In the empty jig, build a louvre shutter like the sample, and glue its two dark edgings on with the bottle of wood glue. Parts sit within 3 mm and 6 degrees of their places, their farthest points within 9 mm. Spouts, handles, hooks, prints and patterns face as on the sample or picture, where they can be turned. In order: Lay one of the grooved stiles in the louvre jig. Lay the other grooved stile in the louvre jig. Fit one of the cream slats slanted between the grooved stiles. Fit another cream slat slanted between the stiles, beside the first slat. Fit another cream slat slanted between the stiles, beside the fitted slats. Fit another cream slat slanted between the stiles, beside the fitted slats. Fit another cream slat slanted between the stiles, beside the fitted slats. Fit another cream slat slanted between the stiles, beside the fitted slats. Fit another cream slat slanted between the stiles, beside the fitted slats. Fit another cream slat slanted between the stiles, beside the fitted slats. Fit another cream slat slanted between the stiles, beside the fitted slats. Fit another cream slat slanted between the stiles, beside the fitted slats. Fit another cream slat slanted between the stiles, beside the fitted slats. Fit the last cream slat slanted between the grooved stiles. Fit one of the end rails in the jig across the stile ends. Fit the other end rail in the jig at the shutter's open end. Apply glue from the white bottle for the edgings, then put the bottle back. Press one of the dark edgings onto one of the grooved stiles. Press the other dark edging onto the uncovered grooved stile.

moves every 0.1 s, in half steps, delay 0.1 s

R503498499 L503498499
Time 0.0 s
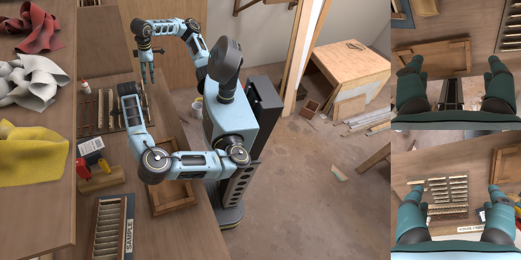C552 R448674471500600500517500401112t519434631i519566631m481566631r481434631e498646522 L445694397500600500483500599112t519566631i519434631m481434631r481566631e476649328

R501500498500498500500
R489502500497492501500
R466508503496482500500 L503500497
R439518511493470501500e475504492
R412532519490456502500e463510489
R389550531491444507500e457520488
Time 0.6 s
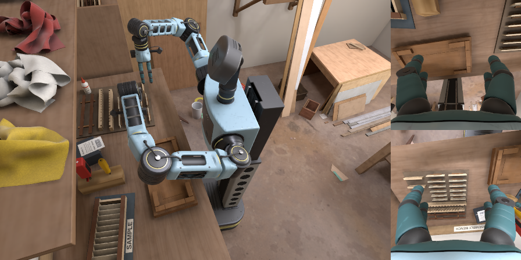C552 R441676472501600497528497404112t519434631i519566631m481566631r481434631e494647521 L445694397500600500483500599112t519566631i519434631m481434631r481566631e476649328

R376570545492434508500e449522483
R370590560496428509500e447532482
R375610575500424511500e447540482 L503498499
R387626587504424510500e451550483
R407634597507428509500e454556485
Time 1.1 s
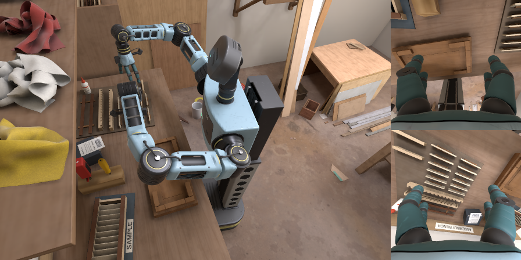C552 R415693482500600492570494429112t519434631i519566631m481566631r481434631e483653517 L445694397500600500483500599112t519566631i519434631m481434631r481566631e476649328

R430634598510434507500e464554487
R453622591513442505500e472552490
R472600577512452503500e480542491
R485572555510466502500
R495540533
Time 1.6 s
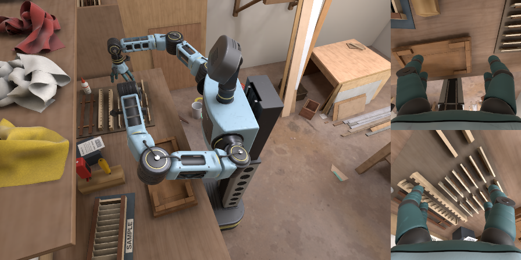C552 R402718501501600498594499465112t519434631i519566631m481566631r481434631e478662515 L445694397500600500483500599112t519566631i519434631m481434631r481566631e476649328

R499516513504492502500
hold
hold
hold
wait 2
R505498498
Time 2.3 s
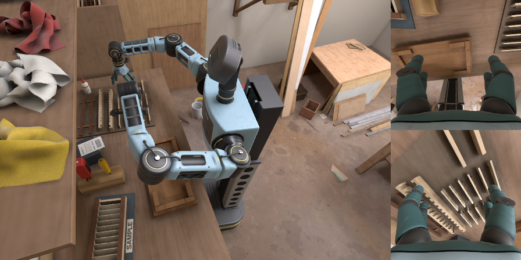C552 R401722504500600500595500470112t519434631i519566631m481566631r481434631e478663515 L445694397500600500483500599112t519566631i519434631m481434631r481566631e476649328

R505496498
R505496498
hold
hold
R503498497 B499499501
B496494508
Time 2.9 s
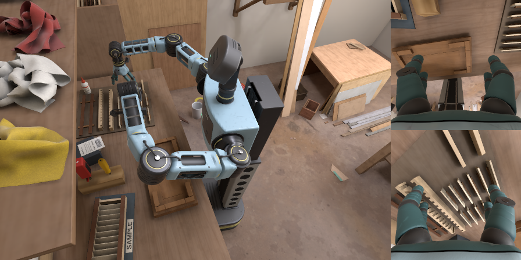C552 R402721504500600500595500470112t519434631i519566631m481566631r481434631e478663515 L445694397500600500483500599112t519566631i519434631m481434631r481566631e476649328

B491485521
B484475536
B478465549
B474456560
B471450569
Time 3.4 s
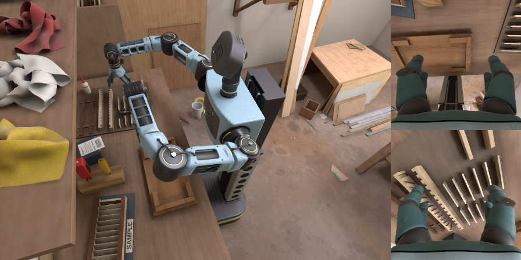C552 R396721498500600500599500483112t519434631i519566631m481566631r481434631e470663520 L453694399500600500470500595112t519566631i519434631m481434631r481566631e493649335

B469446574
B468445576
B469445576
B470447573
B472452566
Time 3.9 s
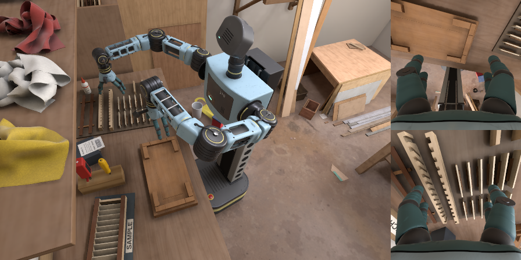C552 R385721485500600500599500511112t519434631i519566631m481566631r481434631e450663526 L467694405500600500445500584112t519566631i519434631m481434631r481566631e524649354

B476459557
B481468546
B486477533
B492488517
hold
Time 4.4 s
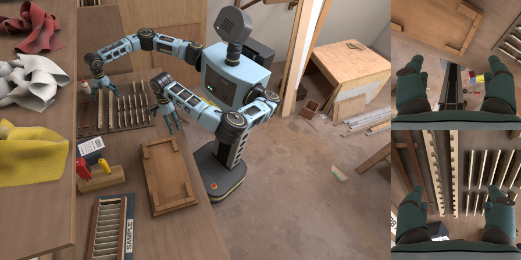C552 R381722477500600500597500525112t519434631i519566631m481566631r481434631e440663527 L474694410500600500433500574112t519566631i519434631m481434631r481566631e538649367

hold
hold
hold
hold
R483506504t500506500i500494500m500494500r500506500 L517500492500492500500t500495500i500505500m500505500r500495500
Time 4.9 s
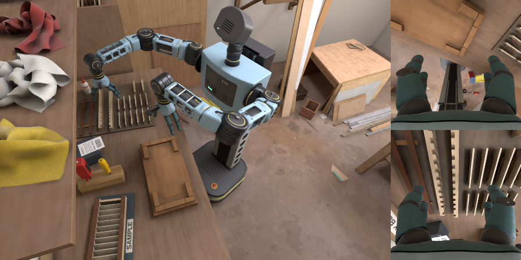C552 R381721477500600500597500525112t519434631i519566631m481566631r481434631e440663527 L474694410500600500433500575112t519566631i519434631m481434631r481566631e537649368

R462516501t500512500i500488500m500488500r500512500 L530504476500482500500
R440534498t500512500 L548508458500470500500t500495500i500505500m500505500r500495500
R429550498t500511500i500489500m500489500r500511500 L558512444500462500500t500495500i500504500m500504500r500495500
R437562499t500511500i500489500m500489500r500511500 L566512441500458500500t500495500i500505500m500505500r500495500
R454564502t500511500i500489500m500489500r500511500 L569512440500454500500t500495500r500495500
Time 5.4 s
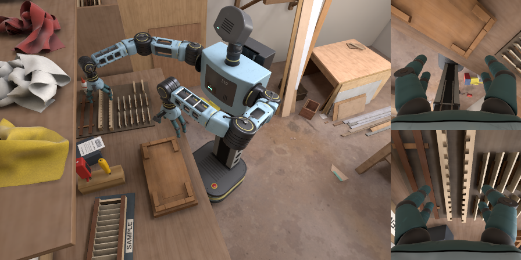C552 R371728477501600500597499525088t519449631i519553631m481553631r481447631e437665518 L482695403500600500422500562102t519559631i519440631m481440631r481559631e544650362

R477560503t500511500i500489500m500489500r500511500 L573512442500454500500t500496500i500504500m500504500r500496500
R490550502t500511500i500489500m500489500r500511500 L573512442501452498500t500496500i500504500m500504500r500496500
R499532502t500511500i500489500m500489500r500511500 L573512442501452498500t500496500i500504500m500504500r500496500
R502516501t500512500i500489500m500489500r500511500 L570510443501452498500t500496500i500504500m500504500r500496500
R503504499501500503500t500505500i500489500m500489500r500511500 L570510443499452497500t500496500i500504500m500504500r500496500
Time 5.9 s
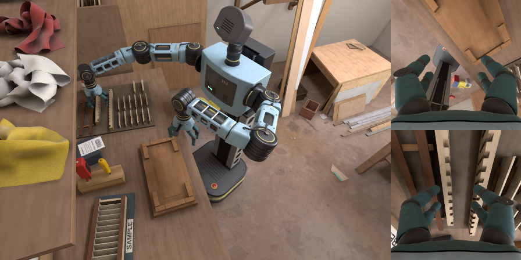C552 R366739477501600500597499525055t519466631i519537632m481537632r481463632e436671508 L496698391499600500405499533089t519552631i519446631m481446631r481553631e560652353

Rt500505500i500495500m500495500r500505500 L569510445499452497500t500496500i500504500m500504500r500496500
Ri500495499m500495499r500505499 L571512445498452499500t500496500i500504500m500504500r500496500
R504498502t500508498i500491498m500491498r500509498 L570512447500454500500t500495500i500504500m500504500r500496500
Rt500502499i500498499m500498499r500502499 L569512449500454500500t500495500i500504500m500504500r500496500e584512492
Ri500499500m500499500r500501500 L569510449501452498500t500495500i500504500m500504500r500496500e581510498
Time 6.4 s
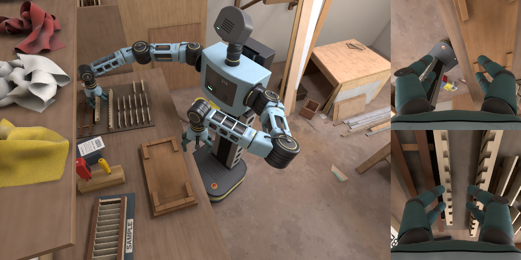C552 R366739477500600500597500525034t519475630i519525630m481525630r481475630e436671508 L511701379499600500400499496077t519545631i519452631m481452631r481547631e582655348

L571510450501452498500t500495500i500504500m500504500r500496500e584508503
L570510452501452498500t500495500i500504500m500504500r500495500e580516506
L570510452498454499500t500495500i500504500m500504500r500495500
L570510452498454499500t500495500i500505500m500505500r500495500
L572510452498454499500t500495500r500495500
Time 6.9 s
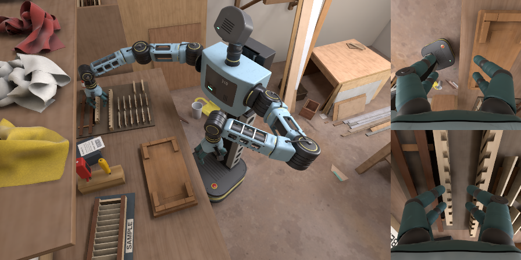C552 R366739477500600500597500525037t519474630i519527631m481527631r481473631e436671508 L525703368499600500408499462064t519538631i519458631m481458631r481541631e600659350

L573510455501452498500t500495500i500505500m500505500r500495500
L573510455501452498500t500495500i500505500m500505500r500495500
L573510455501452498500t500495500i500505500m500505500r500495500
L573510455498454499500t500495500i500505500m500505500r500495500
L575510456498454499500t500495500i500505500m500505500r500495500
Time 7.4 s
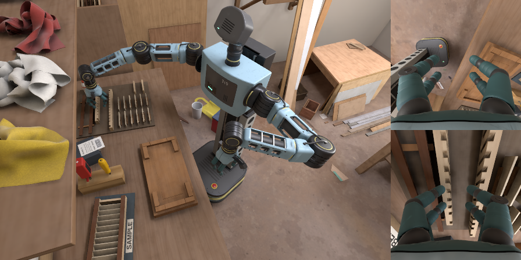C552 R366739477500600500597500525037t519474630i519527631m481527631r481473631e436671508 L540705359499600500426500433050t519530631i519464631m481464631r481535631e616664356

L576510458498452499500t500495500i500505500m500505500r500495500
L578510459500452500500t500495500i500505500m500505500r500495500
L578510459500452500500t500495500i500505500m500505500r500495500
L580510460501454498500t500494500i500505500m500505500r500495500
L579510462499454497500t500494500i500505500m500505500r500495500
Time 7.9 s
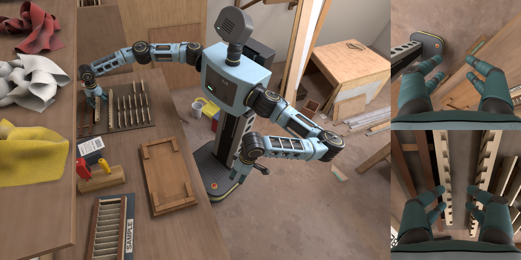C552 R366739477500600500597500525037t519474630i519527631m481527631r481473631e436671508 L556707350499600500453500412036t519523631i519471631m481471631r481528631e630669366

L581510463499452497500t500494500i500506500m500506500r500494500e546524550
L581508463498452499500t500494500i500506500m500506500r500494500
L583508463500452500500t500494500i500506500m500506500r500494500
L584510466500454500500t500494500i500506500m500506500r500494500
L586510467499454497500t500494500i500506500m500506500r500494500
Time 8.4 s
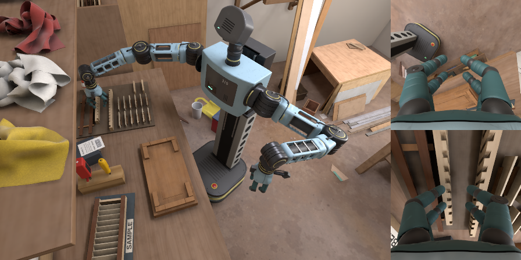C552 R366739477500600500597500525037t519474630i519527631m481527631r481473631e436671508 L573710342499600500485500401019t519514631i519479631m481479631r481520631e639673377

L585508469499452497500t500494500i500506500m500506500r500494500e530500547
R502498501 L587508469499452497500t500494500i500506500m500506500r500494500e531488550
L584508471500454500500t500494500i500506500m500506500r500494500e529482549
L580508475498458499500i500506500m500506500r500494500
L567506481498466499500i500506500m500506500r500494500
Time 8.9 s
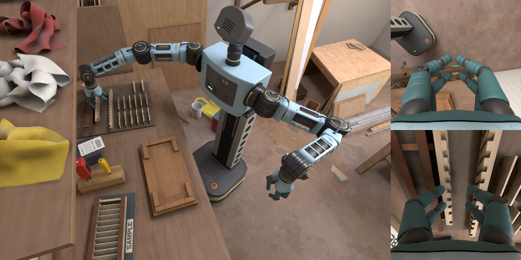C552 R366739477500600500597500525037t519474630i519527631m481527631r481473631e436671508 L591712336499600500519500402002t519505631i519487631m481487631r481512631e645672387

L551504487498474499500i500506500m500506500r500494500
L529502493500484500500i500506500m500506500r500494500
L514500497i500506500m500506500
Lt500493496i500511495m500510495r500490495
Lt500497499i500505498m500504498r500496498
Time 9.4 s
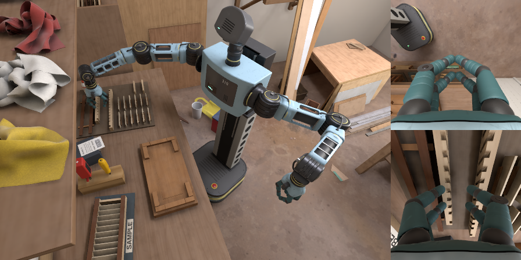C552 R366739477500600500597500525037t519474630i519527631m481527631r481473631e436671508 L597712334499600500531500405000t519504631i519492632m481493631r481506631e647671391

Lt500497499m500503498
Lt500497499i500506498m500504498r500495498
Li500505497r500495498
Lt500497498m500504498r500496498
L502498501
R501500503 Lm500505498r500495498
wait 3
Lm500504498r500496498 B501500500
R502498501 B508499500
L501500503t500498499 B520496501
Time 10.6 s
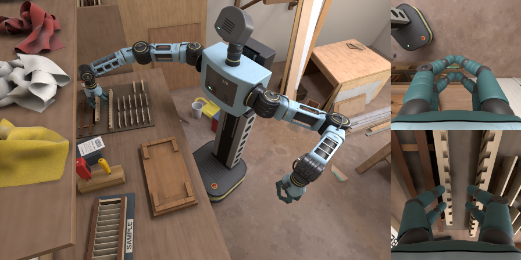C552 R366739477500600500597500525037t519474630i519527631m481527631r481473631e435671507 L597712334499600500531500405000t519504631i519492631m481493631r481506631e646671390

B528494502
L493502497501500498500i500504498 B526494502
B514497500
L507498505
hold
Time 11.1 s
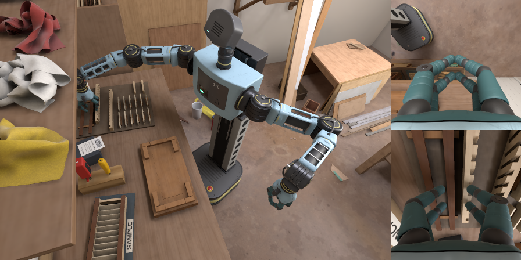C552 R355741470501600501597499526037t519474630i519527631m481527631r481473631e426671502 L586712327501600500531500405000t519505631i519492631m481493631r481506631e638671386

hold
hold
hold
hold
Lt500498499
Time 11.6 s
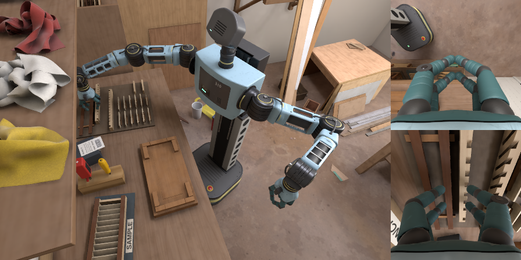C552 R358739471500600500597500526037t519474630i519527631m481527631r481473631e427672502 L589712329500600500531500405000t519505631i519492631m481493631r481506631e638671386

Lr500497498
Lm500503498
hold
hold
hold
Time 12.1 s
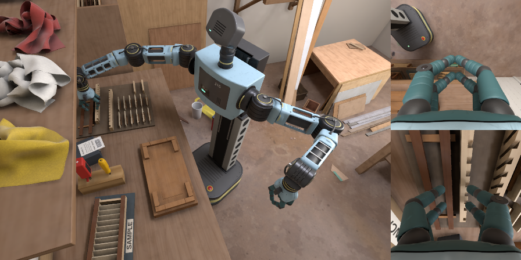C552 R357739471500600500597500525037t519474630i519527631m481527631r481473631e427671502 L589712329500600500531500405000t519505631i519492631m481493630r481506631e638671386

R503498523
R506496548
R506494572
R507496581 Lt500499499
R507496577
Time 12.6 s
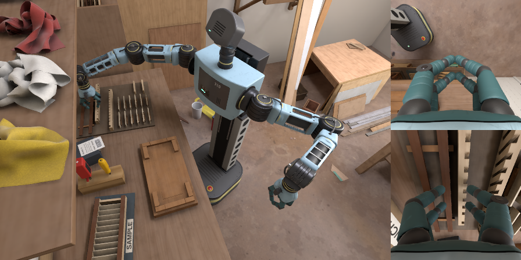C552 R358739477500600500597500526037t519474630i519527631m481527631r481473631e427671507 L589712329500600500531500405000t519505631i519492631m481493630r481506630e638671386

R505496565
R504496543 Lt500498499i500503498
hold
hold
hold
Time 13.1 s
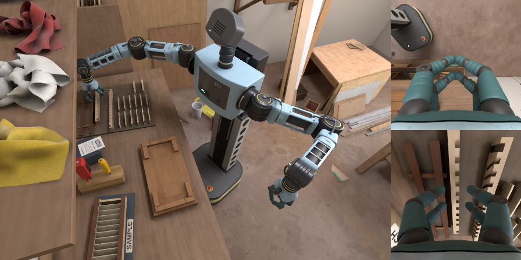C552 R358738489500600500597500526037t519474630i519527631m481527631r481473631e429670516 L589712329500600500531500405000t519505630i519492630m481493630r481506630e638671386

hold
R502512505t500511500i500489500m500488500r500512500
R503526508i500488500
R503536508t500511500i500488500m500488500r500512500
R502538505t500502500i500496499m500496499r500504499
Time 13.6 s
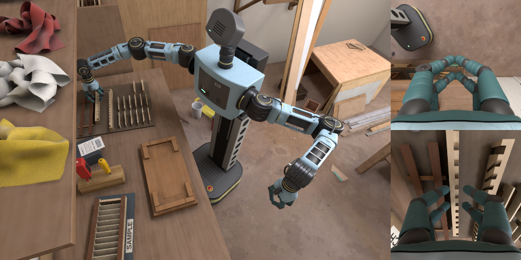C552 R358742490500600500597500525017t519484631i519517631m481517631r481483631e429671516 L589712329500600500531500405000t519505630i519492630m481493630r481506630e638671386

R501526503t500510496i500483493m500483493r500517493 Li500504499
R503518503500500500500t500510496m500484493
Rt500504499i500493498m500493498r500507498
Rt500501501i500500501m500498500r500502500
Ri500499500m500499500r500504500
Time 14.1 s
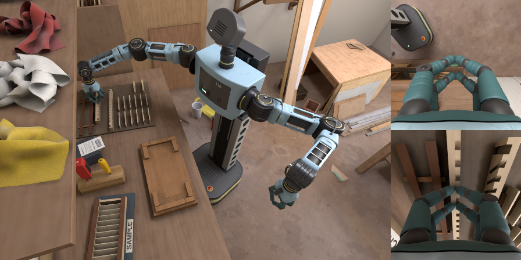C552 R358743490499600500597501526002t519490628i519508628m481508628r481490629e429672515 L589712329500600500531500405000t519505630i519492631m481493630r481506630e638671386

Rt500502500i500498499m500497499r500505498
Ri500497499m500496499r500506498
Rt500503499i500495498m500495498r500508497
Rt500504499i500494498m500493498r500509497
Rt500505499i500493497m500492497r500510496
Rt500505498i500492496m500491496r500511495
Rt500506498i500491496m500490496r500513495
Rt500507497i500489495m500489495r500514494
Rt500508497i500488494m500488494r500515493
Ri500487493m500486493r500516492
Rt500509496i500486493m500485493r500517492
R500506504t500510496i500485492m500484492r500518491
R500484504t500511495i500484491m500483491r500519490
R502452501t500512495i500483490m500482490r500521489
R507412494t500512494i500481489m500481489
R522394473500498500500t500513494i500480489m500480488r500522488
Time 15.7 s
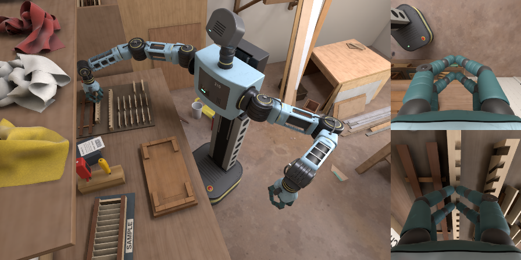C552 R358739490500600500597500526002t519490628i519508628m481508628r481490629e429670517 L588712329500600500531500405000t519505630i519492631m481493630r481506630e638671386

R543402440t500514493i500479487m500478487r500523486
R558424409i500478487r500524486
R567446389t500515492i500477486m500476486r500525485
R572460381t500516492i500476485m500476485r500526484
R576466378501498498500t500517491i500475484m500475484r500527483e494482473
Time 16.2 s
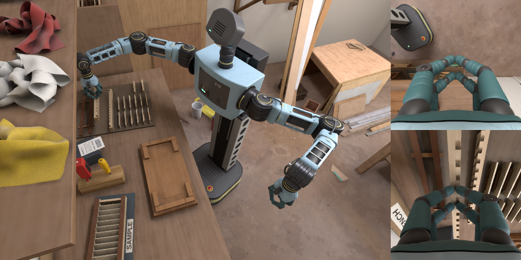C552 R366723477499600500596501526002t519490628i519508628m481508628r481490629e430665520 L589712329500600500531500405000t519505630i519492631m481493630r481506630e638671386

R578466377i500474483m500474483r500528482e490478461
R578466377t500518490i500473482m500473481r500529481
R579470379i500472481m500472481r500530480
R583474381t500519489i500471480m500471480r500531479
R585476382500498500500t500520489i500471479m500470479r500532478
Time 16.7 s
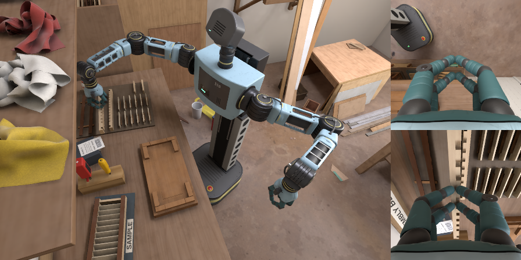C552 R382716452499600501596500527002t519490628i519508628m481508628r481490629e428661513 L589712329500600500531500405000t519505630i519492631m481493630r481506630e638671386

R588480385
R591484387
R593488389498498499500e499486426
R596492391e503484421
R597494394
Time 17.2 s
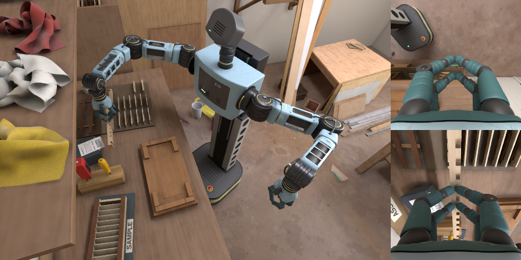C552 R400712428499600501596501528002t519490628i519508628m481508628r481490629e427659499 L589712329500600500531500405000t519505630i519492631m481493630r481506630e638671386

R601498395500498500500
R602502398
R606506399
R607508402
R606510404
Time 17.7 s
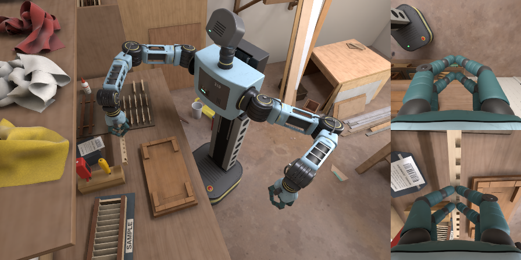C552 R423713403499600502596501529002t519490628i519508628m481508628r481491629e431657477 L589712328500600500531500405000t519505630i519492631m481493630r481506630e638671386

R607512406498498499500
R607512406
R607512406
R607514406498498499500
R606522408
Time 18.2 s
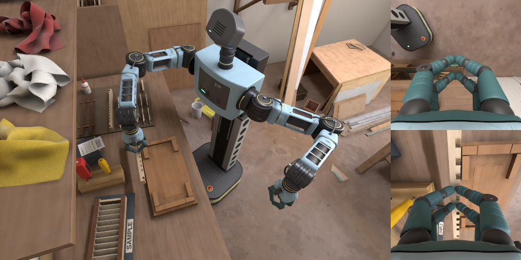C552 R446715383499600502595500530002t519490628i519508628m481508628r481491629e442658457 L589712328500600500531500405000t519505630i519492631m481493630r481506630e638671386

R589538423
R560560450
R530568476500500500500
R509560493
R500542500
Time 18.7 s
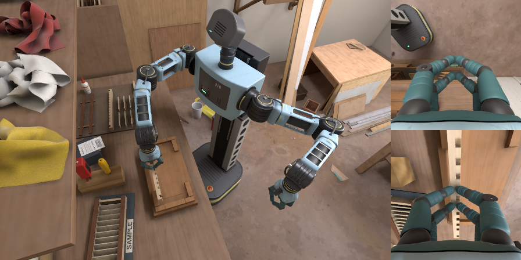C552 R460725370499600503595500530002t519490628i519508628m481508628r481491629e452665445 L589712328500600500531500405000t519505630i519492631m481493630r481506630e638671386

hold
hold
hold
R500498504
hold
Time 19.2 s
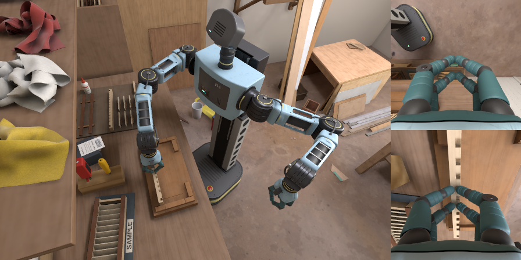C552 R460730370499600502595500530002t519490628i519508628m481508628r481491629e452666445 L589712328500600500531500405000t519505630i519492631m481493630r481506630e638672386

hold
hold
hold
R500498504
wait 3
R497492507498498499500
R494488508
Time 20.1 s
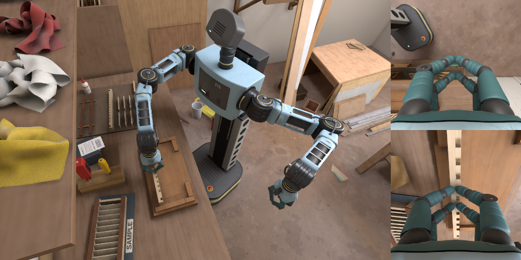C552 R460729370499600502595500531002t519490628i519508628m481508628r481491629e452666445 L589712328500600500531500405000t519505630i519492631m481493630r481506630e638671386

R494488508
hold
R498498506498500499500
R500498504
hold
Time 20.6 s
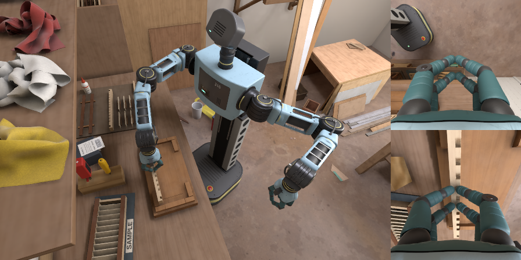C552 R459728371500600501595500531002t519490628i519508628m481508628r481491629e450665446 L589712328500600500531500405000t519505630i519492631m481493630r481506630e638672386

hold
hold
R501510503
R502520501
R503524499
R501520498
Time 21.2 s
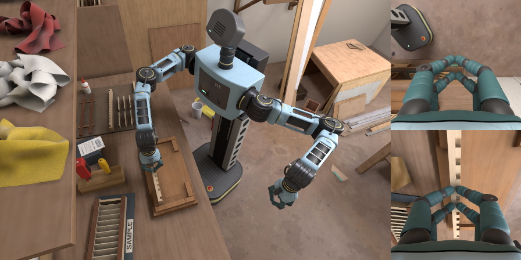C552 R459730371500600501595500531002t519490628i519508628m481508628r481491629e451667446 L589712329500600500531500405000t519505630i519492631m481493630r481506630e638672386

R501514498
R501510498
R497508501498500499500
hold
R495506502496500498500
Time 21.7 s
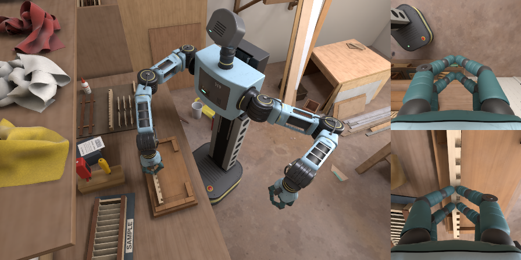C552 R460733370501600500595499532002t519490628i519508628m481508629r481491629e451668446 L589712329500600500531500405000t519505630i519492631m481493630r481506630e638671386

R495506502
R495510502496500500500
R494512504
R494514504
R495512502
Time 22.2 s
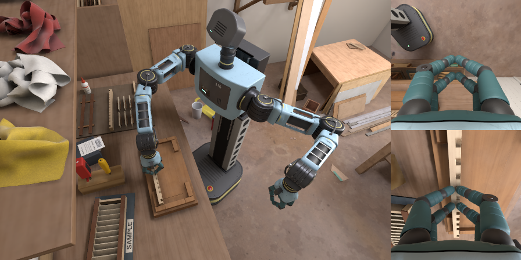C552 R460735370501600499595499531002t519490628i519508628m481508629r481491629e450669446 L589712329500600500531500405000t519505630i519492631m481493630r481506630e638671386

R493510501
hold
Rt500519489i500471480m500470479r500530478
hold
hold
R497502503
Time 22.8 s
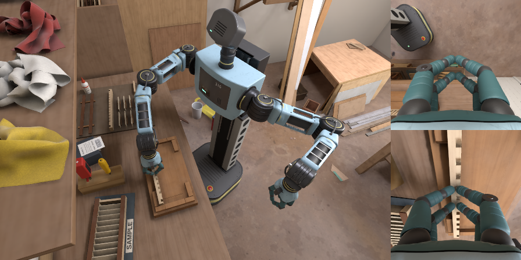C552 R460736370502600499595499531002t519491628i519508628m481508629r481491629e450669447 L589712329500600500531500405000t519505630i519492631m481493630r481506630e638671386

R500502504498500499500 Li500503498
hold
hold
R500500504499500502500
hold
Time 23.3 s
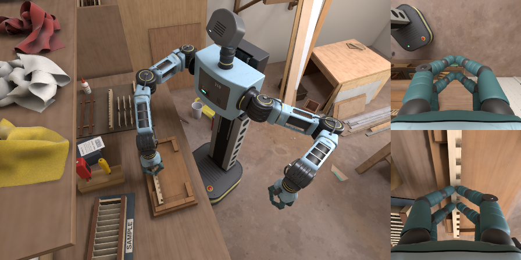C552 R460736370502600498595499531002t519490628i519508628m481508629r481491629e450669447 L589712328500600500531500405000t519505630i519492630m481493630r481506630e638671386

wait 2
Rt500516491i500475483m500474482r500527482
Rt500503498i500490495m500490494r500511494
Rt500488502i500511502m500511501r500490501
Rt500483503i500519503m500519503r500482502
Rt500480503i500522503m500522503r500479502
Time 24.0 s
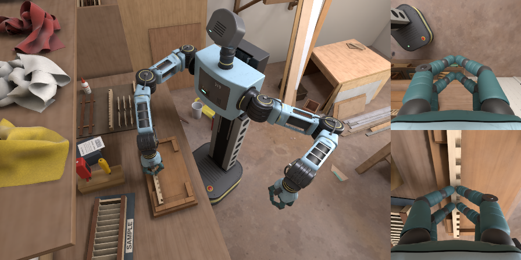C552 R460736370501600498595499531008t519486629i519510628m481511628r481489629e449669447 L589712328500600500531500405000t519505630i519492630m481493630r481506630e638672386

Rt500489502i500514502m500514502r500487502 Li500504499
Rt500497500i500506500m500505500
Ri500501500
R501498503
Rr500501500
R501488503
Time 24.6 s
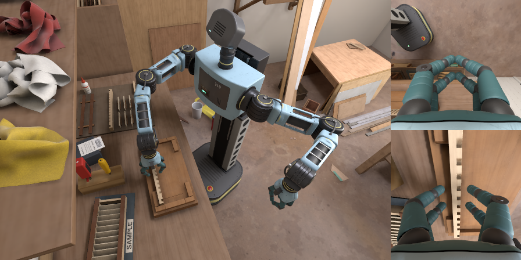C552 R460736370501600498595499531039t519472631i519527631m481527631r481472631e449669447 L589712329500600500531500405000t519505630i519492630m481493630r481506630e638671386

R501468503
R497440507
R491416516500502500500
R475416539
R453440569
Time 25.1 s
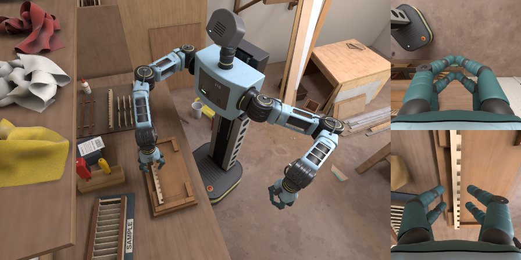C552 R459725372501600498595500531039t519473631i519527631m481527631r481473631e447663450 L589712328500600500531500405000t519505630i519492630m481493630r481506630e638671386

R433470596e434472585
R423492611503502499500
R418502615
R420508616
R420510616502502501500
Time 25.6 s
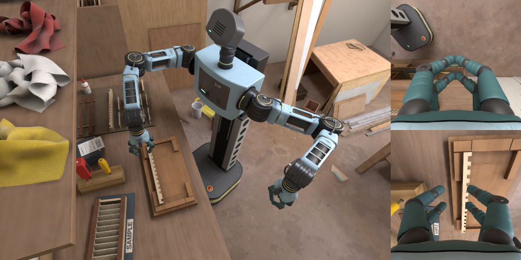C552 R443721393501600498595500530039t519473631i519527631m481527631r481473631e433660470 L589712329500600500531500405000t519505630i519492630m481493630r481506630e638671386

R420510616
R418510617502502501500
R418510617
R418510617
R418510615502502501500
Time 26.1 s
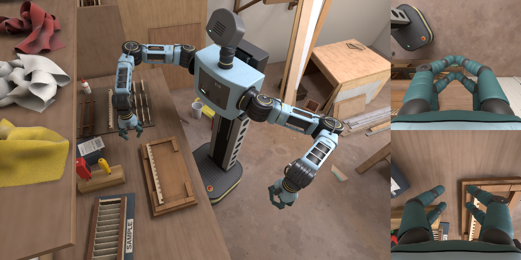C552 R426723416501600498596500529039t519473631i519527631m481527631r481473631e427661494 L589712329500600500531500405000t519505630i519492630m481493630r481506630e638671386

R418510615
R420510616502502501500e507504590
R420508616
R421508614502502501500
R419508613
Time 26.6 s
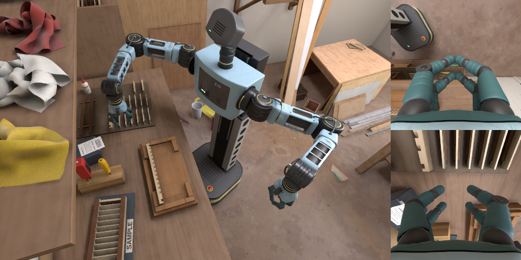C552 R409725440501600498596500528039t519473631i519527631m481527631r481473631e429663514 L589712329500600500531500405000t519505630i519492630m481493630r481506630e638671386

R419508613502502501500
R419508613502502501500
R419508613
R422510612502502501500
R423516611
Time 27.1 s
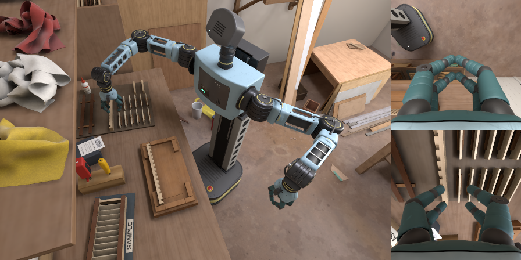C552 R392727463501600499596499526039t519473631i519527631m481527631r481473631e433665527 L589712329500600500531500405000t519505630i519492630m481493630r481506630e638671386

R433528597
R449544574501502503500
R469556548
R484558523
R493546510
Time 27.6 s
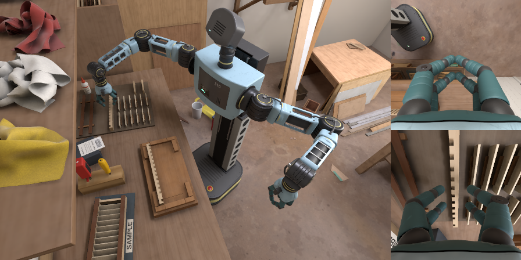C552 R381736477501600499597500525039t519473631i519527631m481527631r481473631e435668531 L589712329500600500531500405000t519505630i519492630m481493630r481506630e638671386

hold
hold
hold
hold
R502500501
hold
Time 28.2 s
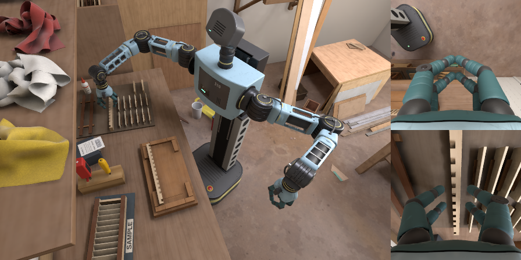C552 R381739477500600500597500525039t519473631i519527631m481527631r481473631e434669530 L589712329500600500531500405000t519505630i519492630m481493630r481506630e638671386

R503502499
hold
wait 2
R502508501
R502518501501500498500
R502526501e493500491
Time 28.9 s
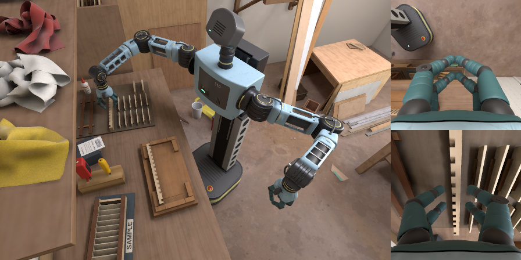C552 R381740477500600499597500525039t519473631i519527631m481527631r481473631e434669530 L589712329500600500531500405000t519505630i519492630m481493630r481506630e638671386

R502528501e495498491
R502528501
R502524501
R502516501
hold
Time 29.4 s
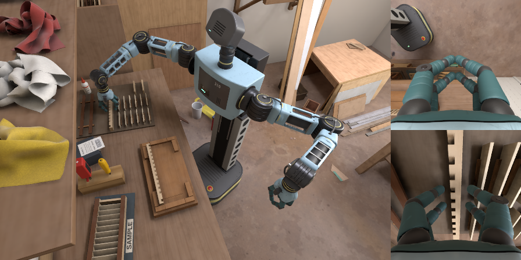C552 R381746477501600500597499525039t519473631i519527631m481527631r481473631e433669528 L589712329500600500531500405000t519505630i519492630m481493630r481506630e638671386

hold
hold
hold
Rt500512500i500489500m500489500r500513499
hold
Rt500512500i500488500m500489500r500513500
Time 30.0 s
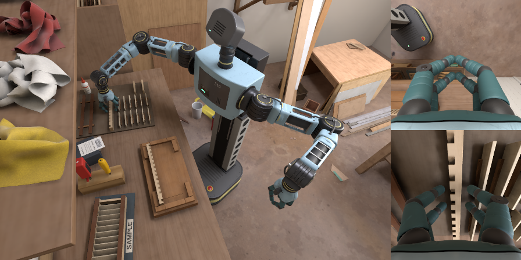C552 R381747477501600500597499525029t519478631i519523631m481523631r481478631e433669528 L589712329500600500531500405000t519505630i519492630m481493630r481506630e638671386

Rt500502499i500496499m500497499r500504499
Rt500511495i500483493m500483493r500517493
Rt500520490i500470484m500469484r500530483
Rt500526486i500463476m500462476r500537475
hold
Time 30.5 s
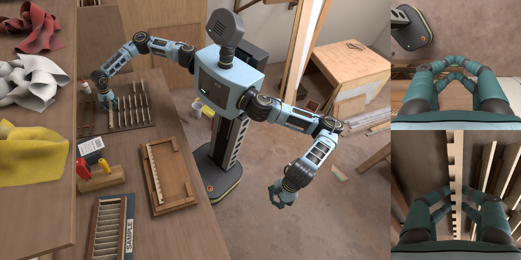C552 R381747477501600500597499525012t519486629i519515630m481515630r481486630e433669528 L589712329500600500531500405000t519505630i519492630m481493630r481506630e638671386

Rt500524487
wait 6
R501476503
R502452501
R507418499502500501500
R515400489
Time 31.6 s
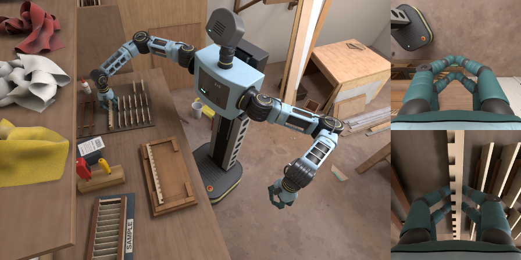C552 R381744477501600500597499525011t519487629i519514630m481514630r481487630e434669529 L589712329500600500531500405000t519505630i519492630m481493630r481506630e638671386

R544408469
R573430446501498498500
R598458428
R611476419501498498500
R617486415500498500500
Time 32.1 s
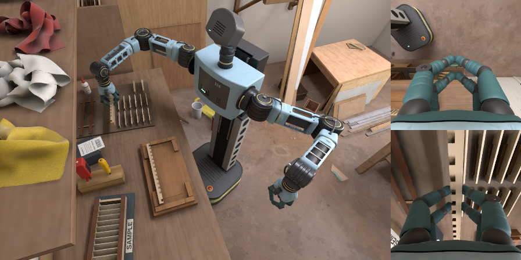C552 R393727468500600501597500526011t519487629i519514630m481514630r481487630e435666531 L589712329500600500531500405000t519505630i519492630m481493630r481506630e638671386

R618492416e488488473
R618494416
R617494415501498498500
R615492412
R614492411
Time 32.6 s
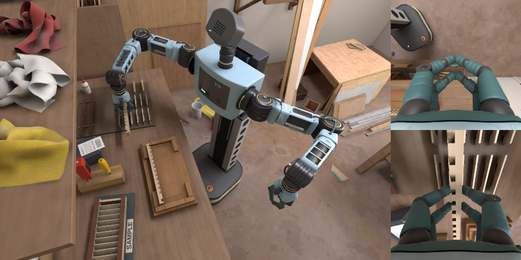C552 R417726450499600501596500527011t519487629i519514630m481514630r481487630e431664523 L589712329500600500531500405000t519505630i519492630m481493630r481506630e638671386

R613492409499498497500
R612492406e479480402
R610494405498498499500
R609492403498498499500
R607492402
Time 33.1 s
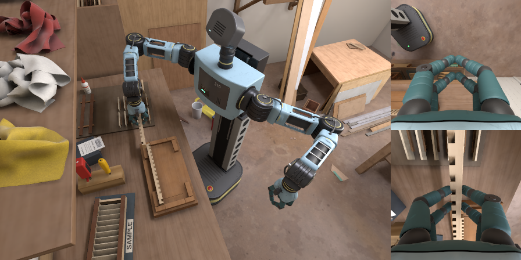C552 R439724431499600502596500528011t519487629i519514630m481514630r481487630e427660503 L589712329500600500531500405000t519505630i519492630m481493630r481506630e638671386

R604492399498498499500
R600492397498498499500
R598492396
R595492393500498500500
R594492392e551496370
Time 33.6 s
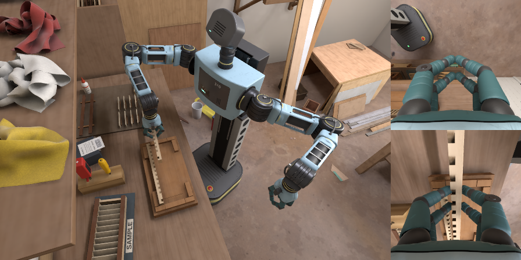C552 R460722410499600502596500529011t519487629i519514630m481514630r481487630e431659476 L589712328500600500531500405000t519505630i519492630m481493630r481506630e638671386

R594492390498496499500e562496374
R594494390e572496381
R592500391e581506387
R587512398498498499500
R564536425
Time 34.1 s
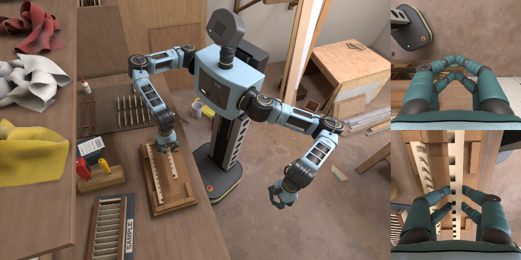C552 R479722387499600502595500531011t519487629i519514630m481514630r481487630e446659451 L589712328500600500531500405000t519505630i519492630m481493630r481506630e638671386

R540556456
R518562484
R505552498
R501532503
hold
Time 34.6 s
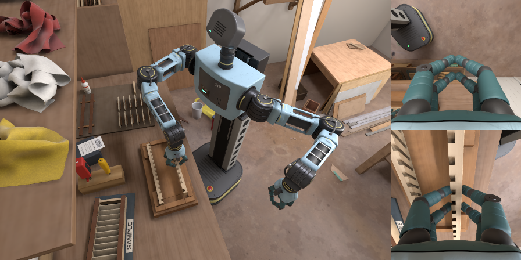C552 R486732379499600502595500531011t519487629i519514630m481514630r481487630e451665446 L589712329500600500531500405000t519505630i519492630m481493630r481506630e638671386

hold
hold
hold
hold
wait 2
R500498504t500523488m500464476r500536475
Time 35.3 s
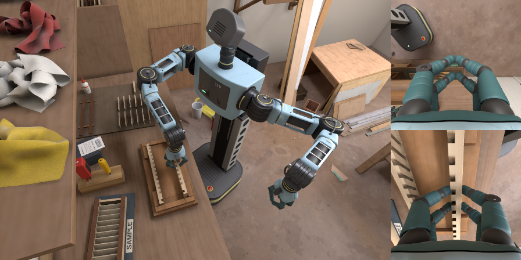C552 R486733379499600502595500531011t519487629i519514630m481514630r481487630e451665446 L589712328500600500531500405000t519505630i519492630m481493630r481506630e638671386

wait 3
R501510503
R503520503
R504524502
R504520500
R504512500
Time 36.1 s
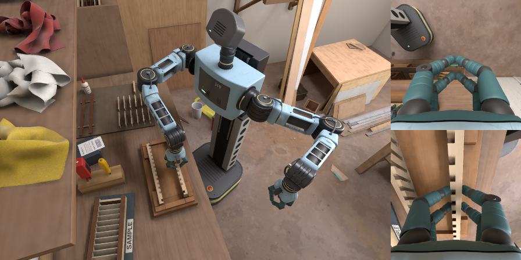C552 R486736379499600502595500531011t519487629i519514630m481514630r481487630e452667445 L589712328500600500531500405000t519505630i519492630m481493630r481506630e638671386

R504508500
R504506502498498499500
R503506503496498498500
R502504505
R502504505496500500500
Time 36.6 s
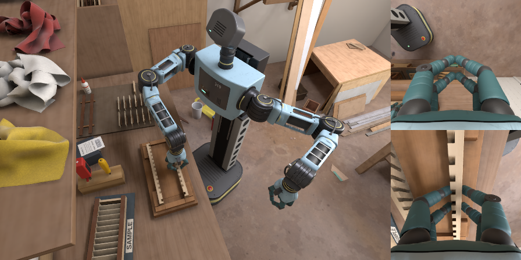C552 R487738378500600501595500532011t519487629i519514630m481514630r481487630e452668445 L589712328500600500531500405000t519505630i519492630m481493630r481506630e638671386

R502506505
R502508505
R500510504
R500510504
R500508504
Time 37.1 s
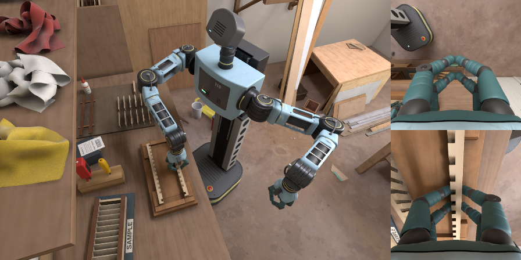C552 R487740379500600499595500532011t519487629i519514630m481514630r481487630e451668445 L589712328500600500531500405000t519505630i519492630m481493630r481506630e638671386

hold
hold
Rt500517492i500472484m500471483r500529483
R499498502t500506498i500490496m500489496r500511496
Rt500499500i500501500m500501500r500499500
Rt500497500i500503500m500503500r500497500
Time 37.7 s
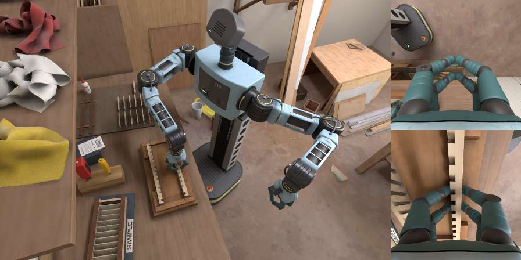C552 R487741379500600499595500532014t519486630i519515630m481515630r481486630e451669446 L589712329500600500531500405000t519505630i519492630m481493630r481506630e638671386

Rt500495500i500505500m500505500r500495500
R500496504t500489500i500511500m500511500r500488500
R500482504t500489501i500510501m500510501
R500462504t500493501i500507501m500507501
R499438502
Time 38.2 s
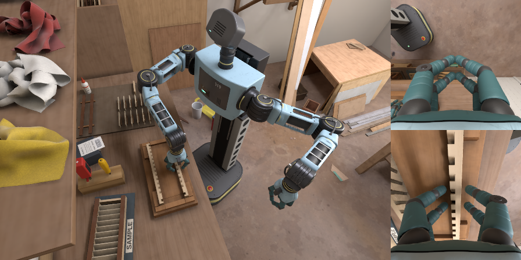C552 R487738379500600499595500532036t519474630i519526631m481526631r481474631e451667446 L589712328500600500531500405000t519505630i519492630m481493630r481506630e638671386

R501424503
R501426503
R501440503
R499462502
R499480502
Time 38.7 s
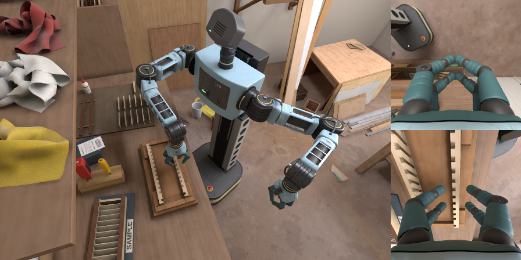C552 R487725379500600499595501532037t519473631i519527631m481527631r481473631e451661447 L589712329500600500531500405000t519505630i519492630m481493630r481506630e638671386

hold
hold
hold
hold
B499507506
B498519516
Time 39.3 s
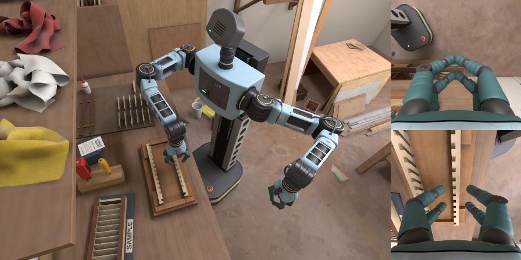C552 R487724379500600499595500532037t519473631i519527631m481527631r481473631e451661447 L589712329500600500531500405000t519505630i519492630m481493630r481506630e638671386

B496533528
R510500496500500500500 B494543536
B493549541
B493550542
B494546539
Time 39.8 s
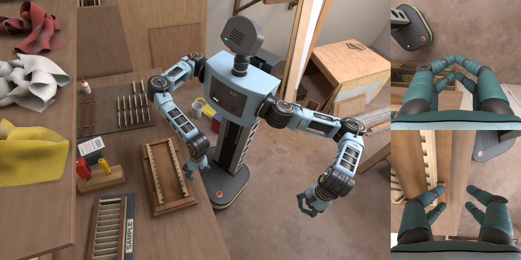C552 R517725357500600499590500544037t519473631i519527631m481527631r481473631e472661420 L625713321500600500543500410000t519505630i519492630m481493630r481506630e666671384

B495538533
B497526523
B499512511
hold
hold
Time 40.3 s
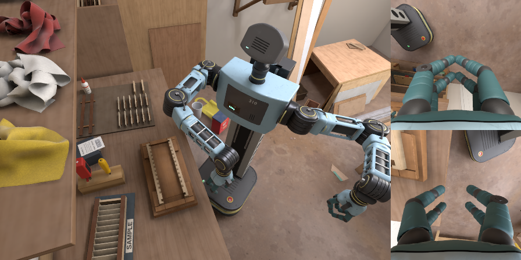C552 R533725348500600499586500550037t519473631i519527631m481527631r481473631e483661408 L644712319500600500549500413000t519505630i519492630m481493630r481506630e680671385

hold
hold
hold
hold
hold
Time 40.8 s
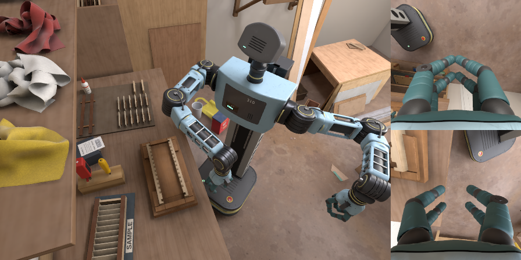C552 R533725348500600499586500550037t519473631i519527631m481527631r481473631e484661407 L643712319500600500549500413000t519505630i519492630m481493630r481506630e680671385

hold
R481500520t500504500i500495500m500495500r500504500 L476498510
R462500534500502500500 L453502513500502500500
R435502557500504500500t500504500i500495500m500495500 L418502519
R413502572500506500500t500504500i500496500m500496500r500504500 L391502526500504500500
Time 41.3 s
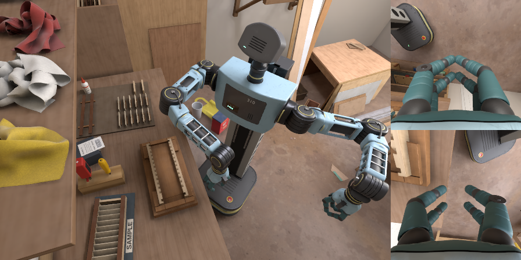C552 R528725352500600499587500549029t519477631i519522631m481522631r481476631e478660411 L637713320500600500549500413000t519505630i519492630m481493630r481506630e679671383

R399502583r500504500 L375502529500504500500e481496433
R395502590502506501500 L367504531500506500500e473496419
R394504592502506501500t500502500i500495499m500495499r500504500 L366504530499506502500
R394504592502506501500t500508498i500487496m500487496r500511497 L365506532499506502500
R392504591503506499500t500502500i500496499m500496499r500503500 L365506532
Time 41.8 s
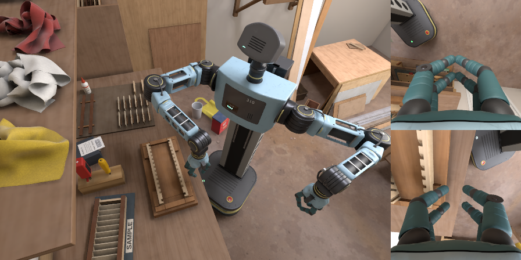C552 R508725367500600498589500546022t519481631i519518631m481518631r481480630e463660426 L613713325501600500546499411000t519505630i519492630m481493630r481506630e676670370

R391504593503506499500t500499501i500503501m500503501r500499501 L364504534501504503500
R389504592502506501500t500496501 L362504533501506503500
R389504592502506501500 L363504531
R391504593502506501500 L363504531499506502500
R391504593502506501500r500499500e486506626 L363504531e379486412
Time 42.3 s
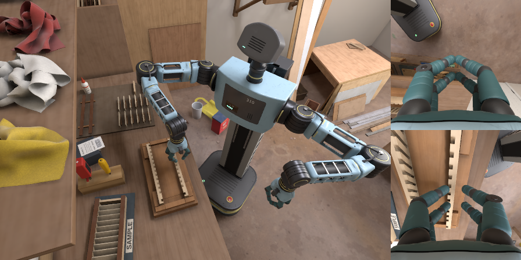C552 R483726387501600499591500542022t519481631i519519631m481519631r481481631e450662457 L582715331500600500543500410000t519505630i519492630m481493630r481506630e657667344

R391504593502506501500 L363504531499506502500
R392504591502506501500 L363504531
R392504591502506501500 L366504530499506502500
R392504591502506501500 L364504529
R391504593502506501500 L364504529499506502500
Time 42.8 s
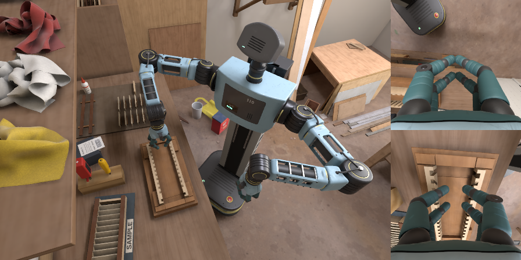C552 R461727406501600499593499538022t519481631i519519631m481519631r481481631e450664482 L553716337501600500539499408000t519505630i519492630m481493630r481506630e629665330

R392504591501506503500 L364506529
R392504591501506503500 L366506530501506503500
R392504591502506501500 L366506530
R392502591502506501500 L366504530499506502500
R392502591502506501500 L366506528e365496532
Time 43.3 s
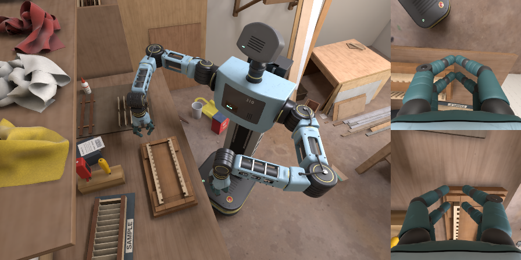C552 R438728424501600499594499534022t519481631i519519631m481519631r481481631e456668499 L525717343501600501536500407000t519505630i519492630m481493630r481506630e600665329

R394502592501506503500 L376518526499506502500e380500538
R394504592501506503500 L390530523
R395502590501506503500 L424546516498504504500
R395502588501506503500 L453554508498504504500
R396506586501506503500 L480558502
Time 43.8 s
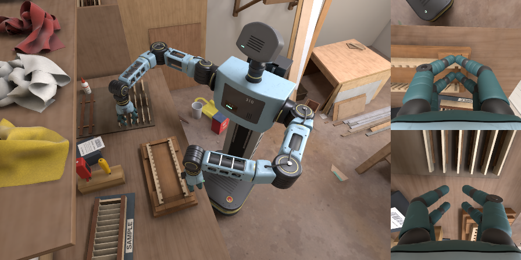C552 R417729441501600499595499530022t519481631i519519631m481519631r481481631e460669504 L505723347501600500533500406000t519505630i519492630m481493630r481506630e581666335

R401512584501506503500 L494552499
R419532568501506503500 L501536498
R442548549501506503500
R468556530
R486552513501504503500
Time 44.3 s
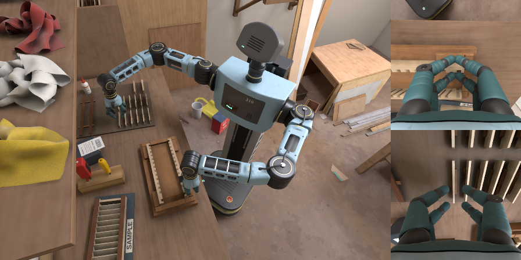C552 R399736455501600499597499526022t519481631i519519631m481519631r481481631e458669502 L503731347500600500532500405000t519505630i519492630m481493630r481506630e579670336

R496534505
hold
R502504501
hold
hold
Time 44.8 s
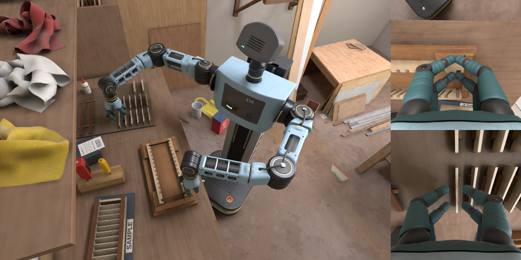C552 R398741456500600499597500525022t519481631i519519631m481519631r481481631e458669502 L503731347500600500532500405000t519505630i519492630m481493630r481506630e579670336

hold
hold
hold
R506496496
L506498501
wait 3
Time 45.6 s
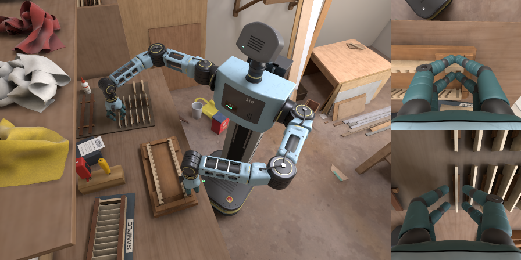C552 R398741455500600499597500525022t519481631i519519631m481519631r481481631e458669502 L503731347500600500532500405000t519505630i519492630m481493630r481506630e579670336

L502500501
hold
R504502500t500504500i500495500m500495500r500505500
R504512500
R506522502t500504500i500495500m500495500
R506526502503500499500t500504500i500495500m500495500r500505500
R504524502t500504500i500495500m500495500r500505500
R504516502t500504500i500495500m500495500r500505500
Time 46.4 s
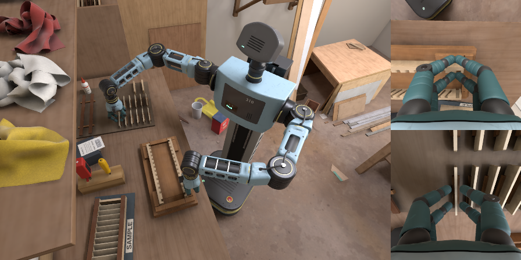C552 R398745455500600500597500525011t519486631i519513631m481513631r481486631e457670501 L503731347500600500532500405000t519505630i519492630m481493630r481506630e579670336

Rt500504500i500495500m500495500r500505500
Rt500504500i500495500m500495500r500505500
Rt500504500i500495500m500495500r500501500
Rt500502499i500495498m500495498r500505498
Rt500512494i500480489m500480489r500521489 Li500503498
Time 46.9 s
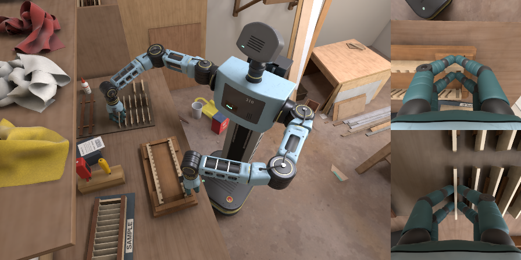C552 R399746456501600501597499525002t519490631i519509632m481509632r481490632e457670500 L503731347500600500532500405000t519505630i519492630m481493630r481506630e579670336

Rt500522487i500468477m500467477r500534477
Rt500525484i500463471m500463471r500538471
Li500503499
Ri500465472
hold
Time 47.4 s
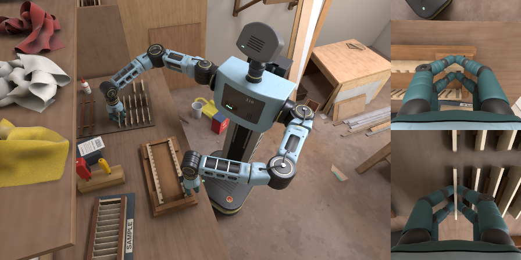C552 R399746456501600501597499525000t519492630i519506630m481507631r481492631e457670500 L503731347500600500532500405000t519505630i519492630m481493630r481506630e579670336

hold
R503476499499496502500
R504454500497492503500 Li500504499
R509426495493482506500
R516412487489472506500
R535420463488464508500
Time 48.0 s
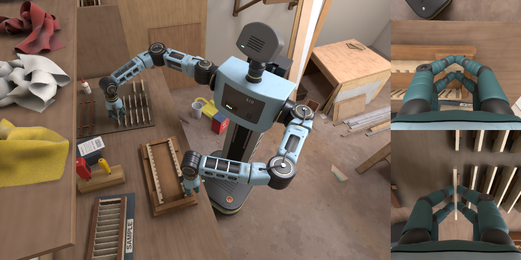C552 R399739455499600498595502531000t519492630i519506630m481507631r481492631e459669503 L503731347500600500532500405000t519505630i519492631m481493630r481506630e579670336

R557440437485460509500
R576462413485458509500 L503508499
R585478401485458509500 L503518499
R590486395483458508500 L504522502
R593490394483458508500 L504520502
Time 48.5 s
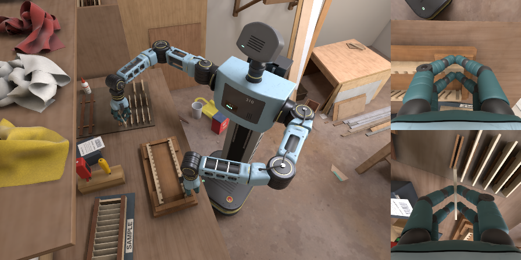C552 R411728440494599487582512556000t519492630i519506630m481507631r481492631e462669508 L503733347501600500532500405000t519505630i519492631m481493630r481506630e579671336

R593490394483458508500 L504516502
R592490396483456508500 L502514501
R592490396483456508500 L502512501
R590492395483456508500 L504514500
R588492394483456508500 L504514500r500497499
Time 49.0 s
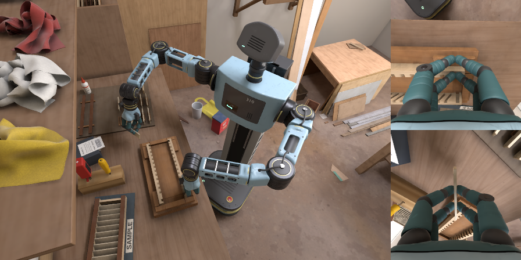C552 R432726416493596473558525577000t519492630i519506630m481507631r481492631e459668504 L503735347500600500532500405000t519505630i519492631m481493630r481506630e579672337

R588492394483456508500 L506514501
R588490394483456508500
R588492394483456508500e471494440 Le496506500
R588492394483456508500e471490431
R588490394483456508500
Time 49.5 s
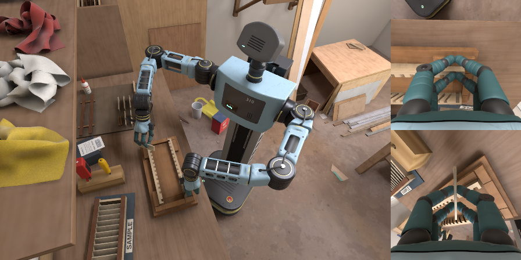C552 R450724395498592461529538588000t519492630i519506630m481507631r481492631e453668492 L503735347499600499532500405000t519505630i519492631m481493630r481506630e579672336

R591490393483456508500
R591490393483456508500
R589490392483458510500
R589492392483458508500
R587500391483458508500e493500399
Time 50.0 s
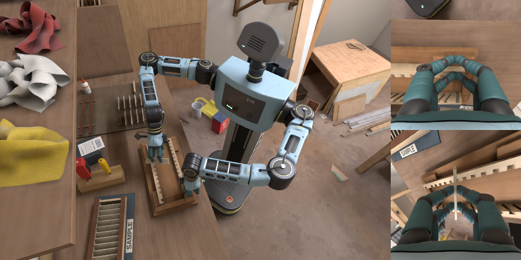C552 R468722373505588452499548588000t519492630i519506630m481507631r481492631e449667473 L503735347499600499532500405000t519505630i519492631m481493630r481506630e579672336

R581512395483458508500t500523486m500464471e497504399
R561532413485464509500e504510415
R542546433486470507500
R522548453491480505500
R513542469
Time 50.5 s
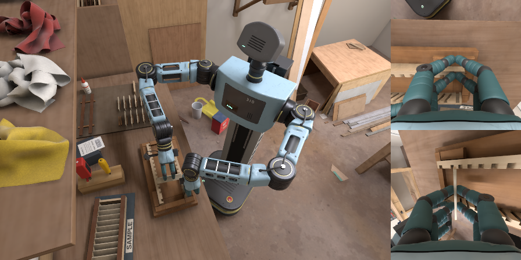C552 R480727356513583447476555580000t519492630i519506630m481507631r481492631e449668459 L503735347499600499532500405000t519505630i519492631m481493630r481506630e579672336

R508526482
R506514492498500499500
hold
hold
hold
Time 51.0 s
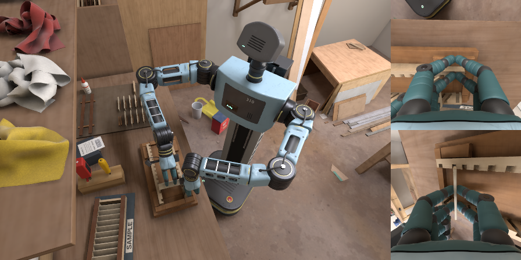C552 R481732353514583445474556579000t519492630i519506630m481507631r481492631e450671455 L503735347499600499532500405000t519505630i519492631m481493630r481506630e579672336

hold
hold
R500500500
R498500499
hold
R501500498
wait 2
R502502496
R501506492501498503500
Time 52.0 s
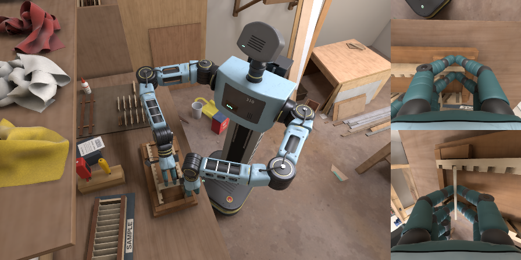C552 R481732353514583445474556579000t519492630i519506630m481507631r481492631e450671454 L503735347499600499532500405000t519505630i519492631m481493630r481506630e579672336

R501508492
R503508493
R504506495
R505504498
R506506496501498498500
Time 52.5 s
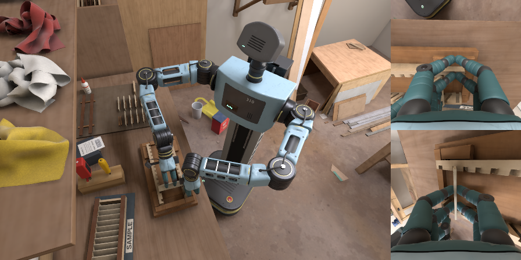C552 R481733352514583446473556579000t519492630i519506630m481507631r481492631e450672453 L503735347499600499532500405000t519505630i519492631m481493630r481506630e579672336

R505510493502496496500
R504518486502496494500
R505526483
R508534477
R508538475
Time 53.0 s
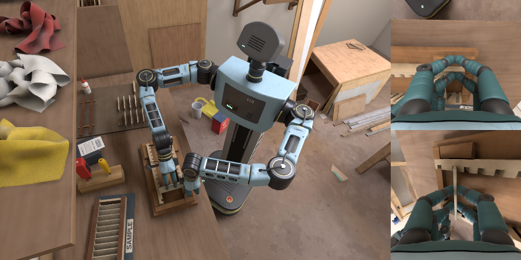C552 R482735350517583447473556579000t519492630i519506630m481506631r481492631e451673451 L503735347499600499532500405000t519505630i519492631m481493629r481506630e579672336

R509532478
R506524485
R504514491
hold
R502510494500500500500
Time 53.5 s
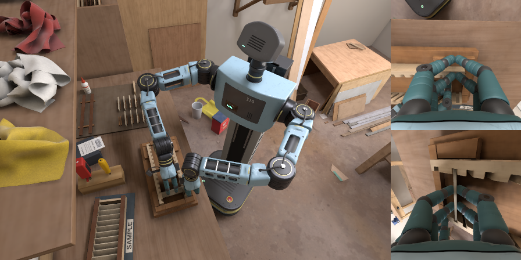C552 R482740347518583447473556578000t519492630i519506630m481506630r481492630e452675447 L503735347499600499532499405000t519505630i519492631m481493629r481506630e579672336

Lr500497499
Rt500522487m500464471r500537471
Lm500502499
R503512493
R504514491
R505518489 Lm500502500
R505520487t500524485i500465472m500464472r500536472 Lr500498500
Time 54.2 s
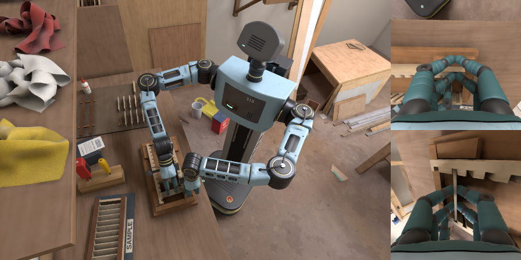C552 R482740347518583447473556578000t519492630i519506630m481506630r481492630e452676447 L503735347499600499532499405000t519505630i519492631m481493629r481506629e579672336

R506522485
Lm500501500
hold
hold
R502512494t500512494i500480489m500480489r500520489
R500502500t500500501i500500501m500500501r500500501
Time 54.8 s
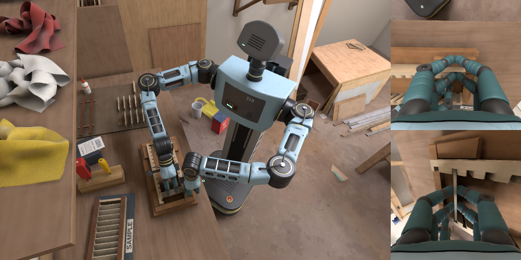C552 R483740347518583447473556578000t519492629i519506630m481506630r481493630e452676446 L503735348499600499532499405000t519505630i519492631m481494629r481507629e579672336

R500500500t500498500i500502500m500502500r500498500
R502498501t500496500i500504500m500504500r500496500 Lm500501500
R498482510502504501500t500491499i500511499m500511499r500491499 Lr500499500
R493462527503508499500t500489500i500512499m500512499r500490499
R482442549506520496500t500494501i500509500m500509500r500493500
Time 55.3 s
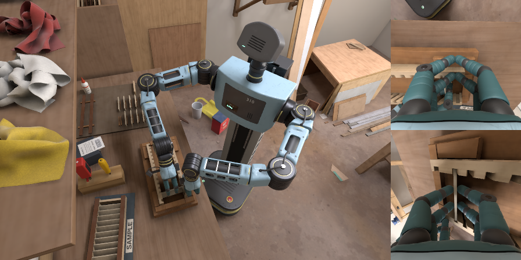C552 R482739348517583447474556579012t519485630i519513631m481514631r481486630e451674449 L504735347499600500532500405000t519505630i519492631m481492629r481505629e579672336

R471434568511530494500m500504500e485460565 Le495506502
R454446589515538491500t500500501i500501501r500499501e486464583 Lm500501500
R438466604517542490500
R428484613517542490500
R422496617517544490500
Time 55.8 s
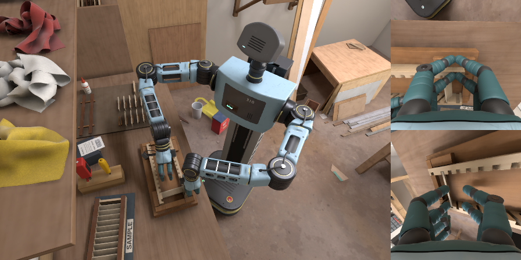C552 R475729362510586450492551586023t519481631i519520631m481520631r481481631e449669462 L504736347499600500532500405000t519505630i519492631m481492629r481505629e579672336

R420500618517544492500
R420502618519544491500
R420502618519546491500
R420502616519546491500 Lr500500501
R420502616519546491500
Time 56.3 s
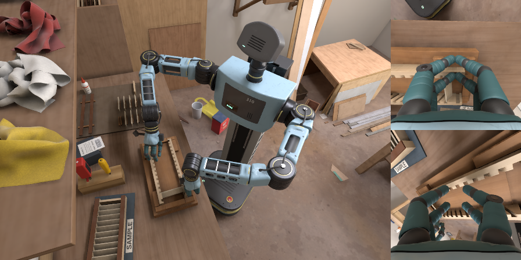C552 R456728389501591459526539588023t519481631i519520631m481520631r481481631e452668489 L504736347499600500532500405000t519505630i519492631m481492629r481505629e579672336

R420502616519546491500
R418502615519546491500
R421502614519546491500
R421500614519546491500
R420500616519546491500
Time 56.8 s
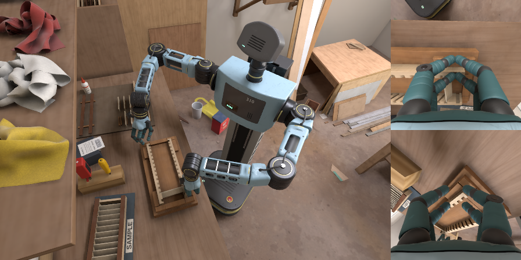C552 R439729412496596471556526579023t519481631i519520631m481520631r481481631e459668503 L504736347499600500532500405000t519505630i519492631m481492629r481505629e579672336

R418502617519546491500e529504538
R418502617517546492500e525506532 Lr500501500
R418502617517546492500e522506525
R418502617518544493500e516504518
R420504618519544491500e509502508
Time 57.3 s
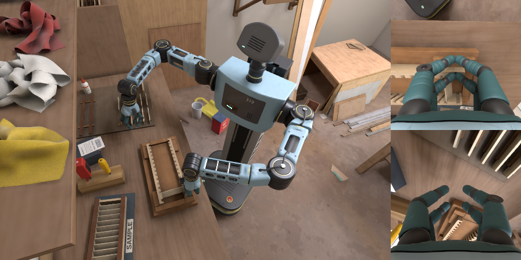C552 R423729434495598483578514561023t519481631i519520631m481520631r481481631e464669510 L504736347499600500532500405000t519505630i519492631m481493628r481506628e579672336

R423512611519544491500e502500501
R438530591517542492500e497502492 Lm500500501
R455546566516538494500
R474556537513530495500
R489554517510524496500
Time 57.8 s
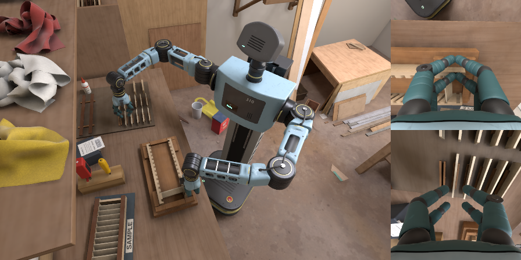C552 R408734456499600496594502533023t519481631i519520631m481520631r481481631e463669510 L503736347499600500532500405000t519505630i519492631m481493628r481506628e579672336

R497538507507516499500
hold
hold
hold
hold
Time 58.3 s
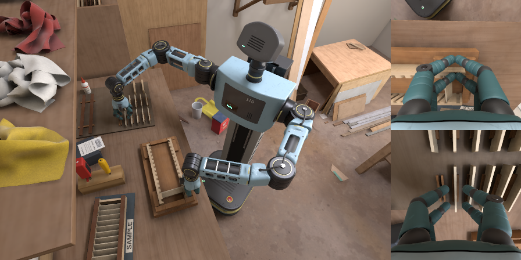C552 R407741458500600500597500525023t519481631i519520631m481520631r481481631e462670508 L503736347499600500532500405000t519505630i519492631m481493628r481506628e579672336

R501510498t500505500i500495500m500496500r500505500
R501522498
R501530498t500505500i500495500r500505500
R502530501t500505500i500495500m500496501r500505500
R502520501500502500500t500505500i500495500m500496501r500505500
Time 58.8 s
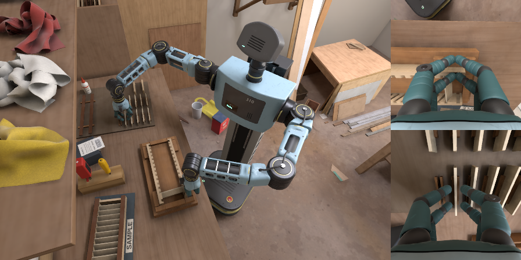C552 R407744458500600500597500525013t519486631i519515631m481516631r481485631e462670507 L503736347499600500532500405000t519505630i519492631m481493628r481506628e579672336

R502510501t500505500i500495500m500496500r500505500
Rt500505500i500495500m500495500r500505500
Rt500505500i500495500m500494500r500505500
Rt500501500i500497500r500505500
Rt500501499i500498499m500499499r500501499
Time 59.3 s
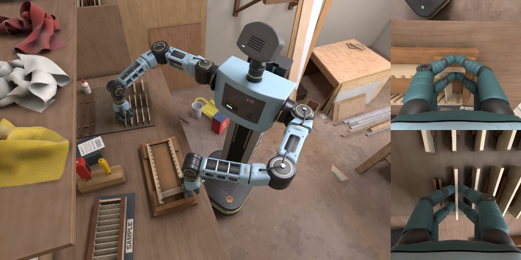C552 R407746458500600500597500524002t519492632i519510632m481511632r481492631e461670507 L504736347499600500532500405000t519505630i519492631m481493628r481506628e579672336

Rt500511494i500483491m500484492r500516492
Rt500521488i500469480m500470481r500529480
Rt500527483i500462471m500463472r500537471
Lm500499501
Rt500525484
Rr500535473
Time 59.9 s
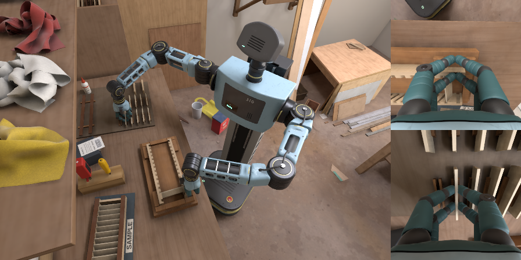C552 R407746458500600500597500524000t519494630i519508631m481508630r481494630e461670507 L504736347499600500532500405000t519505630i519492630m481493628r481506628e579672336

Li500503498
hold
R503488499500498500500
R503466499499494502500
R504440495497486503500
R509416489491474505500
R524414469488464508500
R547432442485458509500
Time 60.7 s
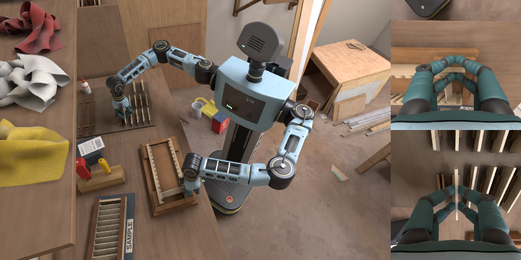C552 R407738457499600498595502531000t519494630i519508631m481508630r481494630e463669509 L504736347499600500532500405000t519505630i519492630m481493628r481506628e579672336

R567454413485456509500
R579474397485454509500
R584484388485454509500
R585488386485454509500
R587488387483454508500
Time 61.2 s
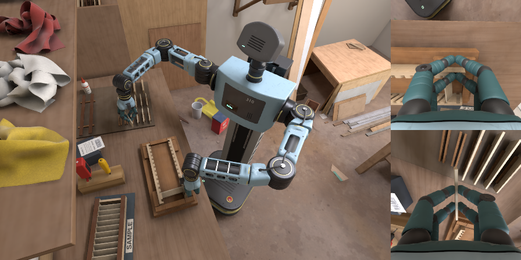C552 R421728438494599486579513560000t519494630i519508631m481508630r481494630e464669511 L504736347499600500532500405000t519505630i519492630m481493628r481506628e579672336

R586490389483452508500
R586490389483452508500
R584490390483452510500
R584490390483454510500
R584490390483454508500
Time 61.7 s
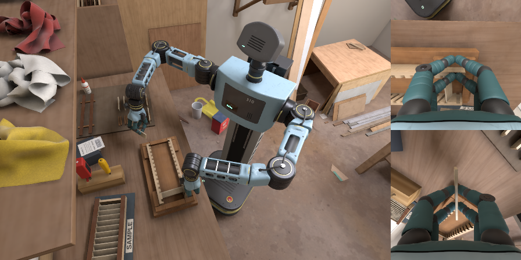C552 R438726416494596473553526581000t519494630i519508631m481508630r481494630e459668503 L504736347499600500532500405000t519505630i519492630m481493628r481506628e579672336

R584492390483454508500e466494438 Li500504499e497504501
R584490388483452508500e463494428
R584490390483452508500e466490422 Le495506502
R586490389483452508500e469492415
R585490386483454510500e471492410
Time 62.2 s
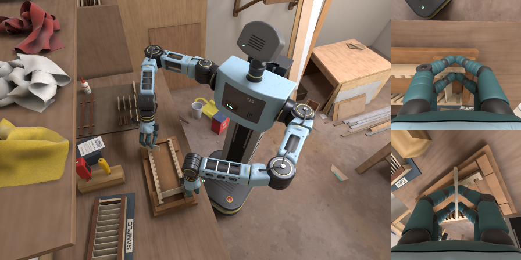C552 R455724393499592461522538590000t519494630i519508631m481508630r481494630e452667488 L504736347499600500532500405000t519505630i519492630m481493628r481506628e579672336

R586490384483454510500e477494397
R584494384483454510500e482496394
R583502385483454508500e489500389
R571518395483456508500
R554540414486460507500t500524485i500463471r500535472
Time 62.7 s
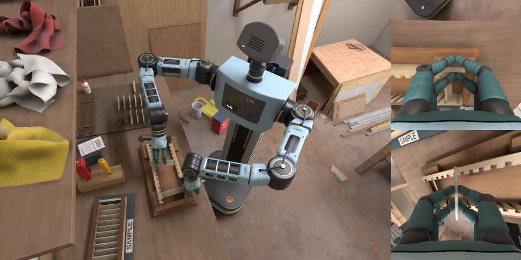C552 R473722369507588453489548587000t519494630i519508631m481508630r481494630e448666467 L504736347499600500532500405000t519505630i519492630m481493628r481506628e579672336

R534550436489470506500
R521548457492482503500
R511536474
hold
hold
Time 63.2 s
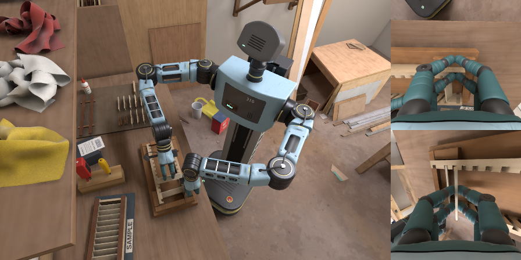C552 R479731358513585449474553581000t519494630i519508631m481508630r481494630e449670458 L504736347499600500532500405000t519505630i519492630m481493628r481506628e579671336

R502502496
hold
hold
R502504496499500502500
R501508492
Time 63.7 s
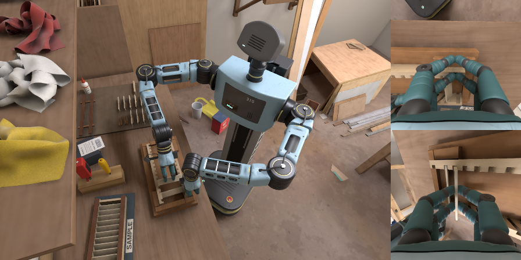C552 R479731358513585449474553581000t519494630i519508631m481508630r481494630e449670458 L504736347499600500532500405000t519505630i519492630m481493628r481506628e579671336

R503510493501500503500
R503508493
R506506496
R508504497
R506506496501498498500
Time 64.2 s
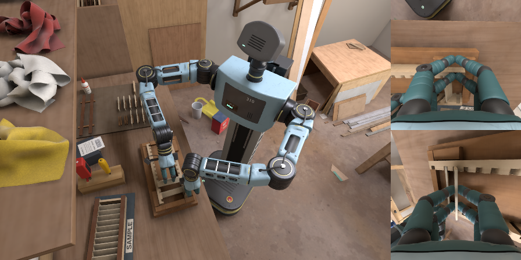C552 R479733357512585449473552581000t519494630i519508631m481508630r481494630e449671456 L504736347499600500532500405000t519505630i519492630m481493628r481506628e579671336

R503510493502496496500
R504518486
R505526483502498496500
R508534477
R508536475
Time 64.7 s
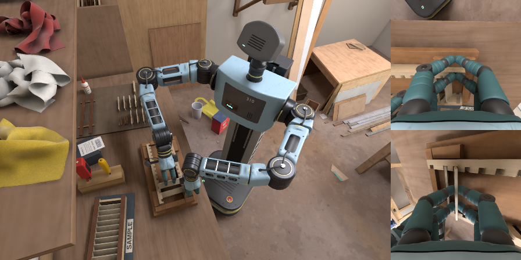C552 R480735355515585450473552581000t519494630i519508631m481508630r481494630e450672454 L504736347499600500532500405000t519505630i519492630m481493628r481506628e579671336

R509532478
R507524483
hold
hold
R503510493500500500500
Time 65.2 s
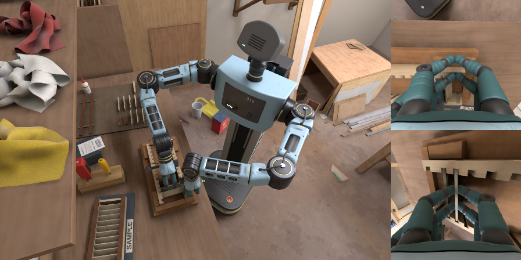C552 R481740352515585450473552581000t519494630i519508631m481508630r481494630e451675450 L503736347499600499532500405000t519505630i519492630m481493628r481506628e579671336

hold
hold
hold
R503504497t500512494i500479488m500479489r500520489
R503500499t500500501i500500501m500499500r500499500
R503500499t500498500i500502500m500502500r500498500
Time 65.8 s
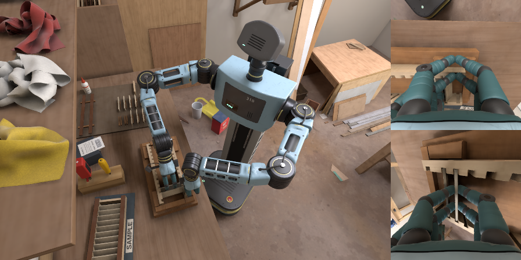C552 R481740352516585450473552581000t519493630i519509631m481509631r481493630e451675450 L503736347499600500532500405000t519505630i519492630m481493628r481506628e579671336

R502498501t500496500i500504500m500504500r500496500
R498484510500504500500t500490499i500510499m500510499r500490500
R494464525503508499500t500488500i500511499m500511500r500488500e492474523
R485442546506518496500t500492501i500508500m500507501e489464541
R477434564509528495500i500503500m500503501r500495501e490464559
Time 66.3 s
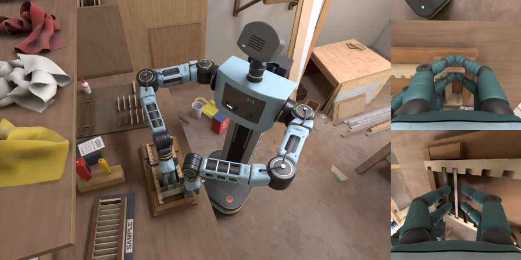C552 R480735355514586450477552582022t519481630i519519631m481520631r481482630e450671454 L504736347499600500532500405000t519505630i519492630m481493628r481506628e579672336

R460444583514538493500
R447462599515542491500
R435484612517544490500
R431494616517544492500
R428500617517544492500
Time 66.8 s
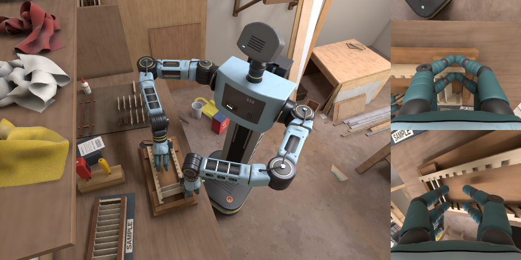C552 R468728376505589456504544590023t519481631i519520631m481520631r481480631e449668474 L504736347499600500532500405000t519505630i519492630m481493628r481506628e579672336

R429502616517546492500
R431502616517546490500
R432502614517546490500
R432502614517546490500
R433502613517546492500
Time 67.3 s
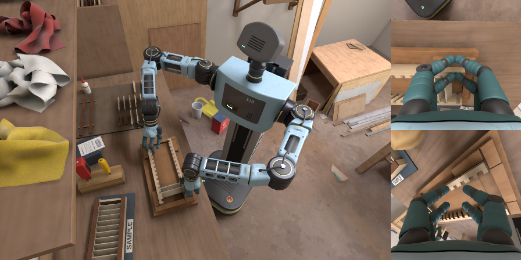C552 R453728400498594465536533587023t519481631i519520631m481520631r481480631e454669495 L504736347499600500532500405000t519505630i519492630m481493628r481506628e579672336

R431502612517546492500
R431502612517544492500
R431502612517544490500
R431500612517544490500
R430500614519546491500e536506543
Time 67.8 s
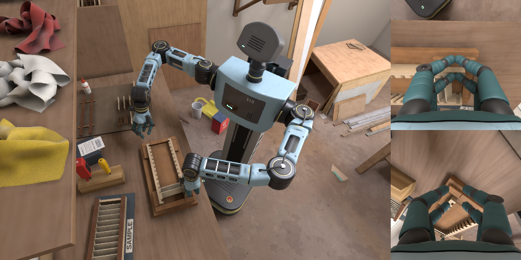C552 R438729423496597476564521574023t519481631i519520631m481520631r481480631e463669509 L504736347499600500532500405000t519505630i519492630m481493628r481506628e579672336

R429502616518546493500e532508537 Le498508504
R428502617517546492500e530510532
R428502617517546492500
R429506616517546492500
R434514609517546492500
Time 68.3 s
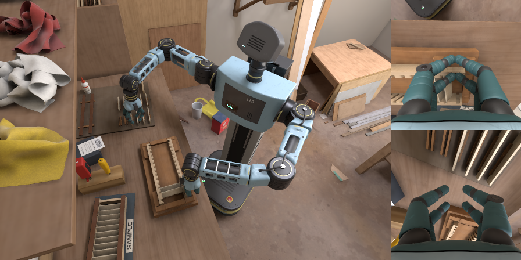C552 R423729447496599489585509551023t519481631i519520631m481520631r481480631e469670516 L504736347499600500532500405000t519505630i519492630m481493628r481506628e579673336

R446532586517542492500
R463548562516538494500
R479556534513530495500
R490552518510524498500
R498534506
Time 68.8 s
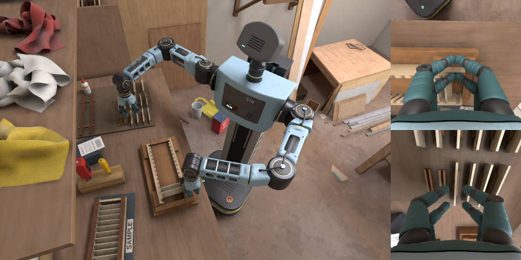C552 R415738459500600499596501528023t519481631i519520631m481520631r481480631e468669514 L504736347499600500532500405000t519505630i519492630m481493628r481506628e579673336

R501516503503508499500
R503504499
hold
hold
hold
R500510500t500505500i500496500m500494500r500506500
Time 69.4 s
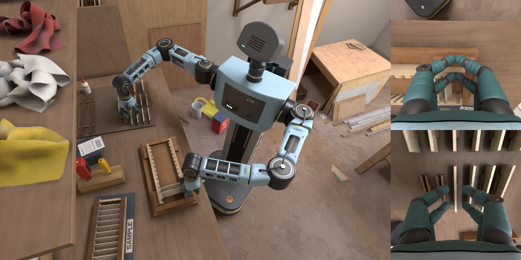C552 R415741460500600500597500525023t519481631i519520631m481520631r481480631e467669514 L504736347499600500532500405000t519505630i519492630m481493628r481506628e579673336

R500522500
R502530501t500505500m500494500 Li500503498
R503530499t500505500i500496501m500494500r500506500
R503520499t500505500i500496501m500494500r500506500 Li500503499
R503510499t500505500i500495500m500494500r500506500 Li500503499
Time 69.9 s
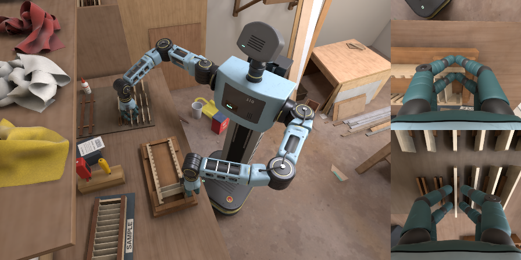C552 R415746460500600500597500525010t519488631i519515631m481512631r481488631e466669513 L504736347499600500532500405000t519505630i519492630m481493628r481506628e579673336

Rt500505500i500494500m500494500r500506500
Rt500505500i500494500m500494500r500506500
Rt500500499i500495500m500499500r500501500
Rt500502499i500498499m500496498r500503499
Rt500512494i500484491m500481490r500518490
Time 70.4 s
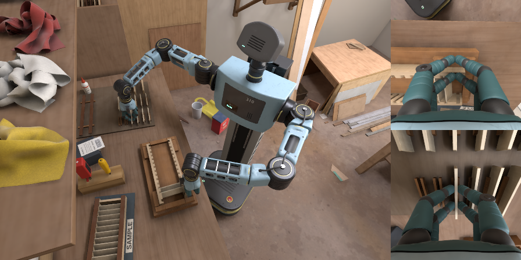C552 R415746460500600500597500525003t519491631i519509632m481509632r481491632e466669513 L504736347499600500532500405000t519505630i519492630m481493628r481506628e579673336

Rt500522488i500471481m500468479r500532479
Rt500527483i500463472m500460469r500540469 Li500504499
hold
Rr500538470
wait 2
R503480499500498500500
R503458499499494502500
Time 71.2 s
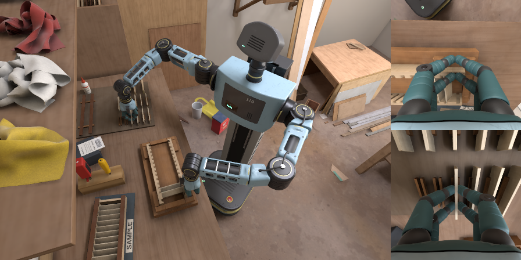C552 R415746460500600500597500525000t519493630i519508631m481508631r481493631e466669513 L504736347499600500532500405000t519505630i519492631m481493628r481506628e579673336

R504430495496484505500e519506517
R508418491491472507500
R522422468488464508500
R538438447486460507500
R555460421485458509500
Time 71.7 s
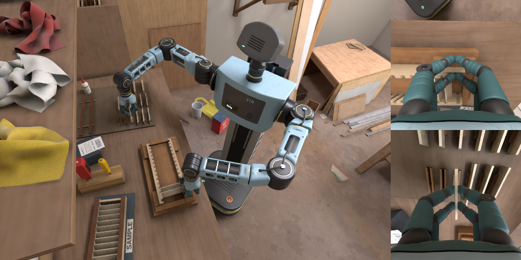C552 R416734458497600495593504537000t519493630i519508631m481508631r481493631e469670516 L504736347499600500532500405000t519505630i519492631m481493628r481506628e579673336

R566476406485456509500
R569486399485456509500
R570490397485456509500
R569490399485456509500
R569490399483456508500
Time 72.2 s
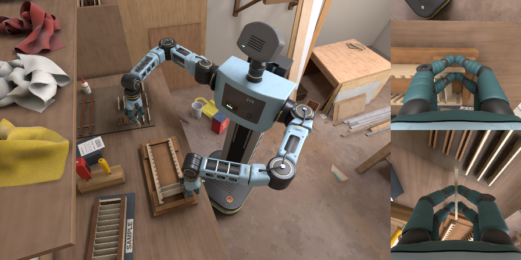C552 R430728438493598483574516565000t519493630i519508631m481507631r481493631e468669514 L504736347499600500532500405000t519505630i519492631m481493628r481506628e579673336

R569490399483456508500
R569490399483456508500
R568490401483456508500
R568492401483456508500
R568492401483456508500
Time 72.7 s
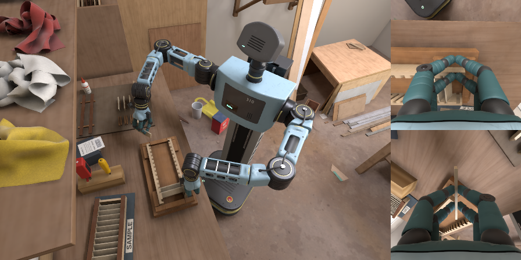C552 R444726417495595471549528582000t519493630i519508631m481507631r481493631e461669507 L504736347499600500532500405000t519505630i519492631m481493628r481506628e579673336

R568492401485456509500
R566490400485456509500
R567490398483458508500e463492428 Le497504501
R570490397483458508500
R568490396483456508500
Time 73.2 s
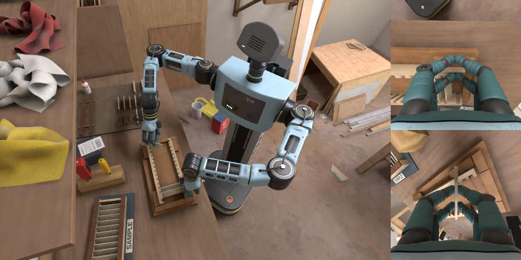C552 R458724396500592460520539590000t519493630i519508631m481507631r481493631e454668493 L504736347499600500532500405000t519505630i519492631m481493628r481506628e579673336

R570490397485456509500
R569492394483456508500t500524485i500464472m500461469
R567502398483456510500e483496406
R559516401483458508500
R545532419485464509500
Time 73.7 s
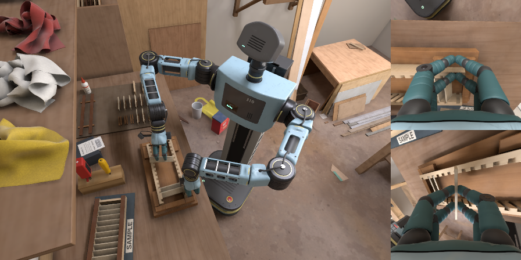C552 R470722377507588452492548587000t519493630i519508630m481507631r481493631e449667477 L504736347499600500532500405000t519505630i519492631m481493628r481506628e579672336

R531546437489470506500
R518546458491480505500
R510540472
R505526483
hold
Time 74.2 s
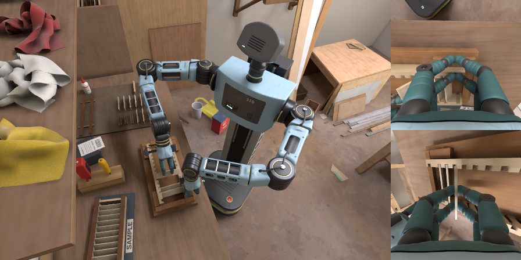C552 R477731364514584448472554580000t519493630i519508630m481507631r481493631e449670464 L504736347499600500532500405000t519505630i519492631m481493628r481506628e579673336

R503504497
hold
hold
R502502496
R501506492
R502508490500498500500
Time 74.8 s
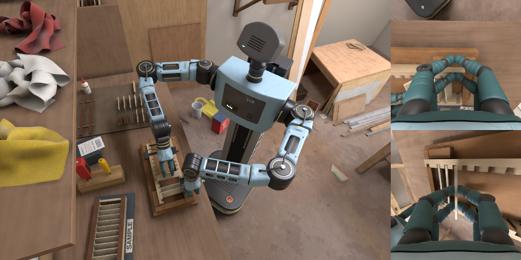C552 R477732363514584448473554580000t519493630i519508630m481507631r481493631e449670464 L504736347499600500532500405000t519505630i519492631m481493628r481506628e579673336

R503508493
R506506496
R508504497
R506506496501498498500
R506510492500498496500
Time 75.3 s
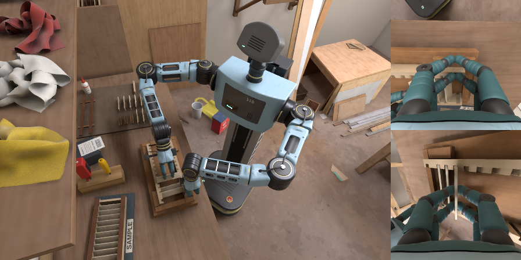C552 R478733362514584448472554579000t519493630i519508630m481507631r481493631e449671462 L504736347499600500532500405000t519505630i519492631m481493628r481506628e579673336

R504518486500498496500
R506526481502498496500
R508534477
R509536473 Li500503498
R509532478
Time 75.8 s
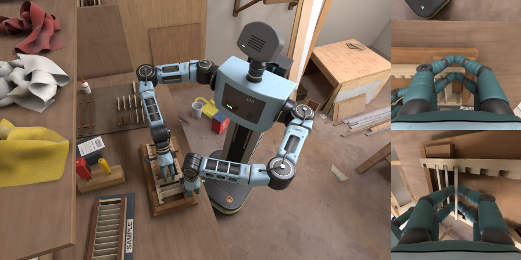C552 R479737359517584449472554579000t519493630i519508630m481507631r481493631e449673458 L504736347499600500532500405000t519505630i519492631m481493628r481506628e579673336

R507522483
hold
hold
hold
R503504497t500518490i500471480m500468478r500531479
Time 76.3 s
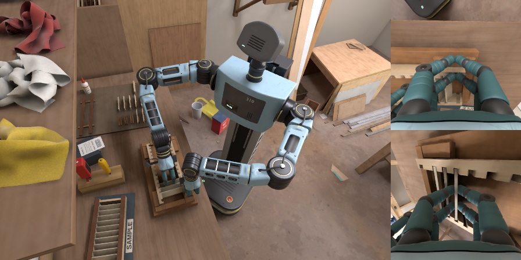C552 R479740357517584449472554579000t519493630i519508630m481507631r481493631e450674456 L503736347499600499532500405000t519505630i519492630m481493628r481506628e579673336

R502500501t500506497i500489495m500488494r500511494
Rt500499500i500501500m500501500r500499500
R502498501t500497500i500503500m500503500r500497500
R500484511500504500500t500496500i500505500m500505500r500496500
R494464524503508499500t500488500i500511500m500512499r500488500
R487444542506518496500m500510499
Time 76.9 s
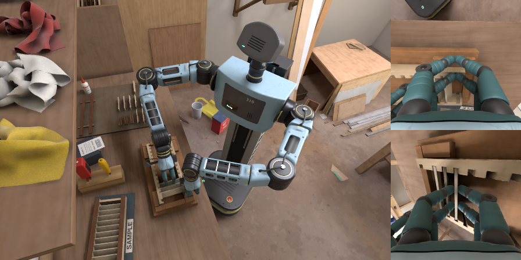C552 R479739358517584449473554580006t519489630i519512631m481512632r481489631e449673459 L504736347499600500532500405000t519505630i519492630m481493628r481506628e579673336

R479434560511528494500t500493501i500506501m500507500r500492500e495466559
R466446579514538493500i500502500m500502500r500497500e497470573
R455462596515542491500e502478588
R448482608517544492500
R443494613517546490500
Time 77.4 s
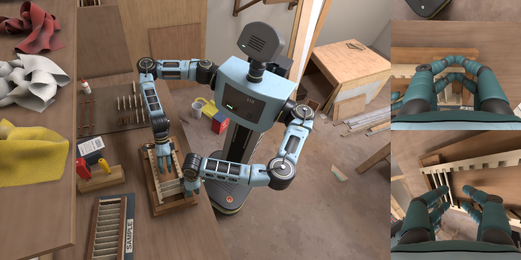C552 R473729371510587451491549586023t519480631i519519631m481520631r481480631e449668471 L504736347499600500532500405000t519505630i519492630m481493628r481506628e579672336

R441500614517546490500
R442502612517546490500
R442502612517544492500 Li500504499
R442502610518544493500
R442502610519546491500
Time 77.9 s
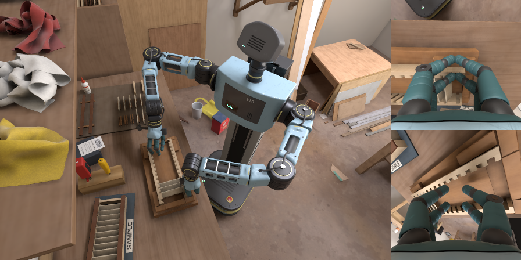C552 R459728397501592460526538589023t519480631i519519631m481520631r481480631e455668496 L504736347499600500532500405000t519505630i519492630m481493628r481506628e579673336

R441502608519546491500
R443502608517546490500
R443502608517544492500
R442502610518546493500e548508555
R441502609519546491500e542510548
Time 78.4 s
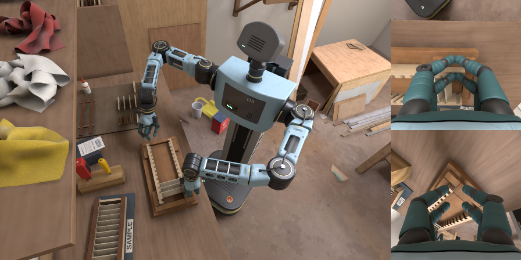C552 R448728417497595470553527581023t519480631i519519631m481520631r481480631e462669508 L504736347499600500532500405000t519505630i519492630m481493628r481506628e579673336

R441502609519546491500e540510543
R440502611517546490500e537506535
R439500613517546492500e536504533
R439502613517546492500e530500526
R440506611518546493500e526500522
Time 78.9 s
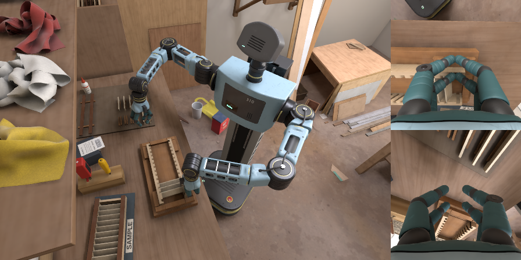C552 R434729442495599484580513559023t519480631i519519631m481520631r481480631e473670519 L504736347499600500532500405000t519505630i519492630m481493628r481506628e579673336

R445516605518544493500e515502511
R456532583517542492500e502500501
R469548558517540492500
R481556533513532495500
R491550516510524496500
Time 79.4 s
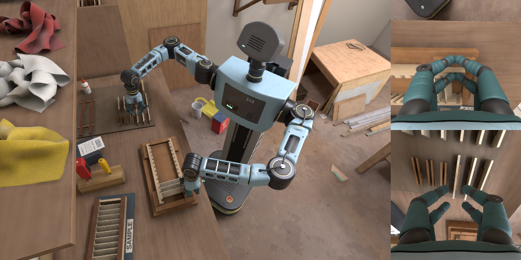C552 R424735460499600496594502533023t519480631i519519631m481520631r481480631e473670520 L504736347499600500532500405000t519505630i519492630m481493628r481506628e579673336

R499534506507514499500
hold
hold
hold
hold
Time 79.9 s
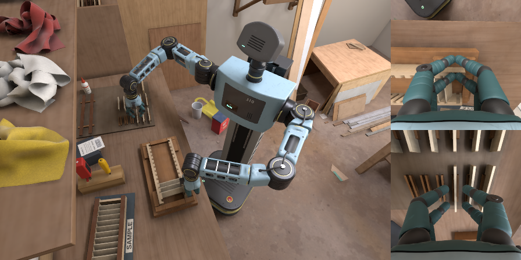C552 R423740462500600500597500525023t519480631i519519631m481520631r481480631e472670519 L504736347499600500532500405000t519505630i519492630m481493628r481506628e579673336

R501510498500502500500t500506500i500495500m500495500r500506500
R500522500
R500532500t500506500m500495500
R500530500t500506500i500495500m500495500r500506500
R502522501t500506500i500495500m500495500r500506500
Rt500506500i500495500m500495500r500506500
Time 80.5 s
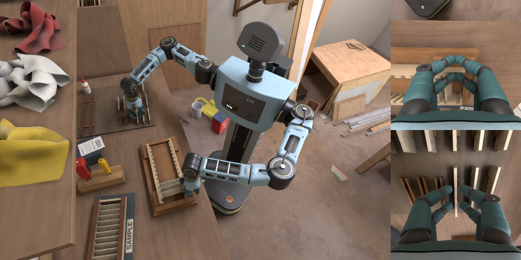C552 R423745462500600500597500524011t519487631i519514631m481515631r481486631e471670518 L504736347499600500532500405000t519505630i519492630m481493628r481506628e579673336

R503502499t500506500i500495500m500495500r500506500
Rt500503500i500495500m500495500r500506500
Rt500506497i500493497m500493497r500507497
Rt500516491i500478487m500477487r500522487
Rt500525484i500466476m500465476r500534475
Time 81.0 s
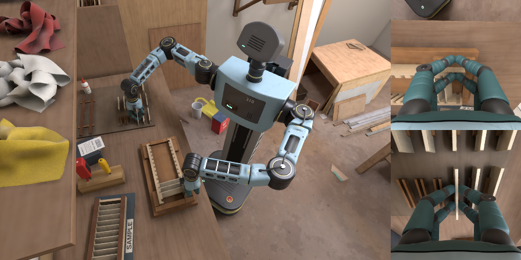C552 R423746462500600500597500525002t519492632i519510632m481510632r481492632e471670518 L504736347499600500532500405000t519505630i519492630m481493628r481506628e579673336

Rt500526482i500463472m500463472r500536471
hold
Rt500525483r500535472
hold
Rt500525484
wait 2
R503478499500498500500
R503458499497494501500
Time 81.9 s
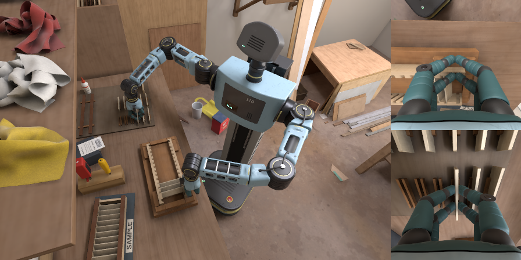C552 R423746462500600500597500525000t519494630i519508631m481509631r481494630e471670518 L503736347499600500532500405000t519505630i519492630m481493628r481506628e579673336

R503432497494484504500
R508420492491472507500e524506519
R518424473488464508500e520508515
R530438450488460508500e511508509
R545460426488458508500e495502496
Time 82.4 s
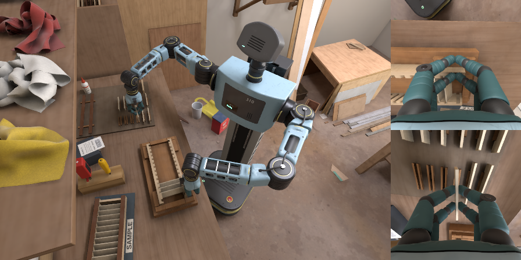C552 R425732458496600493590506542000t519494630i519508631m481509631r481494630e475670521 L504736347499600500532500405000t519505630i519492630m481493628r481506628e579673336

R554474410486456507500e486502487
R557484401485456509500e482502486
R560488399485456509500
R560490399485456509500 Li500503498
R559490401485456509500
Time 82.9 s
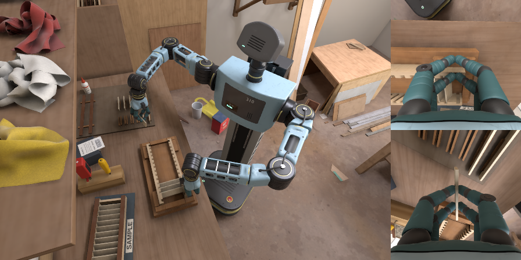C552 R435728441494598484574516565000t519494630i519508631m481509631r481494630e473671519 L504736347499600500532500405000t519505630i519492630m481493628r481506628e579673336

R557490402483456508500
R557490402483456508500 Li500503499r500501501
R557490402485456509500
R557490402485458509500
R557490402485458509500
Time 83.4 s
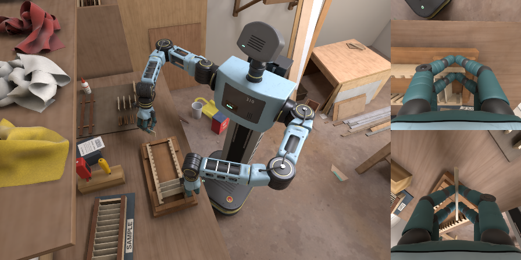C552 R448726418495596471547528584000t519494630i519508631m481509631r481494630e463669510 L504736347499600500532500405000t519505630i519492630m481493628r481506628e579673336

R557490402483458508500
R557490402483456508500
R557490401485456509500
R557490401485456509500t500524485i500464472m500463472 Li500504499
R558490399485456509500e463490417 Le495504502
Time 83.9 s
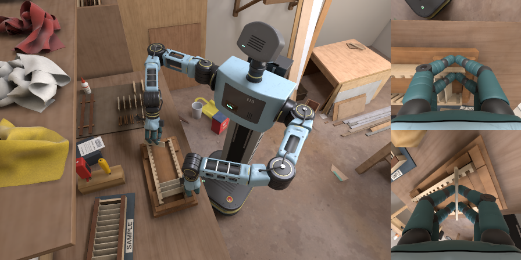C552 R460723398500592460517539590000t519494630i519508630m481509631r481494630e455668496 L504736347499600500532500405000t519505630i519492630m481493628r481506628e579673336

R559490397483456508500
R557492396485456509500
R554504399485458509500
R549516406485458509500
R539534423486464507500
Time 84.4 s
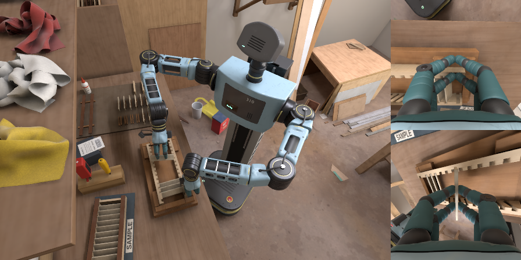C552 R472723377508588453486548587000t519494630i519508630m481508631r481494630e449667477 L504736347499600500532500405000t519505630i519492631m481493628r481506628e579672336

R527544442489470506500
R515546461492480503500
R509538473
R504524484
R503512493
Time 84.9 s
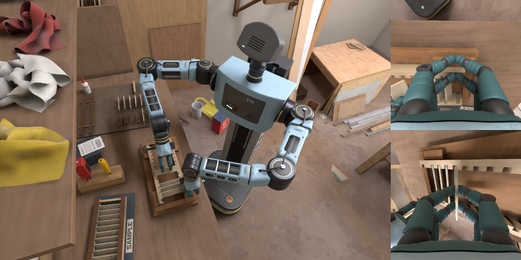C552 R475731369513586450473552581000t519494630i519508630m481508631r481494630e449669469 L504736347499600500532500405000t519505630i519492631m481493628r481506628e579672336

hold
hold
hold
R502504494499500502500
R501506492
R504508491
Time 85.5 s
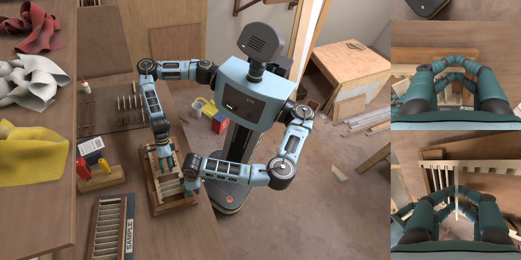C552 R476732367513585449473552581000t519494630i519508630m481508631r481494630e449670468 L504736347499600500532500405000t519505630i519492631m481493628r481506628e579672336

R503508493
R506506496
R508506497
R506506496501498498500m500463471r500535473
R506510492
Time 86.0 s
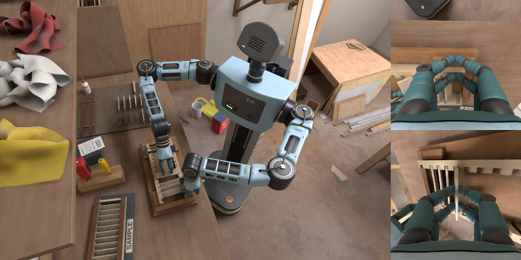C552 R476733367513585449472552581000t519494630i519508630m481508631r481494630e449671466 L504736347499600500532500405000t519505630i519492631m481493628r481506628e579672336

R504518486502498496500
R506526481502498496500e501502472
R508534475e501506466
R509536473
R507530479
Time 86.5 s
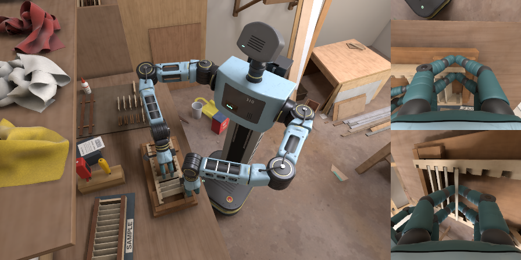C552 R477738364515585450473552581000t519494630i519508630m481508630r481494630e449671463 L503736347499600500532500405000t519505630i519492631m481493628r481506628e579672336

R506520485
R504512491
hold
Rt500523486i500463471
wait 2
R502504496t500512494i500479488m500479488r500520489
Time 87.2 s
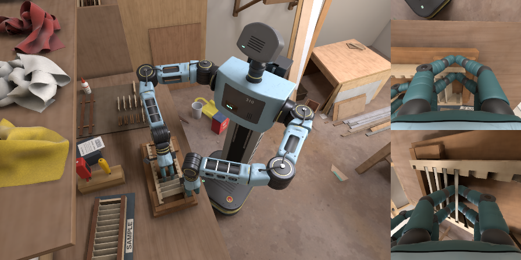C552 R477740362515585450473552581000t519494630i519508630m481508630r481494630e449673460 L503736347499600499532500405000t519505630i519492631m481493628r481506628e579673336

R503500499t500501500i500501500m500501500r500501500
R503500499t500498500i500502500m500502500r500498500
R502496501t500496500i500504500m500504500r500496500
R498484510500502500500t500489500i500509500m500509500r500488500
R494466524503508499500t500486500i500511500m500511500r500486500
R489446541505518498500t500487500i500507500m500507500r500485500
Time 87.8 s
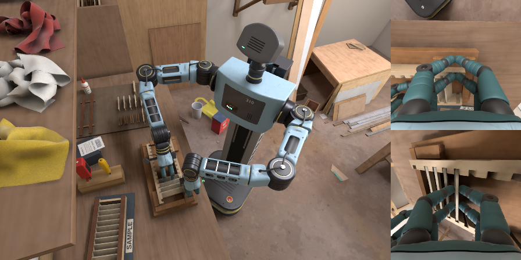C552 R477739363515585450473552581012t519487631i519515631m481515631r481488631e449672462 L504736347499600500532500405000t519505630i519492631m481493628r481506628e579673336

R482436558510528496500t500496500i500503500m500502500r500494500
R472444575514538493500r500499500
R464462591515542491500i500499500r500502500
R458480604515544491500
R454492609515544491500
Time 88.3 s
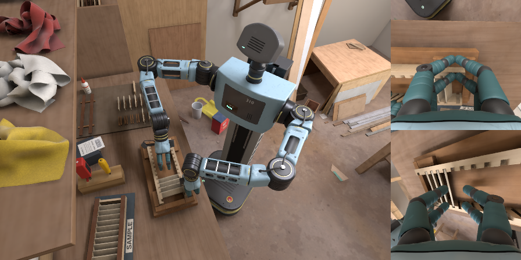C552 R471728377508588454494547588024t519480631i519520631m481519631r481480631e449668478 L504736347499600500532500405000t519505630i519492631m481493628r481506628e579673336

R452498612517546492500
R453502610517546490500
R453502610517546490500
R454502609517544490500
R452502608517544492500
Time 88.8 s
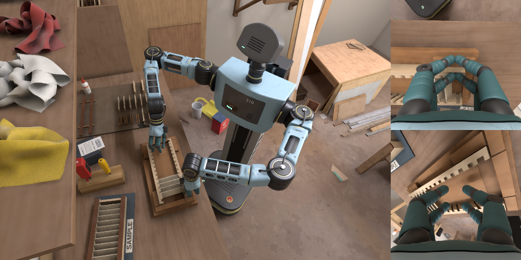C552 R461728400500592462526537589023t519480631i519519631m481519631r481480631e456669499 L504736347499600500532500405000t519505630i519492631m481493628r481506628e579673336

R453502606517544492500
R453502606517546492500
R455502607517546490500 Li500503498
R454502609517546490500
R454502609517546490500
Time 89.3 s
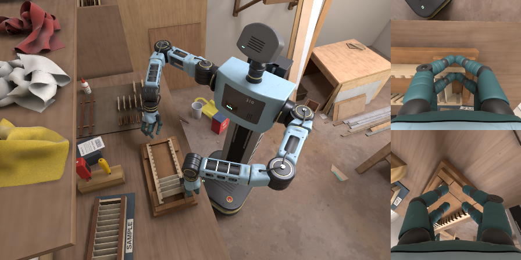C552 R452728420496596472553526581023t519480631i519519631m481519631r481480631e465670511 L504736347499600500532500405000t519505630i519492631m481493628r481506628e579673336

R452502608517546492500e552504546 Li500503499
R451502610517546492500e548506540
R451502612517544492500e546508535
R451504612517544492500
R452508608517544492500
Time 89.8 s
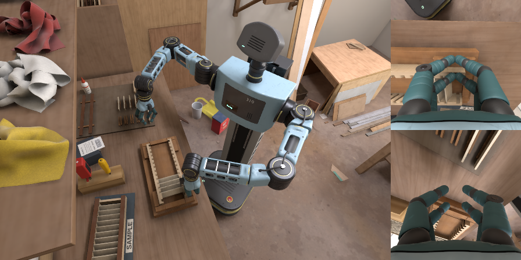C552 R441729443495599484578514561023t519480631i519519631m481519631r481480631e475671521 L504736347499600500532500405000t519505630i519492630m481493628r481506628e579672336

R458518599517546492500
R466534579517544492500
R477548555517540492500
R487554531513532495500
R494550515510524496500 Li500504499
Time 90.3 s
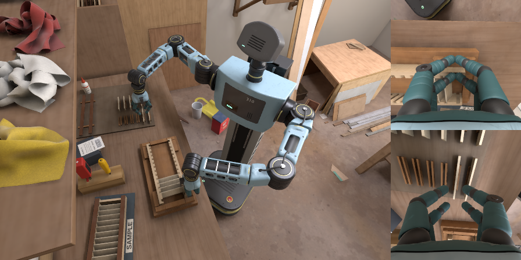C552 R432735463499600496594502533023t519480631i519519631m481519631r481480631e479670524 L504736347499600500532500405000t519505630i519492630m481493628r481506628e579672336

R498532506
hold
R502504501
hold
hold
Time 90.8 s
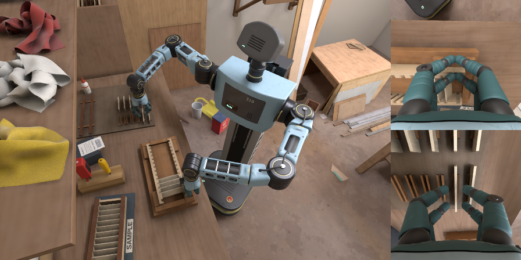C552 R431740464500600500597500525023t519480631i519519631m481519631r481480631e477669523 L504736347499600500532500405000t519505630i519492631m481493628r481506628e579672336

hold
R503510499500502500500t500504500i500496500m500496500r500504500e500506500
R503522499e497510497
R503530499t500504500i500496500m500496500e493506495
R500530500t500504500i500496500m500496500r500504500e493502495
R502520501t500504500i500496500m500496500r500504500
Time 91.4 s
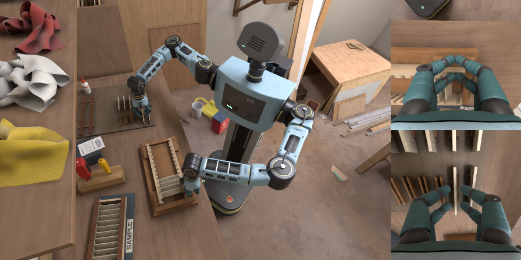C552 R431744464500600500597500525015t519484631i519516631m481516631r481484631e477670522 L504736347499600500532500405000t519505630i519492631m481493628r481506628e579672336

Rt500504500i500496500m500496500
R503502499t500504500i500496500m500496500r500504500
Rt500504500i500496500m500496500r500504500
Rt500504500i500496500m500496500
Rt500504500i500496500m500496500r500504500
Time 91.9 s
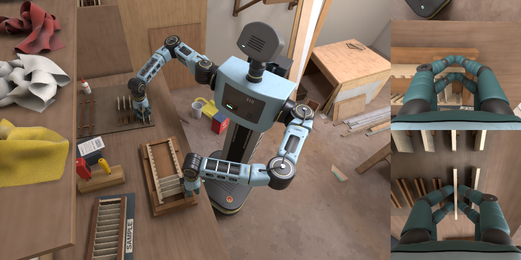C552 R432746464500600500597500525005t519489631i519511631m481511631r481488631e477670522 L504736347499600500532500405000t519505630i519492631m481493628r481506628e579673336

Rt500499500i500498500m500500501r500504500
Rt500501500i500499500m500499500r500499500
Rt500510495i500484492m500484492r500514493 Lm500499501
Rt500521489i500471482m500470481r500528483
Rt500526483i500463471m500462471r500537472
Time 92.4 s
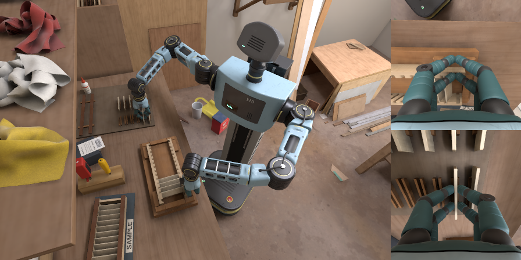C552 R431746464500600500597500525000t519492630i519507631m481507631r481492630e477670522 L504736347499600500532500405000t519505630i519492631m481493628r481506628e579673336

Ri500464472m500464472r500535473
hold
Rt500524485r500534474
R502488501499498502500
R502470501499496502500
R503448499497488503500
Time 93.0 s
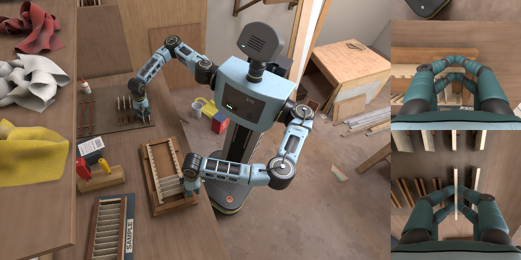C552 R431745464500600500597500525000t519493630i519507630m481507630r481493630e477670523 L504736347499600500532500405000t519505630i519492631m481493628r481506628e579673336

R502428494493478506500
R505424483489468506500
R511430463487462510500e511508505
R517448440485458509500
R522466418485456509500 Li500503498
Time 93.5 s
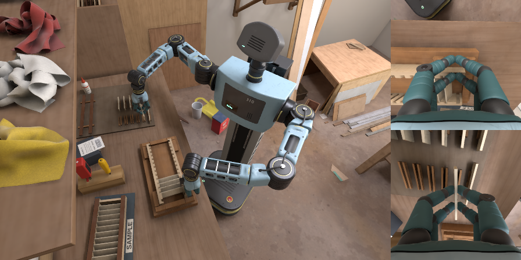C552 R432733462496600494592506540000t519493630i519507630m481507630r481493630e481670525 L504736347499600500532500405000t519505630i519492631m481493628r481506628e579673336

R524478404485456509500
R525486395485456509500
R527488394485458511500
R529490395485458511500
R533488397485458511500
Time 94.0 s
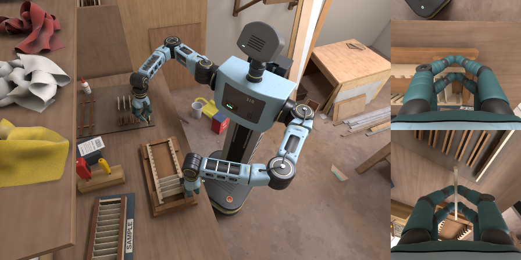C552 R437728440493598481572518567000t519493630i519507630m481507630r481493630e473670519 L504736347499600500532500405000t519505630i519492630m481493628r481506628e579672336

R537488396483456508500
R541488398483456508500
R545490400483456508500
R548490403485456511500
R551490404485458511500
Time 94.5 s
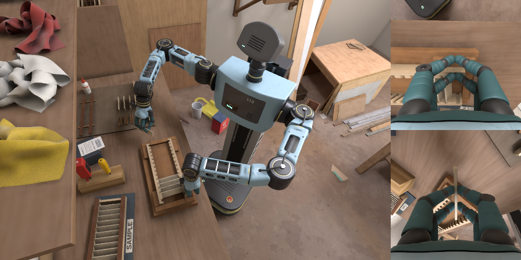C552 R444726421494595470549529582000t519493630i519507630m481507630r481493630e465669512 L504736347499600500532500405000t519505630i519492630m481493628r481506628e579672336

R557490407485458511500
R561490408483458508500
R564490410483456508500
R565490413483456508500
R565492413485456509500e467492434 Le497504501
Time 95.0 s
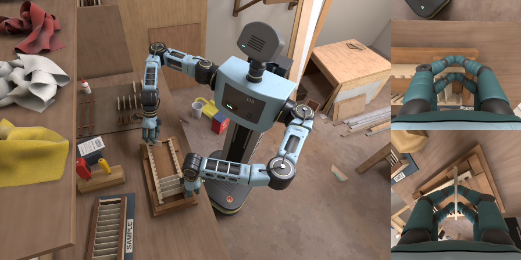C552 R457723400500591458517541589000t519493630i519507630m481507630r481493630e456668498 L504736347499600500532500405000t519505630i519492630m481493628r481506628e579672336

R565492413485456511500
R563498414485456511500
R557510418483458508500
R546526426486460507500
R532540440486466507500
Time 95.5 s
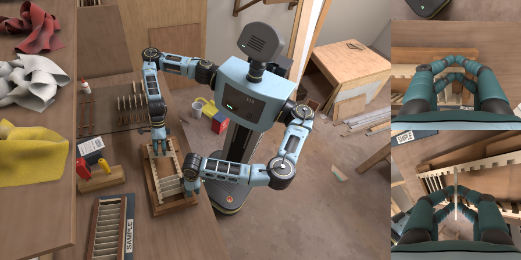C552 R470723382508586450486551585000t519493630i519507630m481507630r481493630e450668483 L504736347499600500532500405000t519505630i519492630m481493628r481506628e579672336

R521546457489474506500
R512542471 Li500504499
R508530482
R505518489
hold
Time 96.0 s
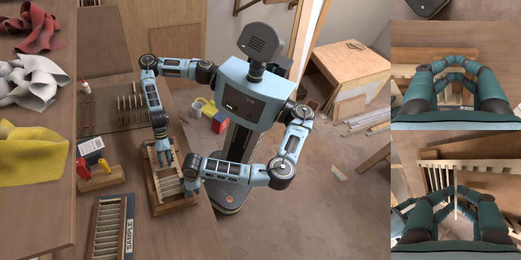C552 R474731374513584447473555579000t519493630i519507630m481507630r481493630e449670476 L504736347499600500532500405000t519505630i519492630m481493628r481506628e579672336

hold
hold
hold
R502502496502500501500t500523486i500464472m500464471
R501504492504500502500
R502506490
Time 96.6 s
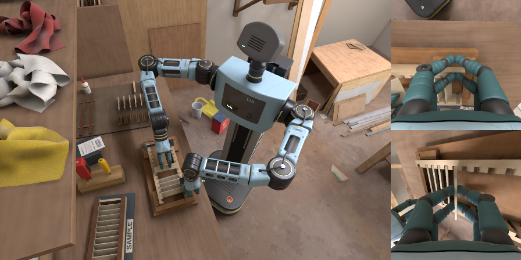C552 R474732373513584447473554579000t519493630i519507630m481507630r481493630e449670475 L504736347499600500532500405000t519505630i519492631m481493628r481506628e579672336

R503506493
R506506496
R507506499
R506508496501498498500
R506512492502496496500e498496484
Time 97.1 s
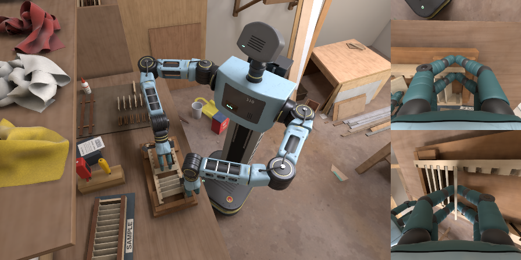C552 R474733372513584448472554580000t519493630i519507630m481507630r481493630e449671473 L504736347499600500532500405000t519505630i519492631m481493628r481506628e579672336

R504518486502496496500
R506526481
R506532476501498498500
R508536475
R507530479
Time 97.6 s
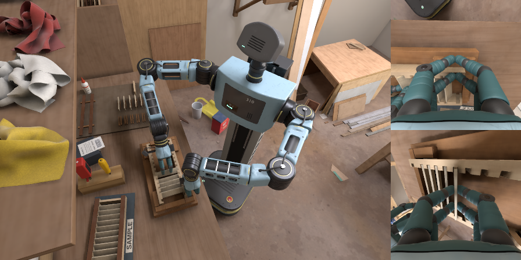C552 R475738369516584449472554580000t519493630i519507630m481507630r481493630e449671468 L504736347499600500532500405000t519505630i519492631m481493628r481506628e579672336

R506522485
R504512491
hold
hold
R502504496t500518490i500471480m500471480r500527482
R501500498t500506497i500489495m500489495r500510495
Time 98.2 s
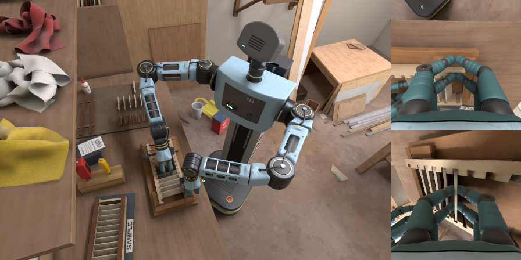C552 R476740368516584449472554579000t519493630i519507630m481507630r481493630e449672467 L503736347499600499532500405000t519505630i519492631m481493628r481506628e579672336

Rt500499500i500501500m500501500r500499500
R502496501t500497500i500503500m500503500r500497500
R498484510500504500500t500495500i500505500m500505500r500495500
R495466522503508499500t500490500i500511500m500511500r500490500
R488446538506520496500t500491501r500491501
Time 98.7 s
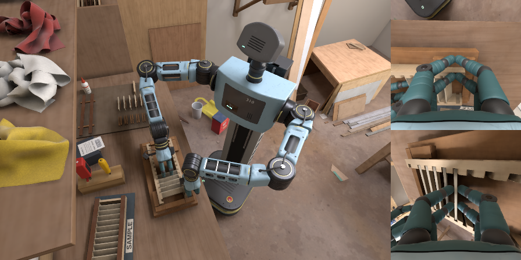C552 R475738369516584449473554580010t519487630i519513631m481512631r481487630e449671469 L504736347499600500532500405000t519505630i519492631m481492628r481506628e579672336

R482438553511530494500t500494501i500507500r500494501
R471446568514538493500
R462460579515542491500m500501500
R452478588517544492500
R447490595517544492500 Li500503498
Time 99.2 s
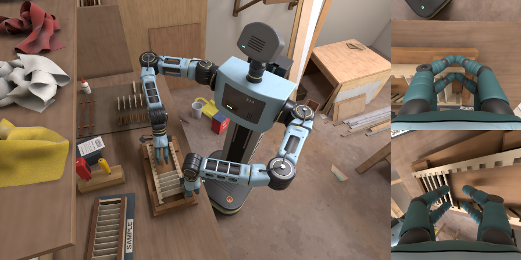C552 R469729381508588452494548587023t519481631i519519631m481520631r481481631e450668480 L504736347499600500532500405000t519505630i519492631m481493628r481506628e579672336

R443498598517544492500
R443500599517544490500
R444502600517546490500 Li500503499
R446502601517546490500
R452502603517546492500
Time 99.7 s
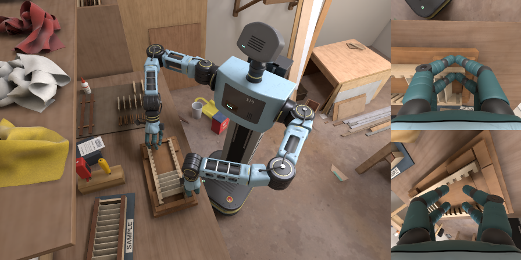C552 R457728402500592461526538589023t519481631i519520631m481520631r481481631e456669498 L504736347499600500532500405000t519505630i519492630m481493628r481506628e579672336

R455502605517544492500
R459502607517544492500
R463502608517546490500e553508559
R468500610517546490500e556510558
R473500610517546490500e557514555 Li500504499
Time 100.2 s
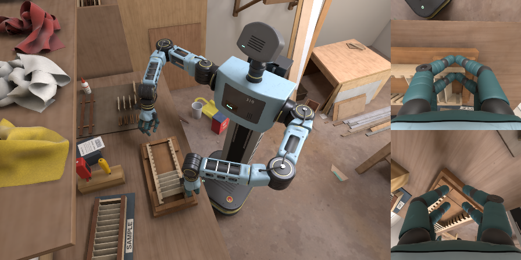C552 R447728426495596473558525578023t519481631i519520631m481520631r481481631e468670515 L504736347499600500532500405000t519505630i519492630m481493628r481506628e579672336

R478502612517544490500
R481502611518546493500
R484502615518546493500
R485502613518546493500
R486508609517544490500
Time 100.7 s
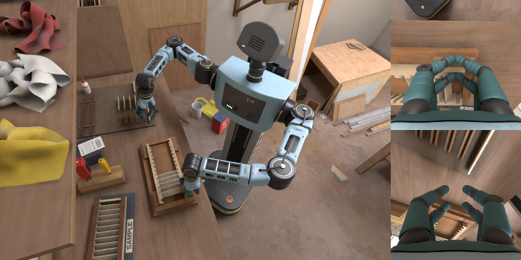C552 R442729450495599486581513557023t519481631i519520631m481520631r481481631e481671525 L504736347499600500532500405000t519505630i519492631m481493628r481506628e579672336

R488518599517544490500
R490536576517544492500e521496511
R494550554517540492500e504502502
R496554529513532495500e491500496
R498548514509524495500e484498491
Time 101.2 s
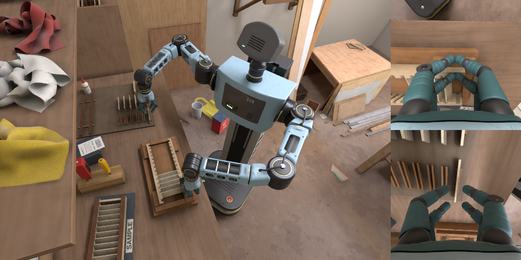C552 R440736465499600497595502531023t519481631i519520631m481520631r481481631e485671528 L504736347499600500532500405000t519505630i519492631m481493628r481506628e579672336

R500532504505516498500e486498492
hold
hold
hold
hold
R502510501501500498500t500505500i500496500m500496500r500505500
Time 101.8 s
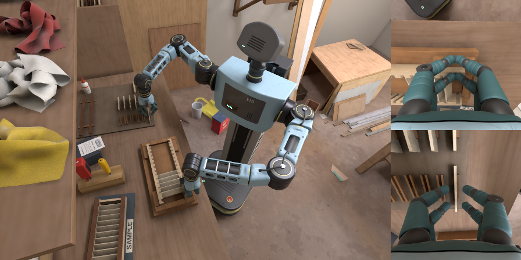C552 R440741466500600500597500525023t519481631i519520631m481520631r481481631e484670527 L504736347499600500532500405000t519505630i519492631m481493628r481506628e579672336

R502522501
R500530500502500496500t500505500m500496500
R500530500t500505500i500496500m500496500r500505500
R500520500501500498500t500505500i500496500m500496500r500505500
Rt500505500i500496500m500496500r500505500
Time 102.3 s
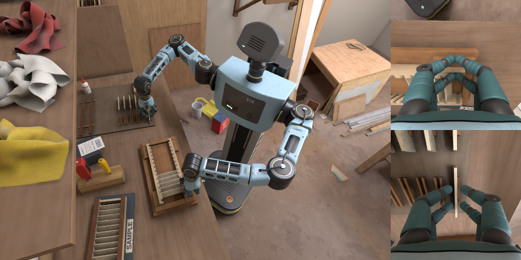C552 R439746466502600501597498525010t519488631i519514631m481514631r481488631e482670526 L504736347499600500532500405000t519505630i519492631m481493628r481506628e579672336

Rt500505500i500496500m500496500r500505500
R503500499t500505500i500496500m500496500r500505500
Rt500505500i500496500m500496500r500505500
Rt500501500i500499500m500499500r500501500
Rt500510495i500485493m500484493r500515492
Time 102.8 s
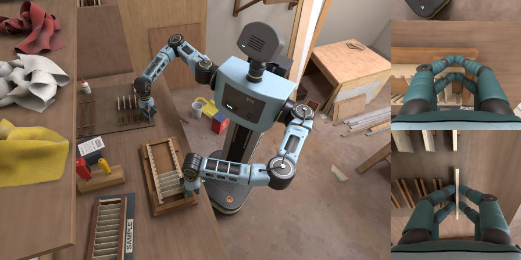C552 R439746466502600501597498525002t519493632i519511631m481511631r481492632e481670526 L504736347499600500532500405000t519505630i519492631m481493628r481506628e579672336

Rt500520488i500471482m500471482r500529481
Rt500526482i500463472m500463472r500536471
Ri500464473r500535472
Ri500465474
Rt500524484r500534473
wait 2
R503478499500498500500
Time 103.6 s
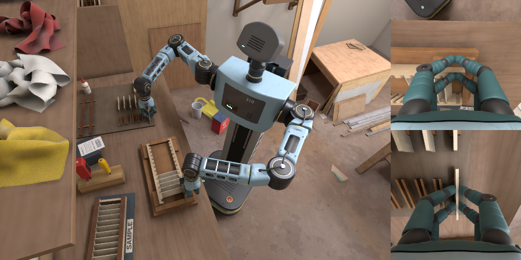C552 R439746466502600501597498525000t519495630i519509630m481509630r481495630e481670526 L504736347499600500532500405000t519505630i519492631m481493628r481506628e579672336

R503456499497492501500
R503430497494480504500e528504516
R504420491491470507500e527508514
R506426470488460508500
R509440447487456510500 Li500503498
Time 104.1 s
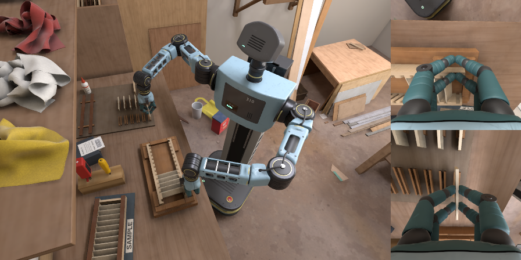C552 R440734465499600496592503539000t519495630i519509630m481509630r481495630e486671528 L504736347499600500532500405000t519505630i519492631m481493628r481506628e579672336

R512458420485454509500
R513474403485454509500
R515484393485454509500
R516488391483454510500
R520488391483454510500
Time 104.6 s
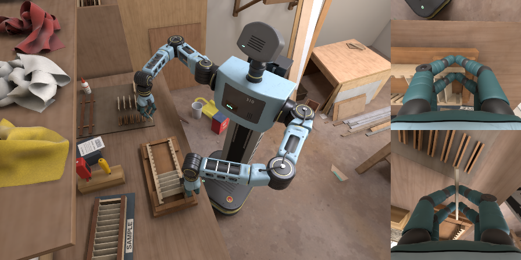C552 R442728445496599485574513566000t519495630i519509630m481509630r481495630e477670523 L504736347499600500532500405000t519505630i519492630m481493628r481506628e579672336

R522488392483454510500
R528488392485452511500
R532488394485454511500
R537488396483454510500
R541488398483454510500
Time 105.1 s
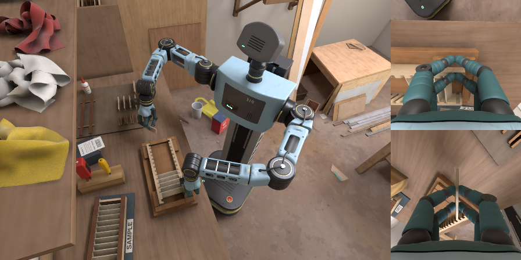C552 R448725423496596473547526584000t519495630i519509630m481509630r481495630e466669513 L504736347499600500532500405000t519505630i519492630m481493628r481506628e579672336

R547488400483454510500
R551488400483454510500
R557488402483452508500
R560490404485452509500
R561490407485454509500e461492429
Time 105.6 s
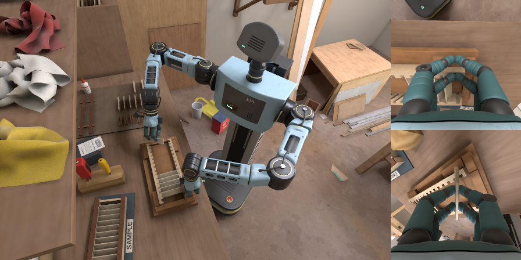C552 R458723403501592462515538591000t519495630i519509630m481509630r481495630e457668500 L504736347499600500532500405000t519505630i519492630m481493628r481506628e579672336

R561492407483454510500e466488427 Le497502501
R556500409483454510500
R551512415483454510500
R539530428485458509500
R529544443488466508500
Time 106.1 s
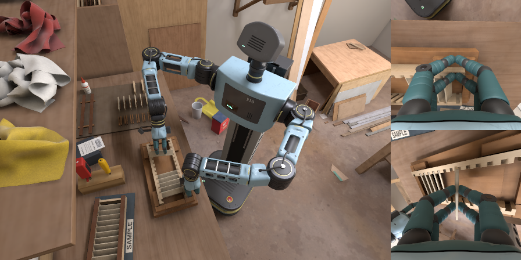C552 R469723386508588454485547587000t519495630i519509630m481509630r481495630e452667487 L504736347499600500532500405000t519505630i519492630m481493628r481506628e579672336

R517546459491478505500
R510540472495488502500t500523485i500464473
R505526483
Li500504499
hold
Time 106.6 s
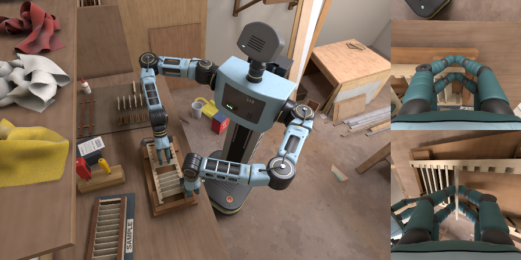C552 R472731378512587451473550582000t519495630i519509630m481509630r481495630e449669478 L504736347499600500532500405000t519505630i519492630m481493628r481506628e579672336

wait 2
R502504496499500502500
R502506494497500501500
R503508493
R502508494
R506506496
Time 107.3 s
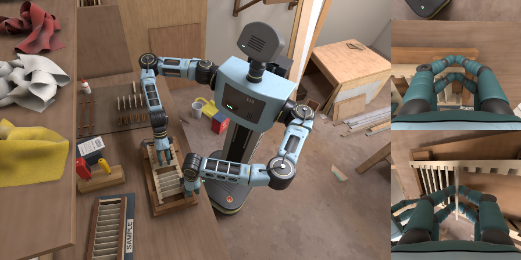C552 R472732377512586450473551582000t519495630i519509630m481509630r481495630e449669478 L504736347499600500532500405000t519505630i519492630m481493628r481506628e579672336

R508506497
R507506494501498498500
R506510492502496496500
R504518486502496496500
R505526483
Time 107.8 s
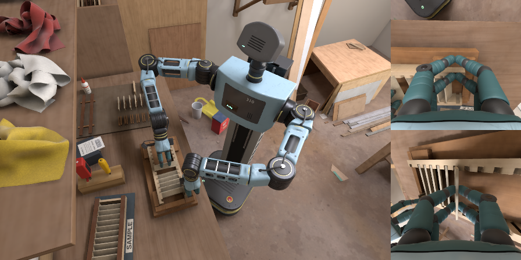C552 R473734377513586451472551581000t519495630i519509630m481509630r481495630e449670476 L504736347499600500532500405000t519505630i519492630m481493628r481506628e579672336

R508532477501498498500
R508536475
R507530479
R504522484
R504512491
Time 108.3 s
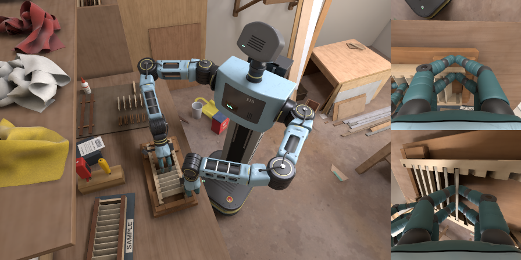C552 R474740373515586451472551581000t519495630i519509630m481509630r481495630e449672471 L504736347499600500532500405000t519505630i519492630m481493628r481506628e579672336

hold
hold
R502504496t500518490i500471481m500471481r500527482
R503500499t500506497i500489495m500489495r500510495
R502500501t500499500i500501500m500501500r500499500
R502496501t500497500i500503500m500503500r500497500
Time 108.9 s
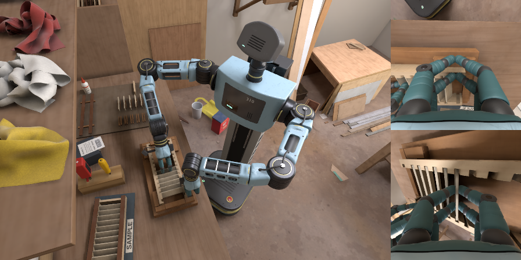C552 R474740373515586451472551581000t519494630i519509630m481509630r481494630e449672471 L503736347499600499532500405000t519505630i519492630m481493628r481506628e579672336

R498484510500504500500t500495500i500505500m500505500r500495500
R494464524503508499500t500488500i500511500m500511500r500488500
R483442545505518498500m500511500r500488500
R473432564509526495500i500505501m500505501r500492501
R453444584511534494500t500497501
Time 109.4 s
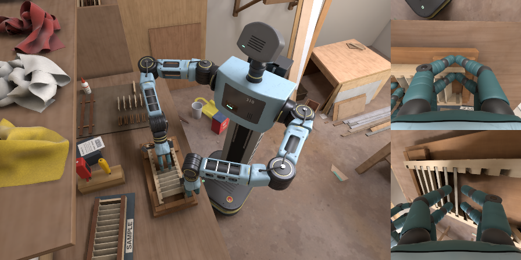C552 R472734377513587452477550584022t519482630i519520631m481520630r481483630e450670479 L504736347499600500532500405000t519505630i519492630m481493628r481506628e579672336

R439464598514538493500
R426484608515540491500
R423494611515542491500
R420500612515542491500
R417502613514542493500
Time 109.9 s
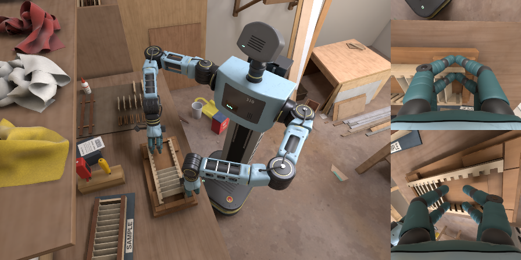C552 R458728398505590457504543590023t519480631i519520631m481520631r481481631e457669499 L504736347499600500532500405000t519505630i519492630m481493628r481506628e579672336

R417502613514542493500
R417502613516542494500e547508563 Le498504504
R417502613517542492500e545510554
R418502611517542492500e540512545
R418502611517544492500
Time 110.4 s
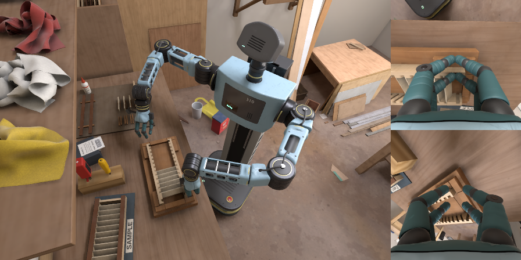C552 R440728421499594465533533588023t519480631i519520631m481520631r481481631e467670513 L504736347499600500532500405000t519505630i519492630m481493628r481506628e579672336

R417502613517544492500
R417502613517544492500
R417500613515544491500 Li500503498
R417500613514544493500
R417500613516544494500e508502506 Li500503499
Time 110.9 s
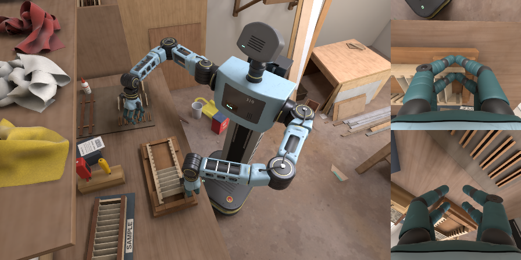C552 R423728444496597476561522576023t519480631i519520631m481520631r481481631e472670518 L504736347499600500532500405000t519505630i519492630m481493628r481506628e579672336

R417502613516542494500e500502500 Li500503499
R417502613516542494500e491502492
R417502613516542494500e484498487
R416502612516542494500e478498480
R417506608516542494500
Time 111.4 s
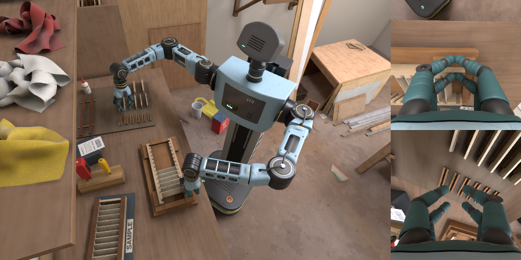C552 R405729468496599487582511556023t519480631i519520631m481520631r481481631e470670517 L504736347499600500532500405000t519505630i519492630m481493628r481506628e579672336

R423514604516542494500
R438530585514540493500
R457546560513536495500
R475554533510528496500 Li500504499
R489552517509522499500
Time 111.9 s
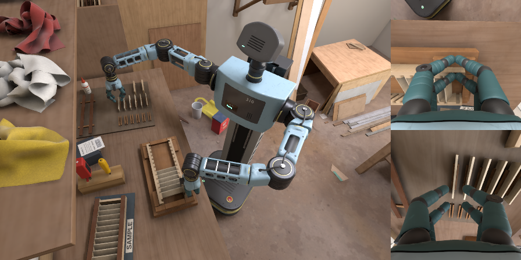C552 R392733485499600496594502534023t519480631i519520631m481520631r481481631e465669511 L504736347499600500532500405000t519505630i519492630m481493628r481506628e579672336

R497534507
R501518503
R500504500502502501500
hold
hold
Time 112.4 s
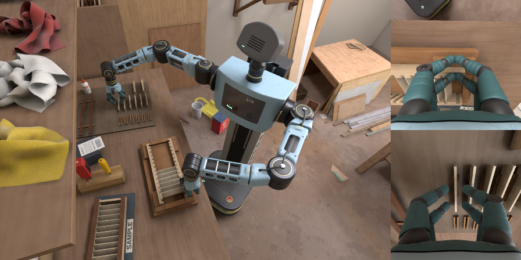C552 R390740487500600500597500525023t519480631i519520631m481520631r481481631e463670508 L504736347499600500532500405000t519505630i519492631m481493628r481506628e579672336

R503498499
R503504499
R503516499
R503526499501500498500
R502530501
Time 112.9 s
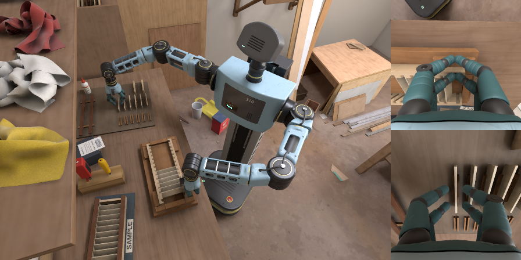C552 R390743487500600500597500525023t519480631i519520631m481520631r481481631e462670508 L504736347499600500532500405000t519505630i519492631m481493628r481506628e579672336

R500526500
hold
hold
hold
hold
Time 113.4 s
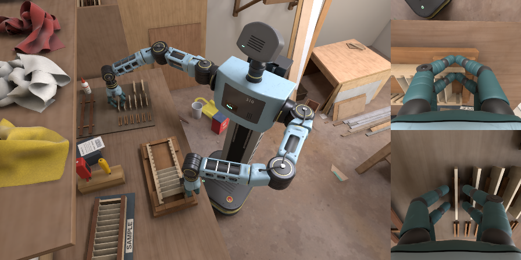C552 R390746487501600500597499525023t519480631i519520631m481520631r481481631e461670506 L504736347499600500532500405000t519505630i519492631m481493628r481506628e579672336

Rt500506500i500494500m500495500r500505500
hold
Rt500506500i500494500m500494500r500505500
Rt500506500i500494500m500494500r500505500
Rt500506500i500494500m500494500r500505500
Rt500506500i500494500m500494500r500505500
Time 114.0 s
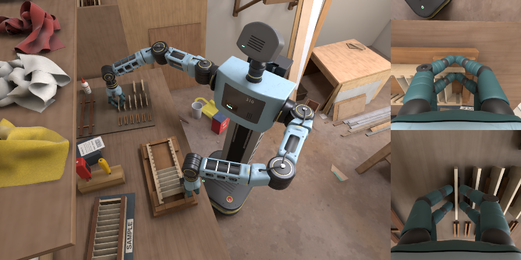C552 R390746487501600500597499525008t519488632i519513631m481513631r481487631e461670506 L504736347499600500532500405000t519505630i519492631m481493628r481506628e579672336

Rt500506500i500494500m500494500r500505500
Rt500501500i500499500m500494500r500505500
Rm500499499r500505500
Rt500508496i500489495m500490495r500509496
Rt500519490i500473485m500475485r500523486
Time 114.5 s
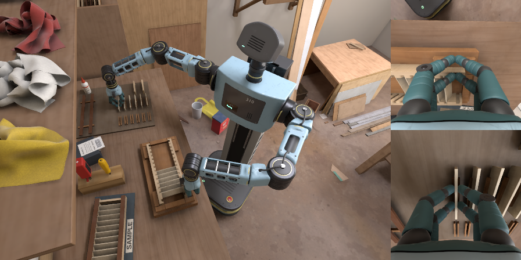C552 R390746487501600500597499525002t519492632i519510632m481509632r481492632e461670507 L504736347499600500532500405000t519505630i519492631m481493628r481506628e579672336

Rt500527483i500462473m500463473r500535474
Rt500527482i500460469m500461470r500536471
hold
Rr500535472 Li500503498
Rt500526483
R503498499
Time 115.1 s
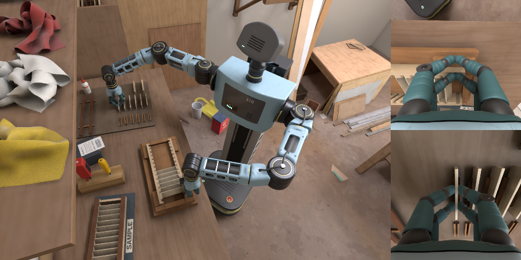C552 R390746487501600500597499525000t519494630i519508631m481508631r481493630e461670506 L504736347499600500532500405000t519505630i519492630m481493628r481506628e579672336

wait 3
R503478499500498500500
R503454497497494501500
R507426494494482504500
R515412485491472507500
R533422462487464510500e537500542
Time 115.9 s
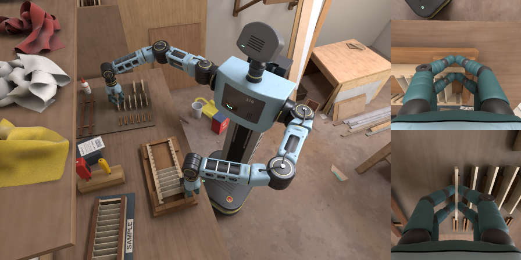C552 R391738486500600498595501530000t519494630i519508631m481508631r481493631e464669510 L504736347499600500532500405000t519505630i519492630m481493628r481506628e579672336

R556442435485460509500e541506541
R572464411485458509500e541508541
R582478398485456509500e536508533
R589486392485456509500e533506529
R590488390483456508500e526504522
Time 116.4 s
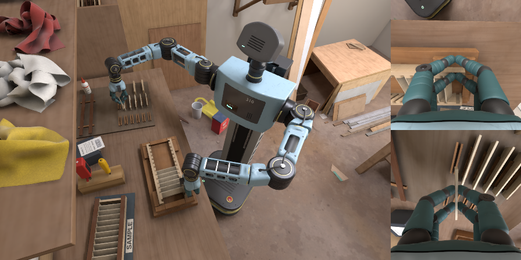C552 R401729474494599489584511553000t519494630i519508631m481508631r481493631e471670517 L504736347499600500532500405000t519505630i519492630m481493628r481506628e579672336

R590490390483456508500e518506514
R589490392482456507500e513506510
R587492391482456507500e507506505
R588492394483454508500e500504500
R587492393483454508500
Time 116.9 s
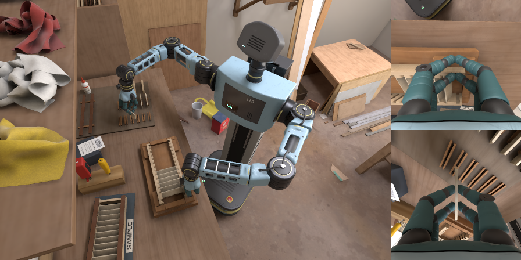C552 R420726449493597475560524576000t519494630i519508631m481508631r481493631e475671521 L504736347499600500532500405000t519505630i519492630m481493628r481506628e579672336

R587490393483454508500
R587490393483456508500
R587490393483456510500t500525484
R588490394483456510500
R588492394482456507500
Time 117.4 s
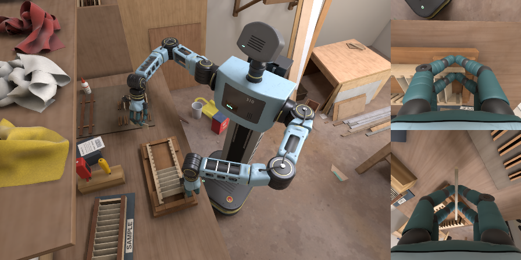C552 R438724428496593463532536588000t519494630i519508631m481508631r481493631e470670517 L504736347499600500532500405000t519505630i519492630m481493628r481506628e579672336

R589492392483456508500 Li500504499m500500501
R588492390483456508500
R588490390483456510500
R590492390483456508500
R587500391483456508500
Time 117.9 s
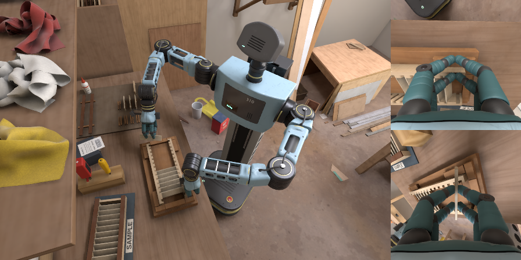C552 R456723405503588453501547588000t519494630i519508631m481508631r481493631e461669506 L504736347499600500532500405000t519505630i519492630m481493628r481506628e579672336

R579512395483456508500
R562530411483462508500e457498421 Lr500500501
R542546431487468505500e468500432
R525548452491480505500
R515542469495488502500
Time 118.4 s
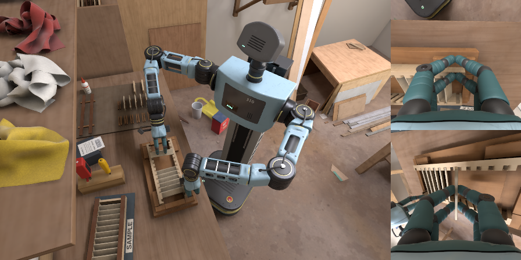C552 R468726388512584447477554581000t519494630i519508631m481508631r481493631e453668492 L504736347499600500532500405000t519505630i519492630m481493628r481506628e579672336

R510526482
R506512492
hold
hold
hold
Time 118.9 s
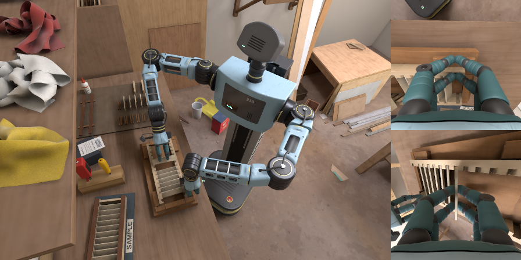C552 R470731384514583445472556578000t519494630i519508631m481508631r481493631e452669488 L504736347499600500532500405000t519505630i519492630m481493628r481506628e579672336

R502502496502500501500
R501506492
R501508492 Lr500501501
R505508493
R506506496
R508504497t500525485i500461468r500536472
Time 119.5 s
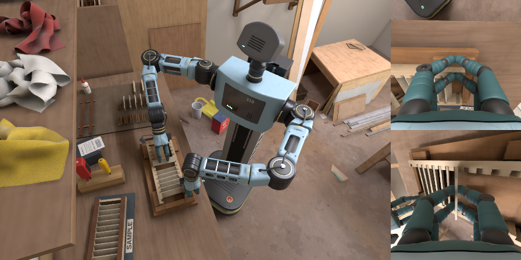C552 R471733383514583446472555578000t519494630i519508631m481508631r481493631e451669486 L504736347499600500532500405000t519505630i519492630m481493628r481506628e579672336

R506506496501498498500
R506510492502498496500
R504518486502498496500
R506526481502498496500 Lm500499501
R508534477
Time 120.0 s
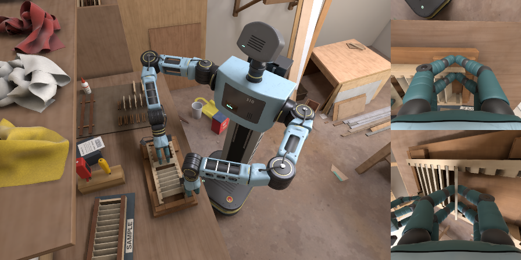C552 R471735381515583447472555578000t519494631i519508631m481508631r481493631e451670484 L503736347499600500532500405000t519505630i519492630m481493628r481506628e579672336

R508536475 Lm500499501
R509530480 Li500503499
R506522485
R504512491
hold
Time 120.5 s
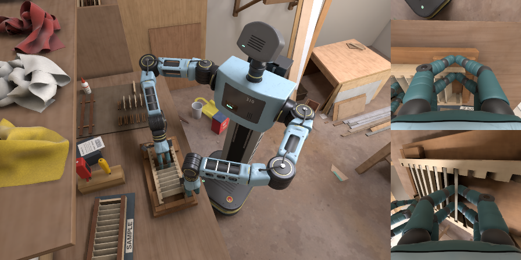C552 R472740378517583447472556578000t519494631i519508631m481507631r481493630e450671479 L503736347499600499532500405000t519505630i519492631m481493628r481506628e579672336

hold
R502504494t500519490i500468479m500469480r500529481
R501500498t500507497i500488495m500489495r500511495
Rt500499500i500501500m500501500r500499500
R502496501t500497500i500503500m500503500r500497500
R498482510502502501500t500495500i500505500m500505500r500495500
R494462525503508499500t500488500i500511499m500511500r500488500
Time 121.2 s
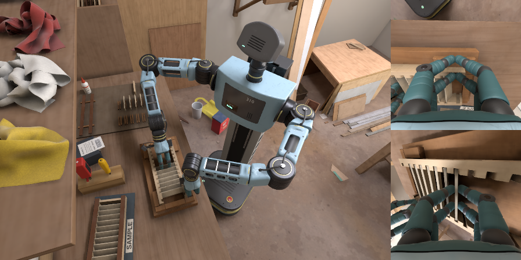C552 R472740378517583447472555579004t519491631i519511632m481511631r481491631e450671479 L504736347499600500532500405000t519505630i519492631m481493628r481506628e579672336

R484442548506518496500m500511499
R473434569511530494500t500493500i500506500m500506500r500493500
R454444587514538493500i500502500
R441464603517542492500
R430484614515544489500
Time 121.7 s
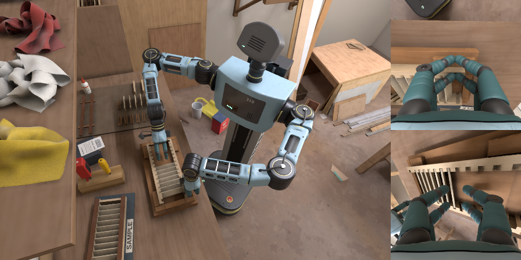C552 R466729390510586450488551585023t519480631i519520631m481520631r481481631e455669495 L504736347499600500532500405000t519505630i519492631m481493628r481506628e579672336

R424496618517544490500
R421500619517546490500e562510585
R421502619517546490500e559510575
R421502619517546490500e559512566
R424502618517546490500e554510553 Lm500500501
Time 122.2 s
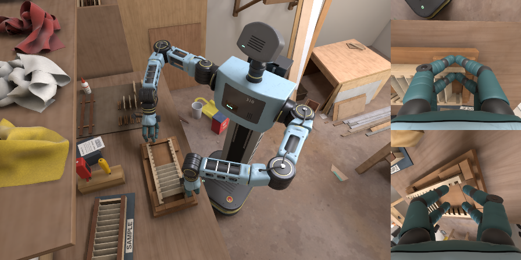C552 R451728412502590457516542589023t519480631i519520631m481520631r481481631e464670511 L504736347499600500532500405000t519505630i519492631m481493628r481506628e579672336

R424502618519546491500e550508547 Lr500500501
R425502616519546491500
R423500615519546491500 Li500504498
R423500615517546490500
R423500615517546492500e522498516
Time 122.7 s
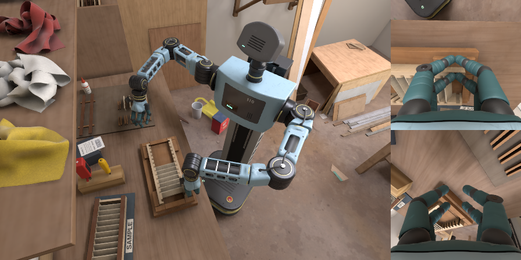C552 R433728439496595469550528582023t519480631i519520631m481520631r481481631e476671521 L504736347499600500532500405000t519505630i519492630m481493628r481506628e579672336

R422502617517546492500e517504511
R422502617519546491500
R421502619519546491500
R421500619519546491500
R420502618518546493500
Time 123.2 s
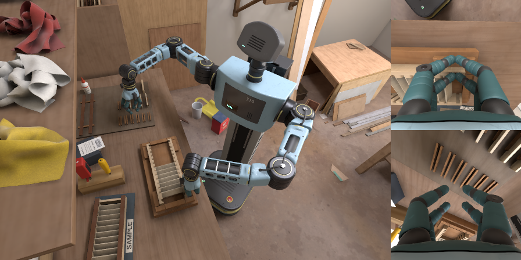C552 R417729463495598482576515564023t519480631i519520631m481520631r481481631e477671523 L504736347499600500532500405000t519505630i519492630m481493628r481506628e579672336

R420504616518546493500e478496484 Li500503499
R425512611517546492500e471500477
R439530592517542492500
R457546564516538494500
R475556537513532495500
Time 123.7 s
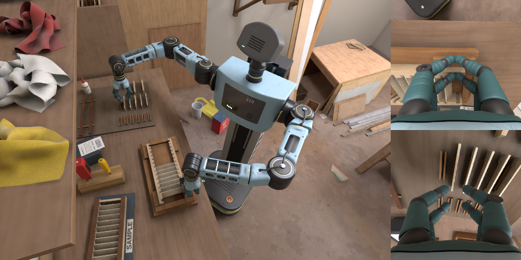C552 R401732485498600494592504538023t519480631i519520631m481520631r481481631e472670518 L504736347499600500532500405000t519505630i519492630m481493628r481506628e579672336

R488552519510524498500
R497536507507516499500
hold
hold
hold
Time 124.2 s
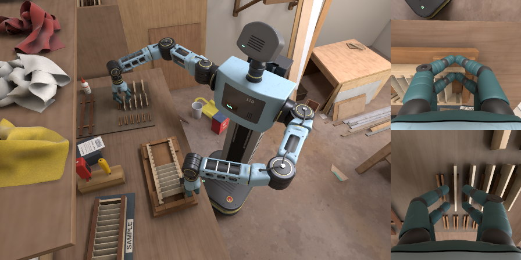C552 R399740489500600500597500525023t519480631i519520631m481520631r481481631e469670516 L504736347499600500532500405000t519505630i519492630m481493628r481506628e579672336

hold
R500510500t500505500i500495500m500495500r500505500
R500522500
R500530500t500505500i500495500m500495500
R502530501499502502500t500505500i500495500m500495500r500505500
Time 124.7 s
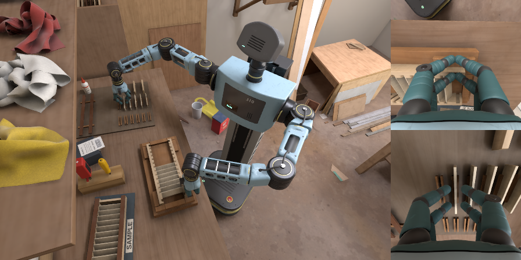C552 R399743489500600500597500525015t519485631i519516631m481515631r481485631e468670515 L504736347499600500532500405000t519505630i519492630m481493628r481506628e579672336

R502522501t500505500i500495500m500495500r500505500
Rt500505500i500495500m500495500r500505500
Rt500505500i500495500m500495500r500505500
Rt500505500i500495500m500495500r500505500
Rt500501500i500494500m500497500r500505500
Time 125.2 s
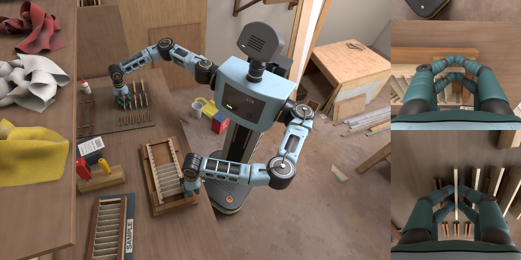C552 R399746489499600500597501524002t519491632i519510632m481510632r481491631e468670515 L504736347499600500532500405000t519505630i519492630m481493628r481506628e579672336

Rt500505497i500492496m500492496r500507497
Rt500516492i500477487m500477487r500522488
Rt500525485i500466475m500465475r500534475
Rt500526483i500463471m500463471r500537471
Rr500536472
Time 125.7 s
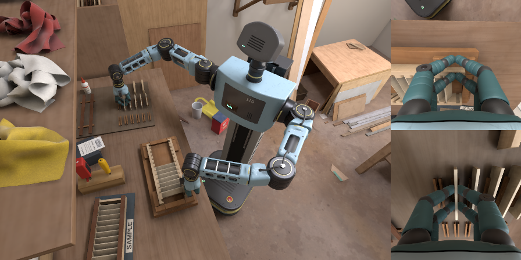C552 R399746489499600500597501524000t519493630i519507631m481508631r481493630e468670515 L504736347499600500532500405000t519505630i519492630m481493628r481506628e579672336

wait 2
R503478499500498500500
R503456499499492502500
R506428496494482504500
R512416488491472507500e527502524
R527422466488464508500e534508527
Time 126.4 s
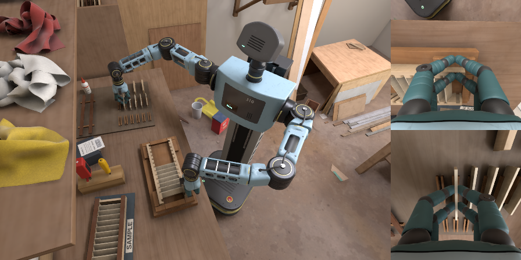C552 R399739489498600498596503529000t519493630i519507631m481508631r481493630e471669518 L504736347499600500532500405000t519505630i519492630m481493628r481506628e579672336

R545440441485460509500
R562460415485458509500
R573478400485456509500
R578486394485456509500
R578490392483456508500e519510512
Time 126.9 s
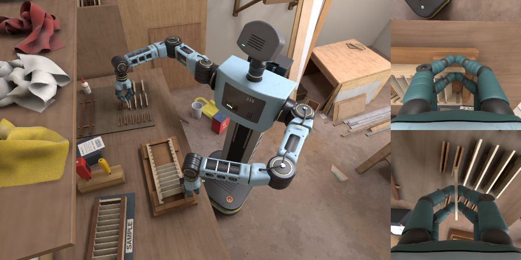C552 R409729475493599487583513555000t519493630i519507631m481508631r481493630e478670523 L504736347499600500532500405000t519505630i519492630m481493628r481506628e579672336

R578490394483456508500
R578490394483456508500
R577490396483456508500
R577490396483456508500
R576490398483456508500e489506491
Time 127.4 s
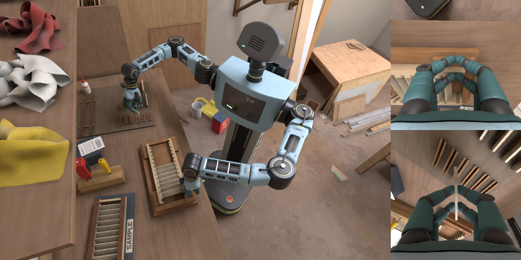C552 R423727455492597476563523574000t519493630i519507631m481508631r481493630e480671524 L504736347499600500532500405000t519505630i519492630m481493628r481506628e579672336

R576490398483456508500e485508489
R576490398483456508500e478506484 Li500504499
R577492396483456508500e472504479
R577492396483456508500t500524485i500463471m500464472
R575492395483456508500
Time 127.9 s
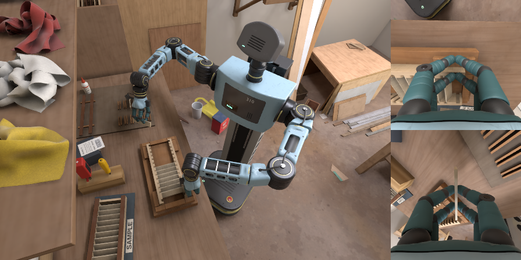C552 R440724432496593463533537587000t519493630i519507631m481508631r481493630e475672521 L504736347499600500532500405000t519505630i519492631m481493628r481506628e579672336

R576490393483456508500
R578490392483456508500
R579490390483456508500
R579492390483456508500
R576502393483456508500
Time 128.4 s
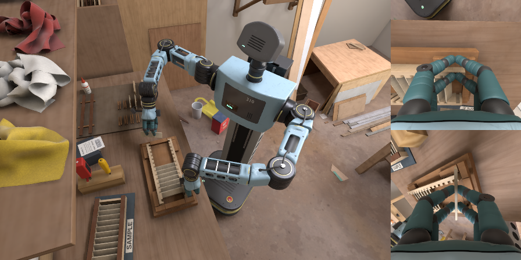C552 R456723410504588453503547588000t519493630i519507631m481508631r481493630e464670510 L504736347499600500532500405000t519505630i519492631m481493628r481506628e579672336

R569514399483456508500
R553532416483462508500
R536546435487468505500
R523548456491480505500
R515540469
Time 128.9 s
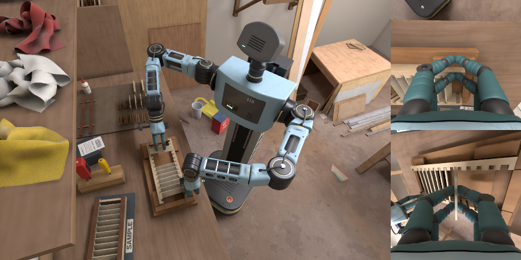C552 R467727392513584447476555580000t519493630i519507631m481508631r481493630e455669496 L504736347499600500532500405000t519505630i519492631m481493628r481506628e579672336

R510526482497496501500
hold
Li500503498
hold
hold
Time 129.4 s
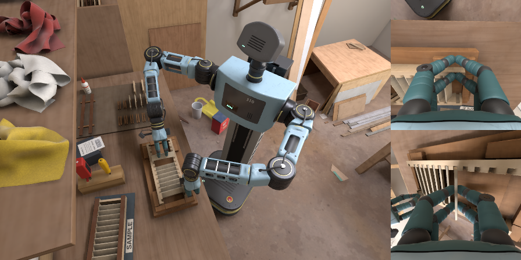C552 R468732389514583446474556579000t519493630i519507631m481508631r481493630e454669493 L504736347499600500532500405000t519505630i519492630m481493628r481506628e579672336

R502502496
R501506492502500501500
R501508492
R503508493
R506506496
R508504497500498500500
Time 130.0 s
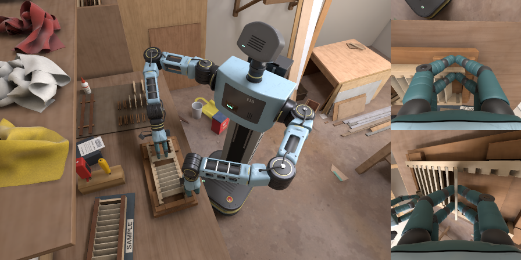C552 R468733388514583446474555579000t519493630i519507631m481508631r481493630e453670492 L504736347499600500532500405000t519505630i519492630m481493628r481506628e579672336

R507506494501498498500
R504510491502496496500t500523486i500463470r500536471
R504518486
R506526481502498496500
R508532477501498498500e487498464
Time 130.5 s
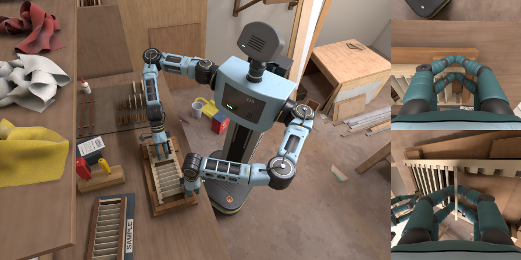C552 R469735387516583447473555579000t519493630i519507631m481508631r481493630e452670489 L503736347499600500532500405000t519505630i519492630m481493628r481506628e579672336

R508536475e489500465
R507530479
R506522485
R504512491
hold
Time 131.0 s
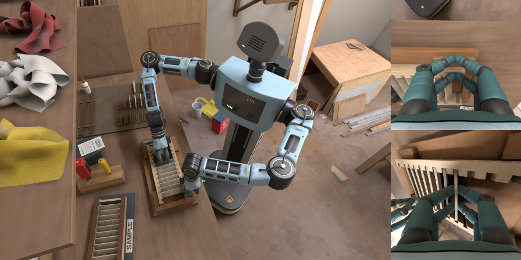C552 R470740383517583447473556579000t519493630i519507631m481507630r481493630e451670484 L503736347499600499532500405000t519505630i519492630m481493628r481506628e579672336

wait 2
R502504496t500512494i500479488m500480489r500520488
R501500498t500499500i500499500m500499500r500499500
R503500499t500498500i500502500m500502500r500498500 Lr500500501
R502496501t500496500i500504500m500504500r500496500
R498482510501504498500t500490500i500510500m500510500r500490500
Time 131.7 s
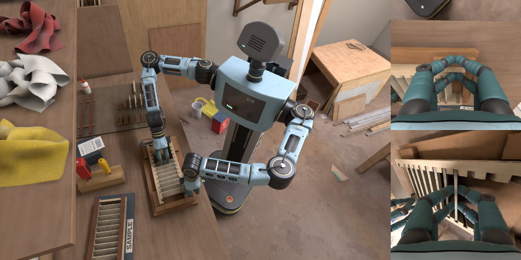C552 R470740383517583447473555579002t519491630i519509631m481509631r481491631e451670484 L503736347499600500532500405000t519505630i519492630m481493628r481506628e579672336

R494464524503508499500t500488500i500511499m500511499r500488500
R486444544506518496500i500508500m500508500 Li500504499
R477434564510528496500t500497500m500503500r500496500
R462444584514538493500t500500501 Lm500500501
R449462600517542492500
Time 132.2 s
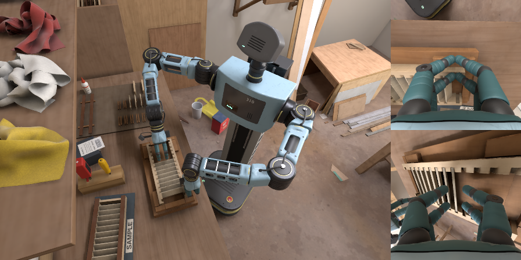C552 R467731391513585449483553583024t519480630i519520631m481520631r481480631e455669496 L504736347499600500532500405000t519505630i519492631m481492628r481506628e579672336

R440482611517544490500
R433494617517546490500
R433500617517546490500e566514580
R433502617517546490500e565514571
R434502615517544490500e562516559
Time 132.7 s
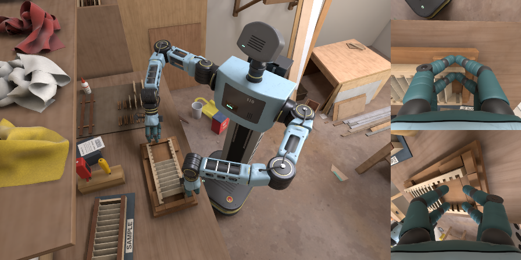C552 R454728414504590456514543589023t519480631i519520631m481519631r481480631e468671514 L504736347499600500532500405000t519505630i519492631m481493628r481506628e579672336

R435502613519544491500
R435502613519544491500
R435500613519546491500
R435500613518546493500
R435500612518546493500e534500523
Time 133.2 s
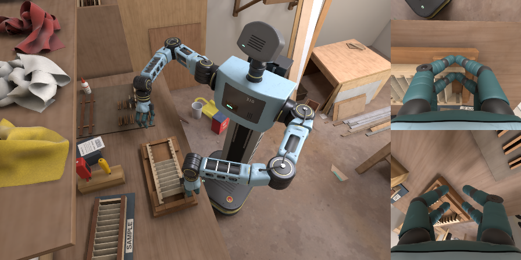C552 R441728435498594465542532585023t519480631i519520631m481519631r481480631e477672522 L504736347499600500532500405000t519505630i519492631m481493628r481506628e579672336

R433502611517546492500e524500515
R433502613517546490500e521502513
R432500614517546490500e512498507
R434500615519546491500e507496505
R433500617518546493500e498492499
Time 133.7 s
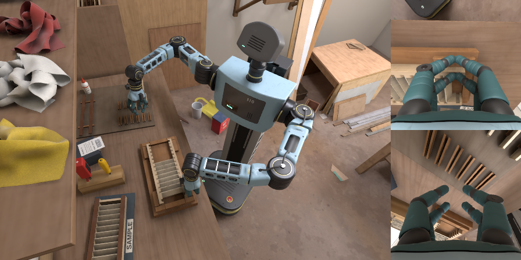C552 R426729459495597478569519570023t519480631i519520631m481519631r481480631e482672526 L504736347499600500532500405000t519505630i519492631m481493628r481506628e579672336

R431502616518546493500e493492497
R432506614518546493500e486492492
R435514607518544493500e478494486
R448530587517542492500e471498481
R465546563516538494500 Li500503498
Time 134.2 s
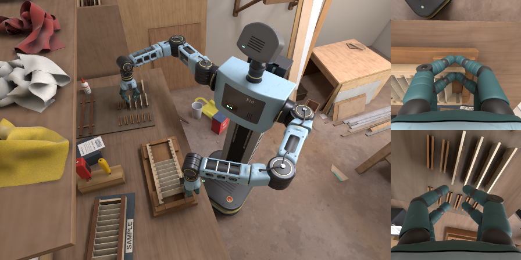C552 R411730485497600492590506543023t519480631i519520631m481519631r481480631e480671524 L504736347499600500532500405000t519505630i519492631m481493628r481506628e579672336

R481554535513532495500
R491552516510524496500
R498536506507514499500 Li500503499m500499501r500501501
hold
hold
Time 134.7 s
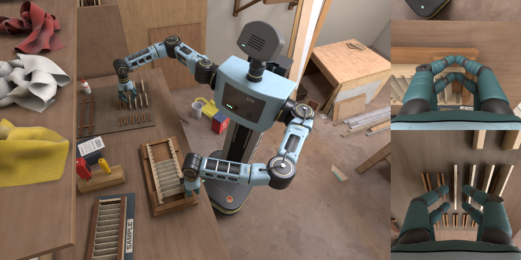C552 R407740491500600499597500526023t519480631i519520631m481519631r481480631e476670522 L503736347499600500532500405000t519505630i519492630m481493628r481506628e579672336

hold
hold
R500510500500502500500t500506500i500495500m500496500r500504501
R500522500501502498500
R500532500t500506500i500495500m500496500r500504500 Li500504499
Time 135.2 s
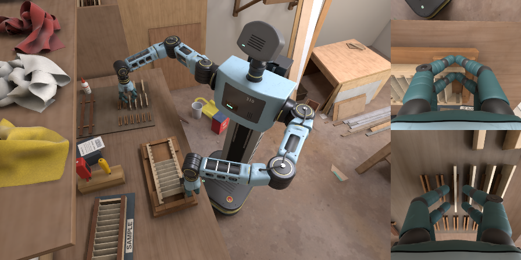C552 R407741491500600500597500525019t519483631i519518631m481518631r481482631e476670522 L504736347499600500532500405000t519505630i519492630m481493628r481506628e579672336

R502532501t500506500i500495500m500496500r500505500
R502520501t500506500i500495500m500496500r500505500
R502510501t500506500i500495500m500496500r500505500
Rt500506500i500495500m500496500r500505500
Rt500505500i500495500m500496500r500505500
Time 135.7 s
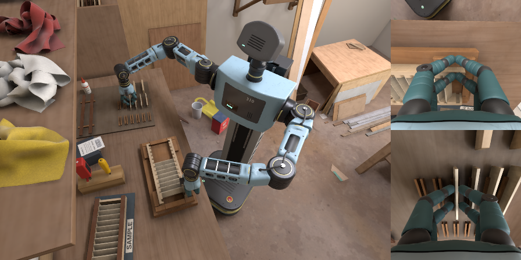C552 R407746491501600500597499524003t519492632i519511631m481512631r481489631e474670520 L504736347499600500532500405000t519505630i519492631m481493628r481506628e579672336

Rt500500499i500500499m500496500r500505500
Ri500500499m500501500r500505500
Rt500508497i500490496m500492497r500508497
Rt500519491i500475487m500477488r500522487
Rt500527484i500463475m500464476r500533475
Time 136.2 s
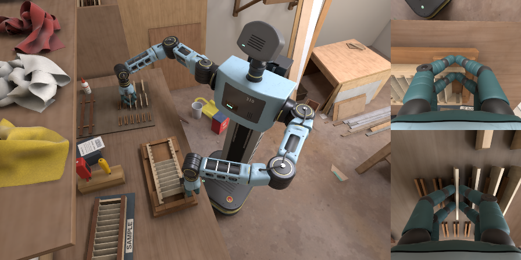C552 R407746491501600500597499524000t519494631i519509631m481510631r481493631e474670520 L503736347499600500532500405000t519505630i519492631m481493628r481506628e579672336

Rt500528482i500461471m500463472r500535471
Rr500534472
Rr500534473
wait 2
R503476499500498500500
R503454499497492501500
R505426493494480504500e520504515
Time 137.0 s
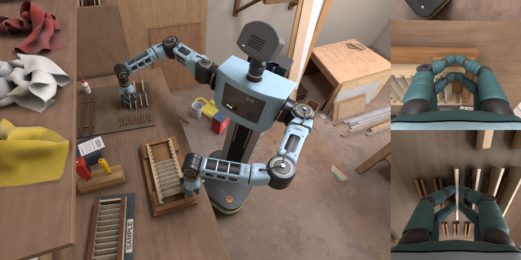C552 R407745491500600500597500525000t519495631i519509631m481509630r481495630e475670521 L503736347499600500532500405000t519505630i519492631m481493628r481506628e579672336

R510414482491470507500
R521422457487462510500
R530440428485456509500
R540462402485454509500
R546476387485454509500e502506501
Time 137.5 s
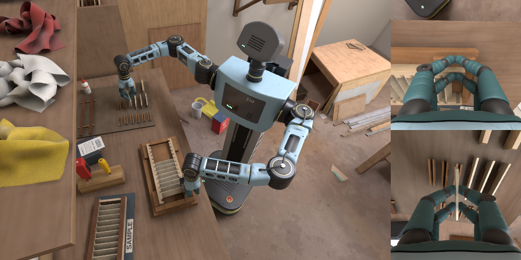C552 R409731486496600493590506544000t519495631i519509631m481509630r481495630e479670524 L504736347499600500532500405000t519505630i519492631m481493628r481506628e579672336

R549484380485454509500e498506499
R552488377483452510500e493510495
R556488378483452510500e487506490
R558488379483452510500e485504489
R563488381483454508500e481500488 Lr500502500
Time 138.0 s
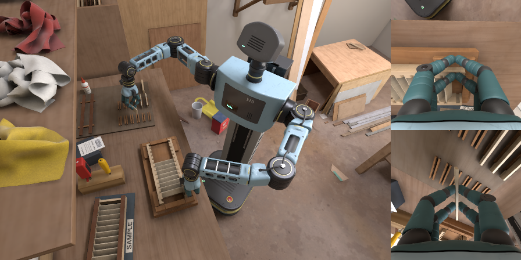C552 R420727459493598480567519572000t519495631i519509631m481509630r481495630e478671523 L503736347499600500532500405000t519505630i519492631m481493628r481506628e579672336

R567488383483454508500e478502484 Li500503498
R573490385483454508500e477500484 Lm500498501r500502501
R575488389483452510500e474502478 Lm500498501r500501501
R580490393483452510500
R582488394483452510500
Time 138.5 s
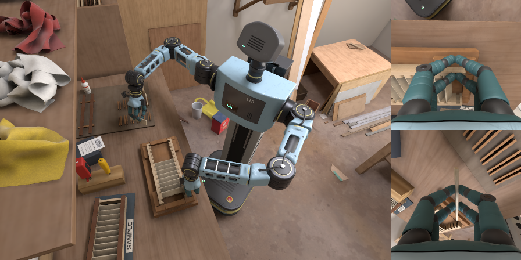C552 R433725438495595469541530586000t519495631i519509631m481509630r481495630e474671520 L503736347499600500532500405000t519505630i519492630m481493628r481506628e579672336

R586490395483454508500
R589490399483454508500
R590490399483454508500
R590490401483452510500
R585498401483452510500
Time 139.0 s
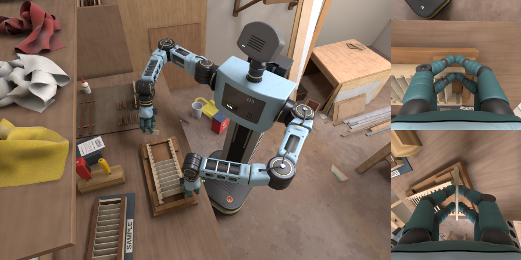C552 R452723414502590457506543590000t519495631i519509631m481509630r481495630e465670512 L503736347499600500532500405000t519505630i519492630m481493628r481506628e579672336

R579508405483454508500
R563528418486458507500
R543544434487464505500t500526483m500463471
R525548452490476504500
R514542467
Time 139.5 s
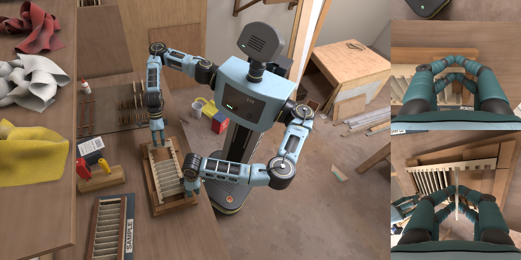C552 R465727397511586451477551583000t519495631i519509631m481509630r481494630e457669499 L503736347499600500532500405000t519505630i519492630m481493628r481506628e579672336

R509526480
Lm500499501
hold
R503502499
Lr500501501
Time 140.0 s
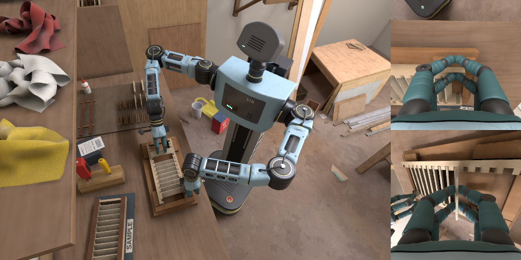C552 R467731394512585449474552581000t519495631i519509631m481509630r481494630e455669497 L503736347499600500532500405000t519505630i519492630m481493628r481506628e579672336

hold
R501502498
R502504496502498501500
R502506494504498502500
R503506493
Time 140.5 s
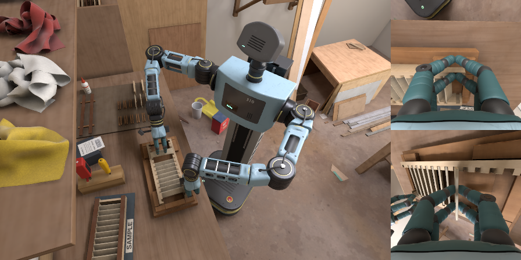C552 R467732394512585449473552581000t519495631i519509631m481509630r481494630e455670496 L503736347499600500532500405000t519505630i519492630m481493628r481506628e579672336

R504506495
R506506496 Li500504499
R508506497
R507508494501498498500
R505514489502496496500
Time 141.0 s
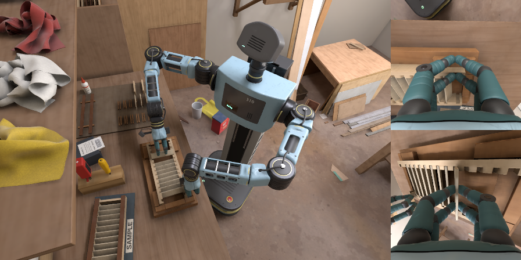C552 R467733393512586450473551582000t519495631i519509631m481509630r481495630e454670494 L503736347499600500532500405000t519505630i519492630m481493628r481506628e579672336

R504522484 Lm500500501
R507530479502498496500e485500468 Lr500500501
R508534475e487502464
R508534477e488502467
R506526481t500525484e491504475
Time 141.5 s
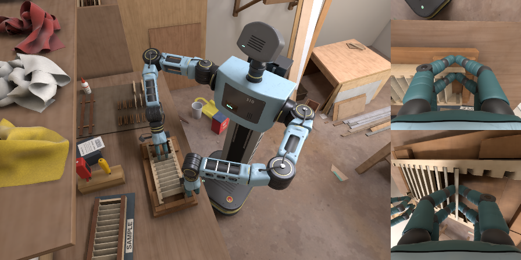C552 R468738389515586452472551582000t519495631i519509631m481509630r481495630e452670490 L503736347499600500532500405000t519505630i519492631m481493628r481506628e579672336

R505516489e495504485
R503510493t500527482m500464473r500534472e497502492
Re497500492 Lr500500501
R503510493500500500500
hold
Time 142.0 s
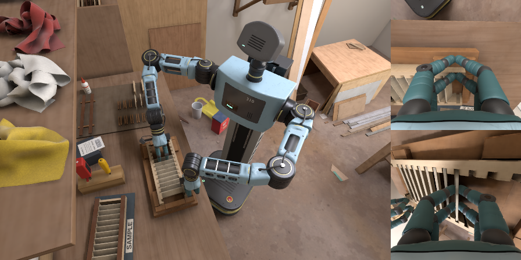C552 R469740388515586451472551581000t519495630i519509631m481509630r481495630e452670487 L503736347499600499532500405000t519505630i519492631m481493628r481506628e579672336

hold
R502504496t500521487i500469480m500471481r500527481
R503500499t500507497i500489495m500489495r500510495
Rt500499500i500501500m500501500r500499500
R502496501t500497500i500503500m500503500r500497500
R498482510500504500500t500495500i500505500m500505500r500495500 Lm500500501
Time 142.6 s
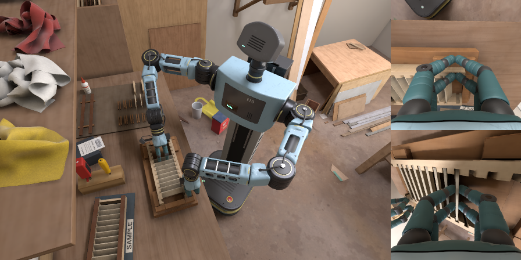C552 R469740388515586451472551581003t519493631i519511631m481511631r481492630e452670488 L504736347499600500532500405000t519505630i519492631m481493628r481506628e579672336

R494464524503508499500t500487500i500511500m500511500r500488500
R487444542506518496500t500488500m500511500
R479436559509528493500t500492500i500505500m500505500r500492501
R468446580512538492500
R459462596514542493500
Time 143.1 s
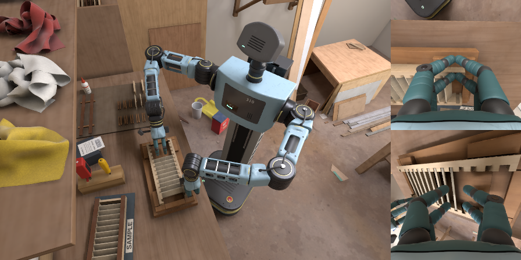C552 R466731396512587453483549586024t519480631i519521631m481521631r481482631e455669495 L504736347499600500532500405000t519505630i519492631m481493628r481506628e579672336

R449482609517544492500
R445494614517544492500
R443500615517546492500
R443500613517546492500e569516568 Li500503499
R443500613517546492500e565512558
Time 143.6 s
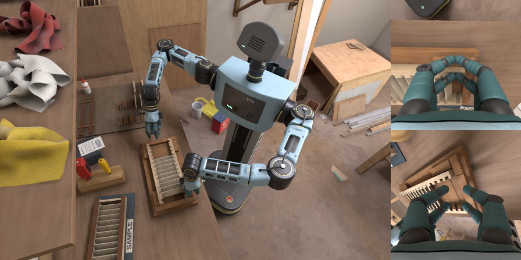C552 R454728418503591459514540591024t519480631i519520631m481520631r481481631e467670513 L503736347499600500532500405000t519505630i519492631m481493628r481506628e579672336

R446502612515544491500e565512551
R446502612517544492500e558508542
R445502609517546492500
R445502609517546492500
R444502611517546492500
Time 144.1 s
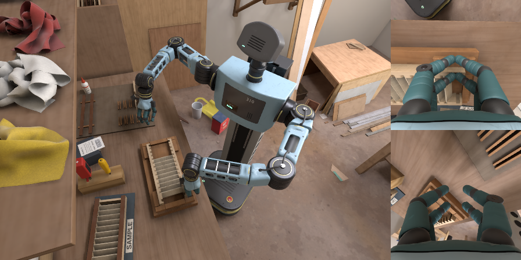C552 R442728441497595469544529585024t519480631i519520631m481520631r481481631e480672524 L503736347499600500532500405000t519505630i519492631m481493628r481506628e579672336

R444502611517546492500
R444500611517546492500e527500514
R443500613517546492500
R443500613517546492500
R443502615517546492500
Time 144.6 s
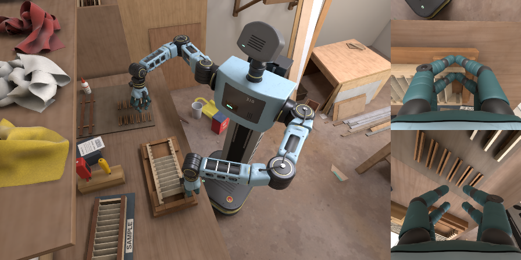C552 R429729467495598482573516566024t519480631i519520631m481520631r481481631e488671529 L503736347499600500532500405000t519505630i519492631m481493628r481506628e579672336

R443502615517546492500e498494499
R443508613517546492500e493496497
R447516604517544492500e487496495
R459532582517542492500e479498489
R471546559516538494500
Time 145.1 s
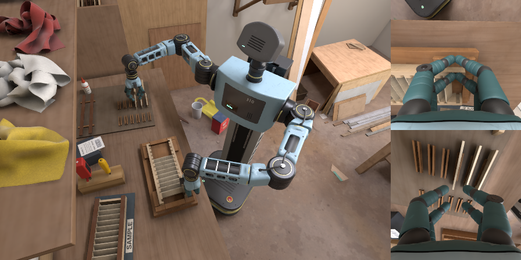C552 R418731489498600493591505541024t519480631i519520631m481520631r481481631e486670528 L503736347499600500532500405000t519505630i519492631m481493628r481506628e579672336

R483554534513532495500
R491552516510524498500
R498534506
R500516500504508502500
hold
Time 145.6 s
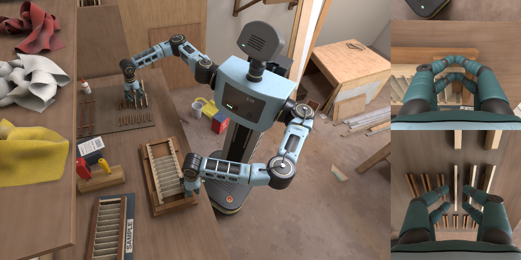C552 R415740493500600500597500525024t519480631i519520631m481520631r481481631e483670526 L503736347499600500532500405000t519505630i519492631m481493628r481506628e579672336

hold
R503498499500500500500
hold
R502504501t500505500i500495500m500496500r500505500 Li500504498
R502516501501500498500
R500526500i500495500m500496500r500505500
R500532500t500505500i500495500m500496500r500505500
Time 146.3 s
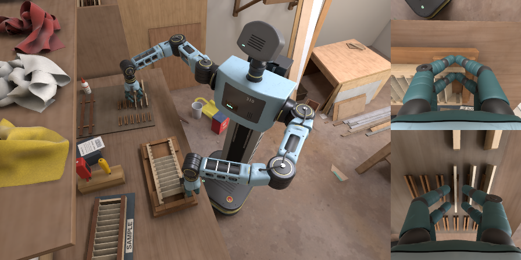C552 R415742493500600500597500525016t519484631i519516631m481517631r481484631e482670526 L503736347499600500532500405000t519505630i519492630m481493628r481506628e579672336

R500526500i500495500m500496500r500505500
R502516501t500505500i500495500m500496500r500505500
Rt500505500i500495500m500496500r500505500
Rt500505500i500495500m500496500r500505500
Rt500505500i500495500m500496500r500505500 Li500503499
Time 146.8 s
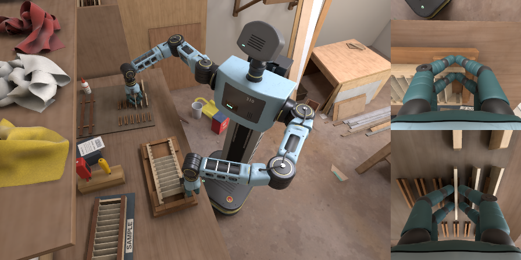C552 R415746494501600500597499525004t519490631i519511631m481512631r481490631e481670525 L503736347499600500532500405000t519505630i519492630m481493628r481506628e579672336

Rt500499500i500500499m500496501r500501500
Rt500505497i500491496m500494497r500508496
Rt500515491i500476486m500479488r500523486
Rt500525485i500464475m500467476r500536474
Rt500526484i500462471m500464473r500538471
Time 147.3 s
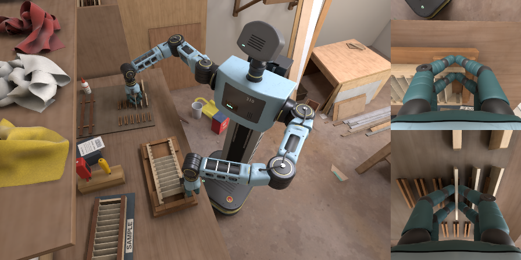C552 R415746494501600500597499525000t519493630i519508631m481509630r481493631e481670525 L503736347499600500532500405000t519505630i519492631m481493628r481506628e579672336

hold
hold
R503478499500498500500
R503456499497494501500
R502430494494484504500e519500512
R503418488491472507500e521506511
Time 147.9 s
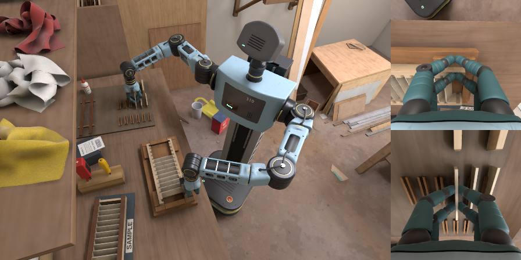C552 R415742494500600500596500526000t519494630i519508631m481508630r481494631e482670526 L503736347499600500532500405000t519505630i519492631m481493628r481506628e579672336

R506424466488464508500
R508438440488458508500
R511460411485458509500
R510474394485456509500 Lm500499501
R512484384485456509500
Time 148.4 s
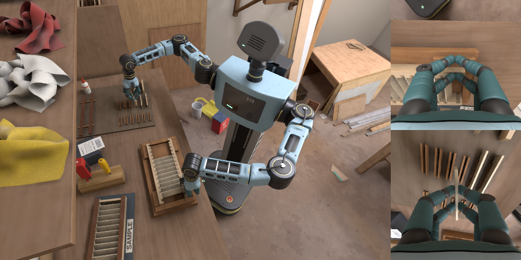C552 R416729481495599489584510553000t519494630i519508631m481508630r481494631e484670527 L503736347499600500532500405000t519505630i519492631m481493628r481506628e579672336

R514486380485456509500e466508479
R520488382485458509500
R523488384483458510500
R532488388483458510500
R539490393483456510500
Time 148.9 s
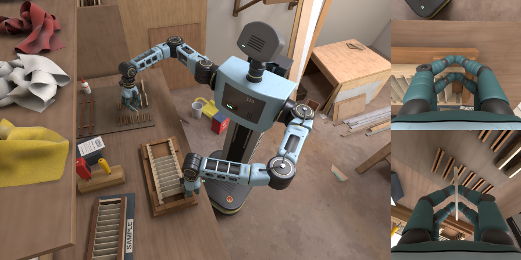C552 R419727458494597478566520573000t519494630i519508631m481508630r481494631e479671524 L503736347499600500532500405000t519505630i519492631m481493628r481506628e579672336

R548490397485456509500
R556490400485456509500e480504485
R562490405485458509500e482506486
R570490408485458509500e485506489
R576490413485458509500
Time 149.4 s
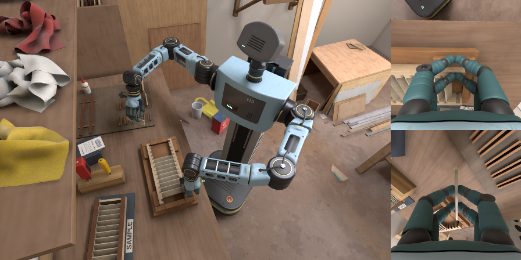C552 R431724435496594466536533587000t519494630i519508631m481508630r481494631e473671519 L503736347499600500532500405000t519505630i519492631m481493628r481506628e579672336

R582490413483456508500t500524485m500464472
R587488417483456508500
R591490419483456508500
R593490420485458509500
R591492419485458509500
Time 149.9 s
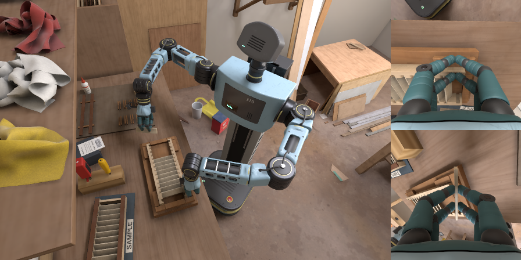C552 R449723418503590456505544590000t519494630i519508631m481508630r481494631e469670515 L503736347499600500532500405000t519505630i519492631m481493628r481506628e579672336

R584502420485458509500
R573514425483458508500
R556534435486462507500
R535544448489468506500
R520546463492480503500
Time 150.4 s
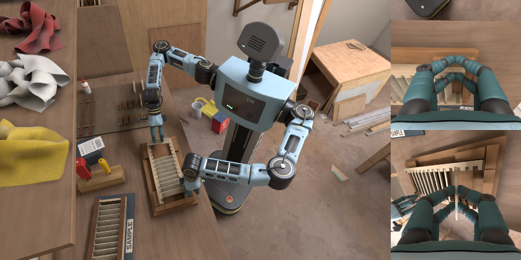C552 R463725404510586450479551583000t519494630i519508631m481508630r481494631e462669508 L503736347499600500532500405000t519505630i519492631m481493628r481506628e579672336

R512538472495490502500
R506524485
hold
Lr500501501
R503500499
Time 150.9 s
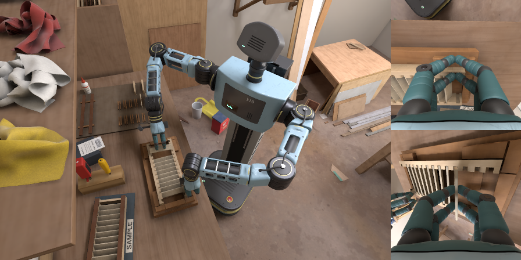C552 R465731399513585448473553580000t519494630i519508631m481508630r481494631e459670503 L503736347499600500532500405000t519505630i519492631m481493628r481506628e579672336

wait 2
R502502496
R501506494502500501500
R501508492t500523486
R502508494
R506506496
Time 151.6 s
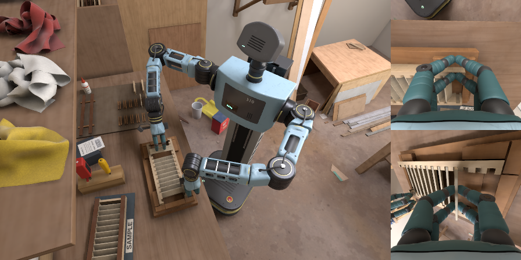C552 R465732398513585449473553581000t519494630i519508631m481508630r481494631e458670501 L503736347499600500532500405000t519505630i519492631m481493628r481506628e579672336

R507504499
R506506496
R506510492502498496500
R504518486
R503526482502498496500
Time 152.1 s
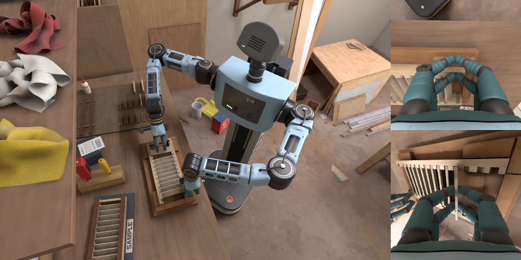C552 R466734398513585449473553581000t519494630i519508631m481508630r481494631e457670501 L503736347499600500532500405000t519505630i519492631m481493628r481506628e579672336

R508532477501498498500
R508536475
R508530477
R507522483
R504512491
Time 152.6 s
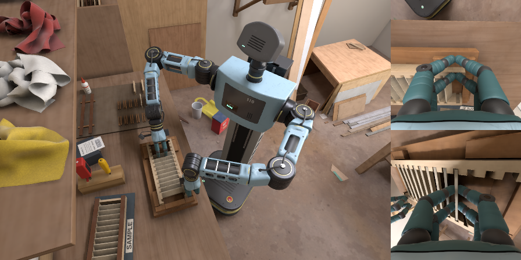C552 R467740394515585450473553581000t519494630i519508631m481508630r481494630e454671494 L503736347499600500532500405000t519505630i519492631m481493628r481506628e579672336

hold
hold
R502504496t500518490i500470480m500471480r500529480 Li500504499
R503500499t500506497i500489495m500489495r500511495
R502498501t500499500i500501500m500501500r500499500
R502496501t500497500i500503500m500503500r500497500
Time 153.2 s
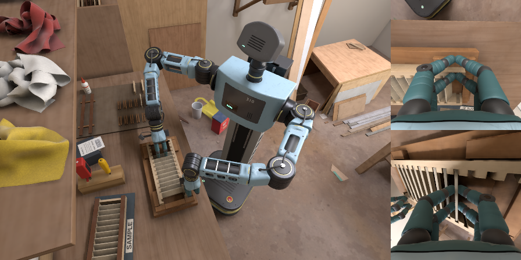C552 R467740394516585450473553581000t519493630i519509631m481509630r481493631e454671494 L503736347499600500532500405000t519505630i519492631m481493628r481506628e579672336

R498482510502502501500t500495500i500505500m500505500r500495500
R495466522503508499500t500489500i500510500m500511500r500488500
R487446540506518496500t500490501r500488500
R481438555509530493500i500506500m500506501r500492500
R466444570514538493500
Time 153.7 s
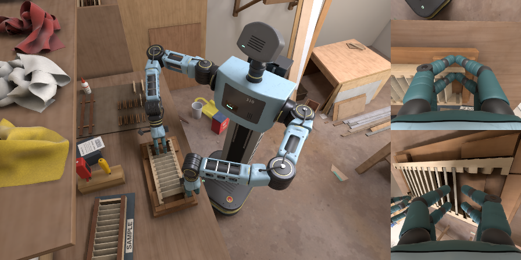C552 R465733399512586451481551584022t519481631i519519631m481520631r481481631e458670501 L504736347499600500532500405000t519505630i519492631m481493628r481506628e579672336

R456462583515542491500e549504569 Le496504505
R443480593517544492500e554510568
R439492598515544491500e558516564
R436498599517544492500
R436502601517544492500
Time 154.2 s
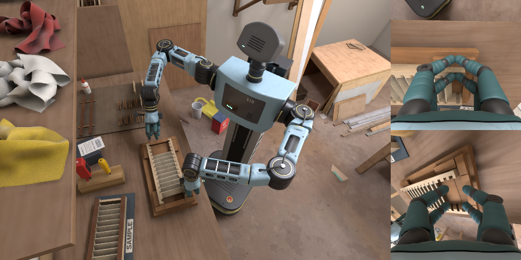C552 R453728418503590457511542590023t519480631i519519631m481520631r481480631e469671516 L503736347499600500532500405000t519505630i519492631m481493628r481506628e579672336

R437502603517546490500
R438502604517546490500
R442502606517546492500 Li500503498
R446502607517544492500e544504530
R451502612517544492500e545506528
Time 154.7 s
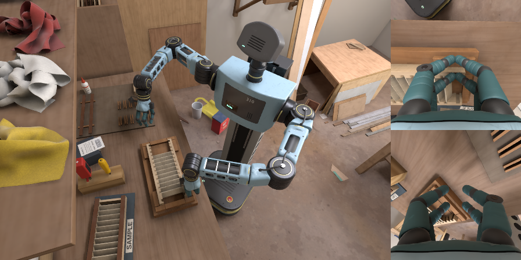C552 R440728440497594467542531585023t519480631i519519631m481520631r481480631e479671524 L503736347499600500532500405000t519505630i519492631m481493628r481506628e579672336

R454500613517546492500
R459500613517546492500
R462500614517546492500
R468502617517544492500e536496517
R472502618517544492500e531496513
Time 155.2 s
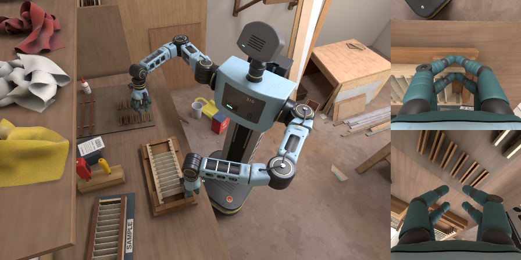C552 R431729463495598479569519570023t519480631i519519631m481520631r481480631e488671529 L503736347499600500532500405000t519505630i519492630m481493628r481506628e579672336

R473502619517546492500e529498512
R475502620517546490500
R478508614517546490500
R480516604517544492500
R483534582517542492500
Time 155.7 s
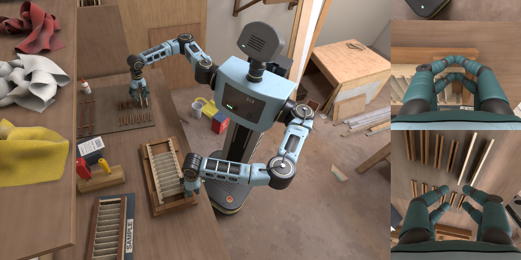C552 R426729485497599490587508549023t519480631i519519631m481520631r481480631e492670531 L503736347499600500532500405000t519505630i519492630m481493628r481506628e579672336

R488548558516540494500e491498496
R493554532513532495500e482506492
R498550514510524496500e482506492
R500532504505514498500
R502516501
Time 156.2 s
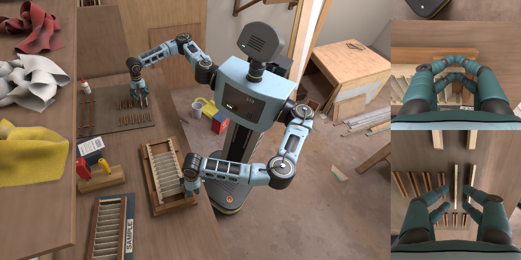C552 R423740495500600500597500526023t519480631i519519631m481520631r481480631e490670530 L503736347499600500532500405000t519505630i519492630m481493628r481506628e579672336

hold
hold
hold
R501510498t500505500i500495500m500494500r500505500
R500522500
R500530500t500505500i500495500
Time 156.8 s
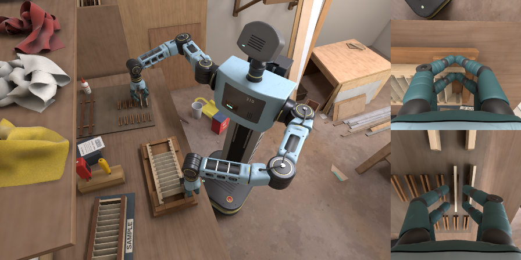C552 R423741495500600500597500525019t519482631i519518631m481518631r481482631e490670530 L503736347499600500532500405000t519505630i519492630m481493628r481506628e579672336

R502530501t500505500i500495500m500494500r500505500
R503522499t500505500i500495500m500494500r500505500
Rt500505500i500495500m500494500
Rt500505500i500495500m500494500r500505500
Rt500505500i500495500m500494500r500505500
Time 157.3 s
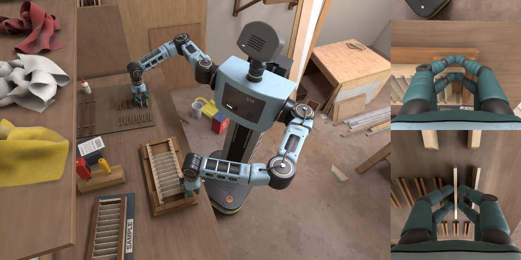C552 R423746495500600500597500525005t519490631i519511631m481510631r481489631e489670529 L503736347499600500532500405000t519505630i519492630m481493628r481506628e579672336

Rt499500500i500495500m500499500
Rt500505498i500492497m500491496r500507497
R502500501501502498500t500516491i500477486m500476485r500522487 Li500504499
Rt500525485i500466475m500464474r500534476
Rt500527483i500464471m500462470r500536472
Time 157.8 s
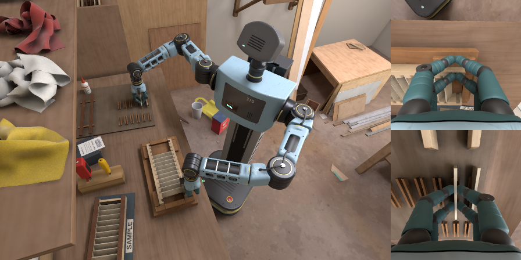C552 R423746496500600500597500525000t519492630i519507631m481507631r481492630e489670529 L503736347499600500532500405000t519505630i519492631m481493628r481506628e579672336

hold
Rt500525484r500535473
Ri500465472
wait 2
R503476499499496502500
R502452496498492504500
R498424490494482504500e517500507
R492412479491474507500
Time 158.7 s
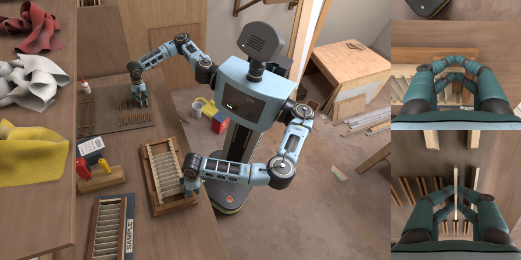C552 R423743495500600500597500526000t519493630i519507631m481507631r481492630e489670530 L503736347499600500532500405000t519505630i519492631m481493628r481506628e579672336

R475422452488464508500
R457442421485460509500
R442466395485458509500e433504467
R440480381485458509500e421508456
R448486372485458511500e427508456
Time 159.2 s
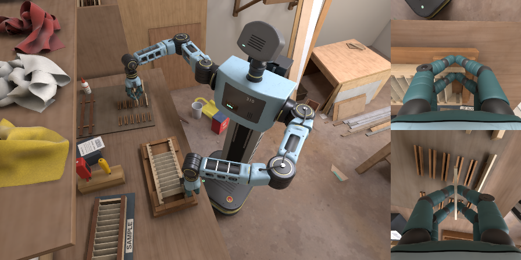C552 R416729482496599490586509550000t519493630i519507631m481507631r481492630e482670526 L503736347499600500532500405000t519505630i519492631m481493628r481506628e579672336

R463486367485458511500e434502455
R482488362484456513500e443500456
R500486361484456513500e452500460
R517486362482456512500 Li500503498
R530486363483456510500
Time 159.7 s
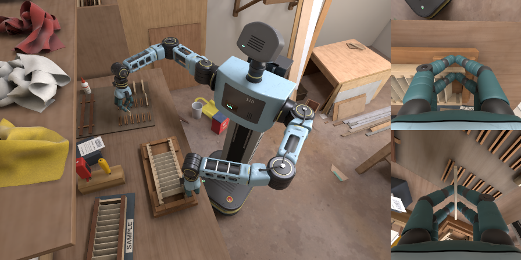C552 R410727457494597479568520571000t519493630i519507631m481507631r481492630e472670518 L503736347499600500532500405000t519505630i519492631m481493628r481506628e579672336

R542486366483458510500
R550486367483458510500
R559486371483458510500
R566486376485456511500
R573488385485456511500
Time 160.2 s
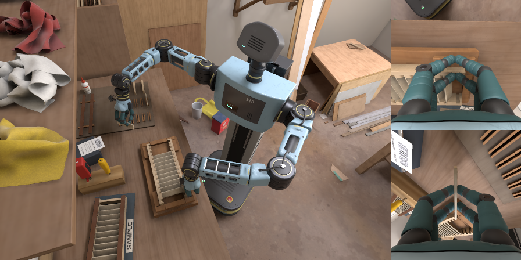C552 R419724426496593465539534586000t519493630i519507631m481507631r481492630e463669509 L503736347499600500532500405000t519505630i519492630m481493628r481506628e579672336

R581488395483456510500
R591490415483456510500
R601492436483456510500
R615494470483456510500
R624498498483456508500
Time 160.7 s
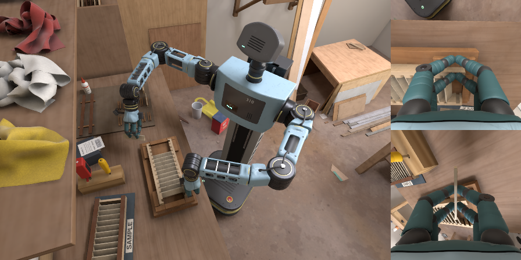C552 R435722408501589455511544589000t519493630i519507631m481507631r481492630e460669505 L503736347499600500532500405000t519505630i519492630m481493628r481506628e579672336

R629506518483456508500e541510552 Le496506505
R622518519485458509500e541512548
R594536503486462507500
R563550483489468506500
R535550474
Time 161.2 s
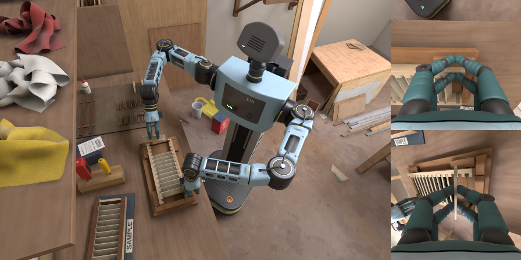C552 R460725409510584447479554581000t519493630i519507631m481507631r481492630e466670513 L504736347499600500532500405000t519505630i519492630m481493628r481506628e579672336

R519542476497488501500
R509524484498496499500
R506512492
hold
R503500499 Li500504499
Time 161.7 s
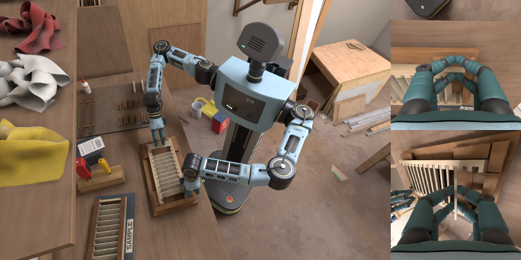C552 R463732405514583445473556578000t519493630i519507631m481507631r481492630e463670509 L503736347499600500532500405000t519505630i519492630m481493628r481506628e579672336

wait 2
R502502496502498501500
R502504494
R503506493
R504506495
R504506495
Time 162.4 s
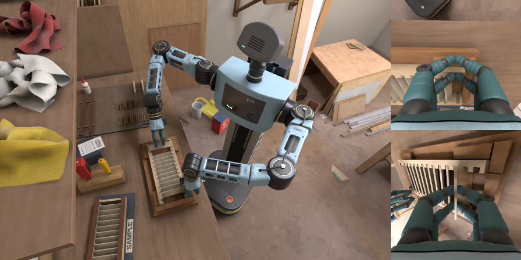C552 R463732404514583446472556578000t519493630i519507631m481507631r481492630e462670508 L503736347499600500532500405000t519505630i519492630m481493628r481506628e579672336

R505504498
R507502499
R507502499
R506506496501498498500
R503510493
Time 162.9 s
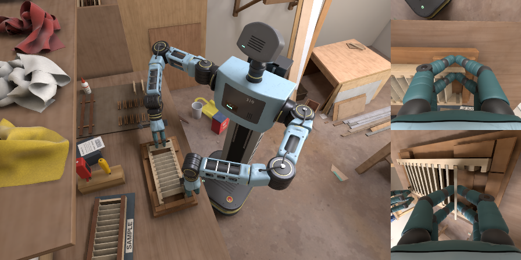C552 R464733404514583446472556578000t519493630i519507631m481507631r481492630e462670508 L503736347499600500532500405000t519505630i519492630m481493628r481506628e579672336

R504518486502496496500
R505524483t500524485i500464471
R508532477
R509534473
R509530478
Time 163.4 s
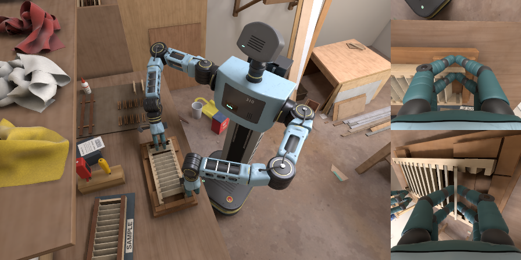C552 R465737401517583447472556578000t519493630i519507631m481507631r481492630e459670504 L503736347499600499532500405000t519505630i519492630m481493628r481506628e579672336

R507522483
hold
hold
hold
R503504497t500519490i500471480m500471480r500528481
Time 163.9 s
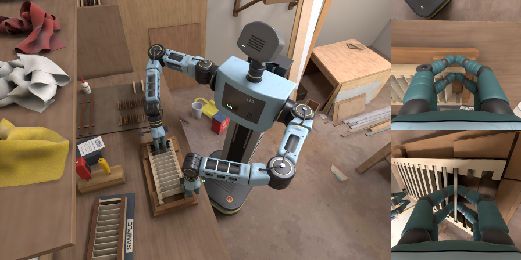C552 R465740399517583447472556578000t519493630i519507631m481506631r481492630e457671501 L503736347499600499532500405000t519505630i519492630m481493628r481506628e579672336

R503500499t500507497i500489495m500489495r500510495
R503498499t500499500i500501500m500501500r500499500
R502496501t500497500i500503500m500503500r500497500
R500482511503504499500t500495500i500505500m500505500r500495500
R494462525503508499500t500489500i500511499m500512499r500489500
R482442547506518496500i500510500m500511500r500491501 Li500503499
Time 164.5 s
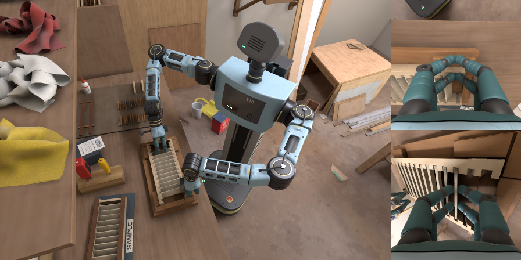C552 R465738401516583447473555579010t519486631i519513631m481512631r481487630e459670503 L504736347499600500532500405000t519505630i519492630m481493628r481506628e579672336

R470432566511530494500t500494500i500507500m500507500
R451442584515538491500
R435458596517542492500e564504569
R421478605517544490500e563512561
R415488609517544490500
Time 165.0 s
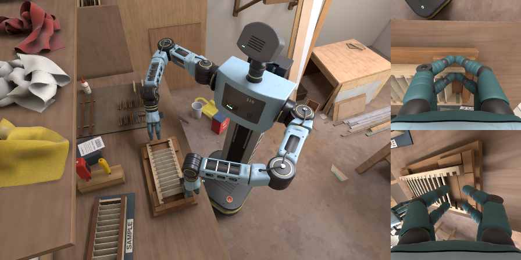C552 R454727418508587452497548587023t519480631i519520631m481519631r481480631e471670517 L504736347499600500532500405000t519505630i519492631m481493628r481506628e579672336

R411492612517546490500
R411494612517546490500
R411494612517546492500
R412494610517546492500e524500515
R414494611519546491500e519504512
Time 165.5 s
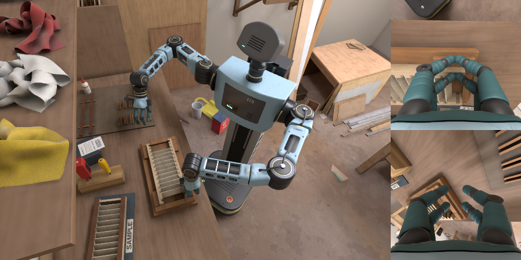C552 R437726439501591460526539588023t519480631i519520631m481519631r481480631e479671524 L503736347499600500532500405000t519505630i519492631m481493628r481506628e579672336

R418494611519546491500
R423494609519546491500
R430496609517546492500
R439496609517546492500
R448498606518546493500e504496502
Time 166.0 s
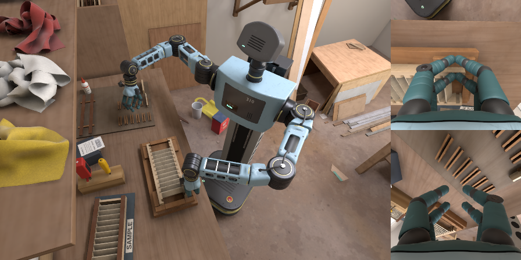C552 R420725461496596471556526579023t519480631i519520631m481519631r481480631e481670525 L503736347499600500532500405000t519505630i519492631m481493628r481506628e579672336

R464500604519546491500
R483502601519546491500
R514508599519546491500
R545512593517546492500
R575520584517546492500e573492533
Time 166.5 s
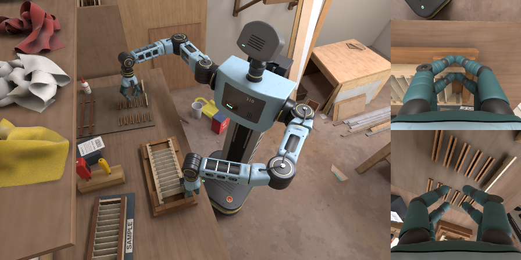C552 R417726485495599486582512556023t519480631i519520631m481519631r481480631e487668529 L503736347499600500532500405000t519505630i519492631m481493628r481506628e579672336

R590528575517544492500e580494532 Li500504498
R581542556517542490500
R560556538515536491500
R534560521512530492500
R518556510509522495500
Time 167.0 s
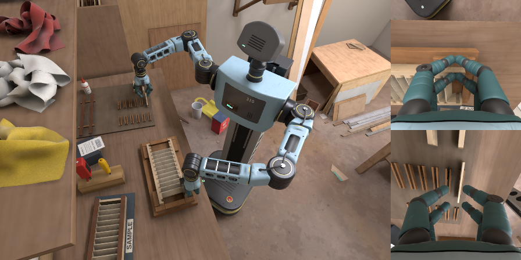C552 R431735497498600498595502531023t519480631i519520631m481519631r481480631e498667533 L503736347499600500532500405000t519505630i519492630m481493628r481506628e579672336

R509538504504514495500
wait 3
R501498498 Li500503499
hold
hold
R501510498t500504501i500495500m500495500r500505500
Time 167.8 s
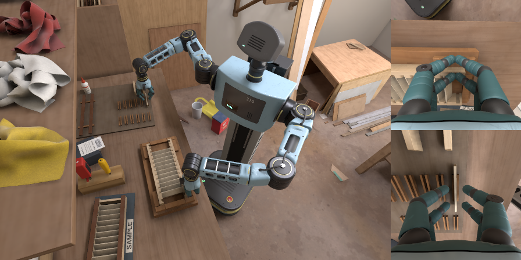C552 R432740498500600500597500525023t519480631i519520631m481519631r481480631e497666533 L503736347499600500532500405000t519505630i519492630m481493628r481506628e579672336

R501522498501500503500
R501530498t500504500r500505500e494512499
R502530501t500506500i500495500m500495500r500506500
R503520499t500506500i500495500m500495500r500505500
Rt500505500r500505500
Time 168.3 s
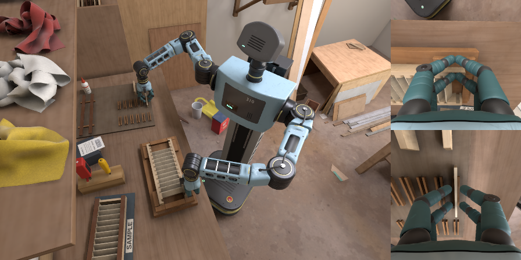C552 R431746498500600500597500525009t519488631i519513631m481513631r481488631e496668532 L503736347499600500532500405000t519505630i519492630m481493628r481506628e579672336

R501502498t500506500i500495500m500495500r500506500
Rt500506500i500495500m500495500r500505500
Ri500495500m500495500r500506500
Rt500505497i500492496m500492496r500509496
Rt500515491i500477486m500477486r500523486
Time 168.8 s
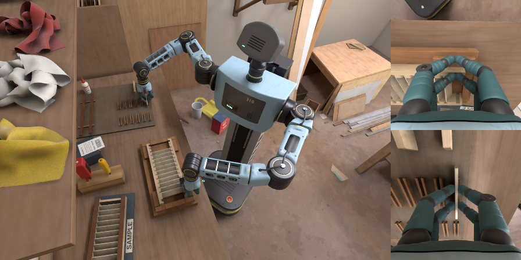C552 R431746498499600500597501525001t519492632i519510632m481510632r481492632e496668532 L503736347499600500532500405000t519505630i519492630m481493628r481506628e579672336

Rt500524484i500465474m500465474r500535473
Rt500526483i500463472m500463472r500537471
hold
Rt500524484
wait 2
R503478499500496500500
R501454498497492501500
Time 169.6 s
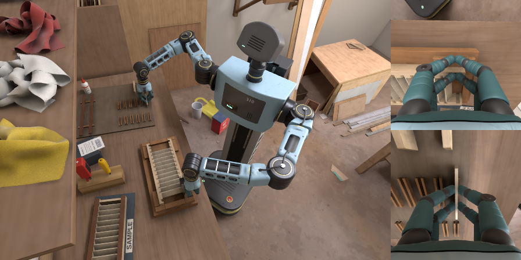C552 R431745498499600500597501525000t519494630i519508630m481508630r481494631e496668532 L503736347499600500532500405000t519505630i519492630m481493628r481506628e579672336

R494426498494482504500
R483414495491474507500e514500504
R452426486488464508500
R420448473486460507500
R395472460485458509500
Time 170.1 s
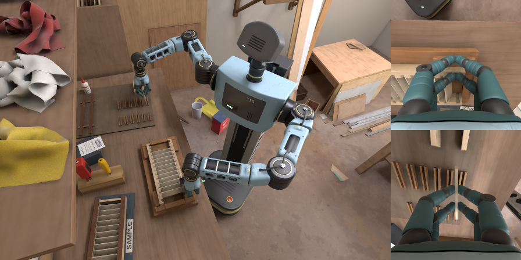C552 R427732496496600494591506540000t519494630i519508630m481508630r481494631e498667533 L504736347499600500532500405000t519505630i519492630m481493628r481506628e579672336

R390486447485458509500
R410492431485458511500e421516460
R435492414486456513500
R467490399486456513500
R489488387484456513500
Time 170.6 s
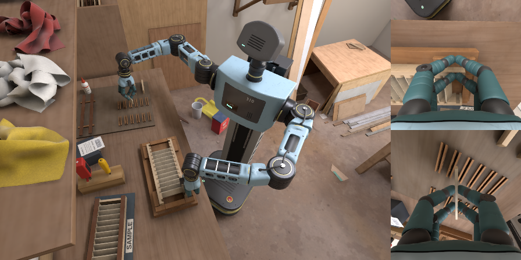C552 R407729481494598481572518567000t519494630i519508630m481508630r481494631e480670524 L503736347499600500532500405000t519505630i519492630m481493628r481506628e579672336

R511486377485456511500
R526486372485456511500e472508479
R538484369485458511500
R548484371483458510500
R558484375483458510500 Li500504499
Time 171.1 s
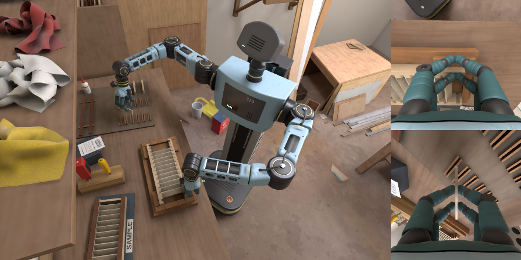C552 R412726454495595468546530583000t519494630i519508630m481508630r481494631e474670520 L503736347499600500532500405000t519505630i519492630m481493628r481506628e579672336

R567486378483456508500
R577486385483456508500
R588486394483456508500e488504488
R601486406483456510500e497508497
R611488419483456510500
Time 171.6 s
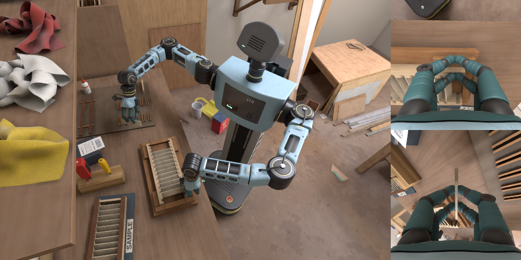C552 R428723431500590457516542589000t519494630i519508630m481508630r481494631e471670518 L503736347499600500532500405000t519505630i519492631m481493628r481506628e579672336

R621488434485458509500
R628492444485458509500
R627498447483458508500t500523485m500464471r500536471
R619510446484458506500
R590530447487462505500
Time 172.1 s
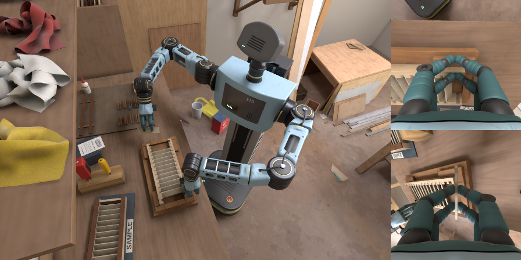C552 R451722419507586450489551585000t519494630i519508630m481508630r481494631e472670519 L503736347499600500532500405000t519505630i519492631m481493628r481506628e579672336

R558546451490468504500
R532550461492480503500
R516542472
R511526485
Li500503498
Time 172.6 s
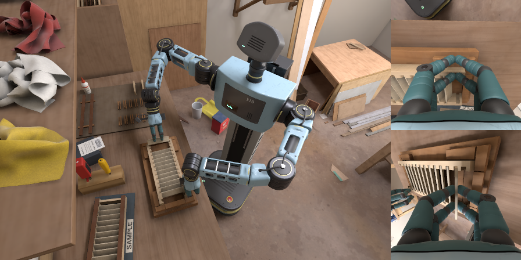C552 R461730410514583446473555579000t519494630i519508630m481508630r481494631e467670514 L503736347499600500532500405000t519505630i519492631m481493628r481506628e579672336

hold
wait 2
R502504496
R502506494499500502500
R503508493
R505506493
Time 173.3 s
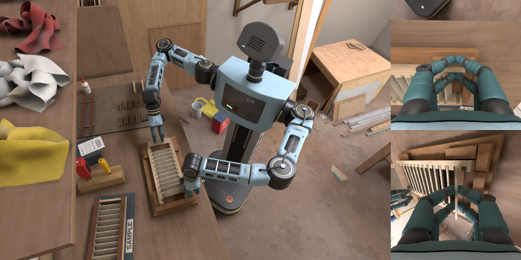C552 R461732410514583446473556579000t519494630i519508630m481508630r481494631e466670513 L503736347499600500532500405000t519505630i519492630m481493628r481506628e579672336

R506506496
hold
R507502499
hold
R506504496501498498500
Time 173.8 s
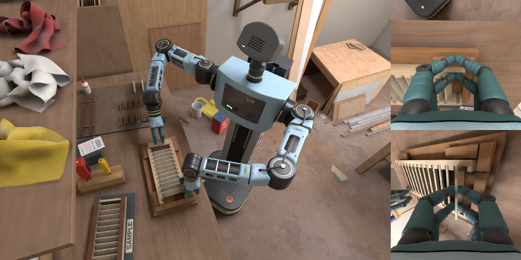C552 R462733409513583446473556579000t519494630i519508630m481508630r481494631e466670512 L503736347499600500532500405000t519505630i519492630m481493628r481506628e579672336

R503510493502496496500
R504518486
R503526482502498496500
R508532477
R508536475
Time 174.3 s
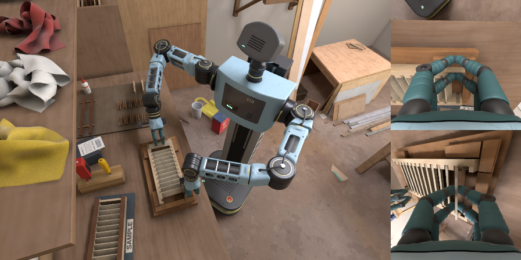C552 R463735407516583447473556578000t519494630i519508630m481508630r481494631e464670510 L503736347499600500532500405000t519505630i519492630m481493628r481506628e579672336

R509530478
R507522483t500523486i500464472
R504512491
Lr500501501
hold
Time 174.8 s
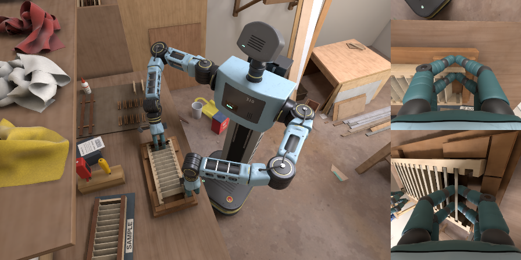C552 R464740404517583447473556578000t519494630i519508630m481508630r481494630e460670505 L503736347499600499532500405000t519505630i519492630m481493628r481506628e579672336

hold
R501500498
hold
R502500496
hold
R503500499500500500500
Li500504499
hold
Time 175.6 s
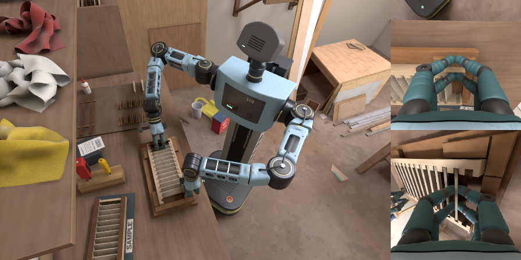C552 R464740404517583447473556579000t519494630i519508630m481508630r481494630e461670506 L503736347499600500532500405000t519505630i519492630m481493628r481506628e579672336

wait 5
Rt500518490i500469479m500470479r500531478
Rt500507497i500487494m500487494r500513494
Rt500499500i500501500m500501500r500499500
Rt500497500i500503500m500503500r500497500
R503500499t500496500i500505500m500504500r500496500
hold
Ri500502500m500502500r500497500
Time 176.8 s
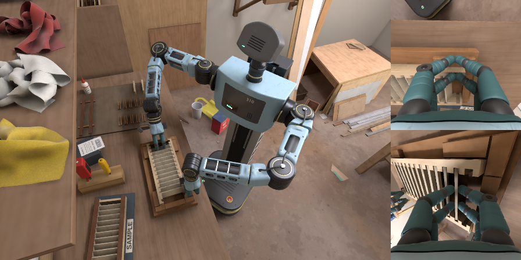C552 R464740404517583447473556579006t519490630i519512631m481512630r481490631e461670506 L503736347499600500532500405000t519505630i519492631m481493628r481506628e579672336

Rt500498500m500500499
Ri500499500
Rt500498500m500499500r500497500
hold
R500496500
R498492504
R496486509498500499500
R496480514i500501500m500501500r500498501
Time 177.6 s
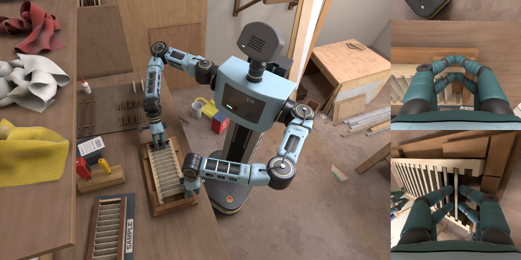C552 R463739405517583447473556579009t519488630i519512631m481512630r481488630e461670506 L503736347499600500532500405000t519505630i519492631m481493628r481506628e579672336

R495478517497500497500t500499501m500502501 Li500503498
R497478516
R497484512t500499501i500501501m500502501
R500490504t500499500 Li500503499
Ri500501500
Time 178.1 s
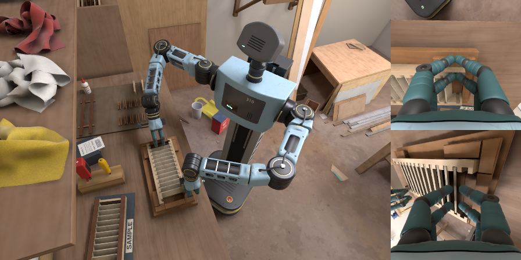C552 R462735408518582446474557578011t519486631i519514631m481514631r481486631e464670511 L503736347499600500532500405000t519505630i519492630m481493628r481506628e579672336

Ri500501500
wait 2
Rt500505500i500495500m500495500r500505500
hold
Ri500495500m500495500r500505500 Li500504499
Rt500505500i500495500m500495500r500505500
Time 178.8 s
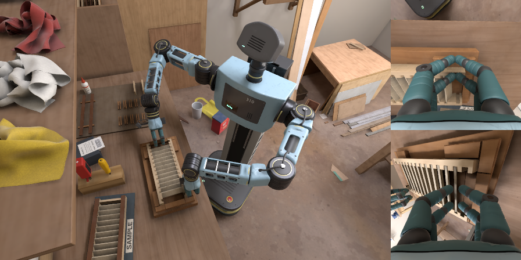C552 R462735408518582446474557578005t519490631i519511631m481510631r481489631e464670511 L503736347499600500532500405000t519505630i519492630m481493628r481506628e579672336

Rt500505500i500495500m500495500r500505500
Ri500495500m500495500r500505500
Rt500505498i500491496m500491496r500509496
Rt500510495i500484492m500483492r500516492
Rt500504498i500494497m500493497r500506497
hold
Rt500502499i500495498m500495498r500505498
Ri500495498
R503500499r500505498
R503504497
R503510493
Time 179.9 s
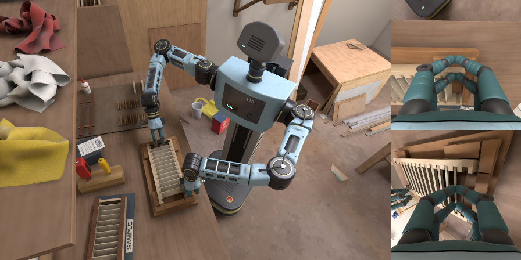C552 R462735408518582446474557578000t519494631i519506631m481506631r481493631e464670511 L503736347499600500532500405000t519505630i519492631m481493628r481506628e579672336

R504514491
R505516489m500496498
R505516489t500502499r500504498
R505514489i500496498
R504512491t500504498i500493496m500493496r500506496
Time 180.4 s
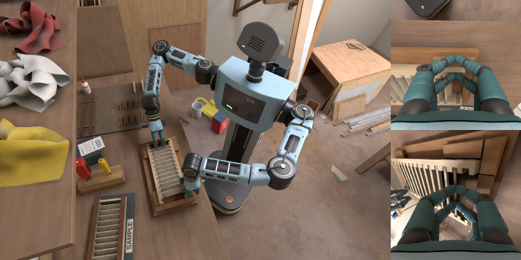C552 R463737406518582446474557578000t519495630i519505631m481505631r481495630e462670508 L503736347499600500532500405000t519505630i519492631m481493628r481506628e579672336

Ri500493497r500507497
Lm500498501r500501501
Rm500493497
Rm500494497
Rt500504499m500493497
R503502499t500503499i500494498m500494498r500506498 L503502499
R499486508t500497501i500502500m500501500r500498500 L503486499
R494464524503506499500t500489501i500511501m500511501r500489501 L503466499
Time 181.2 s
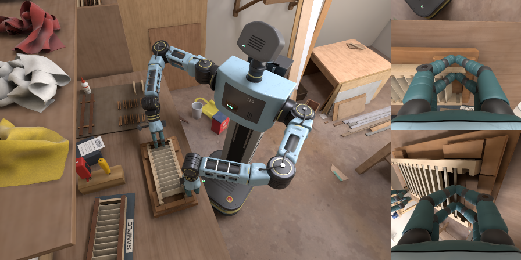C552 R463738406518582446474557578000t519495630i519505630m481505630r481495630e463670509 L504736347500600499532500405000t519505630i519492631m481493628r481506628e579672336

R488440543506518496500t500486501i500514501m500514501r500486501 L504440500
R478430567510528496500 L523426501i500503498m500501500r500498500
R463440588514538493500e567502563 L559430495t500502500i500501500m500496502r500504502
R445460603517542492500e568504559 L594444483m500497502r500503502
R433480613517546490500 L620464473m500498502r500501502
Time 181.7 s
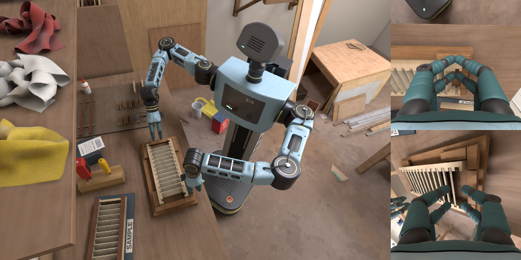C552 R457727418512585448489553584021t519481631i519518631m481518631r481481631e474669520 L508724347500600500532500405000t519506630i519492631m481490630r481508630e586666333

R427494617517546490500m500501500 L633480469m500501501
R422502621517546490500 L639490470t500499500m500502500r500497500
R424504624519546491500e549494527 L640490472t500500501i500499500m500499500r500498500
R423504626519546491500e539496521 L640490472t500493496i500512493m500513493r500487493
R426502627519546491500e532496518 L641490471t500483489i500527482m500527483r500473482
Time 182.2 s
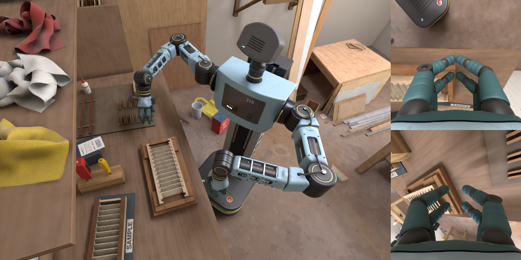C552 R441726442503590456520543588022t519481631i519519632m481519631r481481631e486668528 L535720341499600500532500405000t519507631i519492631m481490631r481507631e614665328

R428502628519546491500e526492511 L641492471t500476483i500536471m500536473r500465472
R434502631519546491500e522490509 L641492471t500482488i500529479m500528481r500473480
R437502632519548491500e518488508 L641492471t500489494i500520488m500519489r500482488
R441502634519548491500e515490506 L641492471t500496497i500511494m500510495r500491494
R447504636519548491500 L641492471t500502500i500501499m500500499r500500499
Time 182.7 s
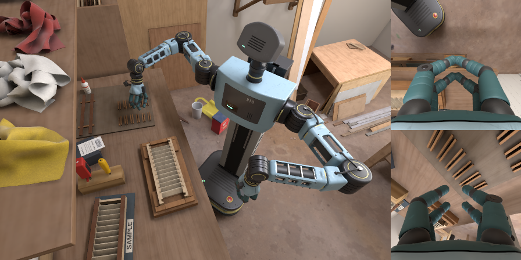C552 R426727468497595468551529581022t519481631i519519632m481520631r481481631e491667530 L564718335499600500532500405000t519505629i519495629m481494629r481504629e643666335

R450504638519546491500 L641490471t500504501i500499500m500497500r500502500
R454502639519546491500 L641490471i500498500r500502500
R458502641519546491500 L640490472i500499500r500501500
R459502643519546491500e487492495 L642492473t500491496i500513493m500513494r500487493
R461506642519548491500e482496492 L642492471t500481489i500527482m500527483r500474482
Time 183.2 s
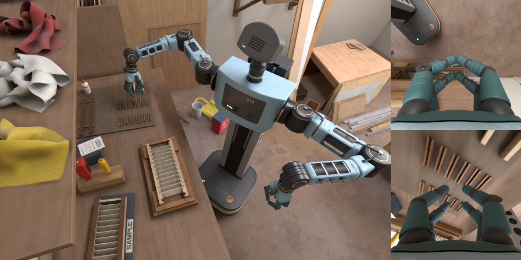C552 R416727497496598481577515562022t519481631i519519632m481520631r481481631e490664530 L592716329499600500532500405000t519509630i519493629m481491629r481507629e667668355

R463510639521546492500e474498489 L641492471t500476485i500533475m500533476r500468475e565516603
R468522621520546493500 L641490471t500483490i500525482m500525483r500475482e551520600
R475538594518542493500 L639492470t500489494i500517489m500517490r500483490
R482552562516536494500 L638492472t500496498i500508496m500507496r500492496
R490558535513530495500 L634492472t500502501i500498501m500498501r500502501
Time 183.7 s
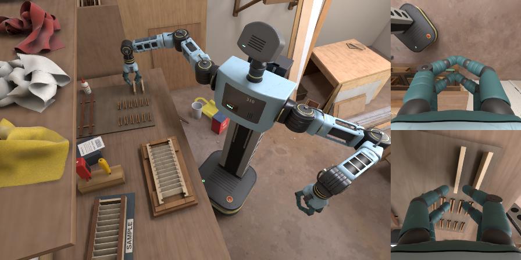C552 R409732522498600494593504536022t519481631i519519632m481520631r481481631e484664527 L621714323499600500532500405000t519506628i519496628m481494628r481504628e677671375

R495550517510522496500 L619492475t500504501i500496501m500496501r500504501
R499530506507512499500 L598496479t500503501
L570498484t500498499i500503498m500503498r500497498
Lt500486493i500519489m500519489r500481489
R500500500 L517500496t500477486i500531477m500531478r500469477
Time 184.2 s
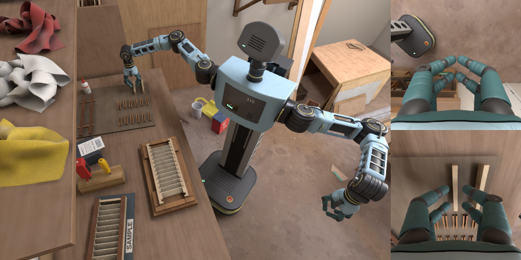C552 R408739525500600500597500525022t519481631i519519632m481520631r481481631e482665526 L641712319499600500532500405000t519509629i519494628m481492628r481506628e680671384

Lr500472479
Lt500487493i500520487m500520488r500480487
Lt500493497i500511494m500511494r500489494
Lt500499500i500502499m500502499r500498499
Lt500504502i500495502m500495502r500505502
Lt500504502i500495502m500495502r500505502
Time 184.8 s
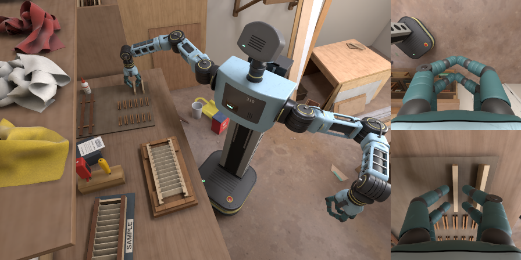C552 R408739525500600500597500525022t519481631i519519632m481520631r481481631e482665526 L642712319500600500532500405000t519507628i519496627m481493627r481505627e680671384

L499502497t500503501
Lt500492496i500511494m500511494r500489494e498508495
Lt500481489i500527482m500527483r500474482
Lt500476485i500533475m500533476r500467475
Lt500483490i500524483m500524484r500476483
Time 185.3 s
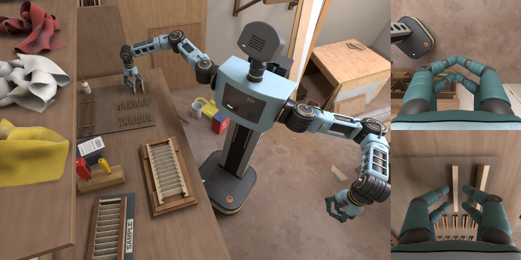C552 R408739525500600500597500525022t519481631i519519632m481520631r481481631e482664526 L642713318500600500532500405000t519507627i519496627m481494627r481504626e679672383

Lt500490495i500516490m500516491r500485491
Lt500496499i500507497m500507497r500494497
R500502500t500497500i500503500m500502500r500497500 Lt500503502i500497502m500497502r500503502
R500512500 Lt500504502i500495502m500495502r500505502
R500522500m500502500e494510498 Lr500504502
R500528500e494514498 Lt500495498i500506497m500506497r500494497
R499528502 Lt500484491i500522486m500522487r500478487
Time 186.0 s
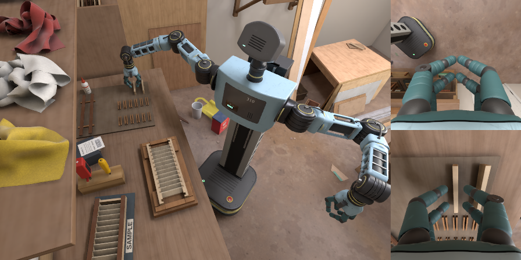C552 R408741525500600500597500525027t519478631i519522632m481521631r481478631e481665525 L642713318500600500532500405001t519510630i519493629m481490629r481508628e679672383

R499520502 Lt500475485i500533475m500534476r500467475
Lt500481489i500527481m500527482r500473481
Lt500488494i500518489m500518489r500482489
Lt500494497i500510495m500509495r500490495
Lt500501501i500501500m500499500r500499500
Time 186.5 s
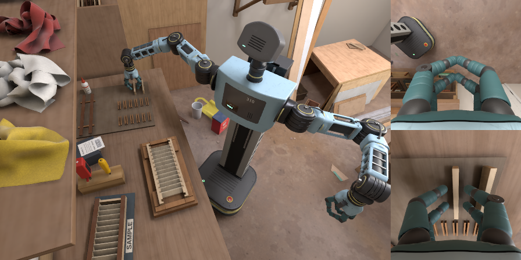C552 R407745526500600500597500525028t519478631i519522632m481522631r481478631e480667525 L642713318500600500532500405000t519507628i519496627m481494627r481504627e679672383

Lt500504502i500495502m500495502r500505502
Rt500505500i500494500m500494500r500505500
hold
Rt500505500i500494500m500494500r500505500 Lt500490495i500514492m500515493r500486492
Rt500505500i500494500m500494500r500505500 Lt500479488i500529480m500529481r500471480
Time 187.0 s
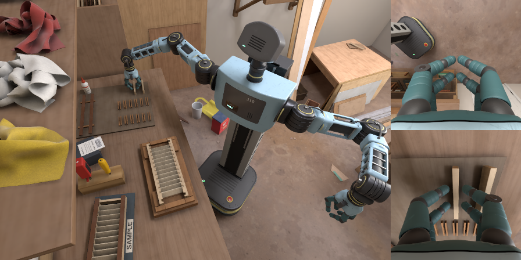C552 R407745526500600500597500525019t519482631i519517632m481517631r481482631e480667525 L642713318500600500532500405000t519509629i519494628m481491628r481507628e679672383

Rt500505500i500494500m500494500r500505500 Lt500477485i500532475m500533476r500468475
Rt500505500i500494500m500494500r500505500 Lt500485491i500522485m500523485r500477485
Rt500505500i500494500m500494500r500505500 Lt500491495i500513492m500514492r500486492
Rt500505500i500494500m500494500r500505500 Lt500498499i500504498m500505498r500495498
Rt500506498i500490496m500490496r500509497 Lt500504502i500495502m500495502r500505502
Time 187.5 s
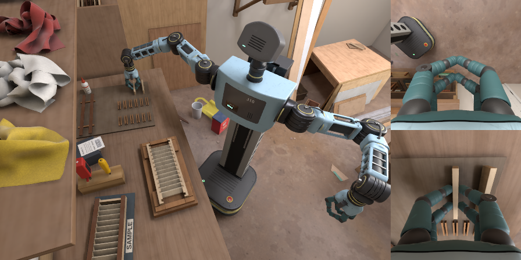C552 R407745525500600500597500525007t519488631i519511632m481511632r481487631e480667525 L642713318500600500532500405000t519507628i519497626m481494627r481504627e679672383

Rt500515492i500475485m500476486r500524487 Lt500504502m500495502
Rt500524485i500463473m500464473r500536475 Li500496502
Rt500526484i500462471m500463471r500538472 Lt500495498i500506497m500507497r500493497
Lt500483492i500522487m500523487r500477487
Lt500475485i500533475m500534475r500467475
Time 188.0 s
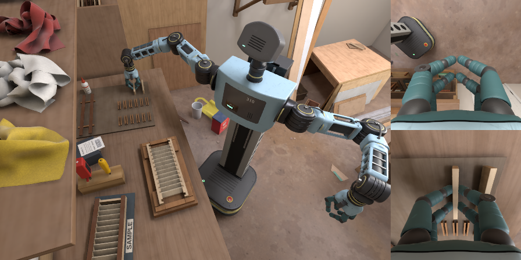C552 R407745526500600500597500525003t519490630i519509631m481508631r481489631e480667525 L642713318500600500532500405000t519507628i519496627m481493628r481504627e679672383

Rt500524485 Lt500481489i500527481m500527481r500473481
Lt500488493i500518488m500519488r500482488
Lt500494497i500509495m500510495r500491495
Lt500501500i500500501m500501500r500501500
Lt500504502i500495503m500495502r500505502
Li500495502
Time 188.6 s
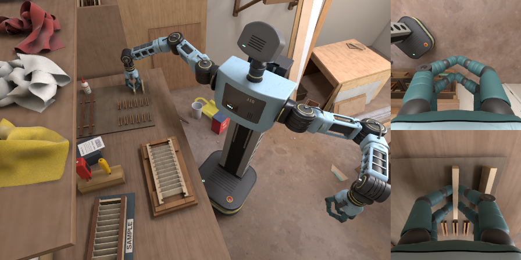C552 R407745525500600500597500525003t519490630i519509631m481508631r481489631e480667525 L642713318500600500532500405000t519508629i519496627m481493628r481505627e679672383

Lt500502501
R501486498500498500500 Lt500489495i500514492m500514492r500485492
R501464498500496500500 Lt500479488i500529480m500529481r500471481
R501436492501490498500 Lt500476485i500533475m500533476r500468475
R502410479503482499500 Lt500484491i500523485m500523485r500478485
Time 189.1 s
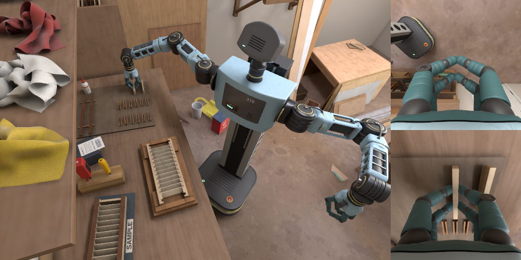C552 R407742525500600500596500526003t519490630i519509631m481508631r481489631e481665525 L642713318500600500532500405000t519507628i519497627m481493627r481503627e679672383

R505412448503474497500 Lt500490495i500514492m500515492r500486492
R509434408503470497500e502490501 Lt500497499i500505498m500505498r500495498
R510462378503468497500 Lt500504502i500495502m500495502r500505502
R509480361503470497500 Lr500505502
R510488354503470497500
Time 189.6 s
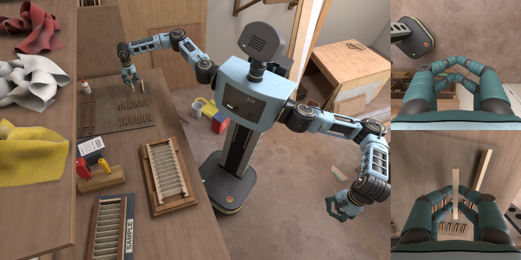C552 R409728510501600503590498544003t519490630i519509631m481508631r481489631e482662525 L642713318500600500532500405000t519509629i519495628m481491628r481506628e679672383

R510492352503470499500 Lt500495498i500507497m500507497r500493497
R512492353501470498500 Lt500483491i500522486m500523487r500478486
R513492356501470498500 Lt500475484i500533474m500534475r500467474
R513492358502470496500 Lt500481488i500527480m500527481r500473480
R513492356503470497500 Lt500487493i500518489m500519489r500482489
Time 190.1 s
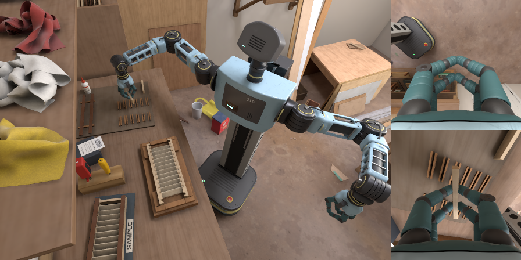C552 R411726480501600506578496562003t519490630i519509631m481508631r481489631e472663519 L642713318500600500532500405000t519506628i519497626m481494627r481504627e679672383

R517492357503470497500 Lt500494497i500509495m500510495r500491495
R522492357503470499500 Lt500501500i500500501m500500501r500500501
R525492359501470498500 Lt500504502i500495502m500495502r500505502
R532492359501470498500
R537492361503470499500t499524486i500463471
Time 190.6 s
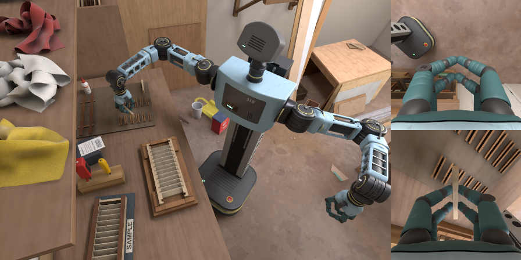C552 R415725450501600509563492577003t519490630i519509631m481508631r481489631e460667504 L642713318500600500532500405000t519510629i519494628m481491629r481507628e679672383

R542492361503470499500 Lt500489495i500514492m500515492r500485492
R547492364503470499500 Lt500479488i500529481m500529481r500471481
R553490366501470498500e462516401 Lt500477485i500532476m500533476r500468476
R557490370501470498500e468508397 Lt500485491i500522485m500523485r500477485
R563490372503470499500 Lt500491495i500513492m500514492r500486492
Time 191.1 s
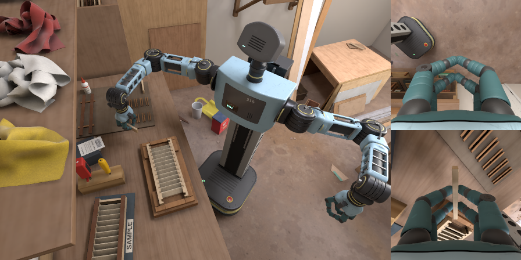C552 R423723424500599511547490588003t518490630i519509631m481508631r481489631e452671489 L642713318500600500532500405000t519507628i519497626m481494627r481504627e679672383

R568492375503470497500 Lt500497499i500504498m500505498r500495498
R572492376503470497500 Lt500504502i500494503m500495502r500505502
R575492380503470497500
R579492381501470498500
R583492385501470498500 Lt500495498i500507497m500507497r500493497
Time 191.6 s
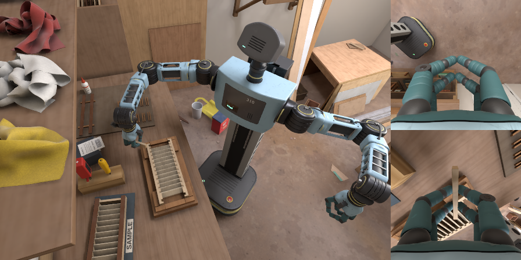C552 R439722395499599515524486596003t518490630i519509631m481508631r481489631e449673461 L642713318500600500532500405001t519510630i519493629m481490629r481507629e679672384

R589492388501470498500t500523487m500463471 Lt500483491i500523486m500523487r500478486
R591492389503470499500 Lt500475484i500534474m500534475r500467474
R593492389503470499500 Lt500481488i500527480m500527481r500473480
R592492391501470498500 Lt500488493i500518488m500519488r500482488
R592492391501472498500 Lt500494497i500509494m500510495r500491495
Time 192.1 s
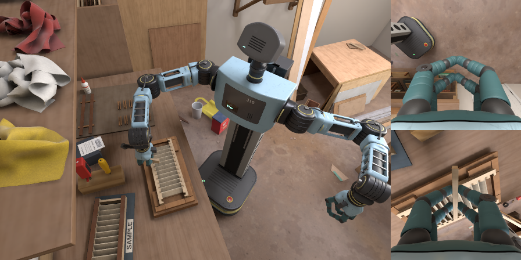C552 R457720371497599517503484599003t518489630i519509631m481508631r481489631e456672436 L642713318500600500532500405000t519506628i519497627m481494627r481504627e679672384

R592492391501472498500 Lt500501501i500500499m500500499r500500501
R592492391501472498500 Lt500504502i500495502m500495502r500505502
R592494391501470498500 Lm500495502
R591498393501470498500
R577518411501470498500 Lt500490494i500514492m500515492r500485492
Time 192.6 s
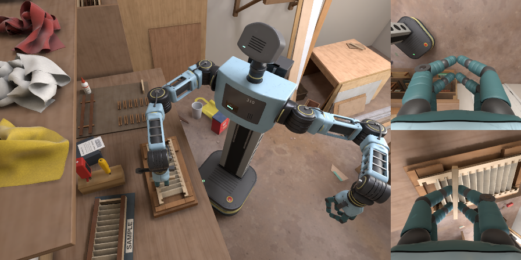C552 R477719348495598518482481597003t519489630i519509631m481508631r481489631e475670412 L642713318500600500532500405001t519510630i519493628m481490629r481508629e679672384

R552542439500474500500 Lt500479488i500529481m500529481r500471481
R526556470500480500500 Lt500477485i500532475m500533475r500468475
R507554490 Lt500485491i500522485m500523485r500478485
R500538500 Lt500491496i500513492m500515492r500486492
Lt500497499i500504498m500505498r500495498
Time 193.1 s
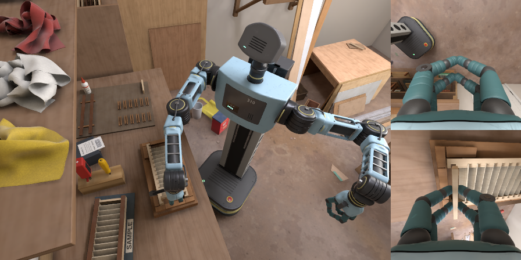C552 R486727337493598519468480592003t519489630i519509631m481508631r481489631e489672404 L642713318500600500532500405000t519507628i519497626m481494627r481504627e679672384

Lt500504502i500494502m500496502r500505502
Lt500504502m500496502r500505502
R498500504 Li500496502
Lt500495498i500507497m500507497r500493497
Lt500483491i500523487m500523486r500477486
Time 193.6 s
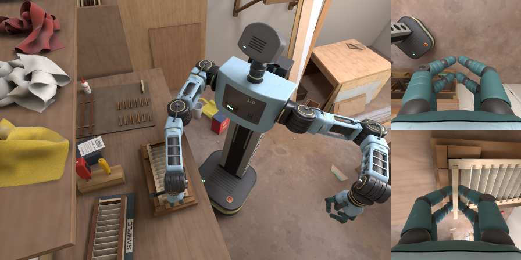C552 R486729337493598518467481593003t519489630i519509631m481508631r481489631e489673404 L642713318500600500532500405003t519511630i519492628m481490629r481508629e679672384

Lt500475485i500533475m500534475r500467475
Lt500481489i500526481m500527481r500473481
Lt500487493i500518488m500519488r500482488
R499498506 Lt500494497i500509495m500510495r500491495
R499498508 Lt500500501i500500501m500500499r500500499
Lt500504502i500495502m500495502r500505502
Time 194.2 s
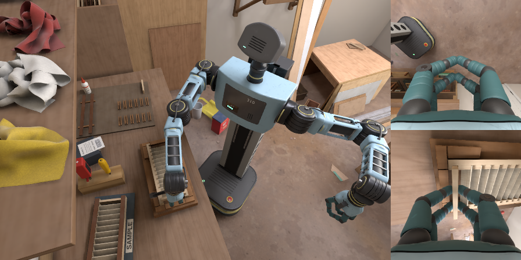C552 R486729337493598518467481593003t519489630i519509631m481508631r481489631e489673404 L642713318500600500532500405000t519507628i519497626m481494627r481505627e679672384

Li500495502
hold
Lt500491496i500511494m500512494r500488494
Lt500481489i500526483m500527483r500473483
R500498504 Lt500476485i500533475m500533476r500467475
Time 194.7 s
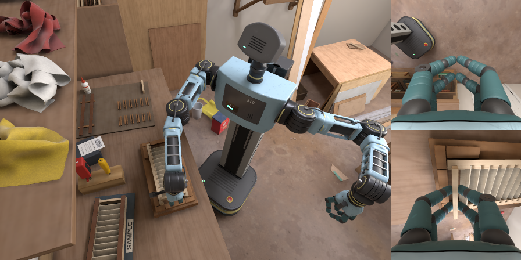C552 R486729338493598518467481593003t519489630i519509631m481508631r481489631e488673405 L642713318500600500532500405000t519507629i519495627m481493628r481505627e679672384

Lt500483490i500524484m500524484r500476484
Rr500537471 Lt500490495i500515491m500515491r500485491
Lt500497499i500506497m500506497r500494497
R500502504 Lt500503502i500496502m500496502r500504502
R499504506498498499500 Lt500504502i500495502m500496502r500505502
R498506506
R498506504 Lt500496498i500505498m500505498r500495498
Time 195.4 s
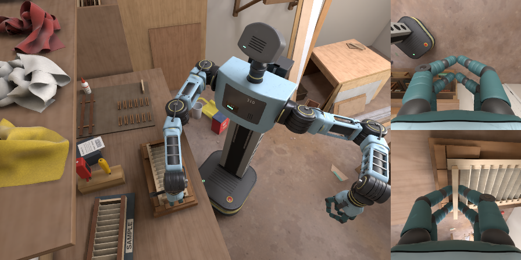C552 R486730338493598518467481592003t518489630i519509631m481508631r481489630e487673405 L642713318500600500532500405001t519510630i519493628m481490629r481508629e679672384

R499504502 Lt500484492i500521488m500521488r500479488
R503504499498500499500 Lt500475485i500533476m500533476r500467476
R501502503491500496500 Lt500480488i500528480m500528480r500472480
R499502508481500494500 Lt500487492i500519487m500520487r500481487
R494502515473500491500 Lt500493496i500510494m500511494r500490494
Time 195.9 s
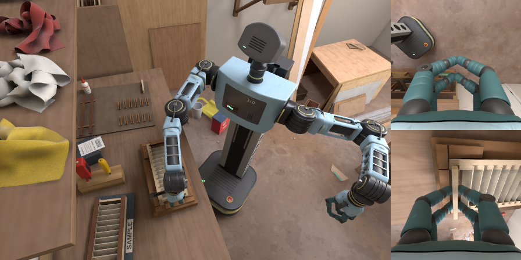C552 R486731338495599513466486593003t518489630i519509631m481508631r481489630e484674407 L643713318500600500532500405000t519507628i519497627m481494627r481504627e679672384

R495504517470500489500 Lt500499500i500501499m500501499r500499499
R496506514t501522488i499463471m499463470r499537472 Lt500503502i500495502m500495502r500505502
R499508508 Lt500503502
R500510504496500498500
R501514503 Lt500491495i500513493m500513493r500487493
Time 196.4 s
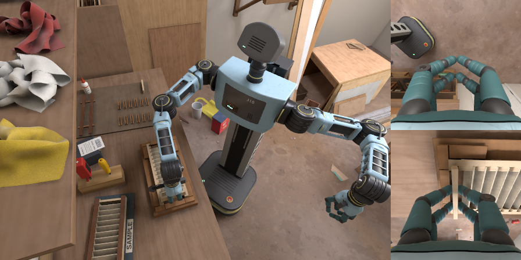C552 R485732339499600500466500594003t519489630i519508631m481508631r481489630e473677415 L643713318500600500532500405001t519510630i519493628m481489629r481508629e679672384

R498514504 Lt500480488i500527482m500528482r500473481
Lt500477485i500532476m500533476r500468475
Lt500484490i500523484m500524484r500477484
Lt500490495i500514491m500515491r500485491
Lt500497498i500505497m500506497r500494497
Lt500503502i500495502m500496502r500504502
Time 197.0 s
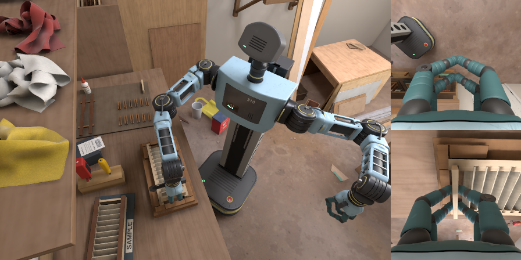C552 R485732339498600499466501594003t519489630i519508630m481508631r481489630e473677415 L643713318500600500532500405000t519507628i519496627m481493627r481504627e679672383

R497512501 Lt500504502i500495502m500495502r500505502
R497522501
R498534504 Lt500495498i500506497m500507497r500494497
R497542503 Lt500484491i500522487m500523487r500478487
R497544503t499522489i500464473 Lt500475484i500533475m500534475r500467475
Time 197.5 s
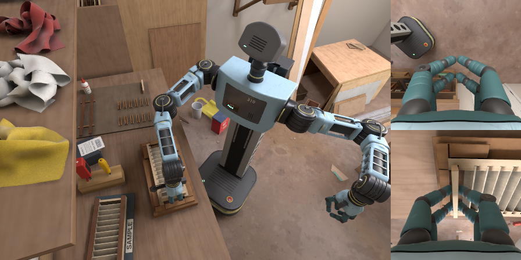C552 R486734339498600498466501594003t520489630i519508630m481508631r481489630e473678415 L643713318500600500532500405000t519507629i519496627m481493627r481505627e679672383

R495544502t499525486m500464472r500536474 Lt500481488i500526481m500527481r500473481
R495544502 Lt500488494i500518489m500518489r500482489
R495544502 Lt500494497i500509495m500509495r500490495
Lt500501500i500500501m500499500r500499500
Lt500504502i500495503m500495502r500505502
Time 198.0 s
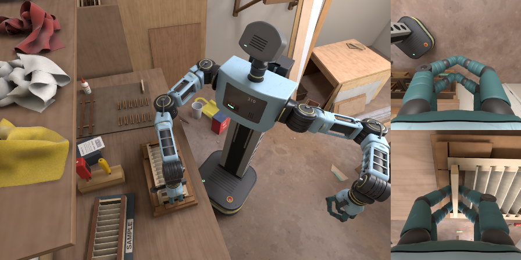C552 R486736339498600498466501594003t519489630i519508630m481508630r481489630e473679415 L643713319500600500532500405000t519508628i519496627m481493627r481505627e679672383

Li500495502
hold
Lt500489495i500514492m500515492r500486492
Lt500479487i500529480m500529481r500471480
Lt500477485i500532475m500533476r500468475
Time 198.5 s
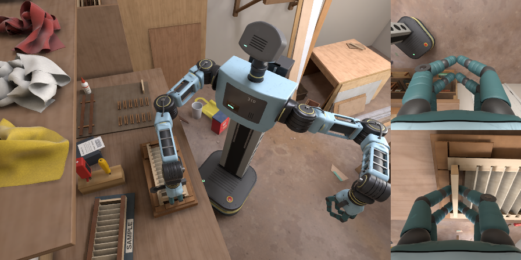C552 R486736339499600498466501594003t519489630i519508630m481508630r481489630e473679415 L643713319500600500532500405000t519507629i519496627m481493627r481505627e679672383

Lt500483490i500524483m500525484r500475483
R495538502 Lt500490494i500516490m500516490r500484490
Lt500496498i500507496m500507496r500492496
Lt500503501i500498501m500498501r500502501
Lt500504502i500494502m500495502r500505502
Lt500504502i500495502
Lt500500501i500499500m500501500r500499500
Lt500487493i500517490m500518490r500483490
Lt500477486i500530478m500531479r500470478
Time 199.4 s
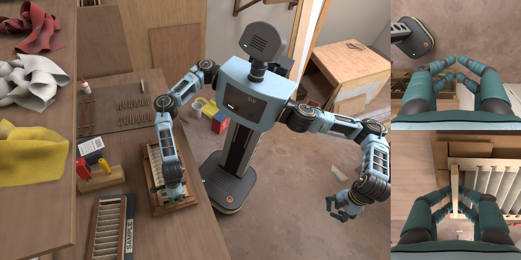C552 R486736339499600498466501594003t519489630i519508630m481508630r481489630e473679415 L643713319500600500532500405001t519510630i519493628m481490628r481507628e679672383

Lt500478485i500530477m500530477r500470476
Lt500484490i500523484m500524483r500476483
Lt500490495i500515492m500516491r500485491
Lt500497498i500506497m500507496r500494496
Lt500503501i500497502m500497501r500503501
Lt500505502i500494503m500494502r500506502
Lr500505502
Lt500499500i500500501m500501500r500499500
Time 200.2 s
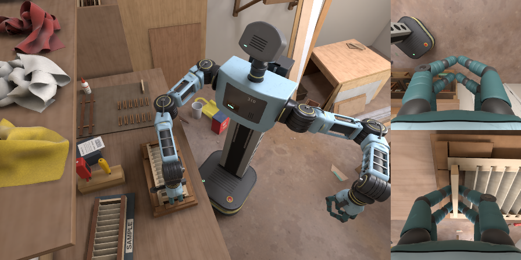C552 R486736339499600498466501594003t519489630i519508630m481508630r481489630e473679415 L643713319500600500532500405001t519510629i519493627m481490628r481508628e679672383

Lt500486494i500518490m500518491r500482491
Lt500476487i500531478m500532479r500468479
Lt500479487i500529478m500529479r500471479
Lt500486492i500521486m500521487r500480487
Lt500493496i500512493m500512493r500488493
Lt500499500i500503499m500503499r500498499
Lt500504502i500495502m500495502r500505502
Lt500504502m500495502r500505502
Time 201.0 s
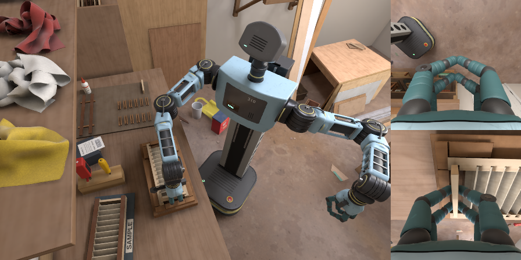C552 R486736339499600498466501594003t519489630i519508630m481508630r481489630e473679415 L643713319500600500532500405000t519508629i519495627m481492628r481506627e679672383

hold
Lt500493497i500510496m500510496r500490496
Lt500482490i500525485m500526485r500475485
Lt500475484i500533475m500534475r500467475
Lt500482489i500525482m500525482r500475482
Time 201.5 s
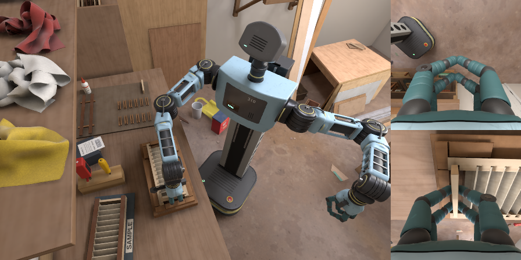C552 R486736339499600498466501594003t519489630i519508630m481508630r481489630e473679415 L643713319500600500532500405000t519507628i519497627m481494627r481504627e679672383

Lt500489495i500516490m500517490r500484490
Lt500495498i500507496m500508496r500493496
Lt500502501i500498501m500498501r500502501
Lt500504502i500495502m500495502r500505502
hold
Lt500499500i500500499m500500499r500500499
Lt500487493i500517490m500518490r500483490
Lt500477486i500530478m500531478r500470478
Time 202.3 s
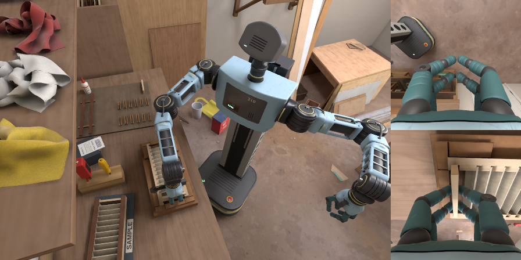C552 R486736339499600498466501594003t519489630i519508630m481508630r481489630e473679415 L643713319500600500532500405000t519510630i519493628m481490628r481507628e679672383

Lt500479487i500529479m500529479r500471479
Lt500486492i500520487m500520487r500480487
Lt500493497i500511494m500511494r500489494
Lt500499500i500502499m500502499r500498499
Lt500504502i500494503m500494503r500506503
hold
Lt500503501m500496502r500504502
Lt500493497i500510495m500510495r500490495
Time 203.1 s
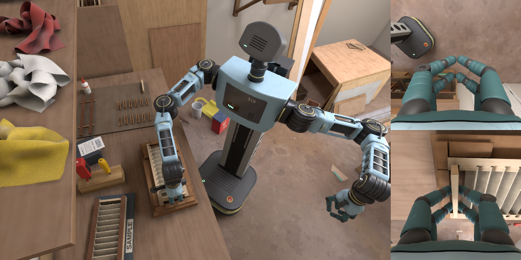C552 R486736339499600498466501594003t519489630i519508630m481508630r481489630e473679415 L643713319500600500532500405001t519510630i519492628m481489629r481508629e679672383

Lt500482490i500525484m500526484r500474484
Lt500475485i500533475m500534475r500467475
Lt500482490i500525483m500525483r500475483
Lt500489494i500516490m500517490r500484490
Lt500495498i500507496m500508496r500493496
Lt500502501i500498501m500498501r500502501
Lt500504502i500495502m500495502r500505502
Lr500505502
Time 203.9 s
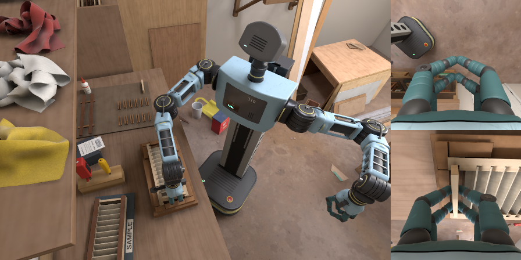C552 R486736339499600498466501594003t519489630i519508630m481508630r481489630e473679415 L643713319500600500532500405000t519509629i519494627m481491628r481506628e679672383

Lt500499500i500500499m500501500r500500499
Lt500487493i500517490m500518490r500483490
Lt500478486i500530478m500531478r500469478
Lt500479487i500529479m500529479r500471479
Lt500486492i500520487m500520487r500480487
Lt500493497i500511494m500512494r500489494
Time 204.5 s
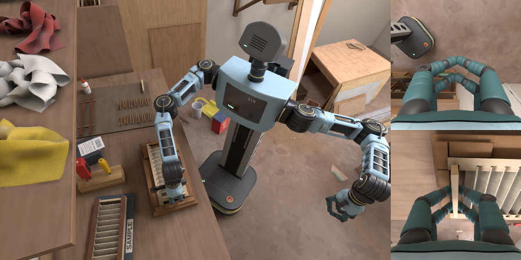C552 R486736339499600498466501594003t519489630i519508630m481508630r481489630e473679415 L643713319500600500532500405000t519507628i519497626m481493627r481504626e679672383

R497522503503500499500 Lt500499500i500502499m500502499r500498499
R498502504500500500500 Lt500504502i500494503m500495502r500506503
R498492504501500492500 Lt500504502m500495502
R497482503505500483500 Lt500503501
R495472502508500475500 Lt500493496i500510495m500510495r500490495
R495466502508500475500 Lt500482490i500525484m500525485r500475484
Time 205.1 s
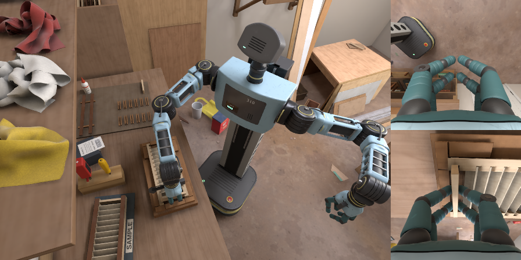C552 R485734339506600500466502594003t519489630i519508630m481508630r481489630e473678415 L642713318500600500532500405001t519510629i519493628m481490628r481508628e679672383

R499460502506500481500 Lt500476485i500533475m500534476r500467475
R499458502 Lt500482490i500525483m500525483r500475483
R501456503 Lt500489494i500516490m500516490r500484490
R498458504 Lt500495498i500507496m500507496r500493496
R500468504 Lt500502501i500497501m500498501r500502501
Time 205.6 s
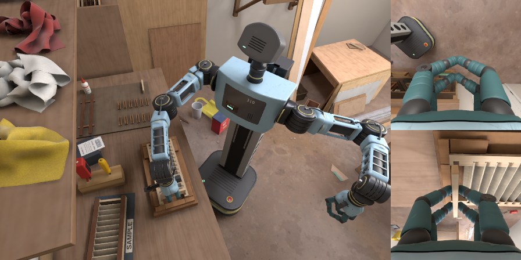C552 R485725339514599503466502594003t519489630i519508630m481508630r481489630e473675414 L642713318500600500532500405000t519507628i519497626m481493627r481504627e679672384

R500482504 Lt500504502i500495502m500495502r500505502
Li500495502
Lt500500501i500500501m500500501r500499500
Lt500487494i500517491m500517491r500483491
Lt500477487i500530479m500531479r500470479
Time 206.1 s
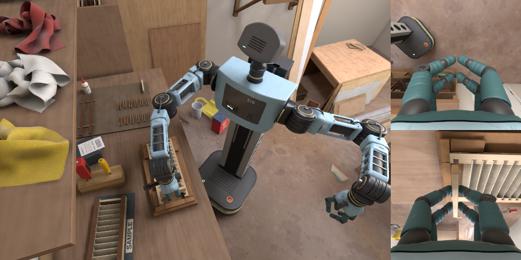C552 R485723339514599503466502594003t519489630i519508630m481508630r481489630e473674414 L642713318500600500532500405000t519508629i519495627m481492628r481505627e679672384

Lt500479486i500529478m500530478r500471478
Lt500486492i500520487m500521487r500480487
R499500502 Lt500493496i500511493m500512493r500489493
Lt500499500i500502499m500503499r500498499
Lt500504502i500494502m500495502r500506502
Lt500504502m500495502
Li500496502
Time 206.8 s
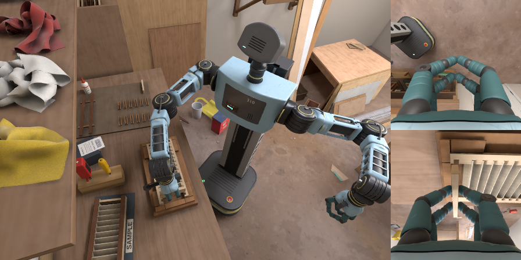C552 R485723339514599503466502594003t519489630i519508630m481508630r481489630e474674414 L642713318500600500532500405001t519510630i519493627m481490629r481507628e679672384

Lt500493497i500510496m500510496r500490496
Lt500481490i500525485m500525485r500475485
Lt500475484i500533475m500534475r500467475
R500500504 Lt500481488i500527480m500527480r500474480
R499500506 Lt500487493i500518488m500519488r500482488 B501501500
R497500512 Lt500494497i500510494m500510494r500491495 B502503500
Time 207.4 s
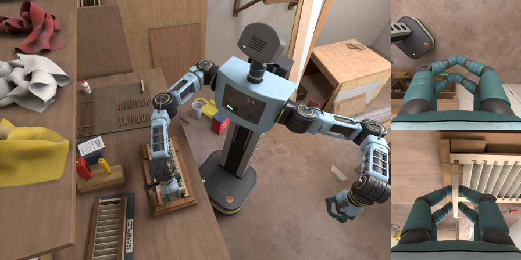C552 R485723339514599503466502594003t519489630i519508630m481508630r481489630e474674414 L642713318500600500532500405000t519506628i519497626m481494627r481503626e679672384

R495500517 Lt500500501i500501500m500501499r500500501 B504505500
R493500521 Lt500504502i500495503m500495502r500506503 B505508500
R491500527 Li500495502 B507510500
R491500531 Lr500504501 B507511500
R489500537 Lt500491496i500512493m500513494r500487493 B508511500
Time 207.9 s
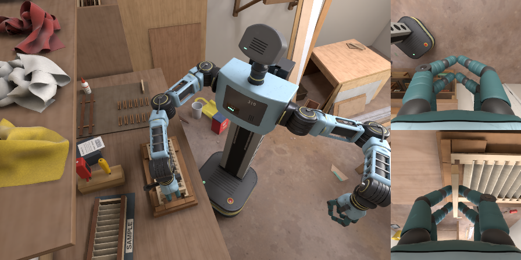C552 R485723338514599503466502594003t519489630i519508630m481508630r481489630e471675413 L644713314500600500532500405001t519510630i519493628m481490629r481508629e681672379

R487500540 Lt500480488i500527481m500528482r500472481 B509512500
R488498543 Lt500476484i500533475m500533475r500467475 B509513500
R488500538 Lt500483490i500523484m500524484r500477484 B509513500
R491498537 Lt500490495i500515491m500515491r500486491 B509512500
R491498535 Lt500497499i500506498m500506497r500495497 B508511500
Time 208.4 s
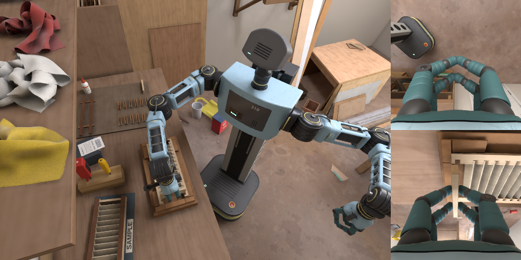C552 R486723338514599503466502594003t519489630i519508630m481508630r481489630e467676413 L646713306500600500532500405000t519506628i519497626m481494627r481504627e684672371

R490498533 Lt500503502i500496502m500496502r500504502 B507510500
R491500531 Lt500504501i500495502m500495502r500505502 B506509500
R494500525 Lt500503501 B505507500
R495500517 Lt500496498i500505498m500505498r500495498 B503504500
Lt500484492i500521488m500521488r500479488
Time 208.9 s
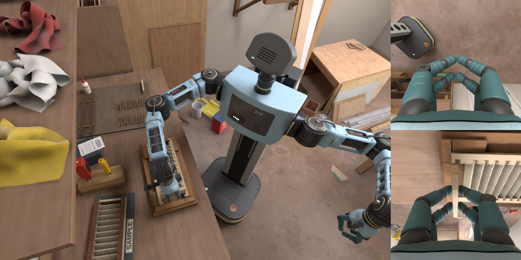C552 R486723338514599503466502594003t519489630i519508630m481508630r481489630e466676413 L648713301500600500532500405001t519510630i519493628m481490629r481508628e685672367

Lt500476485i500532476m500533476r500467476
Lt500479487i500529478m500529478r500472478
Lt500486492i500520486m500521486r500480486
Lt500492496i500512493m500512493r500489493
Lt500499500i500503499m500503499r500498499
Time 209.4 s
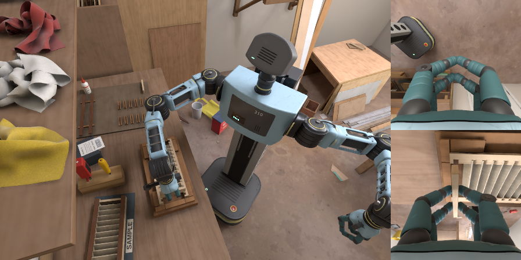C552 R485723339514599503466502594003t519489630i519508630m481508630r481489630e465676413 L648713301500600500532500405000t519507628i519497626m481493627r481503627e685672366

Ri500463472 Lt500504502i500495502m500495502r500506502
Li500495502r500505502
hold
Lt500493497i500510496m500510496r500490496
Lt500482490i500525484m500525484r500475484
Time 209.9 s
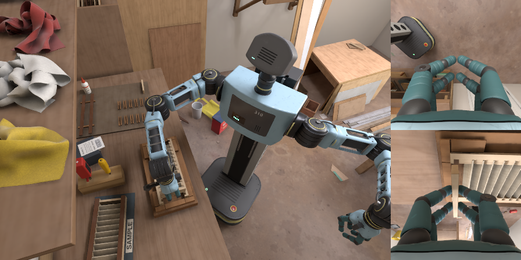C552 R485723339514599503466502594003t519489630i519508630m481508630r481489630e465676413 L648713301500600500532500405002t519510630i519492628m481489629r481508628e685672366

Lt500476485i500533475m500534476r500467475
Lt500482489i500525482m500525483r500475482
Lt500489494i500516490m500517490r500484490
R499500502502500501500 Lt500495498i500507496m500508496r500493496
R499504502509500499500 Lt500502501i500498501m500498501r500502501
R500510500515502500500 Lt500504502i500495502m500495502r500505502
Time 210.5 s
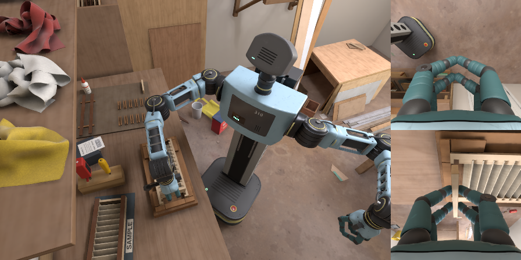C552 R485723339514599505466500594003t519489630i519508630m481508630r481489630e466676412 L648713301500600500532500405000t519508628i519496627m481493627r481505627e685672366

R499516497526502500500
R500520496530502500500 Lt500501501i500499501m500499501r500501501
R502520496530502500500 Lt500488494i500516491m500516491r500484491
R501520498525502502500 Lt500478487i500529479m500530480r500470479
R500522500516502503500 Lt500478485i500530476m500531477r500470476
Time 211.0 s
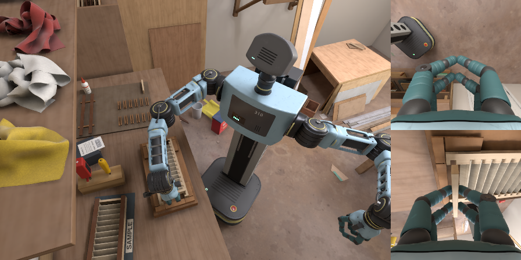C552 R485727338515596524467482593003t519489630i519508630m481508630r481489630e474676402 L648713301500600500532500405000t519507628i519497627m481494627r481504627e685672366

R499524502508500501500 Lt500485492i500521486m500521486r500479486
Lt500492496i500512493m500513493r500488493
Lt500498500i500503499m500503499r500497499
Lt500504502i500495502m500495502r500505502
Lt500504502i500495502m500495502r500505502
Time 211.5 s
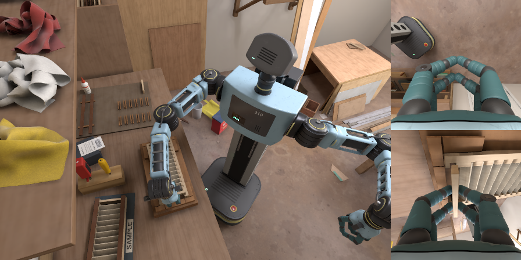C552 R485731338514595527468478592003t519489630i519508630m481508630r481489630e476677400 L648713301500600500532500405000t519508629i519495627m481492628r481505627e685672367

hold
Lt500494497i500508496m500508496r500492496
Lt500482491i500524486m500524486r500476486
Lt500475484i500533475m500534475r500467475
Lt500482489i500525483m500525483r500475483
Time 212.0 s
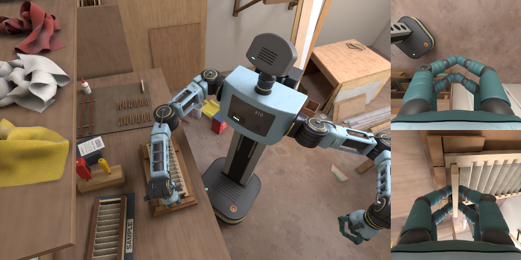C552 R485731338514595527467478592003t519489630i519508630m481508630r481489630e476677400 L648713301500600500532500405000t519507628i519497626m481494627r481504627e685672366

R500500504 Lt500489494i500516490m500517490r500484490
R500504504500502500500 Lt500495498i500507496m500508496r500493496
R500506504 Lt500502501i500498501m500498501r500502501
R498508504 Lt500504501i500495502m500495502r500505502
R498506504 Lt500503501i500495502
R500506500 Lt500499500i500499500m500501500r500499500
R500504500496500498500 Lt500487494i500517490m500518490r500483490
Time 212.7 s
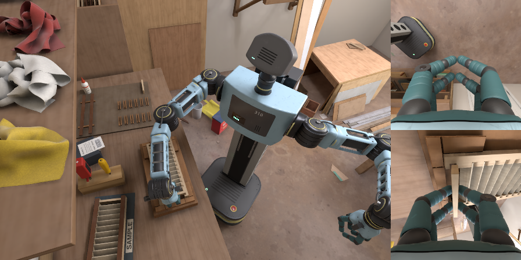C552 R485732338514595527468478592003t519489630i519508630m481508630r481489630e476678400 L648713301500600500532500405002t519511629i519493628m481490629r481508628e685672366

R501504503487500495500 Lt500478487i500530479m500531479r500470479
R499502508477500492500 Lt500479487i500529478m500529478r500471478
R496502514472500490500 Lt500486492i500520487m500520487r500480487
R496504514473500491500 Lt500493496i500512493m500512493r500489493
R498506510481500494500 Lt500499500i500502499m500502499r500498499
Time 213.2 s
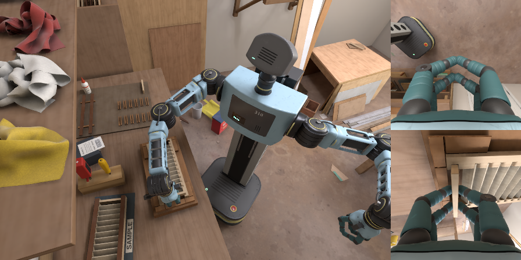C552 R485733338517597518468488594003t519489630i519508630m481508630r481489630e471679405 L648713301500600500532500405000t519506628i519497626m481494627r481504626e685672366

R499508506 Lt500504502i500495502m500495502r500506502
R498510504 Lt500504502i500494502m500495502r500505502
R499512502 Li500496502
Lt500493497i500509496m500510496r500490496
Lt500481490i500525485m500525485r500475485
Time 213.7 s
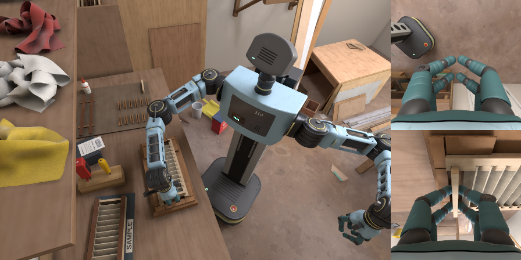C552 R485735339520597510467497594003t519489630i519508630m481508630r481489630e468681410 L648713301500600500532500405003t519511630i519492628m481489629r481509628e685672366

Lt500475484i500533475m500533475r500467475
Lt500482490i500525483m500525483r500475483
Lt500489494i500516490m500517490r500484490
Lt500496498i500507496m500507496r500493496
Lt500502501i500498501m500498501r500502501
R500504504 Lt500504502i500495502m500495502r500505502
R500512504 Lr500505502
R500520504
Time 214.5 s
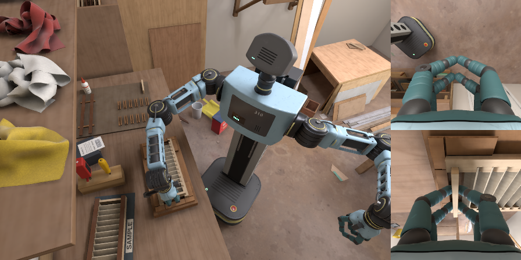C552 R485736339520597510467497594003t519489630i519508630m481508630r481489630e468682410 L648713301500600500532500405000t519510630i519494628m481490628r481507628e685672366

R499520502 Lt500489495i500514493m500515493r500486493
R499516502 Lt500479488i500528481m500529481r500471481
Lt500477485i500532476m500533476r500467476
Lt500485491i500522485m500523485r500477485
Lt500491495i500513492m500514492r500486492
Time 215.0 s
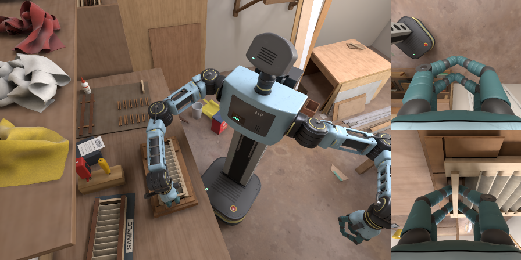C552 R485739339520597510467497594003t519489630i519508630m481508630r481489630e469683410 L648713301500600500532500405000t519506628i519497626m481494627r481504627e685672366

Lt500498499i500504498m500505498r500495498
Lt500504502i500495502m500495502r500505502
Rt500523487i500464473m500465475r500534477 Lt500504502i500494503r500505502
Rt500512495i500481490m500481490r500518491 Li500495502
Rt500499500i500501500m500501500r500499500 Lt500495498i500506497m500507497r500493497
Rt500498500i500502500m500502500r500498500 Lt500483491i500523486m500523487r500477486
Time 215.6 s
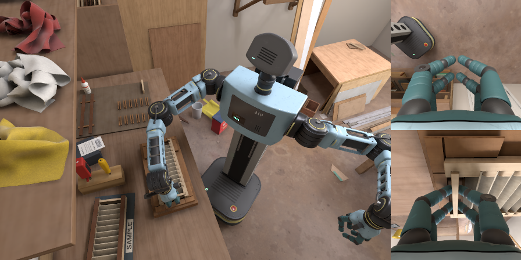C552 R485739339520597510467497594005t519488630i519509631m481509631r481488630e469683410 L648713301500600500532500405001t519510630i519492628m481490629r481507629e685672366

Rt500496500i500504500m500504500r500496500 Lt500475484i500534474m500534475r500467474
Lt500481488i500526481m500527481r500473480
Lt500488494i500518489m500518489r500482489
Rr500499500 Lt500494497i500509495m500509495r500491495
Rt500497501r500501500 Lt500501501i500500501m500500501r500501500
Rr500501500 Lt500504502i500495503m500495502r500505502
Rt500496501 Li500495502
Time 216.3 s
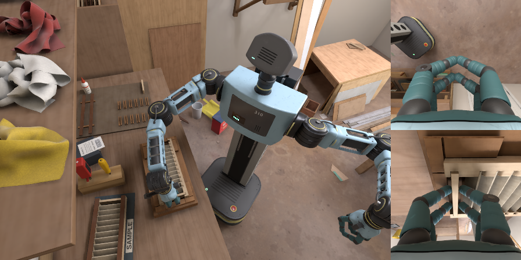C552 R485739339520597510467497595011t519486629i519513631m481513631r481485630e468683410 L648713301500600500532500405000t519508628i519496627m481493628r481505627e685672366

R501494503498500504500
R501488503496500509500 Lt500489495i500514492m500515492r500485492
R503478503490502518500t500496501 Lt500479488i500529480m500529481r500471480
R503470503487502525500t500499500i500503500m500503500r500499500 Lt500477485i500532475m500533476r500468475
R504468502486502527500m500504500r500498500 Lt500485491i500522485m500523485r500477485
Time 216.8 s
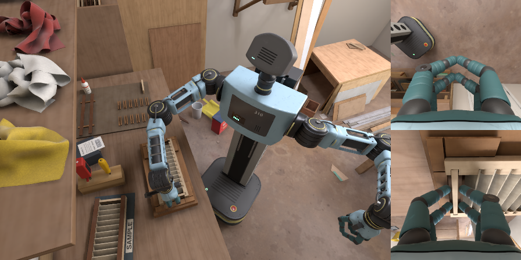C552 R485737339514599507468498595015t519482630i519513631m481513631r481485630e467681412 L648713301500600500532500405000t519506628i519497626m481494627r481504627e685672366

R504472495488500523500t500501500i500503500 Lt500491495i500513492m500514492r500486492
R507484488493500517500t500500501r500498501 Lt500498499i500504498m500505498r500495498
R509496478 Lt500504502i500495502m500495502r500505502
R509508480i500501500 Lt500504502i500495502
R505518487
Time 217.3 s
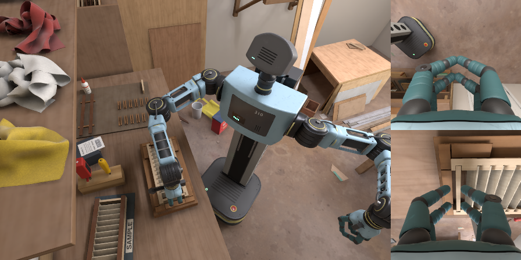C552 R486733336500600501469500595018t519483631i519517631m481517631r481483631e468679410 L648713301500600500532500405000t519509629i519494627m481491628r481506628e685672366

R502522496 Lt500495498i500506497m500507497r500493497
R499524502 Lt500483491i500522487m500523487r500477487
R499520502 Lt500475484i500533475m500534475r500467475
R499520502i500501501m500501501 Lt500481488i500526481m500527481r500473480
Ri500502502m500502502 Lt500488493i500518489m500519488r500482488
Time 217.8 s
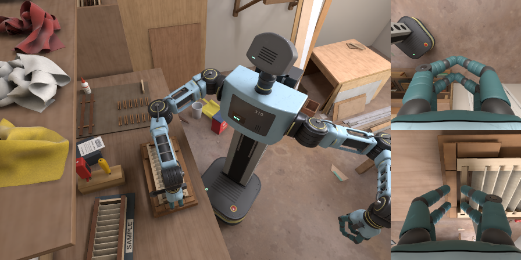C552 R487735335500600501469499595017t519483631i519516630m481516630r481483631e469680409 L648713301500600500532500405000t519506628i519497626m481494627r481504627e685672366

Ri500503502m500503502 Lt500494497i500509495m500510494r500491494
Lt500501501i500500501m500500499r500500499
Ri500503503m500503503 Lt500504502i500495503m500495502r500505502
Ri500504503m500504503 Li500495502m500495502
hold
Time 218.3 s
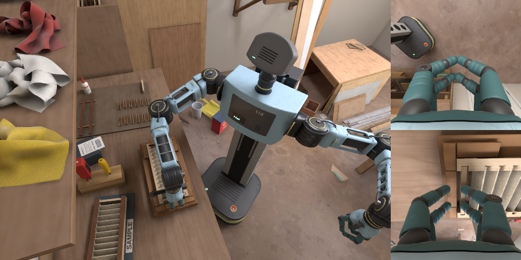C552 R487735335500600501469499595017t519483631i519516630m481516630r481483631e469680409 L648713301500600500532500405000t519510630i519494628m481491628r481507628e685672366

Rt500498500i500507503m500507503r500498500 Lt500491496i500511494m500512494r500488494
R499506502t500495500i500510503m500510503r500495500 Lt500480489i500526483m500527483r500473483
R499486502i500511502m500511502 Lt500476485i500533475m500533476r500467475
R498458504496506498500i500511502m500511502r500497500 Lt500482489i500526482m500526482r500474482
R496426509496514498500i500509501m500509501 Lt500488494i500517489m500518490r500483489
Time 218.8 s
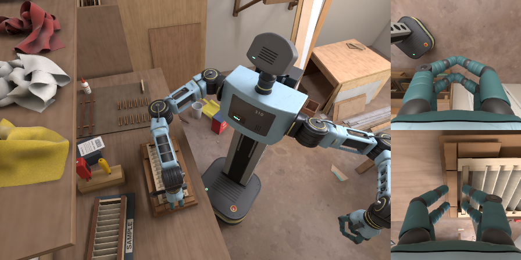C552 R487735335500600501469499595028t519478631i519522632m481523632r481479631e468679409 L648713301500600500532500405000t519506628i519497626m481494627r481503627e685672366

R486418538498522499500i500500499m500500499 Lt500495498i500508496m500509496r500492496
R471430573500528500500i500496499m500496499 Lt500501501i500499501m500499501r500501501
R455460605500530500500 Lt500504502i500495502m500495502r500505502
R446482623500530500500m500496499
R442498632501530498500i500498499 Lt500501500i500498500m500499500r500501500
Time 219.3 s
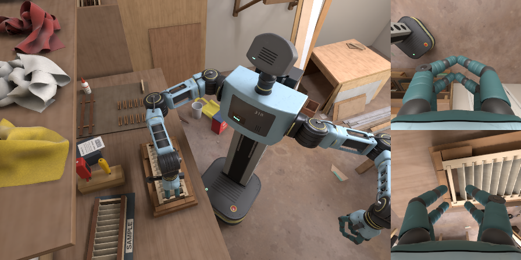C552 R482722346500600499485501599030t519478631i519524632m481524632r481478631e460675423 L648713301500600500532500405000t519510630i519494628m481491629r481507628e685672366

R443504634503530499500 Lt500488494i500516491m500516491r500484491
R443506634503530499500 Lt500478487i500529480m500530480r500471480
R445506635503530499500 Lt500478486i500530477m500531477r500470477
R443506634503530499500 Lt500485491i500521486m500522486r500479486
R442506636503530499500 Lt500492496i500512493m500513493r500487493
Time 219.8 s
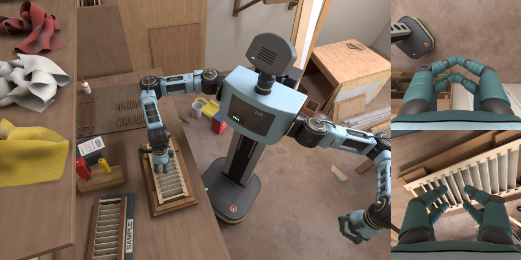C552 R470722373500600499507501600028t519478631i519522631m481522631r481478631e454675451 L648713301500600500532500405000t519506628i519497626m481494627r481504627e685672366

R442506636503530499500 Lt500498499i500503498m500503498r500497498
R445506635503530499500 Lt500504502i500494503m500495502r500505502
R447506636503530499500 Lt500504502m500495502r500505502
R449506637503530499500
R450504638502530501500 Lt500494497i500508496m500508496r500492496
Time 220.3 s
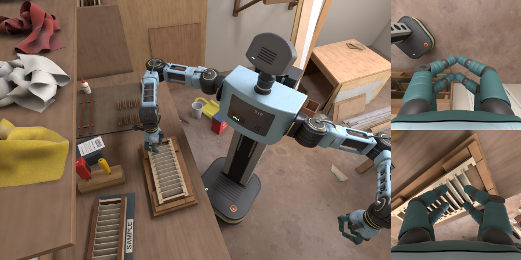C552 R459723397500600499526501597028t519478631i519522631m481522631r481478631e459671474 L648713301500600500532500405000t519510630i519493628m481490628r481507628e685672366

R451504636502530501500 Lt500482490i500524485m500524486r500476485
R453504636502528501500 Lt500475484i500534474m500534475r500467474
R455504637502528501500e584470590 Lt500482490i500526482m500526483r500475482
R457504636500530500500e585476577 Lt500488494i500517489m500517490r500483489
R457504636500530500500 Lt500495498i500508496m500508496r500492496
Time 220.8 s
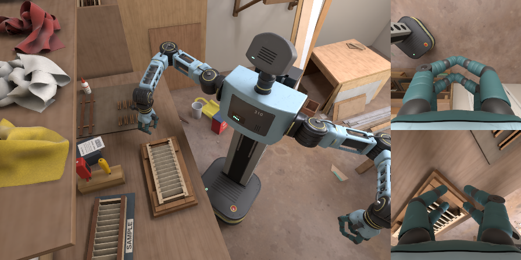C552 R447724428500600499547500588028t519478631i519522631m481522631r481478631e477662501 L648713301500600500532500405000t519506628i519497626m481494627r481504627e685672366

R459506637502530501500 Lt500501501i500499501m500499501r500501501
R461506638502528501500 Lt500504502i500495502m500495502r500505502
R463506639502528501500 Lm500495502
R463504639502530501500e563492531 Lt500501500i500498500m500498500r500502500
R466504637502530501500 Lt500489494i500516491m500516491r500484491
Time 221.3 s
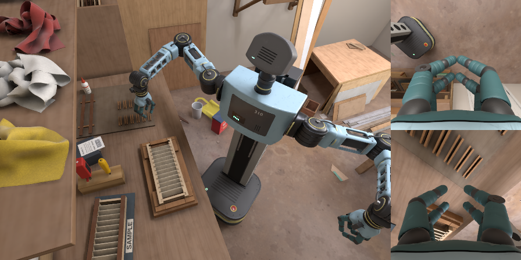C552 R439725454500600499563501578028t519478631i519522631m481522631r481478631e490658510 L648713301500600500532500405001t519510630i519493628m481490628r481508628e685672366

R467504638502530501500 Lt500478487i500529480m500530480r500470480
R467504638502530501500 Lt500478486i500530477m500531478r500470477
R469504639502530501500 Lt500485492i500521486m500521487r500479486
R469504639502530501500e517506507 Lt500492496i500512493m500513493r500488493
R469506639502528501500 Lt500498500i500503499m500504499r500497499
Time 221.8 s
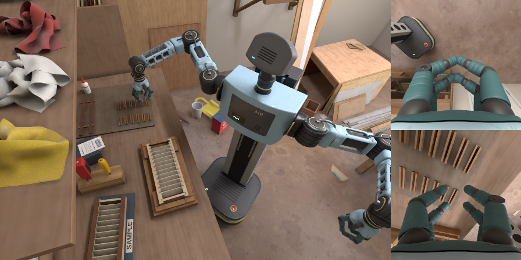C552 R431726486500600499580500560028t519478631i519522631m481522631r481478631e501657514 L648713301500600500532500405000t519507628i519497626m481494627r481504626e685672366

R469506639502528501500 Lt500504503i500494503m500495503r500506503
R469506639502528501500 Lt500504502m500495502
R468508636502530501500
R470512633502530501500 Lt500494497i500508496m500508496r500492496
R474528613503530499500 Lt500482491i500524485m500524486r500476485
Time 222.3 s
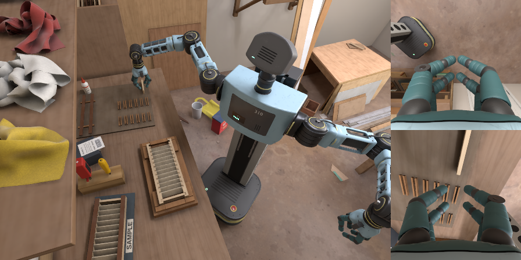C552 R425728515500600499591500542028t519478631i519522631m481522631r481478631e499659514 L648713301500600500532500405003t519511630i519492629m481489629r481509629e685672366

R479544585502526501500e463532489 Lt500475484i500534474m500534475r500466474
R487556551502522501500 Lt500482489i500526482m500526483r500474482
R492558525504518502500 Lt500488493i500517489m500517489r500483489
R494542508 Lt500495498i500508496m500508496r500492496
R497524501 Lt500501501i500499501m500499501r500501501
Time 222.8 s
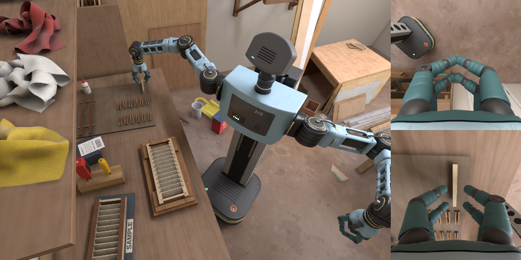C552 R421736529500600499596500527028t519478631i519522631m481522631r481478631e494664512 L648712301500600500532500405000t519506628i519497627m481494627r481504627e685672366

Lt500504502i500495502m500495502r500505502
hold
R501500498500500500500 Lt500501500i500498500m500498500r500502500
Lt500489494i500516491m500516491r500484491
Lt500478487i500529479m500530480r500470479
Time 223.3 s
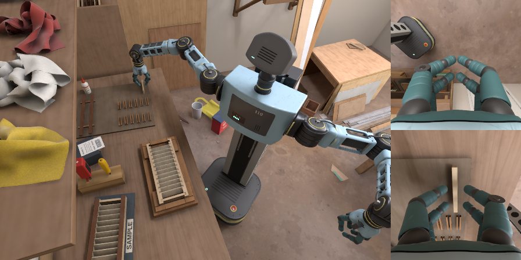C552 R421740529500600500597500525028t519478631i519522631m481522631r481478631e493665511 L648713301500600500532500405001t519510630i519493628m481490628r481508628e685672366

R499504497t500505500i500496500m500495500r500506500 Lt500477485i500531476m500531477r500469476
R497514497 Lt500484491i500523484m500523485r500477484
R498522495t500505500i500496500m500495500 Lt500490495i500515491m500515491r500485491
R500528496t500505500i500496500m500495500r500506500 Lt500497499i500506497m500506497r500494497
R501524498t500505500i500496500m500495500r500506500 Lt500503502i500496502m500497502r500504502
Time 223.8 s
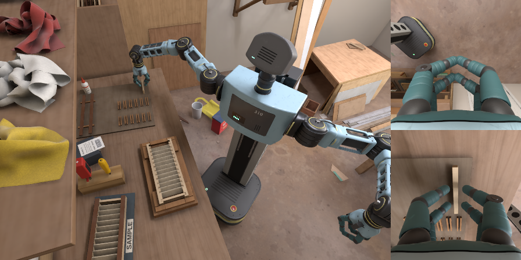C552 R421741529500600500597500525020t519482631i519519631m481518631r481483631e492666511 L648713301500600500532500405000t519507628i519497626m481494627r481504627e685672366

Rt500505500i500496500m500495500r500506500 Lt500504502i500494503m500495503r500506503
R500506500t500505500i500496500m500495500r500506500 Li500495502m500495502r500505502
Rt500505500i500496500m500495500r500506500 Lt500497499i500503499m500503499r500497499
Rt500505500i500496501m500500499r500501500 Lt500486493i500520489m500520489r500480489
Rt500501499i500499500m500498499r500502499 Lt500476486i500532477m500533477r500468476
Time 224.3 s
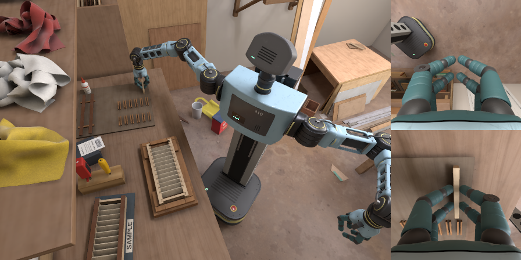C552 R421745529500600500597500525008t519489632i519513631m481513632r481490632e491667511 L648713301500600500532500405000t519509629i519494628m481491628r481507628e685672366

Rt500510495i500486494m500483493r500517492 Lt500480487m500528479r500472478
Rt500519489i500471483m500468482r500531481 Lt500486492i500520487m500520487r500480487
Rt500526483i500462472m500460471r500539470 Lt500493497i500511494m500511494r500489494
Rt500525484 Lt500499500i500502499m500502499r500498499
Lt500504502i500495502m500495502r500505502
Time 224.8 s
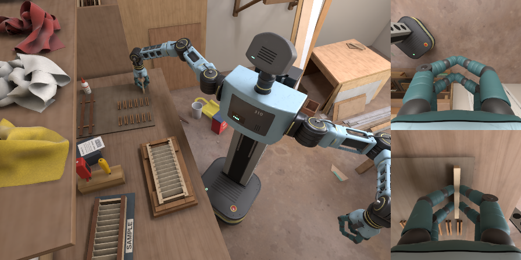C552 R421745529500600500597500525003t519492630i519512631m481511631r481492631e491667511 L648713301500600500532500405000t519507628i519497627m481494627r481504627e685672366

Rt500524486 Li500495502m500495502r500505502
hold
Lt500492496i500511494m500511494r500489494
Lt500481489i500526483m500527483r500474483
Lt500476485i500533475m500533476r500467475
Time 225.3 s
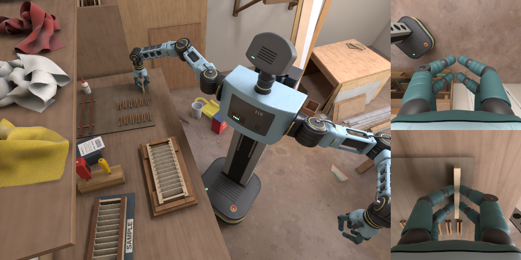C552 R421745529500600500597500525003t519492630i519511630m481511631r481492631e491667511 L648713301500600500532500405000t519509629i519494628m481490628r481507628e685672366

R501498498 Lt500483490i500524483m500524484r500476483
R502498496 Lt500489495i500515491m500516492r500485491
Lt500496498i500506497m500507497r500494497
Lt500502502i500497502m500497502r500503502
Lt500504502i500495502m500495502r500505502
R501500498
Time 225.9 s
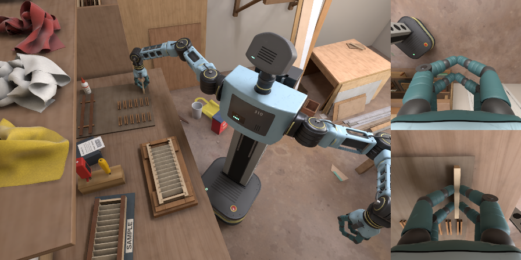C552 R421745528500600500597500525003t519492630i519511630m481511631r481492631e492667511 L648713301500600500532500405000t519509629i519495627m481492628r481506628e685672366

Lt500498499i500502499m500503499r500497499
Lt500486492i500519489m500520489r500480489
Lt500477485i500531477m500533477r500468477
R501498498
R500480500500498500500 Lt500486492i500520486m500521486r500480486
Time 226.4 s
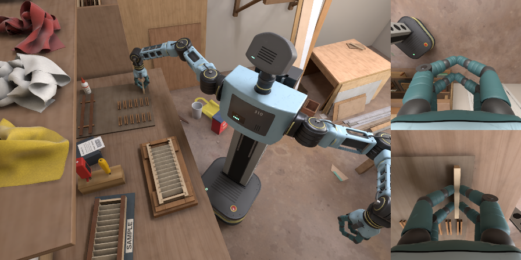C552 R421745528500600500597500525003t519492630i519511630m481511631r481492631e492667511 L648713301500600500532500405000t519507628i519497626m481494627r481504627e685672366

R501458498500492500500 Lt500493497i500511493m500512493r500488493
R504430491497482501500 Lt500499500i500502499m500503498r500497498
R507410479497470503500e529474512 Lt500505502i500494502m500495502r500505502
R517416449495462502500e541474515 Li500495502r500505502
R530436413495456502500e553478518 Li500496502
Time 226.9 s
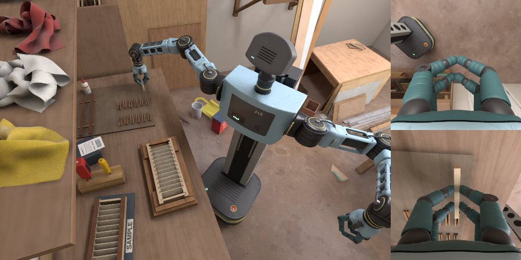C552 R421733526499600499594501535003t519492630i519511630m481511631r481492631e496662513 L648712301500600500532500405000t519509629i519494627m481491628r481506628e685672366

R541460383495454502500t499523486 Lt500493497i500510495m500510495r500490495
R545474367495452502500 Lt500481490i500525484m500525484r500475484
R546482361493452501500 Lt500475485i500533475m500533475r500467475
R547486359493452501500e525496506 Lt500482490i500524483m500525483r500475482
R547488359493452501500e522498505 Lt500489495i500516491m500517491r500484490
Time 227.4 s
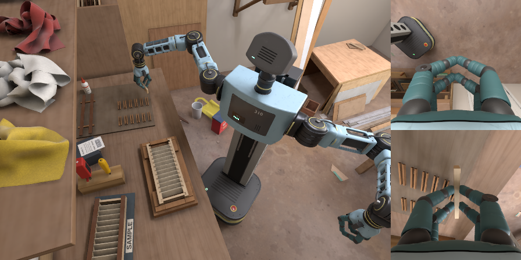C552 R430726502498600496577504564003t518492630i519511630m481511631r481492631e506658515 L648713301500600500532500405000t519507628i519497626m481494627r481503627e685672366

R548488357493452501500e510502502 Lt500495498i500507496m500508496r500493496
R547488359493452501500e496500498 Lt500502501i500498501m500498501r500502501
R547488359491452501500e487508499 Lt500504502i500495503m500495502r500505502
R547488359491452501500
R547488359491452501500 Lt500499500i500500501m500501500r500499500
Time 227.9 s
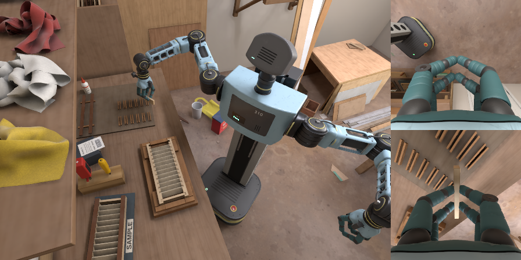C552 R439723473499600491551508586003t518492630i519511630m481511631r481492631e505658515 L648713301500600500532500405000t519510629i519494628m481491628r481507628e685672366

R547488359493450501500 Lt500487494i500517490m500518491r500483491
R547488359493450501500e442512482 Lt500477486i500530477m500531478r500470478
R547488359492452503500e434518476 Li500529477m500529478r500471478
R547486359493452501500t500523487i500463472 Lt500486492i500520486m500521486r500480486
R547486359493452501500 Lt500493496i500512493m500512493r500489493
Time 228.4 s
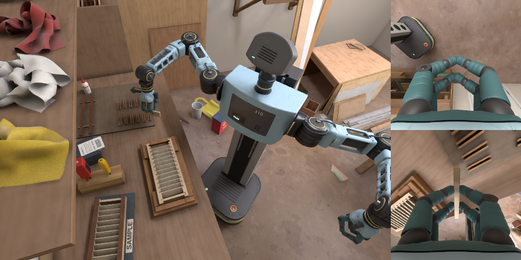C552 R449720444501599487518512598003t518492630i519511630m481511631r481492631e493661511 L648713301500600500532500405000t519506628i519497626m481494627r481504627e685672366

R547488359493452501500 Lt500499500i500502499m500502499r500498499
R547492359491454501500 Lt500505502i500495502m500494502r500505502
R544498365490454502500 Li500495502r500505502
R536520394493458501500
R525544430495462502500 Lt500493497i500509496m500510496r500491496
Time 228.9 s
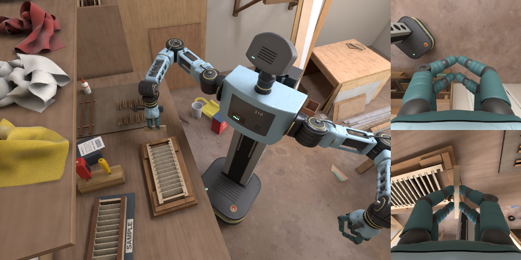C552 R458719418504599485488516598003t519492630i519511630m481511631r481492631e477663500 L648713301500600500532500405001t519510629i519493628m481490628r481507628e685672366

R514556467496474500500 Lt500481490i500525484m500526485r500475484
R505550487496484500500 Lt500475485i500533475m500534476r500467475
R503534499 Lt500482490i500525483m500525483r500475483
Lt500489494i500516490m500516490r500484490
Lt500495498i500507496m500507496r500493496
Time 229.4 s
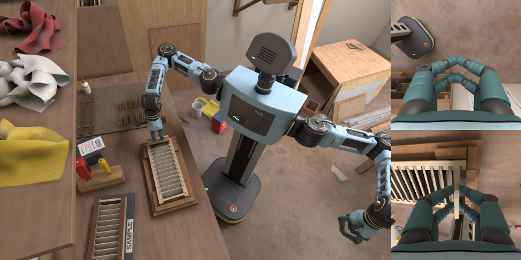C552 R461728409507598483470518594003t519492630i519511630m481511631r481492631e470665494 L648713301500600500532500405000t519507628i519497626m481494627r481504627e685672366

Lt500502501i500498501m500498501r500502501
Lt500504502i500495502m500495502r500505502
hold
Lt500499500i500499500m500500499r500499500
Lt500487493i500517490m500517490r500483490
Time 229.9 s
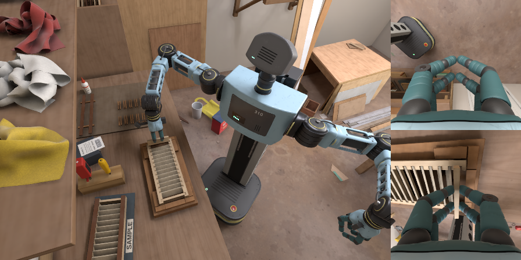C552 R461728409507598483470519594003t519492630i519511630m481511631r481492631e470665494 L648713301500600500532500405001t519510630i519493628m481490629r481508628e685672366

Lt500478486i500530478m500531479r500470478
Lt500479487i500529478m500529479r500471478
Lt500487493i500520487m500520488r500480487
Lt500493497i500512494m500511495r500489494
Lt500499500i500502499m500502499r500498499
Rt500522488 Lt500505503i500495503m500494503r500505503
Lt500504502i500495502r500505502
Li500496502
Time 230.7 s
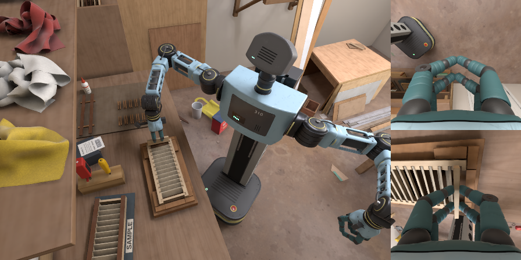C552 R461728409507598483470519594003t519492630i519511630m481511631r481492631e470665494 L648713301500600500532500405000t519508629i519495627m481492627r481506627e685672366

Lt500493496i500510495m500510495r500490495
Lt500482489i500525484m500526484r500475484
Lt500476485i500533475m500534475r500467475
Lt500481489i500527481m500527481r500474481
Lt500487493i500518488m500519488r500482488
Lt500494498i500510495m500510495r500490495
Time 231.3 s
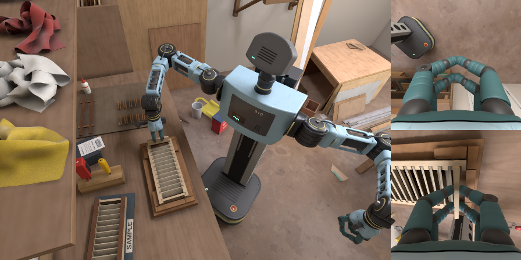C552 R461728409507598483470519594003t519492630i519511630m481511631r481492631e470665494 L648713301500600500532500405000t519508629i519496627m481493627r481504627e685672366

Lt500500501i500501500m500501500r500499500
Lt500504502i500495502m500495502r500506502
Li500495502m500495502r500505502
hold
Lt500491496i500512494m500513494r500487494
Lt500480489i500527482m500528482r500472482
Lt500476485i500533475m500533475r500467475
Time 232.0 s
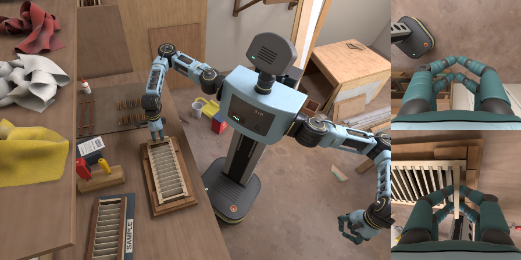C552 R461728409507598483470519594003t519492630i519511630m481511631r481492631e470665494 L648713301500600500532500405000t519507628i519496627m481493627r481504627e685672366

Lt500483490i500523484m500524484r500477484
Lt500490495i500515491m500515491r500486491
Lt500496498i500505497m500506497r500495497
Lt500503502i500496502m500496502r500504502
Lt500504502i500495502m500495502r500505502
Li500496502
Ri500463471 Lt500496498i500505498m500505498r500495498
Lt500484492i500521488m500521488r500479488
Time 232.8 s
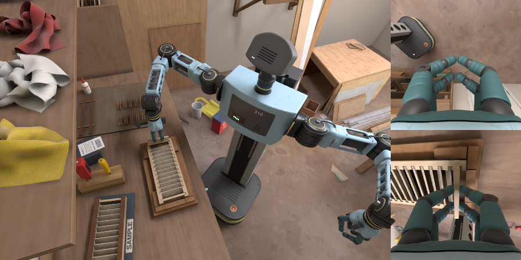C552 R461728409507598483470519594003t519492630i519511630m481511631r481492631e470665494 L648713301500600500532500405002t519511630i519492628m481489629r481508629e685672366

Lt500476485i500533476m500533476r500467476
Lt500480488i500528480m500528481r500473480
Lt500487492i500519487m500519488r500481487
Lt500493497i500510494m500511495r500490494
Lt500500501i500501499m500501499r500499499
Lt500504502i500495502m500495502r500505502
Lr500505502
hold
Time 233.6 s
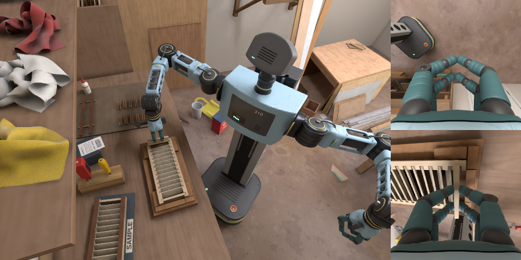C552 R461728409507598483470519594003t519492630i519511630m481511631r481492631e470665494 L648713301500600500532500405000t519510630i519493628m481490628r481507628e685672366

Lt500491495i500513493m500513493r500487493
Lt500480488i500527481m500528482r500472481
Lt500476485i500532475m500533476r500467475
Lt500484491i500523484m500524485r500477484
Lt500490496i500514492m500515492r500485492
Lt500497499i500505498m500506498r500494498
Lt500503502i500496502m500496502r500504502
Lt500504502i500495502m500495502r500505502
hold
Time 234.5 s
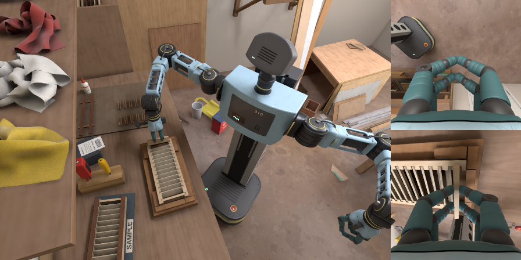C552 R461728409507598483470519594003t519492630i519511630m481511631r481492631e470665494 L648713301500600500532500405000t519509629i519495627m481492628r481506628e685672366

Lt500496498i500505498m500505498r500495498
Lt500484492i500521488m500521488r500479487
Lt500476485i500532476m500533476r500467475
Lt500480488i500527480m500528481r500472480
Lt500487493i500519488m500519488r500481488
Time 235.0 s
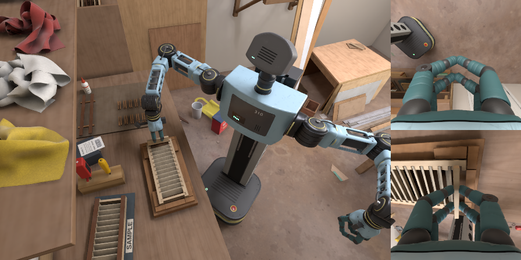C552 R461728409507598483470519594003t519492630i519511630m481511631r481492631e470665494 L648713301500600500532500405000t519507629i519496627m481493627r481505627e685672366

Lt500493497i500510495m500510495r500490495
Lt500500501i500501500m500501500r500499500
Lt500504502i500495502m500495502r500505502
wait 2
Lt500490494i500514492m500514492r500486492
Rt500521489i499463471m499461471r499538470 Lt500479487i500528480m500529481r500471480
Lt500477485i500532475m500533476r500468475
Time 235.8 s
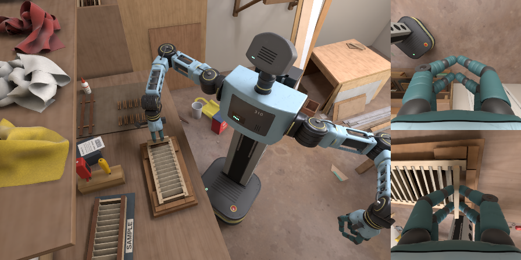C552 R461728409507598483470519594003t519492630i519511630m481511631r481492631e470665494 L648713301500600500532500405000t519507628i519496627m481493627r481505627e685672366

Lt500485491i500522485m500523486r500477485
Lt500491496i500513493m500514493r500486492
Lt500498499i500504498m500505498r500495497
Lt500504502i500495502m500495502r500505502
Lt500504502i500495502
hold
Lt500495498i500506497m500507497r500493497
Lt500483491i500522487m500523487r500477487
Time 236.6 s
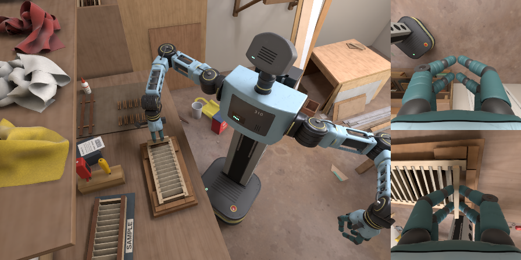C552 R461728409507598483470519594003t519491630i519511630m481511631r481492631e470665494 L648713301500600500532500405002t519511630i519492628m481490629r481508629e685672366

Lt500475485i500533475m500534476r500467475
Lt500481488i500526481m500527481r500473480
Lt500488493i500518489m500518489r500482488
Lt500494497i500509495m500509495r500490495
R502502505501500503500 Lt500501501i500500501m500499500r500499500
R503504508503498503500 Lt500504502i500495503m500495502r500505502
R505506509503496503500 Li500495502
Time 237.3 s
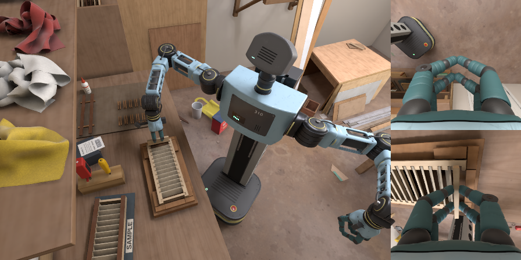C552 R461729410506598483470518594003t519491630i519511630m481511631r481492631e470665494 L648713301500600500532500405000t519508629i519496627m481492628r481505628e685672366

R503506508
R500508504 Lt500489495i500514492m500515492r500486492
R499508502 Lt500479488i500529480m500529481r500471480
R499506502 Lt500477485i500532475m500533476r500468475
R500504504 Lt500485491i500522485m500523486r500477485
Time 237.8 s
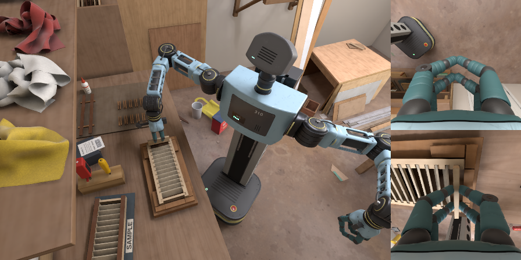C552 R461730411505599484468517593003t519491630i519511630m481511631r481492631e470665494 L648713301500600500532500405000t519506628i519497626m481494627r481504627e685672366

R500502504506500502500 Lt500491495i500513492m500514492r500486492
R503502499516500504500 Lt500498499i500504498m500505498r500495498
R503502493525500508500 Lt500504502i500494502m500495502r500505502
R502504490530500511500 Lt500504502
R501506492527500509500
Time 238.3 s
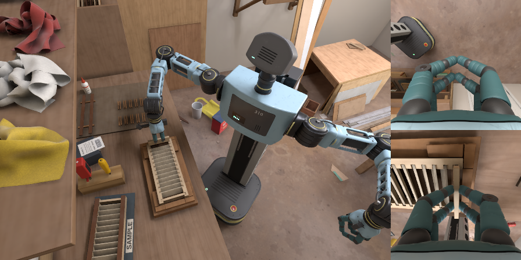C552 R462731410502600495468505595003t519491630i519511630m481511631r481492631e466667489 L648713301500600500532500405000t519510629i519493627m481491628r481507628e685672366

R502508496 Lt500495498i500507497m500507497r500493497
R503512499 Lt500483491i500523487m500523487r500478487
R501514503 Lt500475484i500534475m500534475r500467475
R501512503 Lt500481488i500526481m500527481r500473480
Lt500488493i500518489m500518489r500482488
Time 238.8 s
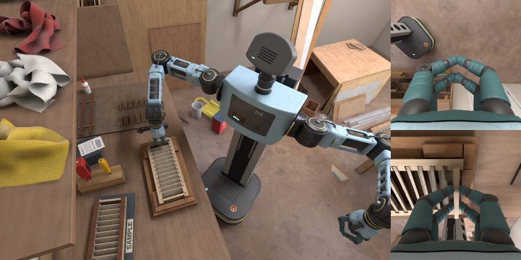C552 R462733409499600502468497595003t519491630i519511630m481511631r481492631e463669484 L648713301500600500532500405000t519507628i519497626m481494627r481504627e685672366

Lt500494498i500509496m500509495r500490495
Lt500500501i500499501m500499500r500499500
Lt500504502i500494502m500495502r500505502
Li500495502
Lt500501500i500498500m500499500r500502500
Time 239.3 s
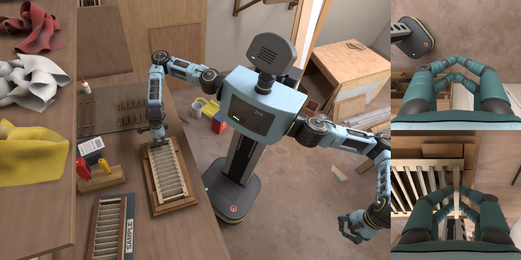C552 R462734409499600502468498595003t519491630i519511630m481511631r481492631e463669484 L648713301500600500532500405000t519509630i519494628m481491628r481506628e685672366

R499506502 Lt500488494i500516491m500516491r500485491
R499518502 Lt500478487i500530479m500530480r500471479
R501526503 Lt500477485i500531476m500531477r500469476
R501524503 Lt500485491i500522485m500522486r500478485
R501522503 Lt500491496i500513493m500513493r500487493
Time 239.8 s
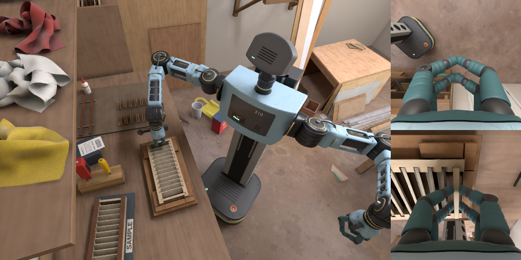C552 R462737409499600502468497595003t519491630i519511630m481511631r481492631e463670484 L648713301500600500532500405000t519507628i519497626m481494627r481504626e685672366

R499520502 Lt500498499i500504498m500504498r500496498
R499516502 Lt500504502i500494503m500495503r500505503
Lm500495502r500505502
hold
Lt500495498i500507497m500507497r500494497
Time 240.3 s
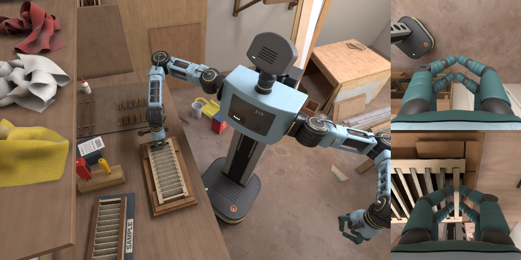C552 R462738409499600502468498595003t519492630i519511630m481511631r481492631e463670484 L648713301500600500532500405002t519510630i519492629m481489629r481508629e685672366

Lt500484492i500523486m500523487r500478487
Lt500475485i500534474m500534475r500466475
Lt500482489i500526481m500526482r500474482
R499508502t500513494i499475485m499474485r499525485 Lt500488493i500517489m500517489r500483489
R499504502t500502499i500495498m500495498r500505498 Lt500495497i500508495m500508495r500492495
R499500502t500498500i500502500m500502500r500498500 Lt500501501i500499501m500499501r500501501
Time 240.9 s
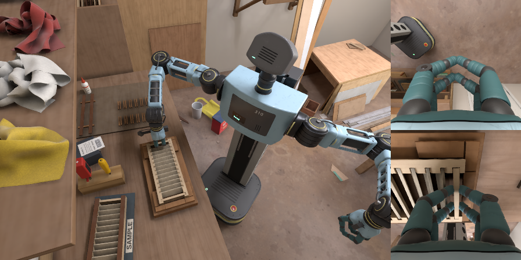C552 R462738410499600502468498595004t519491630i519511630m481511631r481492631e463670484 L648713301500600500532500405000t519507628i519497627m481494627r481504627e685672366

R500498504t500496500i500504500m500504500r500496500 Lt500504502i500495502m500495502r500505502
R499494506500500500500t500493500i500506500m500506500r500492500 Lr500505502
R499482506t500492501i500506500r500491500 Lt500500499i500500499m500500499r500500499
R499474506496502500500t500492501i500502501m500503500r500491500 Lt500488493i500517490m500517490r500483490
R496478514t500494501r500493500 Lt500478486i500530478m500531478r500470478
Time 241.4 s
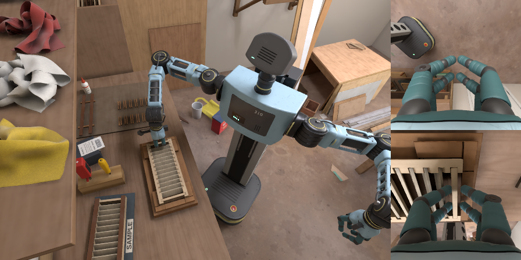C552 R462737410500600502468498595016t519485630i519517630m481517631r481485631e464669485 L648713301500600500532500405001t519510630i519493628m481490629r481508628e685672366

R495488522t500499500r500498500 Lt500479487i500529478m500529479r500471478
R492502525r500501500 Lt500486493i500520487m500520488r500480487
R494512519t500502500 Lt500493497i500511494m500511494r500489494
R495518511i500501500r500502500 Lt500499500i500502499m500502499r500498499
R499520506 Lt500504503i500494503m500495503r500506503
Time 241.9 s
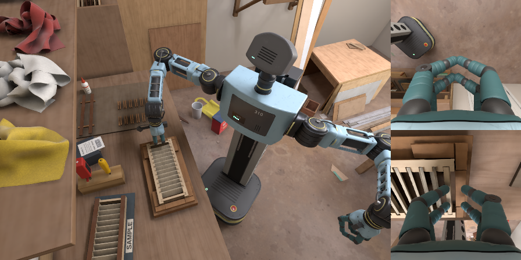C552 R460735413499600500469500595020t519481631i519517631m481518631r481481631e466667489 L648713301500600500532500405000t519507628i519497626m481493627r481504626e685672366

Lt500504502m500495502
Ri500499500r500499501 Lm500496502
Rt500503499i500493498m500494498r500504499 Lt500493496i500510495m500510495r500490495
Rt500505499i500490497m500491497r500507498 Lt500481490i500525484m500525485r500475484
Lt500475485i500533475m500534476r500467475
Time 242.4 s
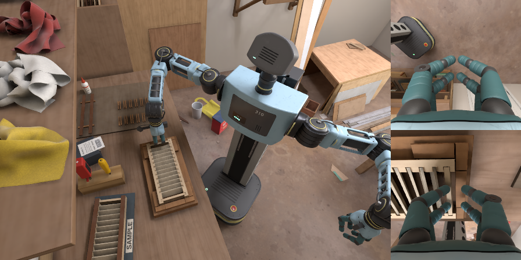C552 R461736413499600498469501595016t519483630i519515631m481516630r481483630e467667489 L648713301500600500532500405000t519508628i519495627m481493627r481505627e685672366

Ri500495498r500506499 Lt500482490i500525483m500525484r500475483
Lt500489495i500516490m500516491r500484490
Lt500496498i500508496m500507496r500492496
Lt500502501i500498501m500498501r500502501
Rt500502500i500501501m500501501r500504500 Lt500504502i500495502m500495502r500505502
Rt500501500i500503501m500503501r500502500 Lm500495502
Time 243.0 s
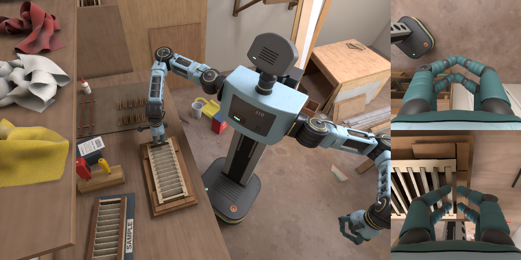C552 R461736413499600498469501595008t519484630i519508628m481509628r481484629e467667489 L648713301500600500532500405000t519508629i519495627m481492627r481506627e685672366

Rr500501500 Lt500498499i500503498m500503498r500497498
Rt500500501i500504501m500504501 Lt500486492i500520488m500520488r500480488
Rt500501500i500501500m500502500 Lt500476485i500532476m500533477r500468476
Rt500503499i500497499m500498499r500506499 Lt500481488i500527480m500527481r500473481
Lt500487494i500518489m500518489r500482489
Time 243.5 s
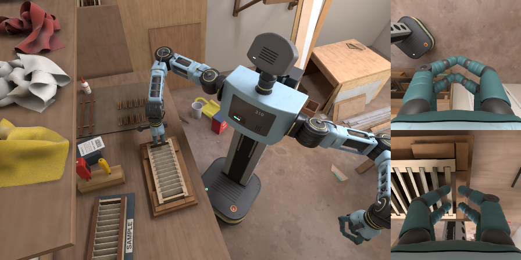C552 R461736413499600498469501595012t519483630i519512629m481513629r481483629e467667489 L648713301500600500532500405000t519507628i519497626m481494626r481504626e685672366

Ri500497499m500497499 Lt500494497i500509495m500509495r500491495
Rt500503500 Lt500500501i500500501m500500501r500500501
Lt500504502i500494503m500494503r500506503
hold
hold
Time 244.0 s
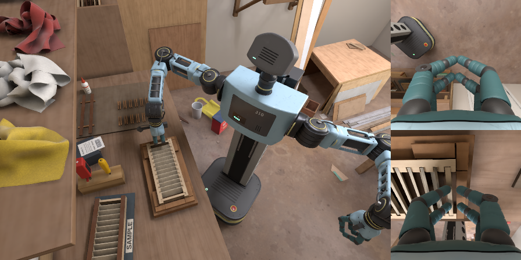C552 R461736413499600498469501595009t519484629i519509628m481510628r481484629e467667489 L648713301500600500532500405001t519510630i519493628m481490629r481508629e685672366

Lt500491495i500513493m500513493r500487493
Lt500480489i500528481m500528482r500472481
Lt500476485i500533475m500534475r500467475
Lt500483491i500523484m500523485r500477484
Lt500490495i500514491m500515492r500486492
Lt500496499i500505497m500505498r500495498
R496504509t500501500i500503501m500502501r500503500 Lt500503502i500496502m500496502r500504502
R498486510t500492502i500513503m500512503r500493502 Lt500504502i500495502m500495502r500505502
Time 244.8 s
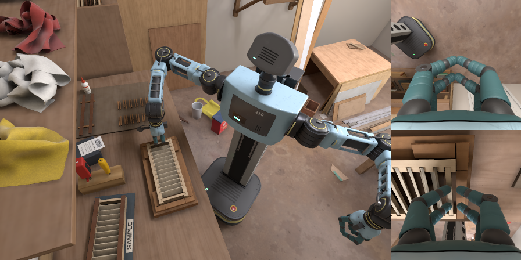C552 R461736413499600498469501595009t519483630i519509628m481510628r481484629e467667489 L648713301500600500532500405000t519508629i519495627m481492628r481505627e685672366

R498462510t500483502i500524503m500523503r500483502
R499434506t500481501i500526502m500525502r500481501 Lt500496498i500505498m500505498r500495498
R501422503 Lt500484492i500521488m500521488r500479488
R502426501 Lt500476485i500533476m500533476r500467476
R502446501 Lt500480488i500528479m500528480r500473480
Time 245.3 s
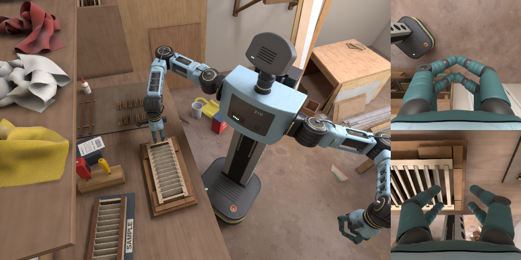C552 R460726414499600500469500595054t519464631i519534631m481534631r481465631e467666490 L648713301500600500532500405000t519507628i519496627m481493627r481504627e685672366

Lt500487493i500519487m500519488r500481488
R499490502 Lt500494497i500511494m500510495r500490494
Lt500500501i500501500m500501500r500499500
Lt500504502i500495502m500495502r500505502
Lr500505502
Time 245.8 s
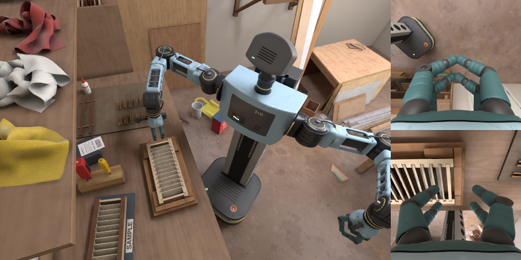C552 R460721414499600500469500595058t519463631i519537631m481537631r481463631e467666490 L648713301500600500532500405000t519509629i519495628m481492628r481506628e685672366

hold
Lt500490495i500514492m500514493r500486492 B498497502
Lt500479488i500529480m500529481r500471480 B494488507
Lt500477485i500532475m500533476r500468475 B488474514
Lt500484490i500523484m500524484r500477484 B482461522
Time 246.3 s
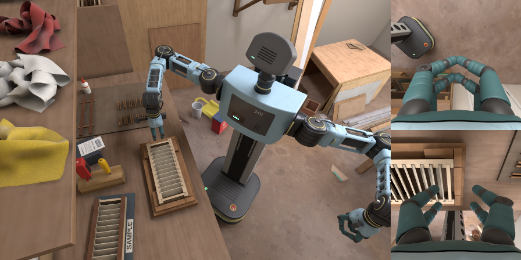C552 R459720415499600501467499594058t519463631i519537631m481537631r481463631e464665493 L649714306500600501534501406000t519506628i519497626m481494627r481504627e684672373

Lt500491495i500514491m500515491r500485491 B477452527
Lt500497499i500505497m500506497r500494497 B474446531
Lt500504502i500496502m500496502r500504502 B473444531
Lt500504502i500495502m500495502r500505502 B474446531
B477452527
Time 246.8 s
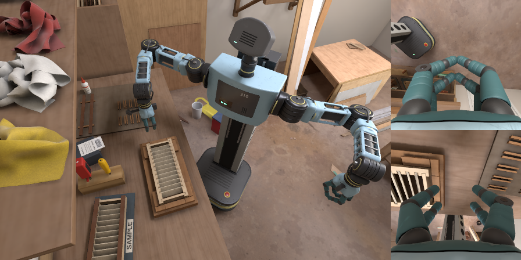C552 R445721430499600500457500590058t519463631i519537631m481537631r481463631e443666506 L646712342500600500544500410000t519510629i519494628m481491628r481507628e674672411

Lt500496498i500505498m500505498r500495498 B482462522
Lt500484492i500521488m500521488r500479488 B488474515
Lt500476485i500532476m500533476r500467476 B494487507
Lt500479487i500528478m500529479r500472478
Lt500486492i500520486m500521487r500480486
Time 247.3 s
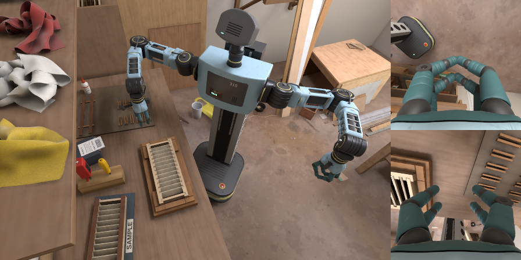C552 R439721436500600500453500588058t519463631i519537631m481537631r481463631e433666511 L643712357500600500548500412000t519506628i519497626m481494627r481503627e669672427

Lt500492496i500512493m500512493r500489493
Lt500499500i500503499m500503499r500498499
Lt500504502i500495502m500495502r500505502
Lt500504502i500495502r500505502
hold
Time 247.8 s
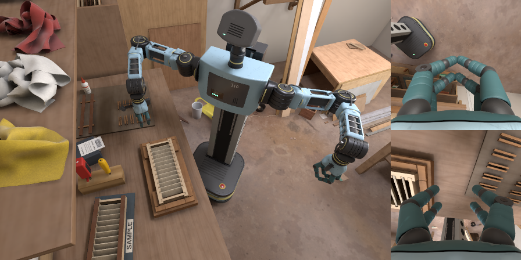C552 R439721435499600500453500588058t519463631i519537631m481537631r481463631e433666511 L643713356500600500548500412000t519509629i519494628m481491628r481506628e669672426

Lt500493496i500510495m500510495r500490495
Lt500482490i500525484m500525485r500475484
Lt500475485i500533475m500533476r500467475
Lt500482490i500525483m500525483r500475483
Lt500489494i500516490m500517490r500484490
Lt500495498i500507496m500508496r500493496
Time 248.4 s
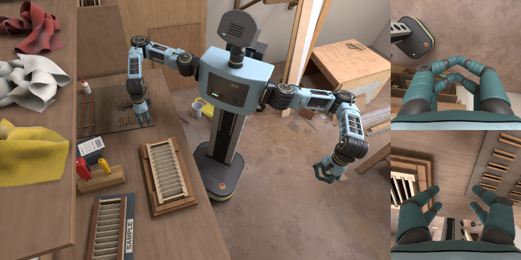C552 R439721435499600500453500588058t519463631i519537631m481537631r481463631e433666511 L643713356500600500548500412000t519506628i519497626m481494627r481504627e669672427

Lt500502501i500498501m500498501r500502501
R490496509500504504500 Lt500504502i500495502m500495502r500505502
R476494520502508510500
R454488537503514519500
R435484551504520526500 Lt500489495i500515492m500515492r500485492
R421482562505524530500 Lt500479488i500529481m500529481r500471481
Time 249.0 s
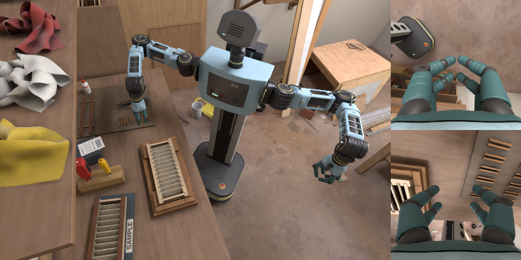C552 R433719439491600502459495591058t519463631i519537631m481537631r481463631e435664515 L643713356500600500548500412000t519509629i519494627m481491628r481506628e669672426

R415482568505528535500 Lt500477486i500532476m500533477r500468476
R412484569506528537500 Lt500485491i500522485m500523486r500478485
R410484568508528538500 Lt500491495i500513492m500514492r500486492
R410486568508528538500e525490528 Lt500497499i500504498m500505498r500495498
R410488568508530538500 Lt500504502i500494502m500495502r500505502
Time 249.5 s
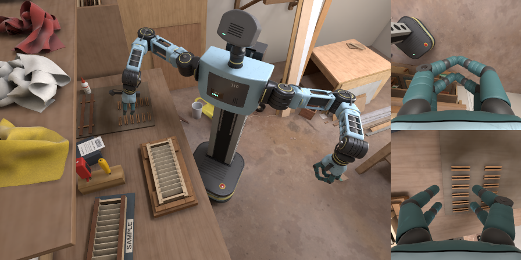C552 R414716453468594509480484597058t519463631i519537631m481537631r481463631e441660524 L643713356500600500548500412000t519507628i519497626m481493627r481504627e669672427

R410490568508530538500 Lr500505502
R410492568508530538500
R410496568508528538500 Lt500495498i500507497m500507497r500493497
R408498568506528537500 Lt500483491i500523487m500523487r500477486
R408504568506528537500 Lt500475484i500533475m500534475r500466474
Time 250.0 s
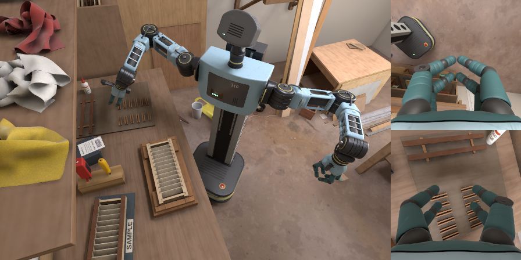C552 R394714467448582523506477597058t519463631i519537631m481537631r481463631e445658527 L643713356500600500548500412000t519507628i519496627m481493627r481505627e669672427

R408506568506528537500e500498500 Lt500481488i500526481m500527481r500473480
R408512568508528538500e493504495 Lt500488494i500518489m500518489r500482489
R408516568508528538500e489508491 Lt500494497i500509495m500510495r500491495
R408522568508528538500 Lt500501501i500500501m500501500r500501500
R411526567508528538500 Lt500504502i500495503m500495502r500505502
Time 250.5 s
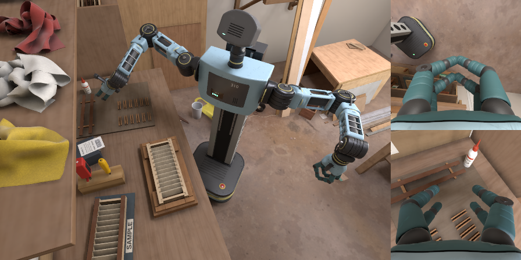C552 R375716481435566538532478592058t519463631i519537631m481537631r481463631e443658526 L643713356500600500548500412000t519508628i519496627m481493627r481505627e669672427

R411530567506528537500 Li500495502
R410532564505528539500
R412534565505528539500 Lt500489495i500514492m500514493r500485492
R414540564508528538500 Lt500479487i500529480m500529481r500471480
R426546558507526535500 Lt500477485i500532475m500533476r500468475
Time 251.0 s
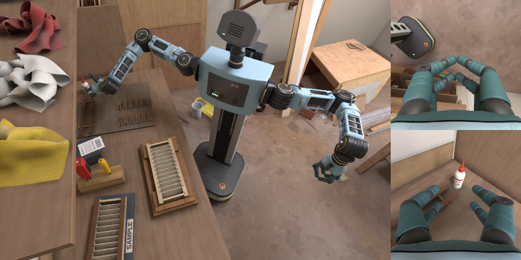C552 R356722495430545555555486582058t519463631i519537631m481537631r481463631e437662518 L643713356500600500548500412000t519507628i519496627m481493627r481504627e669672427

R438552550506524533500 Lt500485491i500522485m500523485r500477485
R452556541505522528500 Lt500491496i500513492m500514492r500486492
R462558534504520526500 Lt500498500i500504498m500505498r500495498
R471556527503516523500 Lt500504502i500495502m500495502r500505502
R478550521503512519500 Lt500504502i500495502
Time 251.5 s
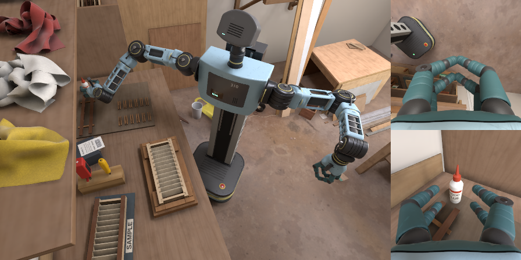C552 R345732504432530567569495572058t519463631i519537631m481537631r481463631e432670508 L643713356500600500548500412000t519508629i519496627m481493628r481505627e669672427

R487536514503508514500
R494520508 Lt500495498i500507497m500507497r500493497
Lt500483491i500522487m500523487r500478487
Lt500475484i500533475m500534475r500467475
R502500501 Lt500481488i500526481m500527481r500473481
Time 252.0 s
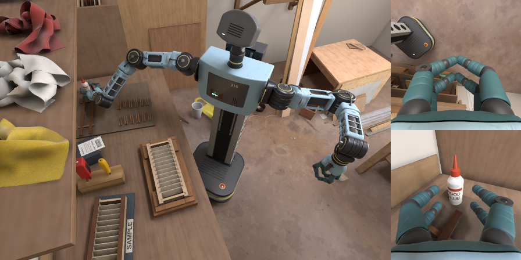C552 R343738506433524570572500569058t519463631i519537631m481537631r481463631e430677501 L643713356500600500548500412000t519506628i519497626m481494627r481504627e669672427

Lt500488493i500518488m500518488r500482488
Lt500494497i500509495m500510495r500491495
Lt500501501i500500501m500500499r500500499
Lt500504502i500495503m500495502r500505502
R493504510 Li500495502
R482510521 Lt500501500i500498500m500498501r500501501
R471514531500502500500 Lt500488494i500515491m500516492r500484492
R467514536 Lt500478487i500529479m500530480r500470479
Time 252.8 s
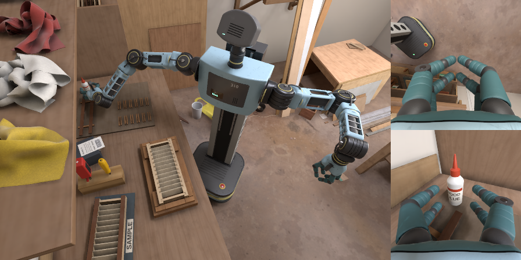C552 R341739508433524570573500569058t519463631i519537631m481537631r481463631e429679500 L643713356500600500548500412001t519510630i519493628m481490629r481508629e669672427

R467514536 Lt500478486i500530477m500531477r500470477
R471512533 Lt500485492i500521486m500522486r500479486
R478506526 Lt500492496i500512493m500513492r500488492
Lt500499500i500503499m500504498r500497498
R497500507 Lt500504502i500495503m500495502r500505502
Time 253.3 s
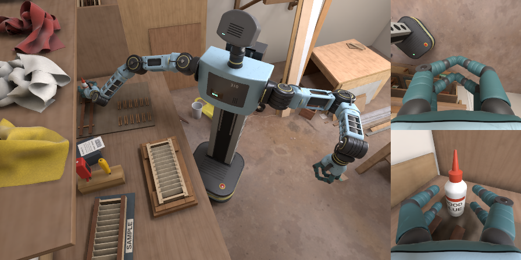C552 R335742514434524571573500568058t519463631i519537631m481537631r481463631e429683496 L643713356500600500548500412000t519507628i519497626m481494627r481504627e669672427

Lt500504502i500495502m500495502r500505502
hold
Lt500494497i500508496m500508496r500492496
Rt500504500i500496500m500496500r500504500 Lt500482490i500524485m500524485r500476485
Rt500505500i500495500m500495500r500505500 Lt500475484i500533475m500534475r500467475
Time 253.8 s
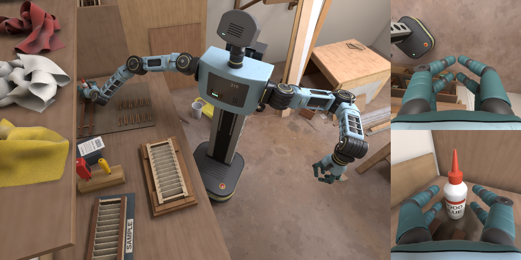C552 R334742515434524571573500568058t519463631i519537631m481537631r481463631e429683496 L643713356500600500548500412001t519510630i519493628m481490629r481508628e669672427

Rr500505500 Lt500482490i500525483m500525483r500475483
Rt500505500i500495500m500495500r500505500 Lt500489494i500516490m500517490r500484490
Rt500505500i500495500m500495500r500505500 Lt500495498i500507496m500508496r500493496
Rt500505500i500495500m500495500r500505500 Lt500502501i500498501m500498501r500502501
Rt500505500i500495500m500495500r500505500 Lt500504502i500495502m500495502r500505502
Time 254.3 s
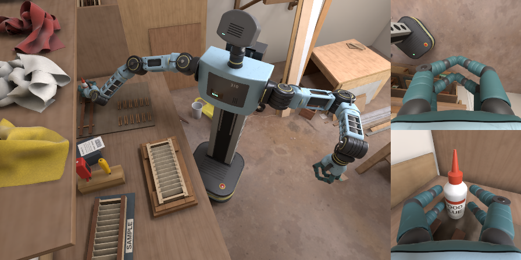C552 R334742515434524571573500568045t519470631i519531631m481531631r481469631e429683496 L643713356500600500548500412000t519507628i519497626m481493627r481504627e669672427

Rt500505500i500495500m500495500r500505500 Li500495502
Rt500505500i500495500m500495500r500505500 Lt500499500i500500501m500501500r500499500
Rt500506500i500495500m500495500r500505500 Lt500487494i500517491m500517491r500483491
Rt500501500i500495500m500499500r500500499 Lt500477486i500531478m500531479r500470478
Rt500502499i500497499m500496499r500503499 Li500529477m500529478r500471478
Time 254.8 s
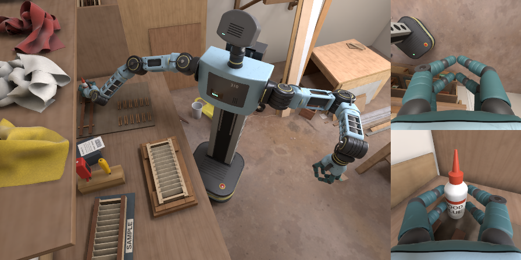C552 R334742515434524571573500568032t519477632i519525632m481526632r481475631e429683496 L643713356500600500548500412000t519507628i519496627m481493627r481504627e669672427

Rt500506498i500491497m500490497r500509497 Lt500486492i500520486m500521487r500480487
Rt500510497i500487496m500485496r500515496 Lt500493497i500512493m500512494r500489494
Rt500511496i500485495m500484495r500517495 Lt500499500i500502499m500502499r500498499
Rt500510497r500516496 Lt500505502i500495502m500495502r500506502
Li500495502m500495502
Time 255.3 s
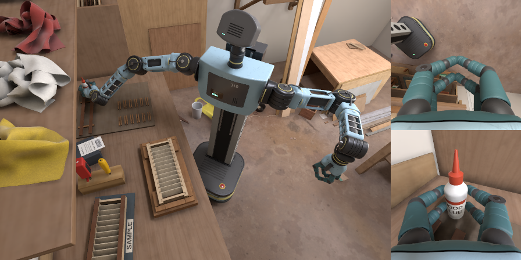C552 R334742515434524571573500568028t519478630i519523631m481524631r481476631e429683496 L643713356500600500548500412000t519508629i519496627m481493627r481505627e669672427

Rm500484495 Lr500504502
Lt500493497i500510496m500510496r500490496
Lt500481490i500525484m500525484r500475484
Lt500475485i500533475m500533476r500467475
Lt500480488i500527479m500528480r500473479
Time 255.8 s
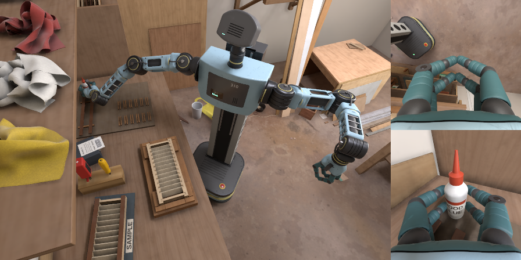C552 R334742515434524571573500568028t519478630i519523631m481524631r481476631e429683496 L643713356500600500548500412000t519507628i519497626m481494627r481504626e669672427

Lt500487493i500519487m500519488r500481488
Lt500493497i500511494m500511494r500489494
Lt500499500i500501499m500501499r500499499
Lt500504502i500494502m500494502r500505502
Lm500495502r500505502
hold
Lt500491496i500513494m500513494r500488494
Lt500480488i500528482m500528482r500473482
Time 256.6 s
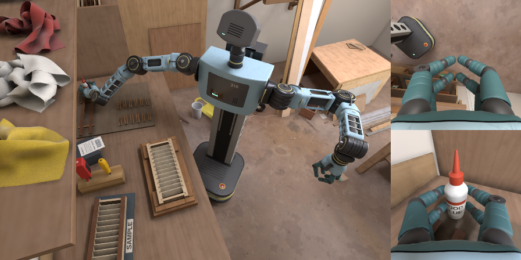C552 R334742515434524571573500568028t519478630i519523631m481524631r481476631e429683496 L643713356500600500548500412002t519510630i519492628m481489629r481508628e669672427

Lt500476485i500533476m500533476r500467476
Lt500484490i500523484m500523485r500477484
Lt500490495i500515491m500515492r500486492
Lt500497499i500506498m500506498r500495498
Lt500503502i500496502m500496502r500504502
Lt500504502i500495502m500495502r500505502
Lt500503501
Lt500496498i500505498m500505498r500495498
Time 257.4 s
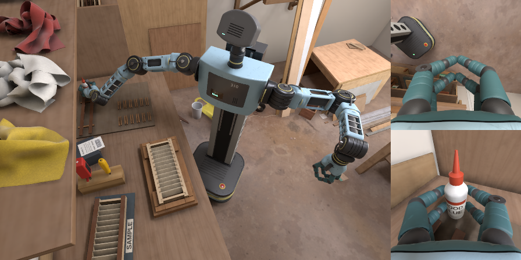C552 R334742515434524571573500568028t519478630i519523631m481524631r481476631e429683496 L643713356500600500548500412000t519510630i519493628m481490629r481507628e669672427

Lt500484492i500521488m500521488r500479488
Lt500475485i500533476m500533476r500467476
Lt500480488i500528479m500528480r500473480
Lt500487493i500519487m500520488r500481488
Lt500493497i500510494m500511495r500490495
R502496501 Lt500499500i500501499m500501500r500499500
R502478501 Lt500504502i500495502m500495502r500505502
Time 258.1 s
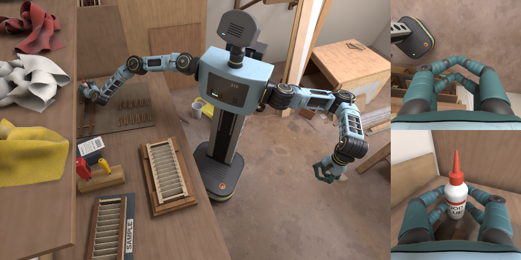C552 R334742515434524571573500568028t519478630i519523631m481524631r481476631e429683496 L643713356500600500548500412000t519507629i519496627m481493628r481504627e669672427

R503452499498500499500 Lt500504501
R509430478493500495500 Lm500497501r500504501
R519418450486500487500 Lt500492496i500512494m500512494r500489494
R530430413478500480500 Lt500480489i500526483m500527483r500474483
R539448388472498473500 Lt500475485i500533475m500533476r500467475
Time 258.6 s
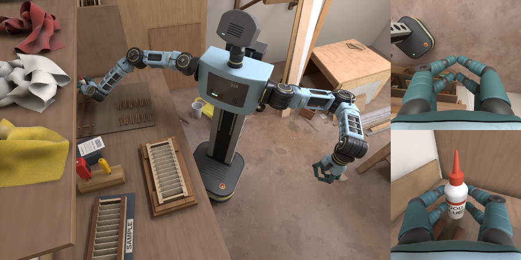C552 R336731510435530570573500568028t519478630i519523631m481524631r481476631e430676502 L643713356500600500548500412000t519508629i519496627m481493628r481505627e669672426

R545466374469498470500 Lt500483490i500524483m500525484r500476483
R549474369468498467500 Lt500489495i500516490m500516491r500485491
R560476373467500466500 Lt500496499i500507497m500507497r500494497
R571478378467500466500 Lt500502501i500497501m500497501r500503501
R583478385467500466500 Lt500504501i500495502m500495502r500505502
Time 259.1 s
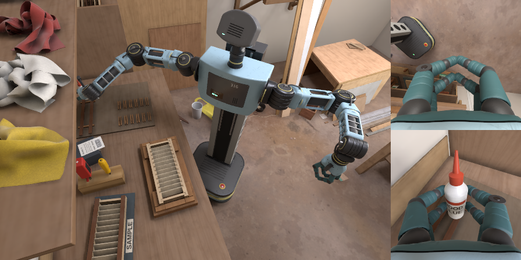C552 R348725482446561558572499569028t519478630i519523631m481524631r481476631e430671503 L643713356500600500548500412000t519508629i519496627m481493628r481505627e669672426

R592478391467498466500 Lt500503501
R597478395465498464500 Lt500499499i500502499m500503499r500497499
R600480401465500464500 Lt500486493i500519489m500520489r500481489
R604480403465500464500 Lt500477486i500531477m500533477r500468477
R607482406465500464500 Lm500529479r500472479
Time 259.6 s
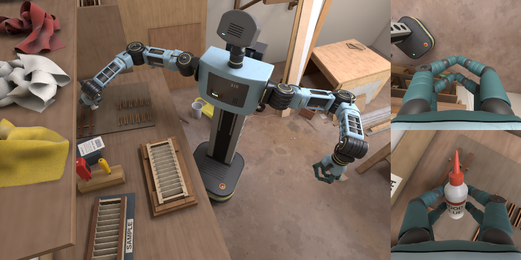C552 R368721460463584540571498570028t519478630i519523631m481524631r481476631e429669503 L643713356500600500548500412000t519507628i519496627m481494627r481504627e669672426

R608482409465500464500 Lt500487493i500519487m500520487r500480487
R609482412465500464500 Lt500493497i500511494m500512494r500489494
R611482412465500464500 Lt500500501i500502499m500502499r500498499
R613482413464500463500 Lt500504502i500495502m500495502r500505502
R614482416464500463500 Lt500504502i500495502r500505502
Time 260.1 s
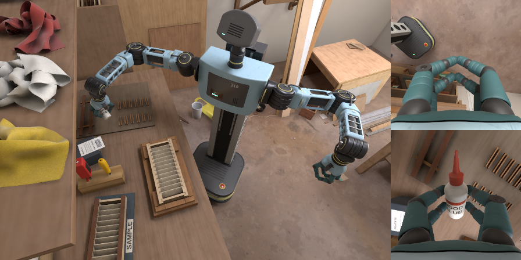C552 R391718441485597518570497571028t519478630i519523631m481524631r481476631e429669502 L643713356500600500548500412000t519508629i519495627m481492628r481505628e669672427

R613482418464500463500 Lt500503501
R615484418464498463500 Lt500492496i500511494m500512494r500489494
R617484419464498461500 Lt500481489i500526483m500527483r500474483
R616486421464500461500 Lt500476485i500533475m500533476r500467475
R617486424464500461500 Lt500483490i500524484m500524484r500476483
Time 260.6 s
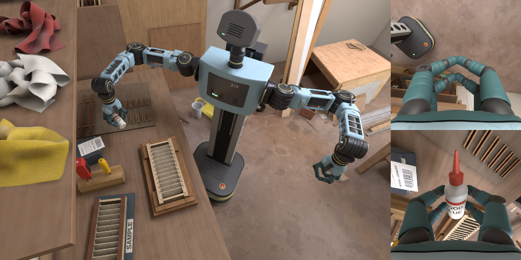C552 R413715425508600496569498573028t519478630i519523631m481524631r481476631e429669501 L643713356500600500548500412000t519507628i519497626m481494627r481504627e669672427

R619486424464500463500 Lt500489495i500515491m500516491r500484491
R622486428464500463500 Lt500496499i500506497m500507497r500493497
R623486430464500463500 Lt500502502i500497502m500497502r500503502
R625486436464500463500t500508498r500515495e499498502 Lt500504502i500495503m500495502r500505502
R627488441464498463500e499498502 Lt500503501
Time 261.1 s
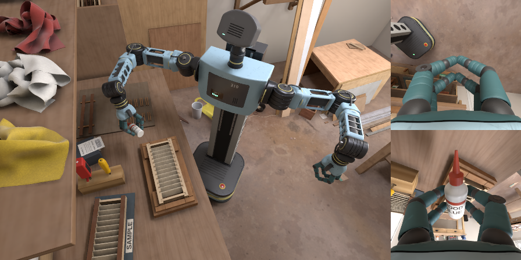C552 R438713409533590472568498573028t519478630i519523631m481524631r481476631e429669501 L643713356500600500548500412000t519509629i519495627m481492628r481506628e669672427

R630488449464500463500e498500504 Lt500498499i500502499m500503499r500497499
R633490463464500463500e505500513 Lt500486492i500519488m500520489r500480488
R636492482464500463500 Lt500477485i500531476m500532477r500468476
R637496506464500463500 Lt500480487i500528478m500529479r500471478
R634502528465500464500 Lt500487493i500519487m500520487r500480487
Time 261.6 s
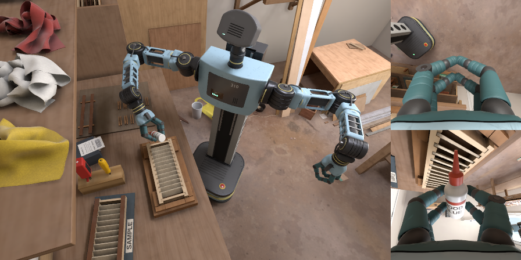C552 R466710400553570453567499574028t519478631i519522631m481524631r481476631e429669502 L643713356500600500548500412000t519506627i519497626m481494627r481504627e669672427

R610522533467498464500 Lt500494497i500511494m500511494r500489494
R579544529470498468500 Lt500500501i500501499m500502499r500498499
R543558516478500475500 Lt500504502i500494502m500495502r500505502
R518556508487502486500 Lt500504502
R503538503494502493500 Li500496502
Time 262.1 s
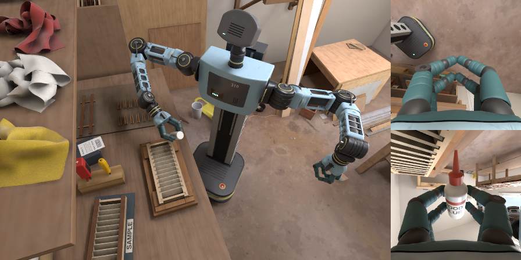C552 R485718405567545441566500575028t519478631i519522631m481524631r481476631e432668508 L643713356500600500548500412001t519510629i519493628m481490629r481507628e669672427

Lt500492496i500511494m500511494r500489494
R500506504 Lt500481489i500527483m500527483r500474483
Lt500475485i500533476m500533476r500467476
Lt500483491i500524484m500525484r500476484
R499500502 Lt500489495i500515491m500516491r500485491
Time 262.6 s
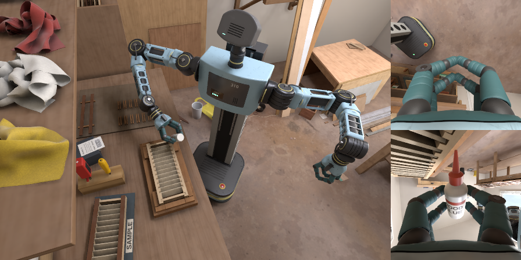C552 R485720405567543440566500575028t519478631i519522631m481524631r481476631e432669508 L643713356500600500548500412000t519507628i519497626m481493627r481504627e669672427

Lt500496499i500506498m500507497r500494497
Lt500502501i500497502m500497501r500503501
Lt500504502i500495503m500495502r500505502
hold
Lt500497499i500503498m500505498r500496498
Lt500485492i500520487m500521488r500479488
Lt500476485i500532475m500533476r500467476
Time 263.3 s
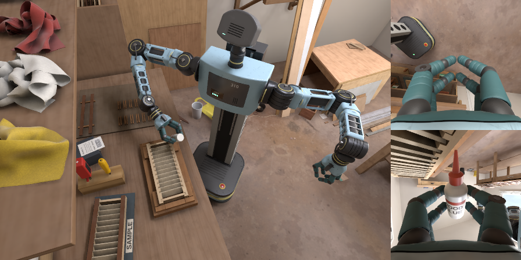C552 R485720405567543440566500575028t519478631i519522631m481524631r481476631e432669508 L643713356500600500548500412000t519507629i519496627m481493627r481505627e669672427

Lt500481488i500527480m500528481r500473481
Lt500488493i500518488m500520488r500481488
Lt500494497i500509494m500511494r500490494
Lt500501501i500501500m500501500r500499500
Lt500504502i500494503m500495502r500505502
Lt500504502r500505502
hold
Lt500491495i500513493m500513493r500488493
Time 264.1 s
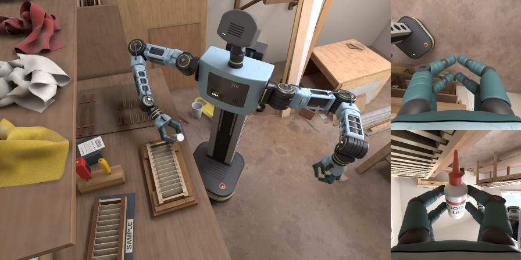C552 R485720405567543440566500575028t519478631i519522631m481524631r481476631e432669508 L643713356500600500548500412003t519511630i519492629m481489629r481508629e669672427

Lt500480488i500528481m500528482r500473482
Lt500476485i500533475m500533476r500467476
Lt500484491i500523484m500524485r500477485
Lt500490496i500514492m500515492r500486492
Lt500497499i500505497m500506497r500495497
Lt500503502i500496502m500497502r500504502
Lt500504502i500495502m500495502r500505502
Li500496502r500504502
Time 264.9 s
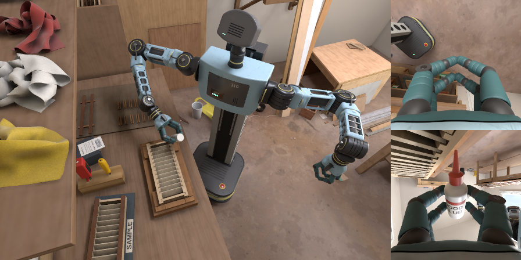C552 R485720405567543440566500575028t519478631i519522631m481524631r481476631e432669508 L643713356500600500548500412000t519509629i519495627m481492628r481506628e669672427

Lt500496499i500505498m500505498r500495498
Lt500484492i500521488m500522488r500479488
Lt500475485i500533476m500534476r500467476
Lt500480488i500527480m500528480r500473480
Lt500487493i500519488m500519488r500481488
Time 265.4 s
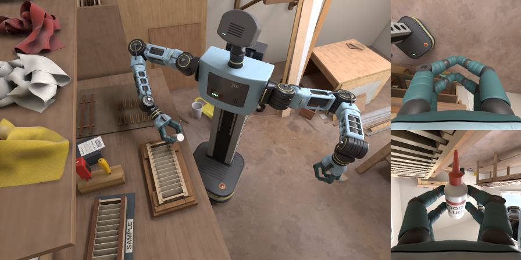C552 R485720405567543440566500575028t519478631i519522631m481524631r481476631e432669508 L643713356500600500548500412000t519507629i519497627m481493628r481504627e669672427

Lt500493496i500510494m500511494r500490494
Lt500499500i500501500m500501500r500499500
R502506501 Lt500504502i500495502m500495502r500505502
R504516502498500499500 Li500495502
R508522497
R508518491 Lt500489494i500514492m500515492r500486492
R510512476 Lt500479487i500528480m500529480r500472480
R514504462 Lt500477484i500532475m500532475r500468475
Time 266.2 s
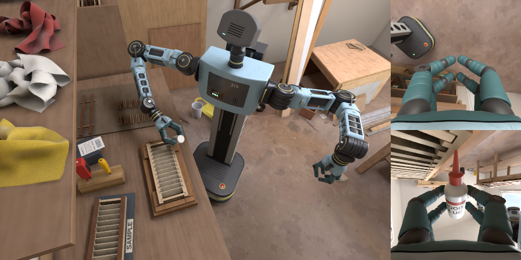C552 R486723404567543440566500575028t519478631i519522631m481524631r481476631e431671505 L643713356500600500548500412000t519507628i519496627m481493628r481505627e669672427

R517500451 Lt500485491i500522485m500522485r500478485
R517498444i500487496m500483494 Lt500492496i500513492m500514492r500487492
R519498441 Lt500498500i500504498m500504498r500496498
R519500441 Lt500504503i500495503m500495503r500505503
R521498441 Lt500504502m500495502r500505502
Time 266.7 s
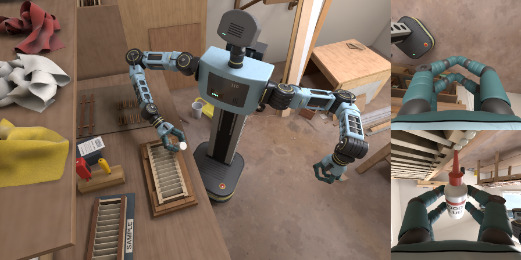C552 R489724395568543440566500575028t519478631i519522631m481524631r481476631e428677497 L643713356500600500548500412000t519507628i519496626m481493627r481504627e669672427

R520498443 Li500496502
R520498443 Lt500495498i500507497m500507497r500494497
R518498442498502499500 Lt500483491i500522486m500523487r500478487
R520498443 Lt500475484i500533474m500534475r500467475
R518498442 Lt500481488i500527480m500527481r500473481
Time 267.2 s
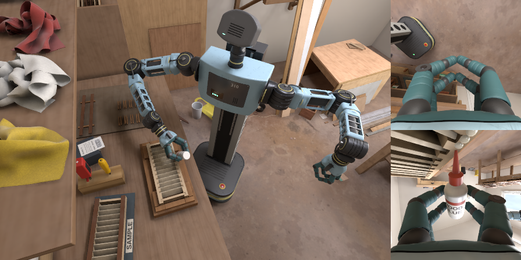C552 R494724381568542440566500575028t519478631i519522630m481524631r481476631e428684482 L643713356500600500548500412000t519507628i519496627m481494627r481504627e669672427

R520498443 Lt500488494i500518489m500518489r500482489
R518498442500500500500 Lt500494497i500509495m500509495r500491495
R520498443 Lt500501500i500500501m500499500r500500501
R518498442 Lt500504502i500495502m500495502r500505502
R518498442e512502440 Lr500505502
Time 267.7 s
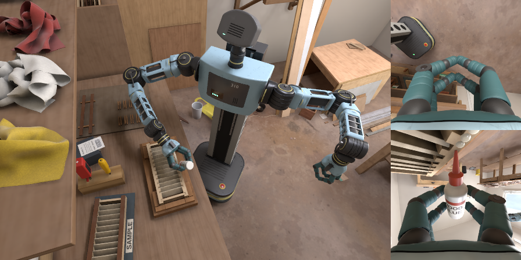C552 R497724369568542440566500575028t519478631i519522630m481524631r481476631e429686471 L643713356500600500548500412000t519508628i519496627m481493628r481504627e669672427

R518498442
R518498442 Lt500489494i500514492m500515492r500486492
R520498443 Lt500479488i500528481m500529481r500471481
R518498442 Lt500477485i500532476m500533476r500468476
R518498442 Lt500485491i500522485m500523485r500478485
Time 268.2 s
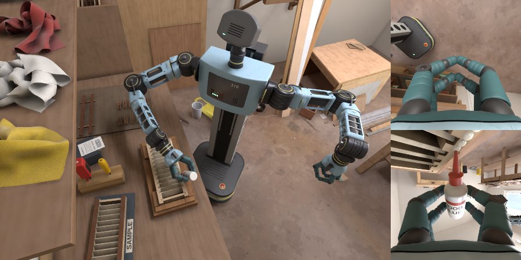C552 R502724357568542440566500575028t519478631i519522630m481524631r481476631e433687458 L643713356500600500548500412000t519507628i519496626m481494627r481504627e669672427

R517496444 Lt500491495i500513492m500514492r500486492
R517496444 Lt500498499i500504498m500505498r500495498
R518498442 Lt500504502i500494502m500495502r500505502
R518498442 Lt500504502r500505502
R518494447
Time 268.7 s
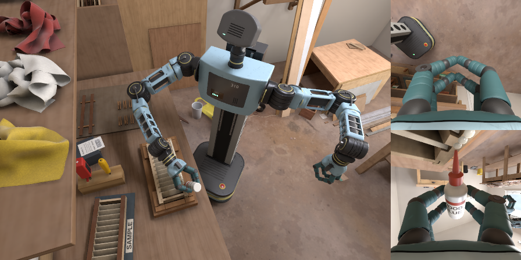C552 R506724344568542440566500575028t519478631i519522630m481524631r481476631e438689447 L644713356500600500548500412000t519508629i519495627m481492628r481505627e669672427

R515484454 Lt500495498i500507497m500507497r500494497
R503478467 Lt500483491i500523487m500523487r500478486
R488476477 Lt500475484i500534475m500534475r500467474
R473480486 Lt500481488i500526481m500527481r500473481
R465486490 Lt500488493i500518489m500518489r500482489
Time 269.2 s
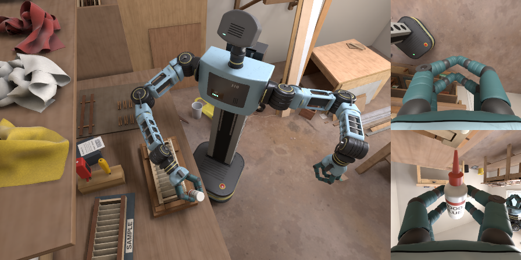C552 R507721334568542440566500575028t519478631i519522630m481524631r481476631e444688439 L644713356500600500548500412000t519507628i519497626m481494627r481504626e669672427

R462494493 Lt500494497i500509495m500509495r500491495
R460498492 Lt500500501i500499500m500500501r500500501
R460498492 Lt500504502i500494502m500495502r500505502
R461498490
R463498491 Lt500502501i500497502r500503501
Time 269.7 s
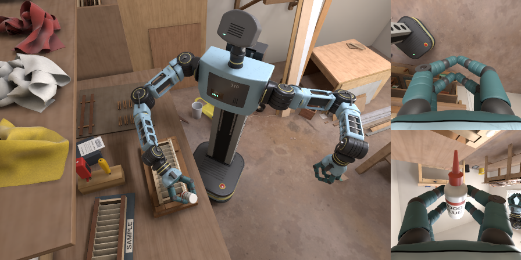C552 R499720332568542440566500575028t519478631i519522630m481524631r481476631e444689439 L644713356500600500548500412000t519510629i519494627m481491629r481507628e669672427

R460498492 Lt500489495i500514493m500514492r500485492
R460498492 Lt500479488i500529481m500529481r500471481
R460498492 Lt500477485i500532476m500533476r500468476
R460498492 Lt500485491i500522485m500523485r500478485
R460500492 Lt500491495i500513492m500514492r500486492
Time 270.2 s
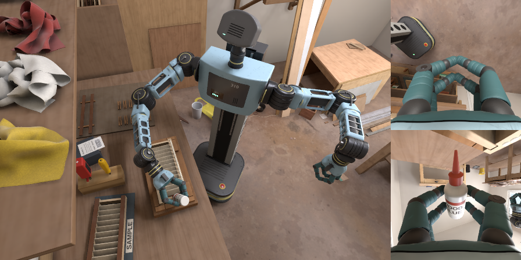C552 R491720329568542440566500575028t519478631i519522630m481524631r481476631e445689438 L644713356500600500548500412000t519506628i519497626m481494627r481504627e669672427

R461498490 Lt500498499i500504498m500505498r500495498
R463498491 Lt500504502i500495502m500495502r500505502
R463498491 Lt500504502i500494502r500505502
R462498493
R470498494 Lt500495498i500506497m500507497r500493497
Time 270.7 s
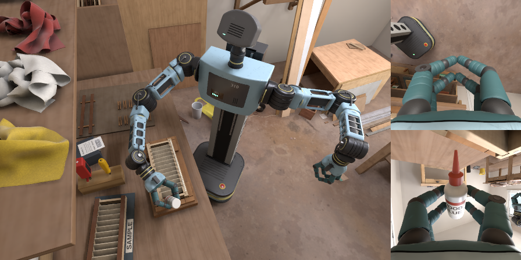C552 R484720327568542440566500575028t519478631i519522630m481524631r481476631e447689436 L644713356500600500548500412001t519510630i519493628m481490628r481507628e669672427

Lt500483491i500523487m500523487r500478487
Lt500475484i500534475m500534475r500467474
Lt500481488i500526481m500527481r500473480
Lt500488493i500518489m500518489r500482488
Lt500494497i500509495m500509495r500491495
Lt500501500i500500501m500500501r500499500
Lt500504502i500494503m500495502r500505502
R498498506
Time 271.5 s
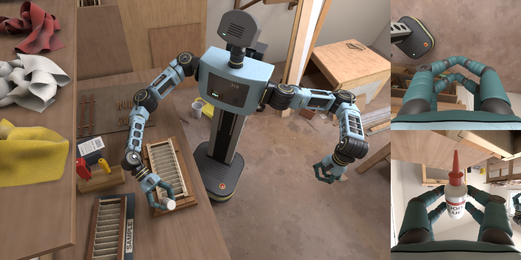C552 R481720326568542440567500575028t519478631i519522630m481524631r481476631e448689435 L644713356500600500548500412000t519508628i519496627m481493627r481505627e669672427

hold
Lt500489495i500514492m500514492r500486492
Lt500479488i500529480m500529481r500471481
Lt500476485i500533475m500533476r500468476
Lt500482489i500526481m500526482r500474481
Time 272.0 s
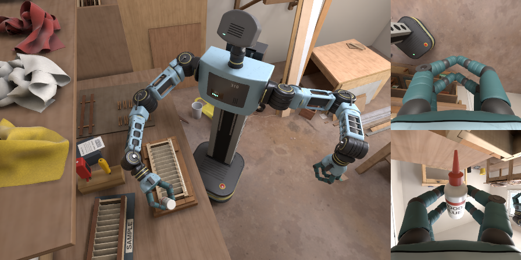C552 R480720326568542440567500575028t519478631i519522630m481524631r481476631e447689435 L644713356500600500548500412000t519507628i519496627m481494627r481504627e669672427

Lt500488494i500518489m500518490r500482489
Lt500494497i500509495m500509495r500491495
R500500504 Lt500501501i500499500m500500501r500500501
R500510504 Lt500504502i500495502m500495502r500505502
R499520506 Lr500505502
R496522514 Lt500501500i500498500m500498500r500502500
R494516525498500499500 Lt500489494i500516491m500516491r500484491
R487506540 Lt500478487i500529479m500530480r500470479
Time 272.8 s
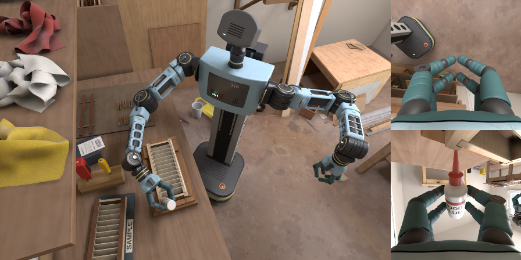C552 R480723327568542440567500575028t519478631i519522630m481524631r481476631e447691437 L644713356500600500548500412001t519510629i519493628m481490629r481508628e669672427

R484502554i501487497m501484495r501516495 Lt500478486i500530477m500531478r500470477
R480500563 Lt500485492i500521486m500521486r500479486
R479498565 Lt500492496i500512493m500513493r500488493
R481498566 Lt500498500i500503499m500503499r500497499
R481498566 Lt500504502i500495503m500495502r500505502
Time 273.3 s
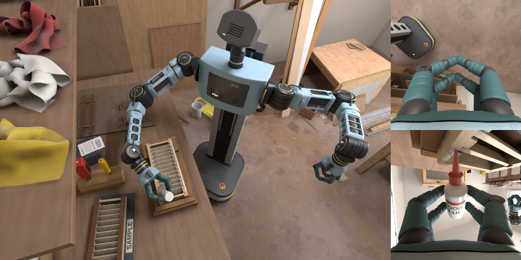C552 R477724336567542439567500574028t519478631i519522631m481524631r481476631e440692446 L643713356500600500548500412000t519507628i519497626m481494627r481504627e669672427

R481500566 Lt500504502i500495503m500495502r500505502
R479500565
R479498565 Lt500494497i500508496m500508496r500492496
R481498566 Lt500482491i500524485m500524486r500476486
R481498566 Lt500475485i500533474m500534476r500467475
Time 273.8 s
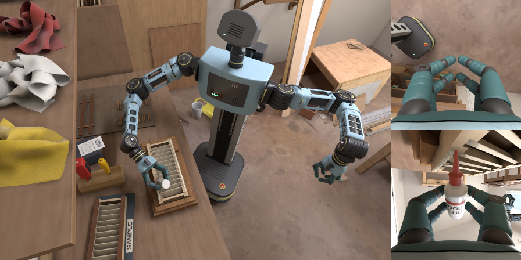C552 R472724351567542439567501574028t519478631i519522631m481524631r481476631e433691462 L643713356500600500548500412000t519508629i519495627m481492627r481506627e669672427

R481500566 Lt500482489i500526481m500526483r500474482
R480500563 Lt500488494i500517489m500517490r500483489
R482500564 Lt500495498i500508496m500508496r500492496
R480498563 Lt500502501i500499501m500499501r500501501
R479498565 Lt500504502i500495502m500495502r500505502
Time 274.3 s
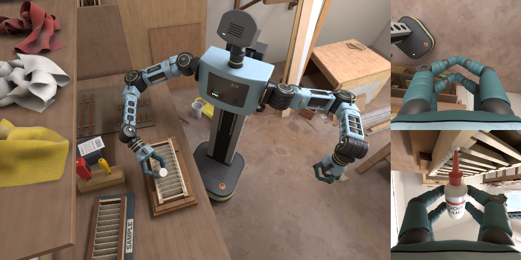C552 R468724364567542439567500574028t519478631i519522631m481524631r481476631e430689474 L643713356500600500548500412000t519507628i519496627m481493627r481505627e669672427

R479498565 Lm500495502
R481500566 Lt500501500i500499500m500498500r500502500
R482500564 Lt500489494i500516491m500516491r500484491
R482500564 Lt500478487i500530479m500530480r500470479
R482500564 Lt500478486i500530477m500531478r500470477
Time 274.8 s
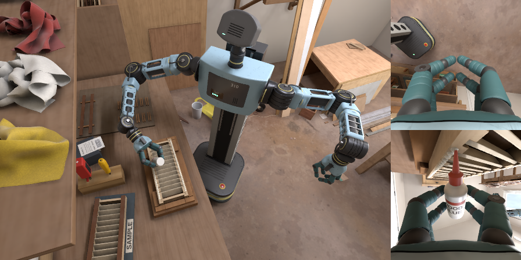C552 R464724375567542439567501574028t519478631i519522631m481524631r481476631e428686484 L643713356500600500548500412000t519508629i519495627m481492628r481506627e669672427

R481498566 Lt500485492i500521486m500521487r500479486
R481498566 Lt500492496i500512493m500513493r500488493
R479500565 Lt500498500i500503499m500503499r500497499
R482500564 Lt500504502i500494502m500495502r500505502
R482494558 Lt500504502m500495502r500505502
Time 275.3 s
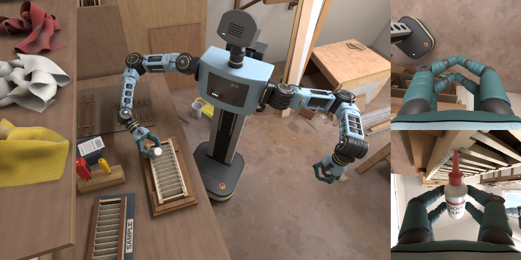C552 R459724390567542439567500574028t519478631i519522631m481524631r481476631e429678498 L643713356500600500548500412000t519508629i519496627m481493627r481505627e669672427

R488482543
R493472527 Lt500494497i500508496m500508496r500492496
R496476514 Lt500482491i500524486m500524486r500476486
R499486506 Lt500475484i500533475m500534475r500467475
Lt500482489i500526482m500526483r500475482
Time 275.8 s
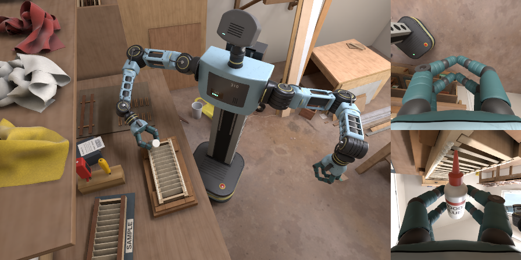C552 R457720397568542439567500574028t519478631i519522631m481524631r481476631e430673502 L643713356500600500548500412000t519507628i519496626m481494627r481504627e669672427

Lt500488494i500517490m500517490r500483490
Lt500495498i500508496m500508496r500492496
Lt500501501i500499501m500499501r500501501
Lt500504501i500495502m500495502r500505502
Lt500503501i500495502
Lt500501500i500498500m500498500r500502500
R502498501 Lt500489494i500516491m500516491r500484491
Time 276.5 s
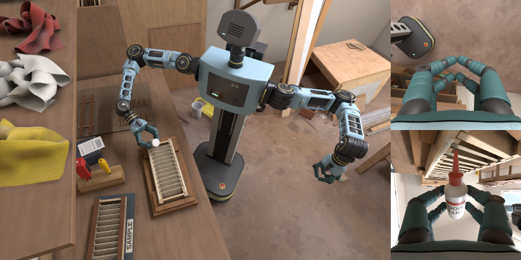C552 R457720397568542439567500575028t519478631i519522631m481524631r481476631e430673502 L643713356500600500548500412001t519510629i519493628m481490629r481507628e669672427

Lt500478487i500530479m500530480r500470479
Ri501487496m501484495r501516495 Lt500478486i500530477m500531478r500470477
Lt500485492i500521486m500521486r500479486
Lt500492496i500512493m500513493r500488493
Lt500498500i500503499m500503499r500497499
Lt500504503i500494503m500495503r500505503
Lt500504502m500495502r500505502
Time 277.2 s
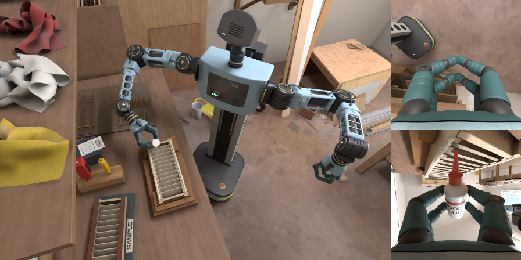C552 R457720397568542439567500575028t519478631i519522631m481524631r481476631e430673502 L643713356500600500548500412000t519509629i519495627m481492628r481505628e669672427

hold
Lt500494497i500508496m500508496r500492496
R499496502 Lt500482490i500524485m500524486r500476485
R499480502 Lt500475484i500533474m500534475r500467474
R501462503 Lt500481488i500527480m500527481r500473480
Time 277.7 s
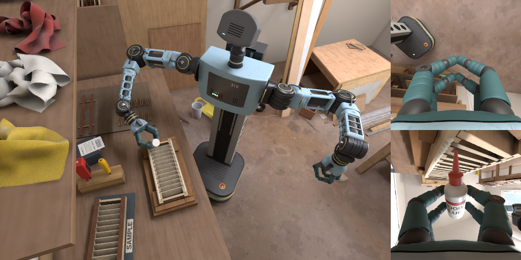C552 R457719397568542439567500575028t519478631i519522631m481524631r481476631e430673502 L643713356500600500548500412000t519506628i519497626m481494627r481504627e669672427

R501450503 Lt500487493i500519488m500519488r500481488
R501452503 Lt500494498i500510495m500510495r500490495
R501466503 Lt500500501i500501500m500501500r500499500
Lt500504502i500495502m500495502r500505502
Li500495502m500495502r500505502
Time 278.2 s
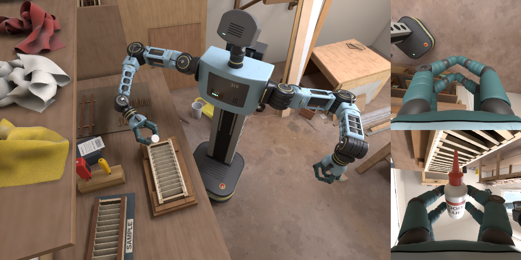C552 R457712397568542439567500575028t519478631i519522631m481524631r481476631e430671504 L643713356500600500548500412000t519508629i519496627m481493628r481505627e669672427

R499498502
Lt500491495i500513493m500513493r500487493
Lt500480489i500527482m500528482r500472482
Lt500476485i500533475m500533476r500467475 B500499500
Lt500481489i500526481m500526482r500474481 B503490500
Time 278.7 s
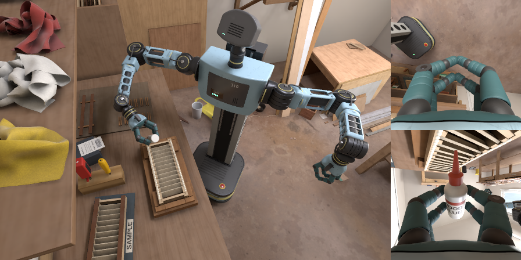C552 R457711397568542439567500575028t519478631i519522631m481524631r481476631e430671504 L643713356500600500548500412000t519506628i519497626m481494627r481504627e669672427

Ri501487496m501484495r501516495 Lt500488494i500518489m500518489r500482489 B507475500
Ri501487496m501484495r501516495 Lt500494497i500509495m500509495r500491495 B512460499
Ri501487496m501484495r501516495 Lt500501500i500500501m500500501r500501500 B515451499
Ri501487496m501484495r501516495 Lt500504502i500495502m500495502r500506502 B515449499
Ri501487496m501484495r501516495 Li500495502 B513455499
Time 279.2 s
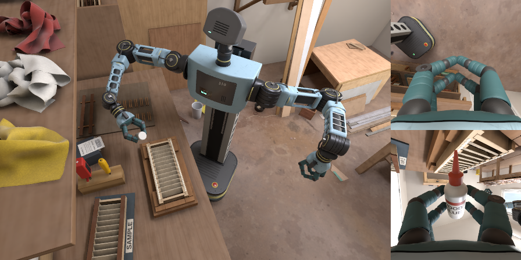C552 R436712401568541439567500574028t519478631i519522631m481524631r481476631e410671508 L622712360501600500548500412000t519509629i519495628m481492628r481506628e648672430

Ri501487496m501484495r501516495 B509468499
Rt499508498i501487495m501484495r501516494 Lt500489495i500514492m500514492r500485492 B505484500
Ri501487495m501484495r501516494 Lt500479488i500529480m500529481r500471481
Ri501487496m501484495r501516495 Lt500477485i500532475m500533476r500467475
Ri501487496m501484495r501516495 Lt500483490i500524483m500525484r500476483
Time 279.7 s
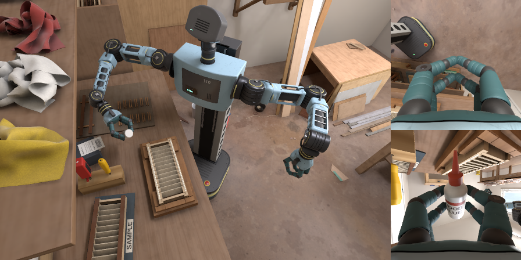C552 R428711402568542439567500574028t518478631i519522630m481524631r481476630e401671510 L614713361500600500548500412000t519506628i519497626m481494626r481504626e639672432

Lt500490494i500516490m500516491r500484490
Lt500496498i500507496m500507496r500493496
Lt500503501i500497501m500498501r500502501
Lt500504502i500494502m500495502r500505502
Li500495502r500505502
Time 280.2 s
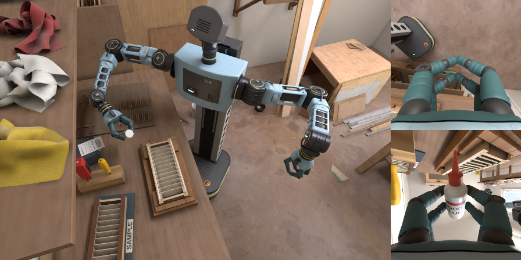C552 R428711402568542439567500574028t518478631i519522631m481524631r481476630e401671510 L614713361500600500548500412000t519509629i519494627m481491628r481506628e639672431

Lt500499500i500501500m500500501r500500501
Lt500487494i500518491m500517491r500483491
Lt500477486i500531478m500531479r500469478
Lt500479486i500529478m500529478r500471477
Lt500486492i500520486m500520487r500480486
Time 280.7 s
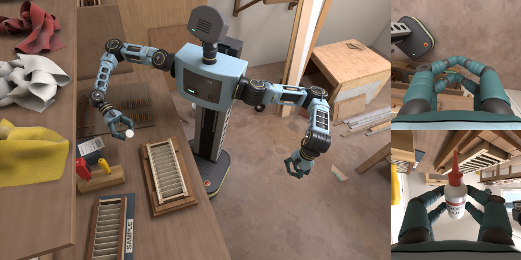C552 R428711402568542439567500574028t518478631i519522631m481524631r481476630e401671510 L614713361500600500548500412000t519507628i519497626m481494627r481504627e639672431

Lt500492496i500512493m500512493r500489493
R490498498503500503500 Lt500499500i500503499m500502499r500498499
R470498494509500508500 Lt500504502i500495502m500494502r500505502
R446498490515500515500 Li500495502r500505502
R422498489523500523500 Lm500496502
R405498492529502530500 Lt500491496i500512494m500513494r500488494
R397498502533502534500 Lt500480489i500527482m500528483r500473482
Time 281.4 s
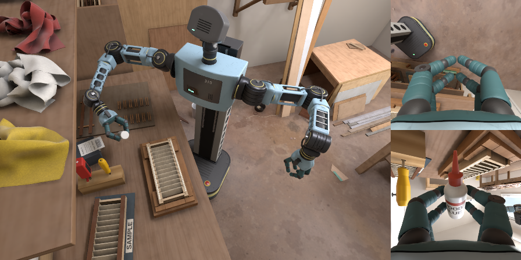C552 R419712400564553444566499575028t518478631i519522631m481524631r481476630e400674505 L614713361500600500548500412002t519510630i519492628m481489629r481509628e639672431

R397500513533502536500 Lt500476485i500532475m500533476r500467475
R400502525535502536500 Lt500483490i500523484m500523484r500477484
R405504536535502536500 Lt500490495i500515492m500515492r500486492
R408504543535500535500 Lt500496499i500506498m500506498r500495498
R411506551535500535500 Lt500503502i500496502m500496502r500504502
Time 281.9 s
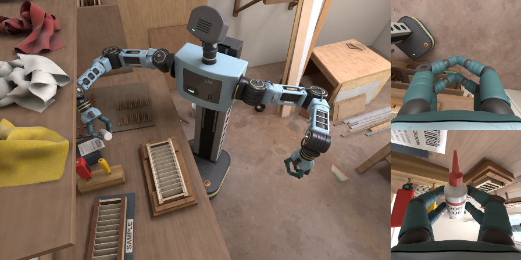C552 R399713403549576457567499574028t518478631i519522631m481524631r481476630e398675499 L614713361500600500548500412000t519507628i519497626m481494627r481504626e639672432

R413506557535500535500 Lt500504502i500495502m500495502r500505502
R416508564535502536500
R418508570535500536500 Lt500496498i500505498m500505498r500495498
R423510574535500536500 Lt500484492i500521488m500521488r500479488
R423512578535500535500 Lt500476485i500533475m500533476r500467476
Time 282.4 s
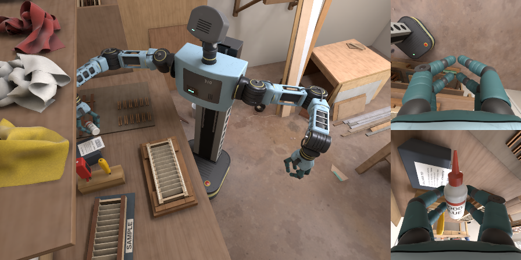C552 R379715416525595480568497573028t518478631i519522631m481524631r481476630e398674496 L614713361500600500548500412000t519508629i519494628m481492628r481506628e639672432

R426512582535500535500 Lt500480488i500528479m500528480r500473480
R427512586535500535500 Lt500487493i500519487m500519488r500481488
R429512590535500536500 Lt500493497i500511494m500511494r500490494
R430512592535500536500 Lt500500501i500501499m500501499r500499499
R432514593535500536500 Lt500504502i500495502m500495502r500505502
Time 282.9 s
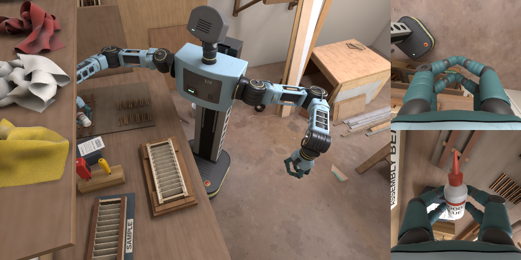C552 R362718434501600504569497572028t518478631i519522631m481524631r481476630e398672499 L614713361500600500548500412000t519507628i519496627m481493627r481504627e639672432

R433514596535500535500 Lr500505502
R435514596535500535500
R439514598535500535500 Lt500491495i500513493m500513493r500488493
R441516599535500535500 Lt500480488i500528481m500528482r500473482
R444516600535500535500 Lt500477485i500532475m500533476r500467475
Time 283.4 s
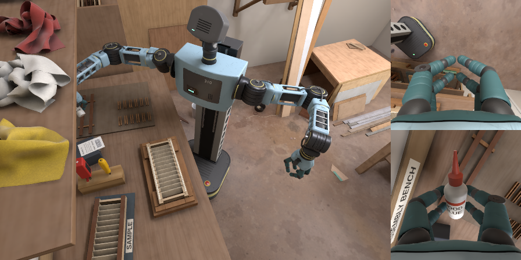C552 R348721453477593528571497571028t518478631i519522631m481524631r481476630e399671505 L614713361500600500548500412000t519507629i519496627m481493627r481505627e639672432

R447516604535498535500 Lt500484491i500523484m500524485r500477485
R450516607535500535500 Lt500491495i500514491m500515492r500485492
R456516609535498536500 Lt500497499i500505498m500506498r500495498
R464518611535500535500 Lt500504502i500496502m500496502r500504502
R473518615535500535500 Lt500504502i500495502m500495502r500505502
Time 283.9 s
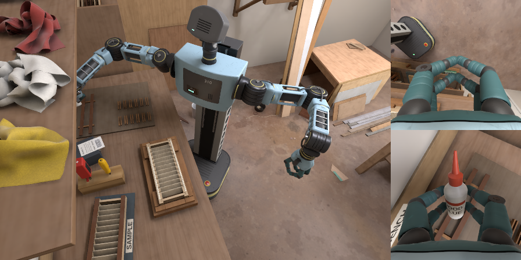C552 R336724475455575548572498570027t518478631i519522630m481524631r481476630e402668512 L614713361500600500548500412000t519508628i519496627m481493628r481505627e639672431

R485518617535500535500
R494516621535500535500 Lt500496499i500505498m500505498r500495498
R505516622535500535500e516482533 Lt500484492i500521488m500522488r500479488
R508518619533500534500 Lt500476485i500532476m500534476r500467476
R511522613532500531500 Lt500480488i500527480m500528480r500473480
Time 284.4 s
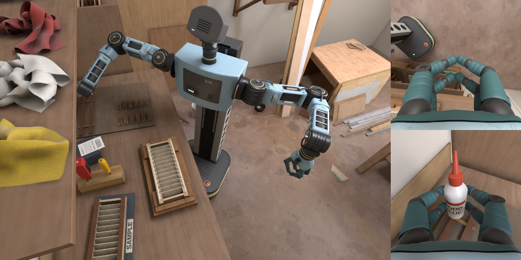C552 R333727497441551563572498569027t518478631i519522630m481524631r481476630e405664518 L614713361500600500548500412000t519507629i519496627m481493628r481505627e639672431

R510532595526500526500 Lt500487493i500519488m500519488r500481488
R507546566519500517500 Lt500493497i500510494m500511494r500490494
R505556535 Lt500500501i500501500m500501499r500499499
R503556514505500504500 Lt500504502i500495503m500495502r500505502
R503548503 Li500495502
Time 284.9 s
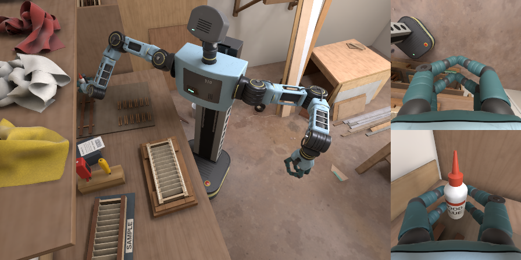C552 R334736515434528570572499569027t518478631i519522630m481524631r481476630e404667518 L614713361500600500548500412000t519508629i519496627m481493628r481505627e639672431

R504538502
R502524501 Lt500491495i500513493m500513493r500487493
R502512501 Lt500480488i500528481m500528482r500473482
Lt500476484i500533475m500533475r500468475
Lt500483490i500523484m500524484r500477484
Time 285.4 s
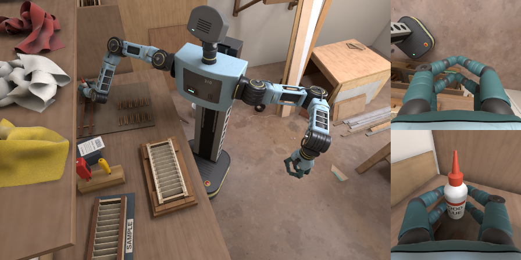C552 R334742516434527570572499569028t518478631i519522631m481524631r481476630e403670516 L614713361500600500548500412000t519507628i519496627m481493627r481504627e639672431

Lt500490495i500515491m500515491r500485491
Lt500497499i500506497m500506497r500494497
Lt500503502i500496502m500496502r500504502
Rt501505499i499490497m499487496r499513496 Lt500504502i500495502m500495502r500505502
Rt501493503i499503503m499500502r499500502
Rt500478504i500523504m500518504r500484504 Lt500500501i500499501m500499501r500501501
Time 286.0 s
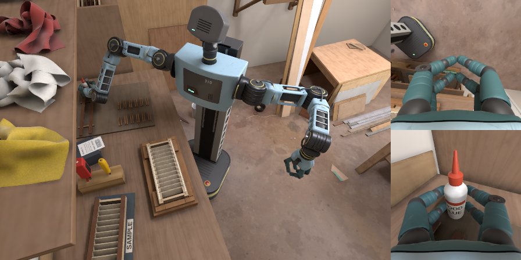C552 R334742516434527570572499569028t519478631i519522631m481524631r481476630e403670516 L614713361500600500548500412000t519510630i519493628m481490629r481507628e639672431

Rt500467503i500539502m500536502r500467503 Lt500498500i500501501m500501501r500499501
Rt500464498i500536499m500539499r500464500 Lt500497499i500502500m500502500r500498500
R500500500t500476496 Lt500497499i500503500m500503500r500497500
Rt500487496i500514496r500483496
Ri500508498m500506498 Lt500498500m500502500r500498500
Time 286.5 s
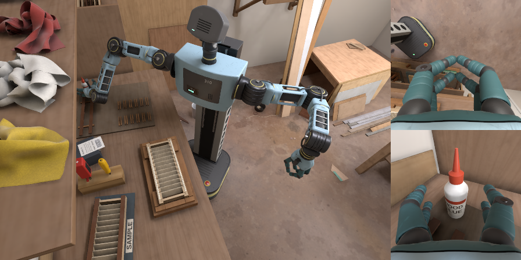C552 R334742516434527570572499569109t519436632i519561632m481564632r481438633e403670516 L614713361500600500548500412000t519508630i519494629m481491629r481506629e639672431

Lt500498500i500502500m500502500
Rt500503500i500497499m500498499r500502499 Lt500493498i500510496m500510496r500490496
R514494488t500513501i500488500m500488500r500511500 Lt500486493i500520489m500520489r500481489
R530486471498502499500t500513500m500489500r500512500 Lt500493497i500511495m500510495r500490495
R543466455492504494500t500511500i500489500m500489500r500511500 Lt500499500i500501500m500501500r500500501
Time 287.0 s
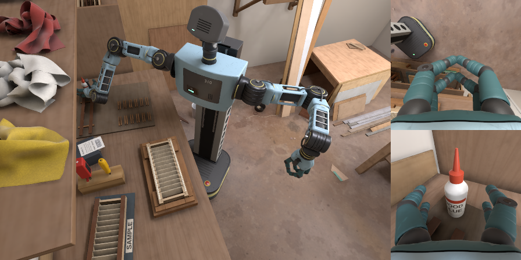C552 R336742514434528570572499569096t519445632i519557632m481557632r481443632e403669516 L614713361500600500548500412000t519506630i519495629m481493629r481504629e639672431

R549446447482508490500t500510499i500489499m500490499r500511499 Lt500501500m500499500r500501500
R543430455473510486500t500511494i500489498m500490499r500511498 Li500500499
R532424466467514481500t500512490i500489492m500489495r500511493 Li500501499
R520424474463514480500t500518482i500486485m500488487r500514486 Lm500502499
R512428472461516479500t500515485i500484483m500483482r500516483e527472538 Lt500491496i500512494m500513494r500488494
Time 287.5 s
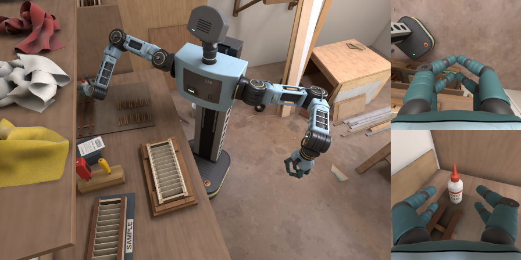C552 R344729505443547567577503564061t519463622i519540625m481542627r481459626e407661522 L614713361500600500548500412000t519508630i519494629m481491630r481506629e639672431

R501434466461516479500t500511489i500487486m500486485r500514486 Lt500482490i500526483m500526484r500474484
R495442456461516479500t500508494i500490490m500489489r500510490 Lt500477485i500532475m500532476r500468476
R489458450461516479500t500502498i500492494m500491493r500509494 Lt500484490i500524483m500524484r500476484
R485472444459516478500t500502498i500498497r500506496 Lt500491495i500515491m500515491r500486491
R482492445459516478500t500502499i500497498m500498498r500502498 Lt500498499i500505497m500505497r500495497
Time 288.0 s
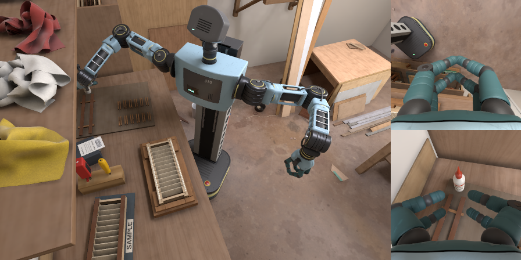C552 R343719495459572556585507553033t519476610i519524610m481524610r481476610e409660525 L614713361500600500548500412000t519506629i519496628m481494629r481504628e639672431

R481510446458516480500i500498499m500498499r500502499 Lt500503501i500497501m500497501r500503501
R482528451460514481500t500501499m500497498r500503498
R485542454460514481500t500501500m500498500r500501500 Li500498500m500498500r500502500
R487550460460514481500i500499500m500499500 Lt500498499i500502498m500503498r500498498
R488558462458514480500 Lt500487493i500518489m500519489r500482489
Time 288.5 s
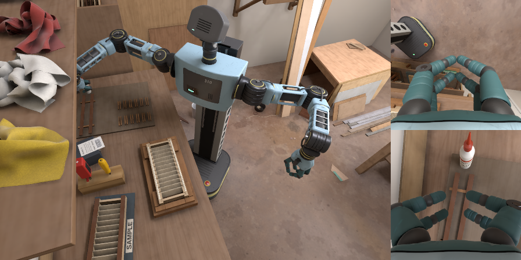C552 R340725484477590537591507541029t519478609i519523609m481522609r481478609e405664519 L614713361500600500548500412000t519509630i519493629m481491629r481506629e639672432

R489562469458516480500 Lt500478487i500531478m500531479r500470478
R489566474458516480500 Lt500479487i500530477m500530478r500470478
R493566482460514481500 Lt500486492i500522486m500522486r500479486
R494566489462514482500 Lt500492495i500513492m500513492r500487492
R497556497469512485500 Lt500498499i500503498m500503498r500497498
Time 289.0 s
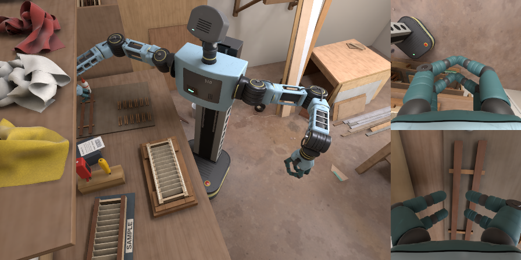C552 R338739478494599511596502529028t519478609i519522609m481522609r481478609e403667515 L614713361500600500548500412000t519507628i519496627m481494628r481504627e639672432

R497544501477510488500 Lt500504502i500496502m500495502r500504502
R499526502485506494500 Li500496502r500504502
Lm500497501
Lt500493497i500510495m500510495r500490495
Lt500482490i500525484m500526484r500475484
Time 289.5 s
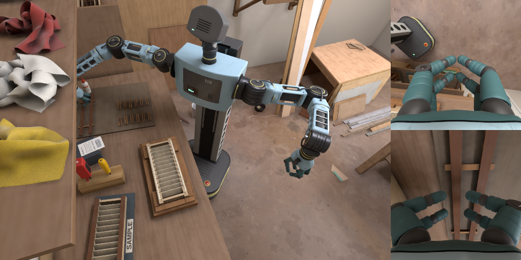C552 R338745478500600500597500524028t519478609i519522609m481522609r481478609e402668513 L614713361500600500548500412000t519509630i519494629m481491629r481506629e639672432

Lt500475484i500533474m500533475r500467474
Lt500482489i500525481m500526482r500475481
Lt500488494i500517489m500517490r500483489
R502504501 Lt500495498i500508496m500508496r500492496
R502514501 Lt500502501i500498501m500498501r500502501
R504524502 Lt500504502i500495502m500495502r500505502
R504528502498498499500 Lt500503501
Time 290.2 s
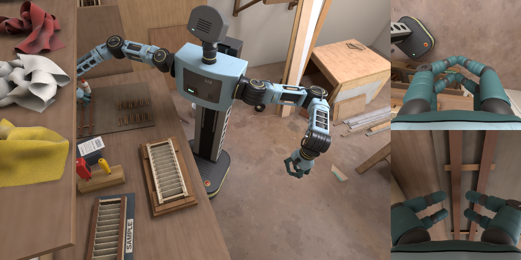C552 R338747478500600500597500524028t519478609i519522609m481522609r481478609e402669513 L614713361500600500548500412000t519508629i519495628m481492628r481505628e639672431

R504530502 Lt500497499i500503498m500504498r500497498
R502528501 Lt500485492i500520487m500520488r500480487
R502522501 Lt500476485i500532475m500533476r500468475
Lt500481488i500527480m500527481r500473480
R502504501 Lt500488493i500519488m500519488r500482488
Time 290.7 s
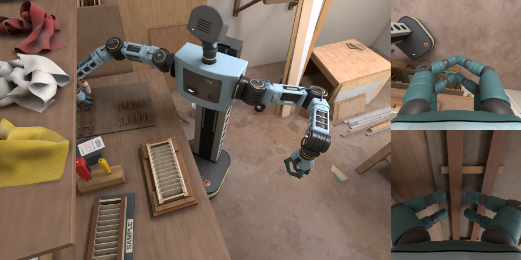C552 R338752478500600500597500525028t519478609i519522609m481522609r481478609e402670512 L614713361500600500548500412000t519506628i519497626m481494627r481504626e639672432

Lt500494497i500510495m500510495r500490495
Lt500501500i500501500m500501500r500499500
Lt500504502i500495502m500494502r500505502
Lt500504502i500495502r500505502
Rt500505500i500495500m500495500r500505500
Lt500491496i500512494m500513494r500487494
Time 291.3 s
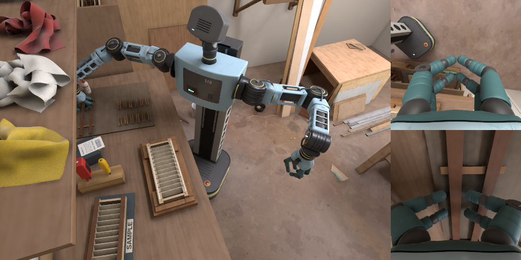C552 R339753478500600500597500525026t519479609i519522609m481521609r481479609e402670512 L614713361500600500548500412002t519511630i519492628m481489629r481509629e639672431

Rt500505500i500495500m500495500r500505500 Lt500480489i500527482m500528483r500472482
Rt500505500i500495500m500495500r500505500 Lt500476485i500533475m500533476r500467475
Rt500505500i500495500m500495500r500505500 Lt500483491i500523485m500524485r500477484
Rt500505500i500495500m500495500r500505500 Lt500490495i500514492m500515492r500485491
Rt500501500i500495500m500497500r500505500 Lt500496499i500505498m500506498r500495497
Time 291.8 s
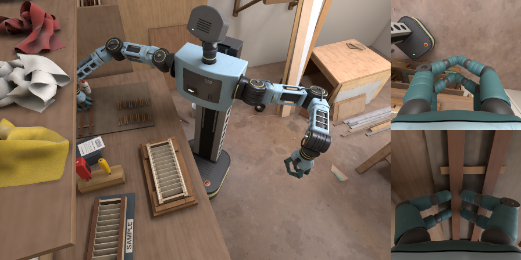C552 R339753478500600500597500525012t519486609i519515609m481515609r481486609e402670512 L614713361500600500548500412000t519507628i519497626m481494627r481504627e639672431

Rt500501499i500498499m500498498r500502498 Lt500503502i500496502m500496502r500504502
Rt500502498i500497497m500496497r500503497 Lt500504502i500495502m500495502r500505502
Rt500503498i500496497m500496497r500504497 Lt500503501
Rt500503499m500496498r500504498 Lt500496498i500505498m500505498r500495498
Rt500503499i500496498m500495498r500505498 Lt500484492i500521488m500521488r500479488
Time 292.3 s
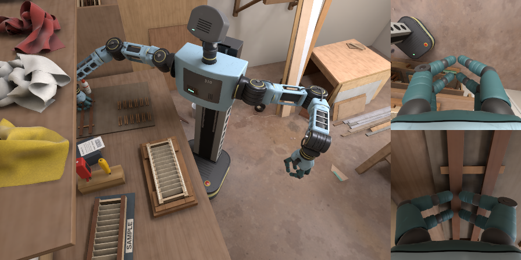C552 R339752478500600499597500525008t519488608i519512608m481512608r481488608e402670512 L614713361500600500548500412002t519511630i519493628m481489629r481508629e639672432

Rt500504498i500495497m500495497r500505497 Lt500475485i500533476m500533476r500467476
Ri500494497m500494497r500506497 Lt500480488i500528480m500528480r500473480
Ri500494496m500493496r500507496 Lt500487492i500519487m500519488r500481487
Lt500493496i500510494m500511494r500490494
Rt500505497i500492495m500492495r500508495 Lt500499500i500501500m500501500r500499500
Lt500504502i500495502m500495502r500505502
Rt500506496i500491494m500491494r500509494 Li500495502r500505502
R501494503
R501476503 Lt500492496i500510495m500510495r500490495
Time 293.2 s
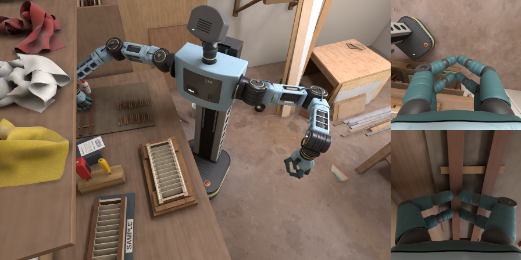C552 R339752478500600499597500525008t519488608i519512608m481512608r481488609e402670512 L614713361500600500548500412001t519510630i519493629m481490629r481508629e639672432

R503448499 Lt500481490i500525484m500526485r500475484
R509418493 Lt500475484i500533474m500534475r500467474
R526404479 Lt500482490i500525482m500525483r500475482
R555414458500498500500 Lt500489494i500517489m500516490r500483489
R579432438 Lt500496498i500508496m500507496r500492496
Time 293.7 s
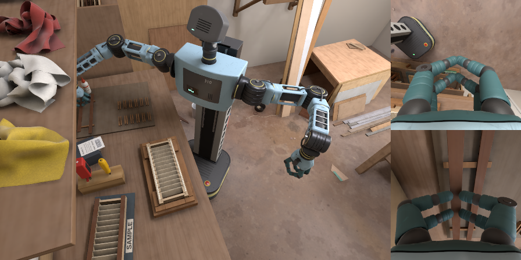C552 R341740476500600500597500525008t519488608i519512608m481512608r481488609e404665517 L614713361500600500548500412000t519506628i519496627m481494627r481504627e639672431

R596450423e513486525 Lt500502501i500499501m500498501r500502501
R603460416501498498500e510494517 Lt500504502i500495502m500495502r500505502
R607466413e504500506
R607468413 Lt500499500i500500499m500501500r500499500
R607470413499498497500 Lt500487493i500517490m500517490r500483490
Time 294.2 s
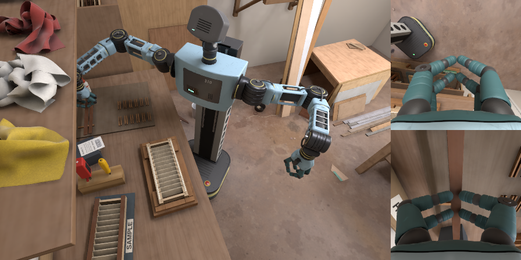C552 R360730460499600500596501527008t519488608i519512608m481512609r481488609e406663521 L614713361500600500548500412001t519510630i519493628m481490629r481508629e639672431

R607470413 Lt500478486i500531478m500531479r500469478
R608472413499498497500 Lt500479486i500529478m500529478r500471477
R609476412499498497500 Lt500486492i500520486m500520487r500480486
R609478412 Lt500493496i500512493m500512493r500489493
R609482412499498497500 Lt500499500i500503499m500502499r500498499
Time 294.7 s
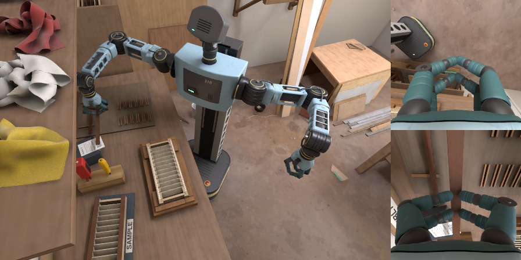C552 R382724442499600500596501528008t519488608i519512608m481512609r481488609e403666515 L614713361500600500548500412000t519506628i519497626m481494627r481504627e639672431

R609484412 Lt500504502i500495502m500494502r500505502
R607488411499498497500 Lt500504502i500494502r500505502
R607492411e476528409 Lm500496502
R607494411500496500500 Lt500493497i500509496m500510496r500490496
R609498412 Lt500482490i500525485m500526485r500475485
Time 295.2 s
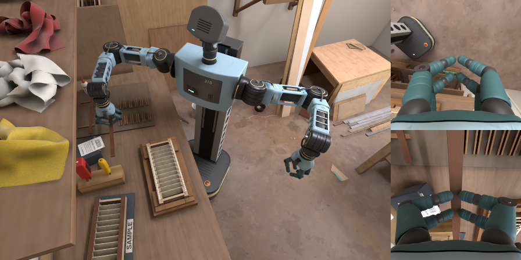C552 R405721424500600500596500528008t519488608i519512608m481512609r481488609e398672497 L614713361500600500548500412003t519511630i519492628m481489629r481509629e639672431

R608502413 Lt500475484i500533475m500534475r500467475
R608504413 Lt500482490i500525483m500525483r500475482
R608508413499498497500 Lt500489494i500516490m500516490r500484489
R606510415 Lt500496498i500507496m500507496r500493496
R606512415 Lt500502501i500498501m500498501r500502501
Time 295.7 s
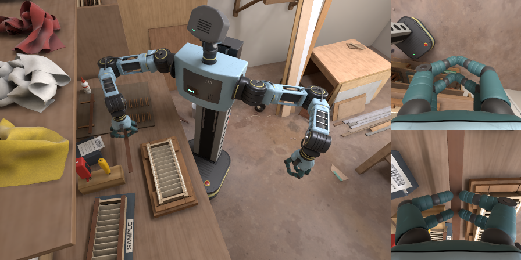C552 R427722405500600501595500530008t519488608i519512608m481512609r481488609e399678472 L614713361500600500548500412000t519507628i519497626m481494627r481504627e639672432

R606510415498498499500 Lt500504502i500495502m500495502r500505502
R606514415 Li500495502
R604520414 Lt500499500i500500501m500501500r500499500
R593530424498498499500 Lt500487494i500517491m500517491r500483491
R565550449 Lt500478487i500531479m500531479r500470479
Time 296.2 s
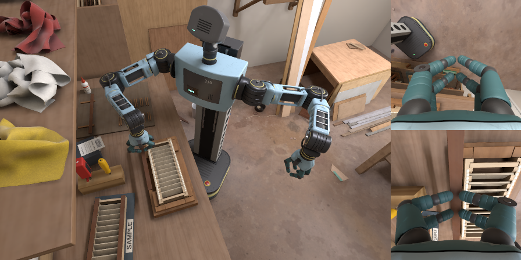C552 R450725387500600501595500531008t519488608i519512608m481512609r481488609e410682448 L614713361500600500548500412000t519509629i519493628m481491628r481507628e639672432

R535560474 Lt500479487i500529478m500529479r500471478
R512558492 Lt500486492i500520486m500520487r500480486
R500544500 Lt500493496i500512493m500512493r500489493
Lt500499500i500502499m500502499r500498499
Lt500504502i500495502m500494502r500505502
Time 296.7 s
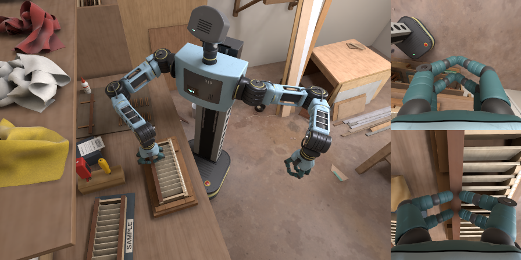C552 R456736382500600501595500532008t519488608i519512608m481512609r481488609e414686445 L614713361500600500548500412000t519507628i519496627m481494627r481504627e639672432

R499502502 Lt500504502i500495502r500505502
R499500502498498499500
Lt500493496i500510495m500510495r500490495
Lt500482490i500525484m500526485r500475484
Lt500475485i500533475m500534476r500467475
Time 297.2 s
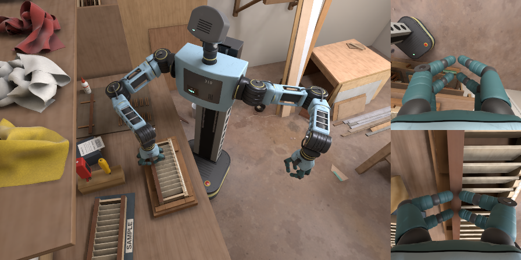C552 R456736381500600500595500532008t519488608i519512608m481512609r481488609e414687445 L614713361500600500548500412000t519508628i519495627m481492627r481505627e639672432

Lt500481488i500527480m500527481r500474480
Lt500487493i500518488m500518489r500481488
Lt500494497i500510494m500510495r500490494
Lt500500501i500501500m500501500r500499500
Lt500504502i500495502m500495502r500505502
Lt500504502i500495502m500495502r500505502
hold
Lt500491496i500513494m500513494r500487494
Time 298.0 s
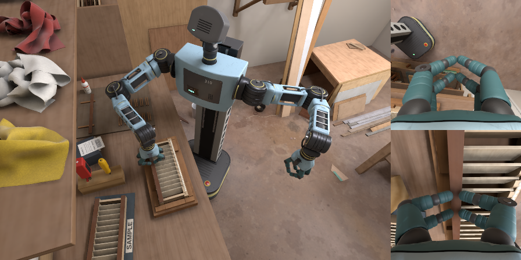C552 R456736381500600500595500533008t519488608i519512608m481512609r481488609e414687445 L614713361500600500548500412002t519511630i519493628m481490629r481508628e639672432

Lt500479488i500527482m500528482r500472482
Lt500475484i500533475m500533475r500467475
Lt500483490i500523484m500523484r500477484
Lt500490495i500515491m500515491r500485491
Lt500496499i500505497m500506497r500495497
Lt500503502i500496502m500496502r500504502
Lt500504501i500495502m500495502r500505502
Lt500503501
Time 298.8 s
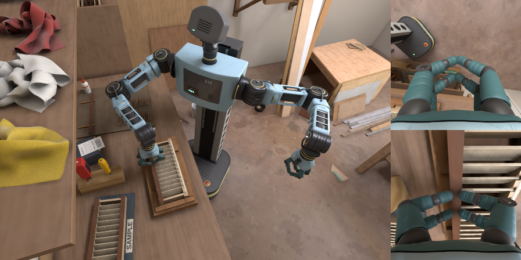C552 R456736381500600500595500533008t519488608i519512608m481512609r481488609e414687445 L614713361500600500548500412000t519509629i519495627m481492628r481506628e639672432

Lt500497499i500503499m500503499r500497499
Lt500485493i500520489m500520489r500480489
Lt500476486i500532477m500533477r500468477
Lt500480487i500529478m500529479
Lt500486492i500520486m500520487r500480486
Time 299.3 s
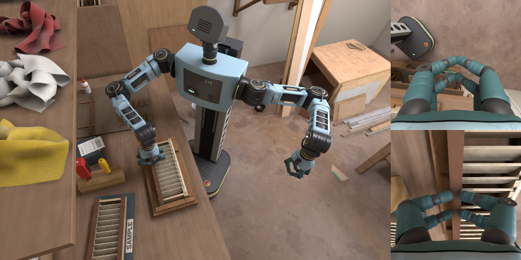C552 R456736381500600500595500533008t519488608i519512608m481512609r481488609e414687445 L614713361500600500548500412000t519507628i519496627m481493627r481505627e639672432

Lt500493496i500511493m500511494r500489493
Lt500499500i500502499m500502499r500498499
Lt500504502i500495502m500495502r500505502
Lr500505502
hold
Lt500492496i500511494m500511494r500489494
Lt500481489i500526483m500527483r500473483
Lt500476485i500533475m500533476r500467475
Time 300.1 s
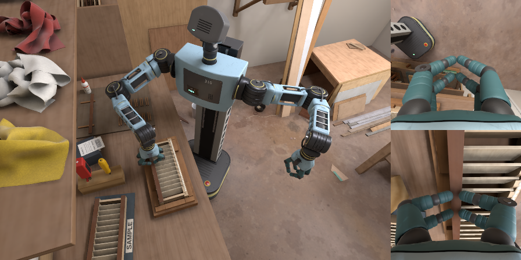C552 R456736381500600500595500533008t519488608i519512608m481512609r481488609e414687445 L614713361500600500548500412000t519508629i519495627m481493627r481505627e639672432

Lt500483490i500524483m500524484r500476483
Rt500505497m500490493 Lt500489495i500516491m500516491r500484491
R498502504 Lt500496499i500506497m500507497r500493497
R498508504 Lt500502502i500497502m500497502r500503502
R496514505 Lt500503502i500495502m500495502r500505502
R497516503
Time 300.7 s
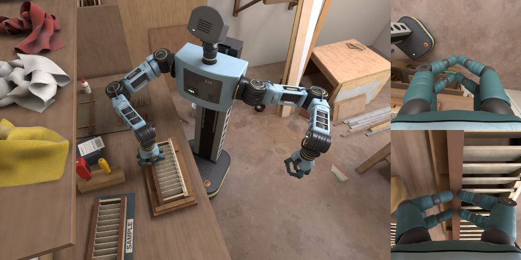C552 R456737382500600500595500533008t519488609i519512608m481512608r481488609e414687445 L614713361500600500548500412000t519509630i519494628m481491628r481506629e639672432

R498518504 Lt500499499i500501499m500502499r500498499
R498516504 Lt500487493i500517490m500519490r500482490
R500514504 Lt500478486i500530478m500531479r500469478
R498510504 Lt500479487i500529478m500530479r500471478
Lt500486492i500520487m500521487r500479486
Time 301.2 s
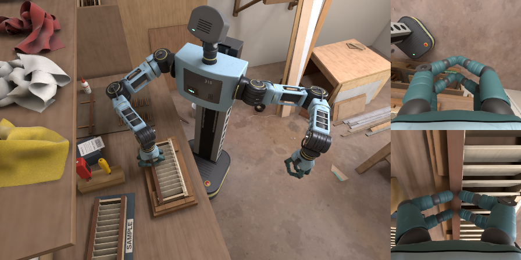C552 R456740382500600500595500533008t519488609i519512609m481512608r481488609e414688446 L614713361500600500548500412000t519506628i519497626m481494627r481504627e639672432

Lt500493496i500512493m500512493r500488492
Lt500499500i500503499m500503499r500497498
Lt500504502i500495503m500495502r500504502
Lt500504502m500495502r500504502
hold
Lt500493497i500509495m500510496r500490495
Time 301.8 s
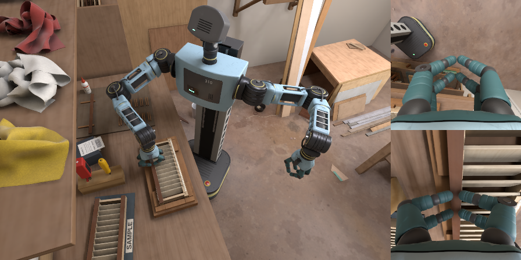C552 R456740382500600500595500533008t519488609i519512608m481512608r481488609e414688446 L614713361500600500548500412002t519511630i519492629m481490629r481508629e639672432

Lt500481490i500525484m500525485r500475484
R499500502500500500500 Lt500475484i500533474m500533475r500467474
Lt500479486i500529477m500530477r500470477
Li500528477m500529477r500472477
Lt500481487i500527477m500528478r500473477
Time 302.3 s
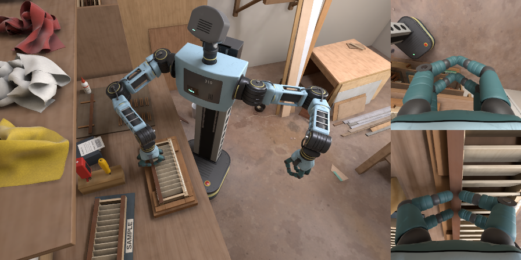C552 R456740382500600500595500533008t519488609i519512609m481512608r481488609e414688446 L614713361500600500548500412000t519507628i519497626m481494627r481504627e639672432

Lt500482487i500526477m500527478
Lt500483487i500525478m500526478r500474478
Lr500475478
Lt500483488i500523479m500525478r500476478
Rt500505497i500493495m500492495r500508495 Lt500485490i500521482m500523481r500478481
R499502502t500502499i500497498m500497498r500503498 Lt500490495i500514490m500515489r500485489
R499506502t500499500i500501500m500501500r500499500 Lt500495499i500507497m500507496r500493496
Rt500497500i500503500m500503500r500497500 Lt500501502i500499502m500499501r500501501
Rt500494500i500506500m500505500r500494500 Lt500505503i500493504m500493504r500507504
Rt500489501i500511501m500511501r500489501 Lt500504503
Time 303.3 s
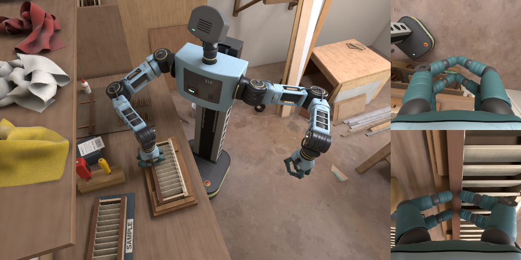C552 R456740382500600500595500533012t519486608i519514608m481514608r481486608e414688446 L614713361500600500548500412000t519509628i519495626m481491626r481506626e639672432

Rt500490501i500511501m500511501r500488501 Lt500500501i500500501m500500501r500500501
Rt500495500i500506500m500506500r500493500 Lt500487493i500518490m500518490r500482490
Ri500501500m500502500r500498500 Lt500476486i500531478m500532478r500469478
R500496504t500501500r500501500 Lt500478486i500529477m500530478r500471478
R498496504m500499500 Lt500485491i500521484m500522485r500479485
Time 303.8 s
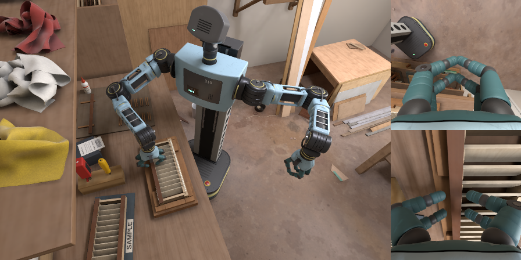C552 R456741382500600500595500533029t519477609i519523609m481523609r481477609e414688446 L614713361500600500548500412000t519507627i519497625m481494626r481504626e639672432

R498494504 Lt500491495i500513492m500514492r500487492
R499494502 Lt500497499i500504498m500505498r500496498
R499478502 Lt500504502i500495503m500495503r500505503
R498456504 Lt500505502i500493503m500493503r500507503
R489430511500502500500 Lt500504502
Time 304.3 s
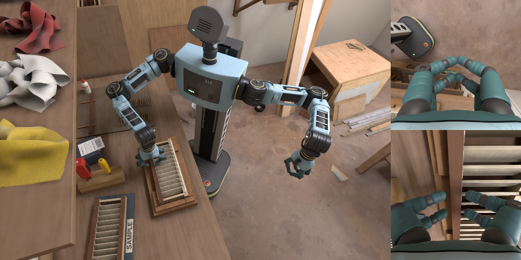C552 R456737382500600500595500533028t519478609i519522609m481522609r481478609e413687446 L614713361500600500548500412000t519510629i519494627m481490628r481507628e639672432

R474412521 Lt500493497i500509495m500510495r500490495
R446422540500502500500 Lt500481490i500526484m500527484r500474484
R418444561 Lt500475485i500533476m500534476r500466476
R397466578500502500500 Lt500481489i500526481m500527481r500474481
R388478585 Lt500487493i500518488m500519488r500482488
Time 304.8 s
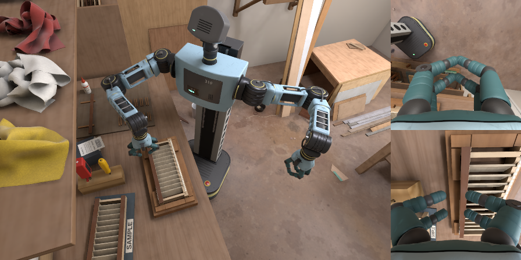C552 R444724390500600499595500531028t519478609i519522609m481522609r481478609e406681456 L614713361500600500548500412000t519507628i519498625m481494626r481504626e639672432

R385484588 Lt500493497i500509495m500510495r500490495
R385486586502502501500 Lt500499500i500500501m500501500r500499500
R385488586 Lt500504502i500493503m500494503r500506503
R385488588 Lt500504502
R386490591502502501500
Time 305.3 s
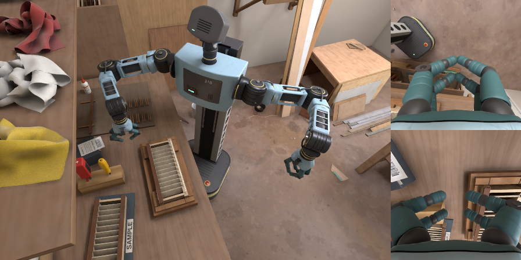C552 R421721407500600499595500530028t519478609i519522609m481522609r481478609e398677480 L614713361500600500548500412001t519510630i519493628m481490629r481508628e639672432

R387492591 Lt500492496i500511494m500511494r500489494
R391496593502502501500 Lt500480489i500527483m500527483r500474483
R395500594500502500500 Lt500475485i500533475m500534475r500467475
R396504597 Lt500483490i500524484m500524484r500476484
R399506600502502501500 Lt500490495i500515491m500515491r500485491
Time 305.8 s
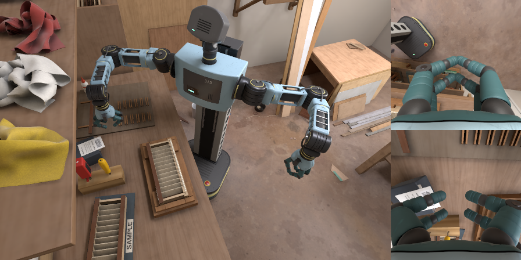C552 R398720426501600499596499529028t519478609i519522609m481522609r481478609e399671503 L614713361500600500548500412000t519507628i519497626m481494626r481504626e639672432

R400510603501502503500 Lt500496498i500506497m500506497r500494497
R403514605501504503500 Lt500503502i500496502m500496502r500503502
R407520606 Lt500504502i500494503m500495503r500505503
R411522608 Lr500505502
R415526609e530478552 Lt500497499i500503499m500503499r500497499
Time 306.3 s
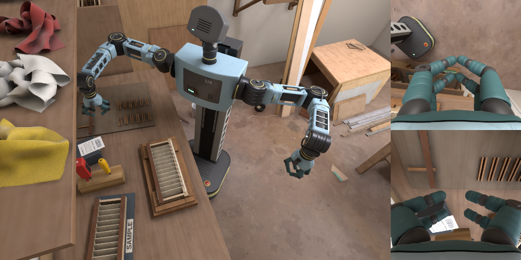C552 R377724447501600499596500527028t519478609i519522609m481522609r481478609e405663518 L614713361500600500548500412002t519511630i519492628m481490629r481508629e639672431

R416530610502502501500e526484541 Lt500485493i500520489m500520489r500480489
R418532611e523488534 Lt500476486i500532477m500533477r500468477
R418534611e518488525 Lt500480487m500529479r500472479
R421538610499502502500e514492519 Lt500486492i500520487m500520487r500480487
R425542605 Lt500493496i500511493m500511493r500489493
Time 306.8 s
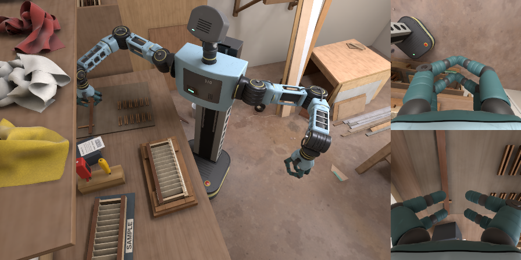C552 R359730469501600500596499526028t519478609i519522609m481522609r481478609e409661525 L614713361500600500548500412000t519506628i519497627m481494627r481504627e639672431

R440552585501502503500 Lt500499500i500502499m500502499r500498499
R457562560501502503500 Lt500504502i500495502m500495502r500505502
R475566533 Li500495502r500505502
R489560515
R498540506 Lt500492496i500511494m500512494r500489494
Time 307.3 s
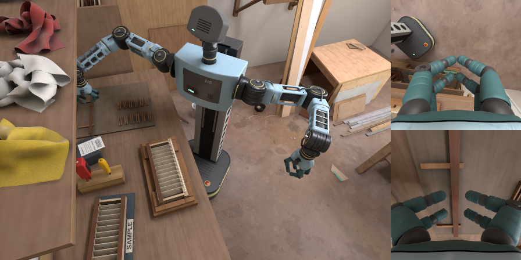C552 R350741482501600500597500525028t519478609i519522609m481522609r481478609e409661525 L614713361500600500548500412001t519510630i519493628m481490629r481508629e639672431

Lt500481489i500526483m500527483r500474483
Lt500476485i500533475m500533476r500467475
Lt500483490i500524483m500524484r500476483
Lt500489495i500516491m500516491r500484491
Lt500496499i500506497m500507497r500494497
Lt500502502i500497502m500497502r500503502
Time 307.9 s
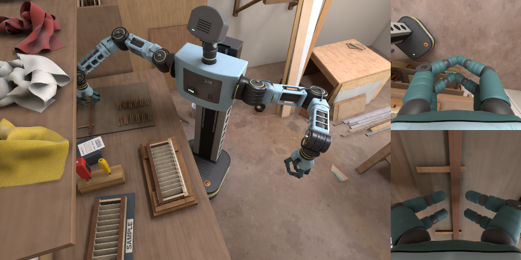C552 R350745482500600500597500525028t519478609i519522609m481522609r481478609e408662524 L614713361500600500548500412000t519508629i519496627m481493628r481505627e639672431

Lt500504502i500495502m500495502r500505502
R501500498 Lt500503501
Lt500498499i500502499m500503499r500497499
Lt500486493i500519489m500520489r500480489
R500498500 Lt500477486i500531477m500532477r500468477
Li500528479m500529479
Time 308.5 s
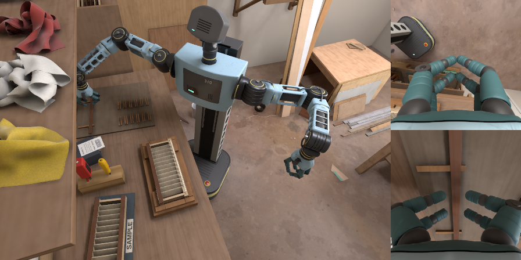C552 R350745482500600500597500525028t519478609i519522609m481522609r481478609e408662523 L614713361500600500548500412000t519507629i519496627m481493628r481504627e639672431

Lt500487492i500519487m500520487r500480486
Lt500493496i500511494m500511493r500489493
Lt500499500i500501499m500502499r500498499
R502506501 Lt500504502i500494503m500495502r500505502
R502516501 Lt500504502r500505502
R501524503500502500500 Li500496502
R501530503 Lt500490495i500514492m500515492r500486492
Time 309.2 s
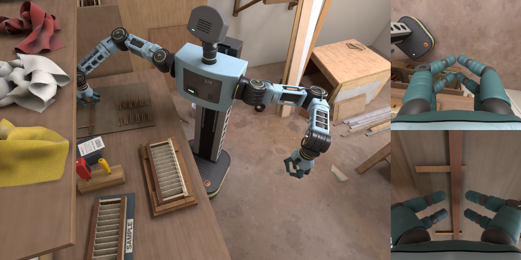C552 R350747482500600500597500525028t519478609i519522609m481522609r481478609e408663523 L614713361500600500548500412003t519511630i519492629m481489629r481508629e639672431

R502530501 Lt500479488i500529480m500529481r500471481
R502530501 Lt500476485i500533475m500533476r500468475
R504522502 Lt500482489i500526482m500526482r500474481
Lt500488494i500517489m500518489r500482489
Lt500494497i500508495m500509495r500491495
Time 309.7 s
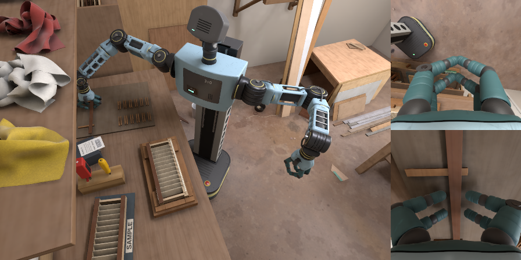C552 R350753482500600500597500524028t519478609i519522609m481522609r481478609e407664522 L614713361500600500548500412000t519507628i519497626m481494627r481504627e639672431

Lt500501500i500499500m500499500r500501500
Lt500504502i500494502m500495502r500505502
Li500495502r500505502
Rt500501500i500499500m500499500r500501500 Lt500501501i500498501m500498501r500502501
Rt500505500i500495500m500495500r500505500 Lt500488494i500516491m500516491r500484491
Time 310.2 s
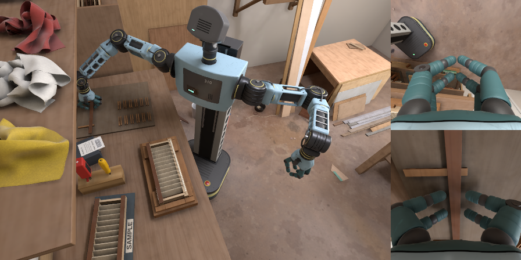C552 R350753482500600500597500524028t519478609i519522609m481522609r481478609e407664521 L614713361500600500548500412002t519511630i519492628m481489629r481508629e639672431

Lt500478487i500529480m500530480r500470479
Rt500505500i500495500m500495500r500505500 Lt500477486i500531477m500531477r500469476
Rt500505500i500495500m500495500r500505500 Lt500485491i500521486m500522486r500478485
Rt500505500i500495500m500495500r500505500 Lt500491496i500513493m500513493r500487492
Rt500505500i500495500m500495500r500505500 Lt500498499i500504498m500504498r500496498
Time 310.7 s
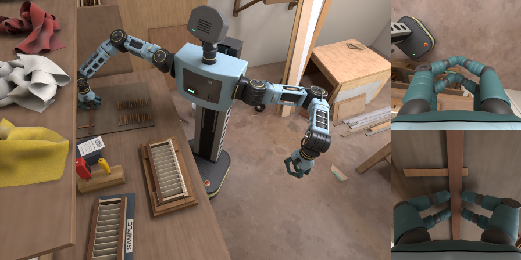C552 R350753482500600500597500524013t519486609i519515609m481515609r481485609e407664521 L614713361500600500548500412000t519507628i519497626m481494627r481504627e639672431

Rt500499500i500501500m500500501r500505500 Lt500504502i500494503m500495503r500506503
Rt500501499i500498499m500498499r500502499 Lm500495502
Rt500503497i500496497m500496497r500503497 Lt500503501r500504502
R499502502t500503498m500496497 Lt500495498i500506497m500507497r500493497
Lt500484492i500523487m500523487r500477486
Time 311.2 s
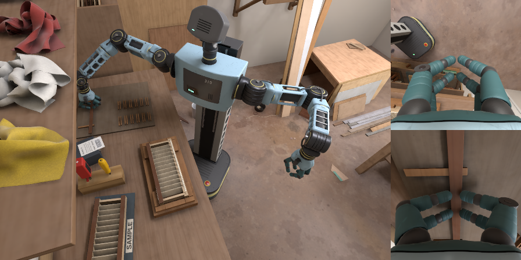C552 R350752482500600500597500524008t519488608i519512608m481512608r481488608e407664522 L614713361500600500548500412001t519510629i519493628m481490629r481508629e639672431

Rt500502500i500497499m500497499r500502499 Lt500475485i500534475m500534476r500466474
Rt500502499m500496498r500503498 Lt500481488i500527480m500527481r500473480
Rt500503499i500496498r500504498 Lt500487493i500518488m500518489r500482488
Ri500495497m500495497 Lt500494497i500509495m500509495r500491495
Rt500504498i500494497r500505497 Lt500500501i500499500m500499500r500500499
Ri500494496m500494496r500506496 Lt500504502i500495502m500494502r500505502
Li500495502
R500498500t500505497i500492495m500493495r500507495
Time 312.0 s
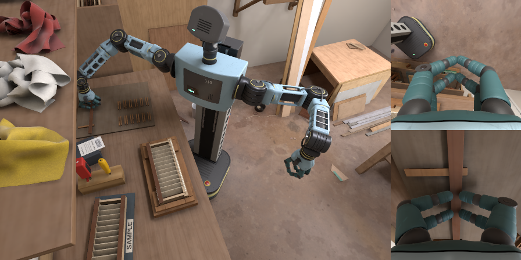C552 R350752482500600500597500524008t519488608i519512608m481512608r481488608e407664521 L614713361500600500548500412000t519509630i519494628m481491628r481507628e639672431

R500478500 Lt500490494i500514492m500515492r500486492
R503452499 Lt500479487i500529480m500529481r500471480
R511420494500498500500 Lt500476485i500532475m500533476r500467475
R529402484 Lt500484492i500522485m500523486r500477485
R559410462e525480532 Lt500491496i500514492m500514493r500486492
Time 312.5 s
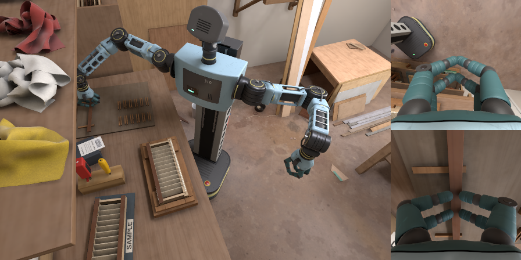C552 R351744481500600500597500525008t519488608i519512608m481512608r481488608e409661525 L614713361500600500548500412000t519506627i519497626m481494626r481504626e639672431

R585430443 Lt500497499i500505498m500505498r500495498
R605450427501498498500 Lt500504502i500495503m500495503r500505503
R614462420 Lm500495502r500505502
R618466417
R619468418499498497500 Lt500495498i500507497m500507497r500493497
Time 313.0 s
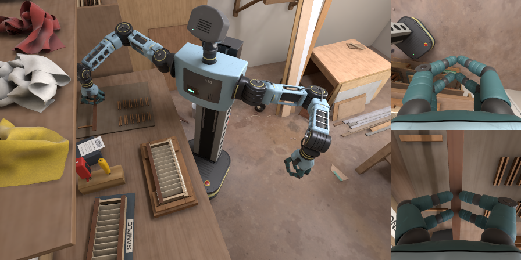C552 R369731468499600501597501526008t519488608i519512608m481512608r481488608e413658529 L614713361500600500548500412001t519510630i519493628m481490629r481508629e639672431

R619470418 Lt500483491i500522486m500523486r500477486
R619472418499498497500e482518481 Lt500475484i500533474m500534475r500466474
R619474418499498497500 Lt500481488i500527480m500527481r500473480
R619476418 Lt500488493i500518488m500519489r500482488
R620478416499498497500 Lt500494498i500510495m500510495r500491495
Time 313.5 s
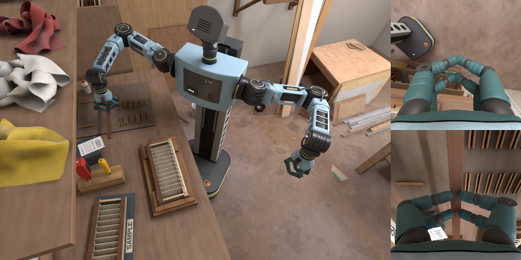C552 R392725453499600500596501527008t519488608i519512608m481512608r481488608e410659526 L614713361500600500548500412000t519506628i519497627m481494627r481503627e639672431

R620482416 Lt500501501i500501500m500501500r500501500
R620484416499498497500 Lt500504502i500495502m500495502r500505502
R622488417
R622492417499498497500
R622494417 Lt500489495i500514492m500514493r500485492
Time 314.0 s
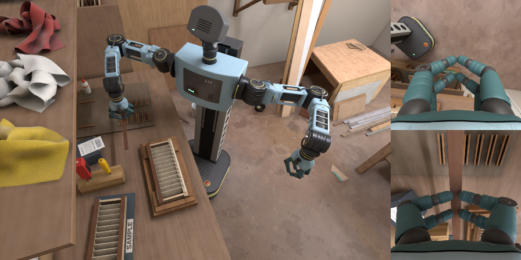C552 R419721434499600500596500528008t519488608i519512608m481512608r481488608e400670506 L614713361500600500548500412001t519510630i519493628m481490629r481508629e639672432

R620498416499496497500 Lt500479488i500529480m500529481r500471480
R620502416e497552344 Lt500477485i500532475m500533476r500468475
R619504418e513542341 Lt500485491i500522485m500523485r500478485
R619508418500498500500e528538342 Lt500491495i500514492m500515492r500486492
R619508420e540530350 Lt500498499i500504498m500505498r500495498
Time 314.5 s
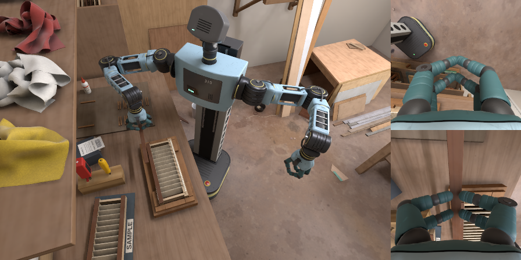C552 R441721418500600501596500530008t519488608i519512608m481512608r481488608e398679480 L614713361500600500548500412000t519506628i519497626m481494627r481504627e639672432

R621512421498498499500e549510358 Lt500504502i500495502m500495502r500505502
R619512420e559496366 Lt500504502i500495502r500505502
R619512420
R617516419498498499500 Lt500495498i500506497m500507497r500493497
R610524425 Lt500483492i500522487m500523487r500477487
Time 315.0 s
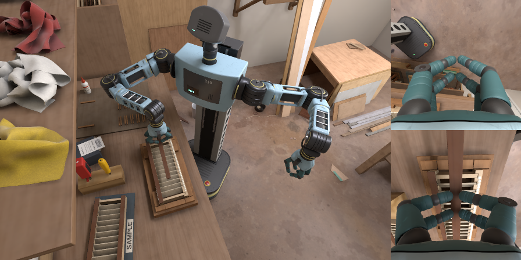C552 R469724400500600501595500530008t519488608i519512608m481512608r481488608e413682445 L614713361500600500548500412002t519511630i519492628m481489629r481508629e639672432

R583544444 Lt500475484i500533475m500534475r500467474
R551562467 Lt500481488i500527481m500527481r500473480
R521562485496498498500 Lt500488493i500518489m500519489r500482488
R504550495 Lt500494497i500509495m500510495r500491495
R497530501 Lt500501500i500500501m500501500r500501500
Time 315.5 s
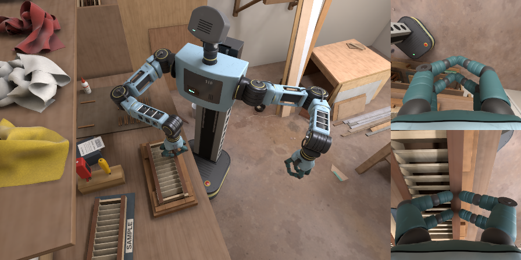C552 R483734390499600501595500532008t519488608i519512608m481512608r481488608e422686436 L614713361500600500548500412000t519507628i519497626m481494627r481504627e639672432

R497514503 Lt500504502i500495502m500495502r500505502
Li500495502
hold
Lt500489495i500514492m500514492r500485492
Lt500479488i500529481m500529481r500471481
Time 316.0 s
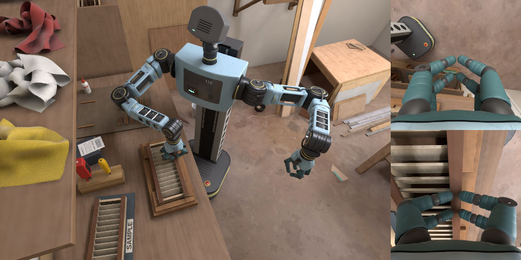C552 R483737390500600500595500532008t519488608i519512608m481512608r481488608e422687437 L614713361500600500548500412002t519511630i519492628m481489629r481508629e639672432

Lt500477485i500532476m500533476r500468476
Lt500485491i500522485m500523485r500478485
R498500504 Lt500491495i500513492m500515492r500486492
Lt500498499i500504498m500505498r500495498
Lt500504502i500494502m500495502r500505502
Lt500504502r500505502
hold
R498498504 Lt500495498i500507497m500507497r500493497
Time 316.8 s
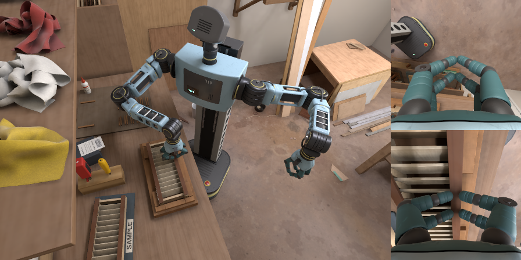C552 R483737390500600500595500532008t519488608i519512608m481512608r481488608e422687437 L614713361500600500548500412002t519510630i519493628m481490629r481507629e639672432

Lt500483491i500523487m500523487r500478486
Lt500475484i500534475m500534475r500467474
Lt500479487i500528479m500529479r500472478
Lt500486492i500520487m500521487r500480487
Lt500492496i500511493m500512493r500488493
Lt500499500i500502499m500503499r500497499
Lt500504502i500494503m500495502r500505502
Lm500495502r500505502
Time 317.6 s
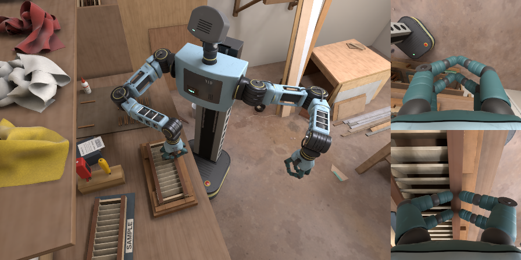C552 R483737390500600500595500532008t519488608i519512608m481512608r481488608e422687437 L614713361500600500548500412000t519509629i519495627m481492628r481505628e639672432

hold
Lt500491495i500512493m500513493r500487493
Lt500480488i500527481m500528482r500473481
Lt500476485i500533475m500533476r500467475
Lt500484491i500523484m500524485r500477484
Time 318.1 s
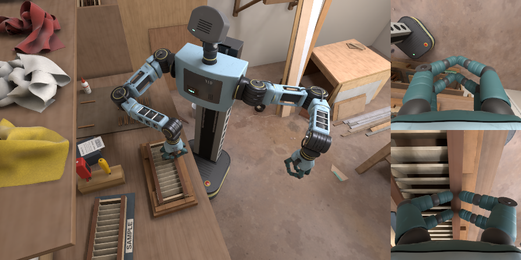C552 R483737390500600500595500532008t519488608i519512608m481512608r481488608e422687437 L614713361500600500548500412000t519507628i519497626m481494627r481504627e639672432

Lt500490496i500515492m500515492r500485492
Lt500497499i500506497m500506497r500495497
Lt500503502i500496502m500496502r500504502
Lt500504502i500495502m500495502r500505502
hold
Lt500496498i500505498m500505498r500495498
Lt500484492i500521488m500521488r500479488
Lt500475485i500533476m500533476r500467476
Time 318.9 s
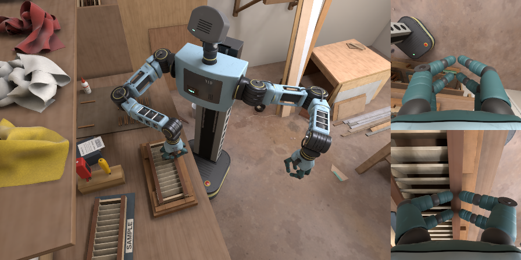C552 R483737390500600500595500532008t519488608i519512608m481512608r481488608e422687437 L614713361500600500548500412000t519508629i519494628m481492628r481506628e639672432

Lt500480488i500528480m500528480r500473480
Lt500487493i500519487m500520488r500481488
Lt500493497i500510494m500511494r500490494
Lt500499500i500501499m500501499r500499499
Lt500504502i500495502m500495502r500505502
Lr500505502
Rt500506496i500491494m500492495r500507496
Lt500491495i500513493m500513493r500487493
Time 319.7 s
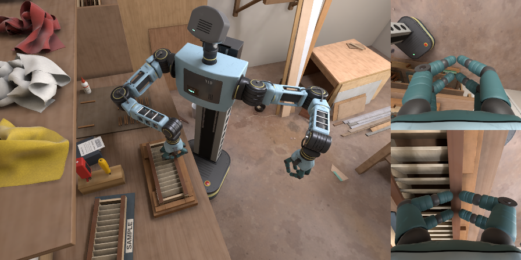C552 R483737390500600500595500532008t519488608i519512608m481512608r481488608e422687437 L614713361500600500548500412002t519510630i519492629m481489629r481508629e639672432

Lt500480488i500528481m500528482r500473481
Lt500477485i500532475m500533476r500467475
Lt500484490i500524483m500524484r500476484
Lt500490495i500515491m500516491r500485491
Lt500497499i500506497m500507497r500494497
Lt500503502i500497502m500497502r500503502
Lt500504502i500495502m500495502r500505502
Li500495502r500504502
Lt500497499i500503499m500503499r500497499
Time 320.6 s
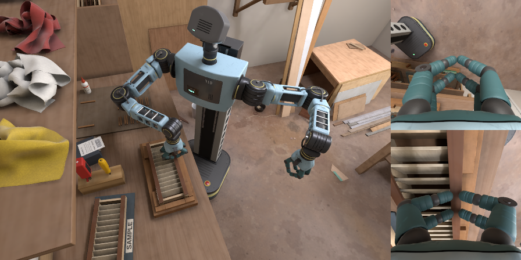C552 R483737390500600500595500532008t519488608i519512608m481512608r481488608e422687437 L614713361500600500548500412001t519510630i519493628m481490629r481508628e639672432

Lt500486493i500519489m500520489r500480489
Lt500476486i500532477m500532478r500468477
Lt500480487
Lt500486492i500520487m500520487r500480487
Lt500493496i500511493m500512493r500489493
Lt500499500i500502499m500502499r500498499
Lt500504502i500495502m500495502r500505502
Li500495502r500505502
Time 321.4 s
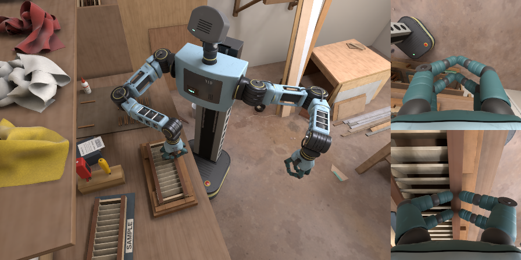C552 R483737390500600500595500532008t519488608i519512608m481512608r481488608e422687437 L614713361500600500548500412000t519508629i519495627m481492628r481505628e639672432

hold
Lt500492496i500511494m500512494r500489494
Lt500481489i500526483m500527483r500474483
Lt500476485i500533475m500533476r500467475
Lt500483490i500524484m500524484r500476483
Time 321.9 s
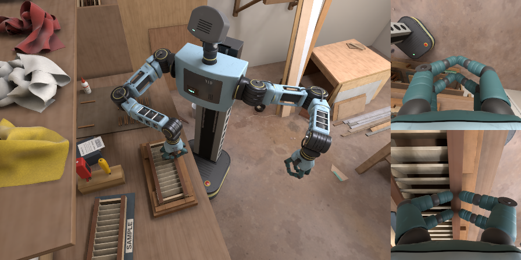C552 R483737390500600500595500532008t519488608i519512608m481512608r481488608e422687437 L614713361500600500548500412000t519506628i519497626m481494627r481504627e639672432

R501502503501500498500 Lt500489495i500515491m500516491r500484491
R501508503 Lt500496499i500506497m500507497r500493497
R503514503 Lt500502502i500497502m500497502r500503502
R500516504 Lt500503502i500495503m500495502r500505502
R500516504 Lt500503501i500496502
R498516504 Lt500498499i500502499m500503499r500497499
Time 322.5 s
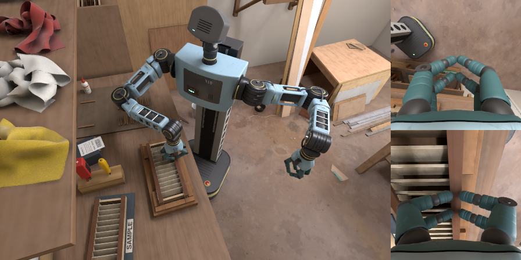C552 R483739391501600501595499532008t519488608i519512608m481512608r481488608e422688437 L614713361500600500548500412001t519510630i519493629m481490629r481508629e639672432

R499514502 Lt500487492i500519488m500520489r500480488
Lt500477485i500531476m500532477r500468476
R499508502 Lt500480487i500528478m500529479r500471478
Lt500487493i500519487m500520487r500480487
Lt500494497i500511494m500511494r500489494
Lt500500501i500501499m500502499r500498499
Lt500504502i500495502m500495502r500505502
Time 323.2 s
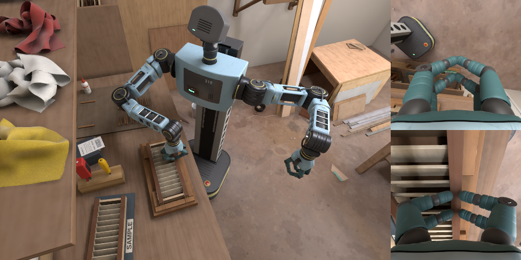C552 R483740391501600500595499532008t519488608i519512608m481512608r481488608e422688437 L614713361500600500548500412000t519508628i519496627m481493627r481504627e639672431

Lt500504502i500495502r500505502
Li500496502
Rt500503498i500495497m500496498r500504498 Lt500491495i500512493m500513493r500487493
R499506502t500501500i500499500m500499500r500501500 Lt500480488i500527482m500528482r500472481
Rt500498500i500502500m500502500r500498500 Lt500476485i500533475m500533476r500467475
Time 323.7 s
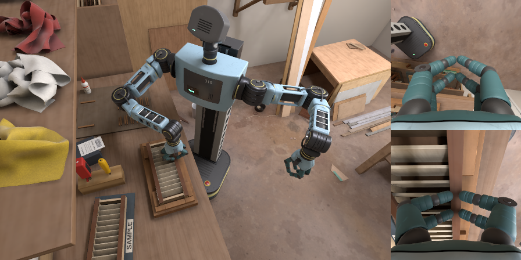C552 R483740391501600500595499532008t519488608i519512608m481512608r481488608e422688437 L614713361500600500548500412000t519507628i519496626m481493627r481504627e639672431

R499504502t500496500i500504500m500504500r500496500 Lt500483491i500524484m500524484r500476483
R499502502t500490500i500510500m500510500r500490500 Lt500490495i500515491m500516491r500485490
R499498502t500489501i500511501m500511501r500489501 Lt500496499i500506498m500507497r500494497
R499486502t500494501i500508501m500508501r500492501 Lt500502502i500497502m500497502r500503502
R500466504i500503501m500503501r500497501 Lt500504502i500495503m500495502r500505502
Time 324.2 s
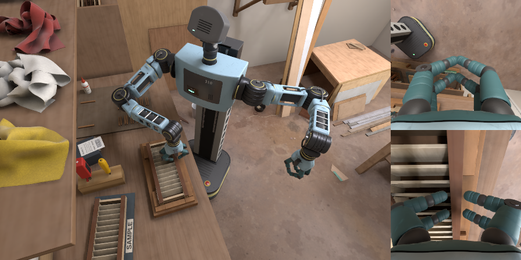C552 R483740390501600501595499532028t519478608i519522608m481522608r481478608e422688437 L614713361500600500548500412000t519508629i519496627m481493628r481505627e639672432

R500438504
R498408504 Lt500498499i500502499m500503499r500497499
R499384502e495440485 Lt500486493i500519489m500520489r500480489
R499372502e497414481 Lt500477486i500531477m500532478r500468477
R499378502e495404487
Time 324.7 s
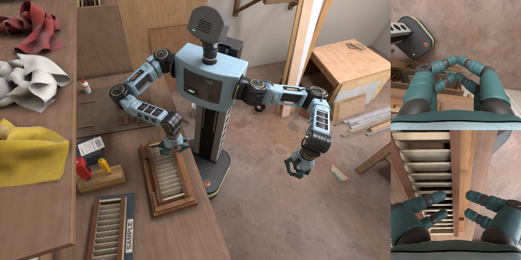C552 R483722391501600500595499532028t519478609i519523609m481523609r481478609e421679435 L614713361500600500548500412000t519507628i519497627m481494627r481504627e639672432

R501400503e500414489 Lt500487493i500519487m500520487r500480487
R498430504 Lt500493497i500511494m500511494r500489494
R498462504 Lt500500501i500501499m500502499r500498499
R498484504501500498500 Lt500504502i500494502m500495502r500505502
Lt500504502
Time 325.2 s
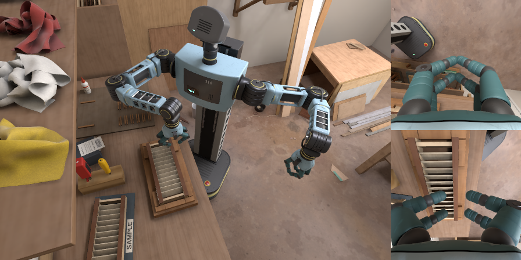C552 R483708391501600501595499532028t519478609i519523609m481522609r481478609e421668434 L614713361500600500548500412000t519508629i519495627m481492628r481506628e639672432

R499500502
Lt500492496i500511494m500512494r500489494
Lt500481489i500527483m500527483r500474483
Lt500475484i500533475m500533475r500467475
Lt500481488i500526481m500527481r500473480
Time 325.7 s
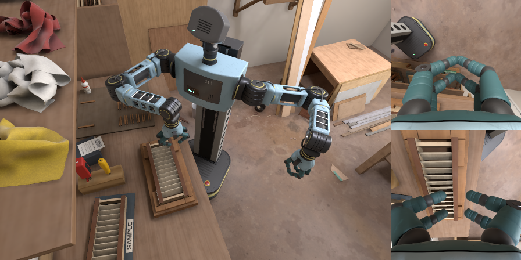C552 R483708391501600501595499532028t519478609i519523609m481522609r481478609e421668434 L614713361500600500548500412000t519507628i519497626m481494627r481504627e639672432

Lt500487493i500518489m500519488r500481488
Lt500494497i500509495m500510494r500490494
Lt500500501i500501500m500501499r500499499
Lt500504502i500494503m500495502r500505502
Lr500505502
hold
Lt500492496i500511494m500512495r500489495
Lt500481489i500527482m500527483r500474483
Lt500476485i500533475m500533476r500467475
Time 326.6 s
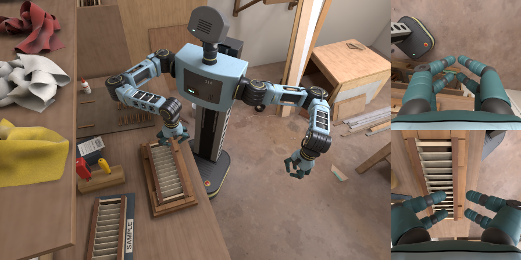C552 R483708391501600501595499532028t519478609i519523609m481522609r481478609e421668434 L614713361500600500548500412000t519508629i519495627m481493628r481505627e639672432

Lt500483490i500524483m500524483r500476483
Lt500489495i500515491m500516491r500484491
Lt500496499i500506497m500507497r500493497
Lt500502502i500497502m500497502r500503502
Lt500504502i500495502m500495502r500505502
Lt500503501
Lt500498499i500502499m500503499r500497499
Lt500486493i500519489m500520489r500480489
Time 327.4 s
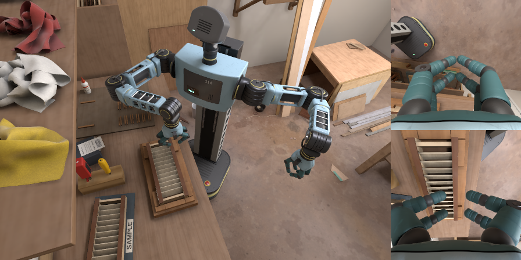C552 R483708391501600501595499532028t519478609i519523609m481522609r481478609e421668434 L614713361500600500548500412002t519510630i519493628m481490629r481508629e639672432

Lt500477486i500531477m500532477r500468477
Lt500480487i500528479m500529479
Lt500487492i500519487m500520487r500480486
Lt500493497i500510494m500511494r500489493
Lt500499500i500501499m500502499r500498499
Lt500504502i500494503m500495502r500505502
Lt500504502
Lt500503501i500496502
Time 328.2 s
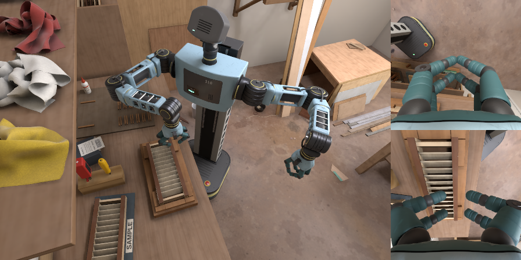C552 R483708391501600501595499532028t519478609i519523609m481522609r481478609e421668434 L614713361500600500548500412001t519510630i519493628m481490629r481507629e639672432

Lt500500501i500500501m500499500r500501500
Lt500498500i500502500m500501500r500499500
Lt500497500i500503500m500502500r500498500
Lt500497499i500503500m500503500r500497500
Li500503500
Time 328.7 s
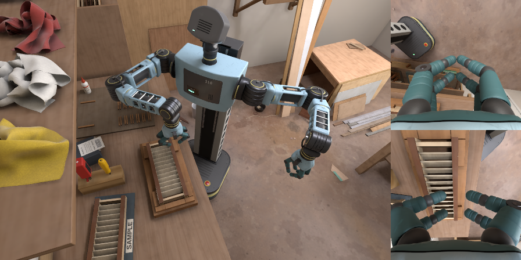C552 R483708391501600501595499532028t519478609i519523609m481522609r481478609e421668434 L614713361500600500548500412000t519508630i519494629m481491629r481507629e639672432

Lt500498500m500502500r500498500
Lt500498500m500502500r500498500
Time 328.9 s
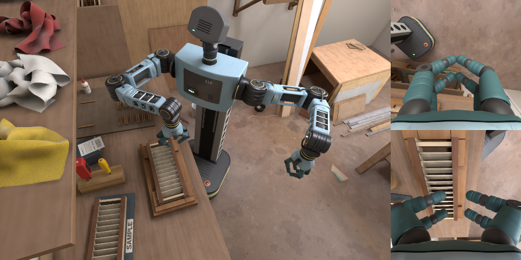C552 R483708391501600501595499532028t519478609i519523609m481522609r481478609e421668434 L614713361500600500548500412000t519508630i519494629m481491629r481506629e639672432

hold
Lr500498500
hold
Li500503499m500502499
Lt500498499r500498499
Lm500503499r500497499
done
